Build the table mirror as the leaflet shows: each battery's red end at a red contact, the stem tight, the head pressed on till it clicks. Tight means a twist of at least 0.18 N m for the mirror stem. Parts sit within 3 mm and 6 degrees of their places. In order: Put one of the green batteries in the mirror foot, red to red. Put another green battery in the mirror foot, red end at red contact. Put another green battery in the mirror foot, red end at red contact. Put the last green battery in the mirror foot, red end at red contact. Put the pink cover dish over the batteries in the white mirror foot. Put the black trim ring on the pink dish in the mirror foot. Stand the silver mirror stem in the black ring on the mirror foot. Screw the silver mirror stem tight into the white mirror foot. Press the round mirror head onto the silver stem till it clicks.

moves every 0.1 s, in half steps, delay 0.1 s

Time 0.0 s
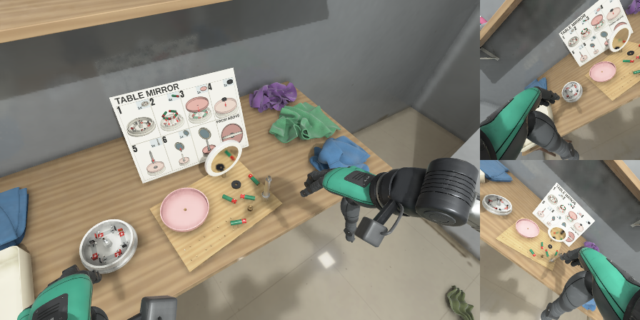C550 R547612314499600501443499582096t515488623i521606624m504606625r487607622l472604602e632600262 L457605267501600501556500417096t515512623i521394624m504394625r487393622l472396602e416604200

hold
B502498499
B506492496
L501500503 B513484492
B519476488
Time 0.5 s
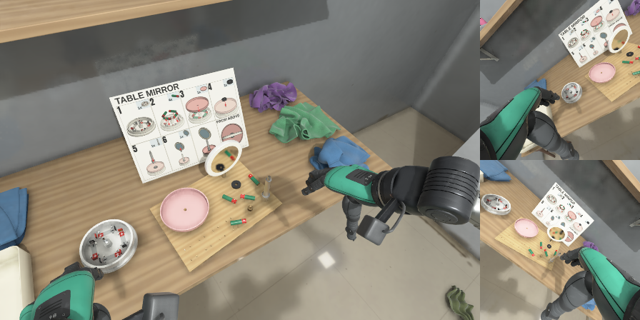C550 R548612315500600501444499583096t515488623i521606624m504606625r487607622l472604602e633600263 L458605269501600501556500417096t515512623i521394624m504394625r487393622l472396602e417604202

B525469485
B530463482
B534458479
B537454476
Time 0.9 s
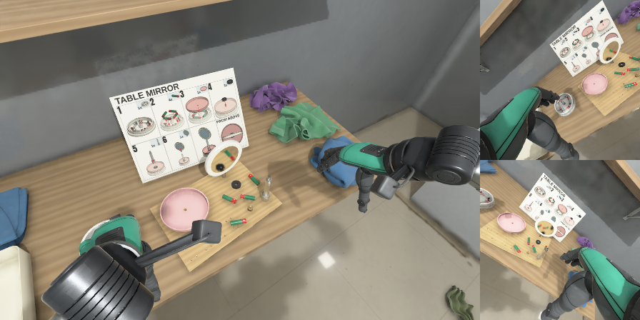C550 R558612329500600501447499585096t515488623i521606624m504606625r487607622l472604602e641600274 L466605286501600501552500415096t515512623i521394624m504394625r487393622l472396602e423604222

B539451475
B540449475
R502500501 B539449475
B538452476
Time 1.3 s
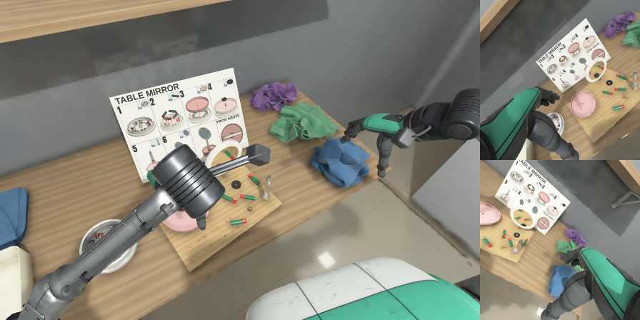C550 R576613352500600501453499589096t515488623i521606624m504606625r487607622l472604602e655600291 L481606316501600500546500411096t515512623i521394624m504394625r487393622l472396602e433604254

B535456478
B532460480
B527465483
B522472486
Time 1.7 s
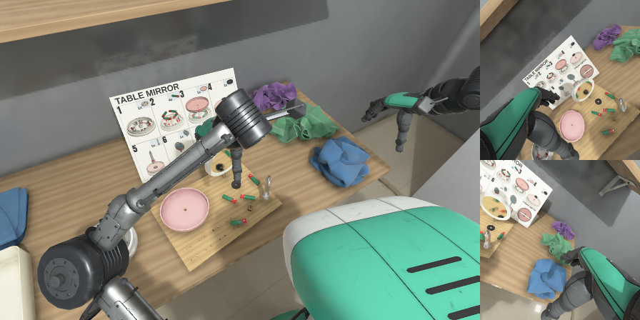C550 R595613372500600501459499591096t515488623i521606624m504606625r487607622l472604602e669600305 L497606342501600500540500409096t515512623i521394624m504394625r487393622l472396602e446604283

B516480490
B510489494
hold
hold
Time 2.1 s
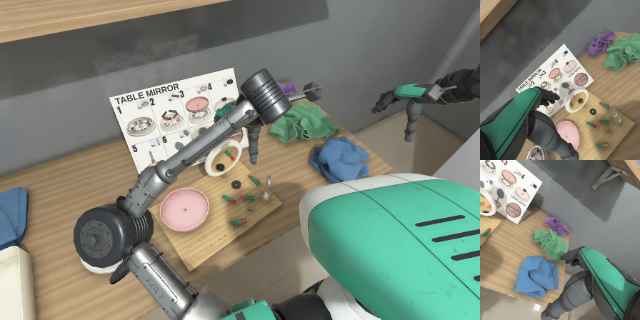C550 R605613382499600501462499593096t515488623i521606624m504606625r487607622l472604602e676600312 L506606355500600500538500407096t515512623i521394624m504394625r487393622l472396602e452604297

hold
hold
hold
hold
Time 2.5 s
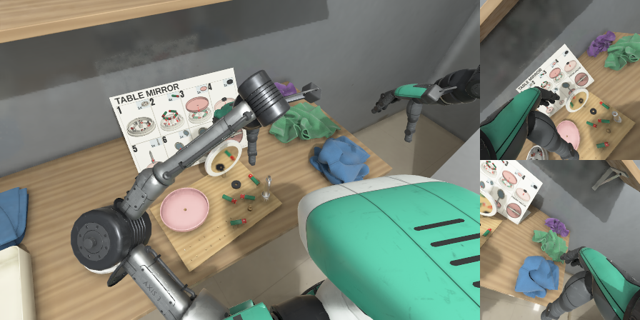C550 R604612381500600501462499593096t515488623i521606624m504606625r487607622l472604602e676600312 L506605353501600501538500407096t515512623i521394624m504394625r487393622l472396602e452604297

hold
hold
hold
hold
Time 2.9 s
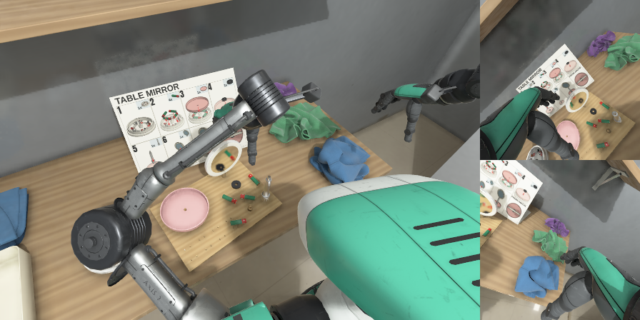C550 R604612381500600501462499593096t515488623i521606624m504606625r487607622l472604602e676600312 L506605354501600500538500407096t515512623i521394624m504394625r487393622l472396602e452604297

hold
E513501
E539503
E574506
E607509
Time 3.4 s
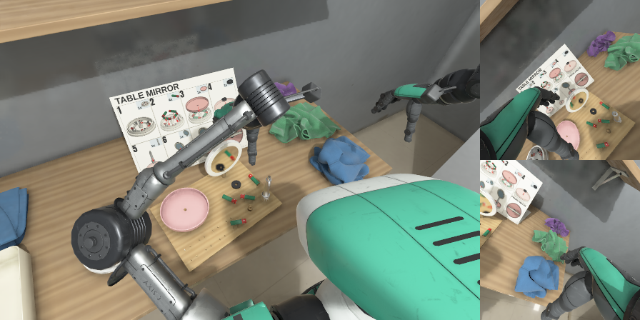C550 R604612381500600501462499593096t515488623i521606624m504606625r487607622l472604602e676600312 L506606354501600500538500407096t515512623i521394624m504394625r487393622l472396602e452604297

E630511
E639512
E632511
E609509
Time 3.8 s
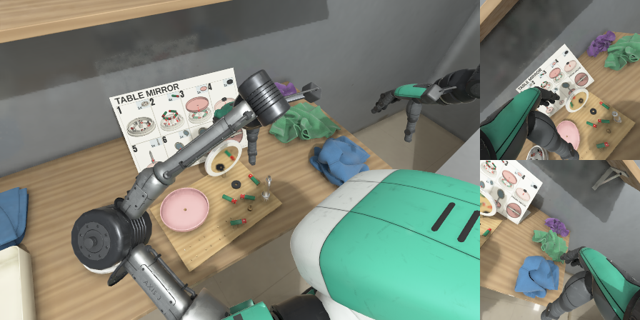C550 R604612381500600501462499593096t515488623i521606624m504606625r487607622l472604602e676600312 L506606354501600500538500407096t515512623i521394624m504394625r487393622l472396602e452604297

E574506
hold
hold
hold
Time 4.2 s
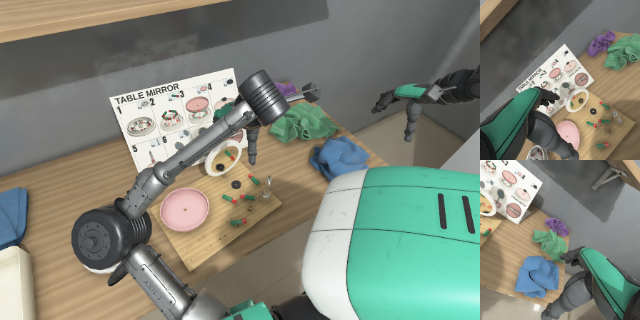C550 R604612381500600501462499593096t515488623i521606624m504606625r487607622l472604602e676600312 L506606354501600500538500407096t515512623i521394624m504394625r487393622l472396602e452604297

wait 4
Lm500502500
Li498500500m500519499r500511501l500502501
Li496500500m500544485r500542494l502524507
Li495500500m502556462r502564467l506554496
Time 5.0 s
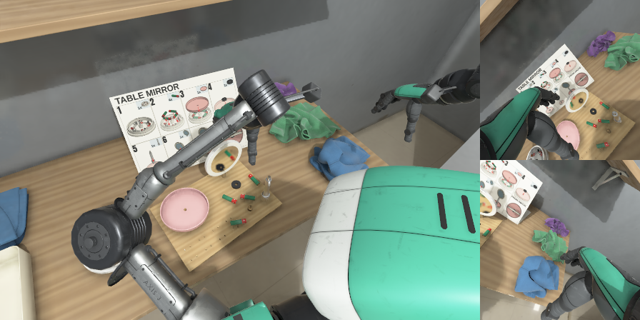C550 R604612381500600501462499593096t515488623i521606624m504606625r487607622l472604602e676600312 L506606354501600500538500407096t515512623i521394624m504398625r487395622l472396602e452604297

Li496500500m502543456r503553448l507562468
Lm502519467r502525453l504539454
Lr501504475l502513464
Lm500501494
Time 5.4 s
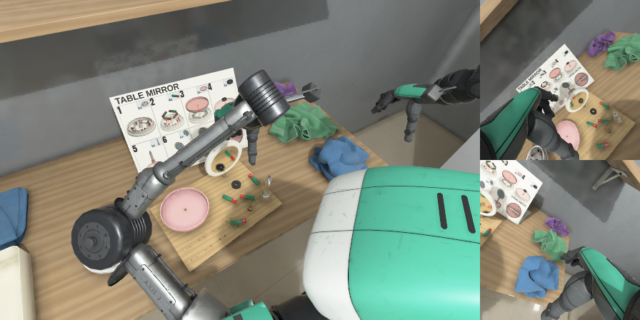C550 R604612381500600501462499593096t515488623i521606624m504606625r487607622l472604602e676600312 L506606354501600500538500407072t515512623i516395624m506456582r490460575l478462578e452604297

Li500503501m500500496r500500497l501500494
L502512508t500494501i500511501e496502497
L505530520502504499500t500489501i500516501e495502494
L506558526502510495500t500488501i500514500e480510479
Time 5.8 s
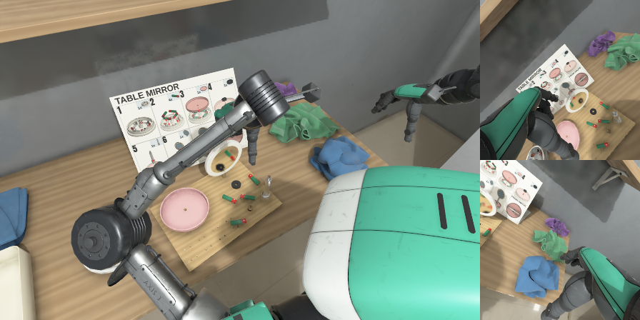C550 R604612381500600501462499593096t515488623i521606624m504606625r487607622l472604602e676600312 L506606354501600501537500407069t515511623i515399625m506456575r490460567l479461561e452604297

L505582524503518492500t500487500i500512500e469526469
L503604519503524487500t500487500i500513500e463552467
L503616519504528485500t500487500i500513500e460574464
L503620519504528485500t500487500i500512500e469586469
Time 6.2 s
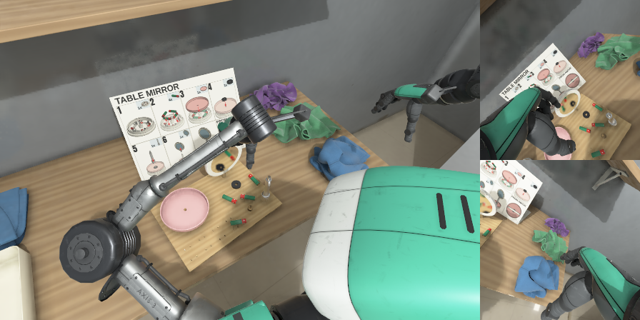C550 R604613381500600501462499593096t515488623i521606624m504606625r487607622l472604602e676600312 L507622359506600501527500404044t515495624i515417625m506456575r490460566l479461560e447610292

L505622518504528485500t500489500i500511500
L505622518502530486500t500490500i500504500
L504622516501530484500t500491500i500504500
L503618514501528484500t500498500i500504500m500500499l500500499
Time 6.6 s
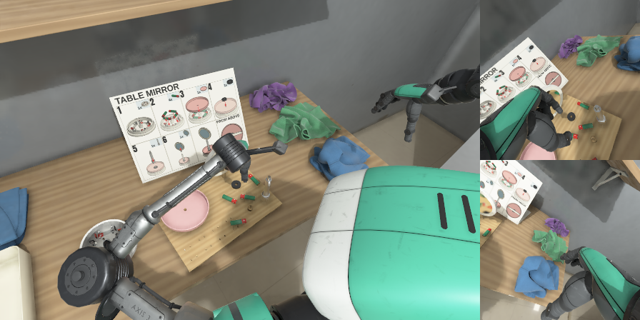C550 R604612381500600501462499593096t515488623i521606624m504606625r487607622l472604602e676600312 L509647364516599501506500400023t515481624i516430625m506456575r490460566l479461560e441627285

L501612515500526487500t501487497i502518496m500500497r500499498l500500498
L501598511501522488500t500497500i500502500m500501500r500499500l500500499e498540479
L500582504500514491500t500490498i500507498m500501500r500500499
L500554500500508496500t499503501i498491502m500500502r500500501l500500501
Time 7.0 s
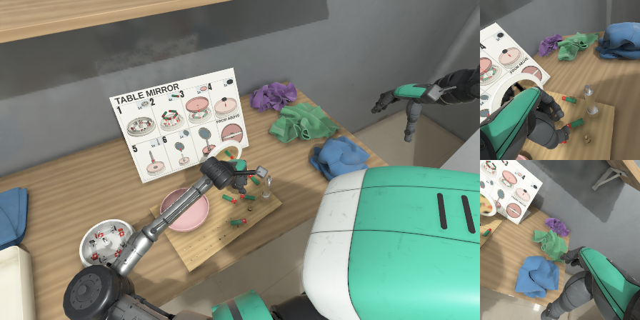C550 R604612381500600501462499593096t515488623i521606624m504606625r487607622l472604602e676600312 L509670367525597496488500401007t516471623i517441623m506456573r490460565l479461559e440638280

L500524500
hold
hold
L504520507500502500500
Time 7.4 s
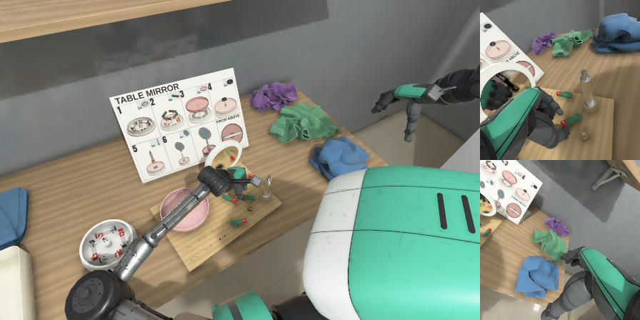C550 R604612381500600501462499593096t515488623i521606624m504606625r487607622l472604602e676600312 L509677367527596495484500401013t515473624i515433625m506456575r490460566l478461560e440641279

L509540513502506499500
L507544510
L502532504500502500500
L500518500
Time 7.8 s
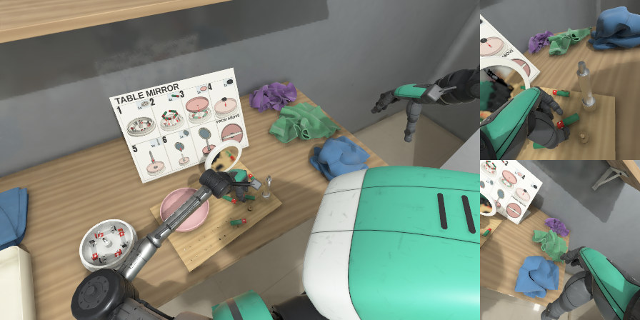C550 R604613381500600501462499593096t515488623i521606624m504606625r487607622l472604602e676600312 L511683369527596495481500402014t515474624i515433625m506456575r490460566l478461560e441644280

hold
Lt500496500i500504500
hold
Li500505500
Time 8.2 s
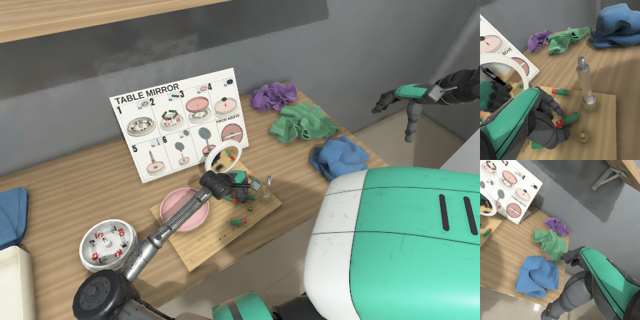C550 R604612380500600501462499593096t515488623i521606624m504606625r487607622l472604602e676600312 L510684369527596495481500402014t515474624i515433625m506456575r490460566l478461560e441644280

Lt500495500i500506500
Lt500495500i500506500
L500508500t500495500i501506500
L500502500t500493500i501506500
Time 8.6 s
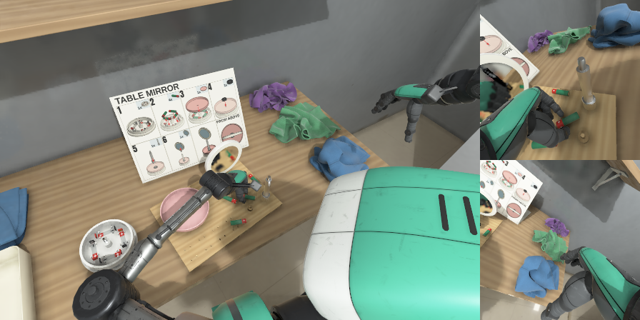C550 R604612380500600501462499593096t515488623i521606624m504606625r487607622l472604602e676600312 L510684369527596495481500402012t515473625i515438626m506456575r490460566l478461560e441644280

L500494500
L500484500t500493500
L500472500t500497499i500504499
L500474500t501494498i501509497m500500498r500500499l501500499
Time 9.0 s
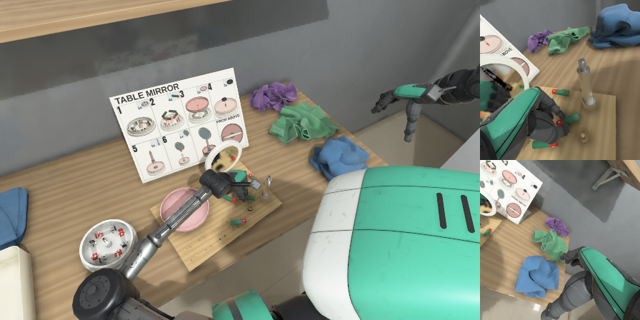C550 R604613381500600501462499593096t515488623i521606624m504606625r487607622l472604602e676600312 L510683369527596494481500402004t515468625i516442626m506456575r490460566l478461560e441644280

L502484499t501490496i502513495m500500497r500500497l501500497
Lt501489497m500500497
L500500500m500500497r500500497
Lt499500501i499493502m500500502r500500502l500500502
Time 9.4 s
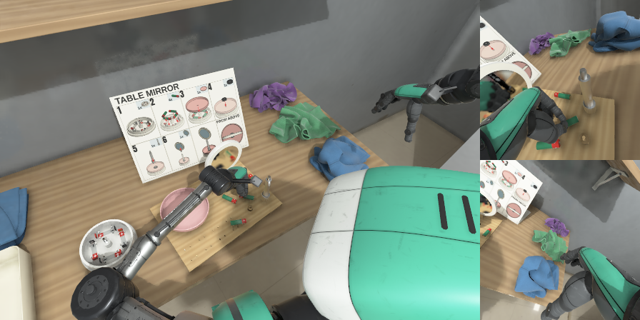C550 R604612381500600501462499593096t515488623i521606624m504606625r487607622l472604602e676600312 L511679369527596495481500402000t516462623i517451623m506456572r490460564l479461557e441643280

Lt500501500i500498501
L496484497503500501500t499502501i499496502
L489458496504498503500t500497499i500503499
L466442486509494509500t501493498i501507497m500500497r500500497l500500498e483466475
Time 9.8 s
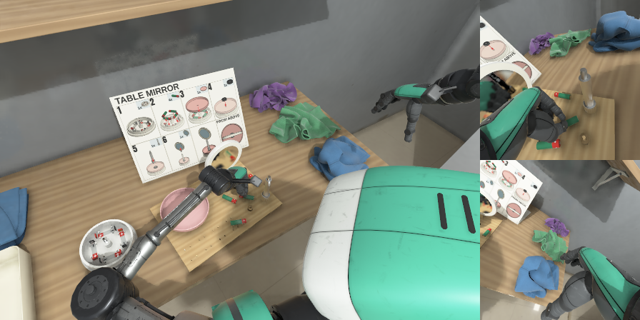C550 R604612381500600501462499593096t515488623i521606624m504606625r487607622l472604602e676600312 L510679369527596495481500402000t515462623i517447625m506456573r490460565l479461559e441643280

L432446467513488518500t500500501i500498501m500500501r500500501l500500501
L404460452515482521500t500502501i499496501m500500501r500500501l500500501
L388472447513480518500
L382482448510480515500
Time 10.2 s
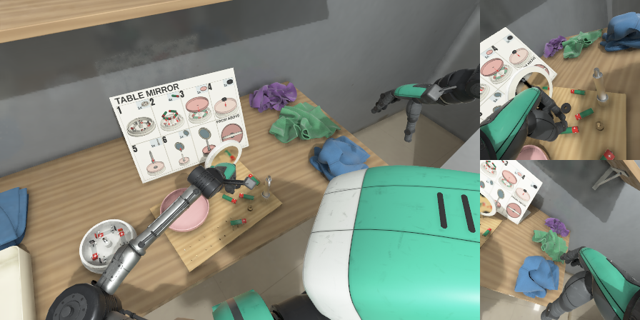C550 R604612381500600501462499593096t515488623i521606624m504606625r487607622l472604602e676600312 L497668363517598506489507401000t515461624i516446625m506457574r490460566l478461559e436636269

L377490452506480512500
L375496458502480508500
L375500460497480504500
L373502461496480502500
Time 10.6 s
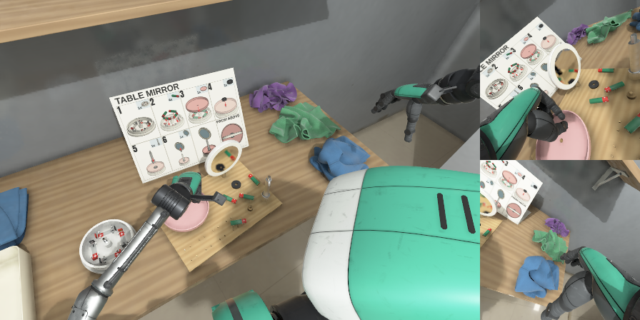C550 R604612381500600501462499593096t515488623i521606624m504606625r487607622l472604602e676600312 L472666354507599513503513401000t515462624i516445625m506456574r490460566l478461560e434630246

L373504461496480500500
L371506462496480497500
L372508464496480496500
L373510461496480496500
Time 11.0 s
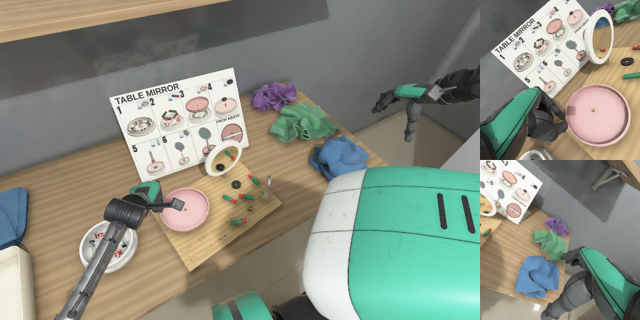C550 R604612381500600501462499593096t515488623i521606624m504606625r487607622l472604602e676600312 L445666346505599511517510402000t515462624i516445625m506456574r490460566l478461560e436625232

L375512460496480496500
L376516459496480497500
L383520463498480496500
L404532470499482498500
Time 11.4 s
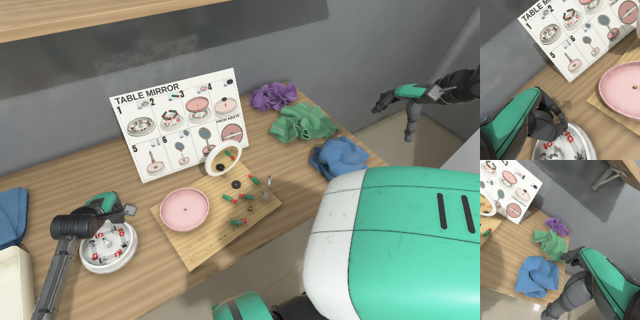C550 R604612381500600501462499593096t515488623i521606624m504606625r487607622l472604602e676600312 L419669337507599509531507405000t515462624i516445625m506456574r490460566l478461560e438623227

L436546483498486501500
L468544494499492503500
L488524499
hold
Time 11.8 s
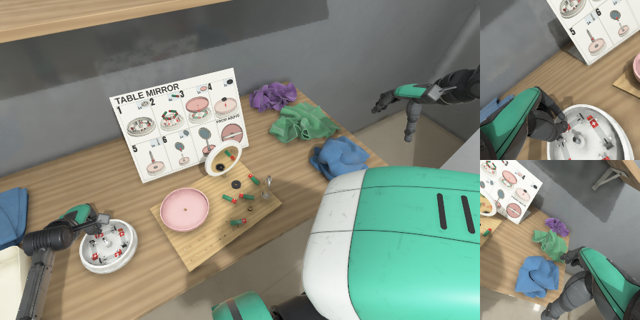C550 R604612381500600501462499593096t515488623i521606624m504606625r487607622l472604602e676600312 L404677333507599509540506409000t515462624i516444625m506456574r490460566l478461560e438623228

hold
hold
hold
L527496509500502500500t500506500i499493500
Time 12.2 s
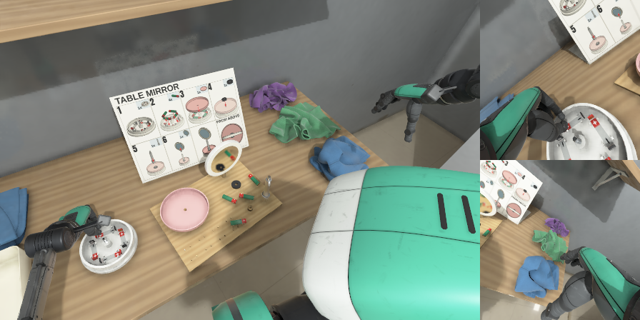C550 R604612381500600501462499593096t515488623i521606624m504606625r487607622l472604602e676600312 L404678333507599510541506409000t515462624i516444625m506456574r490460566l478461560e438623228

L556492519500504500500t500511500i499488500
L582484526499512503500
L597478532500520504500t500507500
L607478535501524506500
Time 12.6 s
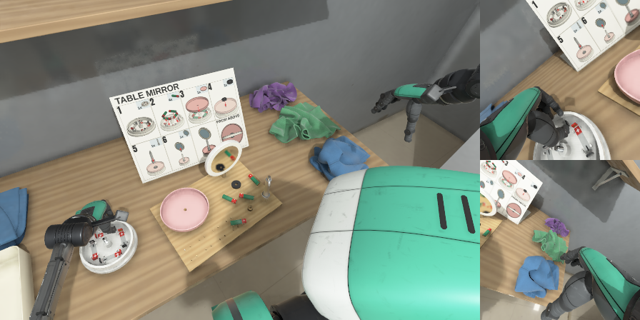C550 R604612381500600501462499593096t515488623i521606624m504606625r487607622l472604602e676600312 L416675337506599509535506407012t515472624i515434625m506456574r490460566l478461560e438623228

L614478539502526508500
L617482537502528508500
L620484538503526510500
L619486536505526509500
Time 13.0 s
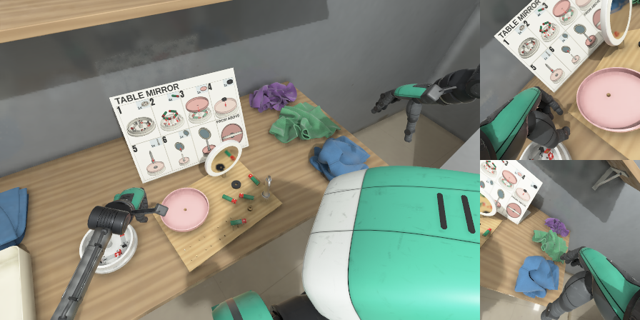C550 R604612381500600501462499593096t515488623i521606624m504606625r487607622l472604602e676600312 L440671345501600509516509402014t515474624i515433625m506456574r490460566l478461560e437625232

L617486537506524508500e489514553
L617490537504522504500
L618488539504522500500
L617496537500522496500
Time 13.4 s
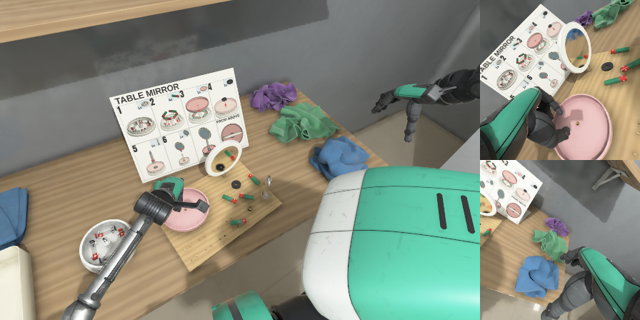C550 R604612381500600501462499593096t515488623i521606624m504606625r487607622l472604602e676600312 L464669353498599513499513401014t515474624i515433625m506456574r490460566l478461560e434629242

L616496538499520494500
L616500540494518488500
L615506541490516480500
L608512540486512476500e521522595
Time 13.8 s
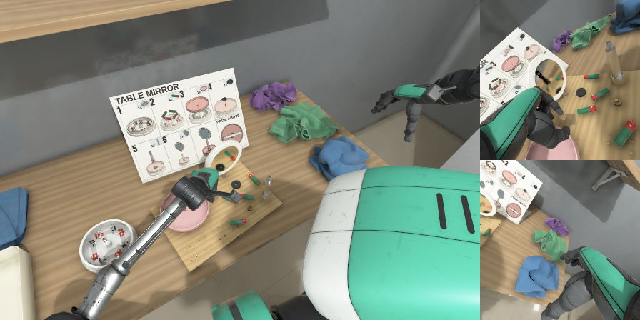C550 R604612381500600501462499593096t515488623i521606624m504606625r487607622l472604602e676600312 L489669361506599509486510401014t515474624i515433625m506456574r490460566l478461560e434634260

L597518536482508473500e525520584
L573526526483504475500e524520560
L547534514487502479500
L521524505
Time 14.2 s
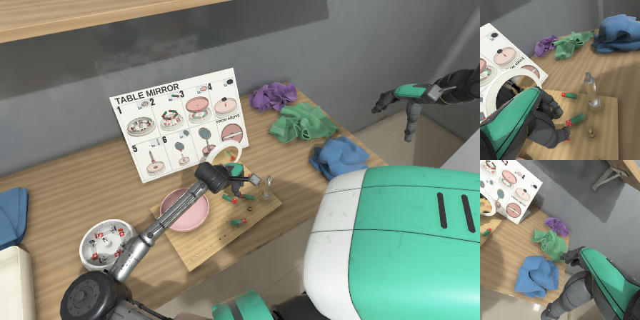C550 R604612381500600501462499593096t515488623i521606624m504606625r487607622l472604602e676600312 L508673367524597497482501402014t515474624i515433625m506456574r490460566l478461560e439639278

L505510502498500496500
L500500500
hold
L500502500
L499520503
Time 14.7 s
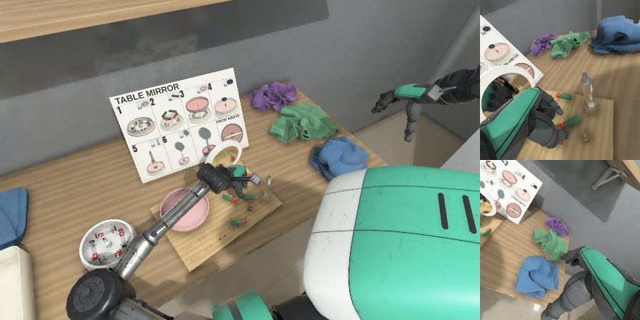C550 R604612381500600501462499593096t515488623i521606624m504606625r487607622l472604602e676600312 L510676368527596495482500402014t515474624i515433625m506456574r490460566l478461560e440641279

L501538506
L500542504
L501532502
L500518500
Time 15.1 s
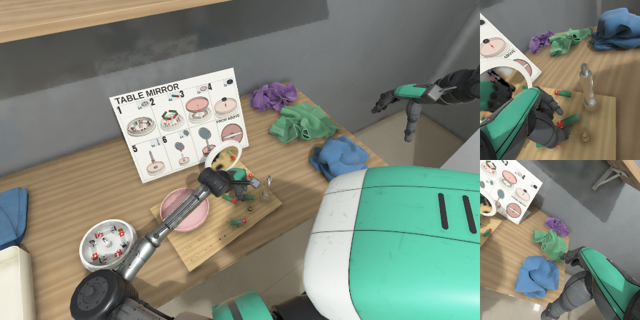C550 R604612381500600501462499593096t515488623i521606624m504606625r487607622l472604602e676600312 L510682369527596495482500402014t515474624i515433625m506456574r490460566l478461560e441643279

hold
hold
Lt500497500i500502500
Lt500495500i500504500
hold
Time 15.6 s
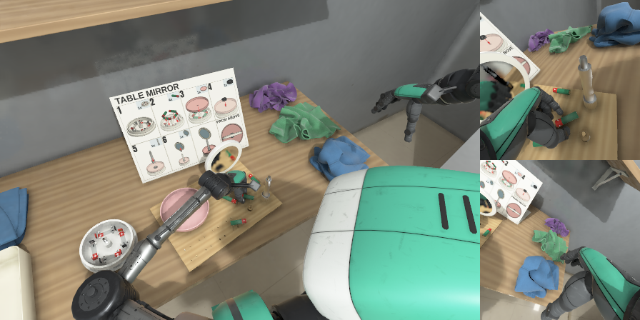C550 R604612381500600501462499593096t515488623i521606624m504606625r487607622l472604602e676600312 L510684369527596495482500402013t515473624i515434625m506456574r490460566l478461560e441644279

Lt500495500i500504500
Lt500496500i500504500
L500498500t499496500i500504500
L500494500t499496500i500505500
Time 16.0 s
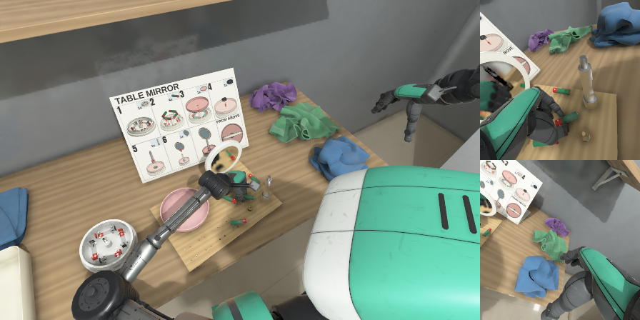C550 R604612381500600501462499593096t515488623i521606624m504606625r487607622l472604602e676600312 L510684369527596495482500402006t516468624i516438625m506456574r490460566l478461560e441644279

L500486500t500496500i501505500
L500480500t500498499i500502499
L500474500t501494498i501505498m500500498r500500498l501500498
L500472500t501488496i501511496m500500497r500500497l501500497
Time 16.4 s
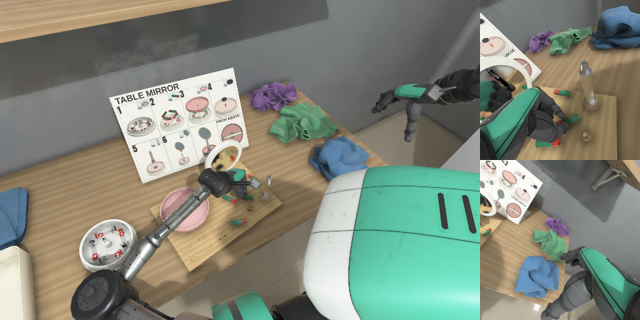C550 R604612381500600501462499593096t515488623i521606624m504606625r487607622l472604602e676600312 L510681369527596495482500402000t515464624i516443625m506456574r490460566l478461560e441644279

L500482500i502510497
Lt500502502i500498502m500500502r500500501l500500501
L502498499t500502501i500498501m500500502
Lt500503501i499497501m500500502
L499494498t500505500i499495500m500500501r500500501l500500501
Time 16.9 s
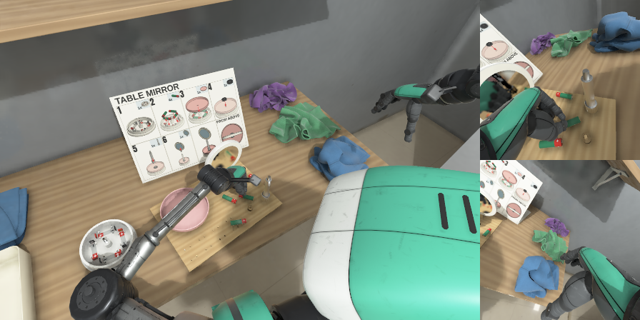C550 R604612381500600501462499593096t515488623i521606624m504606625r487607622l472604602e676600312 L510678369527596495482500402000t515461624i517446625m506456574r490460565l479461559e441642280

L499476494t499510501i498490501
L497462490t500512500i499488500
L498480492
L500510496499500498500
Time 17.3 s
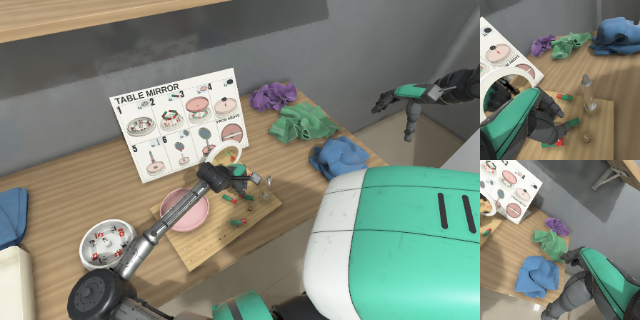C550 R604612381500600501462499593096t515488623i521606624m504606625r487607622l472604602e676600312 L509674368527596495482500402008t515469624i515437625m506456575r490460566l479461559e440641279

L502516499
L500508500
hold
hold
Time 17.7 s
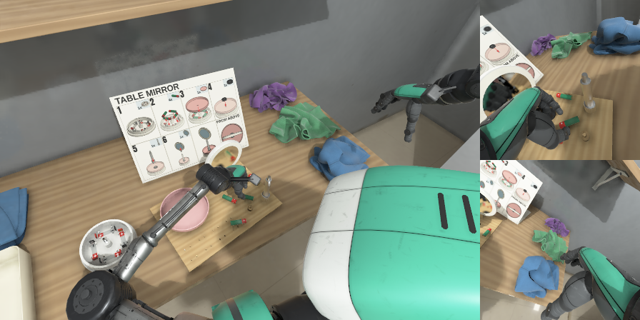C550 R604612381500600501462499593096t515488623i521606624m504606625r487607622l472604602e676600312 L509675367528596495482500402015t515474624i515433625m506456575r490460566l479461560e440642279

L500520504501510502500e502500504
L501540511501516502500e504508507
L500544509500514500500
L499536503
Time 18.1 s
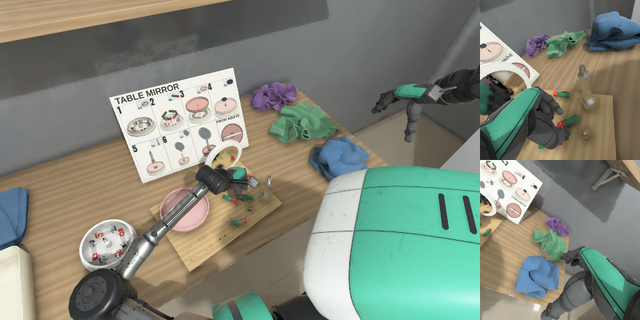C550 R604613381500600501462499593096t515488623i521606624m504606625r487607622l472604602e676600312 L510681368526596493475500403015t515474624i515433625m506456575r490460566l479461560e441642280

L500518500
hold
hold
Lt500495499i500503499m500500499r500500499l500500499
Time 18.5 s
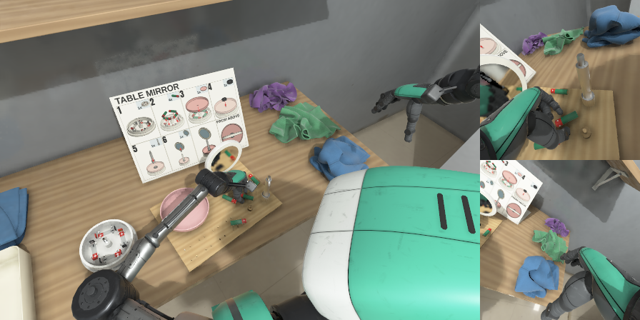C550 R604612381500600501462499593096t515488623i521606624m504606625r487607622l472604602e676600312 L509684369527596493473500404015t515474624i515433625m506456575r490460566l479461560e441644280

Lt501491498i501508498m500500497r500500497l501500497
Lt500495499i500504499
Lt500497500i500503500m500500497r500500497l501499497
Lt500497500i500502500m500500497r500500497l501499497
L500496500t499501502i499499502m500500503r500500503l500500503
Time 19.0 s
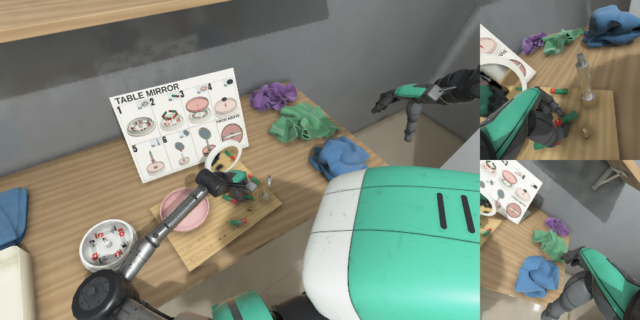C550 R604612381500600501462499593096t515488623i521606624m504606625r487607622l472604602e676600312 L509684369527596493473500404006t516468623i516438624m506456572r490460563l479461557e441644280

L500492500t499500502i499500502
L500484500t499499501
L500480500t500496500i501505500
L500474500t500498499i500504499
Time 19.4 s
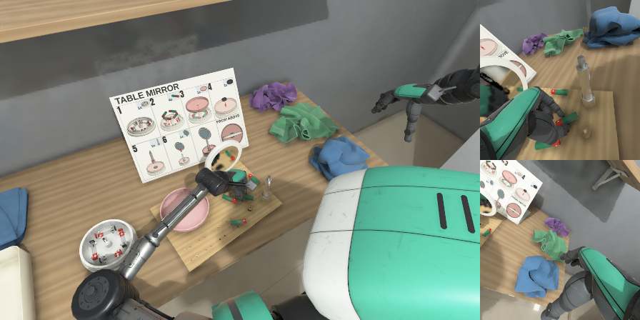C550 R604612381500600501462499593096t515488623i521606624m504606625r487607622l472604602e676600312 L509683369527596493473500404006t515468625i515438626m506456574r490460566l479461559e441644280

L499474498t501494498i501507498m500500499r500500499
L499482498t500499500i500502500m499500500r499500500
L500492500i500501500m499500500
Lt500497499i501504499m500500499r500500499l500500499
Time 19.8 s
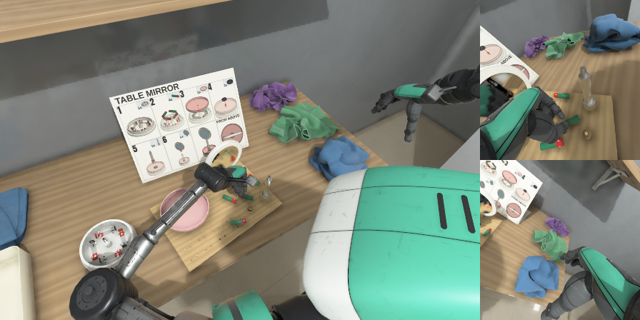C550 R604612381500600501462499593096t515488623i521606624m504606625r487607622l472604602e676600312 L509678368526596493474500404000t516463623i516444625m506456574r490460565l479461559e441642280

Lt501491497i502510497m501500497r500500497l500500497
L499496498t500504501i499495501m501500500r500500501l500500501
L498478496t499513502i498486502l500500501
L495464494r500500502
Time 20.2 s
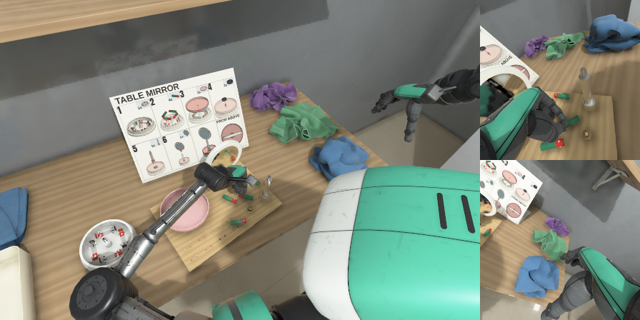C550 R604612381500600501462499593096t515488623i521606624m504606625r487607622l472604602e676600312 L509678369527596493473500404000t516460623i517448624m506456572r490460564l479461558e441642280

L496482493i499491500
L501508493
L503516496
hold
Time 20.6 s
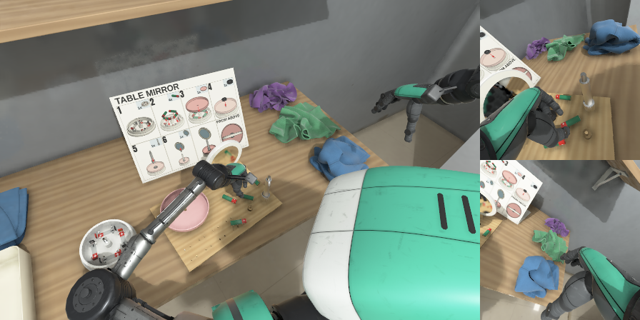C550 R604612381500600501462499593096t515488623i521606624m504606625r487607622l472604602e676600312 L509675367526596493473500404014t515473625i515433625m507456574r490460566l478461560e440641279

hold
hold
L500520504
L501542511
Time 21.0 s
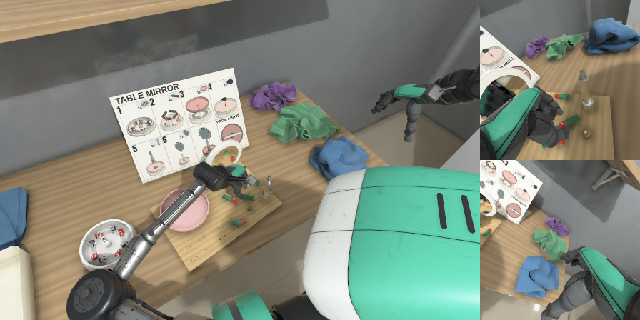C550 R604612381500600501462499593096t515488623i521606624m504606625r487607622l472604602e676600312 L509676367527596493473500404014t515473625i515433625m507456574r490460566l478461560e440641279

L502546508
L502534504500498500500
L500518500
hold
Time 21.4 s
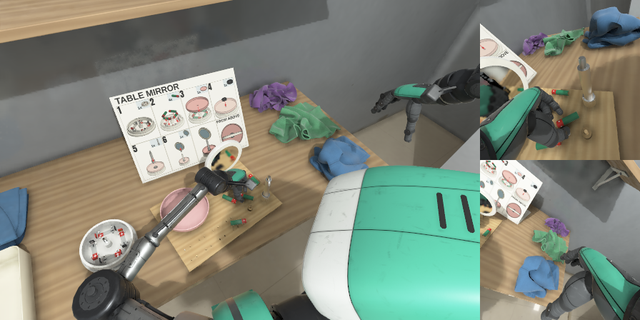C550 R604613381500600501462499593096t515488623i521606624m504606625r487607622l472604602e676600312 L509684369527596493474500403014t515473625i515433625m507456574r490460566l478461560e441645280

hold
Lt500495500i500502500
Lt500493500i500505500
hold
Lt500492499i500505500
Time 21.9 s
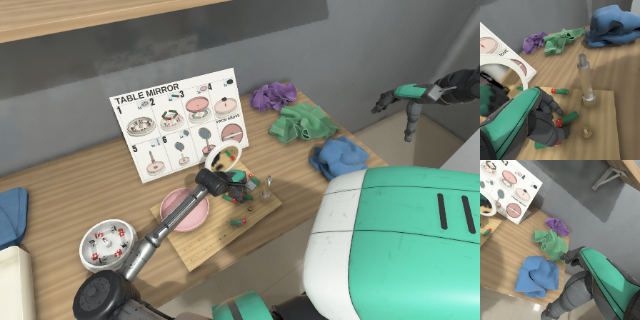C550 R604612381500600501462499593096t515488623i521606624m504606625r487607622l472604602e676600312 L509684369527596493474500403012t515472625i515434625m507456574r490460566l478461560e441645280

L500504500t500493499i501505500
Li501505500
Lt499495500i500505500
Lt499496499i500504499
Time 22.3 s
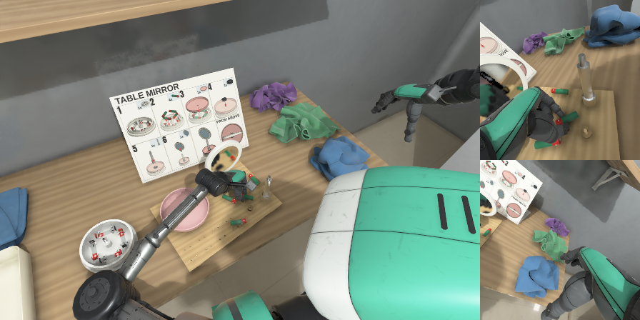C550 R604612381500600501462499593096t515488623i521606624m504606625r487607622l472604602e676600312 L509684369527596493474500403004t516466625i516440626m507456574r490460566l478461560e441645280

Lt500491497i501507497m500500498r500499498l501500498
Lt501488495i502510495m500500497r500500497
Li502509497l501499497
Lm500500497r500500497
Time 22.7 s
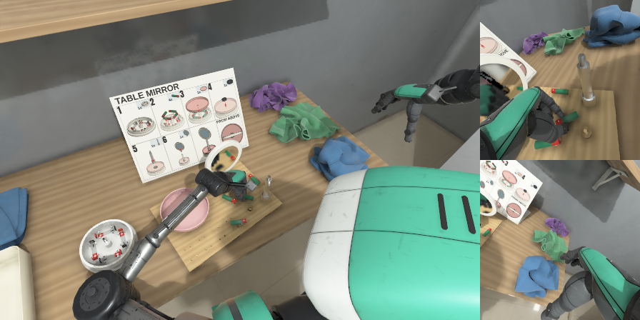C550 R604612381500600501462499593096t515488623i521606624m504606625r487607622l472604602e676600312 L509684369527596493474500403002t516466625i516441625m507456572r490460564l479461558e441645280

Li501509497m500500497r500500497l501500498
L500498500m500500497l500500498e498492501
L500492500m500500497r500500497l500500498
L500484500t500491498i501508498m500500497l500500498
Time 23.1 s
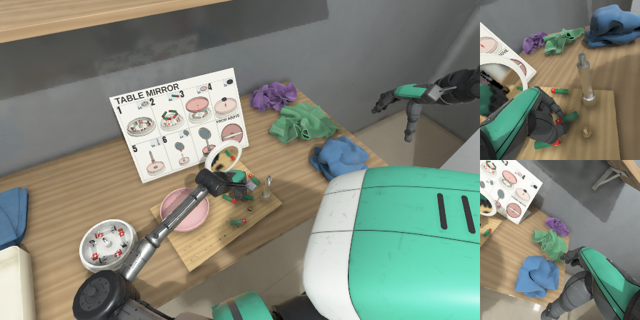C550 R604612381500600501462499593096t515488623i521606624m504606625r487607622l472604602e676600312 L509684369527596493474500403002t516465624i516441625m507456569r490460561l479460555e441644280

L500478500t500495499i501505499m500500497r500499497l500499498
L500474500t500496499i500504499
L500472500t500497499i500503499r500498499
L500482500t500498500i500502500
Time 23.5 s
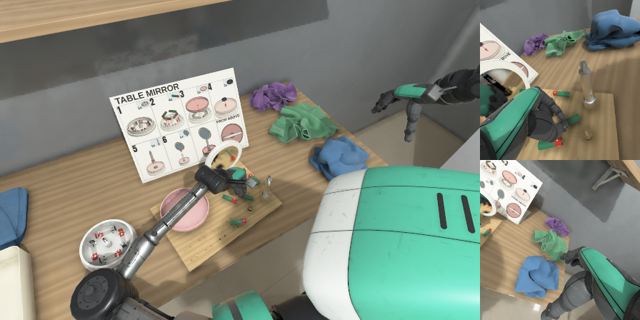C550 R604612381500600501462499593096t515488623i521606624m504606625r487607622l472604602e676600312 L509680369527596493474500403000t516461623i516445624m507456565r490459558l478459553e441643280

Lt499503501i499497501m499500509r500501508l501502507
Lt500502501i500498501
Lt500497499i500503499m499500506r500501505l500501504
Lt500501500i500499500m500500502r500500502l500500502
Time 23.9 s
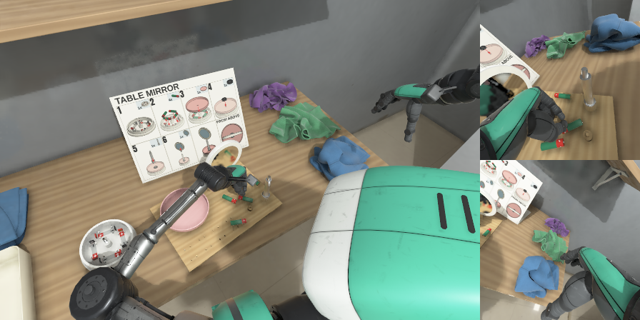C550 R604612381500600501462499593096t515488623i521606624m504606625r487607622l472604602e676600312 L509678369527596493474500403000t515462624i516444625m506457572r490460564l479461558e441642280

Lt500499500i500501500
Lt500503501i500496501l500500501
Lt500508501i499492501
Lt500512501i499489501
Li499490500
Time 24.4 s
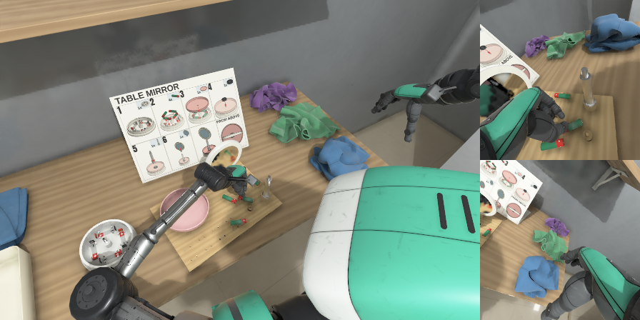C550 R604612381500600501462499593096t515488623i521606624m504606625r487607622l472604602e676600312 L509678369527596493474500403002t515465624i516440625m506456574r490460566l479461560e441642280

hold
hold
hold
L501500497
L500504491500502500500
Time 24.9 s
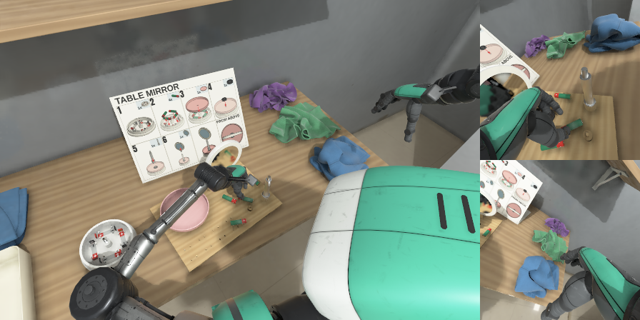C550 R604612381500600501462499593096t515488623i521606624m504606625r487607622l472604602e676600312 L509678369527596493474500403014t515473625i515433625m506456574r490460566l479461560e441642280

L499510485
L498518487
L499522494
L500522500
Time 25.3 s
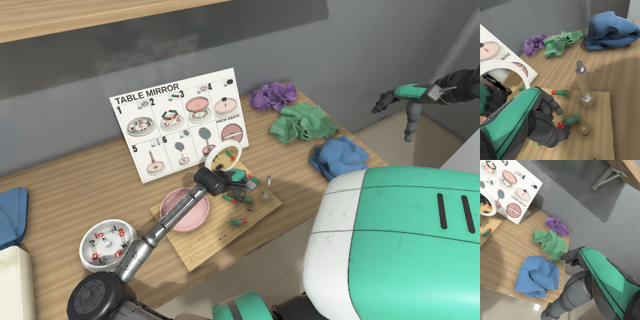C550 R604612381500600501462499593096t515488623i521606624m504606625r487607622l472604602e676600312 L509680367527596493473500404014t515473625i515433625m506456574r490460566l479461560e440643278

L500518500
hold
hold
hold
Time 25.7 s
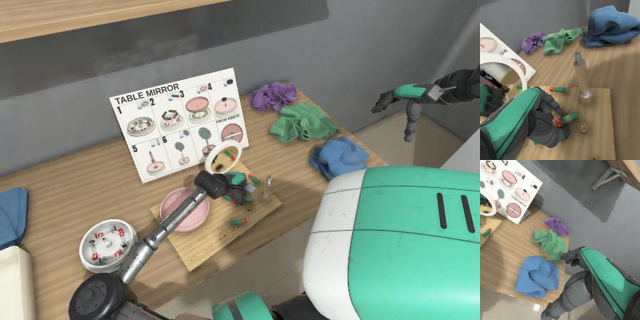C550 R604612381500600501462499593096t515488623i521606624m504606625r487607622l472604602e676600312 L509684367527596492473500404014t515473625i515433625m506456574r490460566l479461560e441644278

hold
L500502500
L500506500
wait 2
L500502500t500494500i500504500
L500500500
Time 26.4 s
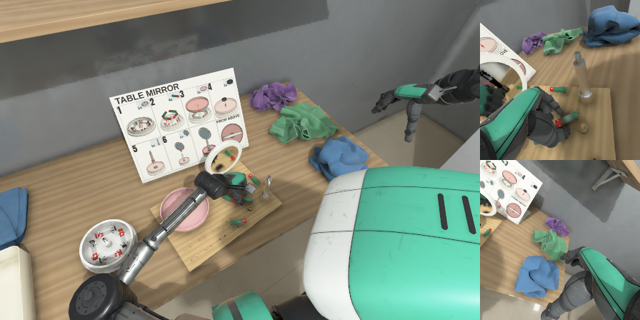C550 R604612381500600501462499593096t515488623i521606624m504606625r487607622l472604602e676600312 L509684367526596493473500404014t516473625i515433625m506456574r490460566l479461560e441644278

hold
Lt499494499i500504500
Lt499495499i500504500
Lt499495500i500504500
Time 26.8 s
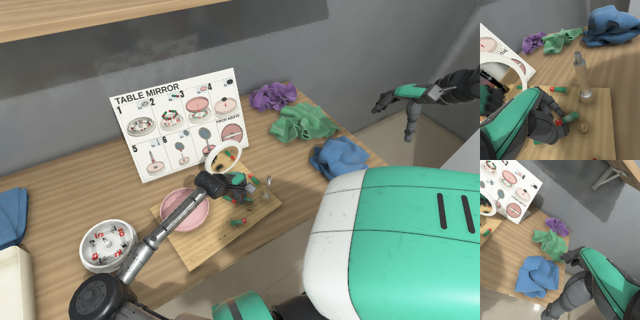C550 R604612381500600501462499593096t515488623i521606624m504606625r487607622l472604602e676600312 L509684367526596492473500404007t516468625i516437625m506457574r490460566l479461560e441644278

Li500504500
Lt500499499i500503499
L500500500t500494498i501507498m500500498r500500498l500500498
Lt501490496i502511496m500500497r500500497l501500497
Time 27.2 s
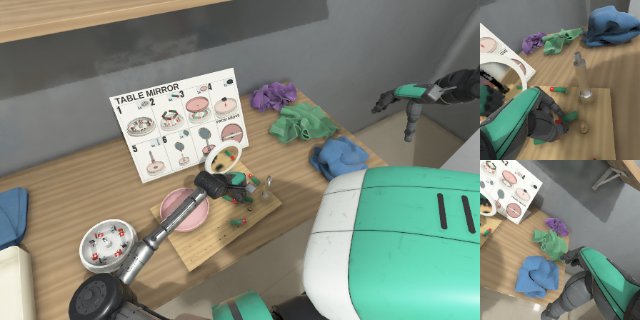C550 R604612381500600501462499593096t515488623i521606624m504606625r487607622l472604602e676600312 L509684367526596493473500404002t515465625i515439626m506457574r490460566l479461560e441644278

Li502509497m500500497
L502496499t501488496i502510497m500500497r500500497l501499497
L502494499m500500497r500500497
L500490500i501510497m500500497l501500498
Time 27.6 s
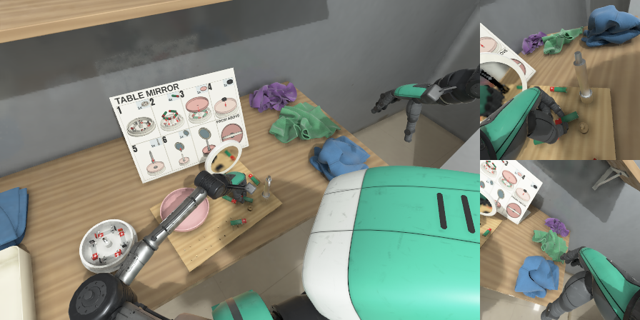C550 R604612381500600501462499593096t515488623i521606624m504606625r487607622l472604602e676600312 L509684367526596492473500404001t515464624i516441625m506456571r490460563l479461557e441644278

L500488500m500500497r500500497l500500498
L500486500
L500484500m500500497r500499497l500500498
L500480500
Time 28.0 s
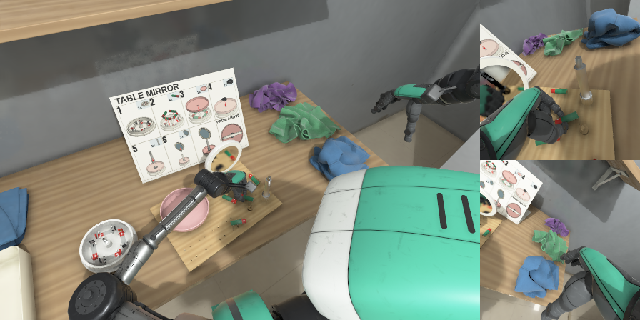C550 R604612381500600501462499593096t515488623i521606624m504606625r487607622l472604602e676600312 L509682367526596493473500404001t515464624i516440625m506456567r490460559l479460554e440643278

L500478500m500500497l500499498
L500484500
Lm500499498r499499499
hold
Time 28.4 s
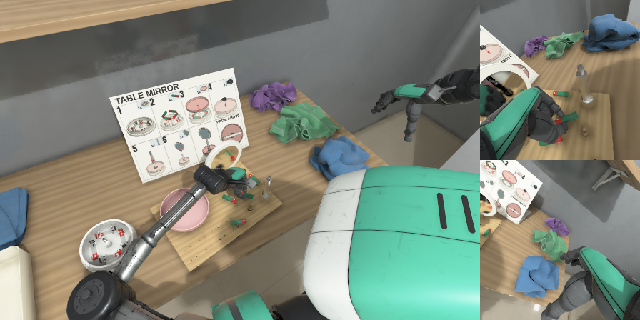C550 R604612381500600501462499593096t515488623i521606624m504606625r487607622l472604602e676600312 L509678367526596493473500404001t515464624i516440625m507456564r491459557l479460552e440642279

hold
L487476491501498502500r500499499l500499499
L467454479504494504500
L439450464507486510500e473464438
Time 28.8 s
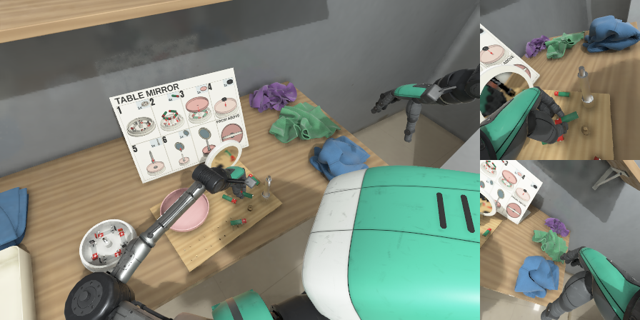C550 R604613381500600501462499593096t515488623i521606624m504606625r487607622l472604602e676600312 L507675366526596493474500403002t515464624i516440625m507455563r490458556l478459551e440642278

L415460451509478513500e472460413
L397470447507474514500
L388476447505474511500
L382484452502472508500
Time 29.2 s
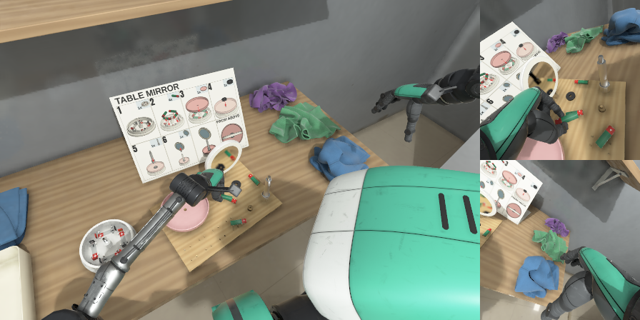C550 R604612381500600501462499593096t515488623i521606624m504606625r487607622l472604602e676600312 L489667356517598503490505401002t515464624i516440625m507455563r490458556l478458551e435634261

L378488458499472507500
L376490464496474506500t502490497r500499500
L376492467496476504500
L375494469496474500500
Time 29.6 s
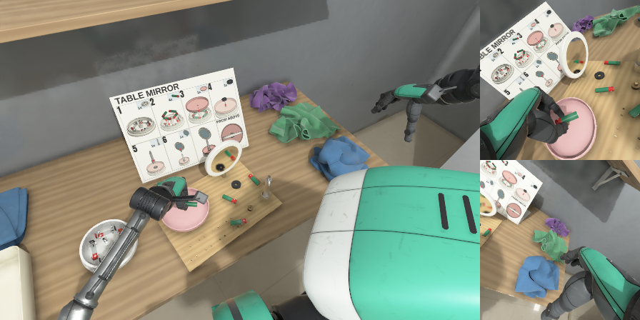C550 R604612381500600501462499593096t515488623i521606624m504606625r487607622l472604602e676600312 L467665349512599506507505400002t515464624i516440625m507455563r490458556l478458551e434628242

L375496469495474498500
L374500467495474498500
L374502467495474498500
L376506467496474497500
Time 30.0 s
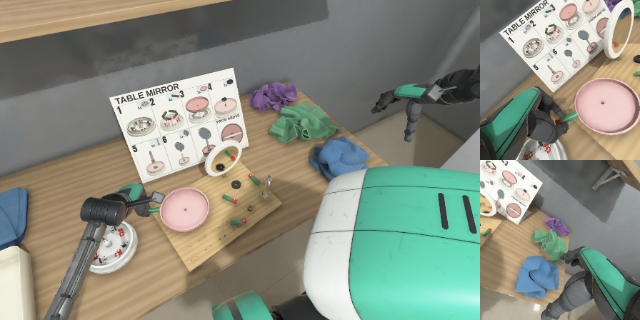C550 R604612381500600501462499593096t515488623i521606624m504606625r487607622l472604602e676600312 L437664341512599505527501404002t516464624i516441625m507455563r490457556l478458551e436624232

L376510464496476497500
L384518465496476500500
L394526468496476500500
L429544480498482501500
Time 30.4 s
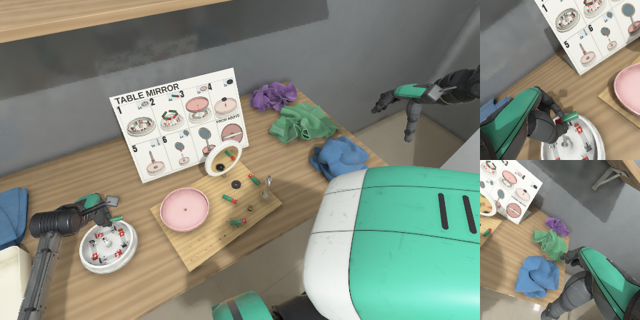C550 R604612381500600501462499593096t515488623i521606624m504606625r487607622l472604602e676600312 L412667334514599504544498410002t516464624i516441625m507455563r490457556l478458551e438623229

L463556494498488501500
L488540499
L498516501
L502500499501498502500
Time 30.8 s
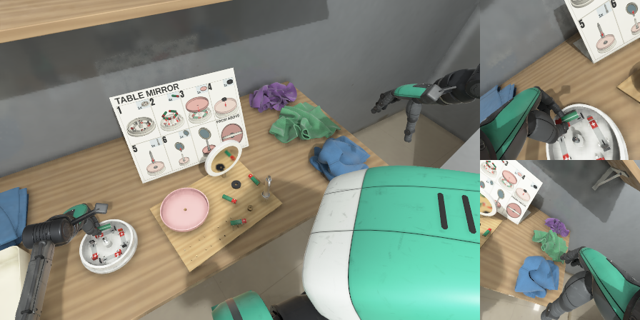C550 R604612381500600501462499593096t515488623i521606624m504606625r487607622l472604602e676600312 L404675333514599504550497414002t516464624i516441625m507455563r490457556l478458551e437624230

hold
L500500500
hold
L503510501500502500500
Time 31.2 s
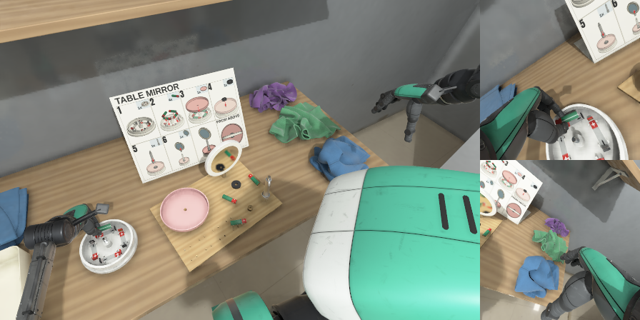C550 R604612381500600501462499593096t515488623i521606624m504606625r487607622l472604602e676600312 L404676333513599505551497414002t516464624i516441625m507455563r490457556l478458551e437624229

L504516500
L504518500
L501512502
L503506501
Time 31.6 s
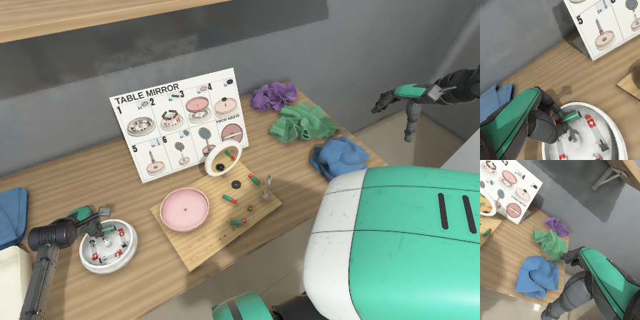C550 R604612381500600501462499593096t515488623i521606624m504606625r487607622l472604602e676600312 L405679333513599504550497414002t516464624i516441625m507455563r490457556l478458551e437624229

L503502501
L503502501501500497500
L503502501503500496500
L502504499511502495500
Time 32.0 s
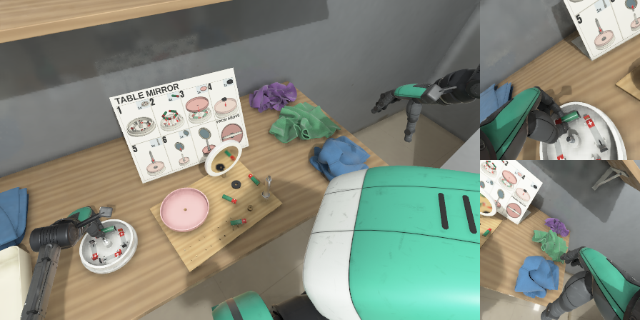C550 R604612381500600501462499593096t515488623i521606624m504606625r487607622l472604602e676600312 L405680333514599505550497414002t515464624i516441625m507455563r490457556l478458551e437624230

L503508496521502494500
L501510493529502492500e511492468
L501508493531502495500e512494470
L500504496521500498500
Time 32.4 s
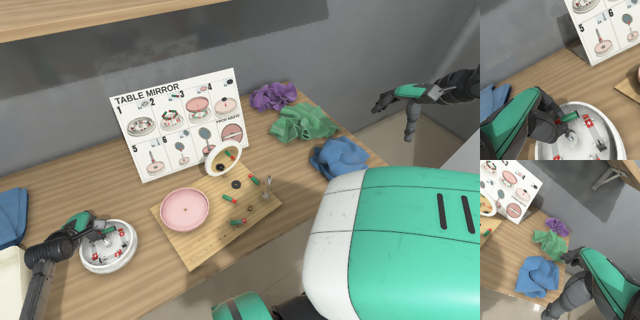C550 R604613381500600501462499593096t515488623i521606624m504606625r487607622l472604602e676600312 L405681332518596520549509413001t515464624i516440625m507455563r490457556l478458551e439623226

hold
hold
hold
Lt502492498i501508498
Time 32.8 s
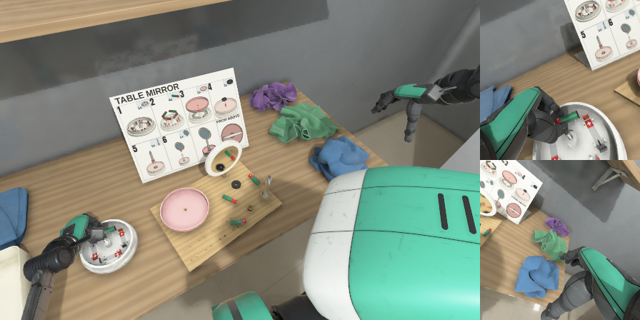C550 R604612381500600501462499593096t515488623i521606624m504606625r487607622l472604602e676600312 L405682332519595526549514414001t515464624i516440625m507455563r490457556l478458551e440622223

Lt501497499i501503499
Lt500501500i500499500
Lt500502500i500499500
Lt500502500i499499500
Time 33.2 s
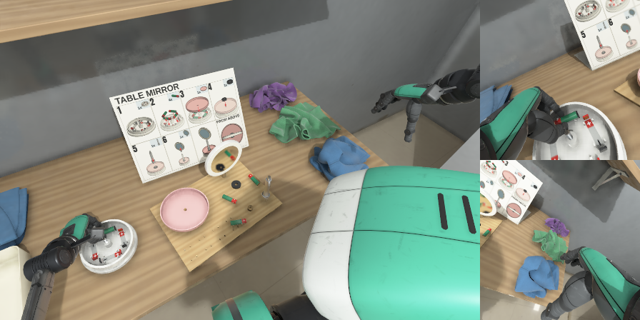C550 R604612381500600501462499593096t515488623i521606624m504606625r487607622l472604602e676600312 L405682332519595526549514414003t515465624i516439625m507455563r490457556l478458551e440622223

Li500499500
L500494500
L500470500498502501500
L503442501499506503500t500501500m500499503r500500503l500501501
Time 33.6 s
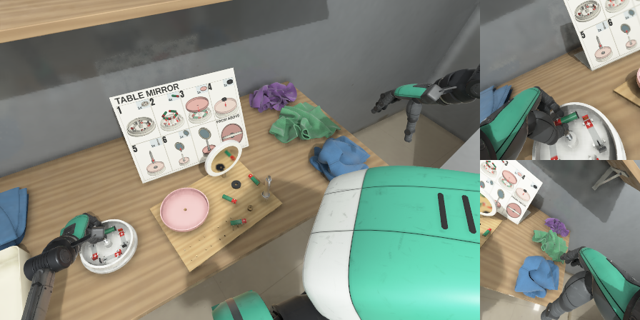C550 R604612381500600501462499593096t515488623i521606624m504606625r487607622l472604602e676600312 L406681333519595526549514414005t515466624i516438626m507455563r490457556l478458551e440622223

L522426509496514504500t500502500m500500505r500501504l501502505
L549424518493522508500t500504501i499498500m500503506r500504505l500501504
L582442528490528512500t500506501i499495500m500501506r500502506l500501503
L605464534490528512500m500499504r500500504l500501505
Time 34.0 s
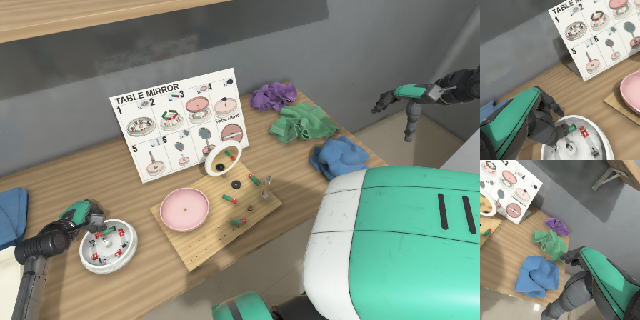C550 R604612381500600501462499593096t515488623i521606624m504606625r487607622l472604602e676600312 L412666335517596520538513408008t515469624i515437626m507457568r490459561l478460555e440621223

L616482540490530512500m500499504r500499503l501501504
L621490540491530513500r500500502l501500504
L621496540493530513500
L621498540493530513500m499500501r500501501l500500501
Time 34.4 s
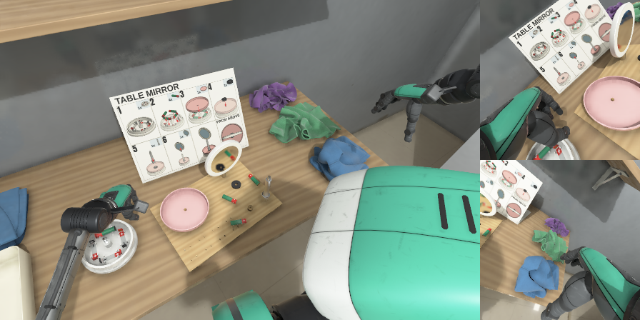C550 R604612381500600501462499593096t515488623i521606624m504606625r487607622l472604602e676600312 L436663342510599511517509402014t515473625i515432626m507456573r490459565l479461559e438623228

L621500540494530514500m499500501r500500501
L623502539496530513500
L623504539496530515500e489524584
L623508539498530514500e494522590
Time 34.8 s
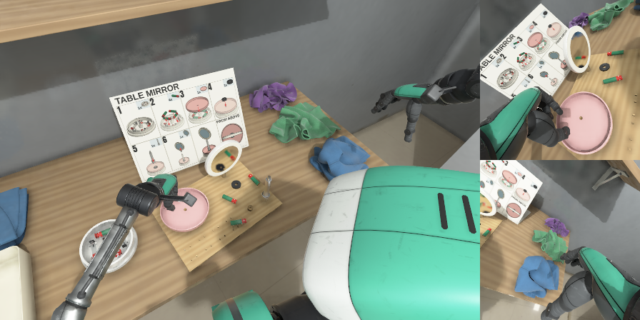C550 R604612381500600501462499593096t515488623i521606624m504606625r487607622l472604602e676600312 L461664350502600505495505400014t515473625i515432626m506456574r490460566l479461560e434628241

L622512537498530514500e500522598
L621518535498530514500e509524603
L614522534499530516500
L603528531500528513500
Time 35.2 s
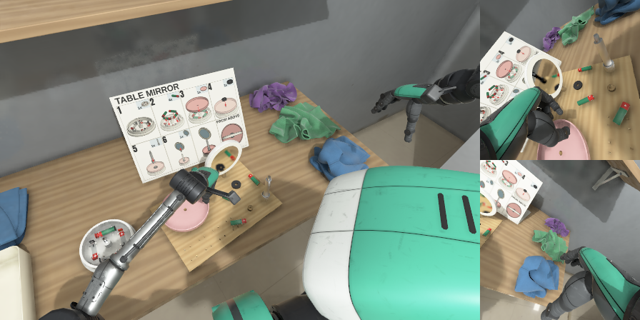C550 R604612381500600501462499593096t515488623i521606624m504606625r487607622l472604602e676600312 L486667358492600504473502404014t515473625i515432626m506456574r490459566l479461560e434633262

L573542519501522511500
L539550510501514506500
L514534502
L504512500502502499500
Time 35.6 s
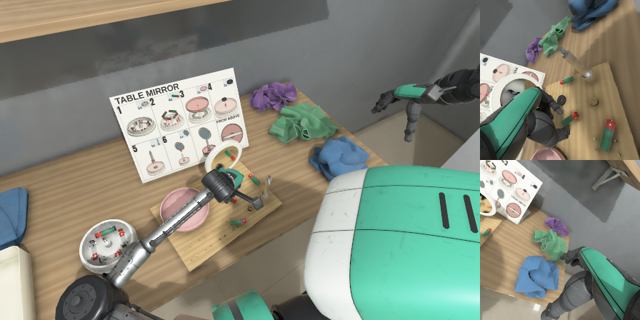C550 R604613381500600501462499593096t515488623i521606624m504606625r487607622l472604602e676600312 L499675362485599505460499408014t515473625i515432626m506456574r490459566l479461560e439638276

hold
hold
L505514509501506502500
L508530516501510502500
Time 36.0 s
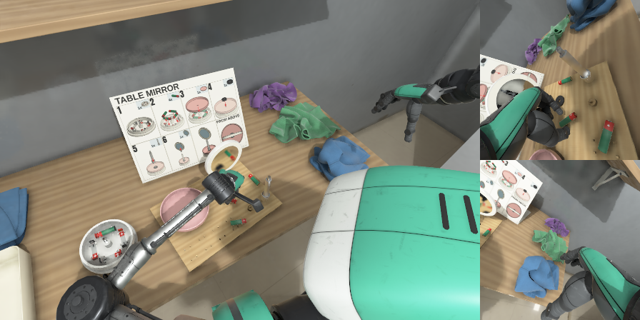C550 R604612381500600501462499593096t515488623i521606624m504606625r487607622l472604602e676600312 L499676362486599506460500409014t515473625i515432626m506456574r490459566l479461560e439639276

L509534513
L504528504
L500520500
L499514498
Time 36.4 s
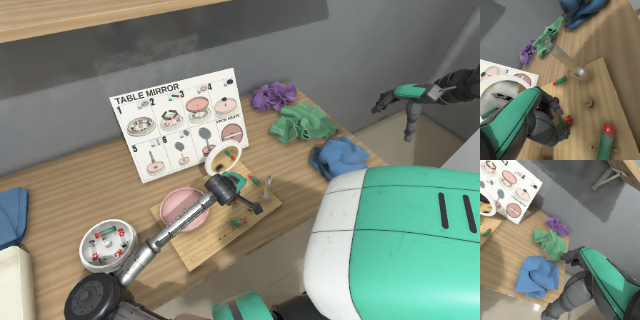C550 R604613381500600501462499593096t515488623i521606624m504606625r487607622l472604602e676600312 L501683364485599507456500410014t515473625i515432626m506456574r490459566l479461560e440642277

hold
L500502500
hold
Lt500493500i500506500
hold
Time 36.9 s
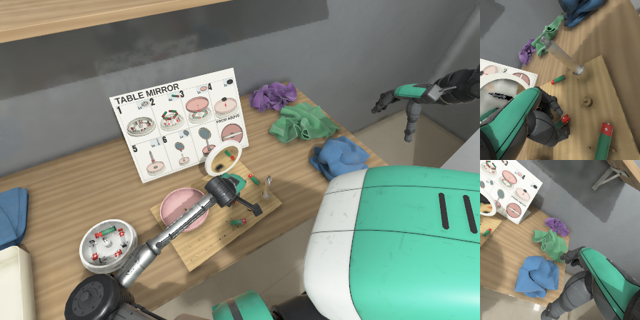C550 R604612381500600501462499593096t515488623i521606624m504606625r487607622l472604602e676600312 L501684364485599507456500410014t515473625i515432626m506456574r490459566l479461560e440642277

Lt500493500i500507500
Lt501494500i501507500
Lt501497499
Lt501494498i501506498l500500499
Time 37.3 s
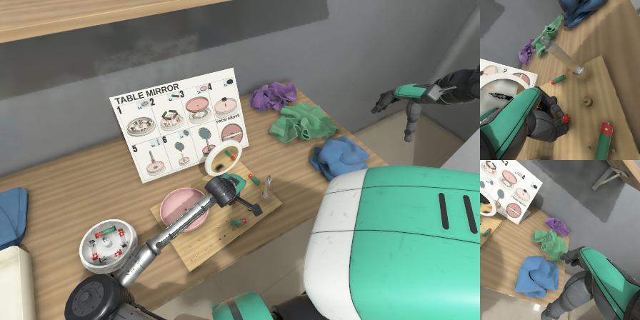C550 R604612381500600501462499593096t515488623i521606624m504606625r487607622l472604602e676600312 L501684364485599507456500410003t515466625i515439626m506456574r490459566l479461560e440642277

Lt501490496i502509496m500500497r500500497l501500497
Lt501488496i502510496
Lt501488496
Li501511496m501500497r500500497l501500497
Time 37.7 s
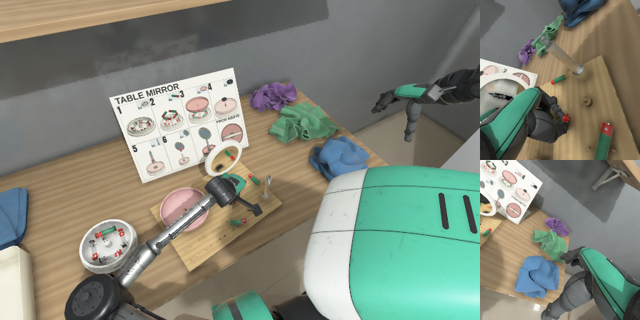C550 R604612381500600501462499593096t515488623i521606624m504606625r487607622l472604602e676600312 L501684364485599507456500410002t515465624i516441625m506456572r490460564l479461557e440642277

Lm501500497
Lm500500497r500500497
Lm500500497r500500497l500500498
hold
L500498500m500500497r499499497l500499498
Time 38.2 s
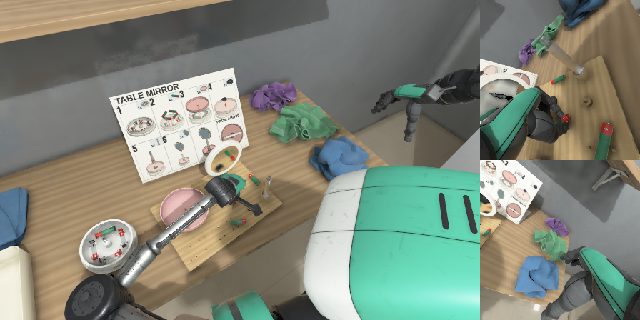C550 R604612381500600501462499593096t515488623i521606624m504606625r487607622l472604602e676600312 L501684364485599507456500410001t515465624i516441625m506456567r491460560l479461554e440642277

L500496500
L500492500m500500497l500499499
L500490500
L500488500m500499498r500499499l500499499
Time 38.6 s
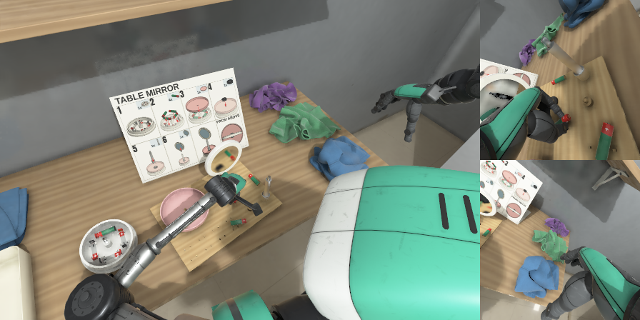C550 R604612381500600501462499593096t515488623i521606624m504606625r487607622l472604602e676600312 L501683364485599507456500410001t515465624i516441625m507456564r490459558l479460552e440642277

L500484500
L500480500e496486502
L500478500r500499499l500499499
L500482500
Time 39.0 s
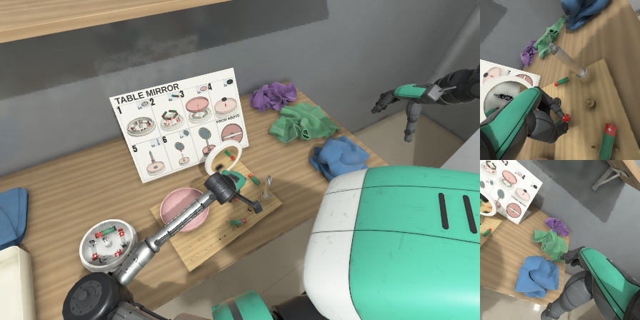C550 R604612381500600501462499593096t515488623i521606624m504606625r487607622l472604602e676600312 L500680364485599507456500410002t515465624i516441625m507455563r490458557l478459551e440641277

L502490499
L501496497
hold
hold
L485480492499498498500
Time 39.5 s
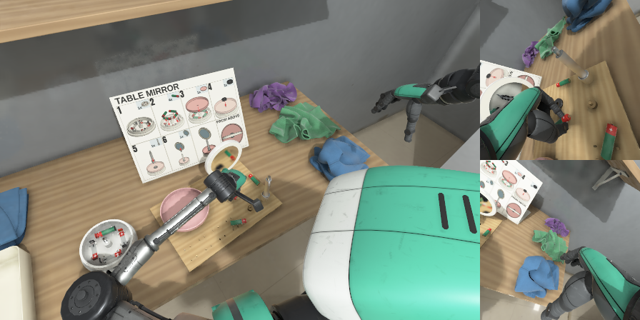C550 R604612381500600501462499593096t515488623i521606624m504606625r487607622l472604602e676600312 L501678364485599507456500410002t515465624i516441625m507455563r490458556l478458551e439639278

L464462482499494498500
L436456467501484497500
L416462453498474496500
L399468441497468495500
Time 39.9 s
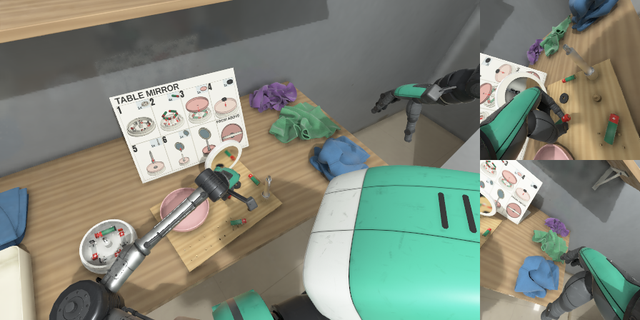C550 R604613381500600501462499593096t515488623i521606624m504606625r487607622l472604602e676600312 L494672361486599506461500408002t515465624i516441625m507455563r490458556l478458551e437637271

L391474439497466495500
L388478438497464495500
L388482438497464495500
L387484436499466494500
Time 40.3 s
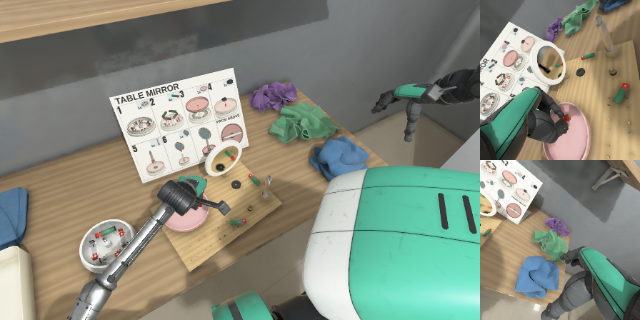C550 R604612381500600501462499593096t515488623i521606624m504606625r487607622l472604602e676600312 L475667350489599503481501402002t515465624i516441625m507455563r490458556l478458551e434630249

L385488437499466494500
L385488437500466496500
L387492436500466496500e529476425
L387498436500464496500
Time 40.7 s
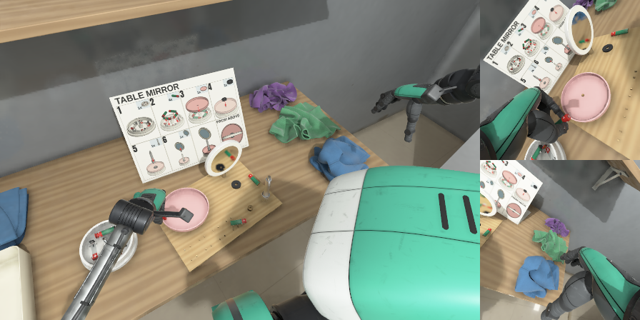C550 R604612381500600501462499593096t515488623i521606624m504606625r487607622l472604602e676600312 L448664335493600500508501400002t515465624i516441625m507455563r490458556l478458551e438622228

L388504438500464496500
L396520441500466496500
L414536449500470496500
L449556470501476497500
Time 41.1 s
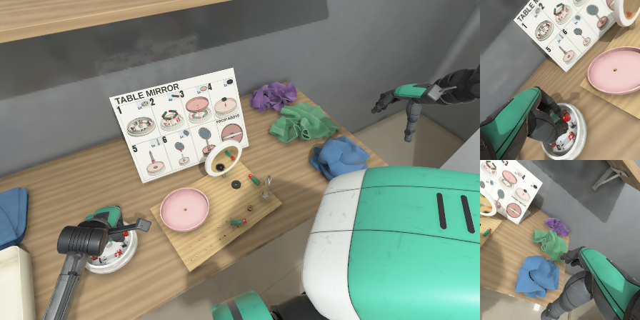C550 R604612381500600501462499593096t515488623i521606624m504606625r487607622l472604602e676600312 L426665322497600500533501406002t515465624i516441625m507455563r490458556l478458551e444619215

L481562489501484497500
L499542498500492500500
hold
L502500499
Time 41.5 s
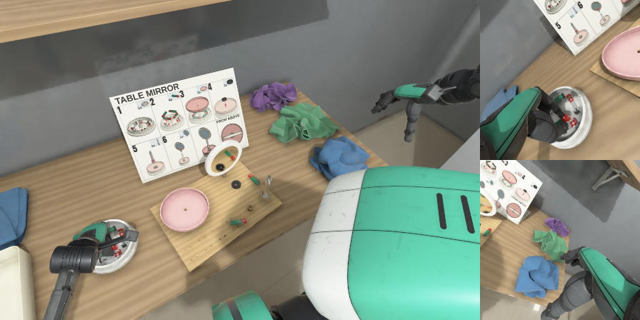C550 R604612381500600501462499593096t515488623i521606624m504606625r487607622l472604602e676600312 L419676318500600500545500411002t515465624i516441625m507455563r490458556l478458551e445617214

hold
L500502500
L501510497504496503500
L501516493506492504500
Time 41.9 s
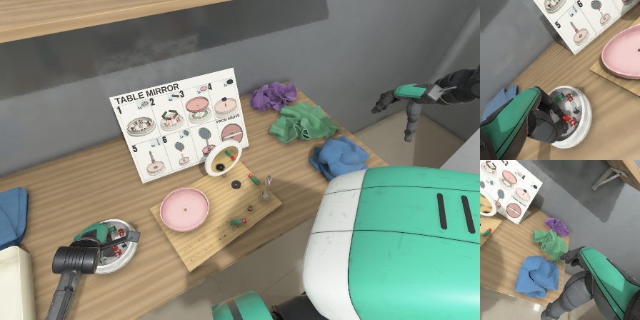C550 R604612381500600501462499593096t515488623i521606624m504606625r487607622l472604602e676600312 L419676318499600500545500411002t515465624i516441625m507455563r490458556l478458551e445617214

L501514493
L501510497
L499508498
L497504499
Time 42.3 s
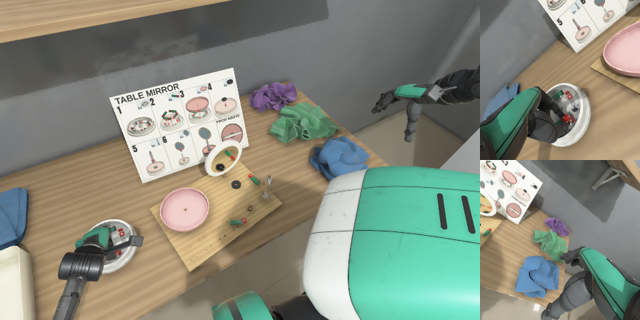C550 R604612381500600501462499593096t515488623i521606624m504606625r487607622l472604602e676600312 L419679317498600502548503412002t515465624i516441625m507455563r490458556l478458551e446617212

L497502499499498503500
L497502499496500504500
L500504500488500506500
L502504504481502507500
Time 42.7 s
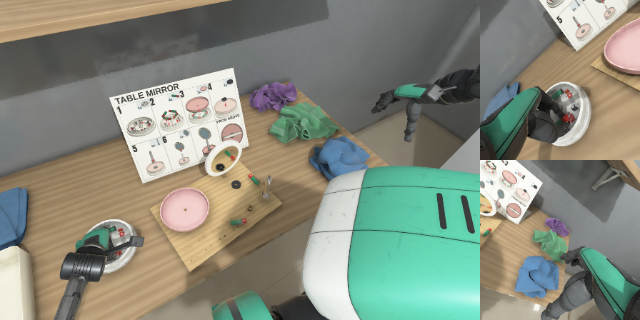C550 R604612381500600501462499593096t515488623i521606624m504606625r487607622l472604602e676600312 L419680317496600501548503413002t515465624i516441625m507455563r490458556l478458551e446617213

L503504505481502512500
L504502504488500515500
hold
L502498499497500504500
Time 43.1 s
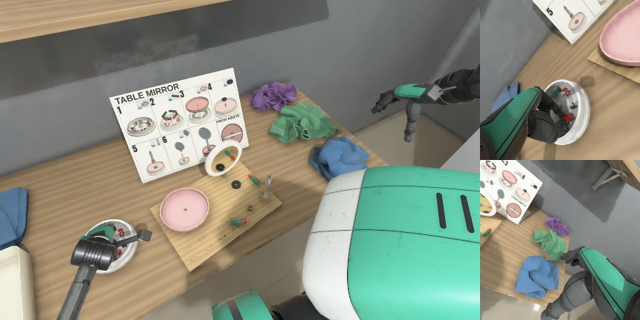C550 R604612381500600501462499593096t515488623i521606624m504606625r487607622l472604602e676600312 L419681317488599490548496412002t515465624i516441625m507455563r490458556l478458551e443618217

hold
hold
Lt500491498i501508498
L500500500t500497499i500503499
Lt500501500i500499500
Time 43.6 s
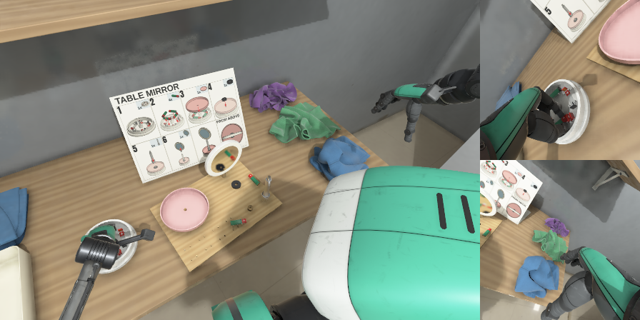C550 R604612381500600501462499593096t515488623i521606624m504606625r487607622l472604602e676600312 L419680317487598488548496412002t515465624i516441625m507455563r490458556l478458551e443618217

Lt500501500i500499500
Lt500502500i500498500
Lt500502500m500500501
Lm500502503r500500503l500502504
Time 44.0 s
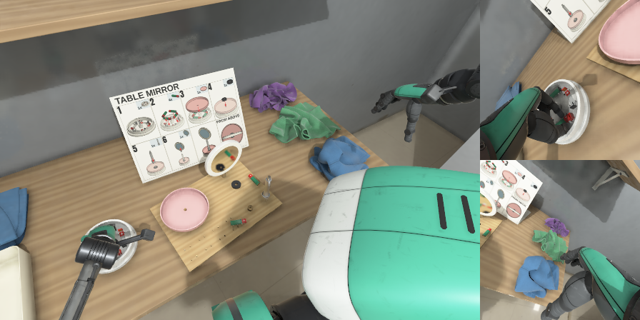C550 R604612381500600501462499593096t515488623i521606624m504606625r487607622l472604602e676600312 L419681317487598488548496412004t515466624i516440625m507455563r490458556l478458551e443619218

Lt500502500m500501503r500501504l500501503
L500494500m500501507r500502507l501502506
L500472500m500500504
L503446501r500501505l500500503
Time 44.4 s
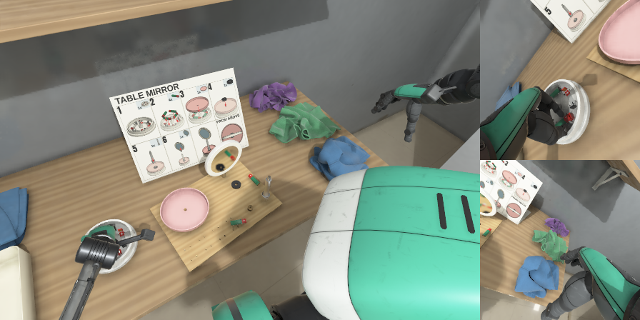C550 R604612381500600501462499593096t515488623i521606624m504606625r487607622l472604602e676600312 L419680317487598488548496412006t515468624i516438625m507456567r490459560l478460554e443618218

L521428505m500500502r500500502l500500502
L543424514t500503500i499497500r500500502l500500502
L574442523500502500500t500505500i499495500l501501502
L600466530m499500502r500500501
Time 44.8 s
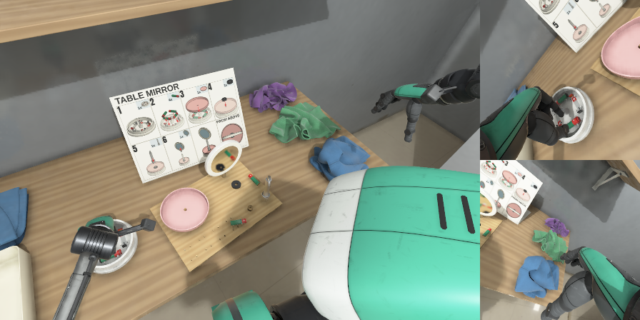C550 R604612381500600501462499593096t515488623i521606624m504606625r487607622l472604602e676600312 L422669318487598489548497412007t515469624i516438625m507456570r490460565l478460558e443618217

L615484532500502500500i500497500m499500502
L617492533500504500500m500500502
L617498533502506499500m500500502
L616500533502508499500
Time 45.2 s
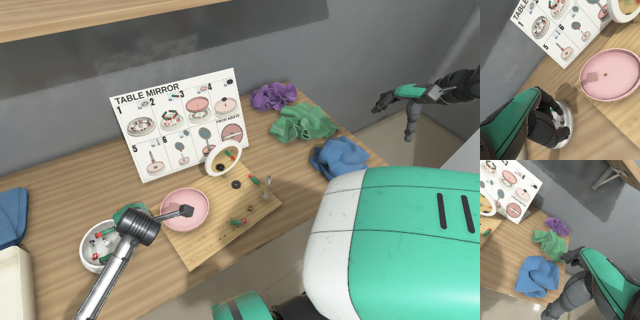C550 R604612381500600501462499593096t515488623i521606624m504606625r487607622l472604602e676600312 L445662325486598489546497411014t515473624i515433625m506456573r490460566l479461559e438622227

L617502533500508500500e475532602
L618504534500510500500
L616506535500512500500
L617512533502514499500
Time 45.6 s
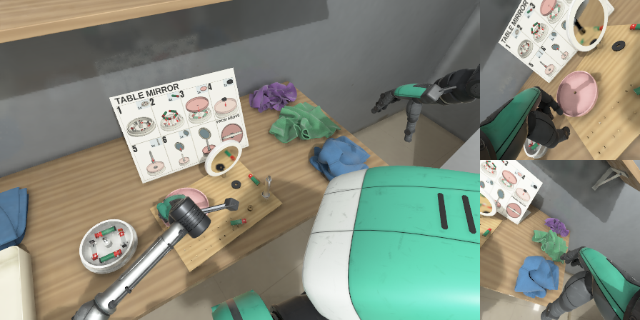C550 R604612381500600501462499593096t515488623i521606624m504606625r487607622l472604602e676600312 L470663332485599491541498409014t515474624i515433625m506456574r490460566l479461559e434628247

L616514531502516499500
L616518529502518499500e530528622
L608522528502518499500e537522609
L596528526503518501500
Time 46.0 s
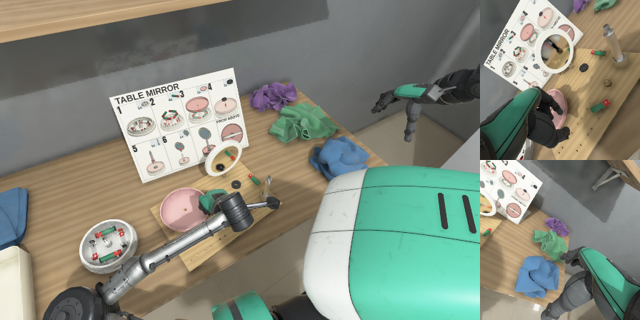C550 R604612381500600501462499593096t515488623i521606624m504606625r487607622l472604602e676600312 L494666338485599494531499405014t515474624i515433625m506456574r490460566l479461559e437636274

L567540518502516499500
L536548509502512499500
L513534503
hold
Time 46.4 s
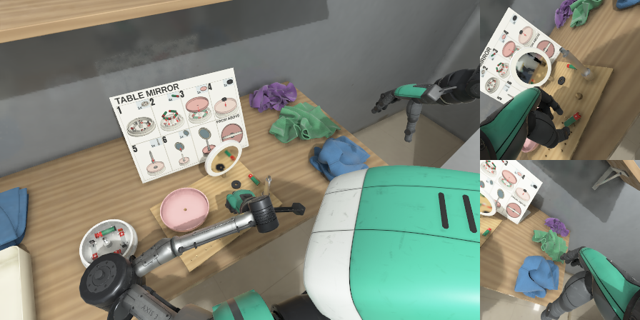C550 R604613381500600501462499593096t515488623i521606624m504606625r487607622l472604602e676600312 L508674342484599496520499402014t515474624i515433625m506456574r490460566l479461559e444641286

hold
hold
L500516509501500497500
L500532518501498497500
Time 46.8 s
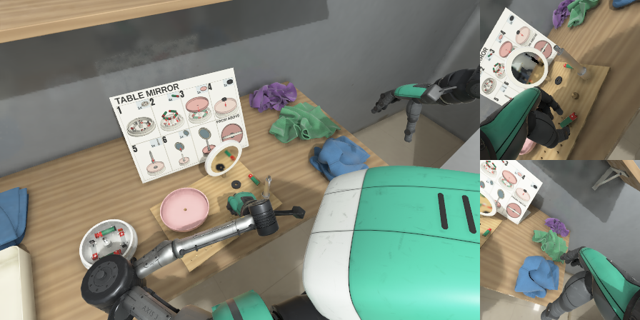C550 R604612381500600501462499593096t515488623i521606624m504606625r487607622l472604602e676600312 L509676343484599497520500402014t515474624i515433625m506456574r490460566l479461559e444642286

L498538514
L498530505
L500522500
L500512500
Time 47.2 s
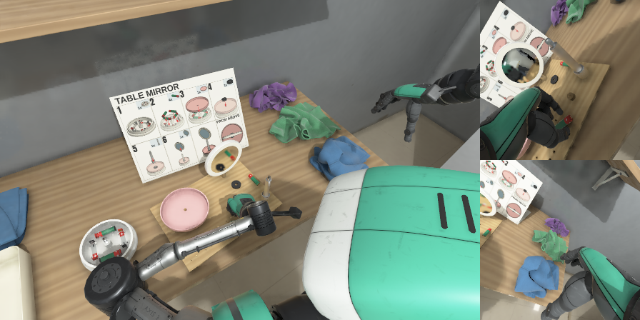C550 R604613381500600501462499593096t515488623i521606624m504606625r487607622l472604602e676600312 L509682345485599497520500402014t515474624i515433625m506456574r490460566l479461559e444645285

L500506500
hold
hold
Lt501497500i500503500
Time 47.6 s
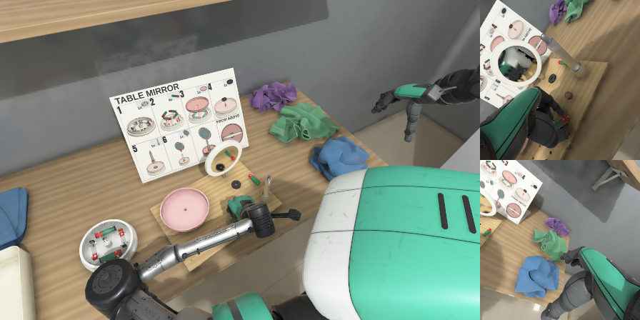C550 R604612381500600501462499593096t515488623i521606624m504606625r487607622l472604602e676600312 L509684345485599497520500402014t515474624i515433625m506456574r490460566l479461559e444646285

Lt500494500i500505500
hold
Lt500495500i500505500
Lt500496500i500505500
Lt500496500i500505500
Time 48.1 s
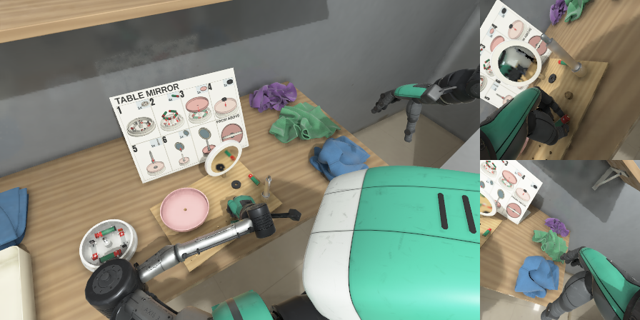C550 R604612381500600501462499593096t515488623i521606624m504606625r487607622l472604602e676600312 L509684345485599497520500402007t515468624i515437625m506456574r490460566l479461559e444646285

Lt500495500i501505500
Lt501497499i501504499
Lt501493497i501508497m500500497r500500498l500500498
Lt501489496i502511495r500500497
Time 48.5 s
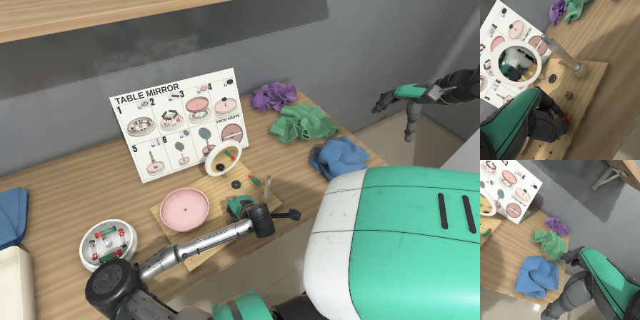C550 R604612381500600501462499593096t515488623i521606624m504606625r487607622l472604602e676600312 L509684345485599497520500402003t515466625i516440626m506456574r490460566l479461559e444646285

Lm500500497l501500497
Lt501488496i502511496m500500497r500500497
Li501510497m500500497r500500497l501499497
Lm500500497
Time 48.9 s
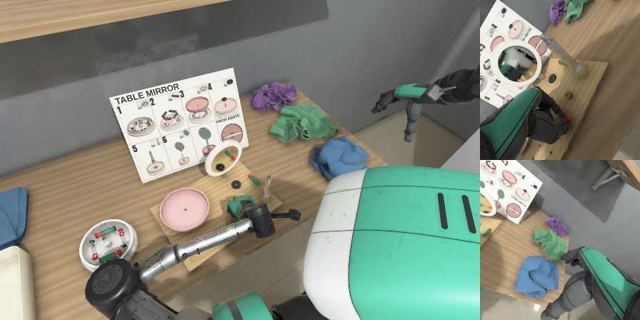C550 R604612381500600501462499593096t515488623i521606624m504606625r487607622l472604602e676600312 L509684345485599497520500402002t515466624i516442625m506456571r490460563l479461556e444646285

Lm500500497r500500497l500500498
Lm500500497l500500498
Li502511496m500500497r500499497l500500498
L500498500
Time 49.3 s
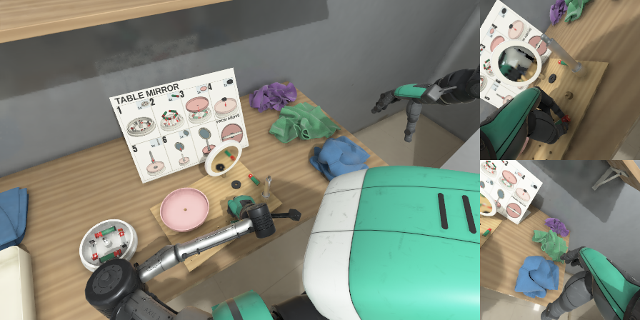C550 R604612381500600501462499593096t515488623i521606624m504606625r487607622l472604602e676600312 L509684345485599497520500402001t515465624i516442625m506456567r490460559l479460554e444646285

L500496500m500500497l500499498
L500492500r499499498
L501490497
L501490497t501497500i500502500r499498499l500499500
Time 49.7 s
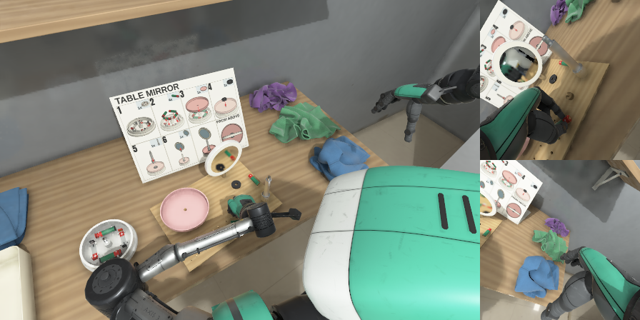C550 R604612381500600501462499593096t515488623i521606624m504606625r487607622l472604602e676600312 L509683345485599497520500402000t515463623i516444624m506456565r490459557l479460552e444645285

L500486500i500502500m500500501r500499501l500500501e498488505
L500480500i500502500m500500502r500500502l500500502
L500478500t500503502i500497502m500501511r500502510l501502508
L500484500t500501500i500498500r500502509
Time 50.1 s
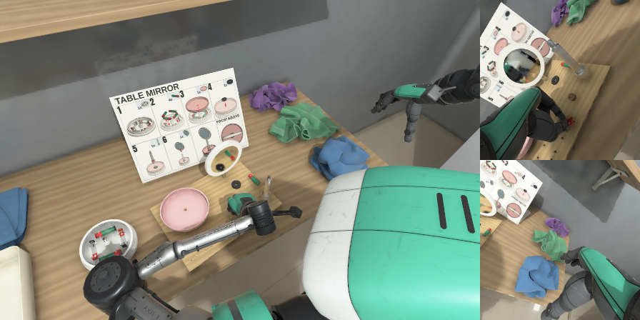C550 R604613381500600501462499593096t515488623i521606624m504606625r487607622l472604602e676600312 L509680345485599497520500402000t515460623i517447624m506456564r490458557l478459552e444643286

Lt501495499i501504499m500500505r500501505l501501504
Lt500501500i500499500m500499502r500500502l500500502
Li499498501
Lt500506501i499494501
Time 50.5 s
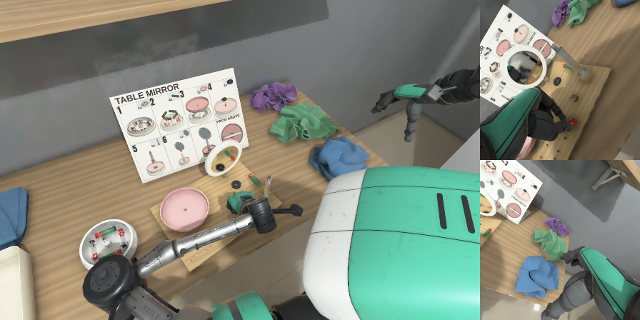C550 R604612381500600501462499593096t515488623i521606624m504606625r487607622l472604602e676600312 L509678345485599497520500402000t515460624i517446625m506456573r490460565l479461559e444643286

Lt500511501i499490501
Lt500511500i499489500
hold
Lt500504500
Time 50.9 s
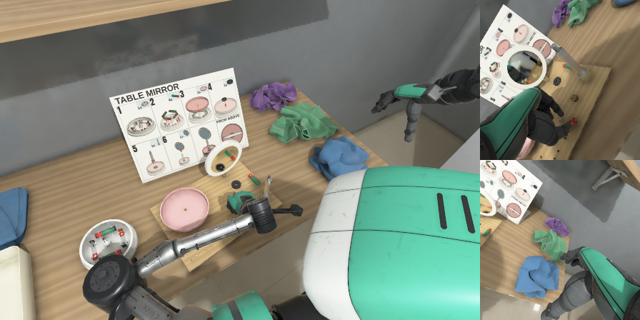C550 R604612381500600501462499593096t515488623i521606624m504606625r487607622l472604602e676600312 L509678345485599497520500402010t515471624i516436625m507456574r490460566l479461560e444643286

hold
hold
L501506497498504501500
L500514496498508501500
L500520496
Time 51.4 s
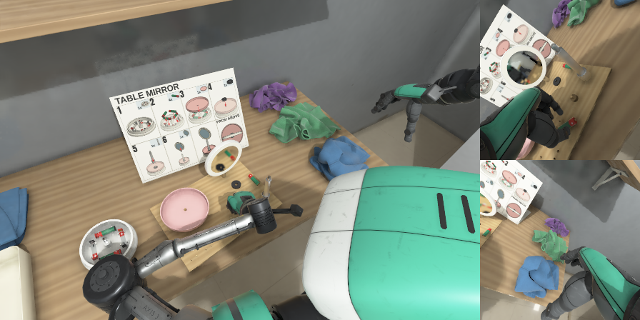C550 R604612381500600501462499593096t515488623i521606624m504606625r487607622l472604602e676600312 L509679345485599497519500402014t515474625i515433625m507456574r490460566l479461560e444643286

L499522498
L500520500
L500516500
L502508499
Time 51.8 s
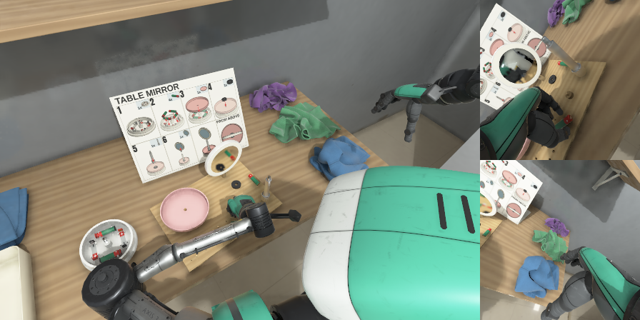C550 R604612381500600501462499593096t515488623i521606624m504606625r487607622l472604602e676600312 L509683345485599497517499401014t515474625i515433625m507456574r490460566l479461560e444645285

hold
L500500500
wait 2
L499504498
L499508498
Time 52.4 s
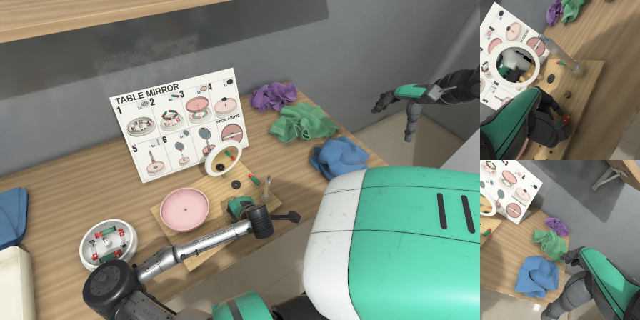C550 R604612381500600501462499593096t515488623i521606624m504606625r487607622l472604602e676600312 L509684345485599497517499401014t515474625i515433625m507456574r490460566l479461560e444645284

Li499499500
L500508500
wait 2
L499504498t501497500i500501501
L499500498t500495500i500503501
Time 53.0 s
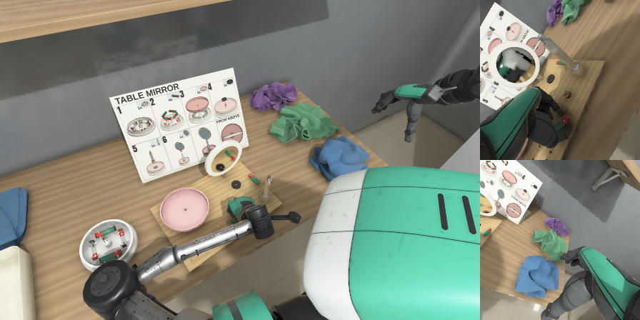C550 R604612381500600501462499593096t515488623i521606624m504606625r487607622l472604602e676600312 L509684345485599497517500401014t514473624i515433625m507456574r490460566l479461560e444645284

Li501504500
Lt500495500i501507500
Lt500496500i501508500
Lt500496500
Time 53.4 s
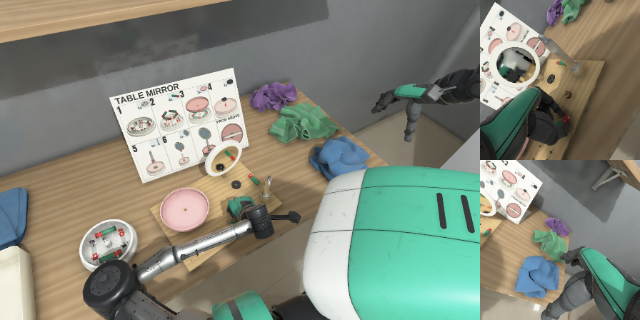C550 R604612381500600501462499593096t515488623i521606624m504606625r487607622l472604602e676600312 L509684345485599497517500401007t515468624i515437626m507456574r490460566l479461560e444645284

Lt500496500i501506499
Lt500499499i501506498
Lt501495498i502510497m500500499r500500499l500500499
Lt501490496i502512496m500500497r500500497l501500497
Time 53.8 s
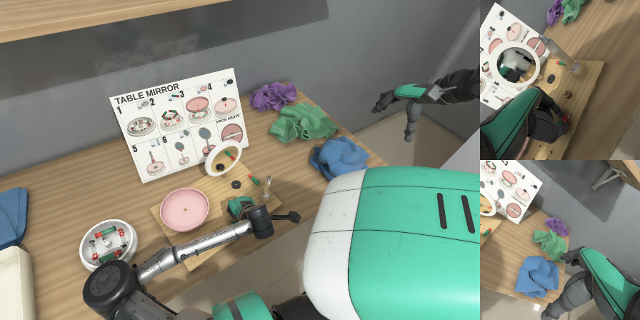C550 R604612381500600501462499593096t515488623i521606624m504606625r487607622l472604602e676600312 L509684345485599497517500401003t515467625i516441626m507456574r490460566l479461560e444645284

Lt502487496i502512496
L500498500m500500497r500500497
L500496500t501489497m500500497r500500497l501500498
L500492500m500500497l500500498
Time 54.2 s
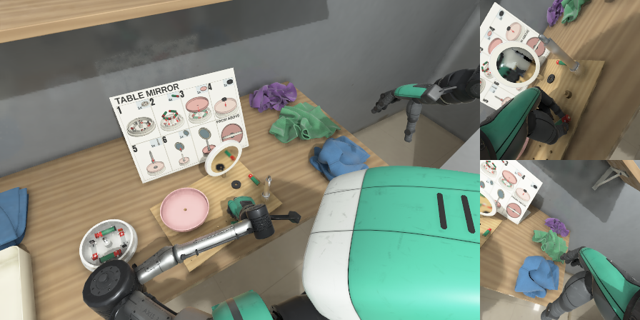C550 R604612381500600501462499593096t515488623i521606624m504606625r487607622l472604602e676600312 L509684345485599497517499401002t515466624i516442626m507456571r490460563l479461557e444645284

L500488500t501492498i501508498m500500497r500500497l500500498
L500484500t501495499i501505499m500500497r500500497l500500498
L500482500m500500497r500499498l500499498
L502478499l500499499
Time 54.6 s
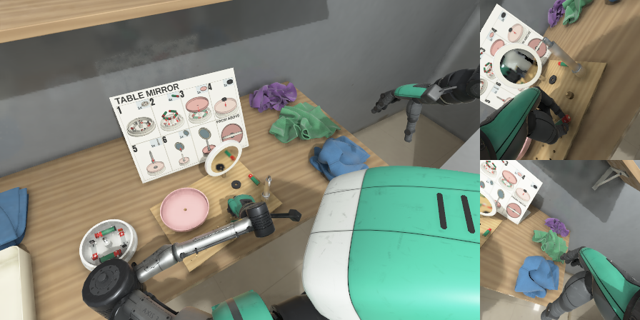C550 R604612381500600501462499593096t515488623i521606624m504606625r487607622l472604602e676600312 L509682345485599497517499401003t515466624i516442626m507456567r490460559l479461554e444644285

L502478499i500505498m499500500r500498500
L500486500
hold
hold
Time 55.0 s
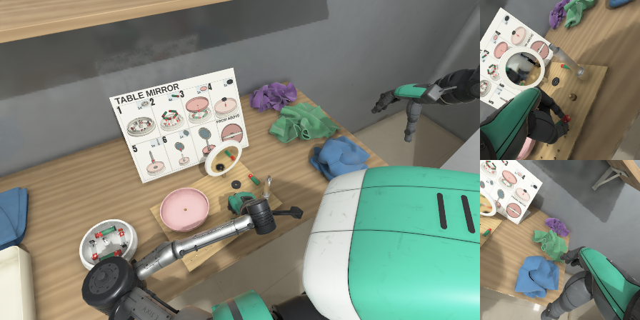C550 R604612381500600501462499593096t515488623i521606624m504606625r487607622l472604602e676600312 L509678344485599497517499401003t515466624i516442626m506456566r490458559l479460553e444643286

L482480496500504500500
L461462490499510498500e471468452
L430456482501520497500t501494498m501500500e453456398
L403462473500530496500
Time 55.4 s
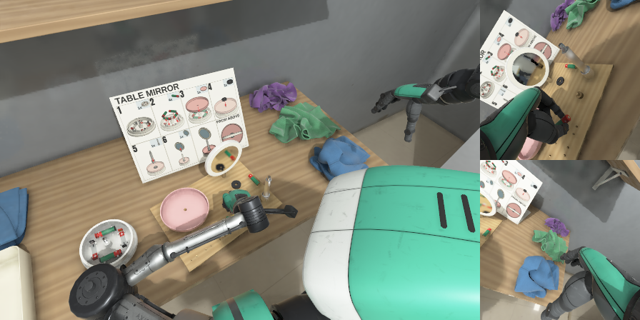C550 R604613381500600501462499593096t515488623i521606624m504606625r487607622l472604602e676600312 L505675344485599497514499401003t515466624i516442626m506456566r490458559l479460553e441640281

L383470467500538496500
L377474466499542494500t500493498i501507498
L376478467499542494500t500492498i501508498m500500499r500500499l500499499
L374480467501542493500t501491497i502509497m500500498r500499498
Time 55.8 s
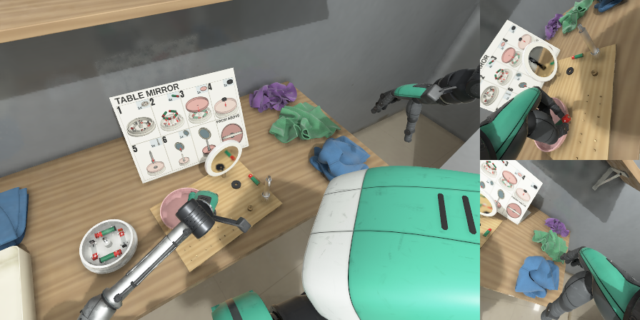C550 R604612381500600501462499593096t515488623i521606624m504606625r487607622l472604602e676600312 L480667337488599501485499401003t515466624i516442626m507456566r490458559l479460553e434630247

L371484467501542493500t501489497i502510497m500500497l500499498
L371484467502540495500t501488496i502511496r500499498
L371488467500542496500m500499498
L374492467497542495500
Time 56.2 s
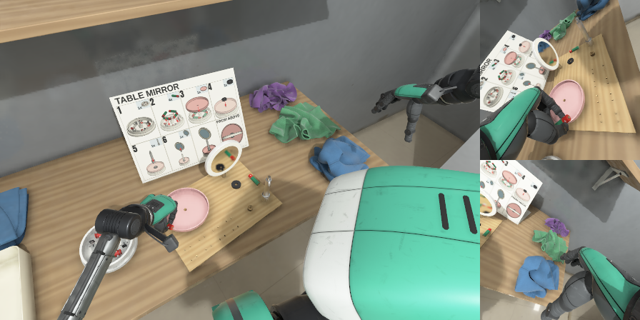C550 R604612381499600501462499593096t515488623i521606624m504606625r487607622l472604602e676600312 L457664331492600504460501408002t515466624i516442626m507456564r490457557l478459552e439621225

L374494467497542495500
L374496467497542495500
L374502467497544495500
L378510467496544496500
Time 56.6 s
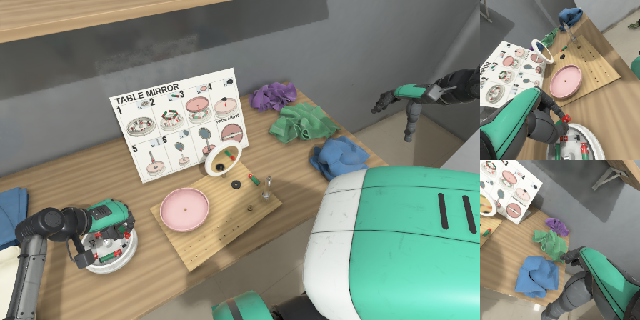C550 R604612381500600501462499593096t515488623i521606624m504606625r487607622l472604602e676600312 L431662324497600506435502424002t515465624i516442626m507455563r490457557l478459551e438622227

L386524470496542497500
L402538475495538498500e484526584
L444556486495530498500
L482562496496522500500
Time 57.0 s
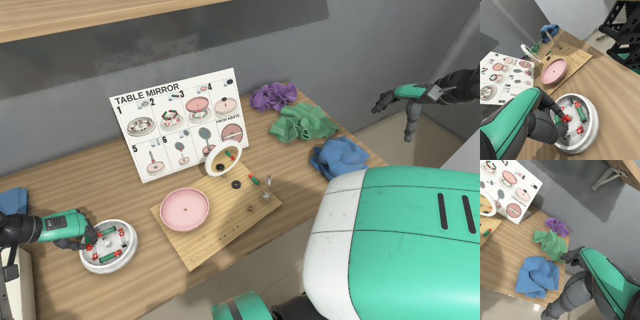C550 R604612381500600501462499593096t515488623i521606624m504606625r487607622l472604602e676600312 L405668317503600505415505448002t515465624i516442626m507455563r490457557l478459551e434628242

L501546497496512502500
L502518499t502492498i501508498r499500499
Lt502493498i501506498m500501501r499500500
Lt501495499i500505499m500501502r500501501l501500501
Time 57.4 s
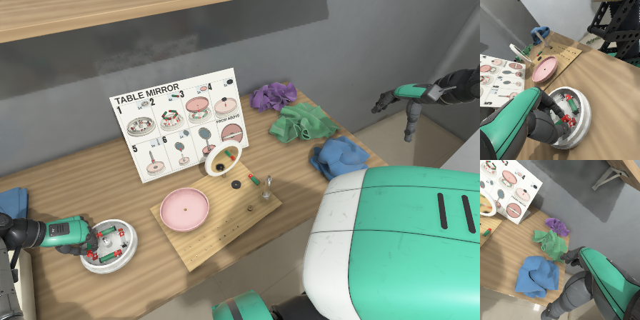C550 R604612381500600501462499593096t515488623i521606624m504606625r487607622l472604602e676600312 L404676317503600503411504454003t515465624i516442626m507455563r490457556l478459551e434630247

L501500502m500501503r500501502l501501502
L497508504498498496500r500501502
L496518504498494492500
L497520504
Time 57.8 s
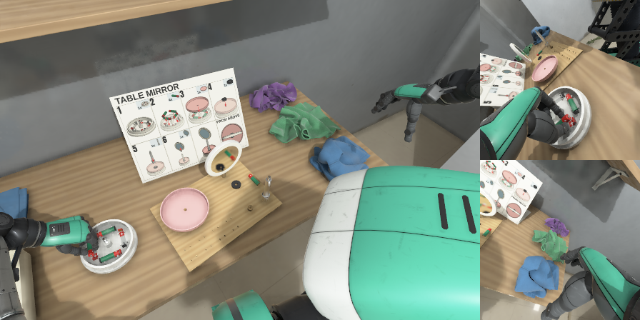C550 R604612381500600501462499593096t515488623i521606624m504606625r487607622l472604602e676600312 L404676317503600503412504453002t516466624i516441626m507456566r490458558l479459553e434630247

L498512501
L501506502
L499502503
L499502503503500501500
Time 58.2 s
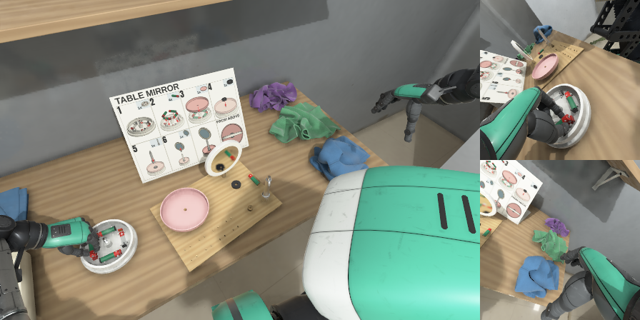C550 R604612381500600501462499593096t515488623i521606624m504606625r487607622l472604602e676600312 L404679318506600502413506452002t516466624i516441626m507456566r490458559l479460553e434632249

L499502503504500503500
L502504499506500512500
L504506498508502521500
L504504496511502521500i501506498m499500501r500500501l500500501
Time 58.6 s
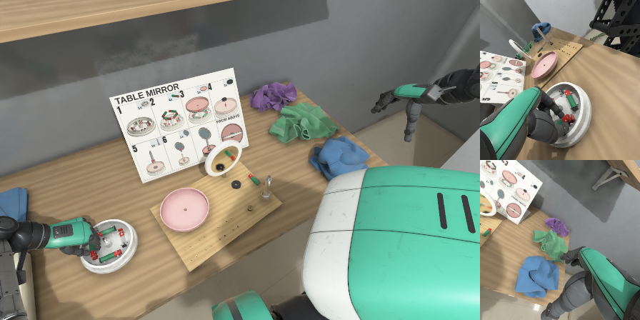C550 R604612381500600501462499593096t515488623i521606624m504606625r487607622l472604602e676600312 L404680319500600506412503452002t516466624i516441626m507456566r490458559l479460553e434631247

L504504496511502517500t500495498i501505498
L504502498507500510500
hold
L500498500
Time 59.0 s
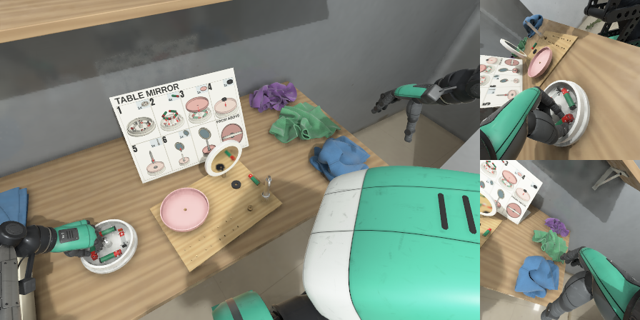C550 R604612381500600501462499593096t515488623i521606624m504606625r487607622l472604602e676600312 L404681319490599511412496453003t516466624i516441626m506456567r490458560l478460554e435629239

hold
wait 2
Lt500497499i500503499
Lt500500501i500501500
Lt500501500i500499500
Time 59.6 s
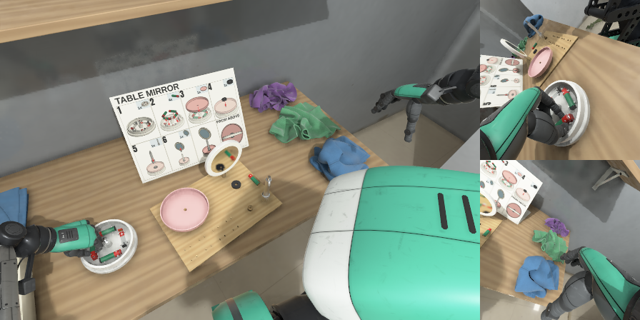C550 R604612381500600501462499593096t515488623i521606624m504606625r487607622l472604602e676600312 L404681318490599511412497452003t516466624i516441626m506456567r490458560l478460554e435629239

Lt500502500i500498500
Li500498500
Li499497500m500500501r500500501
Lm500501503r500500502l500500502
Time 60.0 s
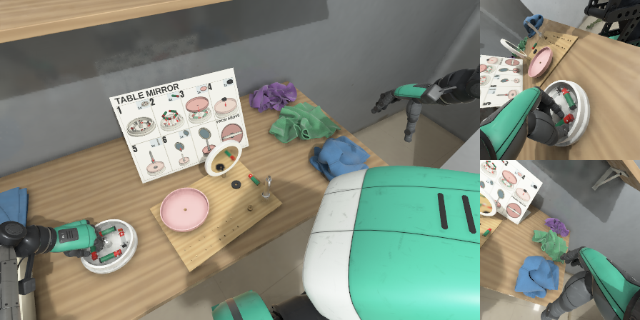C550 R604612381500600501462499593096t515488623i521606624m504606625r487607622l472604602e676600312 L404681318490599511412497452005t515468624i516440626m506456567r490458560l478460554e435629239

Lm500502504r500500503
L504486498m500501505
L509458495501500502500r500500502l500500502
L530442498504502503500r500500502
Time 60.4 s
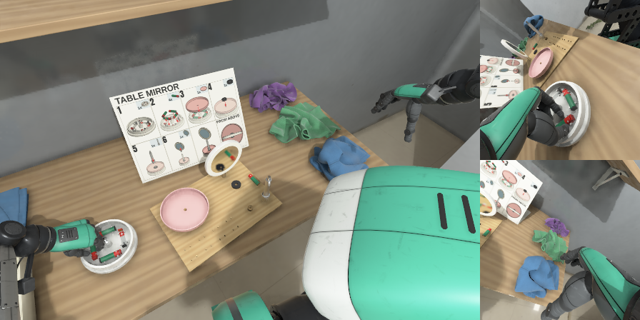C550 R604612381500600501462499593096t515488623i521606624m504606625r487607622l472604602e676600312 L405679318490599511412496452006t515468624i515438626m506457572r490458562l478460556e435629239

L562442507505502502500m500499502
L590456522506502504500t500505500i500495499l501500501
L607470538506502504500r500501501
L613480550506502504500i500496500
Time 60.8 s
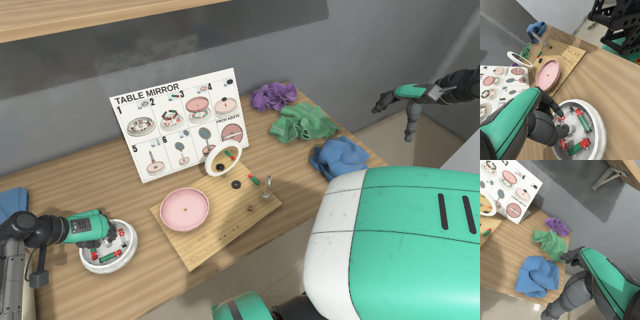C550 R604612381500600501462499593096t515488623i521606624m504606625r487607622l472604602e676600312 L419668321487598515412495453010t515471624i515436625m506456574r490458564l478460558e436625232

L612486558506500504500r500501501l500501501
L610490563508498503500r500501501
L609494566508498503500
L608496567508498503500l501500501
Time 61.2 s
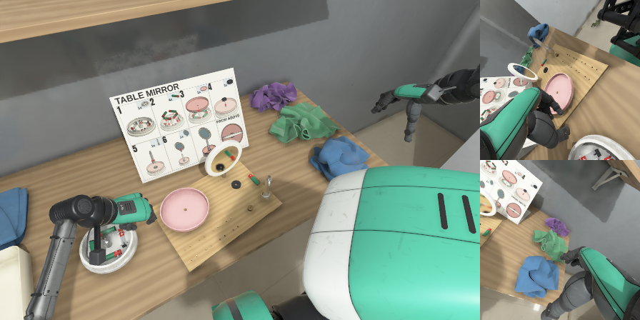C550 R604612381500600501462499593096t515488623i521606624m504606625r487607622l472604602e676600312 L439666332484597518412495453014t515473624i515433626m506456574r490459565l478461559e436625233

L608498567505498502500e489516557
L607498569505496502500
L605500570505496502500
L605502570504494500500
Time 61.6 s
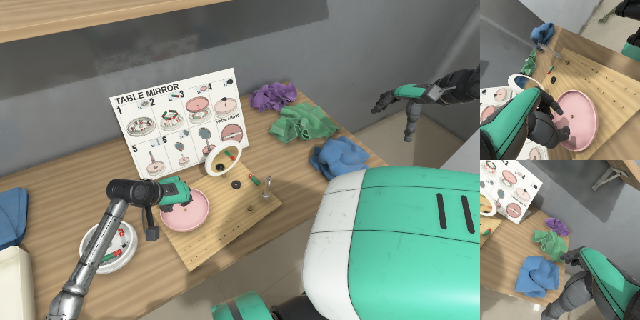C550 R604612381500600501462499593096t515488623i521606624m504606625r487607622l472604602e676600312 L464665348482596522413495451014t515473624i515433626m506456574r490460566l479461559e434629245

L604504573502494499500
L604506573501492497500e515516605
L602508574500492496500e522512605
L601510572497492495500e532510607
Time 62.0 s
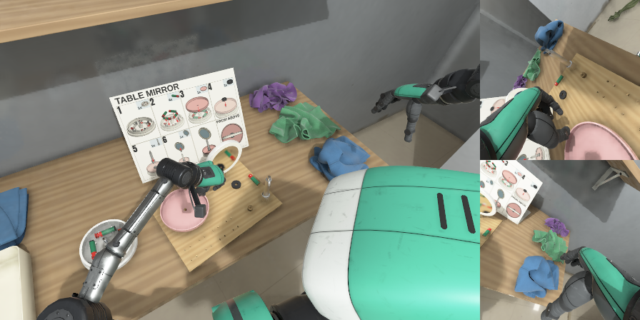C550 R604612381500600501462499593096t515488623i521606624m504606625r487607622l472604602e676600312 L486666363482596521416496446014t515473624i515433626m506456574r490460566l479461559e435633266

L600516573495492494500e541514607
L597518572495490494500e551512600
L592522568494490492500e554514589
L582526551495492489500e548514568
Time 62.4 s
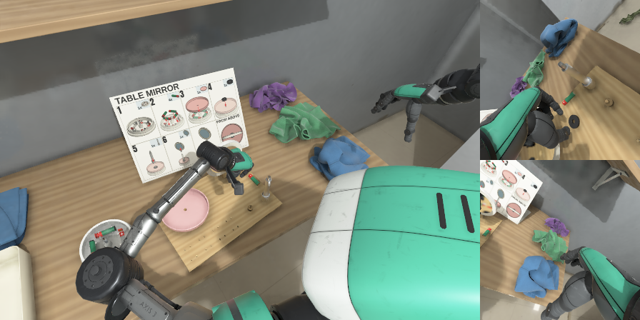C550 R604612381500600501462499593096t515488623i521606624m504606625r487607622l472604602e676600312 L506670377486598516419497441014t515473624i515433626m506456574r490460566l479461559e443636288

L566534525495494491500
L541530506497496495500
L517516498
hold
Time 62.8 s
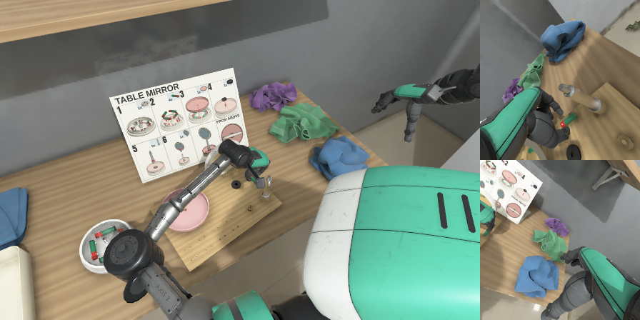C550 R604613381500600501462499593096t515488623i521606624m504606625r487607622l472604602e676600312 L519675382490599512421500439014t515473624i515433626m506456574r490460566l479461559e451638299

hold
hold
L506518508
L512534514499498498500
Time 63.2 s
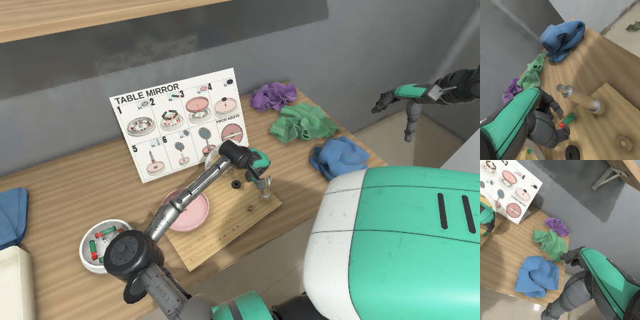C550 R604612381500600501462499593096t515488623i521606624m504606625r487607622l472604602e676600312 L519676382490599512421500439014t515473624i515433626m506456574r490460566l479461559e451639299

L511538512
L504530504
L500522500
L499516498
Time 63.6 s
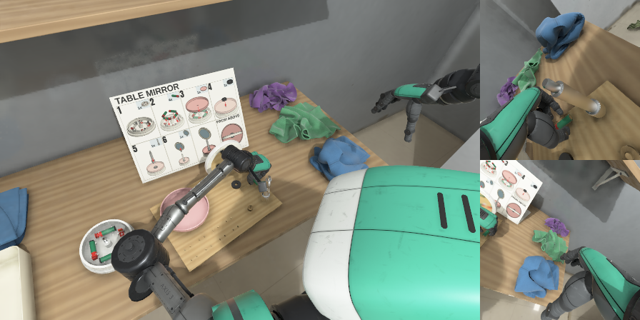C550 R604613381500600501462499593096t515488623i521606624m504606625r487607622l472604602e676600312 L521683384491599511422500438014t515473624i515433626m506456574r490460566l479461559e453642300

hold
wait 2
Lt500499501i500503500
L500502500t500496501i500505500
Li500506500
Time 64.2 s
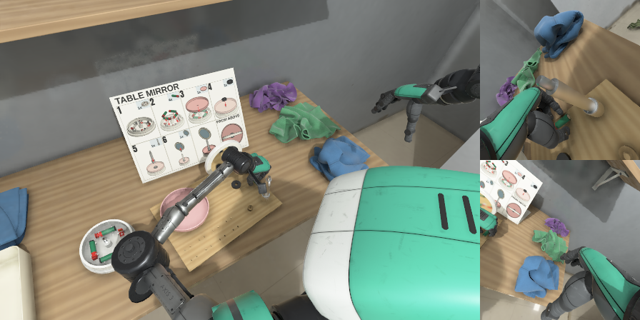C550 R604612381500600501462499593096t515488623i521606624m504606625r487607622l472604602e676600312 L520684384491599512422500438014t515473624i515433626m506456574r490460566l479461559e453643300

Lt500494500i500506500
Lt500492499i500501499
Lt500492499i500501499
Lt501493499
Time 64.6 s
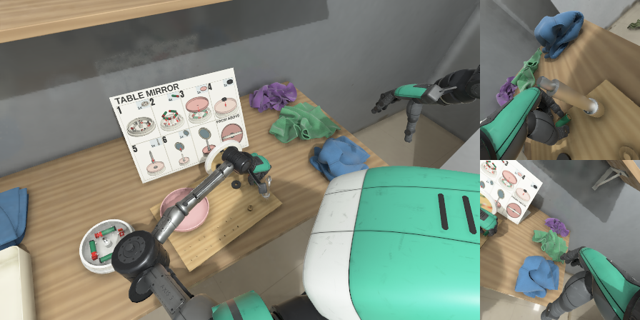C550 R604612381500600501462499593096t515488623i521606624m504606625r487607622l472604602e676600312 L521684384491599512422500438008t514469625i515438626m506456574r490460566l479461559e453643300

Lt501498499i500503499
Lt501495498i501507498m500500498r500500499l500500499
Lt501495498i501508498m500500497r500500497l500500497
L497502499
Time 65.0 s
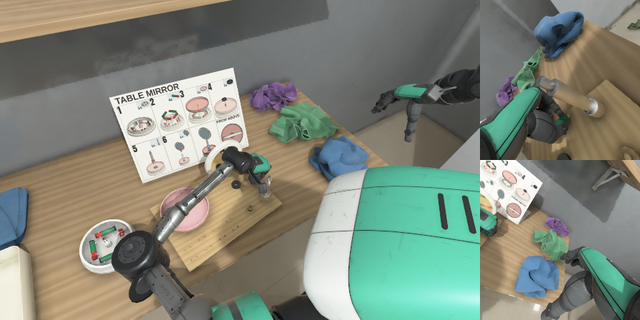C550 R604612381500600501462499593096t515488623i521606624m504606625r487607622l472604602e676600312 L521684384491599512422500438003t515465624i515438625m506456574r490460566l479461559e453643300

L497498499m500500497r500500497
L496496497i501508498m500500497r500500497l500500498
L497492499t501495499m500500497l500500498
L500488500t501492498i501508498m500500497r500500497l500499498
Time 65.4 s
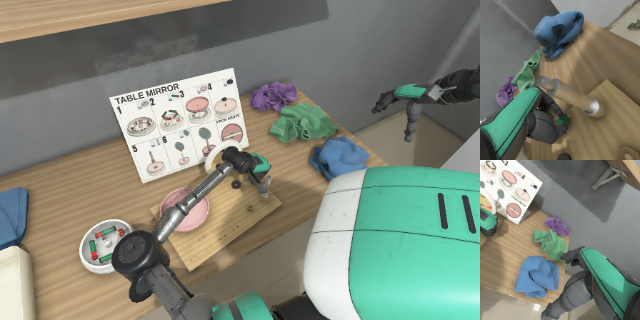C550 R604612381500600501462499593096t515488623i521606624m504606625r487607622l472604602e676600312 L520684384491599512422500438002t515465624i516440625m506456570r490460562l479460556e453643300

L502486499t501494498i501504499m500500497r500499498l501499498
L502482499t500495499i500502500m500500497l500499498
L500478500r500498499
L500478500t500496499i500503499
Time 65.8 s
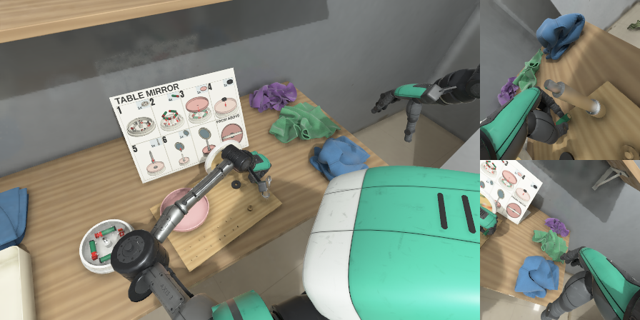C550 R604612381500600501462499593096t515488623i521606624m504606625r487607622l472604602e676600312 L520681384491599512422500438002t515465624i516440625m506456567r490459559l479459554e453642300

L500486500t501496499i501506499m500500501l500500501
hold
hold
hold
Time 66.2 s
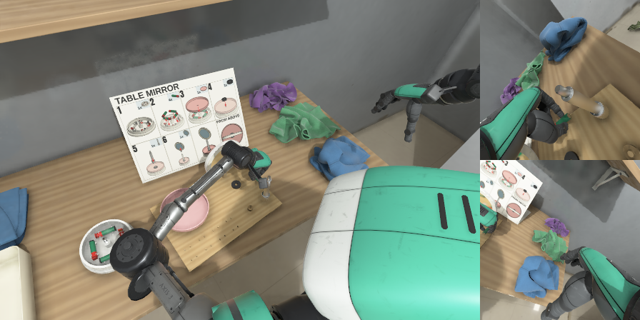C550 R604612381500600501462499593096t515488623i521606624m504606625r487607622l472604602e676600312 L520678384491599512422500438002t515465624i516440626m506456567r490458559l478459554e453641300

L476486488502502499500
L451472473503504501500e465484462
L425468457504506500500t500494499e451482438
L411470444506510499500t501493498i501507497m500500499l501500499
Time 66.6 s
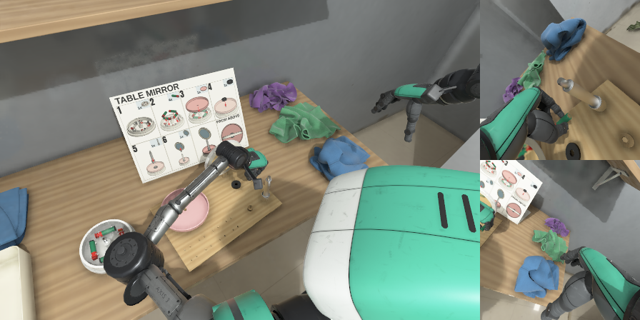C550 R604613381500600501462499593096t515488623i521606624m504606625r487607622l472604602e676600312 L516676382491599513421501439002t515465624i516440626m506456567r490458559l478459554e450639296

L399474432506510499500t501492497i501508497m500500498r500500499
L393478426506510499500t501491497i501509497m500500497r500499498l500499498
L391482425506510499500t501490497i501509497
L391486423505510497500t501489497i502511497m500500498r499499498l500499498
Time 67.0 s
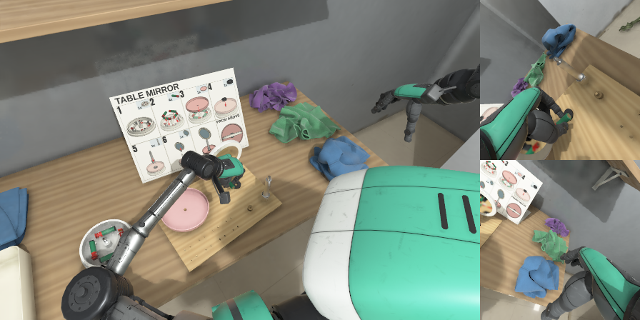C550 R604612381500600501462499593096t515488623i521606624m504606625r487607622l472604602e676600312 L499671371492598518418504444002t515464624i516441625m507455566r490458558l479459553e439637277

L393488422505510497500
L392490420505508497500
L391492421505506497500
L390496424507506496500
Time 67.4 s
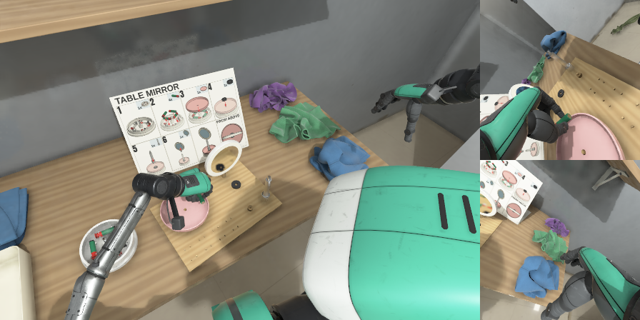C550 R604612381499600501462499593096t515488623i521606624m504606625r487607622l472604602e676600312 L474667353495597525414508450001t515464624i516441626m507455563r490457556l478458551e434633252

L389498426507504496500
L387500427506504499500
L383504432506504499500
L382510439505504497500
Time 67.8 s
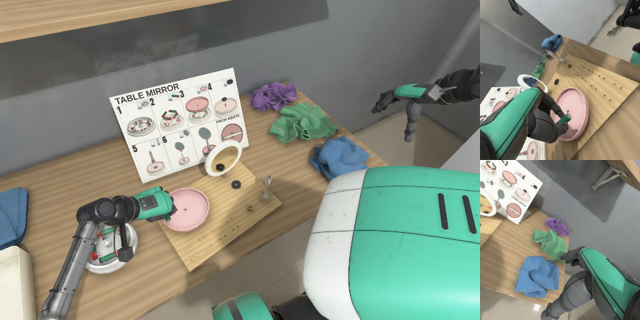C550 R604612381500600501462499593096t515488623i521606624m504606625r487607622l472604602e676600312 L454667340497595530412512453001t515464624i516441626m507455563r490457556l478458551e436625233

L384516449505504497500
L392524460505502497500
L422542479504502498500
L455552496
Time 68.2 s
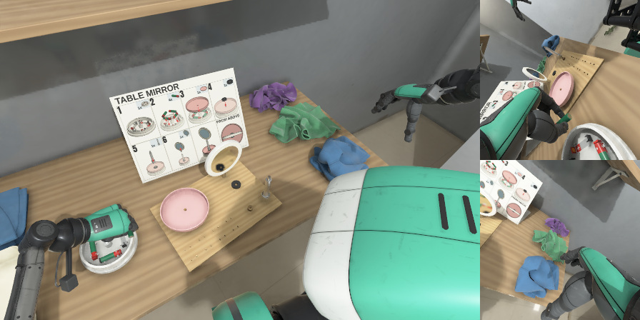C550 R604612381500600501462499593096t515488623i521606624m504606625r487607622l472604602e676600312 L427669327500593536411516457001t515464624i516441626m507455563r490457556l478458551e438622228

L482538505500500500500
L495516503
hold
hold
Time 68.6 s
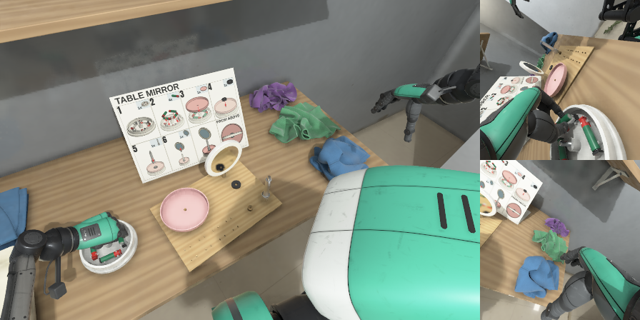C550 R604612381500600501462499593096t515488623i521606624m504606625r487607622l472604602e676600312 L421677327501593537411517457001t515464624i516441626m507455563r490457556l478458551e437625231

hold
L500498500
hold
L500496500
hold
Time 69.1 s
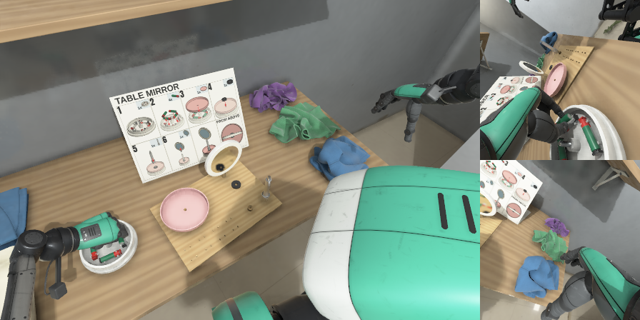C550 R604612381500600501462499593096t515488623i521606624m504606625r487607622l472604602e676600312 L421677327500593536411517457001t515464624i516441626m507455563r490457556l478458551e437625230

hold
hold
L499506503499500498500
L498514505497500499500
L497516504497500499500
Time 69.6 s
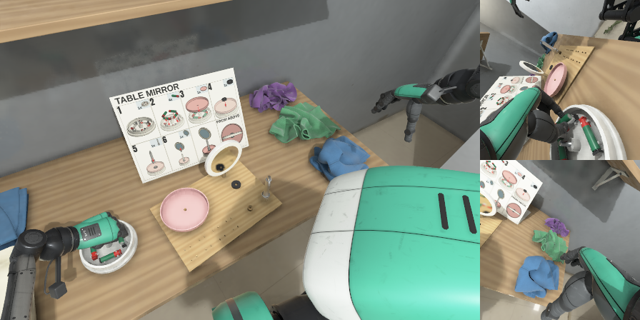C550 R604612381500600501462499593096t515488623i521606624m504606625r487607622l472604602e676600312 L421677327501593536411517457001t515464624i516441626m507455563r490457556l478458551e437625231

L498512501
L501506497
hold
L503500496497500499500
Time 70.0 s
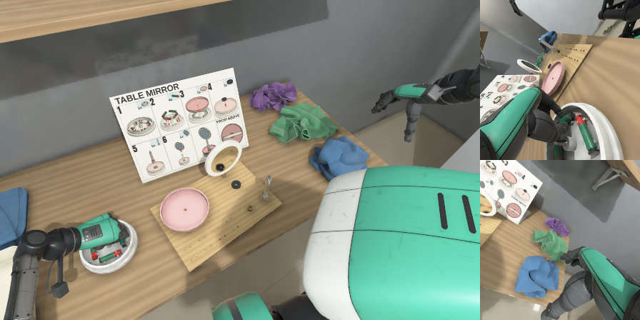C550 R604612381500600501462499593096t515488623i521606624m504606625r487607622l472604602e676600312 L421680327501594535412517457001t515464624i516441626m507455563r490457556l478458551e436626232

L501502497496500497500
L500502500491500496500
L499502503486500494500t502489496m500499499
L499502503482500491500
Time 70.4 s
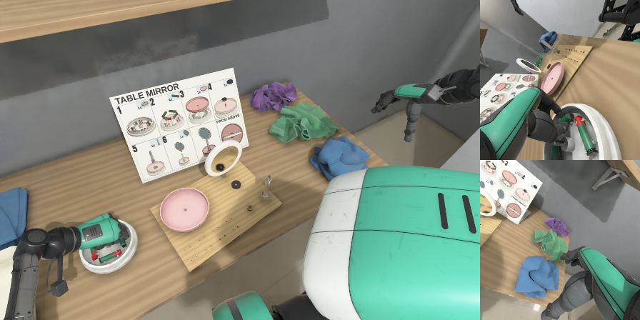C550 R604612381500600501462499593096t515488623i521606624m504606625r487607622l472604602e676600312 L421680327503595531412517456001t515464624i516441626m507455563r490457556l478458551e436627233

L499504503484500490500
L501502502488500495500
L500500500
hold
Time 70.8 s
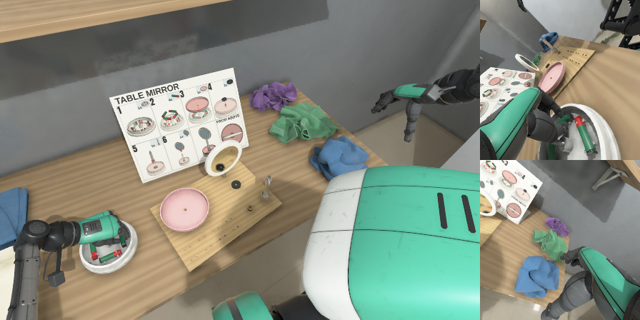C550 R604612381500600501462499593096t515488623i521606624m504606625r487607622l472604602e676600312 L421681328508597521413517454001t515464624i516441626m507454563r490457556l478458551e435630238

hold
Lt502492498i501508497
Lt500501500i500499500
Lt499506502i499494502
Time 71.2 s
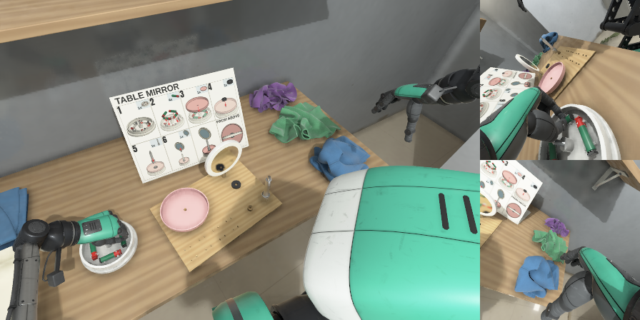C550 R604612381500600501462499593096t515488623i521606624m504606625r487607622l472604602e676600312 L421680327508597522413517454000t516458622i517446624m507454562r490457556l478458551e435630238

Lt499507502i499493502
Lt499507501
Lt500505500i500496500
Lt500503500m500500502r500501502l500501501
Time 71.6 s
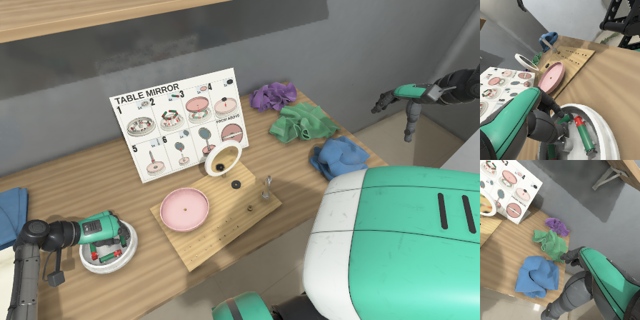C550 R604612381500600501462499593096t515488623i521606624m504606625r487607622l472604602e676600312 L421681327508597521413517454004t515465624i516439626m507454562r490457556l478458551e435630238

Li499499500m500503504r500500504l500500503
L500498500t500501501i499500500m500503506r500501504l500501504
L500486500m500501505r501503504l501503504
L500470500t500501500m500500504r501502504l501502505
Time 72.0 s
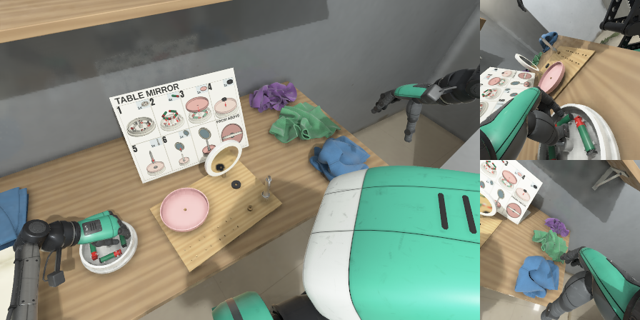C550 R604612381500600501462499593096t515488623i521606624m504606625r487607622l472604602e676600312 L421681327508597521413517454006t515468624i515437626m507457567r490458560l478459554e435630238

L500450500r500501505
L500436500m500500502
L500432500m500500502l500500502
L500440500r500500501
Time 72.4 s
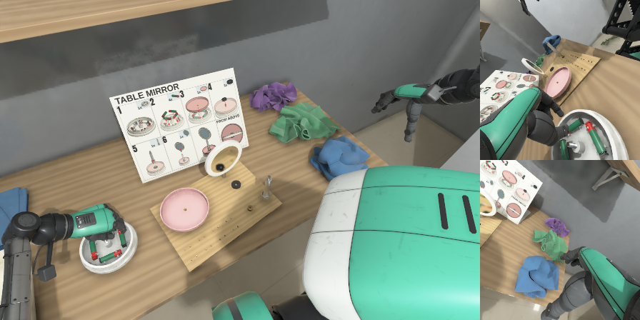C550 R604612381500600501462499593096t515488623i521606624m504606625r487607622l472604602e676600312 L421670327508597522413517454007t515469624i515437626m507457570r490460565l479461559e435629238

L500462500m499500502
Lm499500502
Lm500500502
Lm500499502
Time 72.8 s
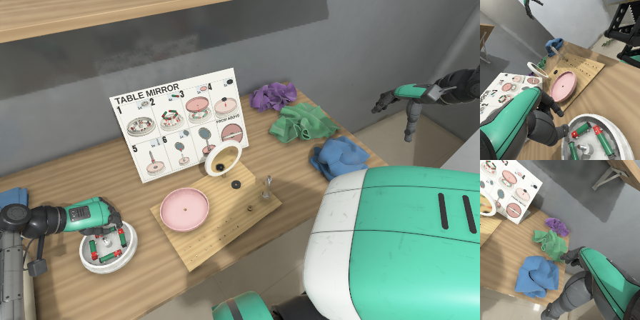C550 R604612381500600501462499593096t515488623i521606624m504606625r487607622l472604602e676600312 L421663327508597521413517454007t515469624i515437626m506457573r490460566l478461560e435628238

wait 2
Lt500501501i500498500m500500501
Lt500510503i500487502m499499510
Lt500525503i503473502m498488533
Lt500536499i506466499m498459547
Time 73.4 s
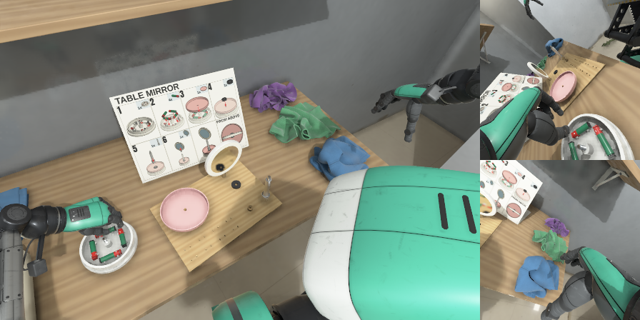C550 R604612381500600501462499593096t515488623i521606624m504606625r487607622l472604602e676600312 L421663327508597521413517454016t514474626i515430627m506456580r490460566l478461560e435628238

Lt501534496i506472497m500446540
Li506481496m502451519
Lm502472503
Lm501487499
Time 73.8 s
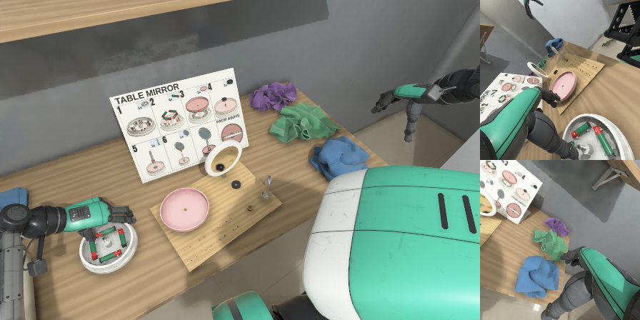C550 R604612381500600501462499593096t515488623i521606624m504606625r487607622l472604602e676600312 L421663327508597521413517454096t515511623i522396625m506402626r490460566l478461560e435628238

hold
hold
L515488517500496500500t500490502i500509502m500505500
L533480535497490504500t500484502i500515502m500512500
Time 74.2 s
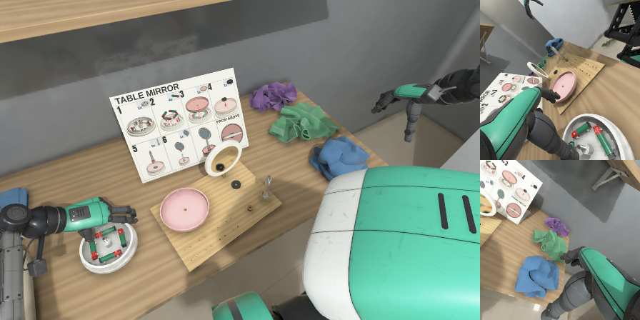C550 R604612381500600501462499593096t515488623i521606624m504606625r487607622l472604602e676600312 L421663327508597521413517454096t515512623i524394624m506394625r490460566l478461560e435628238

L553480556489474510500t500484501i500515501
L567488569482460513500t500489500i500510500m500512500
L575496578480450514500t499491499i500509499m500512500
L578502584478446514500t499488500i500510500m500512500
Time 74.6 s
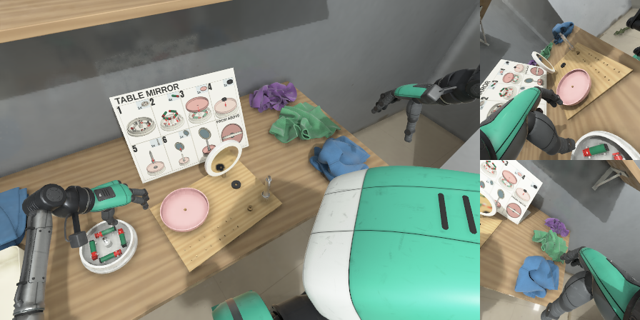C550 R604612381500600501462499593096t515488623i521606624m504606625r487607622l472604602e676600312 L432660339498599513424506436070t516494625i523411626m506408625r490460566l478461560e434629241

L580506587477444512500t500486500i500511500m500512500e496514581
L580508587476444510500t500488500i500512500m500512500
L577510586475442508500t500491500i500512500m500512500
L575516583476442505500t500491500i500508500m500512500
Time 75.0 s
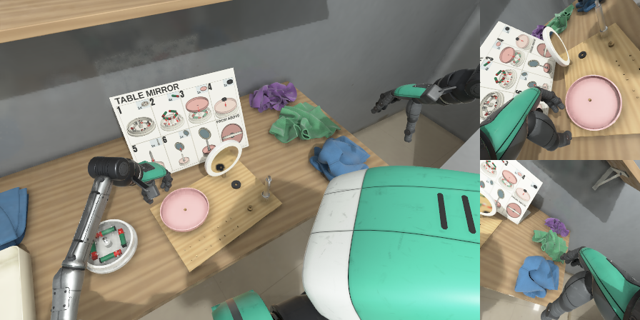C550 R604612381500600501462499593096t515488623i521606624m504606625r487607622l472604602e676600312 L448662356490599492455488412041t515480624i523425626m506423626r490460566l478461560e434632257

L569522579477446503500t500498500i500506500m500505500
L560530570478450500500t500497500i500504500m500505500
L540542547481460498500t500499499m500502499
L521548523488474499500t501493499i500504499m500504499r500500499l501500498
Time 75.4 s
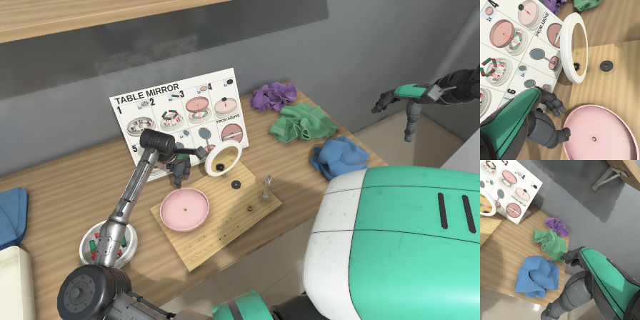C550 R604612381500600501462499593096t515488623i521606624m504606625r487607622l472604602e676600312 L460666369495596474486473405029t515475625i523432626m506431626r490460566l478461560e439634280

L505536506494486501500t500499500i500501500m500501500r500500501l501500500e505504511
Lt500497499i500502499m500502499r500500499l500500499
Lt500502500i500498500m500499500r500500501l500500501
hold
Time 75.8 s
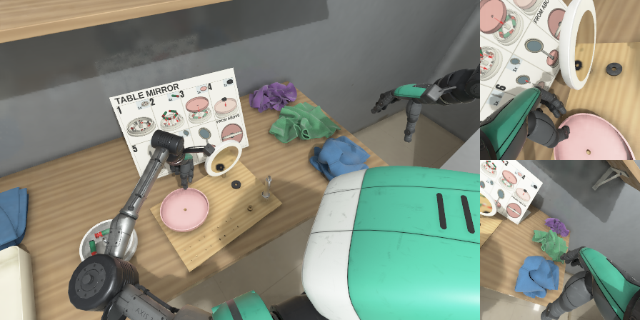C550 R604612381500600501462499593096t515488623i521606624m504606625r487607622l472604602e676600312 L463673372499595468498468405021t515471624i523436625m506435625r490460566l479461559e442635285

L502502499
L502520499
L502538499499500498500t500500501
L502540499
L502530499
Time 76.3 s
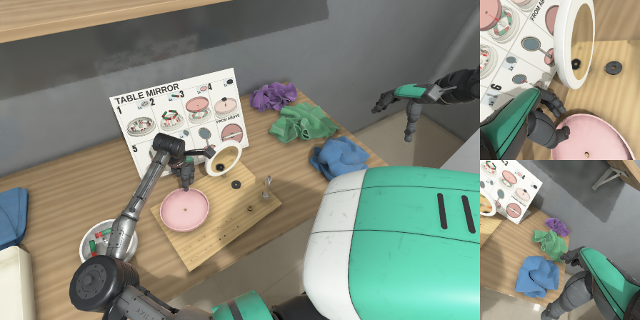C550 R604612381500600501462499593096t515488623i521606624m504606625r487607622l472604602e676600312 L464677372499595467498467405025t515473624i523434625m506434625r490460566l479461560e442637285

L502516499
hold
hold
Lt500496500i500502501m500502501
Lt500494500i500504501m500504501
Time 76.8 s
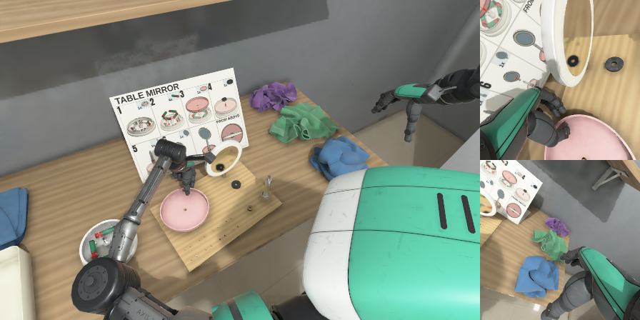C550 R604612381500600501462499593096t515488623i521606624m504606625r487607622l472604602e676600312 L464681372500594467498467406024t515473625i523434625m506434625r490460566l479461560e442638284

Li500505500
Lt500494500i500507500m500506500
L500500500t500495500i500507500m500506500
Lt500495500i500506500m500506500
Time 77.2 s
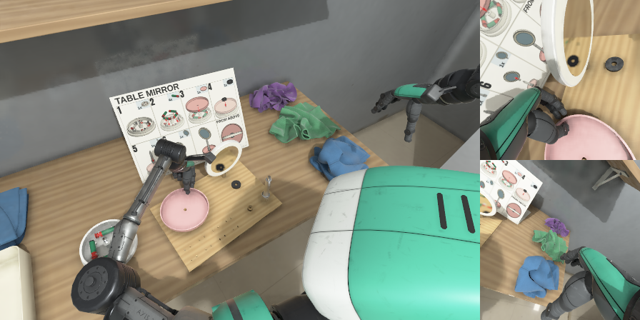C550 R604612381500600501462499593096t515488623i521606624m504606625r487607622l472604602e676600312 L464681372500594467498467406014t515467625i524438626m506438626r490460566l479461560e442638284

Lt500495499i500507499m500506499
Lt500495499i500507499m500506499
Lt500499500i500504500m500506500
Lt500495499i499502499m500502499r500500499
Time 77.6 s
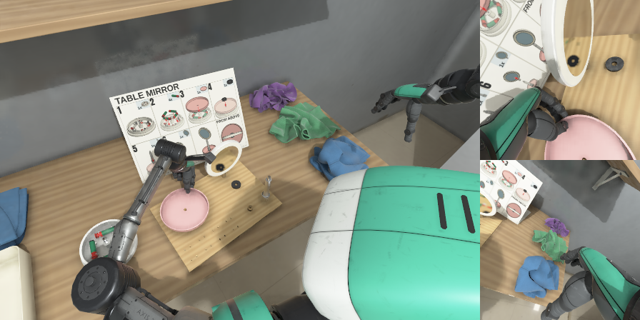C550 R604612381500600501462499593096t515488623i521606624m504606625r487607622l472604602e676600312 L464681372500594467498467406003t515462625i524445626m506445626r490460566l479461560e442638284

Lt501488495i498505497m500504497r500500497l500500498
Lt502481492i498508496m500506495l501500497
Lt502481493m499507496r500500497
Lr500500497l501499497
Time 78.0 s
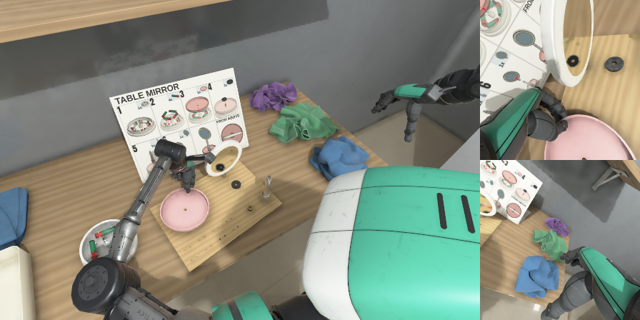C550 R604612381500600501462499593096t515488623i521606624m504606625r487607622l472604602e676600312 L464681372500595467498467406000t516461624i524446625m507446625r490460564l479461558e442638284

L500496500t501483494i498509497r500500497
L500492500r500500497l500500498
L500488500r500500497l500500498
L500484500
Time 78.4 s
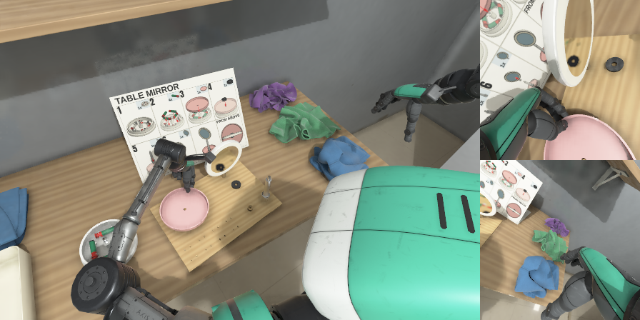C550 R604612381500600501462499593096t515488623i521606624m504606625r487607622l472604602e676600312 L464680372500595467498467405000t515460624i524446626m505446625r490460560l479460555e442638284

L500480500i497509496r500499497l500499498
L500476500
L500474500
L499482498r500499499l500499498
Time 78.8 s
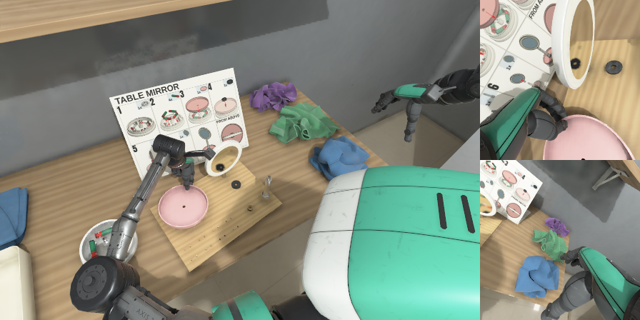C550 R604612381500600501462499593096t515488623i521606624m504606625r487607622l472604602e676600312 L464676372500595468498468405000t515460624i523446625m505446625r490459557l479459553e442637285

hold
L500498500
Lr499499499
L499494498
L489476492500498500500
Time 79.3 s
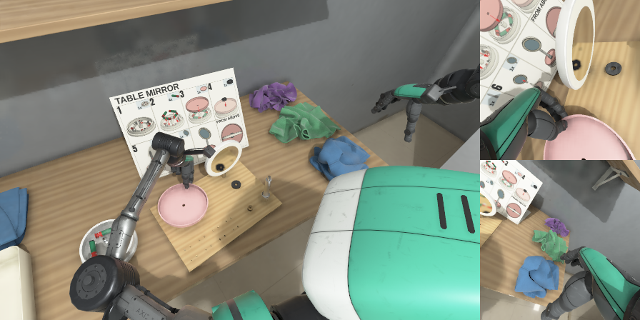C550 R604612381500600501462499593096t515488623i521606624m504606625r487607622l472604602e676600312 L464675372500595467498467405000t515460624i523446625m505446625r490458557l478459551e442636285

L474458484500496500500
L451458469500488500500
L430468455499482498500
L417474446499480498500e476482434
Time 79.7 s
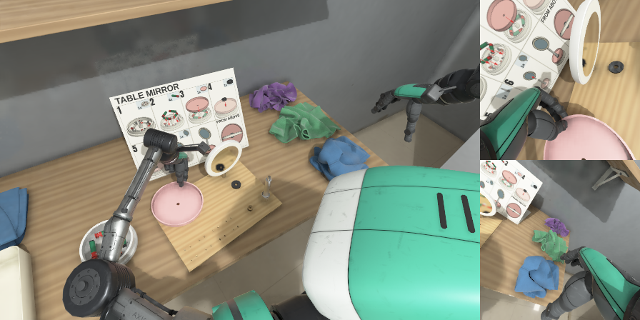C550 R604612381500600501462499593096t515488623i521606624m504606625r487607622l472604602e676600312 L458668369501595468501468405000t515460624i523446625m505446625r490458556l478459551e440634282

L413480443500480500500
L413484443500478500500
L416490444499478498500
L414490445500478500500
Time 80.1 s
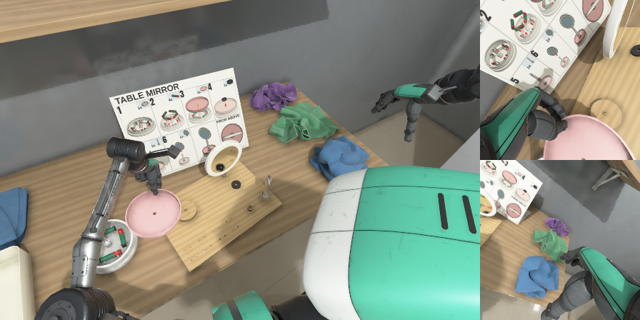C550 R604612381500600501462499593096t515488623i521606624m504606625r487607622l472604602e676600312 L441664358506595469516468406000t515460624i523446625m505446625r490458556l478459551e435631268

L413492443500480500500
L413492443500480500500
L413494443500478500500
L416498444500478500500
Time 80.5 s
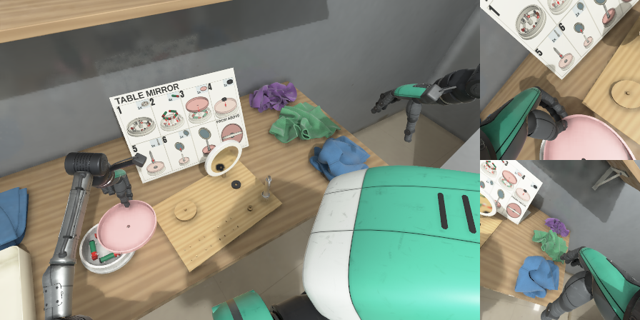C550 R604612381500600501462499593096t515488623i521606624m504606625r487607622l472604602e676600312 L423662346512595471529469410000t515460624i523446625m505446625r490458556l478459551e434630257

L416500444500478500500
L416504444500480500500
L417510446500480500500
L432522454500484500500
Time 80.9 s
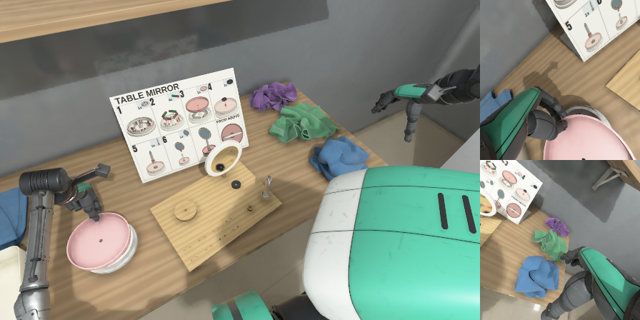C550 R604612381500600501462499593096t515488623i521606624m504606625r487607622l472604602e676600312 L405663334516595474543469415000t515460624i523446625m505446625r490458556l478459551e434628249

L452526466500488500500
L476518483
hold
L500500500
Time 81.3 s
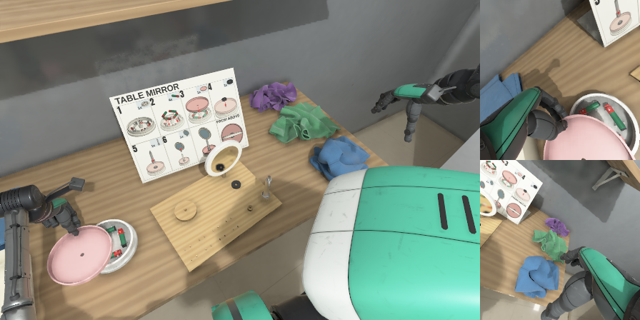C550 R604612381500600501462499593096t515488623i521606624m504606625r487607622l472604602e676600312 L394667327519595476550469419000t515460624i523446625m505446625r490458556l478459551e434628245

hold
hold
hold
L511500521497500499500
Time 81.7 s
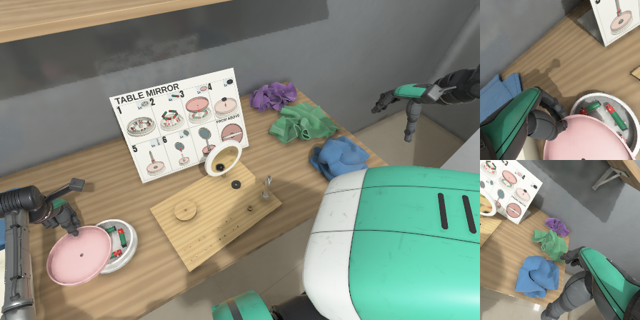C550 R604612381500600501462499593096t515488623i521606624m504606625r487607622l472604602e676600312 L394667327519595476550469419000t515460624i523446625m505446625r490458556l478459551e434629245

L522502543496500497500e497502539
L528504560494500496500
L526506561494500496500
L523512549495500498500
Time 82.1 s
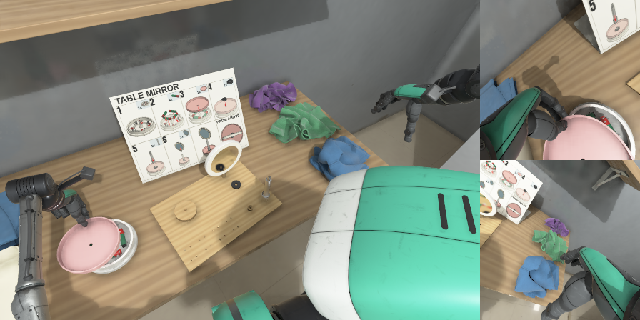C550 R604612381500600501462499593096t515488623i521606624m504606625r487607622l472604602e676600312 L399668336521594473550466420000t515460624i523446625m505446625r490458556l478459551e434629252

L516514532495500498500
L508518516492500497500
L501520506490500494500
L499518503
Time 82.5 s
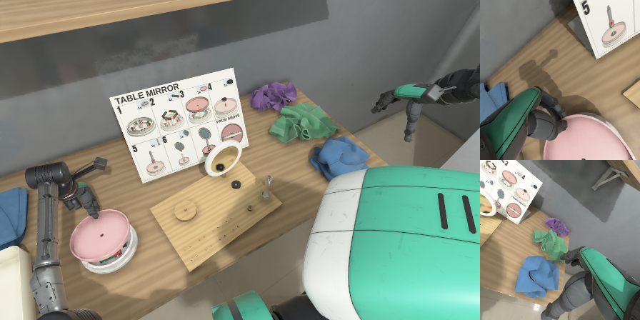C550 R604612381500600501462499593096t515488623i521606624m504606625r487607622l472604602e676600312 L401672342523592468549461422000t515460624i523446625m505446625r490458556l478459551e434631261

L500512500
L503506496
L504502494
L504500494
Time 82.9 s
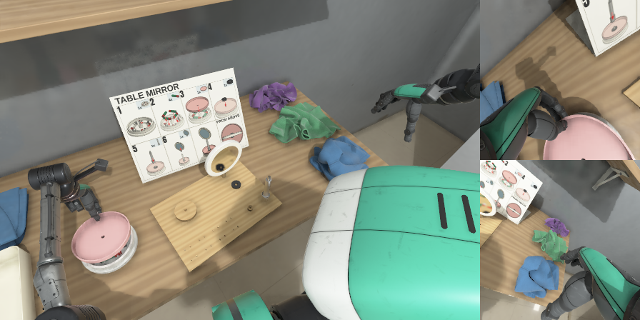C550 R604612381500600501462499593096t515488623i521606624m504606625r487607622l472604602e676600312 L401674342524591467548459423000t515460624i523446625m505446625r490458556l478459551e435632263

L504500494
L501500497
L500500500503500501500
L499498503506500504500
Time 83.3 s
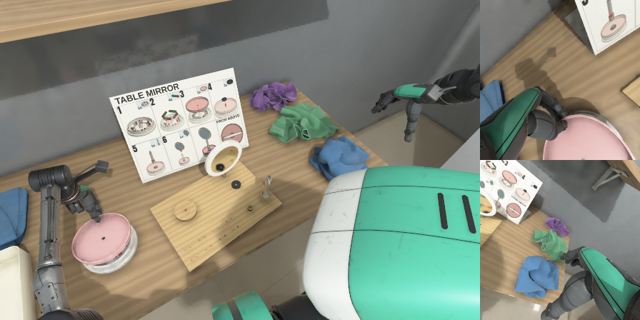C550 R604612381500600501462499593096t515488623i521606624m504606625r487607622l472604602e676600312 L402675341524591467548459423000t515460624i523446625m505446625r490458556l478459551e434632262

L500498500507500505500
L501498497507500505500
L502500499506500504500
hold
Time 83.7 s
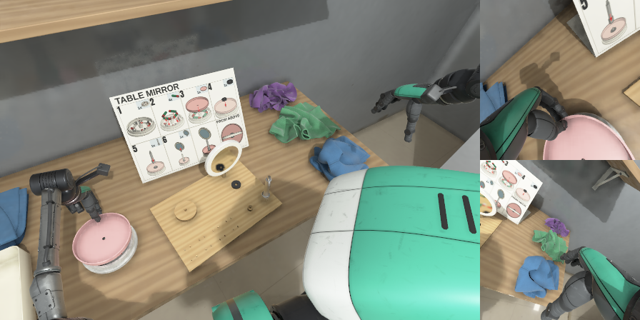C550 R604612381500600501462499593096t515488623i521606624m504606625r487607622l472604602e676600312 L402674341521594472550465421000t515460624i523446625m505446625r490458556l478459551e434632258

hold
hold
L499502498
L499506498
L502508499504500503500
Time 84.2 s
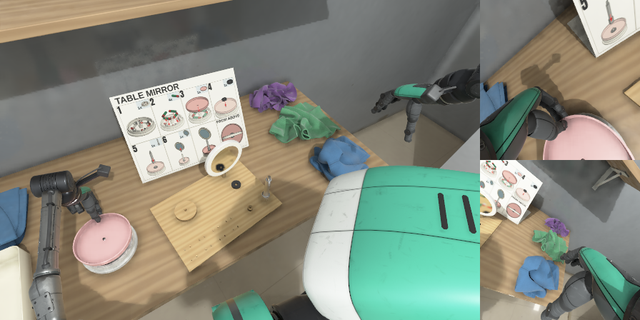C550 R604612381500600501462499593096t515488623i521606624m504606625r487607622l472604602e676600312 L402675341520594473550466420000t515460624i523446625m505446625r490458556l478459551e434632257

L502508499506500504500t501483493m500506497r500499500
L501506497
L501506497504500503500t501487495i499507497m500505498
Lt500496499i500502499m500502499
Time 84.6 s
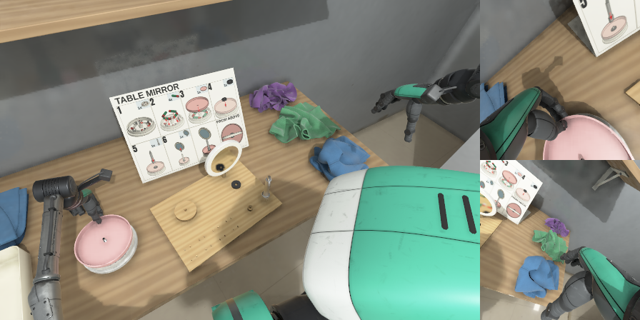C550 R604612381500600501462499593096t515488623i521606624m504606625r487607622l472604602e676600312 L402677341519595476550469419000t515460624i523446625m506445625r490457556l478459551e434632255

Lt500501500i500499500m500499500r500501500
Lt500501500
Lt500502500i499498500m500498500
Lt500502500i500498500m500498500
Lt500506500i500494500m500494500r500500501l500501501
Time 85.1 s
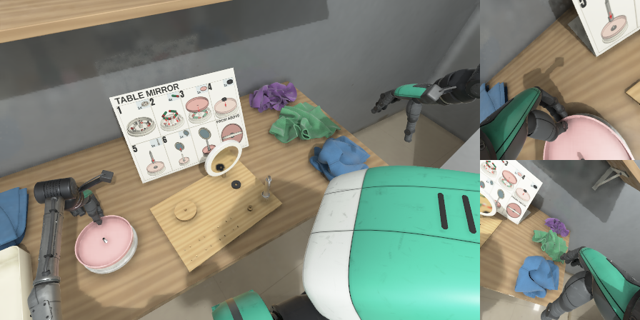C550 R604612381500600501462499593096t515488623i521606624m504606625r487607622l472604602e676600312 L402677341518596476551470419004t515463624i523444625m506444625r490458556l478459551e434632254

Lt500510500i500489500m500489500r500501502l501503503
Lt500510500i500489500r500501506l501502505
Lr500501504
Li501497500m501498500r500501503
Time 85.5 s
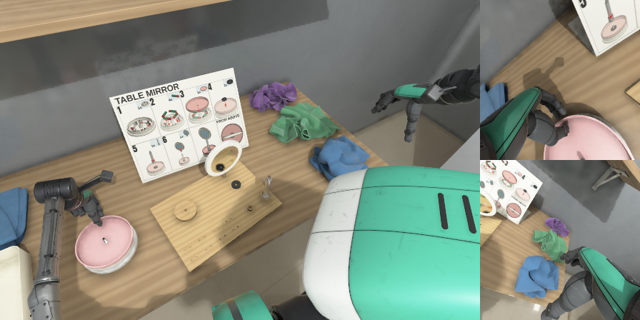C550 R604612381500600501462499593096t515488623i521606624m504606625r487607622l472604602e676600312 L402677341518595476551470419022t514471624i523435625m506434625r490459559l479461553e434632254

Lt501501500m501499500r500500502l500499503
L500498500t501502500i501499500m501498500r500500502l500500504
L500490500t500507500i500494500m500493500r500500502
L500480500t500506500m500494500r500500502
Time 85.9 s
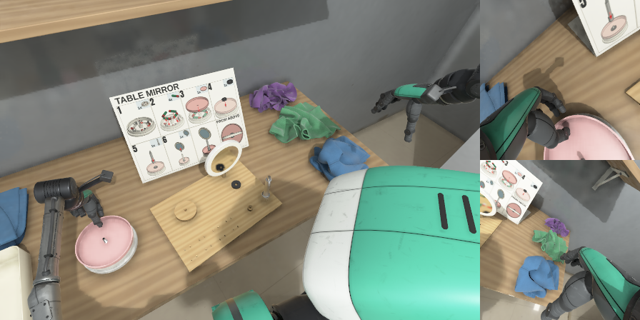C550 R604612381500600501462499593096t515488623i521606624m504606625r487607622l472604602e676600312 L402677341518595476551470419028t515474624i524432625m507432625r490459563l479460558e434632254

L500466500r500500502
L500458500r500500502
L500470500
L500488500
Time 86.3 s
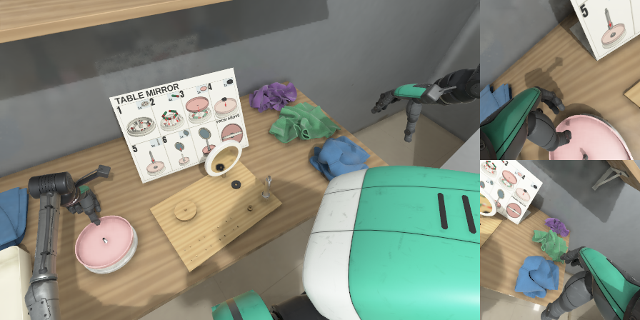C550 R604612381500600501462499593096t515488623i521606624m504606625r487607622l472604602e676600312 L402671341518596476551471419039t515480624i524426625m507426625r490460565l478461560e434631255

hold
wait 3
Lt500501500i500498500m500501500
Lt500508501i498490502m499509497
Lt500519501i496480501m498522480
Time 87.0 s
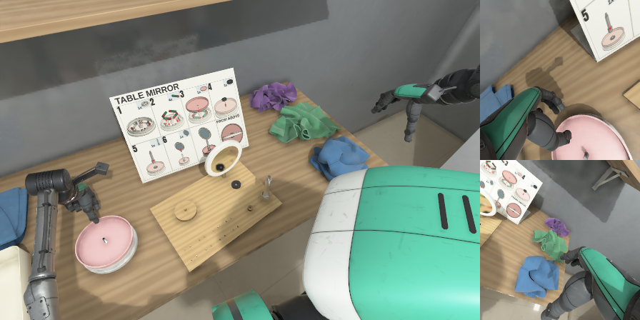C550 R604612381500600501462499593096t515488623i521606624m504606625r487607622l472604602e676600312 L402670341518595476551470419040t515480624i524426625m507426625r490460566l479461560e434631255

Lt500526500i494477500m499529460
Lt500524498i494479497m501521455
Lt500515497i495487497m501508470
Lm501502490
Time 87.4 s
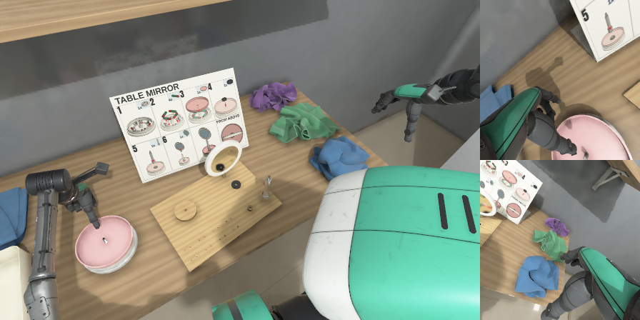C550 R604612381500600501462499593096t515488623i521606624m504606625r487607622l472604602e676600312 L402670341518595476551470419063t515506625i518400626m505456588r490460566l479461560e434631255

Lm500500496
hold
hold
L527494504503496501500t500490501i500505501
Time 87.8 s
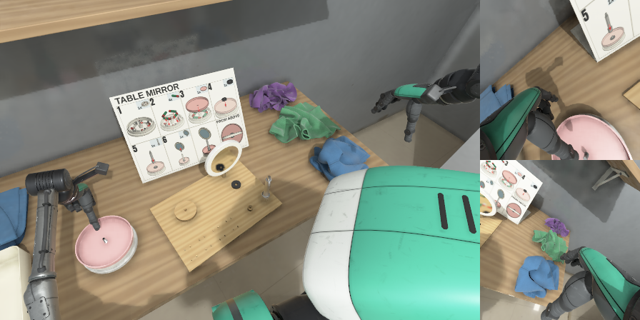C550 R604612381500600501462499593096t515488623i521606624m504606625r487607622l472604602e676600312 L402670341518595476551470419071t515512623i515396624m506457575r490460566l479461560e434631255

L556490512503488501500t501485501i500511501
L581486522504474503500t501485499i500512501
L596486530507460505500t500488492i500508499e500494500
L607490535510450506500t500487484i500508491
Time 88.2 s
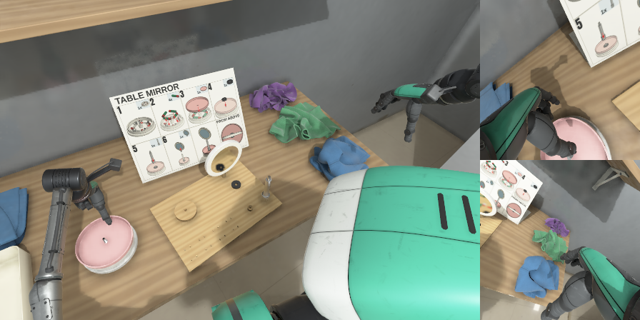C550 R604612381500600501462499593096t515488623i521606624m504606625r487607622l472604602e676600312 L412668344519596480558472424052t515498624i515407626m506457574r490460566l479461560e434631253

L614494534511444508500t500489485i500510485
L617502533511440508500t500495491i501511483
L616504531509440509500t499499498i500505494
L618506530509440509500t500495498i500501503m500500499r500500499l500500499e515516587
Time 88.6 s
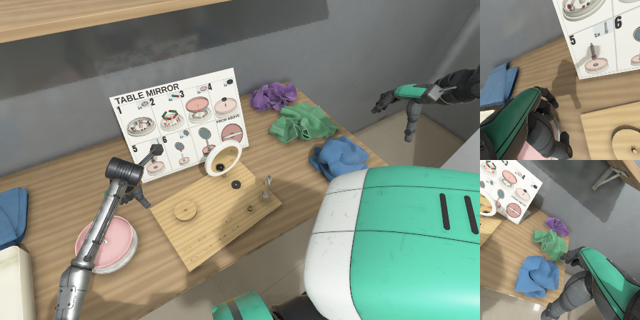C550 R604612381500600501462499593096t515488623i521606624m504606625r487607622l472604602e676600312 L432667350519598492582480446033t516485609i515418615m506457574r490460566l479461560e434631258

L621508531507440510500t500499499i500501499m501500500r500500501l501500500e524512605
L621510531505442511500t500499500i500502497r499500500e535496617
L622512533503446510500t500496500i501507494m500500498r500500498l500500498e547468624
L620512538498452510500t500500499i500500498m500500501r500500501l500500501e561436626
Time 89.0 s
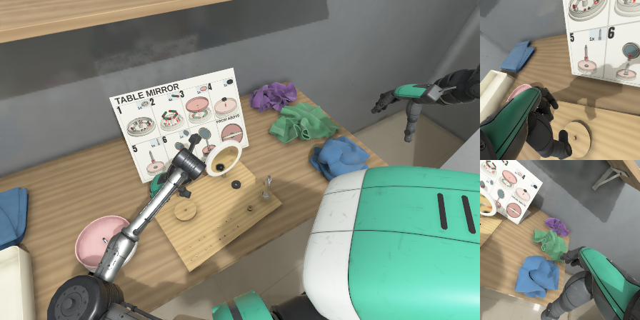C550 R604613381500600501462499593096t515488623i521606624m504606625r487607622l472604602e676600312 L459669358512599507599489489028t516483607i516423610m507457574r490460566l479461559e439634278

L616512542496456511500t501497498i501502498m499500500r501500500l500501500e578422624
L609514548496460509500t501502499i500498500m500500502r500500501l500500501e597432617
L606518554495466507500i500499500e609456604
L597520563493478504500e617468589
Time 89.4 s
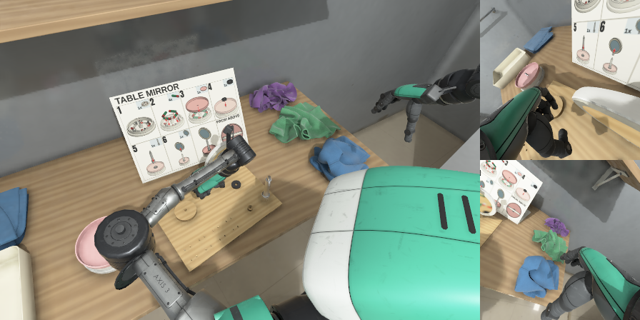C550 R604613381500600501462499593096t515488623i521606624m504606625r487607622l472604602e676600312 L483673366502600507598497521025t516481606i517425607m506457574r490460566l479461559e454620304

L586524564492486502500e617474571
L566524554495492498500e600480551
L546528537496498497500e573496533
L522518520e537500515
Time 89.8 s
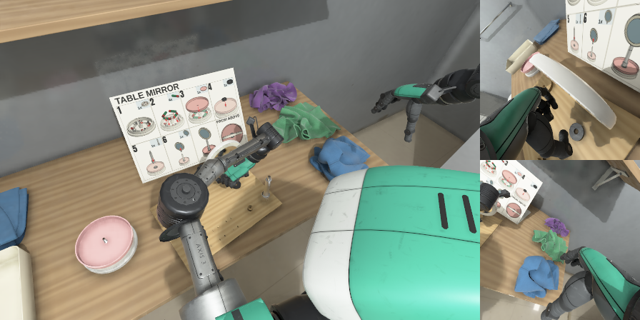C550 R604613381500600501462499593096t515488623i521606624m504606625r487607622l472604602e676600312 L501678379499600501594501534028t517483606i516424608m506457575r490460566l478461559e478615319

L507508505e508502503
hold
L499500498
hold
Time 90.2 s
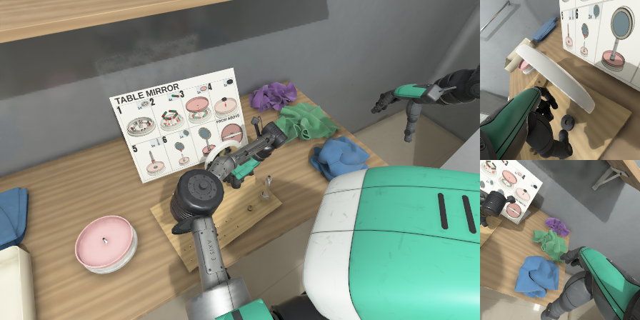C550 R604612381500600501462499593096t515488623i521606624m504606625r487607622l472604602e676601312 L504680381500600500594500534028t517483606i516424608m506457575r490460566l478461559e483615321

hold
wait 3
L500520496
L499538494497500499500
L500540496
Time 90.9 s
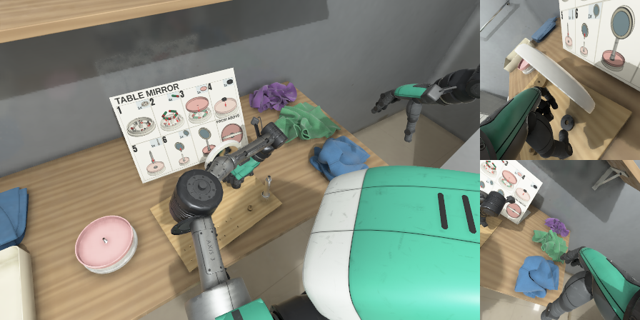C550 R604612381500600501462499593096t515488623i521606624m504606625r487607622l472604602e676600312 L504682381500600501594500533028t517483606i516424608m506457575r490460566l478461559e482616321

L502530499
L500520500
L499514498
hold
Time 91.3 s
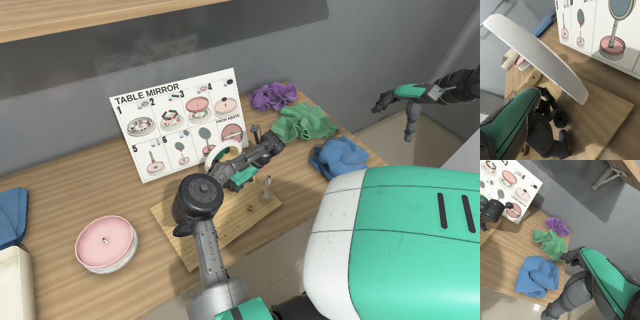C550 R604612381500600501462499593096t515488623i521606624m504606625r487607622l472604602e676601312 L504688380501600499594500533028t517483606i516424608m506457575r490460566l478461559e483620322

hold
L500502500t500497500i500503500
Lt500495500i500505500
hold
Li500505500
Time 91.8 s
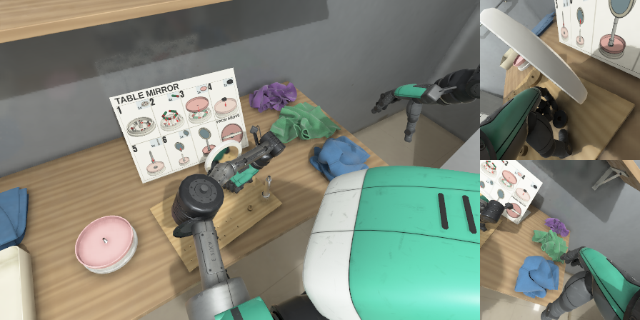C550 R604612381500600501462499593096t515488623i521606624m504606625r487607622l472604602e676600312 L504689380501600499594500534024t516481606i516426607m506457575r490460566l478461559e483620322

Lt500498500i500505500
hold
Li500504501
Lt500501500i500500501
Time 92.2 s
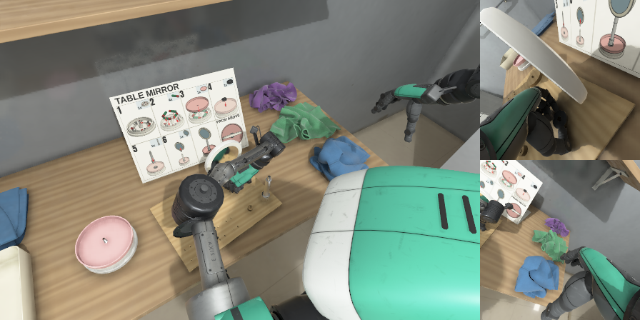C550 R604612381500600501462499593096t515488623i521606624m504606625r487607622l472604602e676601312 L504689380501600499594500534019t517477606i517431607m506457575r490460566l478461559e483620322

Lt500498499i500502499m500500498r500500499l501500499
Lt500497499i500502499m500500497r500500497l501500497
Lt501495499i501504499m500500497
Lm500500497r500500497
Lm500500497r500500497l500500498
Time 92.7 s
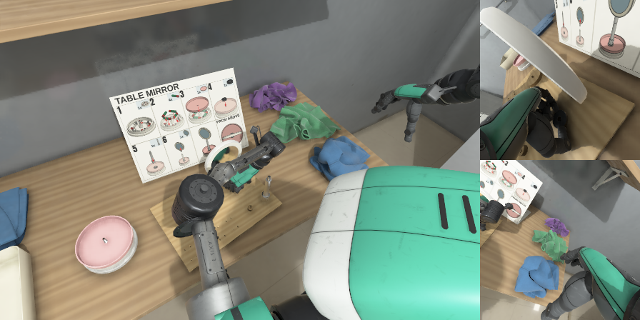C550 R604612381500600501462499593096t515488623i521606624m504606625r487607622l472604602e676601312 L504689380501600499594500534017t517476606i517432607m506457572r490460563l479461557e483620322

L500498500t500497499m500500497l500500498
L500496500m500500497r500500497l500499498
L500490500
L500486500m500500497r500499498l500499498
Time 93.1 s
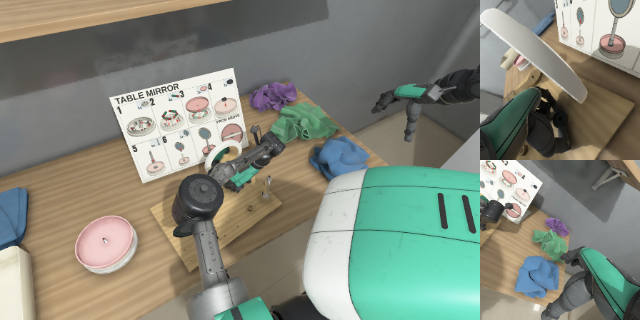C550 R604613381500600501462499593096t515488623i521606624m504606625r487607622l472604602e676601312 L504689380501600499594500533017t517475606i518432608m506456568r490460560l479460555e483620322

L500482500
L499480498
L498478501i500505498m500499498r500499499l500499499
L498478501
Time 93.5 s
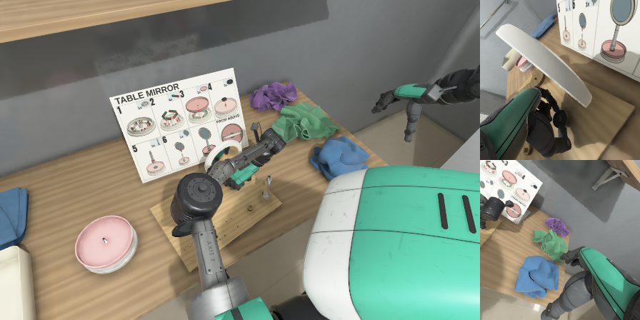C550 R604612381500600501462499593096t515488623i521606624m504606625r487607622l472604602e676600312 L504685380501600499594500533016t517475606i518432608m506456566r490459559l478460553e482619321

L500484500
hold
hold
hold
L481488485e479484490
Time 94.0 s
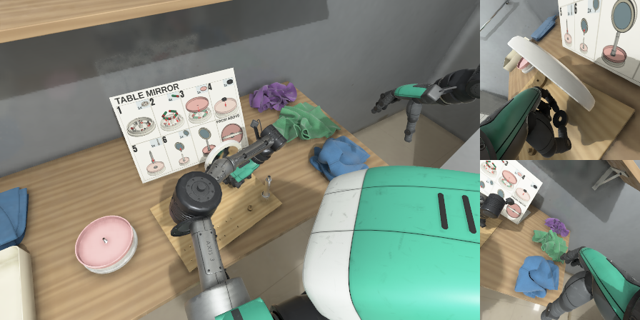C550 R604612381500600501462499593096t515488623i521606624m504606625r487607622l472604602e676600312 L504683380501600499594500533017t517475607i517432608m506455564r490459558l478459552e482617321

L462476470e454472476
L439468455502502504500e434462462
L425470444503504505500e430446450
L409470436502506504500e430428437
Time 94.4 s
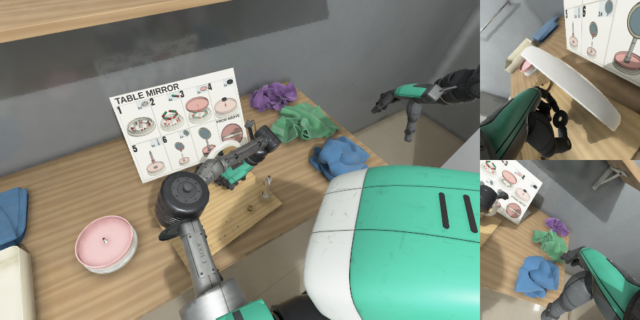C550 R604612381500600501462499593096t515488623i521606624m504606625r487607622l472604602e676600312 L497679375500600500594500533017t517475607i517432608m506455564r490459558l478459552e474612317

L403470432501506502500e425436426
L400476432499508503500e425460417
L399478432499508503500
L399482432498510501500
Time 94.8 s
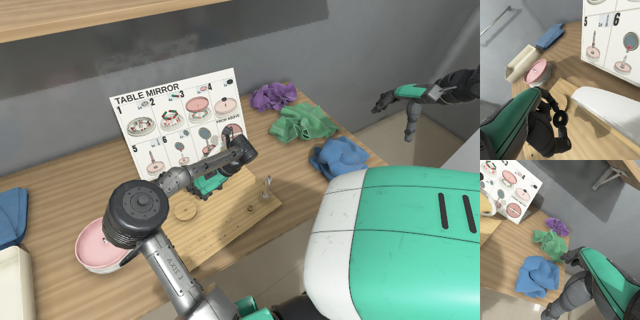C550 R604613381500600501462499593096t515488623i521606624m504606625r487607622l472604602e676601312 L480674363498600502596502529017t517475607i517432608m506455564r490459558l478459552e458600302

L400484434497510499500
L400486434497510499500
L398486435497510499500
L397488433499510498500
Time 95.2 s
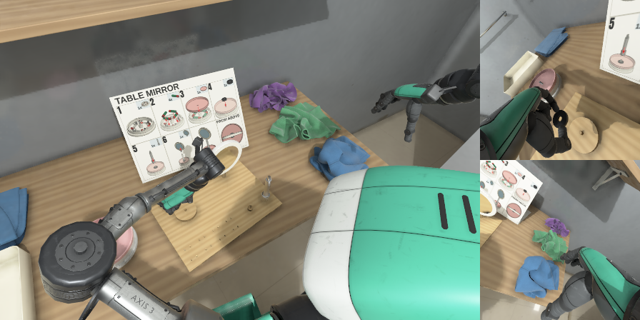C550 R604612381499600501462499593096t515488623i521606624m504606625r487607622l472604602e676601313 L456670348498600502598502521017t517475607i517432608m506455564r490459558l478459552e444600281

L399492432497510499500
L400496434497512499500
L400500436496512497500
L403504437497510499500
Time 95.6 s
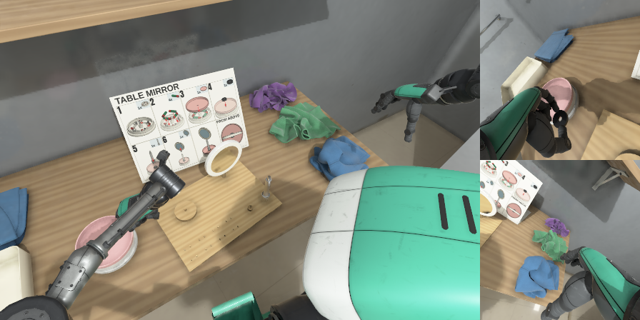C550 R604612381499600501462499593096t515488623i521606624m504606625r487607622l472604602e676601313 L435668334500600501599500512017t517475607i517432608m506455564r490459558l478459552e435608256

L410508442497508499500
L429516457498506501500
L449522474498504501500
L472518489
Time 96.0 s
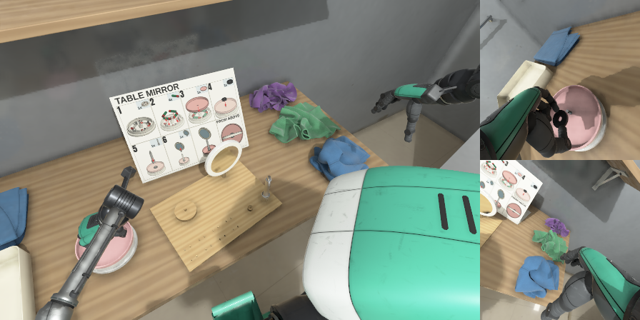C550 R604612381500600501462499593096t515488623i521606624m504606625r487607622l472604602e676601313 L417670323501600500600499506017t517475607i517432608m506455564r490459558l478459552e435619239

hold
hold
hold
hold
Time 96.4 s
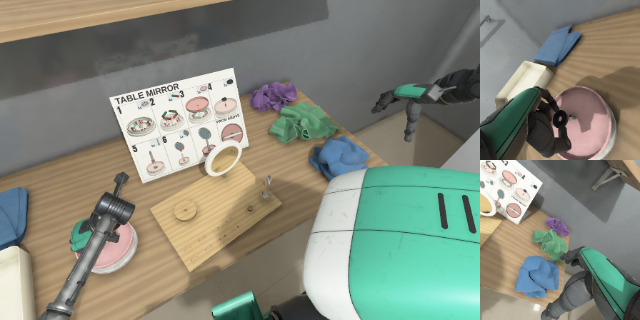C550 R604612381500600501462499593096t515488623i521606624m504606625r487607622l472604602e676601312 L413673321501600499600499505017t517475607i517432608m506455564r490459558l478459552e435621237

hold
L494506514503500487500
L488512529503500474500e496492522
L487516522503500470500t499498499i501505498r499499499
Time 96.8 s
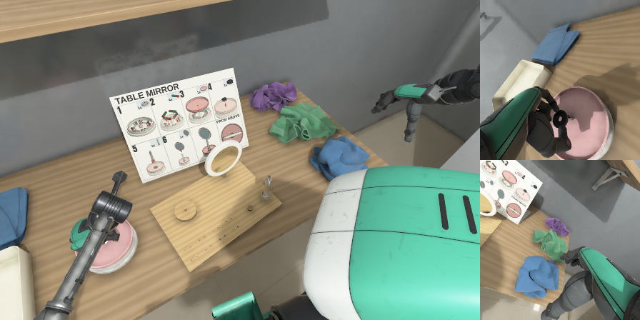C550 R604612381500600501462499593096t515488623i521606624m504606625r487607622l472604602e676601312 L413673323507600500600493505017t517475607i517432608m506455564r490459558l478459552e435621238

L494516510502500472500
L498508501503500483500
L501506497
L504506498
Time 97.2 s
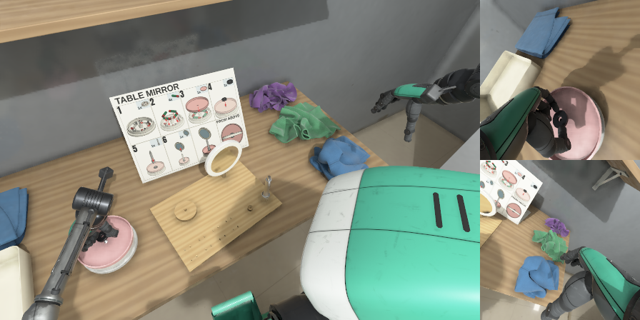C550 R604612381500600501462499593096t515488623i521606624m504606625r487607622l472604602e676601313 L412676326523597501597477505017t517475607i517432608m506455564r490458557l478459552e435620241

L506504499
L507502501
L504502500
L504502500499500512500
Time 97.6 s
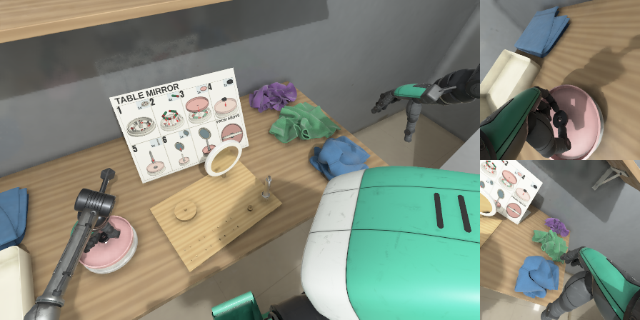C550 R604612381500600501462499593096t515488623i521606624m504606625r487607622l472604602e676601313 L413677326522597502597477505017t517475607i517432607m506455564r490458557l478459552e435620240

L504504500498500523500
L504508500498500528500
L502510499500500527500
L500508500500500518500
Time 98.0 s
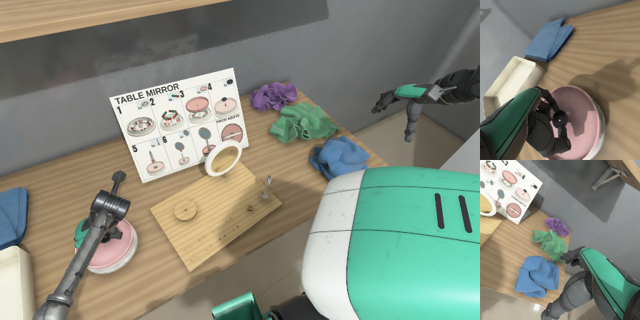C550 R604612381500600501462499593096t515488623i521606624m504606625r487607622l472604602e676601313 L413677326510600501599490505017t517476607i517432607m506455564r490458557l478459552e435620241

hold
hold
L499512498
L496520497
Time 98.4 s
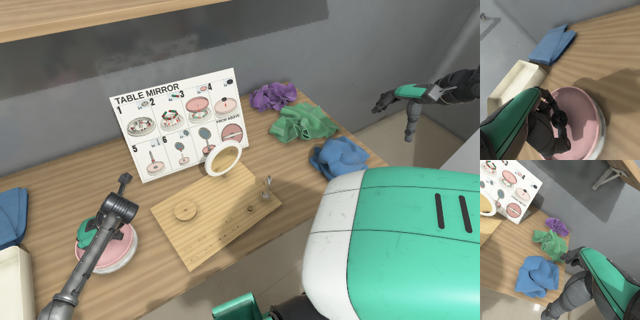C550 R604612381500600501462499593096t515488623i521606624m504606625r487607622l472604602e676601313 L413678326502600501600498505016t516476607i518433606m506455564r490458557l478459552e434621241

L496522497
L497514499t501497499i500502500
Lt500501500i499497501m500501502r500500502l501501501
Lt500507501i499490502m500500506r501503504l501503503
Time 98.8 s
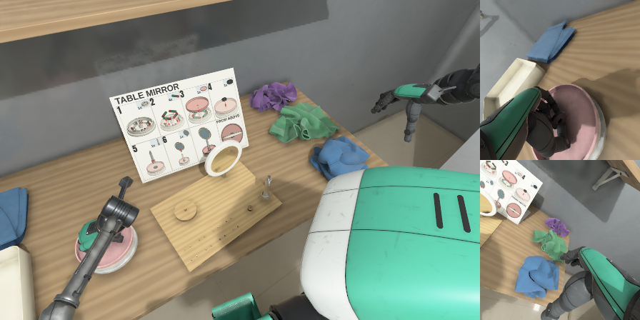C550 R604612381500600501462499593096t515488623i521606624m504606625r487607622l472604602e676601313 L413682325502600501600498505011t517472605i518437606m506455564r490458557l478459552e434621241

Lt498510501i498485502m500500506r500501505l501503505
Lt498510502m500500506l500501506
L500500500t500506501m500500505r500500502l500499504
Li499497500m500501504r500500502l500499503
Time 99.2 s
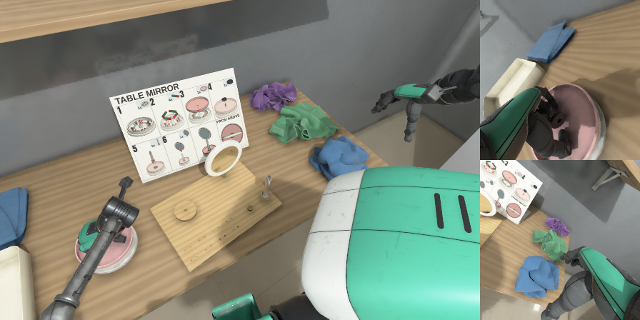C550 R604612381500600501462499593096t515488623i521606624m504606625r487607622l472604602e676601313 L413682325502600501600498505028t515483607i516423608m506456571r490459562l478461558e434621241

Lt501501500r500500502
Li500498500m500500501r500500502
Lr500500502
hold
L500496500
L500488500
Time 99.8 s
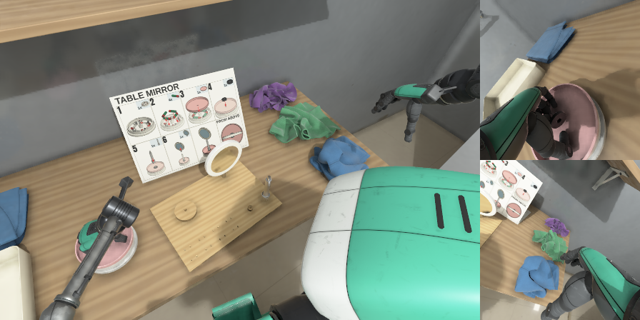C550 R604612381500600501462499593096t515488623i521606624m504606625r487607622l472604602e676601313 L413682325502600501600498505031t516484607i516421607m506456574r490459566l478461560e434621241

L500472500
L500458500i500501500
L500446500
L500446500
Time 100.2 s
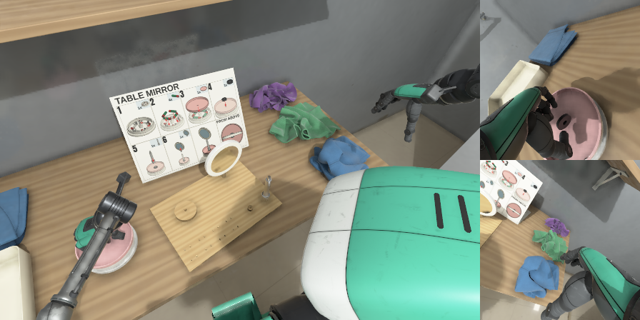C550 R604612381500600501462499593096t515488623i521606624m504606625r487607622l472604602e676601313 L413676325502600501600498505031t516484607i516421608m506456574r490459566l478461560e435621241

L500464500
hold
hold
hold
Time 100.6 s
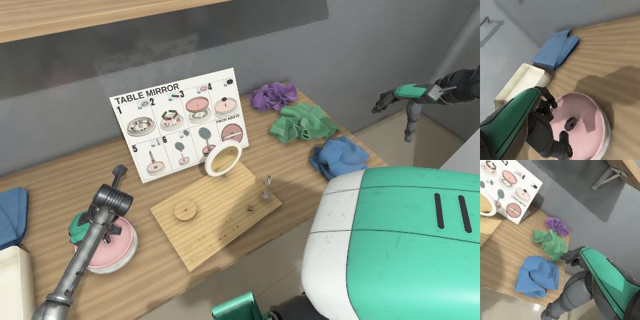C550 R604612381500600501462499593096t515488623i521606624m504606625r487607622l472604602e676601313 L413670325502600501600498505031t516484607i516422608m506456574r490459566l478461560e435620240

L522500500498502501500i500501500
L541502497499502503500t500497500i500504499m500500498r500500499l501500498
L535514498t499500500i500501500m499500500r500501500l501500500
L515526499t500497499i500503499m500500499r500500499l500500499
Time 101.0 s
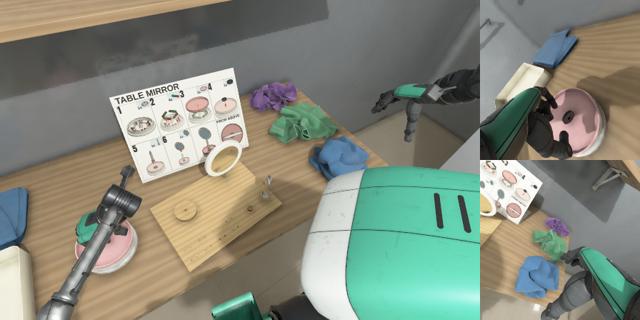C550 R604612381500600501462499593096t515488623i521606624m504606625r487607622l472604602e676601313 L418670325500600500600499504029t516483607i516424607m506456574r490459565l479461559e435620241

L502530499t500500499i500499500m500500501r500500501l500500501
L500524500t500499500i500502500
L505512502t500501500i500499501
L512504505
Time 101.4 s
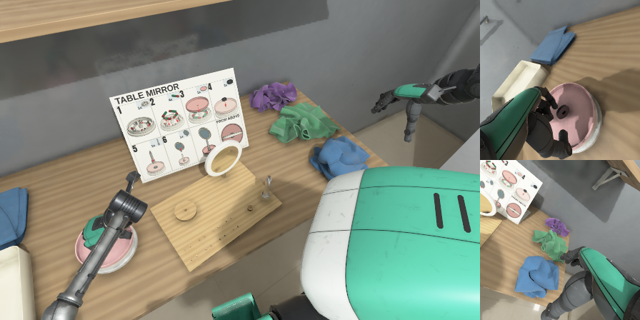C550 R604612381500600501462499593096t515488623i521606624m504606625r487607622l472604602e676601313 L418676325501600500600499504027t516482607i516425607m506456574r490460566l479461560e435621241

L515498508i500499500
L513498509
L513498507
L512500505500502500500
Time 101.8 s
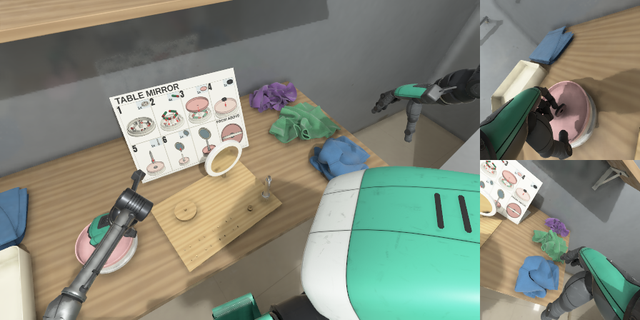C550 R604612381500600501462499593096t515488623i521606624m504606625r487607622l472604602e676601313 L421676327501600500600499504028t516483607i516424607m506456574r490460566l479461560e434620243

L506496504500518500500
L499494503500536500500
L493492499499552498500
L493492499499562498500
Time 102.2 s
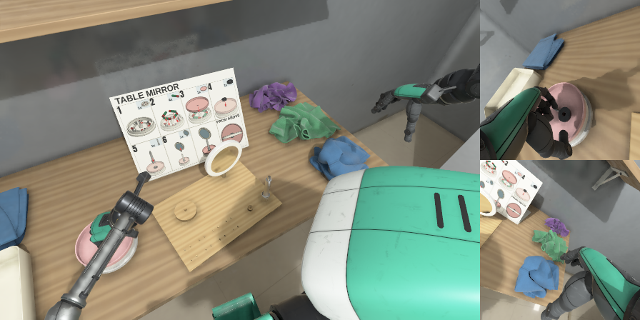C550 R604612381500600501462499593096t515488623i521606624m504606625r487607622l472604602e676601313 L422675327501600500599499487028t516483607i516424607m506456574r490460566l479461560e435621241

L491492500500570500500e517528436
L491496500502574499500e519528436
L491498500502576499500
L490504498502576499500
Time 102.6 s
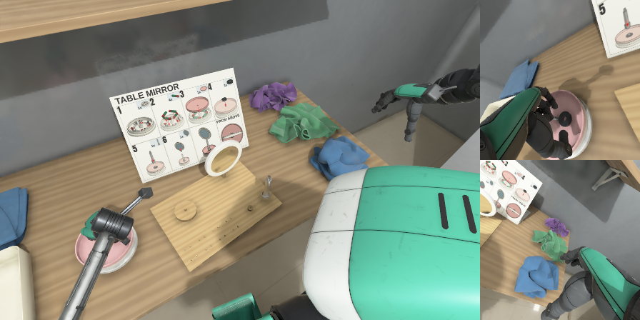C550 R604612381500600501462499593096t515488623i521606624m504606625r487607622l472604602e676600312 L420674327501600499580499440028t516483607i516424607m506456574r490460566l479461560e437627229

L491506500502574499500
L491508500501568497500
L493508499501558497500
L494506501502548499500
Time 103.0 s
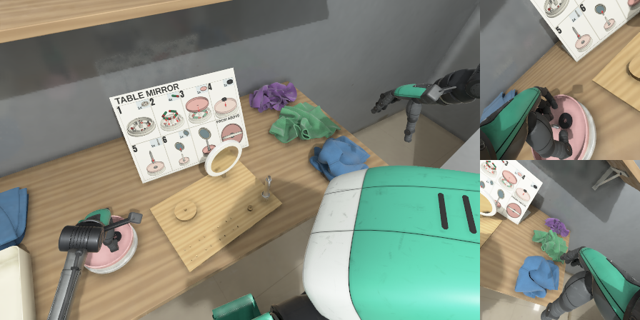C550 R604612381500600501462499593096t515488623i521606624m504606625r487607622l472604602e676601313 L418675328501600499541499409028t516483607i516424607m506456574r490460566l479461560e440630222

L496504500500528500500
L498502501500510500500
L502500499
hold
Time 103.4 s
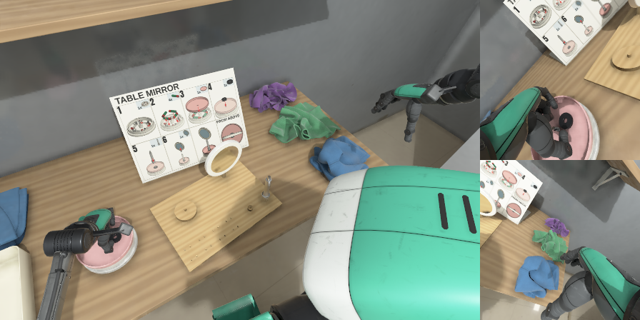C550 R604612381500600501462499593096t515488623i521606624m504606625r487607622l472604602e676601312 L418676328500600500525500403028t516483607i516424607m506456574r490460566l479461560e440630222

L500500500
L498512501500506500500
L497524504500512500500
L497526504502510499500
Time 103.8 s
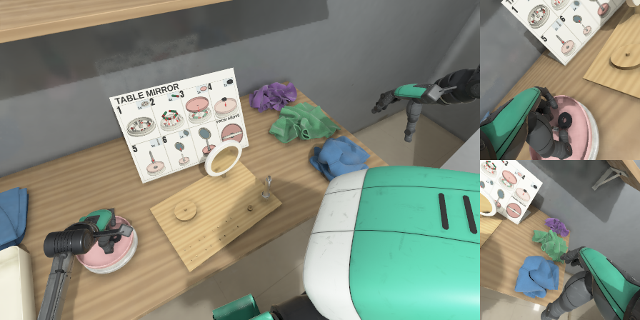C550 R604612381500600501462499593096t515488623i521606624m504606625r487607622l472604602e676601312 L418677328500600500522500402028t516483607i516424607m506456574r490460566l479461560e440630222

L498524501502506499500
L499518498500502500500
L499512498
L500506500
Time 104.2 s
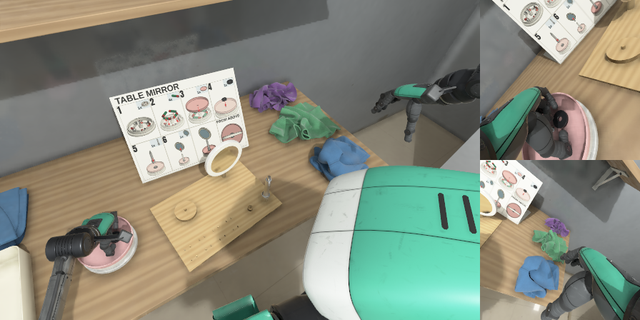C550 R604612381500600501462499593096t515488623i521606624m504606625r487607622l472604602e676601312 L417682328501600500518500402028t516483607i516424607m506456574r490460566l479461560e440630223

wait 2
Lt500497500i500502501
Lt501495500i501504501
Lt501495500
Lt501496500i501505501
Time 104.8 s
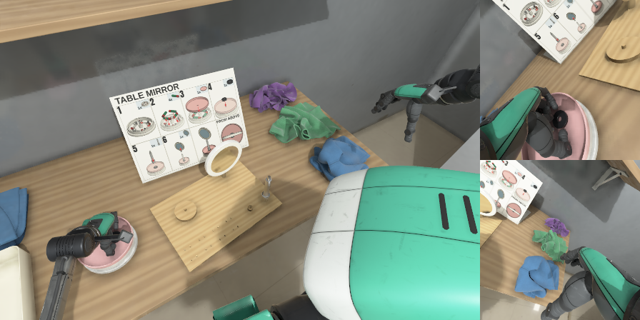C550 R604612381500600501462499593096t515488623i521606624m504606625r487607622l472604602e676601312 L417682328500600501518501402025t516481607i516425607m506456574r490460566l479461560e440630223

Li500505501
hold
L501502497i500505500
Lt500500499i500501499l500500499
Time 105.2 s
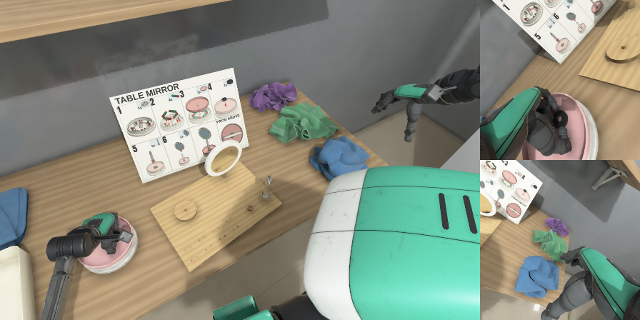C550 R604612381500600501462499593096t515488623i521606624m504606625r487607622l472604602e676601312 L417682328500600501518501402019t517477607i517431608m506456574r490460566l479461560e440630223

Lt500497499i501503499m500500497r500500498l500500498
Lr500500497l501500497
Lt500496499i500504499m500500497
Lm500500497r500500497l501499497
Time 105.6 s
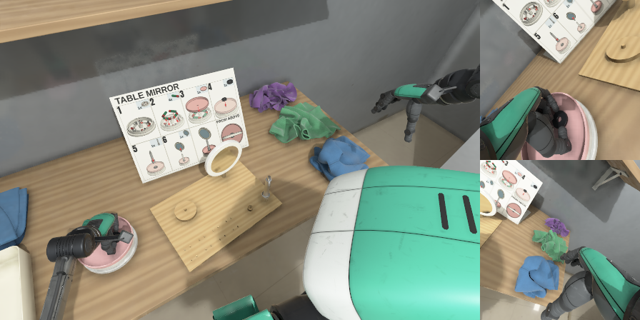C550 R604612381500600501462499593096t515488623i521606624m504606625r487607622l472604602e676601313 L417682328500600500518500402018t517477606i517432607m506456573r490460565l478461559e440630223

L500500500m500500497r500500497
Lm500500497l500500498
L500496500t500497499m500500497r500500497l500500498
L500492500m500500497l500500498
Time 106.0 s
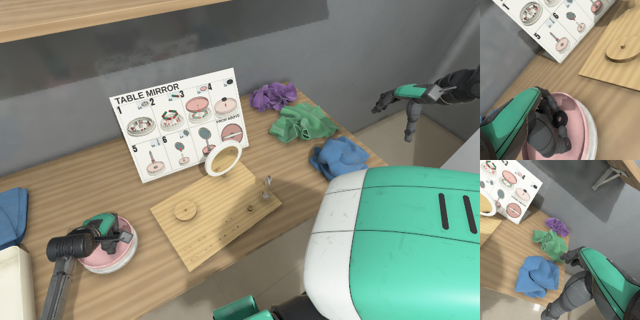C550 R604612381500600501462499593096t515488623i521606624m504606625r487607622l472604602e676601312 L417682328501600500519500402017t517476606i517432607m506456569r490460561l479460555e440630223

L500486500i501505499m500500497r500499498l500499498
L500482500m500499498
L500480500
L500480500r500499499
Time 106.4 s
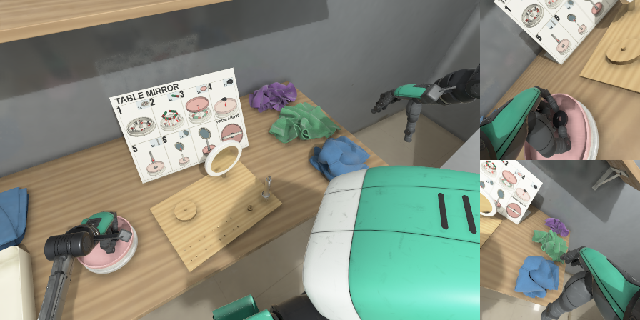C550 R604612381500600501462499593096t515488623i521606624m504606625r487607622l472604602e676601312 L417680328501600500519500402017t517476607i517432608m506456565r490459559l479459553e440630223

L500478500
L498478501
L500480500
L500486500
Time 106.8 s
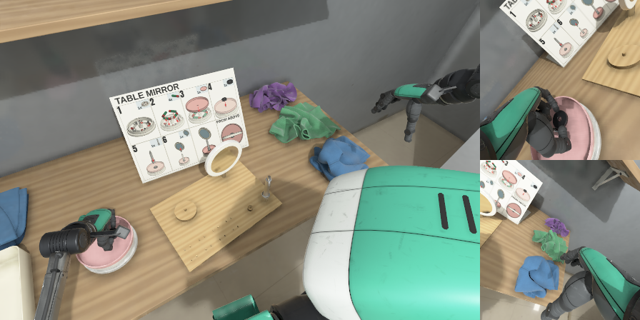C550 R604612381500600501462499593096t515488623i521606624m504606625r487607622l472604602e676601312 L417676328500600500518500402017t517476607i517432608m506455565r490458558l479459553e440630223

hold
hold
hold
L485500496492500497500
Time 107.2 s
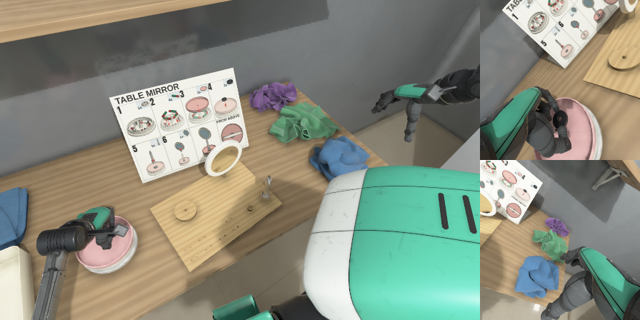C550 R604612381500600501462499593096t515488623i521606624m504606625r487607622l472604602e676601312 L417674328500600500518500402017t517476607i517432608m506455565r490458558l479459553e440630223

L471500492485500496500
L469502491483500497500
L479504493483500497500
L489506496480500497500
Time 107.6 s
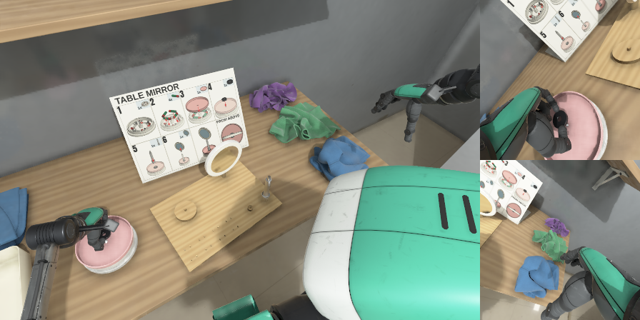C550 R604612381500600501462499593096t515488623i521606624m504606625r487607622l472604602e676601312 L412674326503600491518490402017t517476607i517432608m506455565r490458558l479459553e438628226

L497510499478500496500
L501510502483500497500
L500510500
L500506496
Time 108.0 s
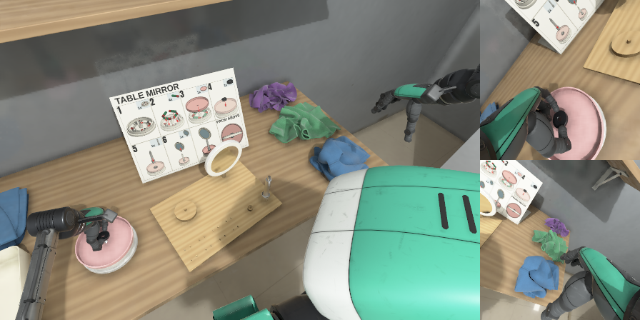C550 R604612381500600501462499593096t515488623i521606624m504606625r487607622l472604602e676601312 L412676326505597478518478404017t517476607i517432608m506455565r490458558l479459553e436625233

L501504493
L501500493
L502500495503500501500
L503502496513500503500
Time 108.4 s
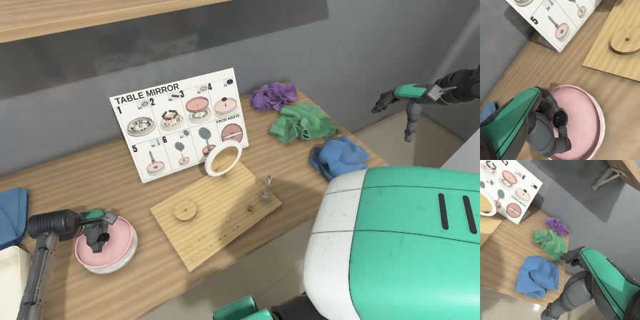C550 R604612381500600501462499593096t515488623i521606624m504606625r487607622l472604602e676601312 L412677325505598478518478404017t517476607i517432608m506455565r490458558l479459553e436625232

L503506496521500503500
L500508496527500504500
L501508497527500504500e521530458
L501504497517500503500
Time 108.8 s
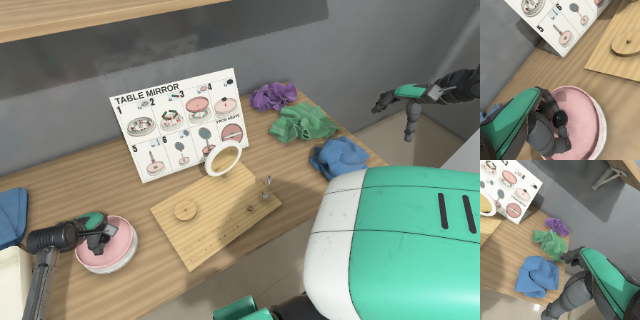C550 R604612381500600501462499593096t515488623i521606624m504606625r487607622l472604602e676601312 L412678325502600493518493402017t517475606i517431608m506455565r490458558l479459553e439628226

L500502500507500501500
hold
hold
L500504500502500499500
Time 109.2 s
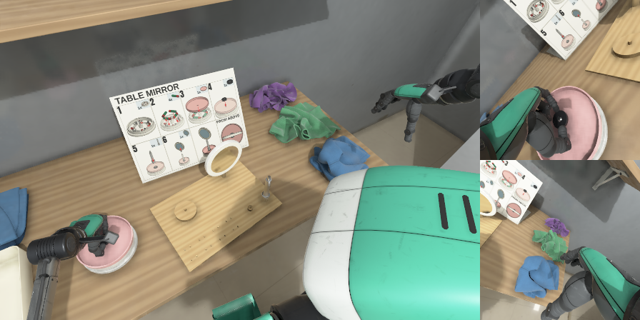C550 R604612381500600501462499593096t515488623i521606624m504606625r487607622l472604602e676601312 L412679325501600498518498402017t517476607i517432608m506455565r490458558l479459553e440631222

L500508500504500500500
L500512500
L500510500t500498499i501504498
L500506500t500499500i500501500
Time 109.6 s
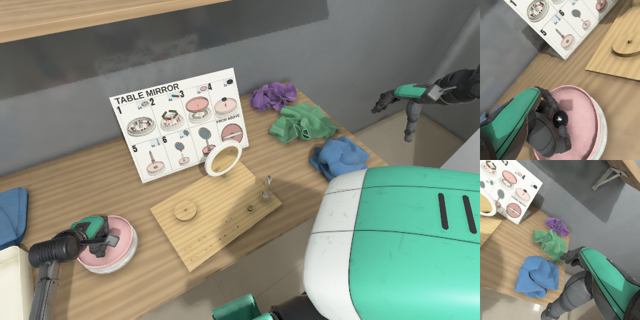C550 R604612381500600501462499593096t515488623i521606624m504606625r487607622l472604602e676601313 L412681325501600500518500402017t517476607i517432608m506455565r490458558l479459553e441631222

Lt500501500i500499500
Lt500502500i500498500
Lt500503500i500498500
Li500497500
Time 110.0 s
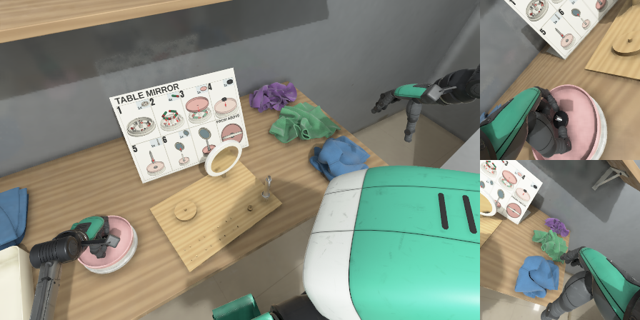C550 R604612381500600501462499593096t515488623i521606624m504606625r487607622l472604602e676601312 L412681325501600500518500402019t517477607i517430608m506455565r490458558l479459553e441631222

Lt499506500i499493500m500501504r500501502l500501502
Lt498506500i498492499m500500506r500501504l501502503
Lt499505500m500500506l501502503
Lm500500505l501502503
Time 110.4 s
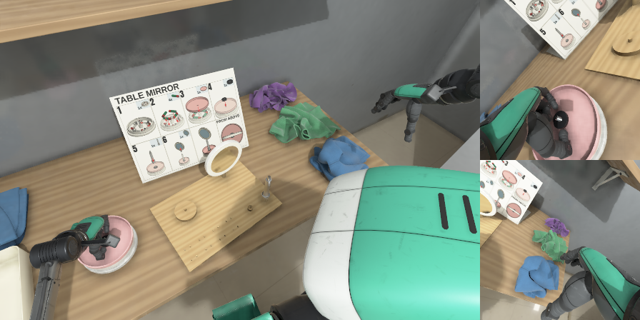C550 R604612381500600501462499593096t515488623i521606624m504606625r487607622l472604602e676601312 L412681325501600500518500402029t516483607i516423608m506456569r490459561l479461555e441631222

Lm500501504r500500502l500500502
Lr500500502l500500502
hold
L500494500r500500502l500500502
L500488500
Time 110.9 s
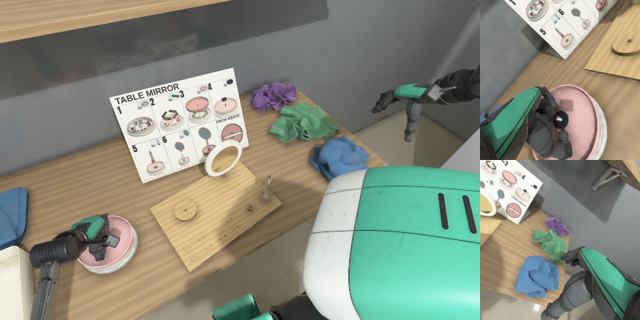C550 R604612381500600501462499593096t515488623i521606624m504606625r487607622l472604602e676601312 L412681325501600500518500402031t516484607i516421607m506457574r490459563l479461558e441631222

L500472500r500500502
L499458498
L500448500
L500446500
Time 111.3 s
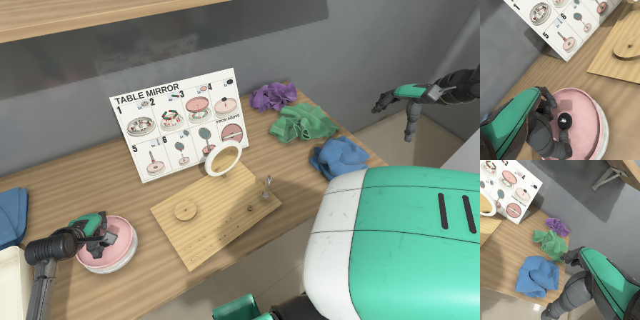C550 R604612381500600501462499593096t515488623i521606624m504606625r487607622l472604602e676601312 L412676325501600500518500402031t516484607i516421607m506457574r490459565l479461559e441631222

L500462500
hold
hold
hold
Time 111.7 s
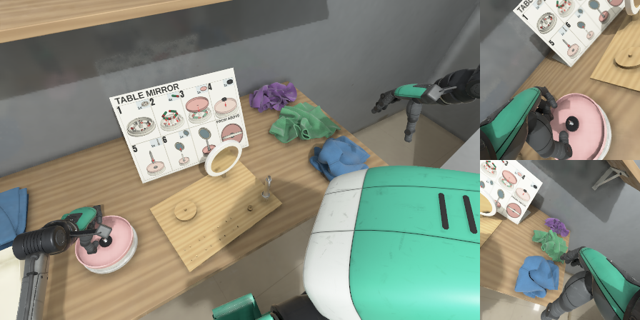C550 R604612381500600501462499593096t515488623i521606624m504606625r487607622l472604602e676601312 L412668325501600501518500402031t516484607i516421607m506457574r490459566l479461559e440630222

Lt500501501i500499502m500500501
Lt501505508i501494510m499499512
Lt503513515i502484517m499489532
Lt498522515i505476514m499460547
Lt498522508i507482506m501441538
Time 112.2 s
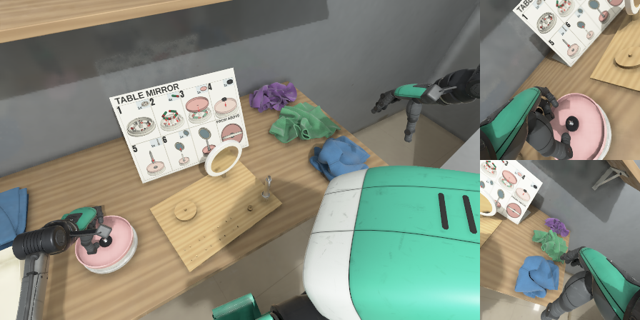C550 R604612381500600501462499593096t515488623i521606624m504606625r487607622l472604602e676601312 L412669325501600500518500402040t517489615i516413618m505456587r490459566l479461559e440630222

Lt499514502i504494501m501455519
Lt500506500i503498500m501474503
Lt500503500m500489500
Lm500492500
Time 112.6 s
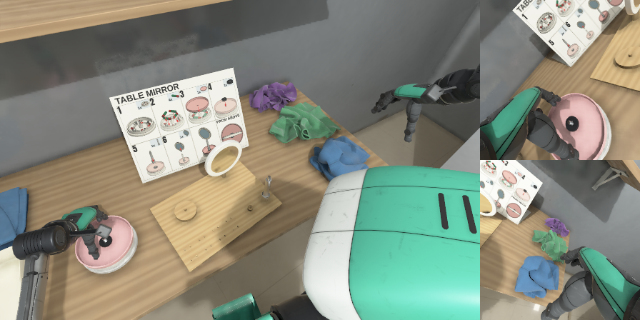C550 R604612381500600501462499593096t515488623i521606624m504606625r487607622l472604602e676601312 L412669325501600500518500402096t516511623i522400626m506401625r490459566l479461559e440630222

hold
L505486502t500494501i501505500m500508499
L516462505t500488502i501511501m500512500
L541446515t500484501i501510500m500512500
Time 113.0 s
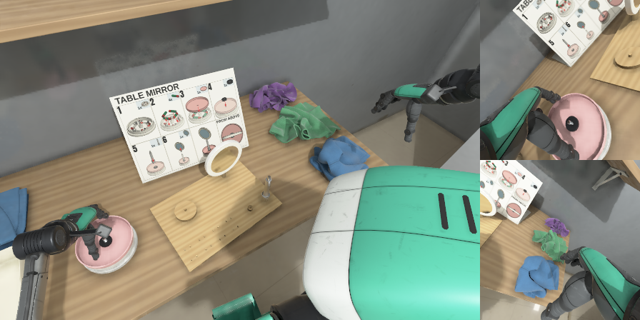C550 R604612381500600501462499593096t515488623i521606624m504606625r487607622l472604602e676601313 L412668325502600500518500402096t515511623i523397625m506395625r490459566l479461559e440630222

L573446528t499487500m500511500
L598452538t499490500i500506499m500512500
L611458542t500489500i500511500m500512500
L616464542t500487500i500512500m500512500
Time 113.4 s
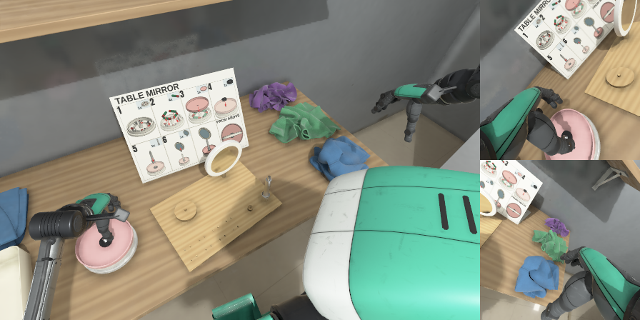C550 R604612381500600501462499593096t515488623i521606624m504606625r487607622l472604602e676601312 L425657330501600500518500402069t515494624i524409625m506411625r490459566l479461559e439628225

L618468543i500511500m500510500
L621470544t500497500i500505500m500505500
L621474544t500498500i500505500m500503500e490456564
L619478545500502500500i500502500e493444571
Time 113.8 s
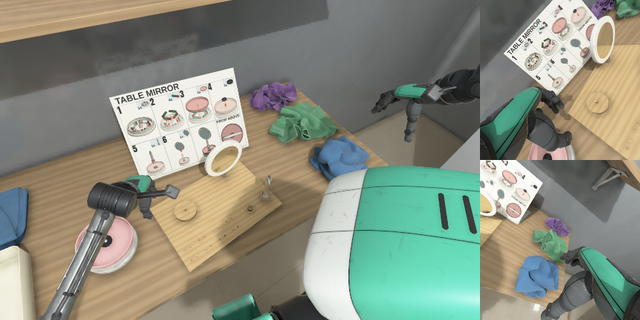C550 R604612381500600501462499593096t515488623i521606624m504606625r487607622l472604602e676600312 L450650339501600500518500402044t515482624i524422626m506424625r490459566l479461559e436621235

L619478545t500494499i499504499m500504499r500500498l500499498
L621480544t500500499i500501500m500501500r499500500l500499500
L622480546502500499500t500496500i500504500m500502500
L621484544503500501500t500502500i501500500m500499500l500500501e526436601
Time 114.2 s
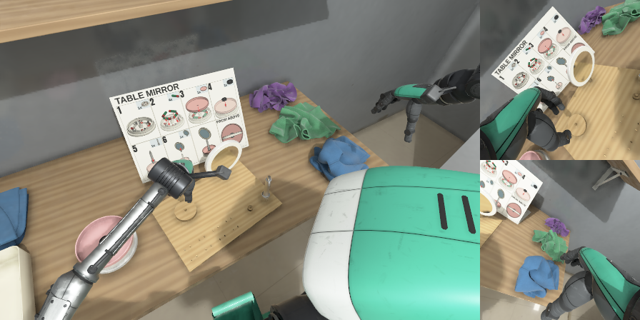C550 R604612381500600501462499593096t515488623i521606624m504606625r487607622l472604602e676601313 L475646348501600500517499402038t515479624i523426625m506427625r490459565l479461558e435609252

L621488544r500500501e538434602
L621490544t500502500i500499500e551440604
L622492546e559450604
L619500545e567460601
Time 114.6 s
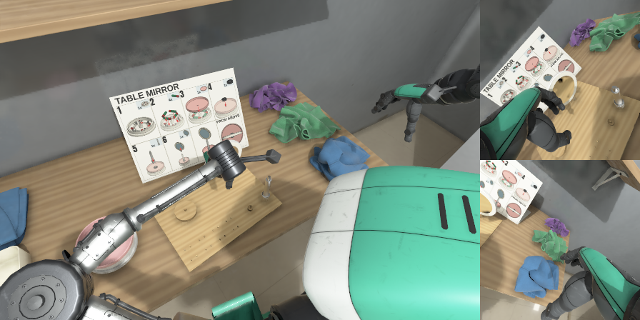C550 R604612381500600501462499593096t515488623i521606624m504606625r487607622l472604602e676601312 L500643358500600500518500402040t515481624i524426625m506426625r490459566l478461559e443596274

L616506542e572470594
L595520533502502499500e563484576
L563538522
L529538512
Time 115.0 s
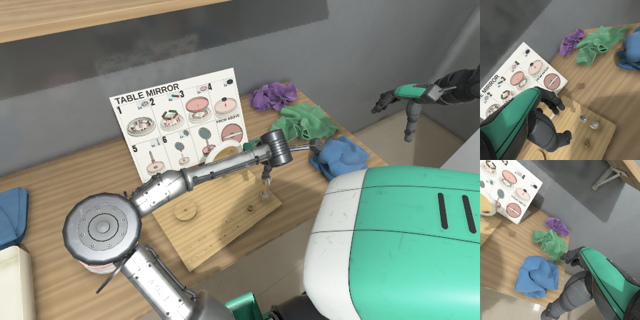C550 R604613381500600501462499593096t515488623i521606624m504606625r487607622l472604602e676601313 L524645366500600500517500401040t515481624i524426625m506426625r490459566l478461559e457589293

L508524503
hold
hold
hold
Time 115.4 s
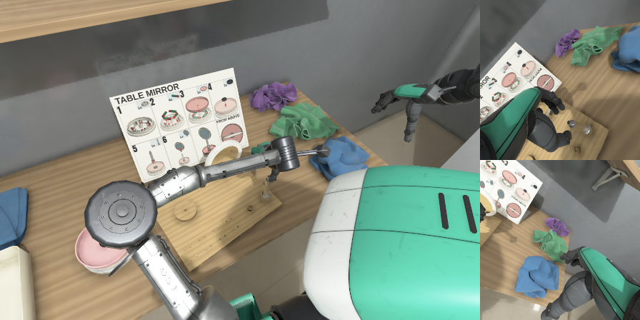C550 R604612381500600501462499593096t515488623i521606624m504606625r487607622l472604602e676600313 L528650368500600500517500401040t515481624i524426625m506426625r490459566l478461559e460590297

L503522496t500495500i500505500m500504500
L505548493
L504568494i500505500m500504500
L501570497t500500501i500501500m501500500e505522518
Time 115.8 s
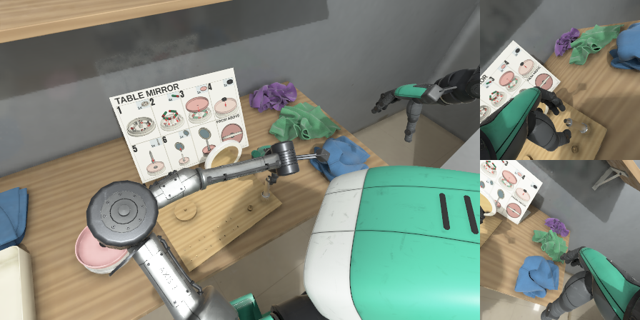C550 R604612381500600501462499593096t515488623i521606624m504606625r487607622l472604602e676601312 L528655367501600500517500401034t515478624i524429625m506429625r490459566l478461559e460592298

L501562497t500495499i499503499m500502499r500500499e505514513
L501546497t500499500i500501500m500501500r500501500e504514512
L502524499t500495499i500503500m500502500
Lt501491498i500505499m500504499r500500498l501500498
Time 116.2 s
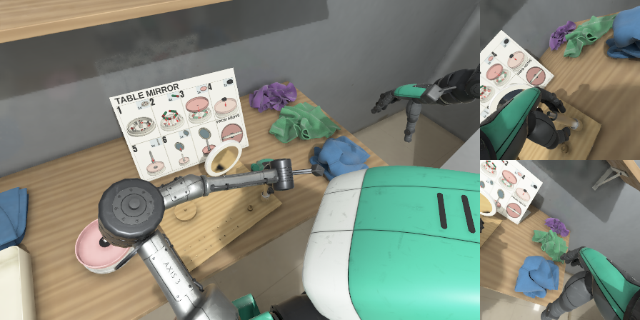C550 R604613381500600501462499593096t515488623i521606624m504606625r487607622l472604602e676601313 L529668367500600500517500401028t515474624i523433625m506431624r490460566l478461559e461596302

L500500500t500500501i500501500m500500501r500499500l501500500
Lt500501501i500501500m500501501r500500501
Lt499500501i500502501m500503501
Lt500496500i500504500m500505500
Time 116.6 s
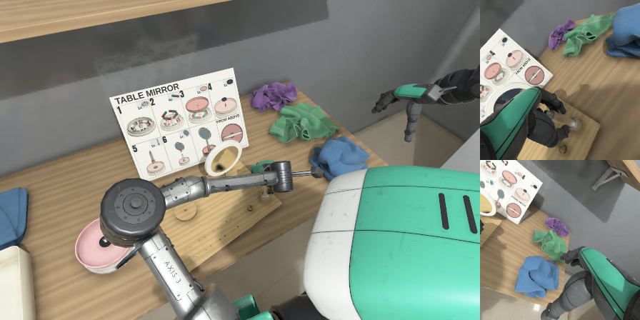C550 R604612381500600501462499593096t515488623i521606624m504606625r487607622l472604602e676601313 L529669367501600500517500401022t515470624i524435625m506433625r490460565l479461558e461596302

Li500504500m500505500
Lt500496500i500505500m500505500
Lt500496500m500505500
Li500505500m500505500
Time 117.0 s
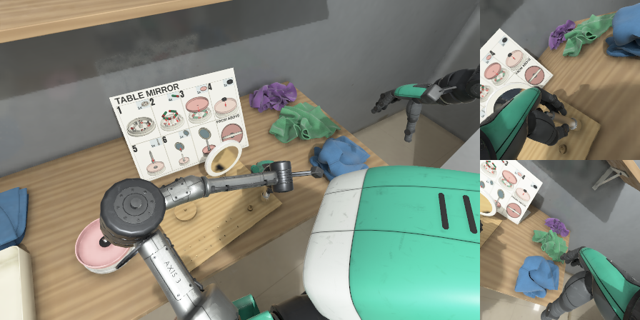C550 R604612381500600501462499593096t515488623i521606624m504606625r487607622l472604602e676601313 L529669367501600500517500401015t515468624i524439625m506438625r490460566l479461559e461597302

Lt500497499i500502499m500502499
Lt501489496i499505498m500504497r500499498l500500499
Lt502481493i498508497m500508496r500500497l500500497
Lt502479492i498510496m499509495
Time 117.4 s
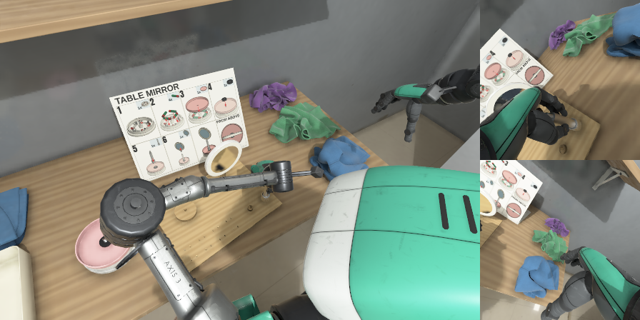C550 R604612381500600501462499593096t515488623i521606624m504606625r487607622l472604602e676601313 L529668367501600500517500401012t515467624i524441625m506440625r490460566l479461559e461596302

Lm499510496r500500497
Li498511496r500500497l501499498
Ll501499498
Lr500500497l501499498
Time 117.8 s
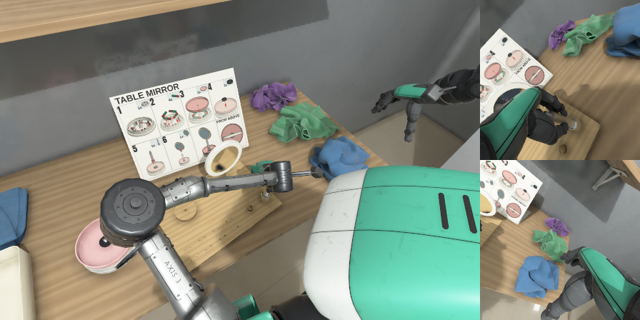C550 R604612381500600501462499593096t515488623i521606624m504606625r487607622l472604602e676601313 L529669367501600500517500401009t515465623i524442625m505440625r490460562l479460556e461597302

L500494500l500500498
L500488500
L499478498r500499497l500500498
L499470498
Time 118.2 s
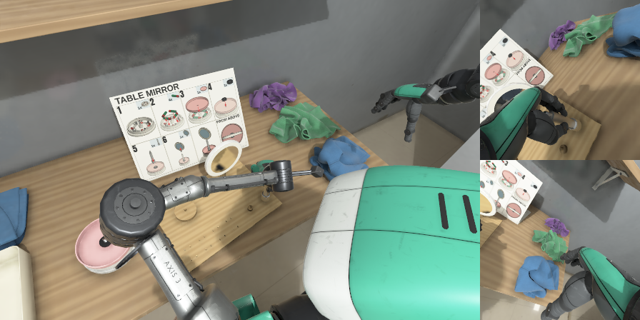C550 R604612381500600501462499593096t515488623i521606624m504606625r487607622l472604602e676601313 L529668367501600500517500401009t515465623i524442625m505440625r490460560l479460554e461596302

L500462500
L500460500r500499499l500499499
L500474500
hold
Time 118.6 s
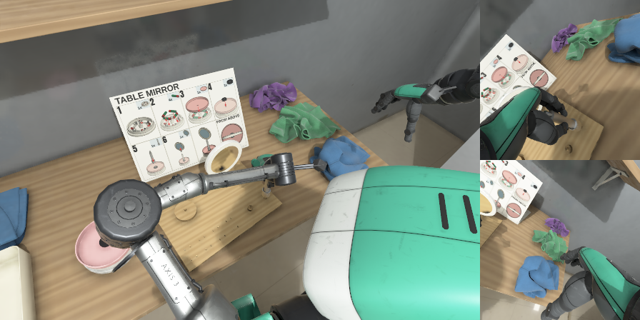C550 R604612381500600501462499593096t515488623i521606624m504606625r487607622l472604602e676601313 L528661367501600500517500401009t515465623i524442625m505440625r490459557l479459552e460594300

Lr499499499
hold
L497496499
L486478494500494500500
L469458487500484500500e491478473
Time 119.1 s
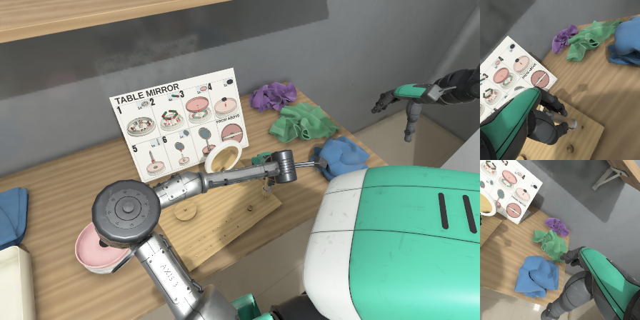C550 R604612381500600501462499593096t515488623i521606624m504606625r487607622l472604602e676601313 L528659367501600500517500401009t515465623i524442625m505440625r490458556l478458551e460594299

L442456478500466500500e485472461
L418464470500450500500
L401472465500438500500
L396476463501434502500
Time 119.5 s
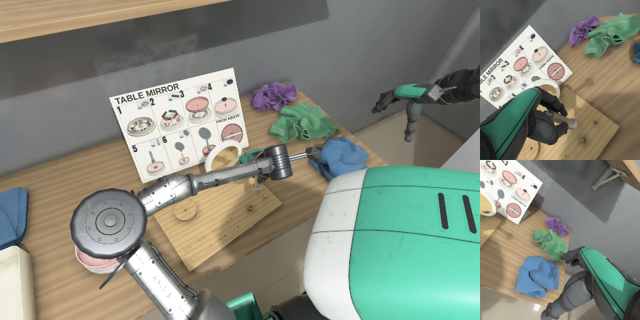C550 R604612381500600501462499593096t515488623i521606624m504606625r487607622l472604602e676601313 L517652363501600501538500408009t515465623i524442625m505440625r490458556l478458551e456589292

L393480462501434502500e477492455
L393484462499434503500e477494455
L391488461499434503500t501482493r500499499e479500459
L391490461499432503500e478506462
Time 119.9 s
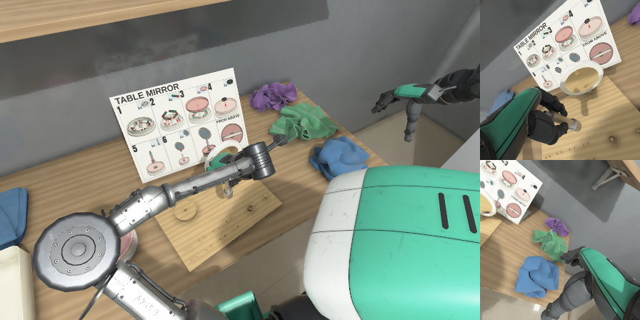C550 R604612381500600501462499593096t515488623i521606624m504606625r487607622l472604602e676601313 L496647355500600502576501435009t515465623i524442625m505440625r490458556l478458551e450588282

L391490461499432503500e479508463
L391492461499432503500e481510467
L391494461500434504500e482512469
L391496461499434503500e483514471
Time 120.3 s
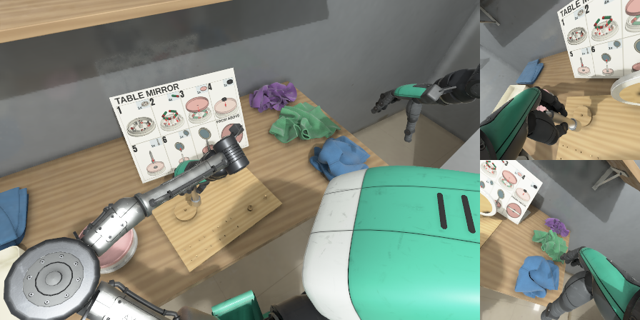C550 R604612381500600501462499593096t515488623i521606624m504606625r487607622l472604602e676601313 L476646348499600502596501471009t515465623i524442625m505440625r490457556l478458551e446590274

L391498461499432503500
L391498461499432503500
L391502461498434505500
L391504461498434505500e494506483
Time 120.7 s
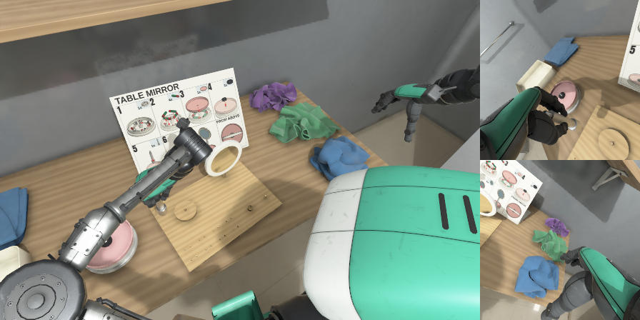C550 R604612381500600501462499593096t515488623i521606624m504606625r487607622l472604602e676601313 L451645339498600501597502524009t515465623i524442625m505440625r490457556l478458551e442594268

L391508461499432503500e501492488
L392510460499432503500e504490494
L395514461500436504500e504494503
L404520466498442505500e502502513
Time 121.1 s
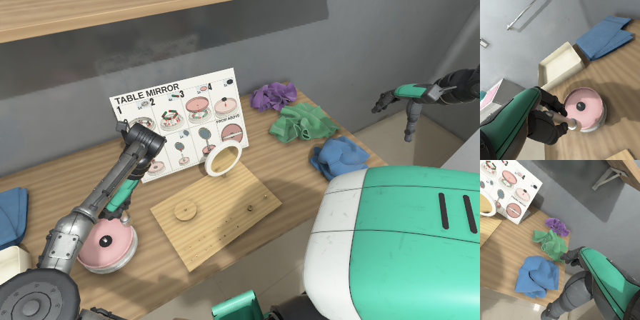C550 R604612381500600501462499593096t515488623i521606624m504606625r487607622l472604602e676601313 L428647331498600499575503566009t515465623i524442625m505440625r490457556l478458551e441594265

L429530475499454503500e499508516
L456538484499466503500
L479528490499482503500
hold
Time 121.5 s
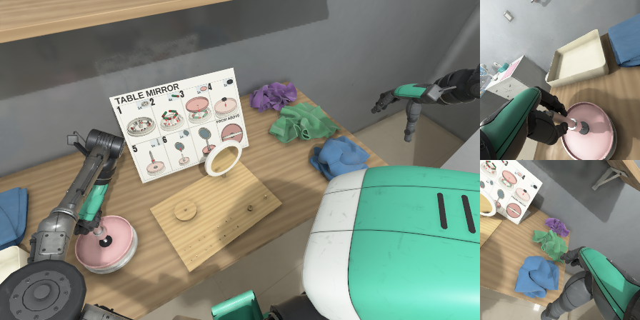C550 R604612381500600501462499593096t515488623i521606624m504606625r487607622l472604602e676601313 L413653326497600497548504588009t515465623i524442625m505440625r490457556l478458551e441596268

hold
hold
hold
L494500505496500493500
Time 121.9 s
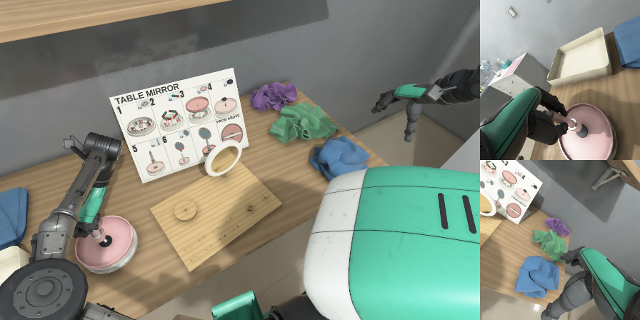C550 R604612381500600501462499593096t515488623i521606624m504606625r487607622l472604602e676601313 L412654325496600496546505589009t515465623i524442625m505440625r490457556l478458551e441597268

L488502511493500486500
L487504513490500480500
L486506512492500479500
L481510512487500475500e518504554
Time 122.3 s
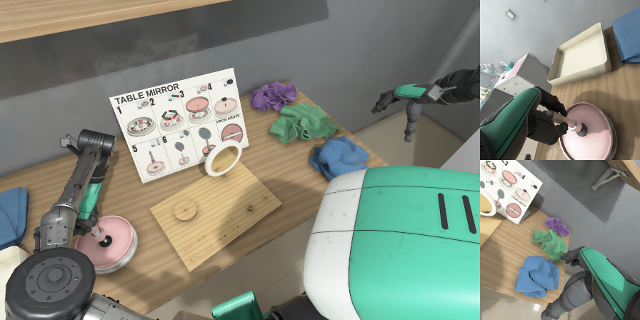C550 R604612381500600501462499593096t515488623i521606624m504606625r487607622l472604602e676601313 L411655327505600492546505589009t515465623i524442625m505440625r490457556l478458551e442598273

L477514512486500471500e526506570
L483512511489500479500e524506562
L492510506494500488500e515508535
L498504501t501483494m500511495
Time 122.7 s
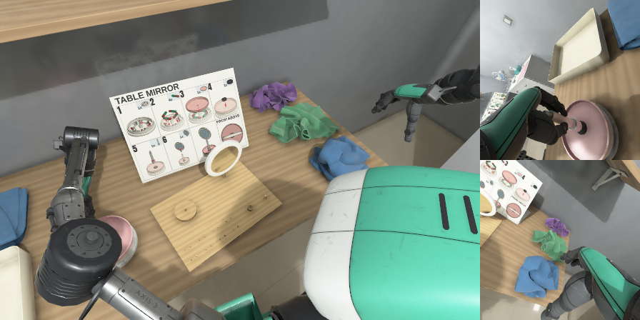C550 R604613381500600501462499593096t515488623i521606624m504606625r487607622l472604602e676601313 L407658329523596483547504588009t515465623i524442625m505440625r490457556l478458551e446599285

L504502496
L508500494
L509500495
L507500496
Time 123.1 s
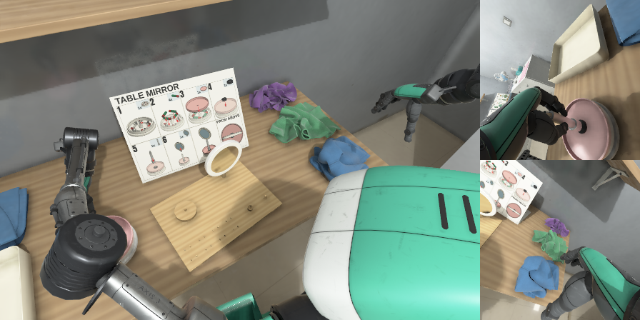C550 R604612381500600501462499593096t515488623i521606624m504606625r487607622l472604602e676601313 L408659329525595482547504588009t515465624i524442625m506441625r490457556l478458551e447599286

L507500496502500504500
L512498492507500514500e486492462
L517498489513500525500e477494442
L521498487515500530500e476498436
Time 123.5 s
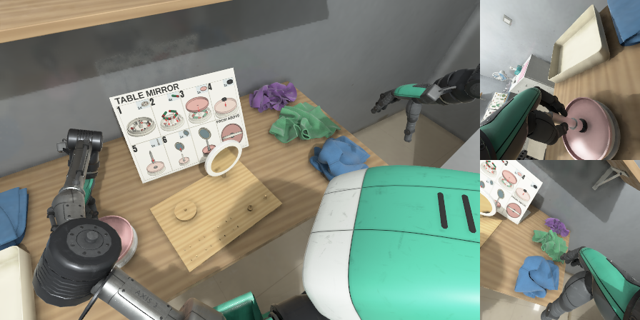C550 R604613381500600501462499593096t515488623i521606624m504606625r487607622l472604602e676601313 L410659328521597484547504588009t515465624i524443625m506441625r490457556l478458551e445598282

L521500489517500529500
L514502493514500522500
L509502495506500512500e492506479
hold
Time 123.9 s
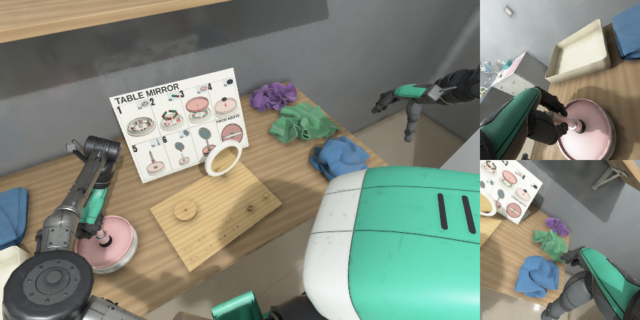C550 R604612381500600501462499593096t515488623i521606624m504606625r487607622l472604602e676601313 L413659326501600496546504589009t515465624i524443625m506441625r490457556l478458551e441597270

L500500500501500502500
hold
hold
L501502497t502481493i497511496
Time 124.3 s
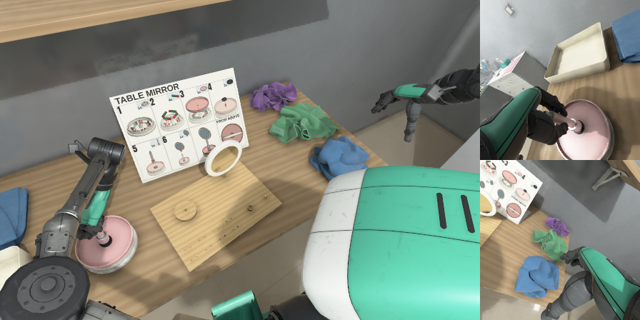C550 R604612381500600501462499593096t515488623i521606624m504606625r487607622l472604602e676601313 L413659326498600497546504589009t515465624i524443625m506441625r490457556l478458551e441598269

L501506497
L501508497500502500500
L502508499499512498500
L504508500499548498500e486518462
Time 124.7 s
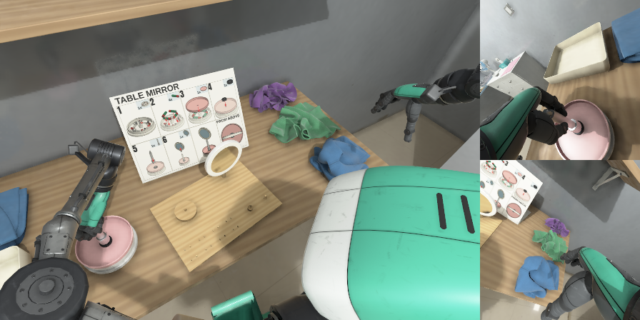C550 R604612381500600501462499593096t515488623i521606624m504606625r487607622l472604602e676601313 L412660326498600497547504588009t515465623i523442625m506440625r490457556l478458551e440598269

L504508500499586498500e473544429
L504510498501608497500e469568399
L504510498501616497500e476582386
L504510498501618497500e488590383
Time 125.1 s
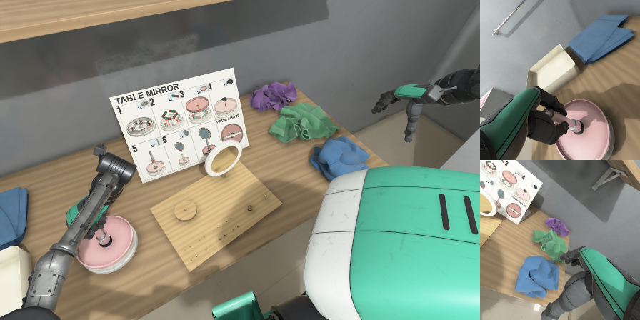C550 R604612381499600501462499593096t515488623i521606624m504606625r487607622l472604602e676601313 L413660326497600499589503546009t516464623i523441625m505441625r490457556l478458551e436606256

L502510499500618500500
L502510499500618500500
L500510500499618498500t500482494i498513495m500511495
L500510500501618497500
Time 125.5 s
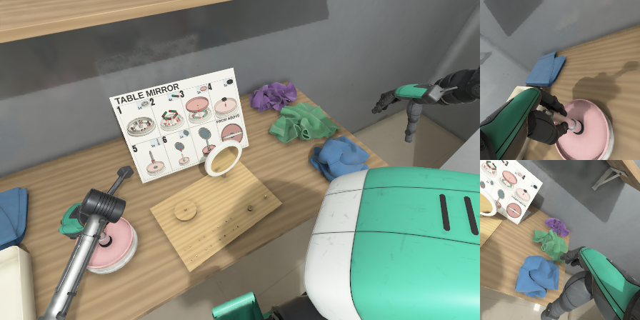C550 R604612380499600501462499593096t515488623i521606624m504606625r487607622l472604602e676601313 L413660325497600502597504475009t516464623i523441625m505440625r490457556l478458551e436623233

L500512500501618497500
L500512500502614499500
L498512501502610499500
L498512501501610497500t502480493i498510496
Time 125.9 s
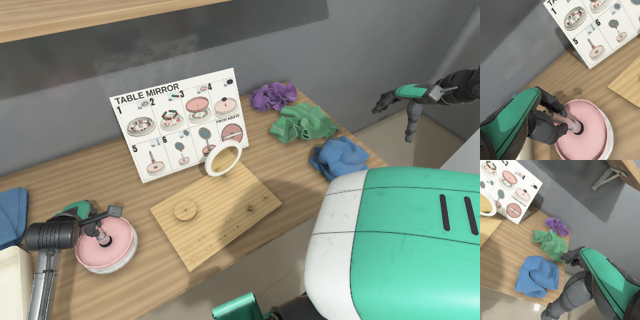C550 R604612380499600501462499593096t515488623i521606624m504606625r487607622l472604602e676601313 L413660325499600504538504408009t514466624i523443625m505441624r490457556l478458551e441632221

L496512502501610497500
L496512502501612497500
L496512502501616497500
L497512504501618497500
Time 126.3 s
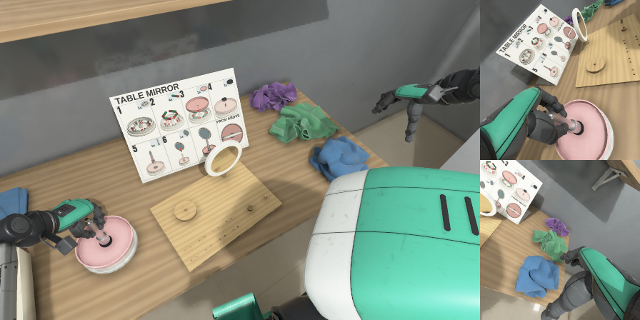C550 R604612380499600501462499593096t515488623i521606624m504606625r487607622l472604602e676601313 L412660325503600504462505408009t515466624i523443625m505442624r490457556l478458551e438627228

L498510505501618497500
L498510505501618497500t500480492m501508496e491450637
L499510507499616498500e505464643
L501508506499584498500e511482602
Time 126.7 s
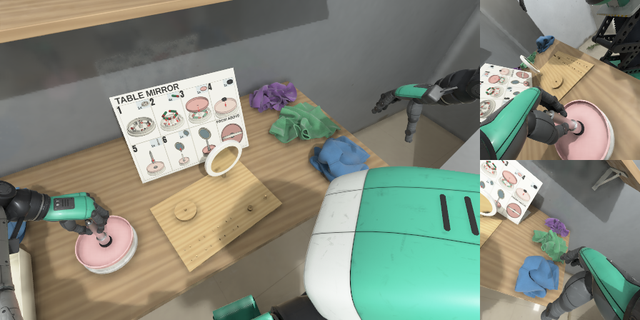C550 R604612380500600501462499593096t515488623i521606624m504606625r487607622l472604602e676601313 L412660325505600502406506466009t516466624i523443625m506442624r490457556l478458551e434616251

L501508506499540498500
Lt501478492i499509497m499508497
hold
Lt500480493m499508497
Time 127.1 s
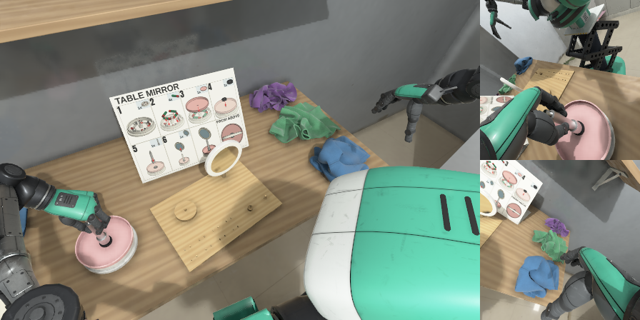C550 R604612380500600501462499593096t515488623i521606624m504606625r487607622l472604602e676601313 L412660325506600500400506493009t517466624i523443625m507442624r490457556l478458551e435613264

L500508504t500491498i499504499m500503499
L496506504500498500500t499500500i499500500m501499500
L496506504499464503500t499501500i499499500m501498500
L497508504498418505500t499502500i499499500m500498500
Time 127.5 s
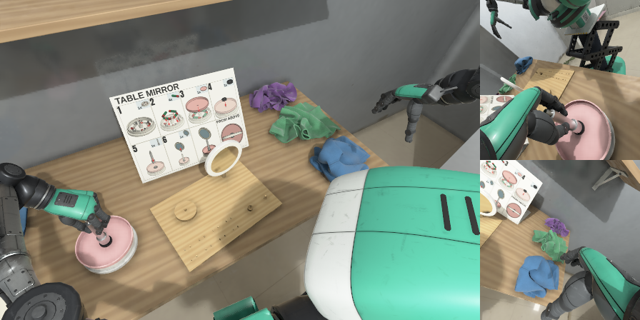C550 R604612380500600501462499593096t515488623i521606624m504606625r487607622l472604602e676601313 L412660325506600500400506493010t518467624i524442625m506441624r490457556l478458551e436613265

L499502498498386505500t499502500i499500499m500498500
L500498496500376504500t500504500i499498499m500496500
L501496497500376504500t499506500i499494499m500494500r500500503l500501502
L503496501500378504500t499504500i500493499r500501504l501502506
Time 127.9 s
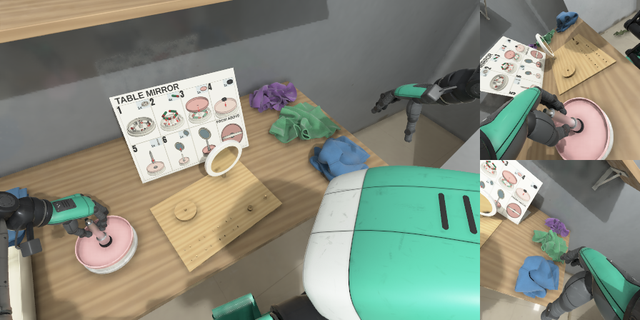C550 R604612381500600501462499593096t515488623i521606624m504606625r487607622l472604602e676601313 L411661326503600500429502430016t516470624i524438625m507439624r490457556l478458551e434619242

L504496503500382504500i500495500m500496501r500502507
L503498501502384504500i501499500r500501504l500501502
L503498501501386502500r500499503l500500502e518528464
L503498501501386502500r500500502l500500502
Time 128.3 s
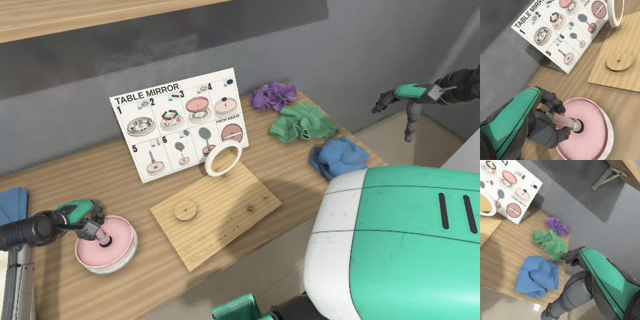C550 R604612381500600501462499593096t515488623i521606624m504606625r487607622l472604602e676601313 L412661325501600500515500401026t516474624i524432625m507433625r490459562l478461556e439628225

L503496501501384502500r500500502
L503498501499380503500
L501498502499376503500t499497500i500502500m500504500r500501502l501500501
L502498504499374503500t499496500i500503500m500505500
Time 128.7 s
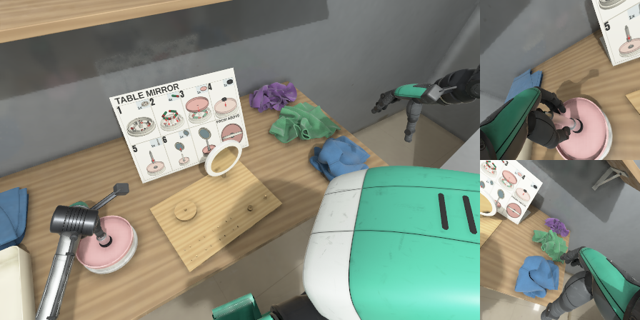C550 R604612381500600501462499593096t515488623i521606624m504606625r487607622l472604602e676601313 L412660325502600500584499445026t516474624i524433625m507433625r490459564l478461559e439627226

L501498502497374504500
L501498502497374504500t500496500i500503500m500505500e483446614
L503498501496378502500t500497500i500503500m499500500
Re501498497 L503498501496386502500t500497501i500503501e504452601
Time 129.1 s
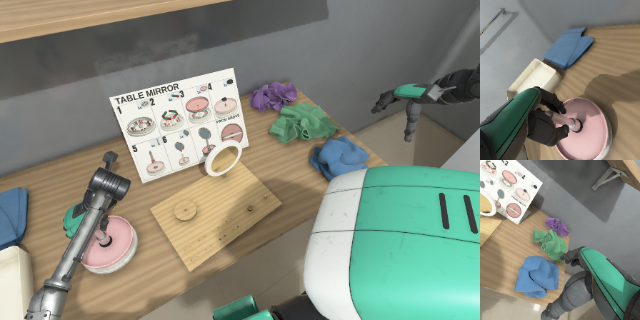C550 R604612381500600501462499593096t515488623i521606624m504606625r487607622l472604602e676601313 L412660326501600502595498531017t515469624i524436625m507437626r490460566l479461559e434618245

L503502501496396500500t500496500i500503500e516444590
L501496502498428501500t500496500i499499500e515450557
L500494500t500494500
L499496498500528500500
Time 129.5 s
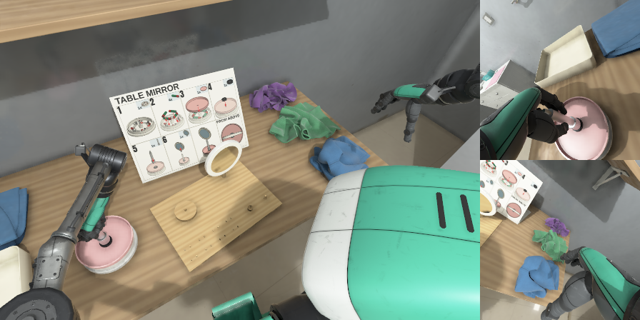C550 R604613381500600501462499593096t515488623i521606624m504606625r487607622l472604602e676601312 L413661326501600501560499580014t515465624i524437626m506436626r490460566l479461559e436608262

L498500496500582500500t500497500e492514439
L498502496500614500500t501494497i500504499m500504498
L501506497500624500500t501485494i499508498m500508497r500500497l500500498
L499506498500626500500t501477490i499511497m500511496
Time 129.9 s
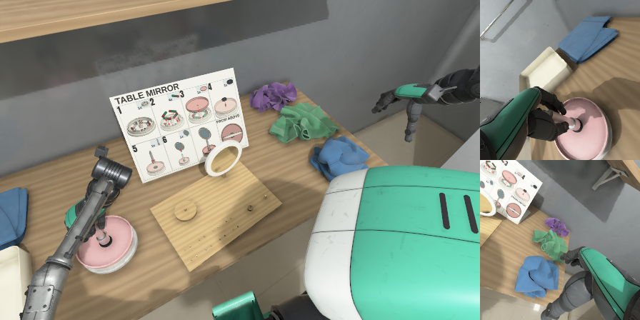C550 R604612381500600501462499593096t515488623i521606624m504606625r487607622l472604602e676600312 L413661326501600501594498534011t517464625i523438625m506437625r490460566l479461559e435610252

L496504497500626500500m500510496r500500497l501500497
L496504497502626499500t499479491r500500497
L495506498502626499500i499506498l501499498
L494506501502622499500t498479491r500500497l500500498
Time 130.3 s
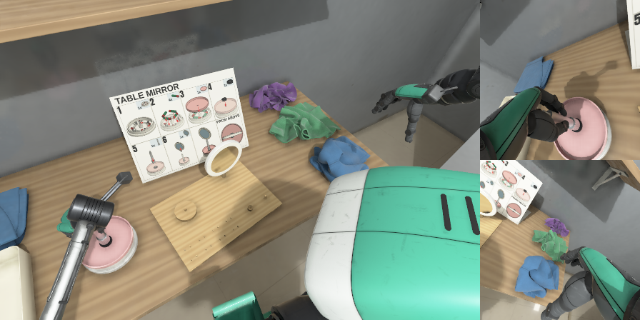C550 R604612381499600501462499593096t515488623i521606624m504606625r487607622l472604602e676600312 L413661325502600500585499448008t518462624i524441624m506438625r490460562l479461556e437625230

L494506501502618499500
L492506502502614499500r500499497l500500498
L493506504504614498500
L491506505503614496500
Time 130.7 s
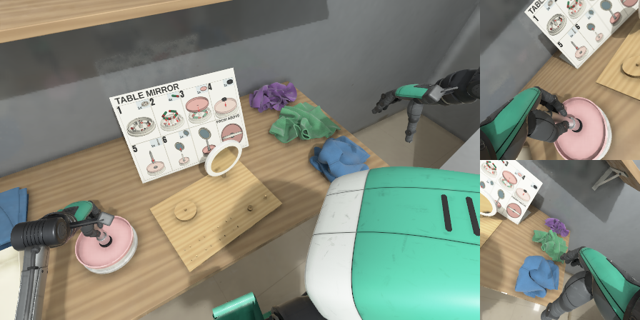C550 R604612380499600501462499593096t515488623i521606624m504606625r487607622l472604602e676600312 L413661325501600499518499402008t518463624i524442624m506439624r490459559l479460554e440630223

L491506505501616497500t497478491m500507497r500499498l500499498
L492506506502620499500
L492504506502622499500
L495504507501624497500t494478491m500507498r499499499l500499499
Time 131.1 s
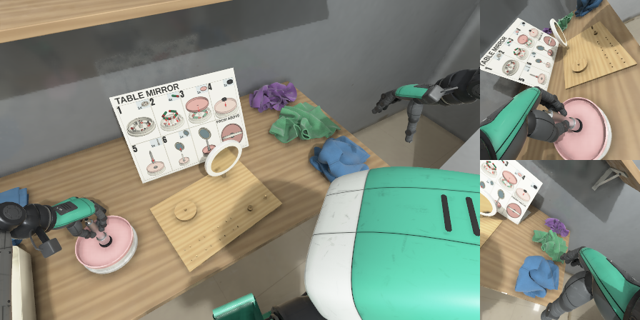C550 R604612380499600501462499593096t515488623i521606624m504606625r487607622l472604602e676600312 L412661324500600500439500421008t519463624i524441624m506439624r490458557l478459552e436622235

L496504509501626497500e496458639
L498504510501612497500e509470623
L501504511499566498500
L502504508500524500500t493480491m500509496r500499499
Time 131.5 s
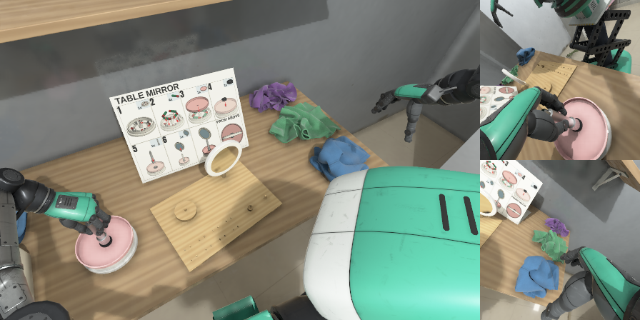C550 R604612381500600501462499593096t515488623i521606624m504606625r487607622l472604602e676600312 L411661325501600501401501489008t519462624i524440625m506438625r490458556l478458551e435614259

hold
hold
L501502506t495487495i499505498m500506498
L501502506498490501500t499497499i500501500m500502500
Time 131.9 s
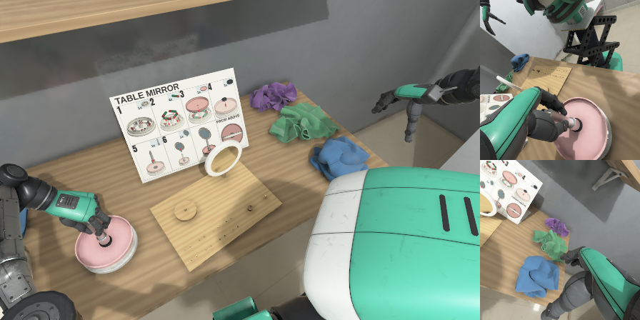C550 R604612380500600501462499593096t515488623i521606624m504606625r487607622l472604602e676600312 L411661325501600501400501493008t518462624i524440625m506438625r490457556l478458551e435613262

L500502504498450501500t500501500i500499500m500499500
L500502504500406500500t500501500i500498500
L501500502501382502500t500501500i499498500m500498500
L502498499501376502500t500501499m500497500
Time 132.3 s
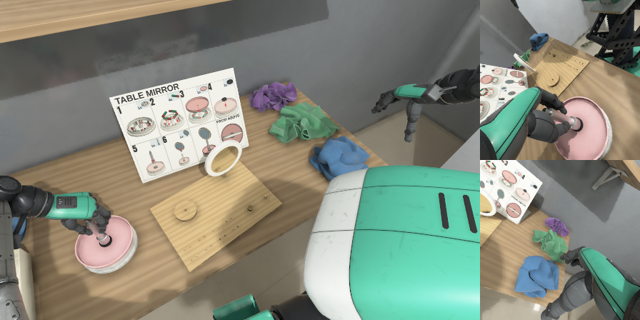C550 R604613381500600501462499593096t515488623i521606624m504606625r487607622l472604602e676600312 L411661326501600500413500451014t518465624i525437625m506437625r490457556l478458551e434615253

L504496498503378501500t499507499i500495500m500494500r500502502l500501501
L504498500503380501500t498508499i500494500m500496500r500503504l501503503
L504498500501382502500t497509500i500496500m501499500r500502506l501502505e526550428
L502498499501386502500t498504500i499500500l501501503
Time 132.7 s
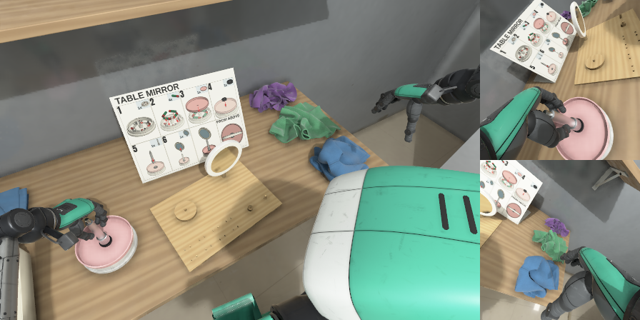C550 R604612381500600501462499593096t515488623i521606624m504606625r487607622l472604602e676600312 L412661325501600499481500402025t517472624i524432625m506432625r490459558l478460553e437625230

L503498501501386502500r500500502l500500502
L503498501501386502500t500499500i500501500r500500502l500500502
L502500499499384503500t500499501r500500502
L500500500499380503500
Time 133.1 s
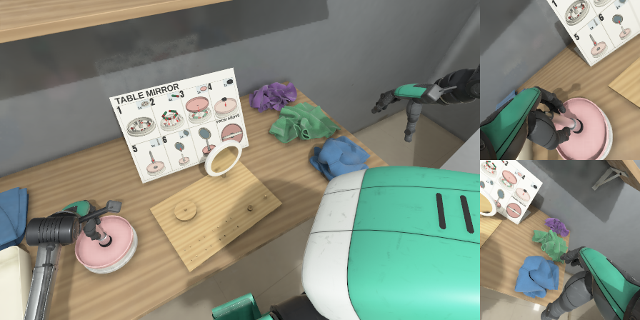C550 R604612381500600501462499593096t515488623i521606624m504606625r487607622l472604602e676601312 L412661325502600501559500419027t515474624i524433625m507433625r490460562l478461556e440630223

L501500502498376501500t500497500i500504500m500504500r500500504l501500503
L501498502496374502500t500495500r500500503e472446595
Re501496497 L501498502496374502500t500495500i500504500m500504500e479436609
L500498500496374502500t499496500i500504500m500504500
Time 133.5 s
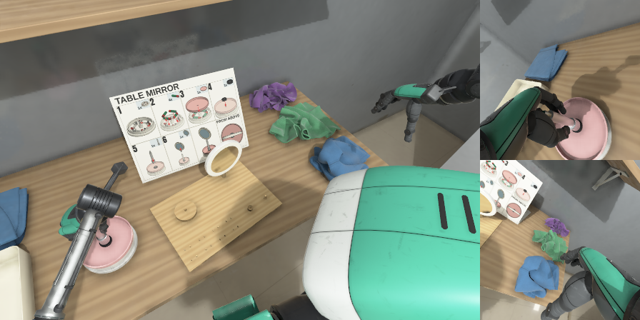C550 R604612381500600501462499593096t515488623i521606624m504606625r487607622l472604602e676600312 L413661325502600502600498493020t516471624i524436625m507436625r490460566l479461559e436623235

L499500498495374503500t499496500i500504500m499500500
Re498500501 L503500501494378501500t500496500i500504500m500499500e509448610
L503498501496402500500t500496500i500505500m500498500e516444586
L500494500498448501500t500495500i499500500
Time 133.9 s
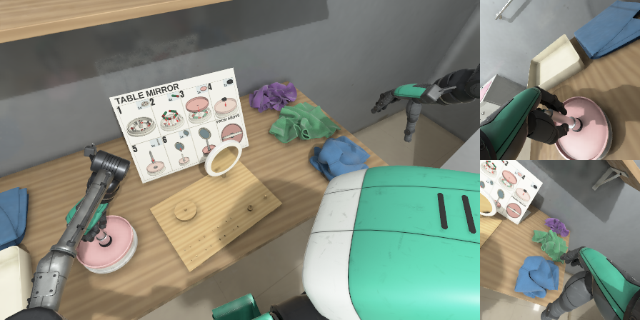C550 R604612381500600501462499593096t515488623i521606624m504606625r487607622l472604602e676600312 L413661326501600502576498565015t515467624i524438626m506437625r490460566l479461560e435612257

L501496497498506501500t500495500
L500500496497566499500t500496499i499504499m500502500e494508452
L499502494499606498500t501489496i499510497m499506498r500500498l500500498
L500504496499624498500t501481492i498514496m499510496r500500497
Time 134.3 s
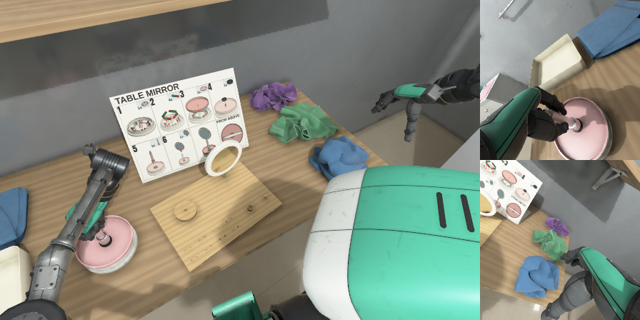C550 R604612381500600501462499593096t515488623i521606624m504606625r487607622l472604602e676600312 L413661326501600500580499559012t516465625i524439626m506436625r490460566l479461560e436608258

L500504496500626500500t501478491i498512496m499510496l501500497
L498504496500626500500t500478491i498512496r500500497
L496504497502626499500r500500497l501499497
L496504496502626499500t499479491
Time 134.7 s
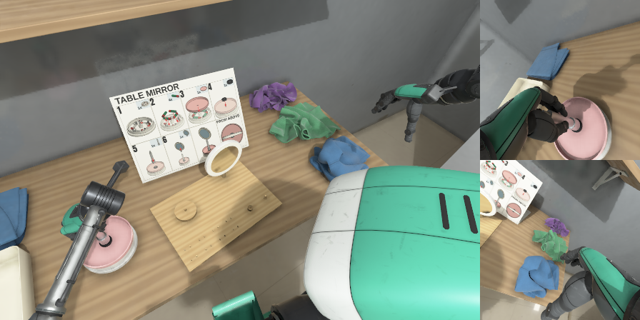C550 R604612381499600501462499593096t515488623i521606624m504606625r487607622l472604602e676600312 L413661326502600500597498474008t517463624i524443625m505439624r490460563l479461557e435620237

L495506498502624499500i498509497m501508497r500500497l500500498
L493506499502620499500l500500498
L493506499502616499500
L491506500502614499500t499478491r500499497l500499498
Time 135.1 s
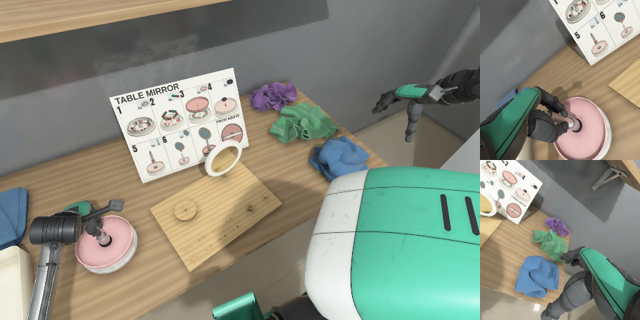C550 R604612380499600501462499593096t515488623i521606624m504606625r487607622l472604602e676600312 L413661325502600499543499410008t517464624i525444625m506439624r490460559l479460554e440631223

L492506502502614499500
L492506502502616499500
L492506502502618499500t498478491r500499499l500499499
L491504505502622499500
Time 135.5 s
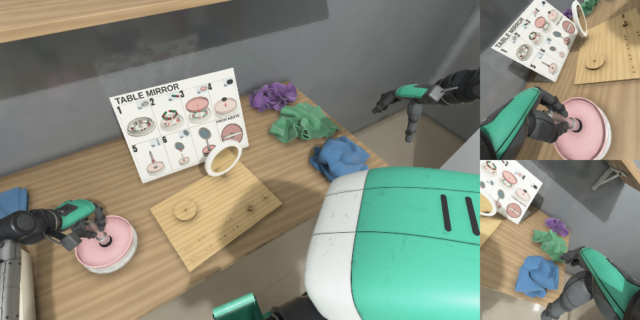C550 R604612380499600501462499593096t515488623i521606624m504606625r487607622l472604602e676600312 L412661325501600500464500407008t517464624i525444625m506439624r490459557l479459552e437626229

L491504505501624497500
L494504505501626497500r499499499
L496504506501620497500e504466632
L499504507500582500500
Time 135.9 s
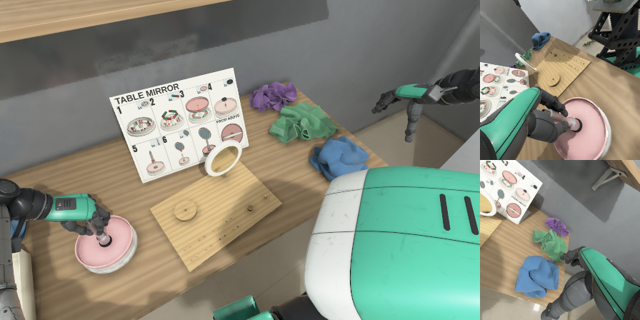C550 R604612381500600501462499593096t515488623i521606624m504606625r487607622l472604602e676600312 L411661325501600501405501469008t517463624i525443625m506438625r490458556l478458551e434616251

L499502507500536500500
hold
hold
L500502504t497483493i497508497m500508497
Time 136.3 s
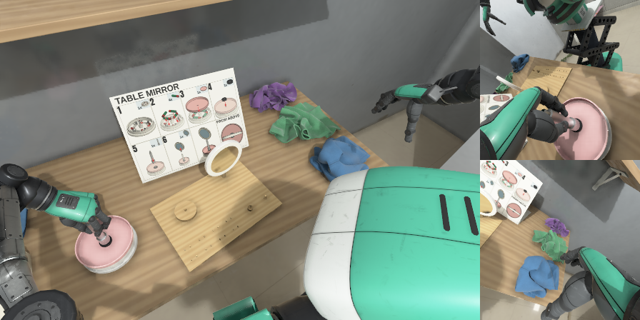C550 R604612380500600501462499593096t515488623i521606624m504606625r487607622l472604602e676600312 L411661325501600501400501494008t517463624i525443626m506438625r489458556l478458551e435614263

L500502504498490501500t499494498i499503499m500503499
L499502503499450503500t500501500i500499500m500499500
L499500503501406502500t500501500m500499500
L501500502501382502500t500502500i500498500m500498500
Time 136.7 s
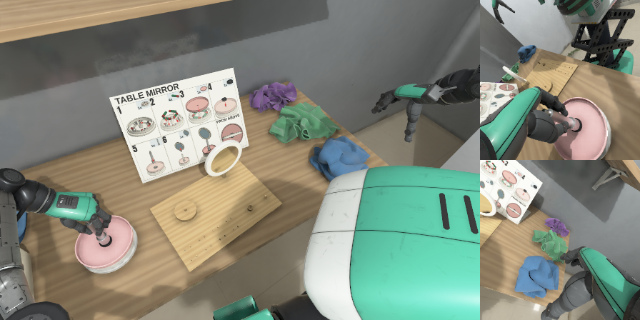C550 R604612381500600501462499593096t515488623i521606624m504606625r487607622l472604602e676600312 L411661325500600500404500471010t517464624i526441626m506436625r489458556l478458551e435614259

L500500500501376502500t500502500i499499500m500498500
L501498502503376501500t500505500i499495499m500495500r500500501l500500501
L503498501503380501500t499508500i500492499m500495500r500500503
L504498498501384502500t499508500i499492499m500497500r500501503l501502505e528550427
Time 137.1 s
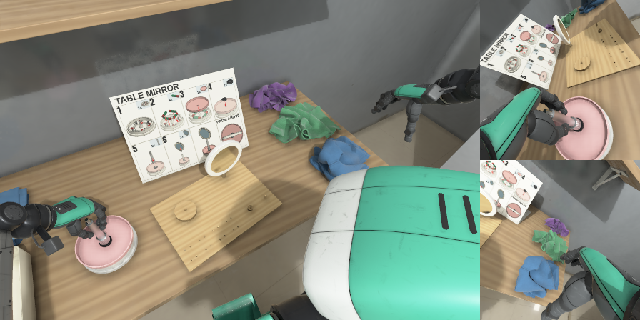C550 R604612381500600501462499593096t515488623i521606624m504606625r487607622l472604602e676600312 L411661325501600499461500408019t516469624i525437626m506433625r490458557l478458552e436623234

L504498498501386502500t499505500i499497500m500500501r500502507l500501503
L503498501501386502500t499501500
L503500501501386502500r500500504l501502503
L503500501499384503500m500501500r500500502l501502503
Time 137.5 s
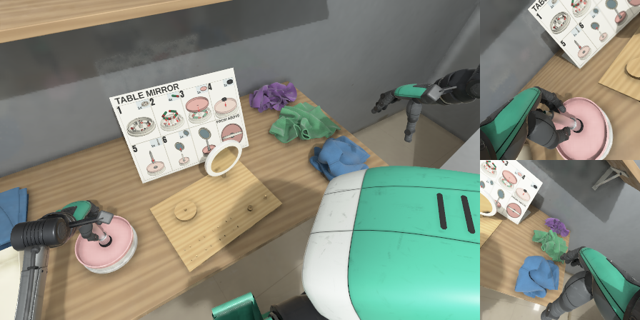C550 R604612381500600501462499593096t515488623i521606624m504606625r487607622l472604602e676600312 L412661325501600500541499409028t515474624i524432625m506432626r490460564l478460555e440630223

L501498502499382503500r500500502
L500498500498380501500t500495500i500505500m500506499l500500502
L500500500498378501500m500506500e472450590
L500500500496374502500i500505500e478440607
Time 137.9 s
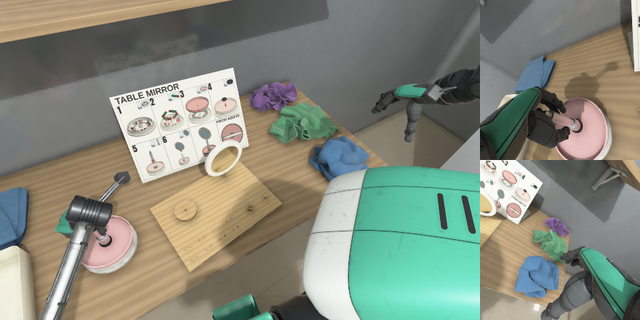C550 R604612381500600501462499593096t515488623i521606624m504606625r487607622l472604602e676600312 L412661325502600502595499469022t515472624i524435625m506435625r490460566l478462559e437625230

L500498500495374503500t500496500i500505500m500505500
Re499498498 L502500499495376503500t500496500i500505500m500501500e496450616
Re498500496 L503504501496378500500t500496500i500505500e507450611
Re499506503 L501498502496398500500t500496500i499500499e516444588
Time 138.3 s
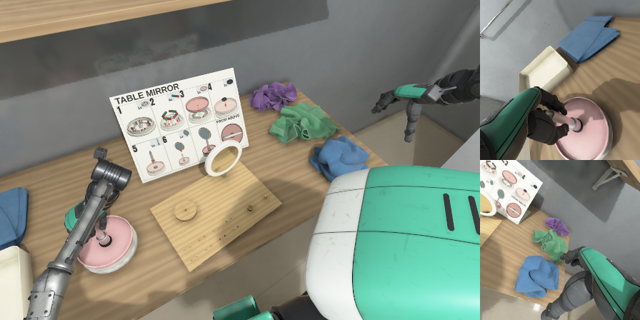C550 R604613381500600501462499593096t515488623i521606624m504606625r487607622l472604602e676599312 L412661325501600502584498554013t515467624i524439626m506439626r490460566l478461559e434615251

L502494499496442500500t500499500i499503499m500503499
L501496497498500501500t501491497i498507498m500508497r500500499l501499499
L500500496499562498500t502483493i498512496m499511495r500500497l501499498
L500500496499604498500t502479491i498513495m499512494l501499497e492522417
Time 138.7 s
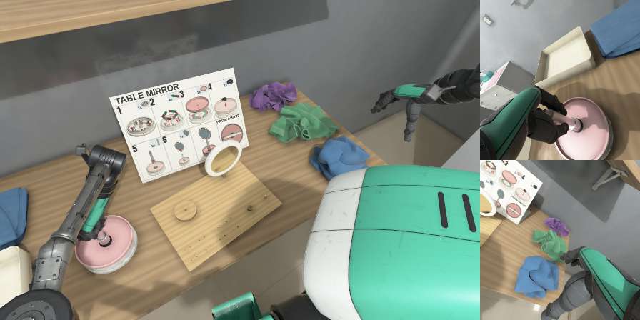C550 R604612381500600501462499593096t515488623i521606624m504606625r487607622l472604602e676600312 L412661326501600501567499575011t515465624i524440626m507439626r490460565l479461559e436608261

L502502499499620498500t501481493i498511496m499509496r500500497
L502504499500624500500t501479491i498511496r500500497l501500498
L499504498502626499500t500479492l500500498
L498504496502626499500m500509496r500500497l500500498
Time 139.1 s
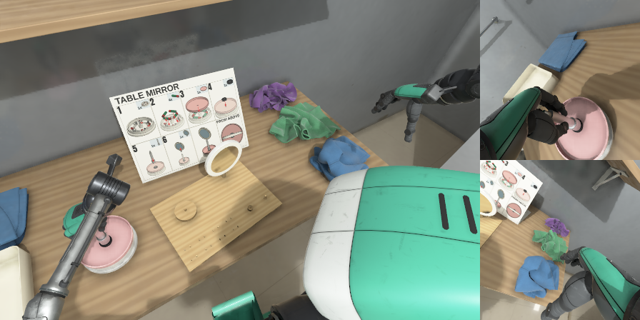C550 R604612381500600501462499593096t515488623i521606624m504606625r487607622l472604602e676600312 L413661325501600500600499499009t516464624i524441625m505441625r490460562l479460556e435616242

L496504497500626500500t500480492l500500498
L497506499500624500500r500499497l500499498
L496506500502620499500
L496506500501616497500
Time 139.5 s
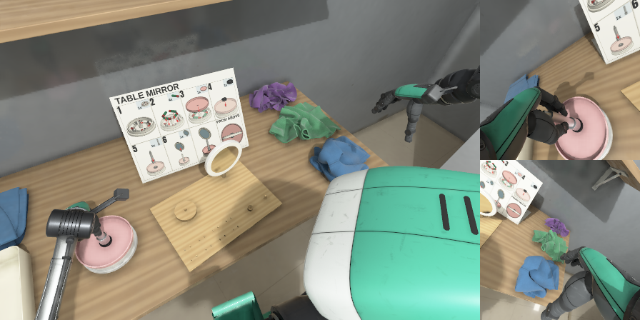C550 R604612381500600501462499593096t515488623i521606624m504606625r487607622l472604602e676600312 L412661325501600500562499422009t516465624i524442625m505441625r490459559l478460553e439630225

L496506500501614497500r500499498l500499498
L496506500501614497500
L494506501502616499500
L494506501502620499500
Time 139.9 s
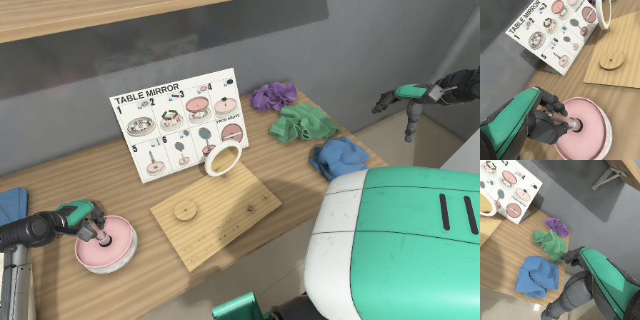C550 R604612381500600501462499593096t515488623i521606624m504606625r487607622l472604602e676600312 L412661325501600500486500401009t516465624i524442625m505441625r490458557l478459551e439629226

L494506501501622497500t499479492r500499499
L494506501499624498500
L495504503499626498500
L497504504499622498500e502466636
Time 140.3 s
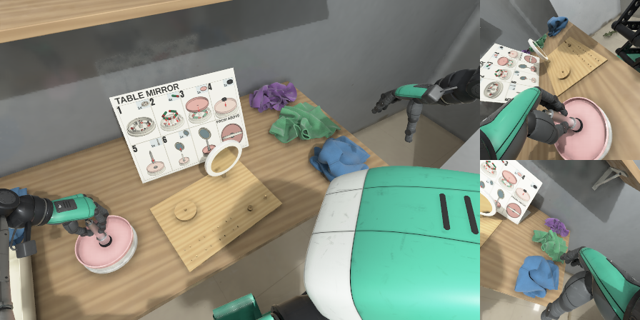C550 R604612381500600501462499593096t515488623i521606624m504606625r487607622l472604602e676600312 L411661325500600500415500447008t516464623i525441625m505440625r490457556l478459551e434618244

L497504504501586497500t498481492
L499504503499538498500
hold
hold
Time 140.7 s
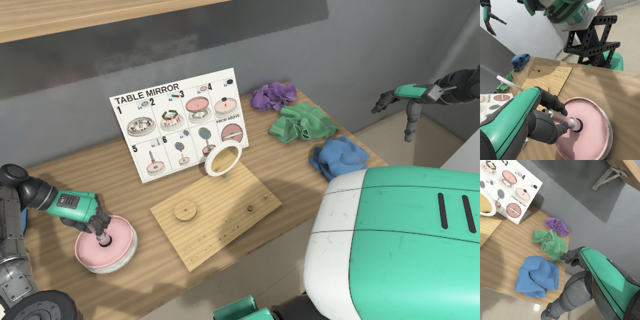C550 R604612381500600501462499593096t515488623i521606624m504606625r487607622l472604602e676600312 L411661325501600501400501493008t516464623i525441625m505440625r490457556l478459551e435614262

L498502501t498484494i497510497m500508497
L498502501498492501500t499493498i499504499m500503499
L497502499499450503500t500501500i500499500m500499500
L497502499499406503500t500501500
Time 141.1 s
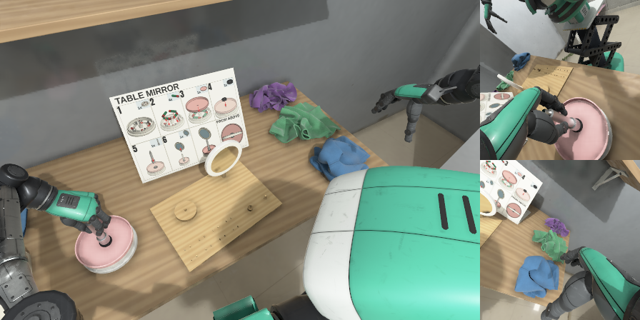C550 R604612381500600501462499593096t515488623i521606624m504606625r487607622l472604602e676600312 L411661325501600500401501488010t516464624i525441626m505440625r490457556l478459551e435614262

L499500498501380502500t500502500i500499500m500499500
L500498500500376500500t501502500i500499500m500498500
L502498499503376501500t501505500i500496499m500496500r500500501
L502498499503378501500t500506500i499494499m500495500r500503503l500501501
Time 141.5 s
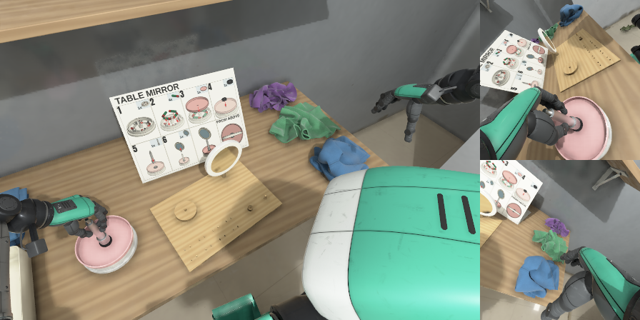C550 R604612381500600501462499593096t515488623i521606624m504606625r487607622l472604602e676600312 L411661325501600499442499419015t516467624i525437626m505437625r490457556l478459551e435620240

L503498501503382501500t499506500i498494499m501496500r500502506l501502505
L503498501501384502500t499504501i499497500l500501504e524538450
L503498501501386502500r500500503l501501506
L503496501501386502500i500501501r500500502
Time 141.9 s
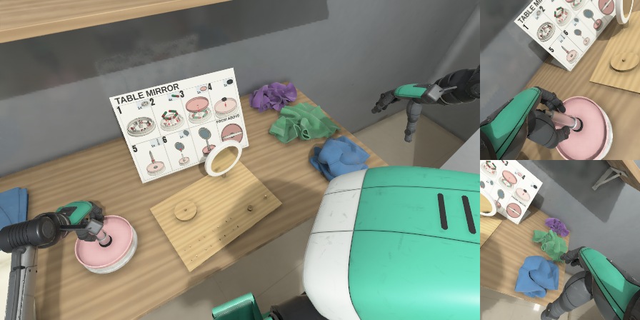C550 R604612381500600501462499593096t515488623i521606624m504606625r487607622l472604602e676600312 L412661325501600499522499402026t515473624i524432625m506433625r490460561l478460555e439629224

L503500501499384503500r500500502l501501504
L503498501499382503500r500500502l500500502
L501498502499380503500t500494500i500505500m500505500r500500503
L501498502499378503500i500507500l500500501
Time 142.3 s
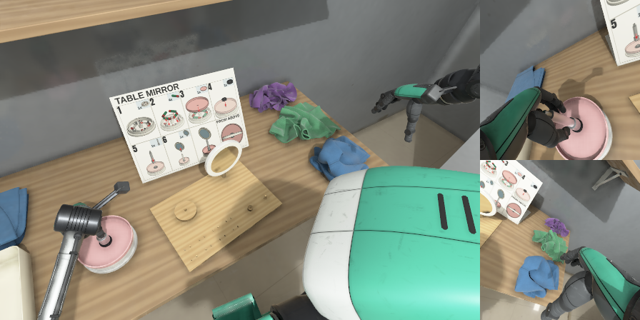C550 R604612381500600501462499593096t515488623i521606624m504606625r487607622l472604602e676600312 L412661325502600501586499450026t515474625i524433626m506433625r490460564l479461559e438627226

L501498502497376504500t500494500m500505500e477442606
Re501496497 L501498502496374502500t500495500i500507500m500505500e486438615
L501498502496374502500t500495500i500507500m500505500
Re499502498 L502502499496378500500t500495500i500502500m500501500e506452609
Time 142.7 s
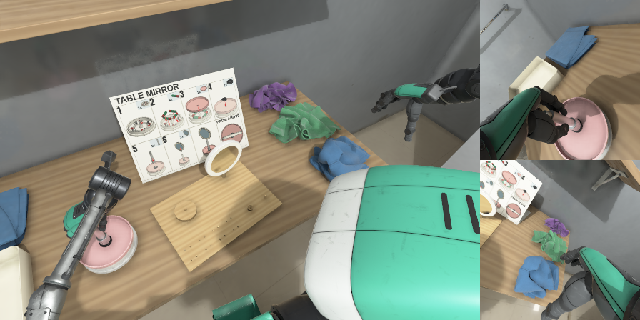C550 R604612381500600501462499593096t515488623i521606624m504606625r487607622l472604602e676600312 L412661325502600502597498524014t515467625i524439626m506438626r490460566l479461560e434617245

L503500501496398500500t501493498i499505498m500503498e516444586
L502496499496442502500t502486495i497509496m499507496r500500497l500500498
L501494497498500501500t503479491i497514494m499512494l501500497
L500498496499562498500t504479491r500500497
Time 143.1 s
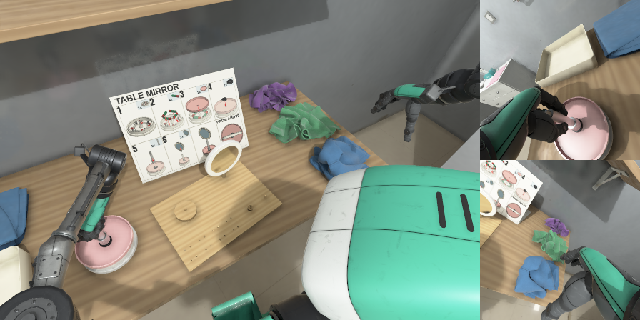C550 R604613381500600501462499593096t515488623i521606624m504606625r487607622l472604602e676600312 L412662326501600500560499580010t514464624i524441626m506439625r490460564l479461559e436608262

L500498496499602498500t504478491i497515494m500512495r500500497l501499497
L501500497502622499500t503478491i497513495m500510496r500500497
L499500498502626499500l500500498
L499502498500626500500t501477491r500500497l500500498
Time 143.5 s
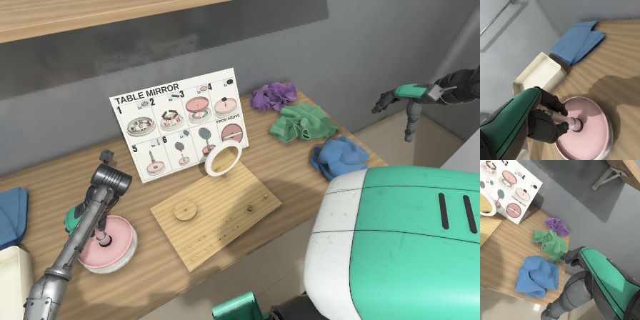C550 R604612381500600501462499593096t515488623i521606624m504606625r487607622l472604602e676600312 L413662325502600501598498521009t516465624i525442625m506441625r490460561l479460555e435613248

L499502498500626500500
L497504499502626499500r500499497l500499498
L497504499502624499500
L497504499502620499500
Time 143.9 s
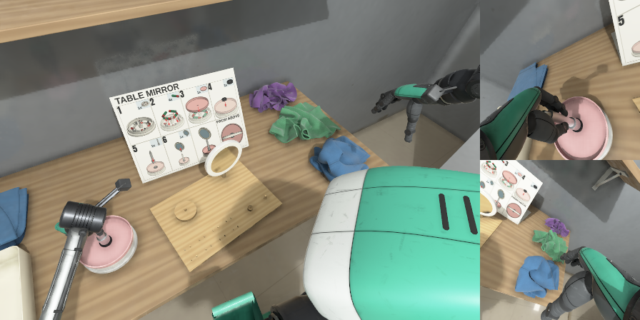C550 R604612381500600501462499593096t515488623i521606624m504606625r487607622l472604602e676600312 L412662325502600500578499437008t516465624i525442625m506441625r490459558l479460553e438627228

L496504500502618499500r499499499l500499498
L496504500502616499500
L496504500502614499500
L496506500501616497500r500499499
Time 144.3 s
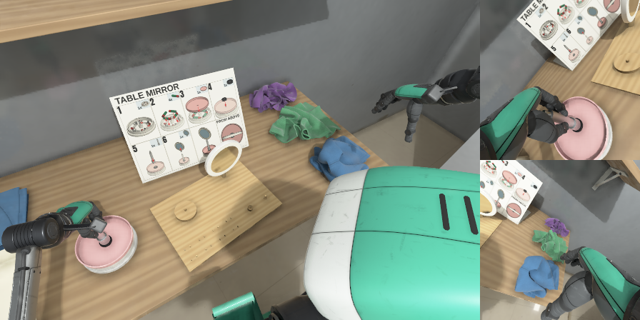C550 R604612381500600501462499593096t515488623i521606624m504606625r487607622l472604602e676600312 L412661325500600500506500400008t516465624i525442625m506441625r490458557l478459551e440630224

L496504500501618497500
L494504501501622497500
L494504501501624497500
L496504502500626500500e490452631
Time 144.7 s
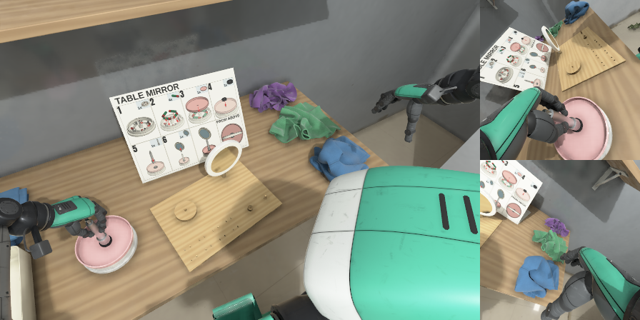C550 R604612381500600501462499593096t515488623i521606624m504606625r487607622l472604602e676600312 L411661325501600500429501430008t516464624i525442626m506440625r490458556l478459551e435621238

L496502502500622500500
L498502501499586498500
L498502501499538498500t501479491i496515494r500499500
hold
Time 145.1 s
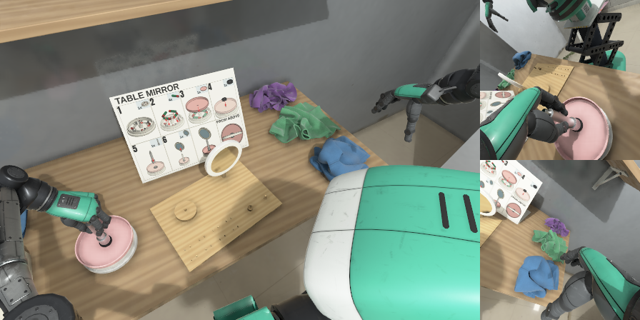C550 R604613381500600501462499593096t515488623i521606624m504606625r487607622l472604602e676600312 L411662325501600501400501492008t516464624i525441626m506440625r490458556l478459551e435614261

hold
Lt500482493i496513496m500509496
Lt500492498i498505499m500504499
Lt500501500i500499500m500499500
Lt500501500
Lt500501500i500498500m500498500
Lt500502500i500498500m500498500
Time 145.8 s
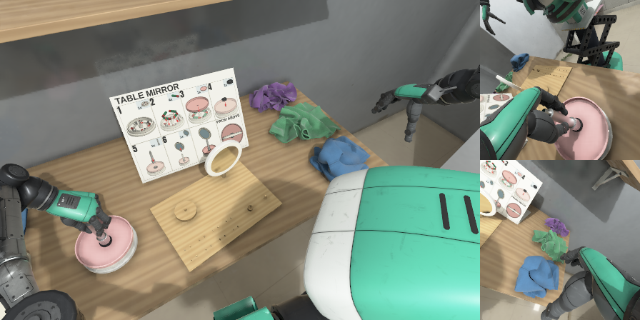C550 R604612381500600501462499593096t515488623i521606624m504606625r487607622l472604602e676600312 L411662325501600501400501493012t516465624i526439626m506439625r490457556l478459551e435614263

Lt500505500i500496500m500496500r500501500
Lt500508500i500493499m500492500r500500503l501502503
Li498494499r500502505l500502505
Lt499504500i498497499m500498500r500501504l500501504
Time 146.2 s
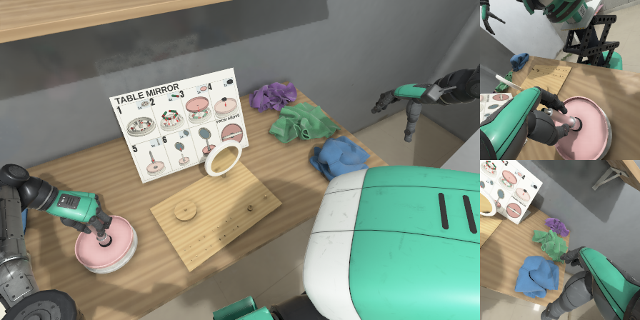C550 R604612381500600501462499593096t515488623i521606624m504606625r487607622l472604602e676600312 L411662325501600501400501493020t516470624i526435626m506434625r490458557l478459551e435614263

L502498499499498498500r500503504l500500502
L501494502487470497500t499506500i500495500m500497500r500502504l500500502
L499488503475432495500t500506500
L497492504469408491500e495498471
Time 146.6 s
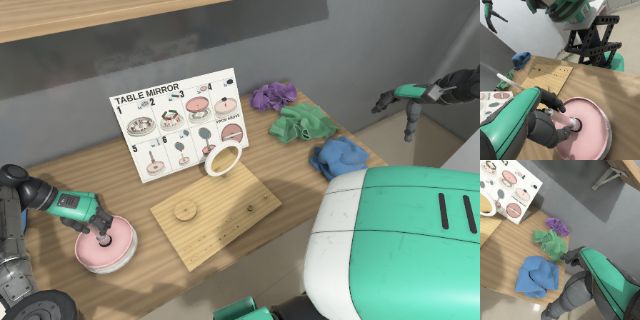C550 R604612381500600501462499593096t515488623i521606624m504606625r487607622l472604602e676600312 L411662325502600497401502486028t515474624i524431625m506431625r490460562l478460556e435614262

L496504502470402484500r500500502l501500502e495508464
L496518500473402478500t500501500
L493528499478402475500r500499501
L494534496486402478500r500499501l500500501
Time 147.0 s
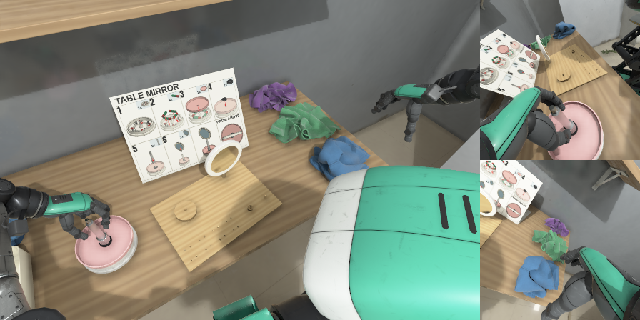C550 R604612381500600501462499593096t515488623i521606624m504606625r487607622l472604602e676600312 L411662325521596482432501427037t515479624i524427625m506427626r490461565l479461558e434616255

L496536493493402486500l500500501
L502536490498402492500
L504536491502402499500
L505532493501404502500
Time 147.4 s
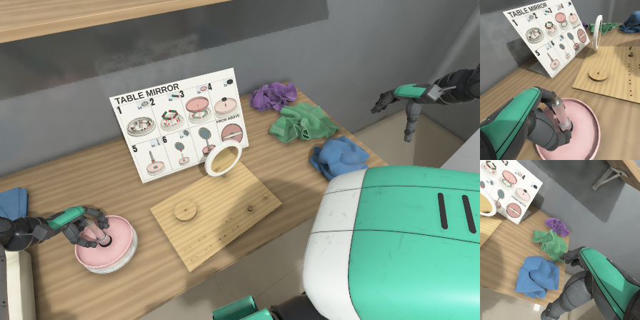C550 R604612381500600501462499593096t515488623i521606624m504606625r487607622l472604602e676600312 L411668325541591494487499401038t515479624i524427625m506427626r490460566l479461559e436624235

L506524495501406502500t500499500i499501500m500502500e542544414
L505512497503434501500t500495500i499505500m500506500
L503504501504470503500
Lt500495500i500504500m500506500
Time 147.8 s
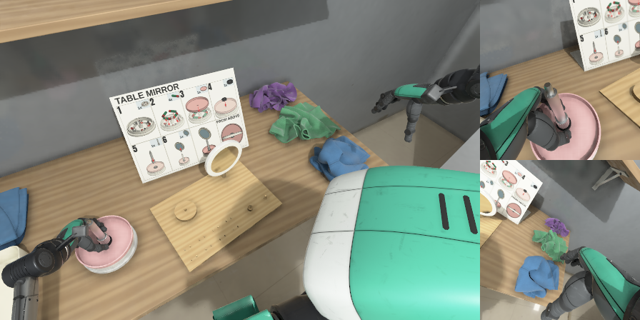C550 R604612381500600501462499593096t515488623i521606624m504606625r487607622l472604602e676600312 L412674325536591522554499416035t515478624i524428625m506429626r490460566l479461559e443632217

Lt500496500i500504500m500506500
Lt500496500i500504500m500506500
L502498499t500496500i500504500m500501499
Lt500501500i500505500m500500499
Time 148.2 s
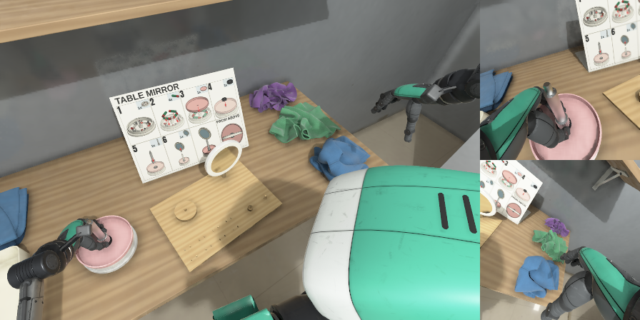C550 R604612381500600501462499593096t515488623i521606624m504606625r487607622l472604602e676600312 L411675325534591524557500418024t515473624i523434625m506435626r490460566l479461559e443632217

Li500502500
L500502500499526498500t501492498i500503499m500507498r500500499
L499506503499562498500t501482495i499507497m500511496r500500497l500500498
L496506504499586498500t502475492i498512496m500514495
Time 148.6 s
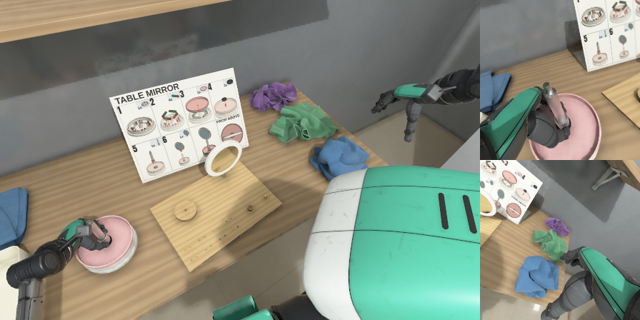C550 R604612381500600501462499593096t515488623i521606624m504606625r487607622l472604602e676600312 L411675325536591521552500414023t515473624i524435626m506434626r490460566l479461559e443632218

L497504504500592500500t502476491i498512496m500514495r500500497l501500497
L498500505500592500500t501476491r500500497
L498500505501594497500l501499498
L501498506501594497500r500500497l500500498
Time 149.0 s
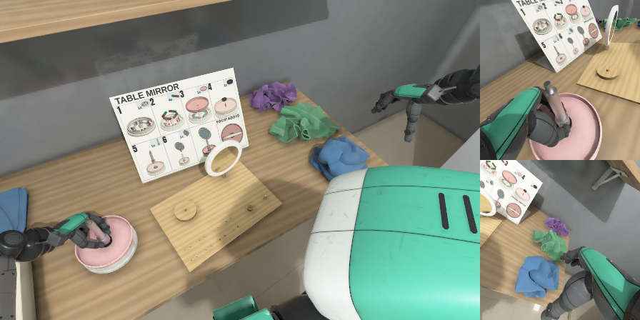C550 R604613381500600501462499593096t515488623i521606624m504606625r487607622l472604602e676600312 L411675325541591497492500400019t517470624i524436625m506436625r490460563l479461556e435624236

L503498505500592500500t499477492r500500497l500500498
L504498503500566500500
L503498501499532498500t497477491r500499497l500499498
hold
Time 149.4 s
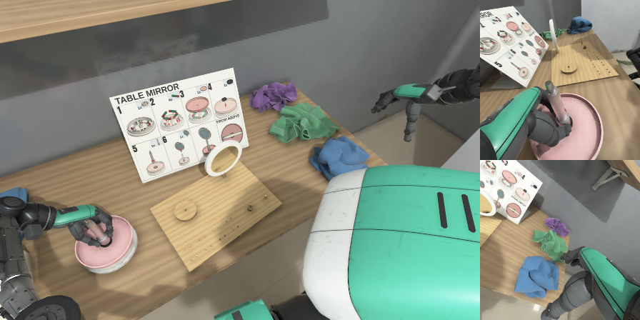C550 R604613381500600501462499593096t515488623i521606624m504606625r487607622l472604602e676600312 L411675326532591475437501423019t520470624i523436625m506437625r491460559l479460554e434621263

Lt494476491m499511496l500499498
L501498497498500501500r499499499
L501498497t496479493i499510497m500510496
Lt498490497i500505499m501505498
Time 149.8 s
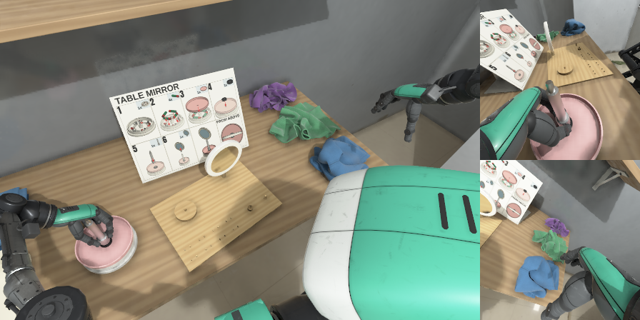C550 R604612381500600501462499593096t515488623i521606624m504606625r487607622l472604602e676600312 L411675326532591474434502425019t519470624i523436625m505437625r490459557l478459552e435621265

Lt501500500i500499500m501500500r501501500l500500501
Lt501501500m500499500
Lt500502500i499498500m500498500
Lt500502500i500498500m500497500
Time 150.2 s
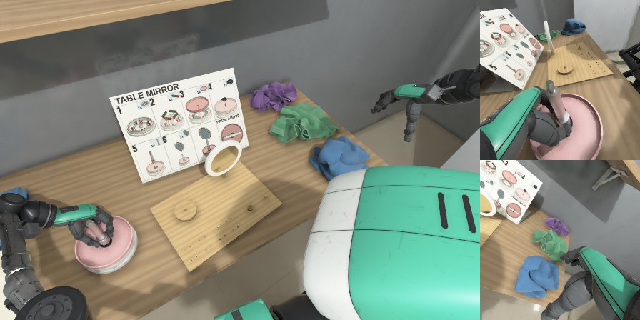C550 R604612381500600501462499593096t515488623i521606624m504606625r487607622l472604602e676600312 L411675326532591474434501425021t520471624i524435625m506437625r490459557l478459552e435621265

Lt500504500i500497500m500496500
Lt498506500i500494500m501492500r500501502l500500502
Lt497505500i500495500m501492500r499499505
Lt496503500i500497500m500496500r499500505l501502503
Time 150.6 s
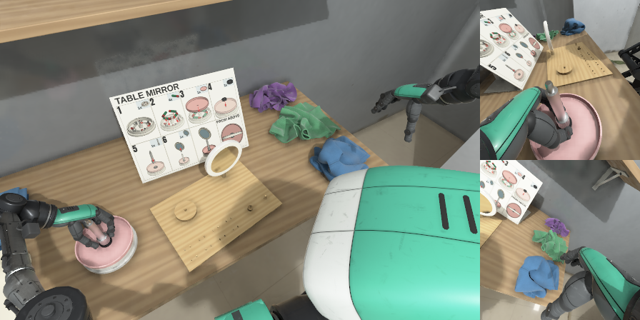C550 R604612381500600501462499593096t515488623i521606624m504606625r487607622l472604602e676600312 L411675326532591474434501425032t519477624i523429625m506430625r491460558l478459553e435621265

Lr499501504l501502503
Lm500501500r500501503l500500503
Ll500500503
Lt499500500r500500502
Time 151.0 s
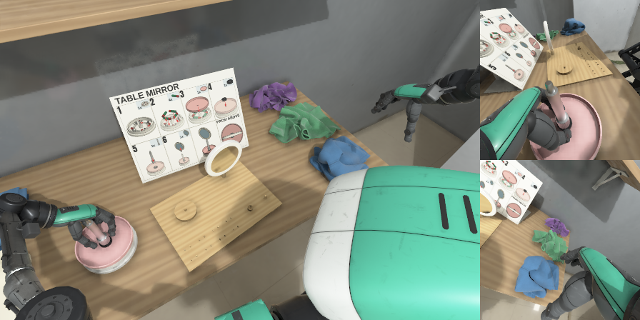C550 R604612381500600501462499593096t515488623i521606624m504606625r487607622l472604602e676600312 L411675326532591474434501425036t516479624i523428625m506427625r490461563l478460557e435621265

Lr500500502
Lt499501500i500499500m500499500l500500501
L498498496500474500500t500501500r500499501
L496496493498440501500
L496496488501418502500
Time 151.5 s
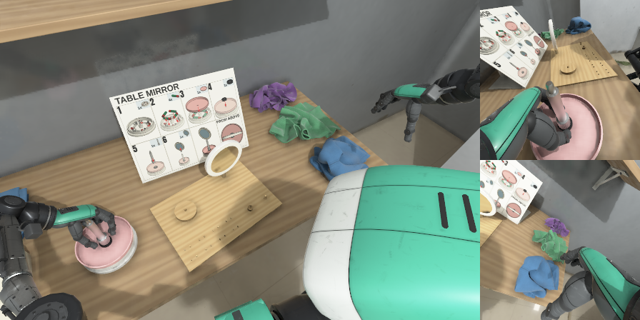C550 R604613381500600501462499593096t515488623i521606624m504606625r487607622l472604602e676600312 L411675326535591477444501417038t515479624i523427625m506427625r490460566l478461559e434621262

L499498489501410502500
L501498493500408500500
L502498495500410500500t500499500i500501500m500501500
L503498496503436501500t500495500i500505500m500505500
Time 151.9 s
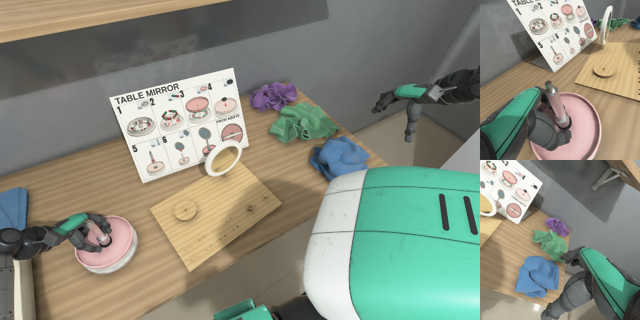C550 R604612381500600501462499593096t515488623i521606624m504606625r487607622l472604602e676600312 L411675325542591500503499400038t515479624i523427625m506427625r490460566l478461559e436624235

L502498499503470501500
Lt500495500i500505500m500505500
L500500500t500496500i500505500m500505500
Lt500496500i500505500m500505500
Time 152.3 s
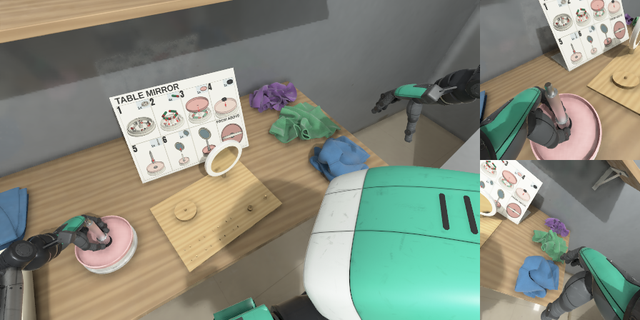C550 R604612381500600501462499593096t515488623i521606624m504606625r487607622l472604602e676600312 L411674325540591510524500403029t515475624i523432625m506431625r490460566l478461559e439628225

Lt500496500i500505500m500505500
Lt500495500i501500500m499500500
Lt500493498i500504498m500504498
Lt501484495i499509497m500508496r500500497l501500498
L500500500500502500500t502476491i498514496m500513495
L498502501500526500500r500500497l501500497
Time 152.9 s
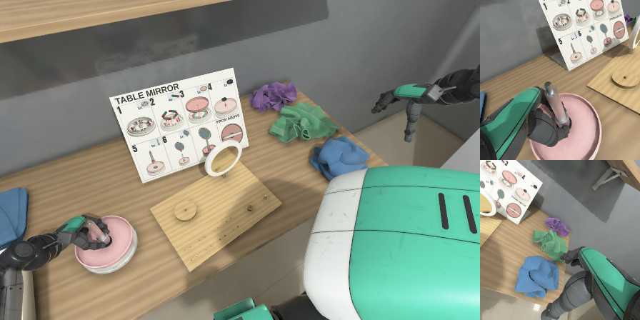C550 R604612381500600501462499593096t515488623i521606624m504606625r487607622l472604602e676600312 L411674325540591510524500403021t515470624i524435625m507435625r490460564l479461558e439628225

L497502504500560500500t503476491i498514496m499513495r500500497
L498502505500582500500r500500497l500500498
L501502506499588498500r500500497l500500498
L501500506499590498500
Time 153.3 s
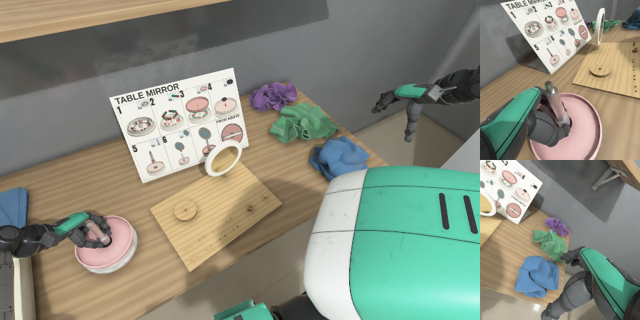C550 R604612381500600501462499593096t515488623i521606624m504606625r487607622l472604602e676600312 L411675325541591496489500401019t517470624i525436625m506436625r490460561l479460556e435624237

L502500504500590500500t500477492r500499497l500499498e500488641
L504498503500564500500
L502498499500530500500t498477491m500511496r500499497l500499498
hold
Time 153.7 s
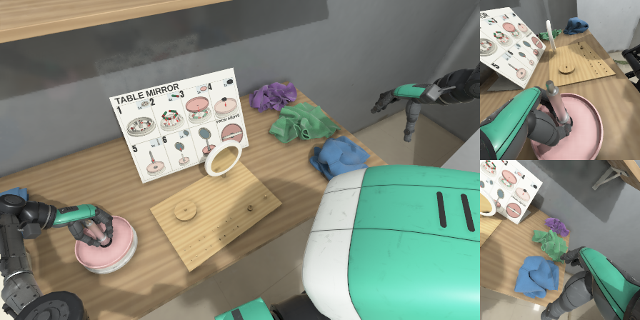C550 R604613381500600501462499593096t515488623i521606624m504606625r487607622l472604602e676600312 L411675326532591474435501424019t519470624i524436625m505437624r490459558l479459553e434622263

Lt496476491r499499498l500499498
hold
Lt497478492
Lt498489497i499506498m501505498
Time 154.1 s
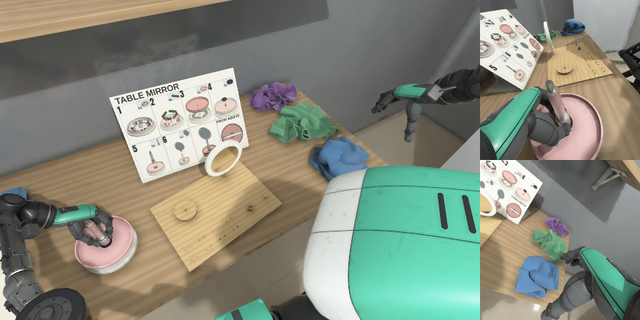C550 R604612381500600501462499593096t515488623i521606624m504606625r487607622l472604602e676600312 L411675326532591474434502425019t519470624i524436625m505437624r490458556l478458551e435622264

Lt501500500i500499500m500499500r501500501l500501501
Lt500501500
Lt500502500i500499500m500498500
Lt500502500i500498500m500498500
Lt500503500i500497500m500496500
Lt498507500i499494500m500492501r499501502l501501502
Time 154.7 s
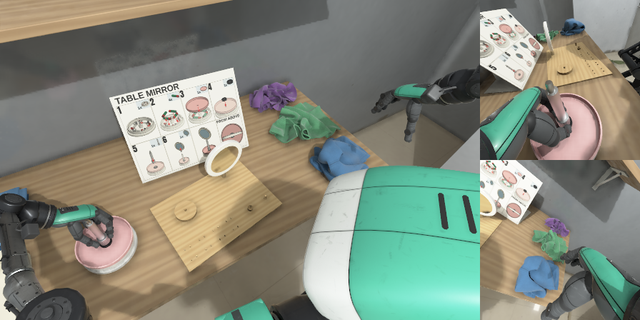C550 R604612381500600501462499593096t515488623i521606624m504606625r487607622l472604602e676600312 L411675325531591474434501425023t519472624i525433626m505434624r491458557l478459552e435622264

Lt497506500m501493501r500503503l501502503
Lt497504500m501496501r500501506l501501505
Lt497502500i500499500r500500504
Lr500500503l500500503
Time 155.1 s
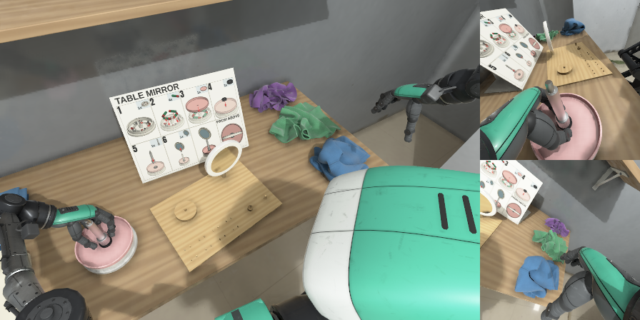C550 R604612381500600501462499593096t515488623i521606624m504606625r487607622l472604602e676600312 L411675325531591474434501425036t517478624i524427626m506427625r491461560l479461555e434622264

Lr500500502l500500502
Lr500500502l500500502
hold
Lr500500502
L499498498498476501500t500501500
L499498494498442501500
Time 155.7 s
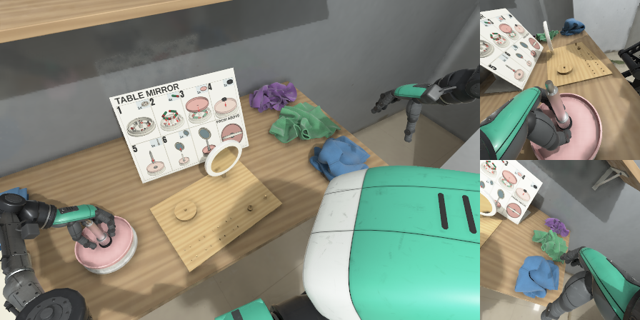C550 R604612381500600501462499593096t515488623i521606624m504606625r487607622l472604602e676600312 L411675325531591474434501425037t515479624i524427626m506427626r491460565l479461559e434622264

L497496490500416500500
L499496489501408502500m500499500
L502500490501406502500
L504500494501406502500t500499500i500502500m500501500
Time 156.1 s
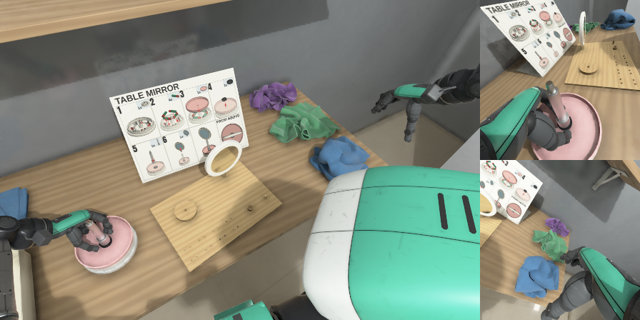C550 R604612381500600501462499593096t515488623i521606624m504606625r487607622l472604602e676600312 L411675324540591491479499402038t515480624i524427626m506427626r491460566l479461559e434623241

L503498496503430501500t500495500i500506500m500506500
L502496499503466501500i500506500
Lt500495500i500506500m500506500
Lt500496500i500506500m500506500
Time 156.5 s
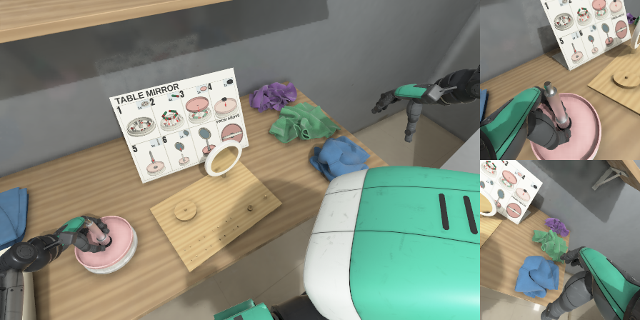C550 R604612381500600501462499593096t515488623i521606624m504606625r487607622l472604602e676600312 L411674324540591511527500404030t515476624i524432626m506431626r491460566l479461559e439628224

Lt500496500i500506500m500506500
Lt500496500i500501499m500501499
Lt500495500
Lt500493498i499507498m500506498
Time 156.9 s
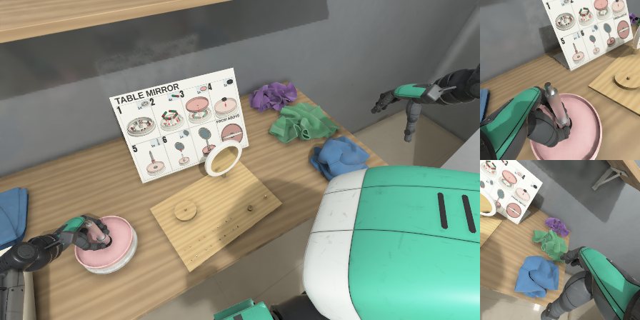C550 R604612381500600501462499593096t515488623i521606624m504606625r487607622l472604602e676600312 L411674325540591511527500404023t515472625i524435626m506434626r491460566l479461559e439628224

Lt501483494i498514497m500512496r499500498l500500498
L500498500t503473489i497519494m500518493r500500497l501500497
L500500500499524498500t503471488i497519493
L499502503499558498500m499516493r500500497l501499497
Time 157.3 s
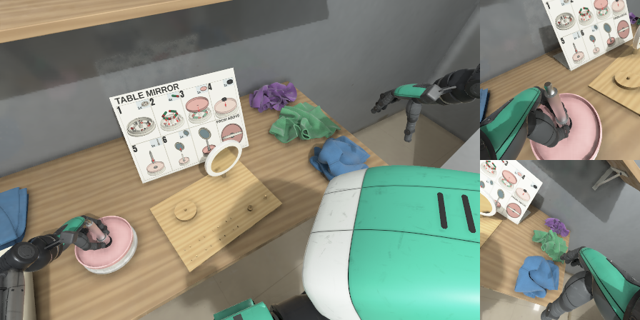C550 R604613381500600501462499593096t515488623i521606624m504606625r487607622l472604602e676600312 L411675325540591511526500403019t516470624i524437626m506436625r490460564l479461557e439628224

L500502504502584499500r500500497
L500502504502594499500t500470488i496518494m499515494l500500498e472468626
L502500504499594498500t498470488m500514495r500500497l500500498
L502498504498594501500
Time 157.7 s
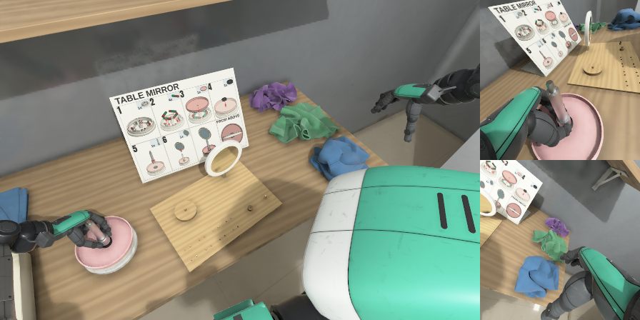C550 R604613381500600501462499593096t515488623i521606624m504606625r487607622l472604602e676600312 L410675325539591488469501405018t519470624i525436626m505438624r491460561l479460555e434623242

L505498502499572498500i496520493m501512495r500499497l500499498
L504498500499536498500
hold
Lt500472488i497521492r499499499l500499498
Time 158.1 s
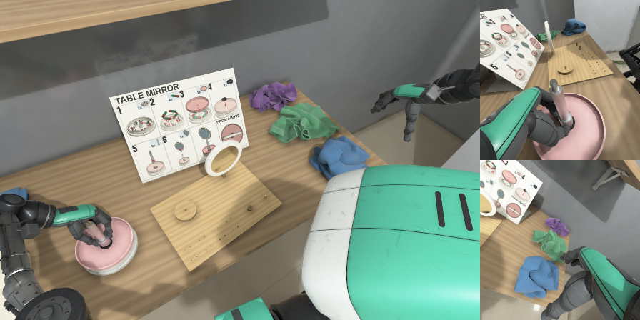C550 R604613381500600501462499593096t515488623i521606624m504606625r487607622l472604602e676600312 L411675326532591474434502425017t516470624i523435626m506440625r491460558l479459552e434622264

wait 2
Lt499485496i499511497m500505498l500500501
Lt500499500i500499500m500499500r501500500
Lt500501500
Lt500501500i499498500m500498500
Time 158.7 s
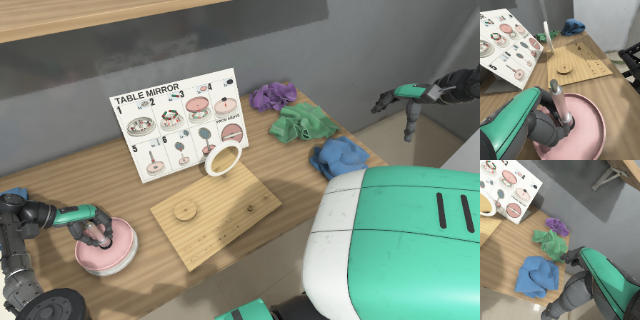C550 R604612381500600501462499593096t515488623i521606624m504606625r487607622l472604602e676600312 L411675325532591474434502425018t516471624i524435626m506440625r490459557l478458552e434622264

Lt500502500i499498500m500497500
Lt500502500i500498500m500497500
Lt500508499i500493499m500490500r499501504l501502502
Lt499506500i500494499l500501503
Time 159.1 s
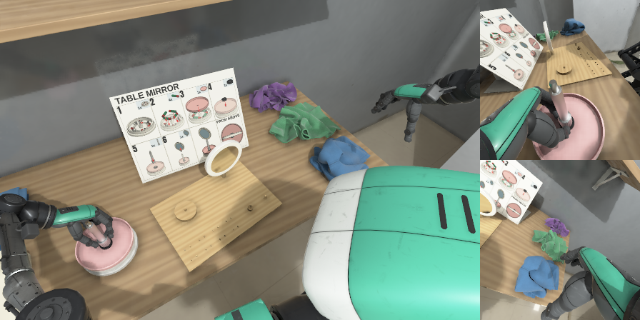C550 R604612381500600501462499593096t515488623i521606624m504606625r487607622l472604602e676600312 L411675325532591474434501425023t516473624i523432627m506437625r491459557l478459552e434622264

Li500496499l500500504
Lr500500505l500500503
Li500501500m501499501l500500503
Lr500500504
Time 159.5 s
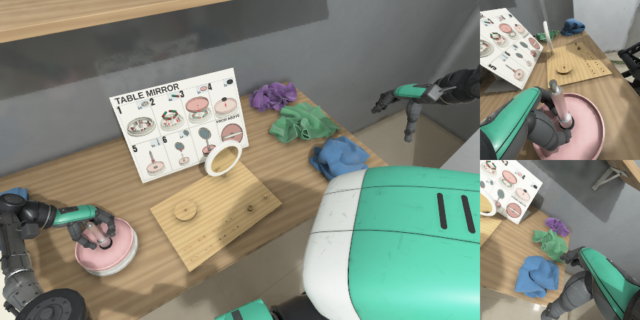C550 R604612381500600501462499593096t515488623i521606624m504606625r487607622l472604602e676600312 L411675325532591474434501425036t515479624i523427625m506428625r490460562l478459556e434622264

Ll500500502
hold
Lr500500501
L501492497500496500500t500505500i500495500m500495500l501501501
L503476492500486500500
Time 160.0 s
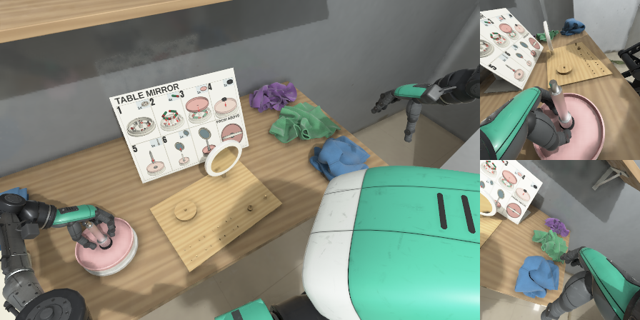C550 R604612381500600501462499593096t515488623i521606624m504606625r487607622l472604602e676600312 L411675325532591474434501425037t515479624i523428625m507428626r490460566l478460559e434622264

L503450487501472502500m500495500
L502426490503456505500t500508500i500493500m500492500
L501408493505444513500t500508500i500493500m500493500
L504394494507436523500t500506500
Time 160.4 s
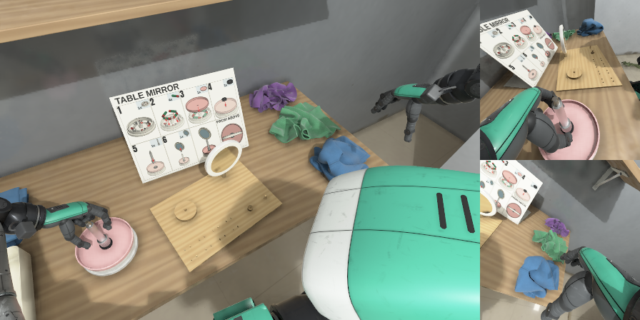C550 R604612381500600501462499593096t515488623i521606624m504606625r487607622l472604602e676600312 L411663324534592482454500411052t515486624i523420626m507420626r490460566l479461559e434620252

L506386495509430531500
L507386496506426535500
L506412499505438527500
L503456501502468513500
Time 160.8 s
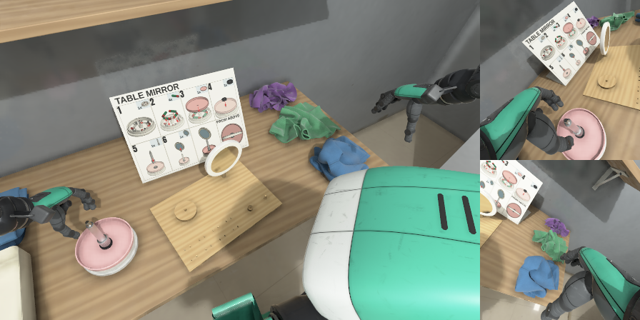C550 R604612381500600501462499593096t515488623i521606624m504606625r487607622l472604602e676600312 L412641323517598501502500400059t515490624i523416626m507416626r490460566l479461559e437623231

hold
L498502501
hold
L502498499500500500500
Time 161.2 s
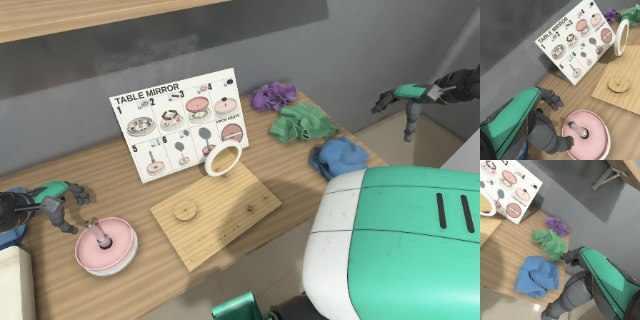C550 R604613381500600501462499593096t515488623i521606624m504606625r487607622l472604602e676600312 L412638323515599502511501401059t515490624i523416626m507416626r490460566l479461559e437624229

hold
L500500500t500503501i500496501m500498500r500500501
Lt500509501i499490501m499493500r500502512l501502505
Lt500516500i498483500m498485501r498488541l501500525
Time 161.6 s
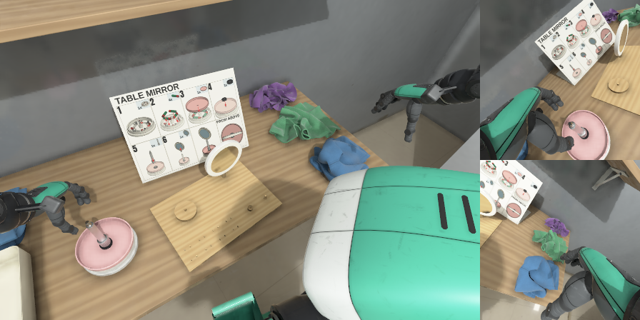C550 R604612381500600501462499593096t515488623i521606624m504606625r487607622l472604602e676600312 L412638323515599502511501401063t515492625i523414626m507415626r490460567l479461560e437624229

Lt500518498i498484498m498481500r496461553l497477546
Lt500513498i499489498m498484499r497435541l491444541
Lr499450518l491440520
Lr501472501l496461500
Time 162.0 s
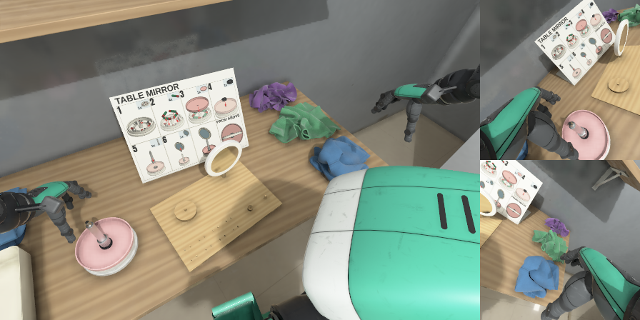C550 R604612381500600501462499593096t515488623i521606624m504606625r487607622l472604602e676600312 L412638323515599502511501401096t515511623i521397625m504395626r486414624l474426610e437624229

Lr501487498l500483494
L504498503t500498501i500505501m500503500r500498498l501509502
L522488516498498501500t500492501i499511501m500509500r500506499l501510504
L543478536498496501500t500487501i500514501m500512500r500511500l501511503
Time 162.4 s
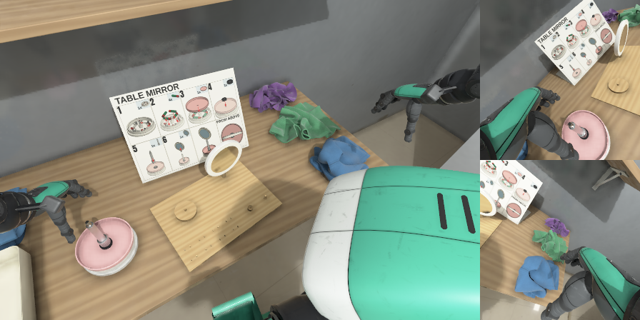C550 R604612381500600501462499593096t515488623i521606624m504606625r487607622l472604602e676600312 L412638324515599502511501401096t515511623i521398625m504395625r488397622l472407608e437624229

L566474556499492503500t500487501i500511500m500512500r500512500l500508500
L583476568500488504500i500511499m500512500r500512500l500509499
L594480576500486504500i500511500m500512500r500511500l500510500
L599484580500486504500t500498498i500512500m500512500r500512500l500504500e495460552
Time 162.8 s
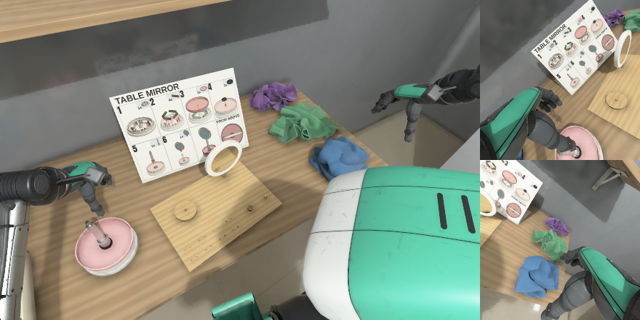C550 R604612381500600501462499593096t515488623i521606624m504606625r487607622l472604602e676600312 L424633334513599502516500401072t515497626i521412625m504409625r488411622l473419609e436620234

L600488582500484504500t500493499i500512500m500512500r500512500l500503500
L600490582501484506500t500490500i500505500m500511500r500505500
L601496581498484505500t500489500i500505500m500505500r500505500
L602496583498484505500t500488500i500502500m500504500r500503500l500501500e512448590
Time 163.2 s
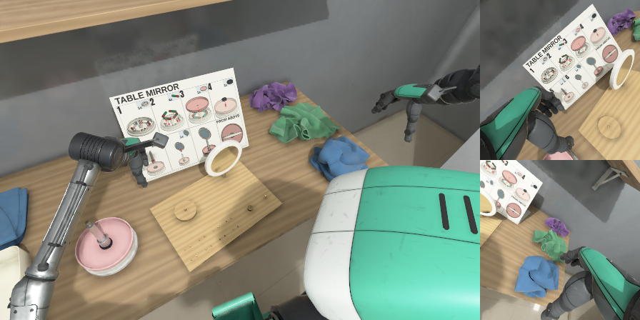C550 R604612381500600501462499593096t515488623i521606624m504606625r487607622l472604602e676600312 L447631353509600502528500404049t515489625i521426625m504425625r488424622l473425609e435611247

L601498584500484504500t500497500i500503500m500501500e524442596
L601500584501484506500t501488498i500508499m500506499e534446602
L600504582500484504500t500497500i500501500m500501500e544450605
L600506582500484504500t500491499i500503500m500502500
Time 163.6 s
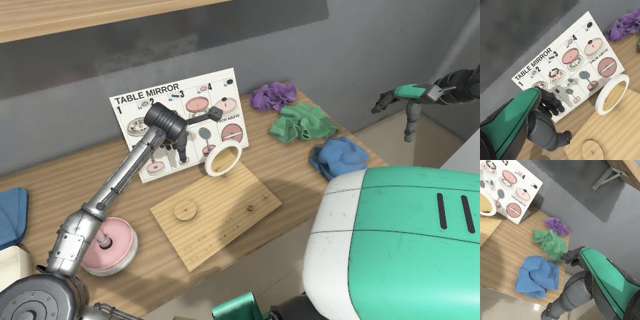C550 R604612381500600501462499593096t515488623i521606624m504606625r487607622l472604602e676600312 L468631370505600502539500408034t515478624i521431625m504429625r488427622l473425609e440600268

L595512577500484504500t500502501i500496501m500498501
L590518571500486504500t500502500i500497500
L571528556500490504500m500499500e555488573
L549530540501494502500e541494551
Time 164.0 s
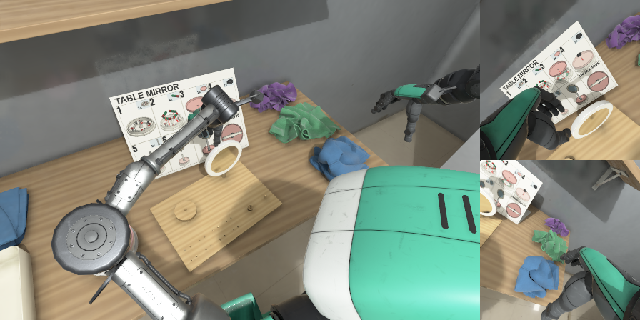C550 R604613381500600501462499593096t515488623i521606624m504606625r487607622l472604602e676600312 L488634386502600500548499413035t515478624i521428626m504428626r488427622l473425609e452593289

L523520520501496502500
hold
hold
hold
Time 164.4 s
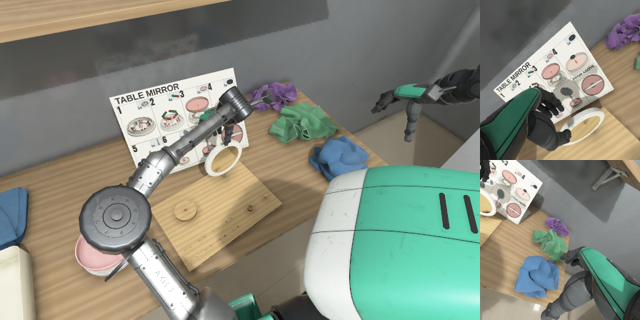C550 R604612381500600501462499593096t515488623i521606624m504606625r487607622l472604602e676600312 L492637390500600500551500414036t515479624i521428625m504428625r488427622l473425609e458592296

hold
hold
L504520503t500499500i500501500m500501500r500504500l500504500
L508542503t500493499i500503499
L509562504499502498500t500498500i500502500m500502500r500502500l500502500
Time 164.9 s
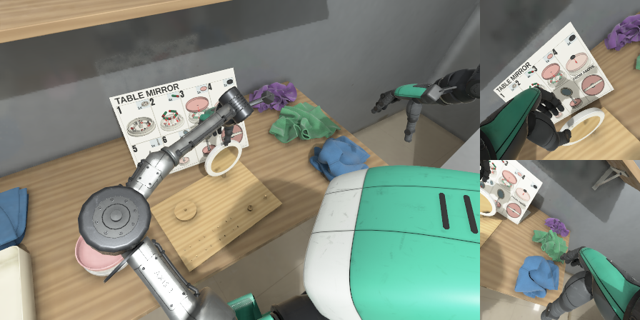C550 R604612381500600501462499593096t515488623i521606624m504606625r487607622l472604602e676600312 L492639390501600501551500414036t515479624i521428625m504428625r488428622l473426609e457593296

L506568504t500497500m500501500r500501500l500501500
L503568501t501489498i500506499m500504499e497518508
L502562499t500501500i500499500m500501500
L502548499t500493498i500504499m500503499
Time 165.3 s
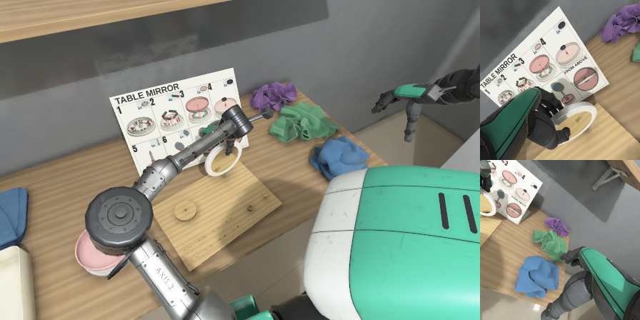C550 R604612381500600501462499593096t515488623i521606624m504606625r487607622l472604602e676600312 L494652390501600500550499413028t515473624i521431625m504430625r488431622l473429609e457598299

L502536499t499505502i500499501m500500501
L500518500t500503501
hold
Lt500502500
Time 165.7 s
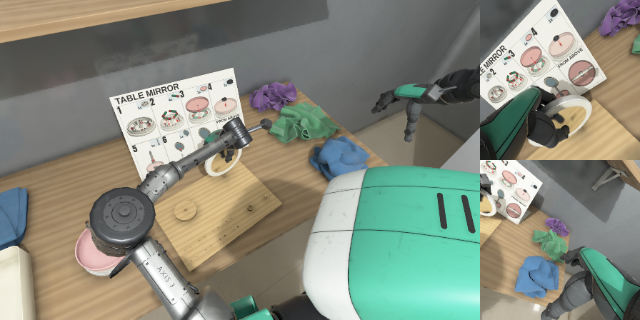C550 R604612381500600501462499593096t515488623i521606624m504606625r487607622l472604602e676600312 L494660391501600500550499413024t515471624i521433625m504432625r488431622l472429609e456600300

Lt500497500i500503500m500503500r500503500l500503500
L499500498t500496500i500505500m500506500r500505500l500505500
Lt500496500i500505500r500505500l500505500
Lt500496500i500505500m500506500r500505500l500505500
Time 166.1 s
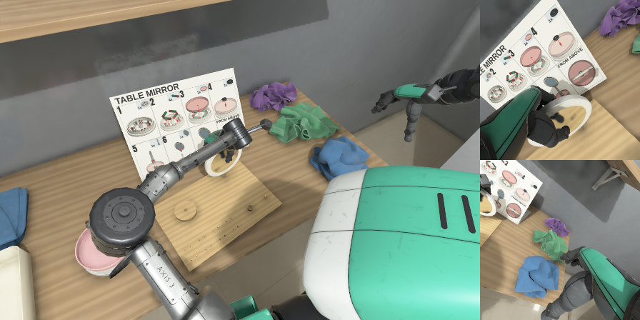C550 R604612381500600501462499593096t515488623i521606624m504606625r487607622l472604602e676600312 L494660390501600500550499413021t515471624i521435625m504435626r488434622l472432609e456600300

Lt500496500i500505500m500506500r500505500l500505500
Li500503500m500506500r500505500l500505500
Lt500501500i500500499m500506500r500505500l500505500
Lt500494499i500504499m500502499r500506500l500506500
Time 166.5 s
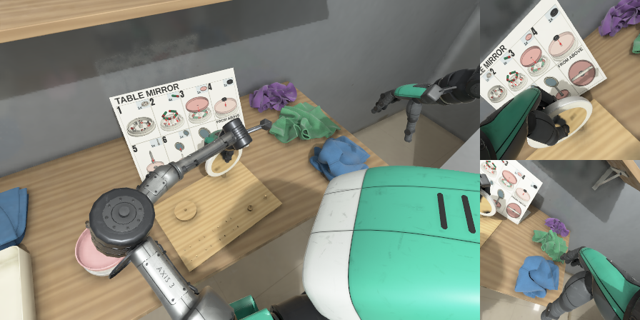C550 R604612381500600501462499593096t515488623i521606624m504606625r487607622l472604602e676600312 L494660390501600500550500413016t515470625i521438626m504441626r488440622l472438609e456600300

Lt501484495i499509497m500503497
Lt502474490i499513496m500504496
Lt502474489i499514495m500506496r500504498
L500498500t502475490m501507497r501505498l500501500
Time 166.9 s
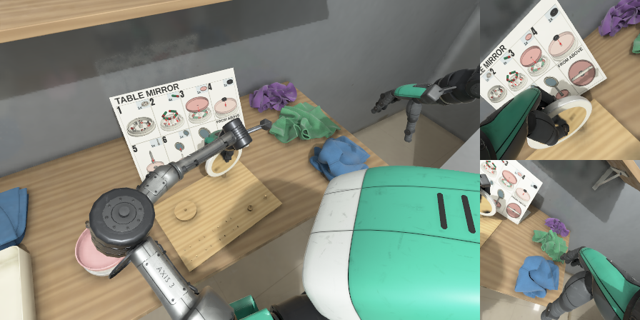C550 R604612381500600501462499593096t515488623i521606624m504606625r487607622l472604602e676600312 L494660390501600500550499413013t516468624i521439625m504441625r487444622l472444609e456600300

L500496500t502476491i500515495
L500490500
L502484499t501476491
L502478499
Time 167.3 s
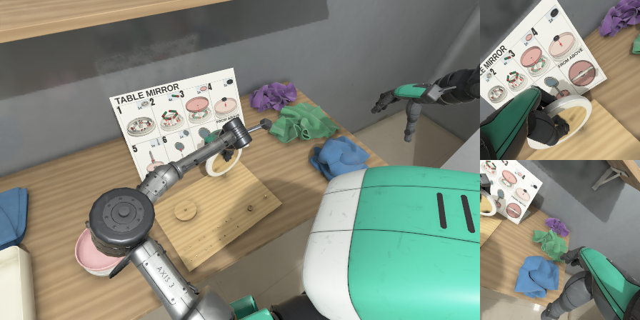C550 R604612381500600501462499593096t515488623i521606624m504606625r487607622l472604602e676600312 L494659391501600500550499413013t516468624i522439626m505441625r488445622l472444609e456600300

L500472500
L499464498
L499460498
L500470500
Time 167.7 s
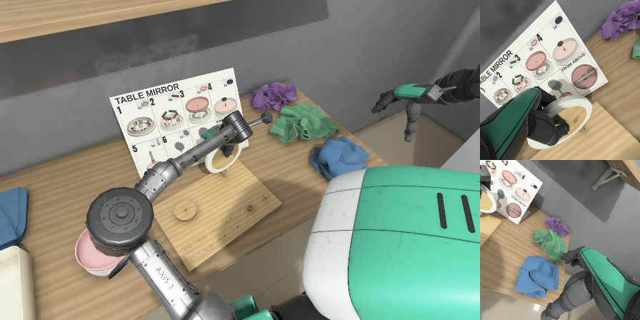C550 R604612381500600501462499593096t515488623i521606624m504606625r487607622l472604602e676600312 L494654390501600500550499413013t516468624i522439626m505441625r488445622l472444609e456599299

hold
hold
hold
L489474492500498500500
L478450482500496500500e492476475
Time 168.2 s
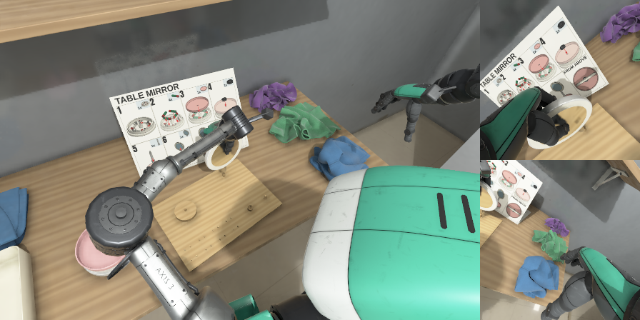C550 R604613381500600501462499593096t515488623i521606624m504606625r487607622l472604602e676600312 L494651391501600500550499413013t516468624i522439626m505441625r488445622l472444609e457598299

L455440464500488500500
L436444449498482501500
L423448440498478501500
L419452438500478500500
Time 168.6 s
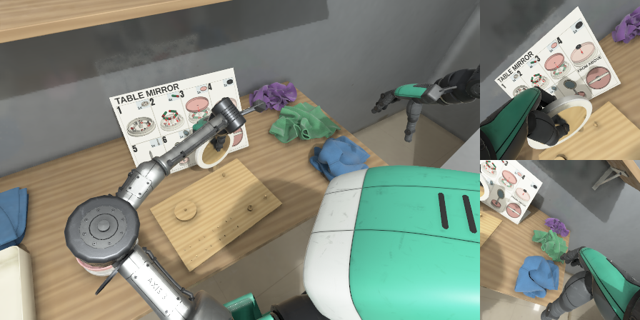C550 R604612381500600501462499593096t515488623i521606624m504606625r487607622l472604602e676600312 L485641384501600500557499418013t516468624i522439626m505441625r488445622l472444609e453594291

L418456436500478500500e468492433
L418458436498478501500
L417458434498478501500
L416464435497478499500t500476491i498516494m500506498r500504498
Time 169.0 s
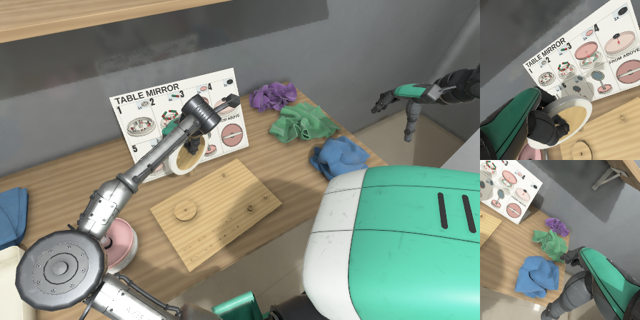C550 R604612381500600501462499593096t515488623i521606624m504606625r487607622l472604602e676600312 L468632371501600501569500427013t516468624i522439626m505441625r488445622l472444609e446593277

L414464436497476499500
L416466435498476501500e484508441
L417466432498478501500
L417466432498478501500
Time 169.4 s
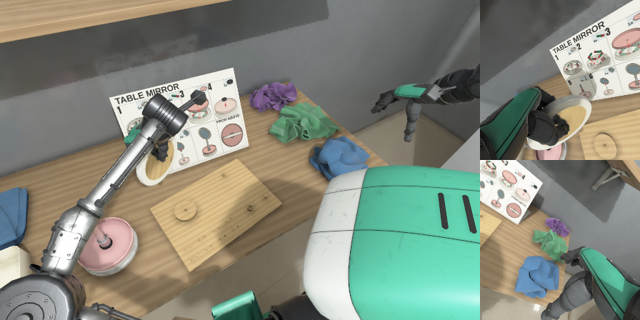C550 R604613381500600501462499593096t515488623i521606624m504606625r487607622l472604602e676600312 L451625358502600500580499440013t516468624i520439626m504442626r488445621l472444609e441595265

L415468433498478501500
L413472434498478501500
L413474434498476501500e494516456
L413478434498476501500e495516460
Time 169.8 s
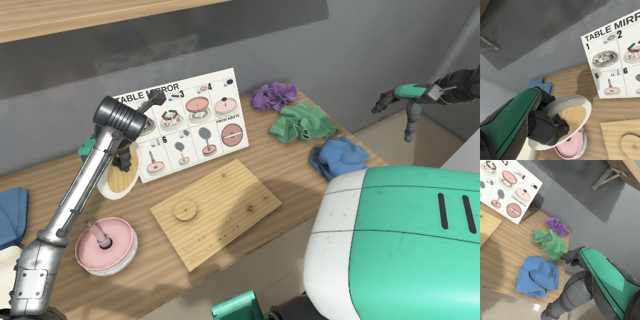C550 R604612381500600501462499593096t515488623i521606624m504606625r487607622l472604602e676600312 L433619344502600500588498453013t516468624i520439626m504442626r488445621l472444609e438600254

L415482433498478501500e494522462
L418490436498480501500
L433502447498482501500t499476491i500516494
L452512462498488501500
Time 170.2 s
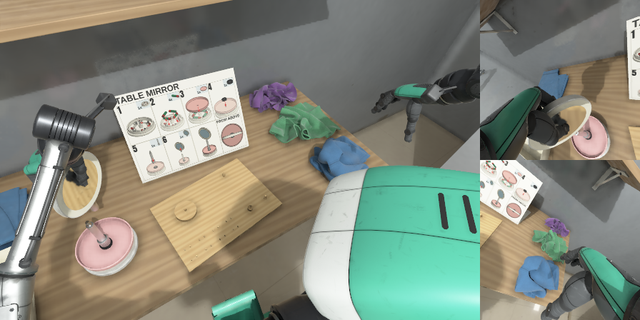C550 R604612381500600501462499593096t515488623i521606624m504606625r487607622l472604602e676600312 L418616332502600499594498466013t516468624i520439626m504442626r488445621l472444609e437604246

L474510480500494500500
hold
hold
L503498501499500503500
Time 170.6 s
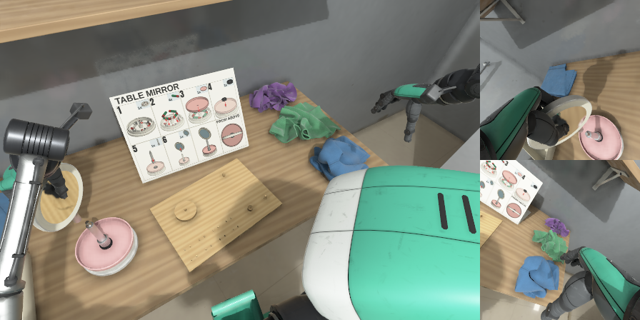C550 R604612381500600501462499593096t515488623i521606624m504606625r487607622l472604602e676600312 L409617325502600499596498473013t516468624i521439626m504441626r487445622l472444609e436608243

hold
hold
L515504517489500501500
L529510535476500501500
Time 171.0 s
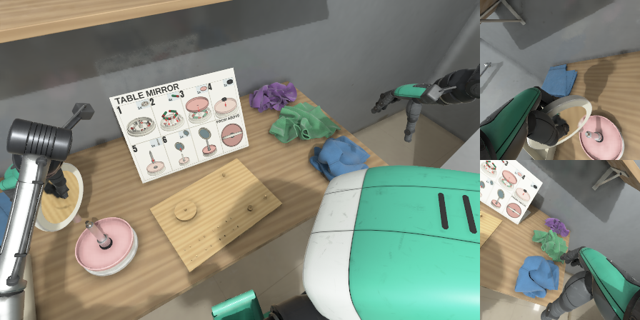C550 R604612381500600501462499593096t515488623i521606624m504606625r487607622l472604602e676600312 L409618325501600499596499473013t516468624i521439626m504441626r487445622l472444609e436608243

L527516545466500504500
L515518542466500504500
L504516529475500504500
L500510513485500501500
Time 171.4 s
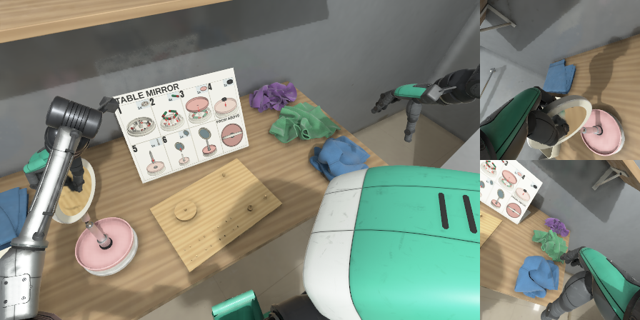C550 R604612381500600501462499593096t515488623i521606624m504606625r487607622l472604602e676600312 L413620331500598481596495473013t516468624i521439626m504441626r487445622l472444609e438600256

L500506500494500501500
L501500493
L500500491
L500498491
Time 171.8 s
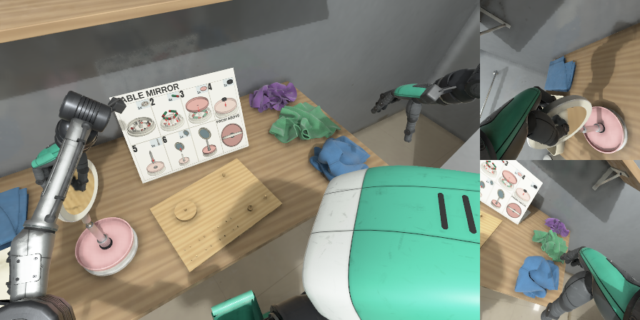C550 R604612381500600501462499593096t515488623i521606624m504606625r487607622l472604602e676600312 L413623333499596472596493474013t516468624i521439626m504441626r487445622l472444609e438599259

L500500491502500499500
L499498489506500499500
L499496480515500499500
L498494470526500498500
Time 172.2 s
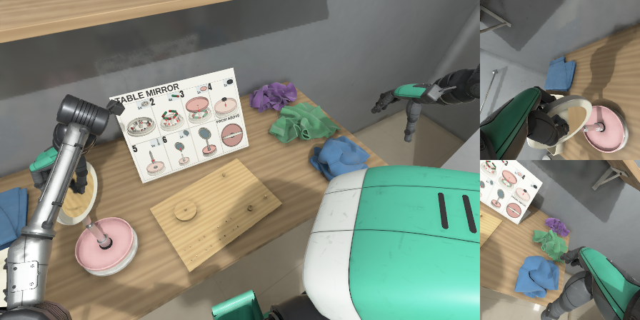C550 R604613381500600501462499593096t515488623i521606624m504606625r487607622l472604602e676600312 L413623332499596474596494474013t516468624i521439626m504441626r487445622l472444609e438600257

L496496466532500497500
L495500469531500495500
L497502477525500496500
L499506485517500498500
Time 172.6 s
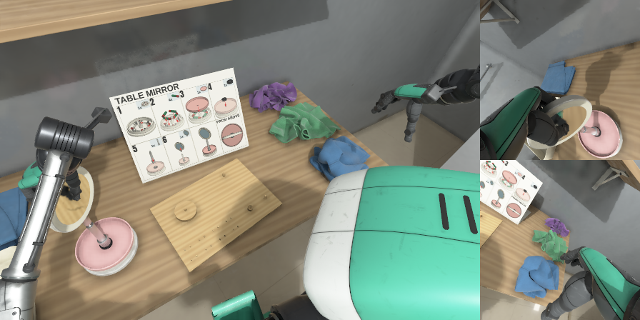C550 R604612381500600501462499593096t515488623i521606624m504606625r487607622l472604602e676600312 L413622326501600494596498473013t516468624i521439625m504441626r487445622l472444609e436608245

L501504493509500500500
L499504498
hold
hold
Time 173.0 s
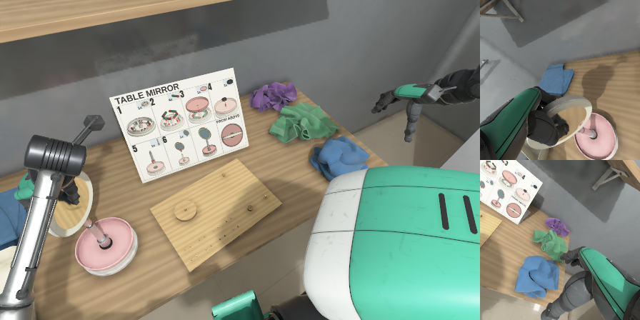C550 R604612381500600501462499593096t515488623i521606624m504606625r487607622l472604602e676600312 L413623324501600503596499473013t516468624i521439626m504441626r487445622l472444609e436612240

L501506497t499475490i500517493
L501512497
L501516497t499474489
L499520498
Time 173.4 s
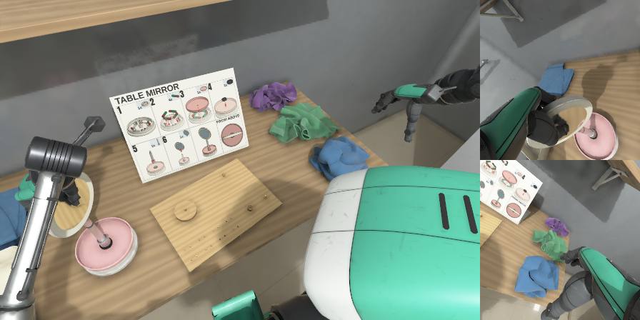C550 R604612381500600501462499593096t515488623i521606624m504606625r487607622l472604602e676600312 L413624324501600503596500473013t515468624i522440625m504442626r487444622l472444609e436613240

L499522498i498516494
L498522501t500473490
hold
hold
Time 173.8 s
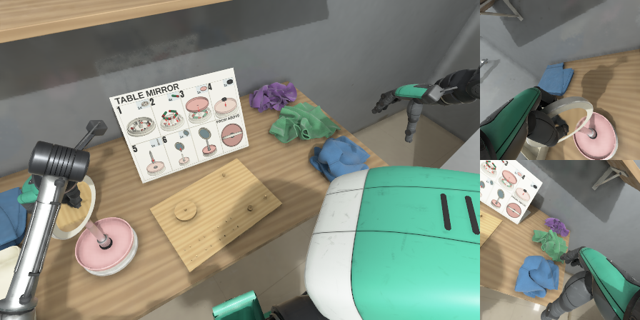C550 R604612381500600501462499593096t515488623i521606624m504606625r487607622l472604602e676600312 L413625324501600503596500473012t515468624i522440625m504442625r487444622l472444609e436614239

L497508499
L497502499
L497496499
L500494500
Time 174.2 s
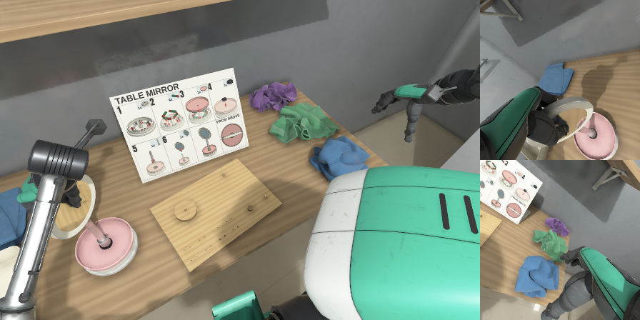C550 R604613381500600501462499593096t515488623i521606624m504606625r487607622l472604602e676600312 L413625324501600502596499473013t515468624i522440625m504442625r487444622l472444609e436613239

L500494500
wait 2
L500496500
L500500500t501479493i498512495m500504498r501504499
Lt500493498i499504498m500502499r500501500
Lt500501500i500499500m500499500r500499500l500499500
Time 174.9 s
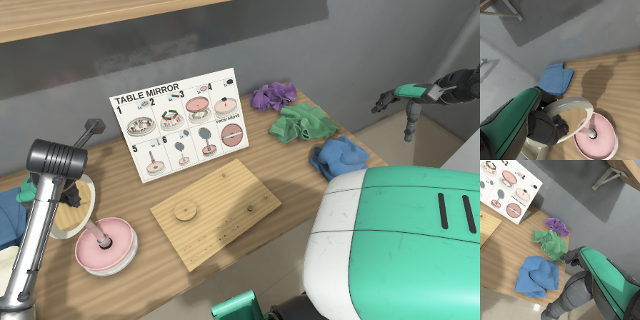C550 R604612381500600501462499593096t515488623i521606624m504606625r487607622l472604602e676600312 L412625324501600502596499473013t515468624i521440625m504441626r488443622l472444609e436613239

Lt500501500i501499500m500499500r500499500l500498500
Lt500502500i501498500m500498500r500498500l500497500
Lt500502500i501498500m500497500r500497500l500497500
Lt500505500i500495500m500493500r500493499l500493500
Lt500508500i499491500m500489500r500489499l500488500
Lt500506500r500489500
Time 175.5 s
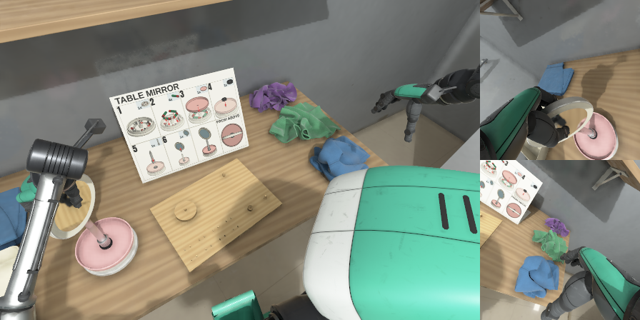C550 R604612381500600501462499593096t515488623i521606624m504606625r487607622l472604602e676600312 L412625324501600502596499473021t515473624i522436625m504437626r487439622l472440609e436613239

Lt500503500r500492500l501490500
Lm500499499
hold
Ll500499500
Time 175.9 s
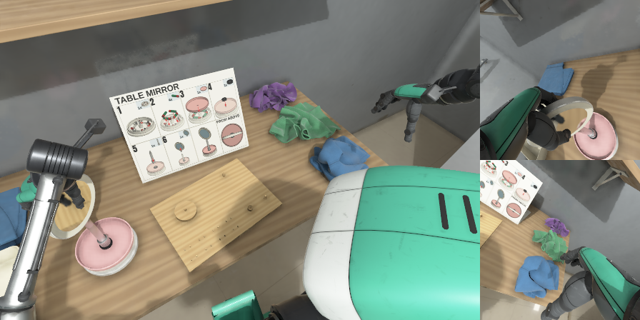C550 R604612381500600501462499593096t515488623i521606624m504606625r487607622l472604602e676600312 L412625324501600502596499473035t515478624i521429625m504428626r487428622l473427609e436613239

hold
L501498497t500502500i500497500m500497500r500498500l500497500
L499488485t500508500i500492500m500492500r500492500l500492500
L496476470t500513500i500487500m500486500r500487500l500487500
L491466451t501516500i500485500m500485500r500485500l500488500
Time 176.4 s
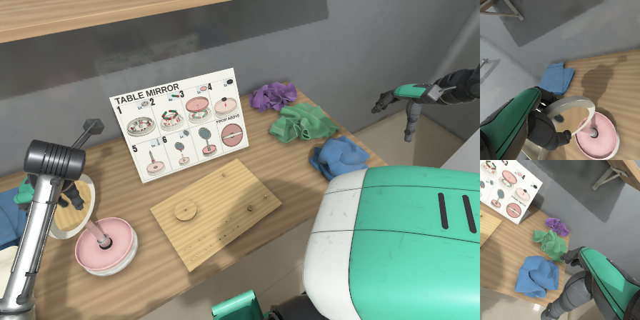C550 R604612381500600501462499593096t515488623i521606624m504606625r487607622l472604602e676600312 L412623322501600502596499473044t514482625i521424625m504424625r487423622l473421610e436613239

L489462434r500489500
L487464417t500506500
L486470411l500497499
L490480427
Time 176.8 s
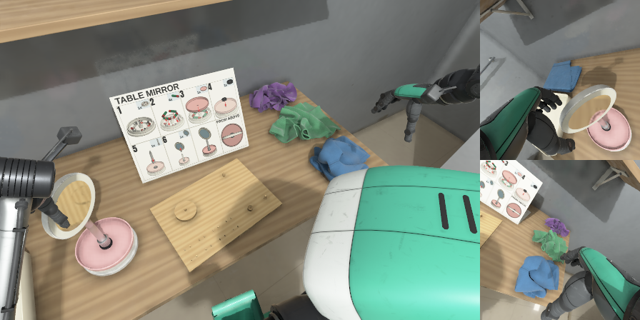C550 R604612381500600501462499593096t515488623i521606624m504606625r487607622l472604602e676600312 L410616308501600503596500473070t515496625i521411625m504411625r487410622l473411609e437618233

L495488451
L498494465
Re500502500 L499496467499500498500e508506480
L498494465e511504477
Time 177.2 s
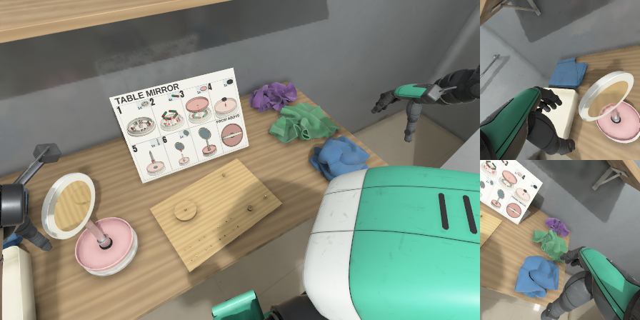C550 R604612381500600501462499593096t515488623i521606624m504606625r487607622l472604602e676600312 L409614298501600503596500473070t515496625i521411625m504411625r487410622l472409608e438623228

Re500500500 L498494452e516502465
L501492428e526508449
L504494415e532510439
L505494417e535510440
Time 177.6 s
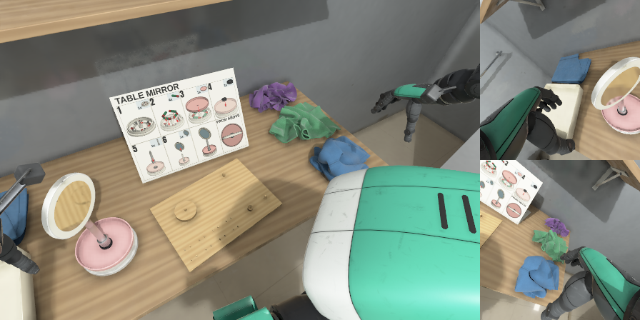C550 R604613381500600501462499593096t515488623i521606624m504606625r487607622l472604602e676600312 L409613285501600503596499473070t515496625i521411625m504411625r487410622l472408608e441624220

L504496437e531502451
L503500470e518500473
L501500493
hold
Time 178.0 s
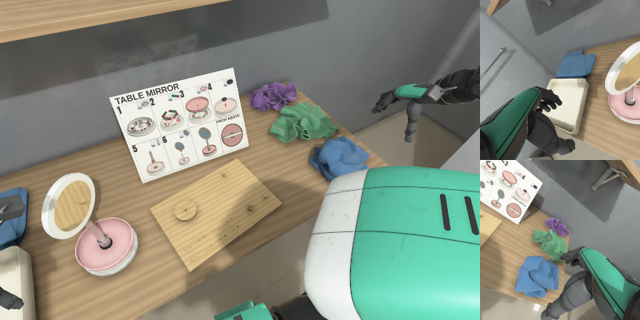C550 R604612381500600501462499593096t515488623i521606624m504606625r487607622l472604602e676600312 L409612275501600503596500473070t515496625i521411625m504411625r487410622l472408608e447625210

hold
hold
hold
hold
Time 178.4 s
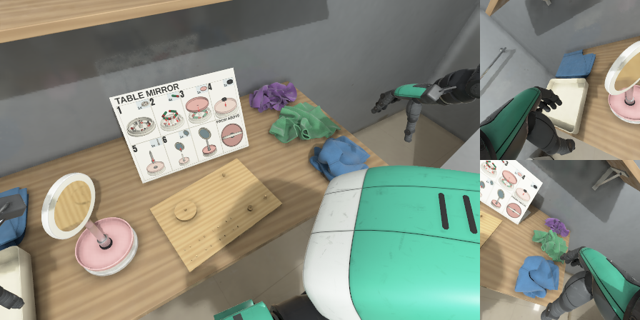C550 R604612381500600501462499593096t515488623i521606624m504606625r487607622l472604602e676600312 L409612275501600503596499473070t515496625i521411625m504411625r487410622l472408608e447625210

hold
hold
hold
hold
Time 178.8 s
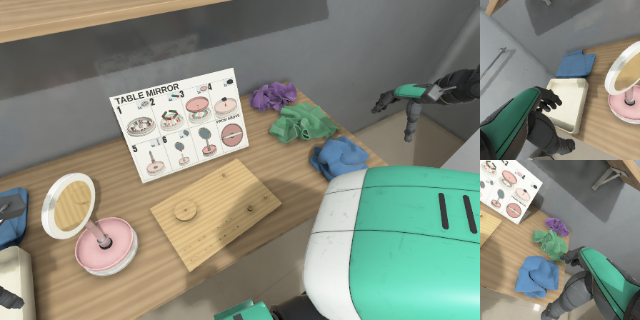C550 R604612381500600501462499593096t515488623i521606624m504606625r487607622l472604602e676600312 L409612275501600502596499473070t515496625i521411625m504411625r487410622l472408608e447625210

hold
hold
hold
hold
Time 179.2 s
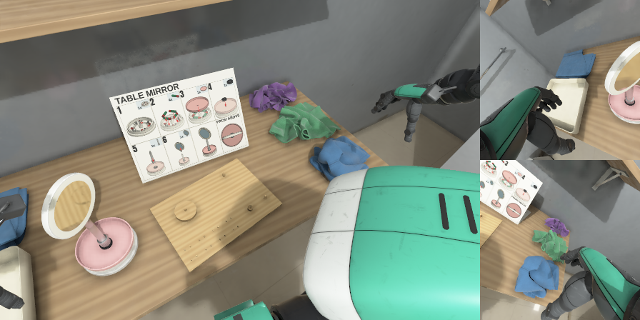C550 R604612381500600501462499593096t515488623i521606624m504606625r487607622l472604602e676600312 L409612275501600502596499473070t515496625i521411625m504411625r487410622l472408608e447625210

done
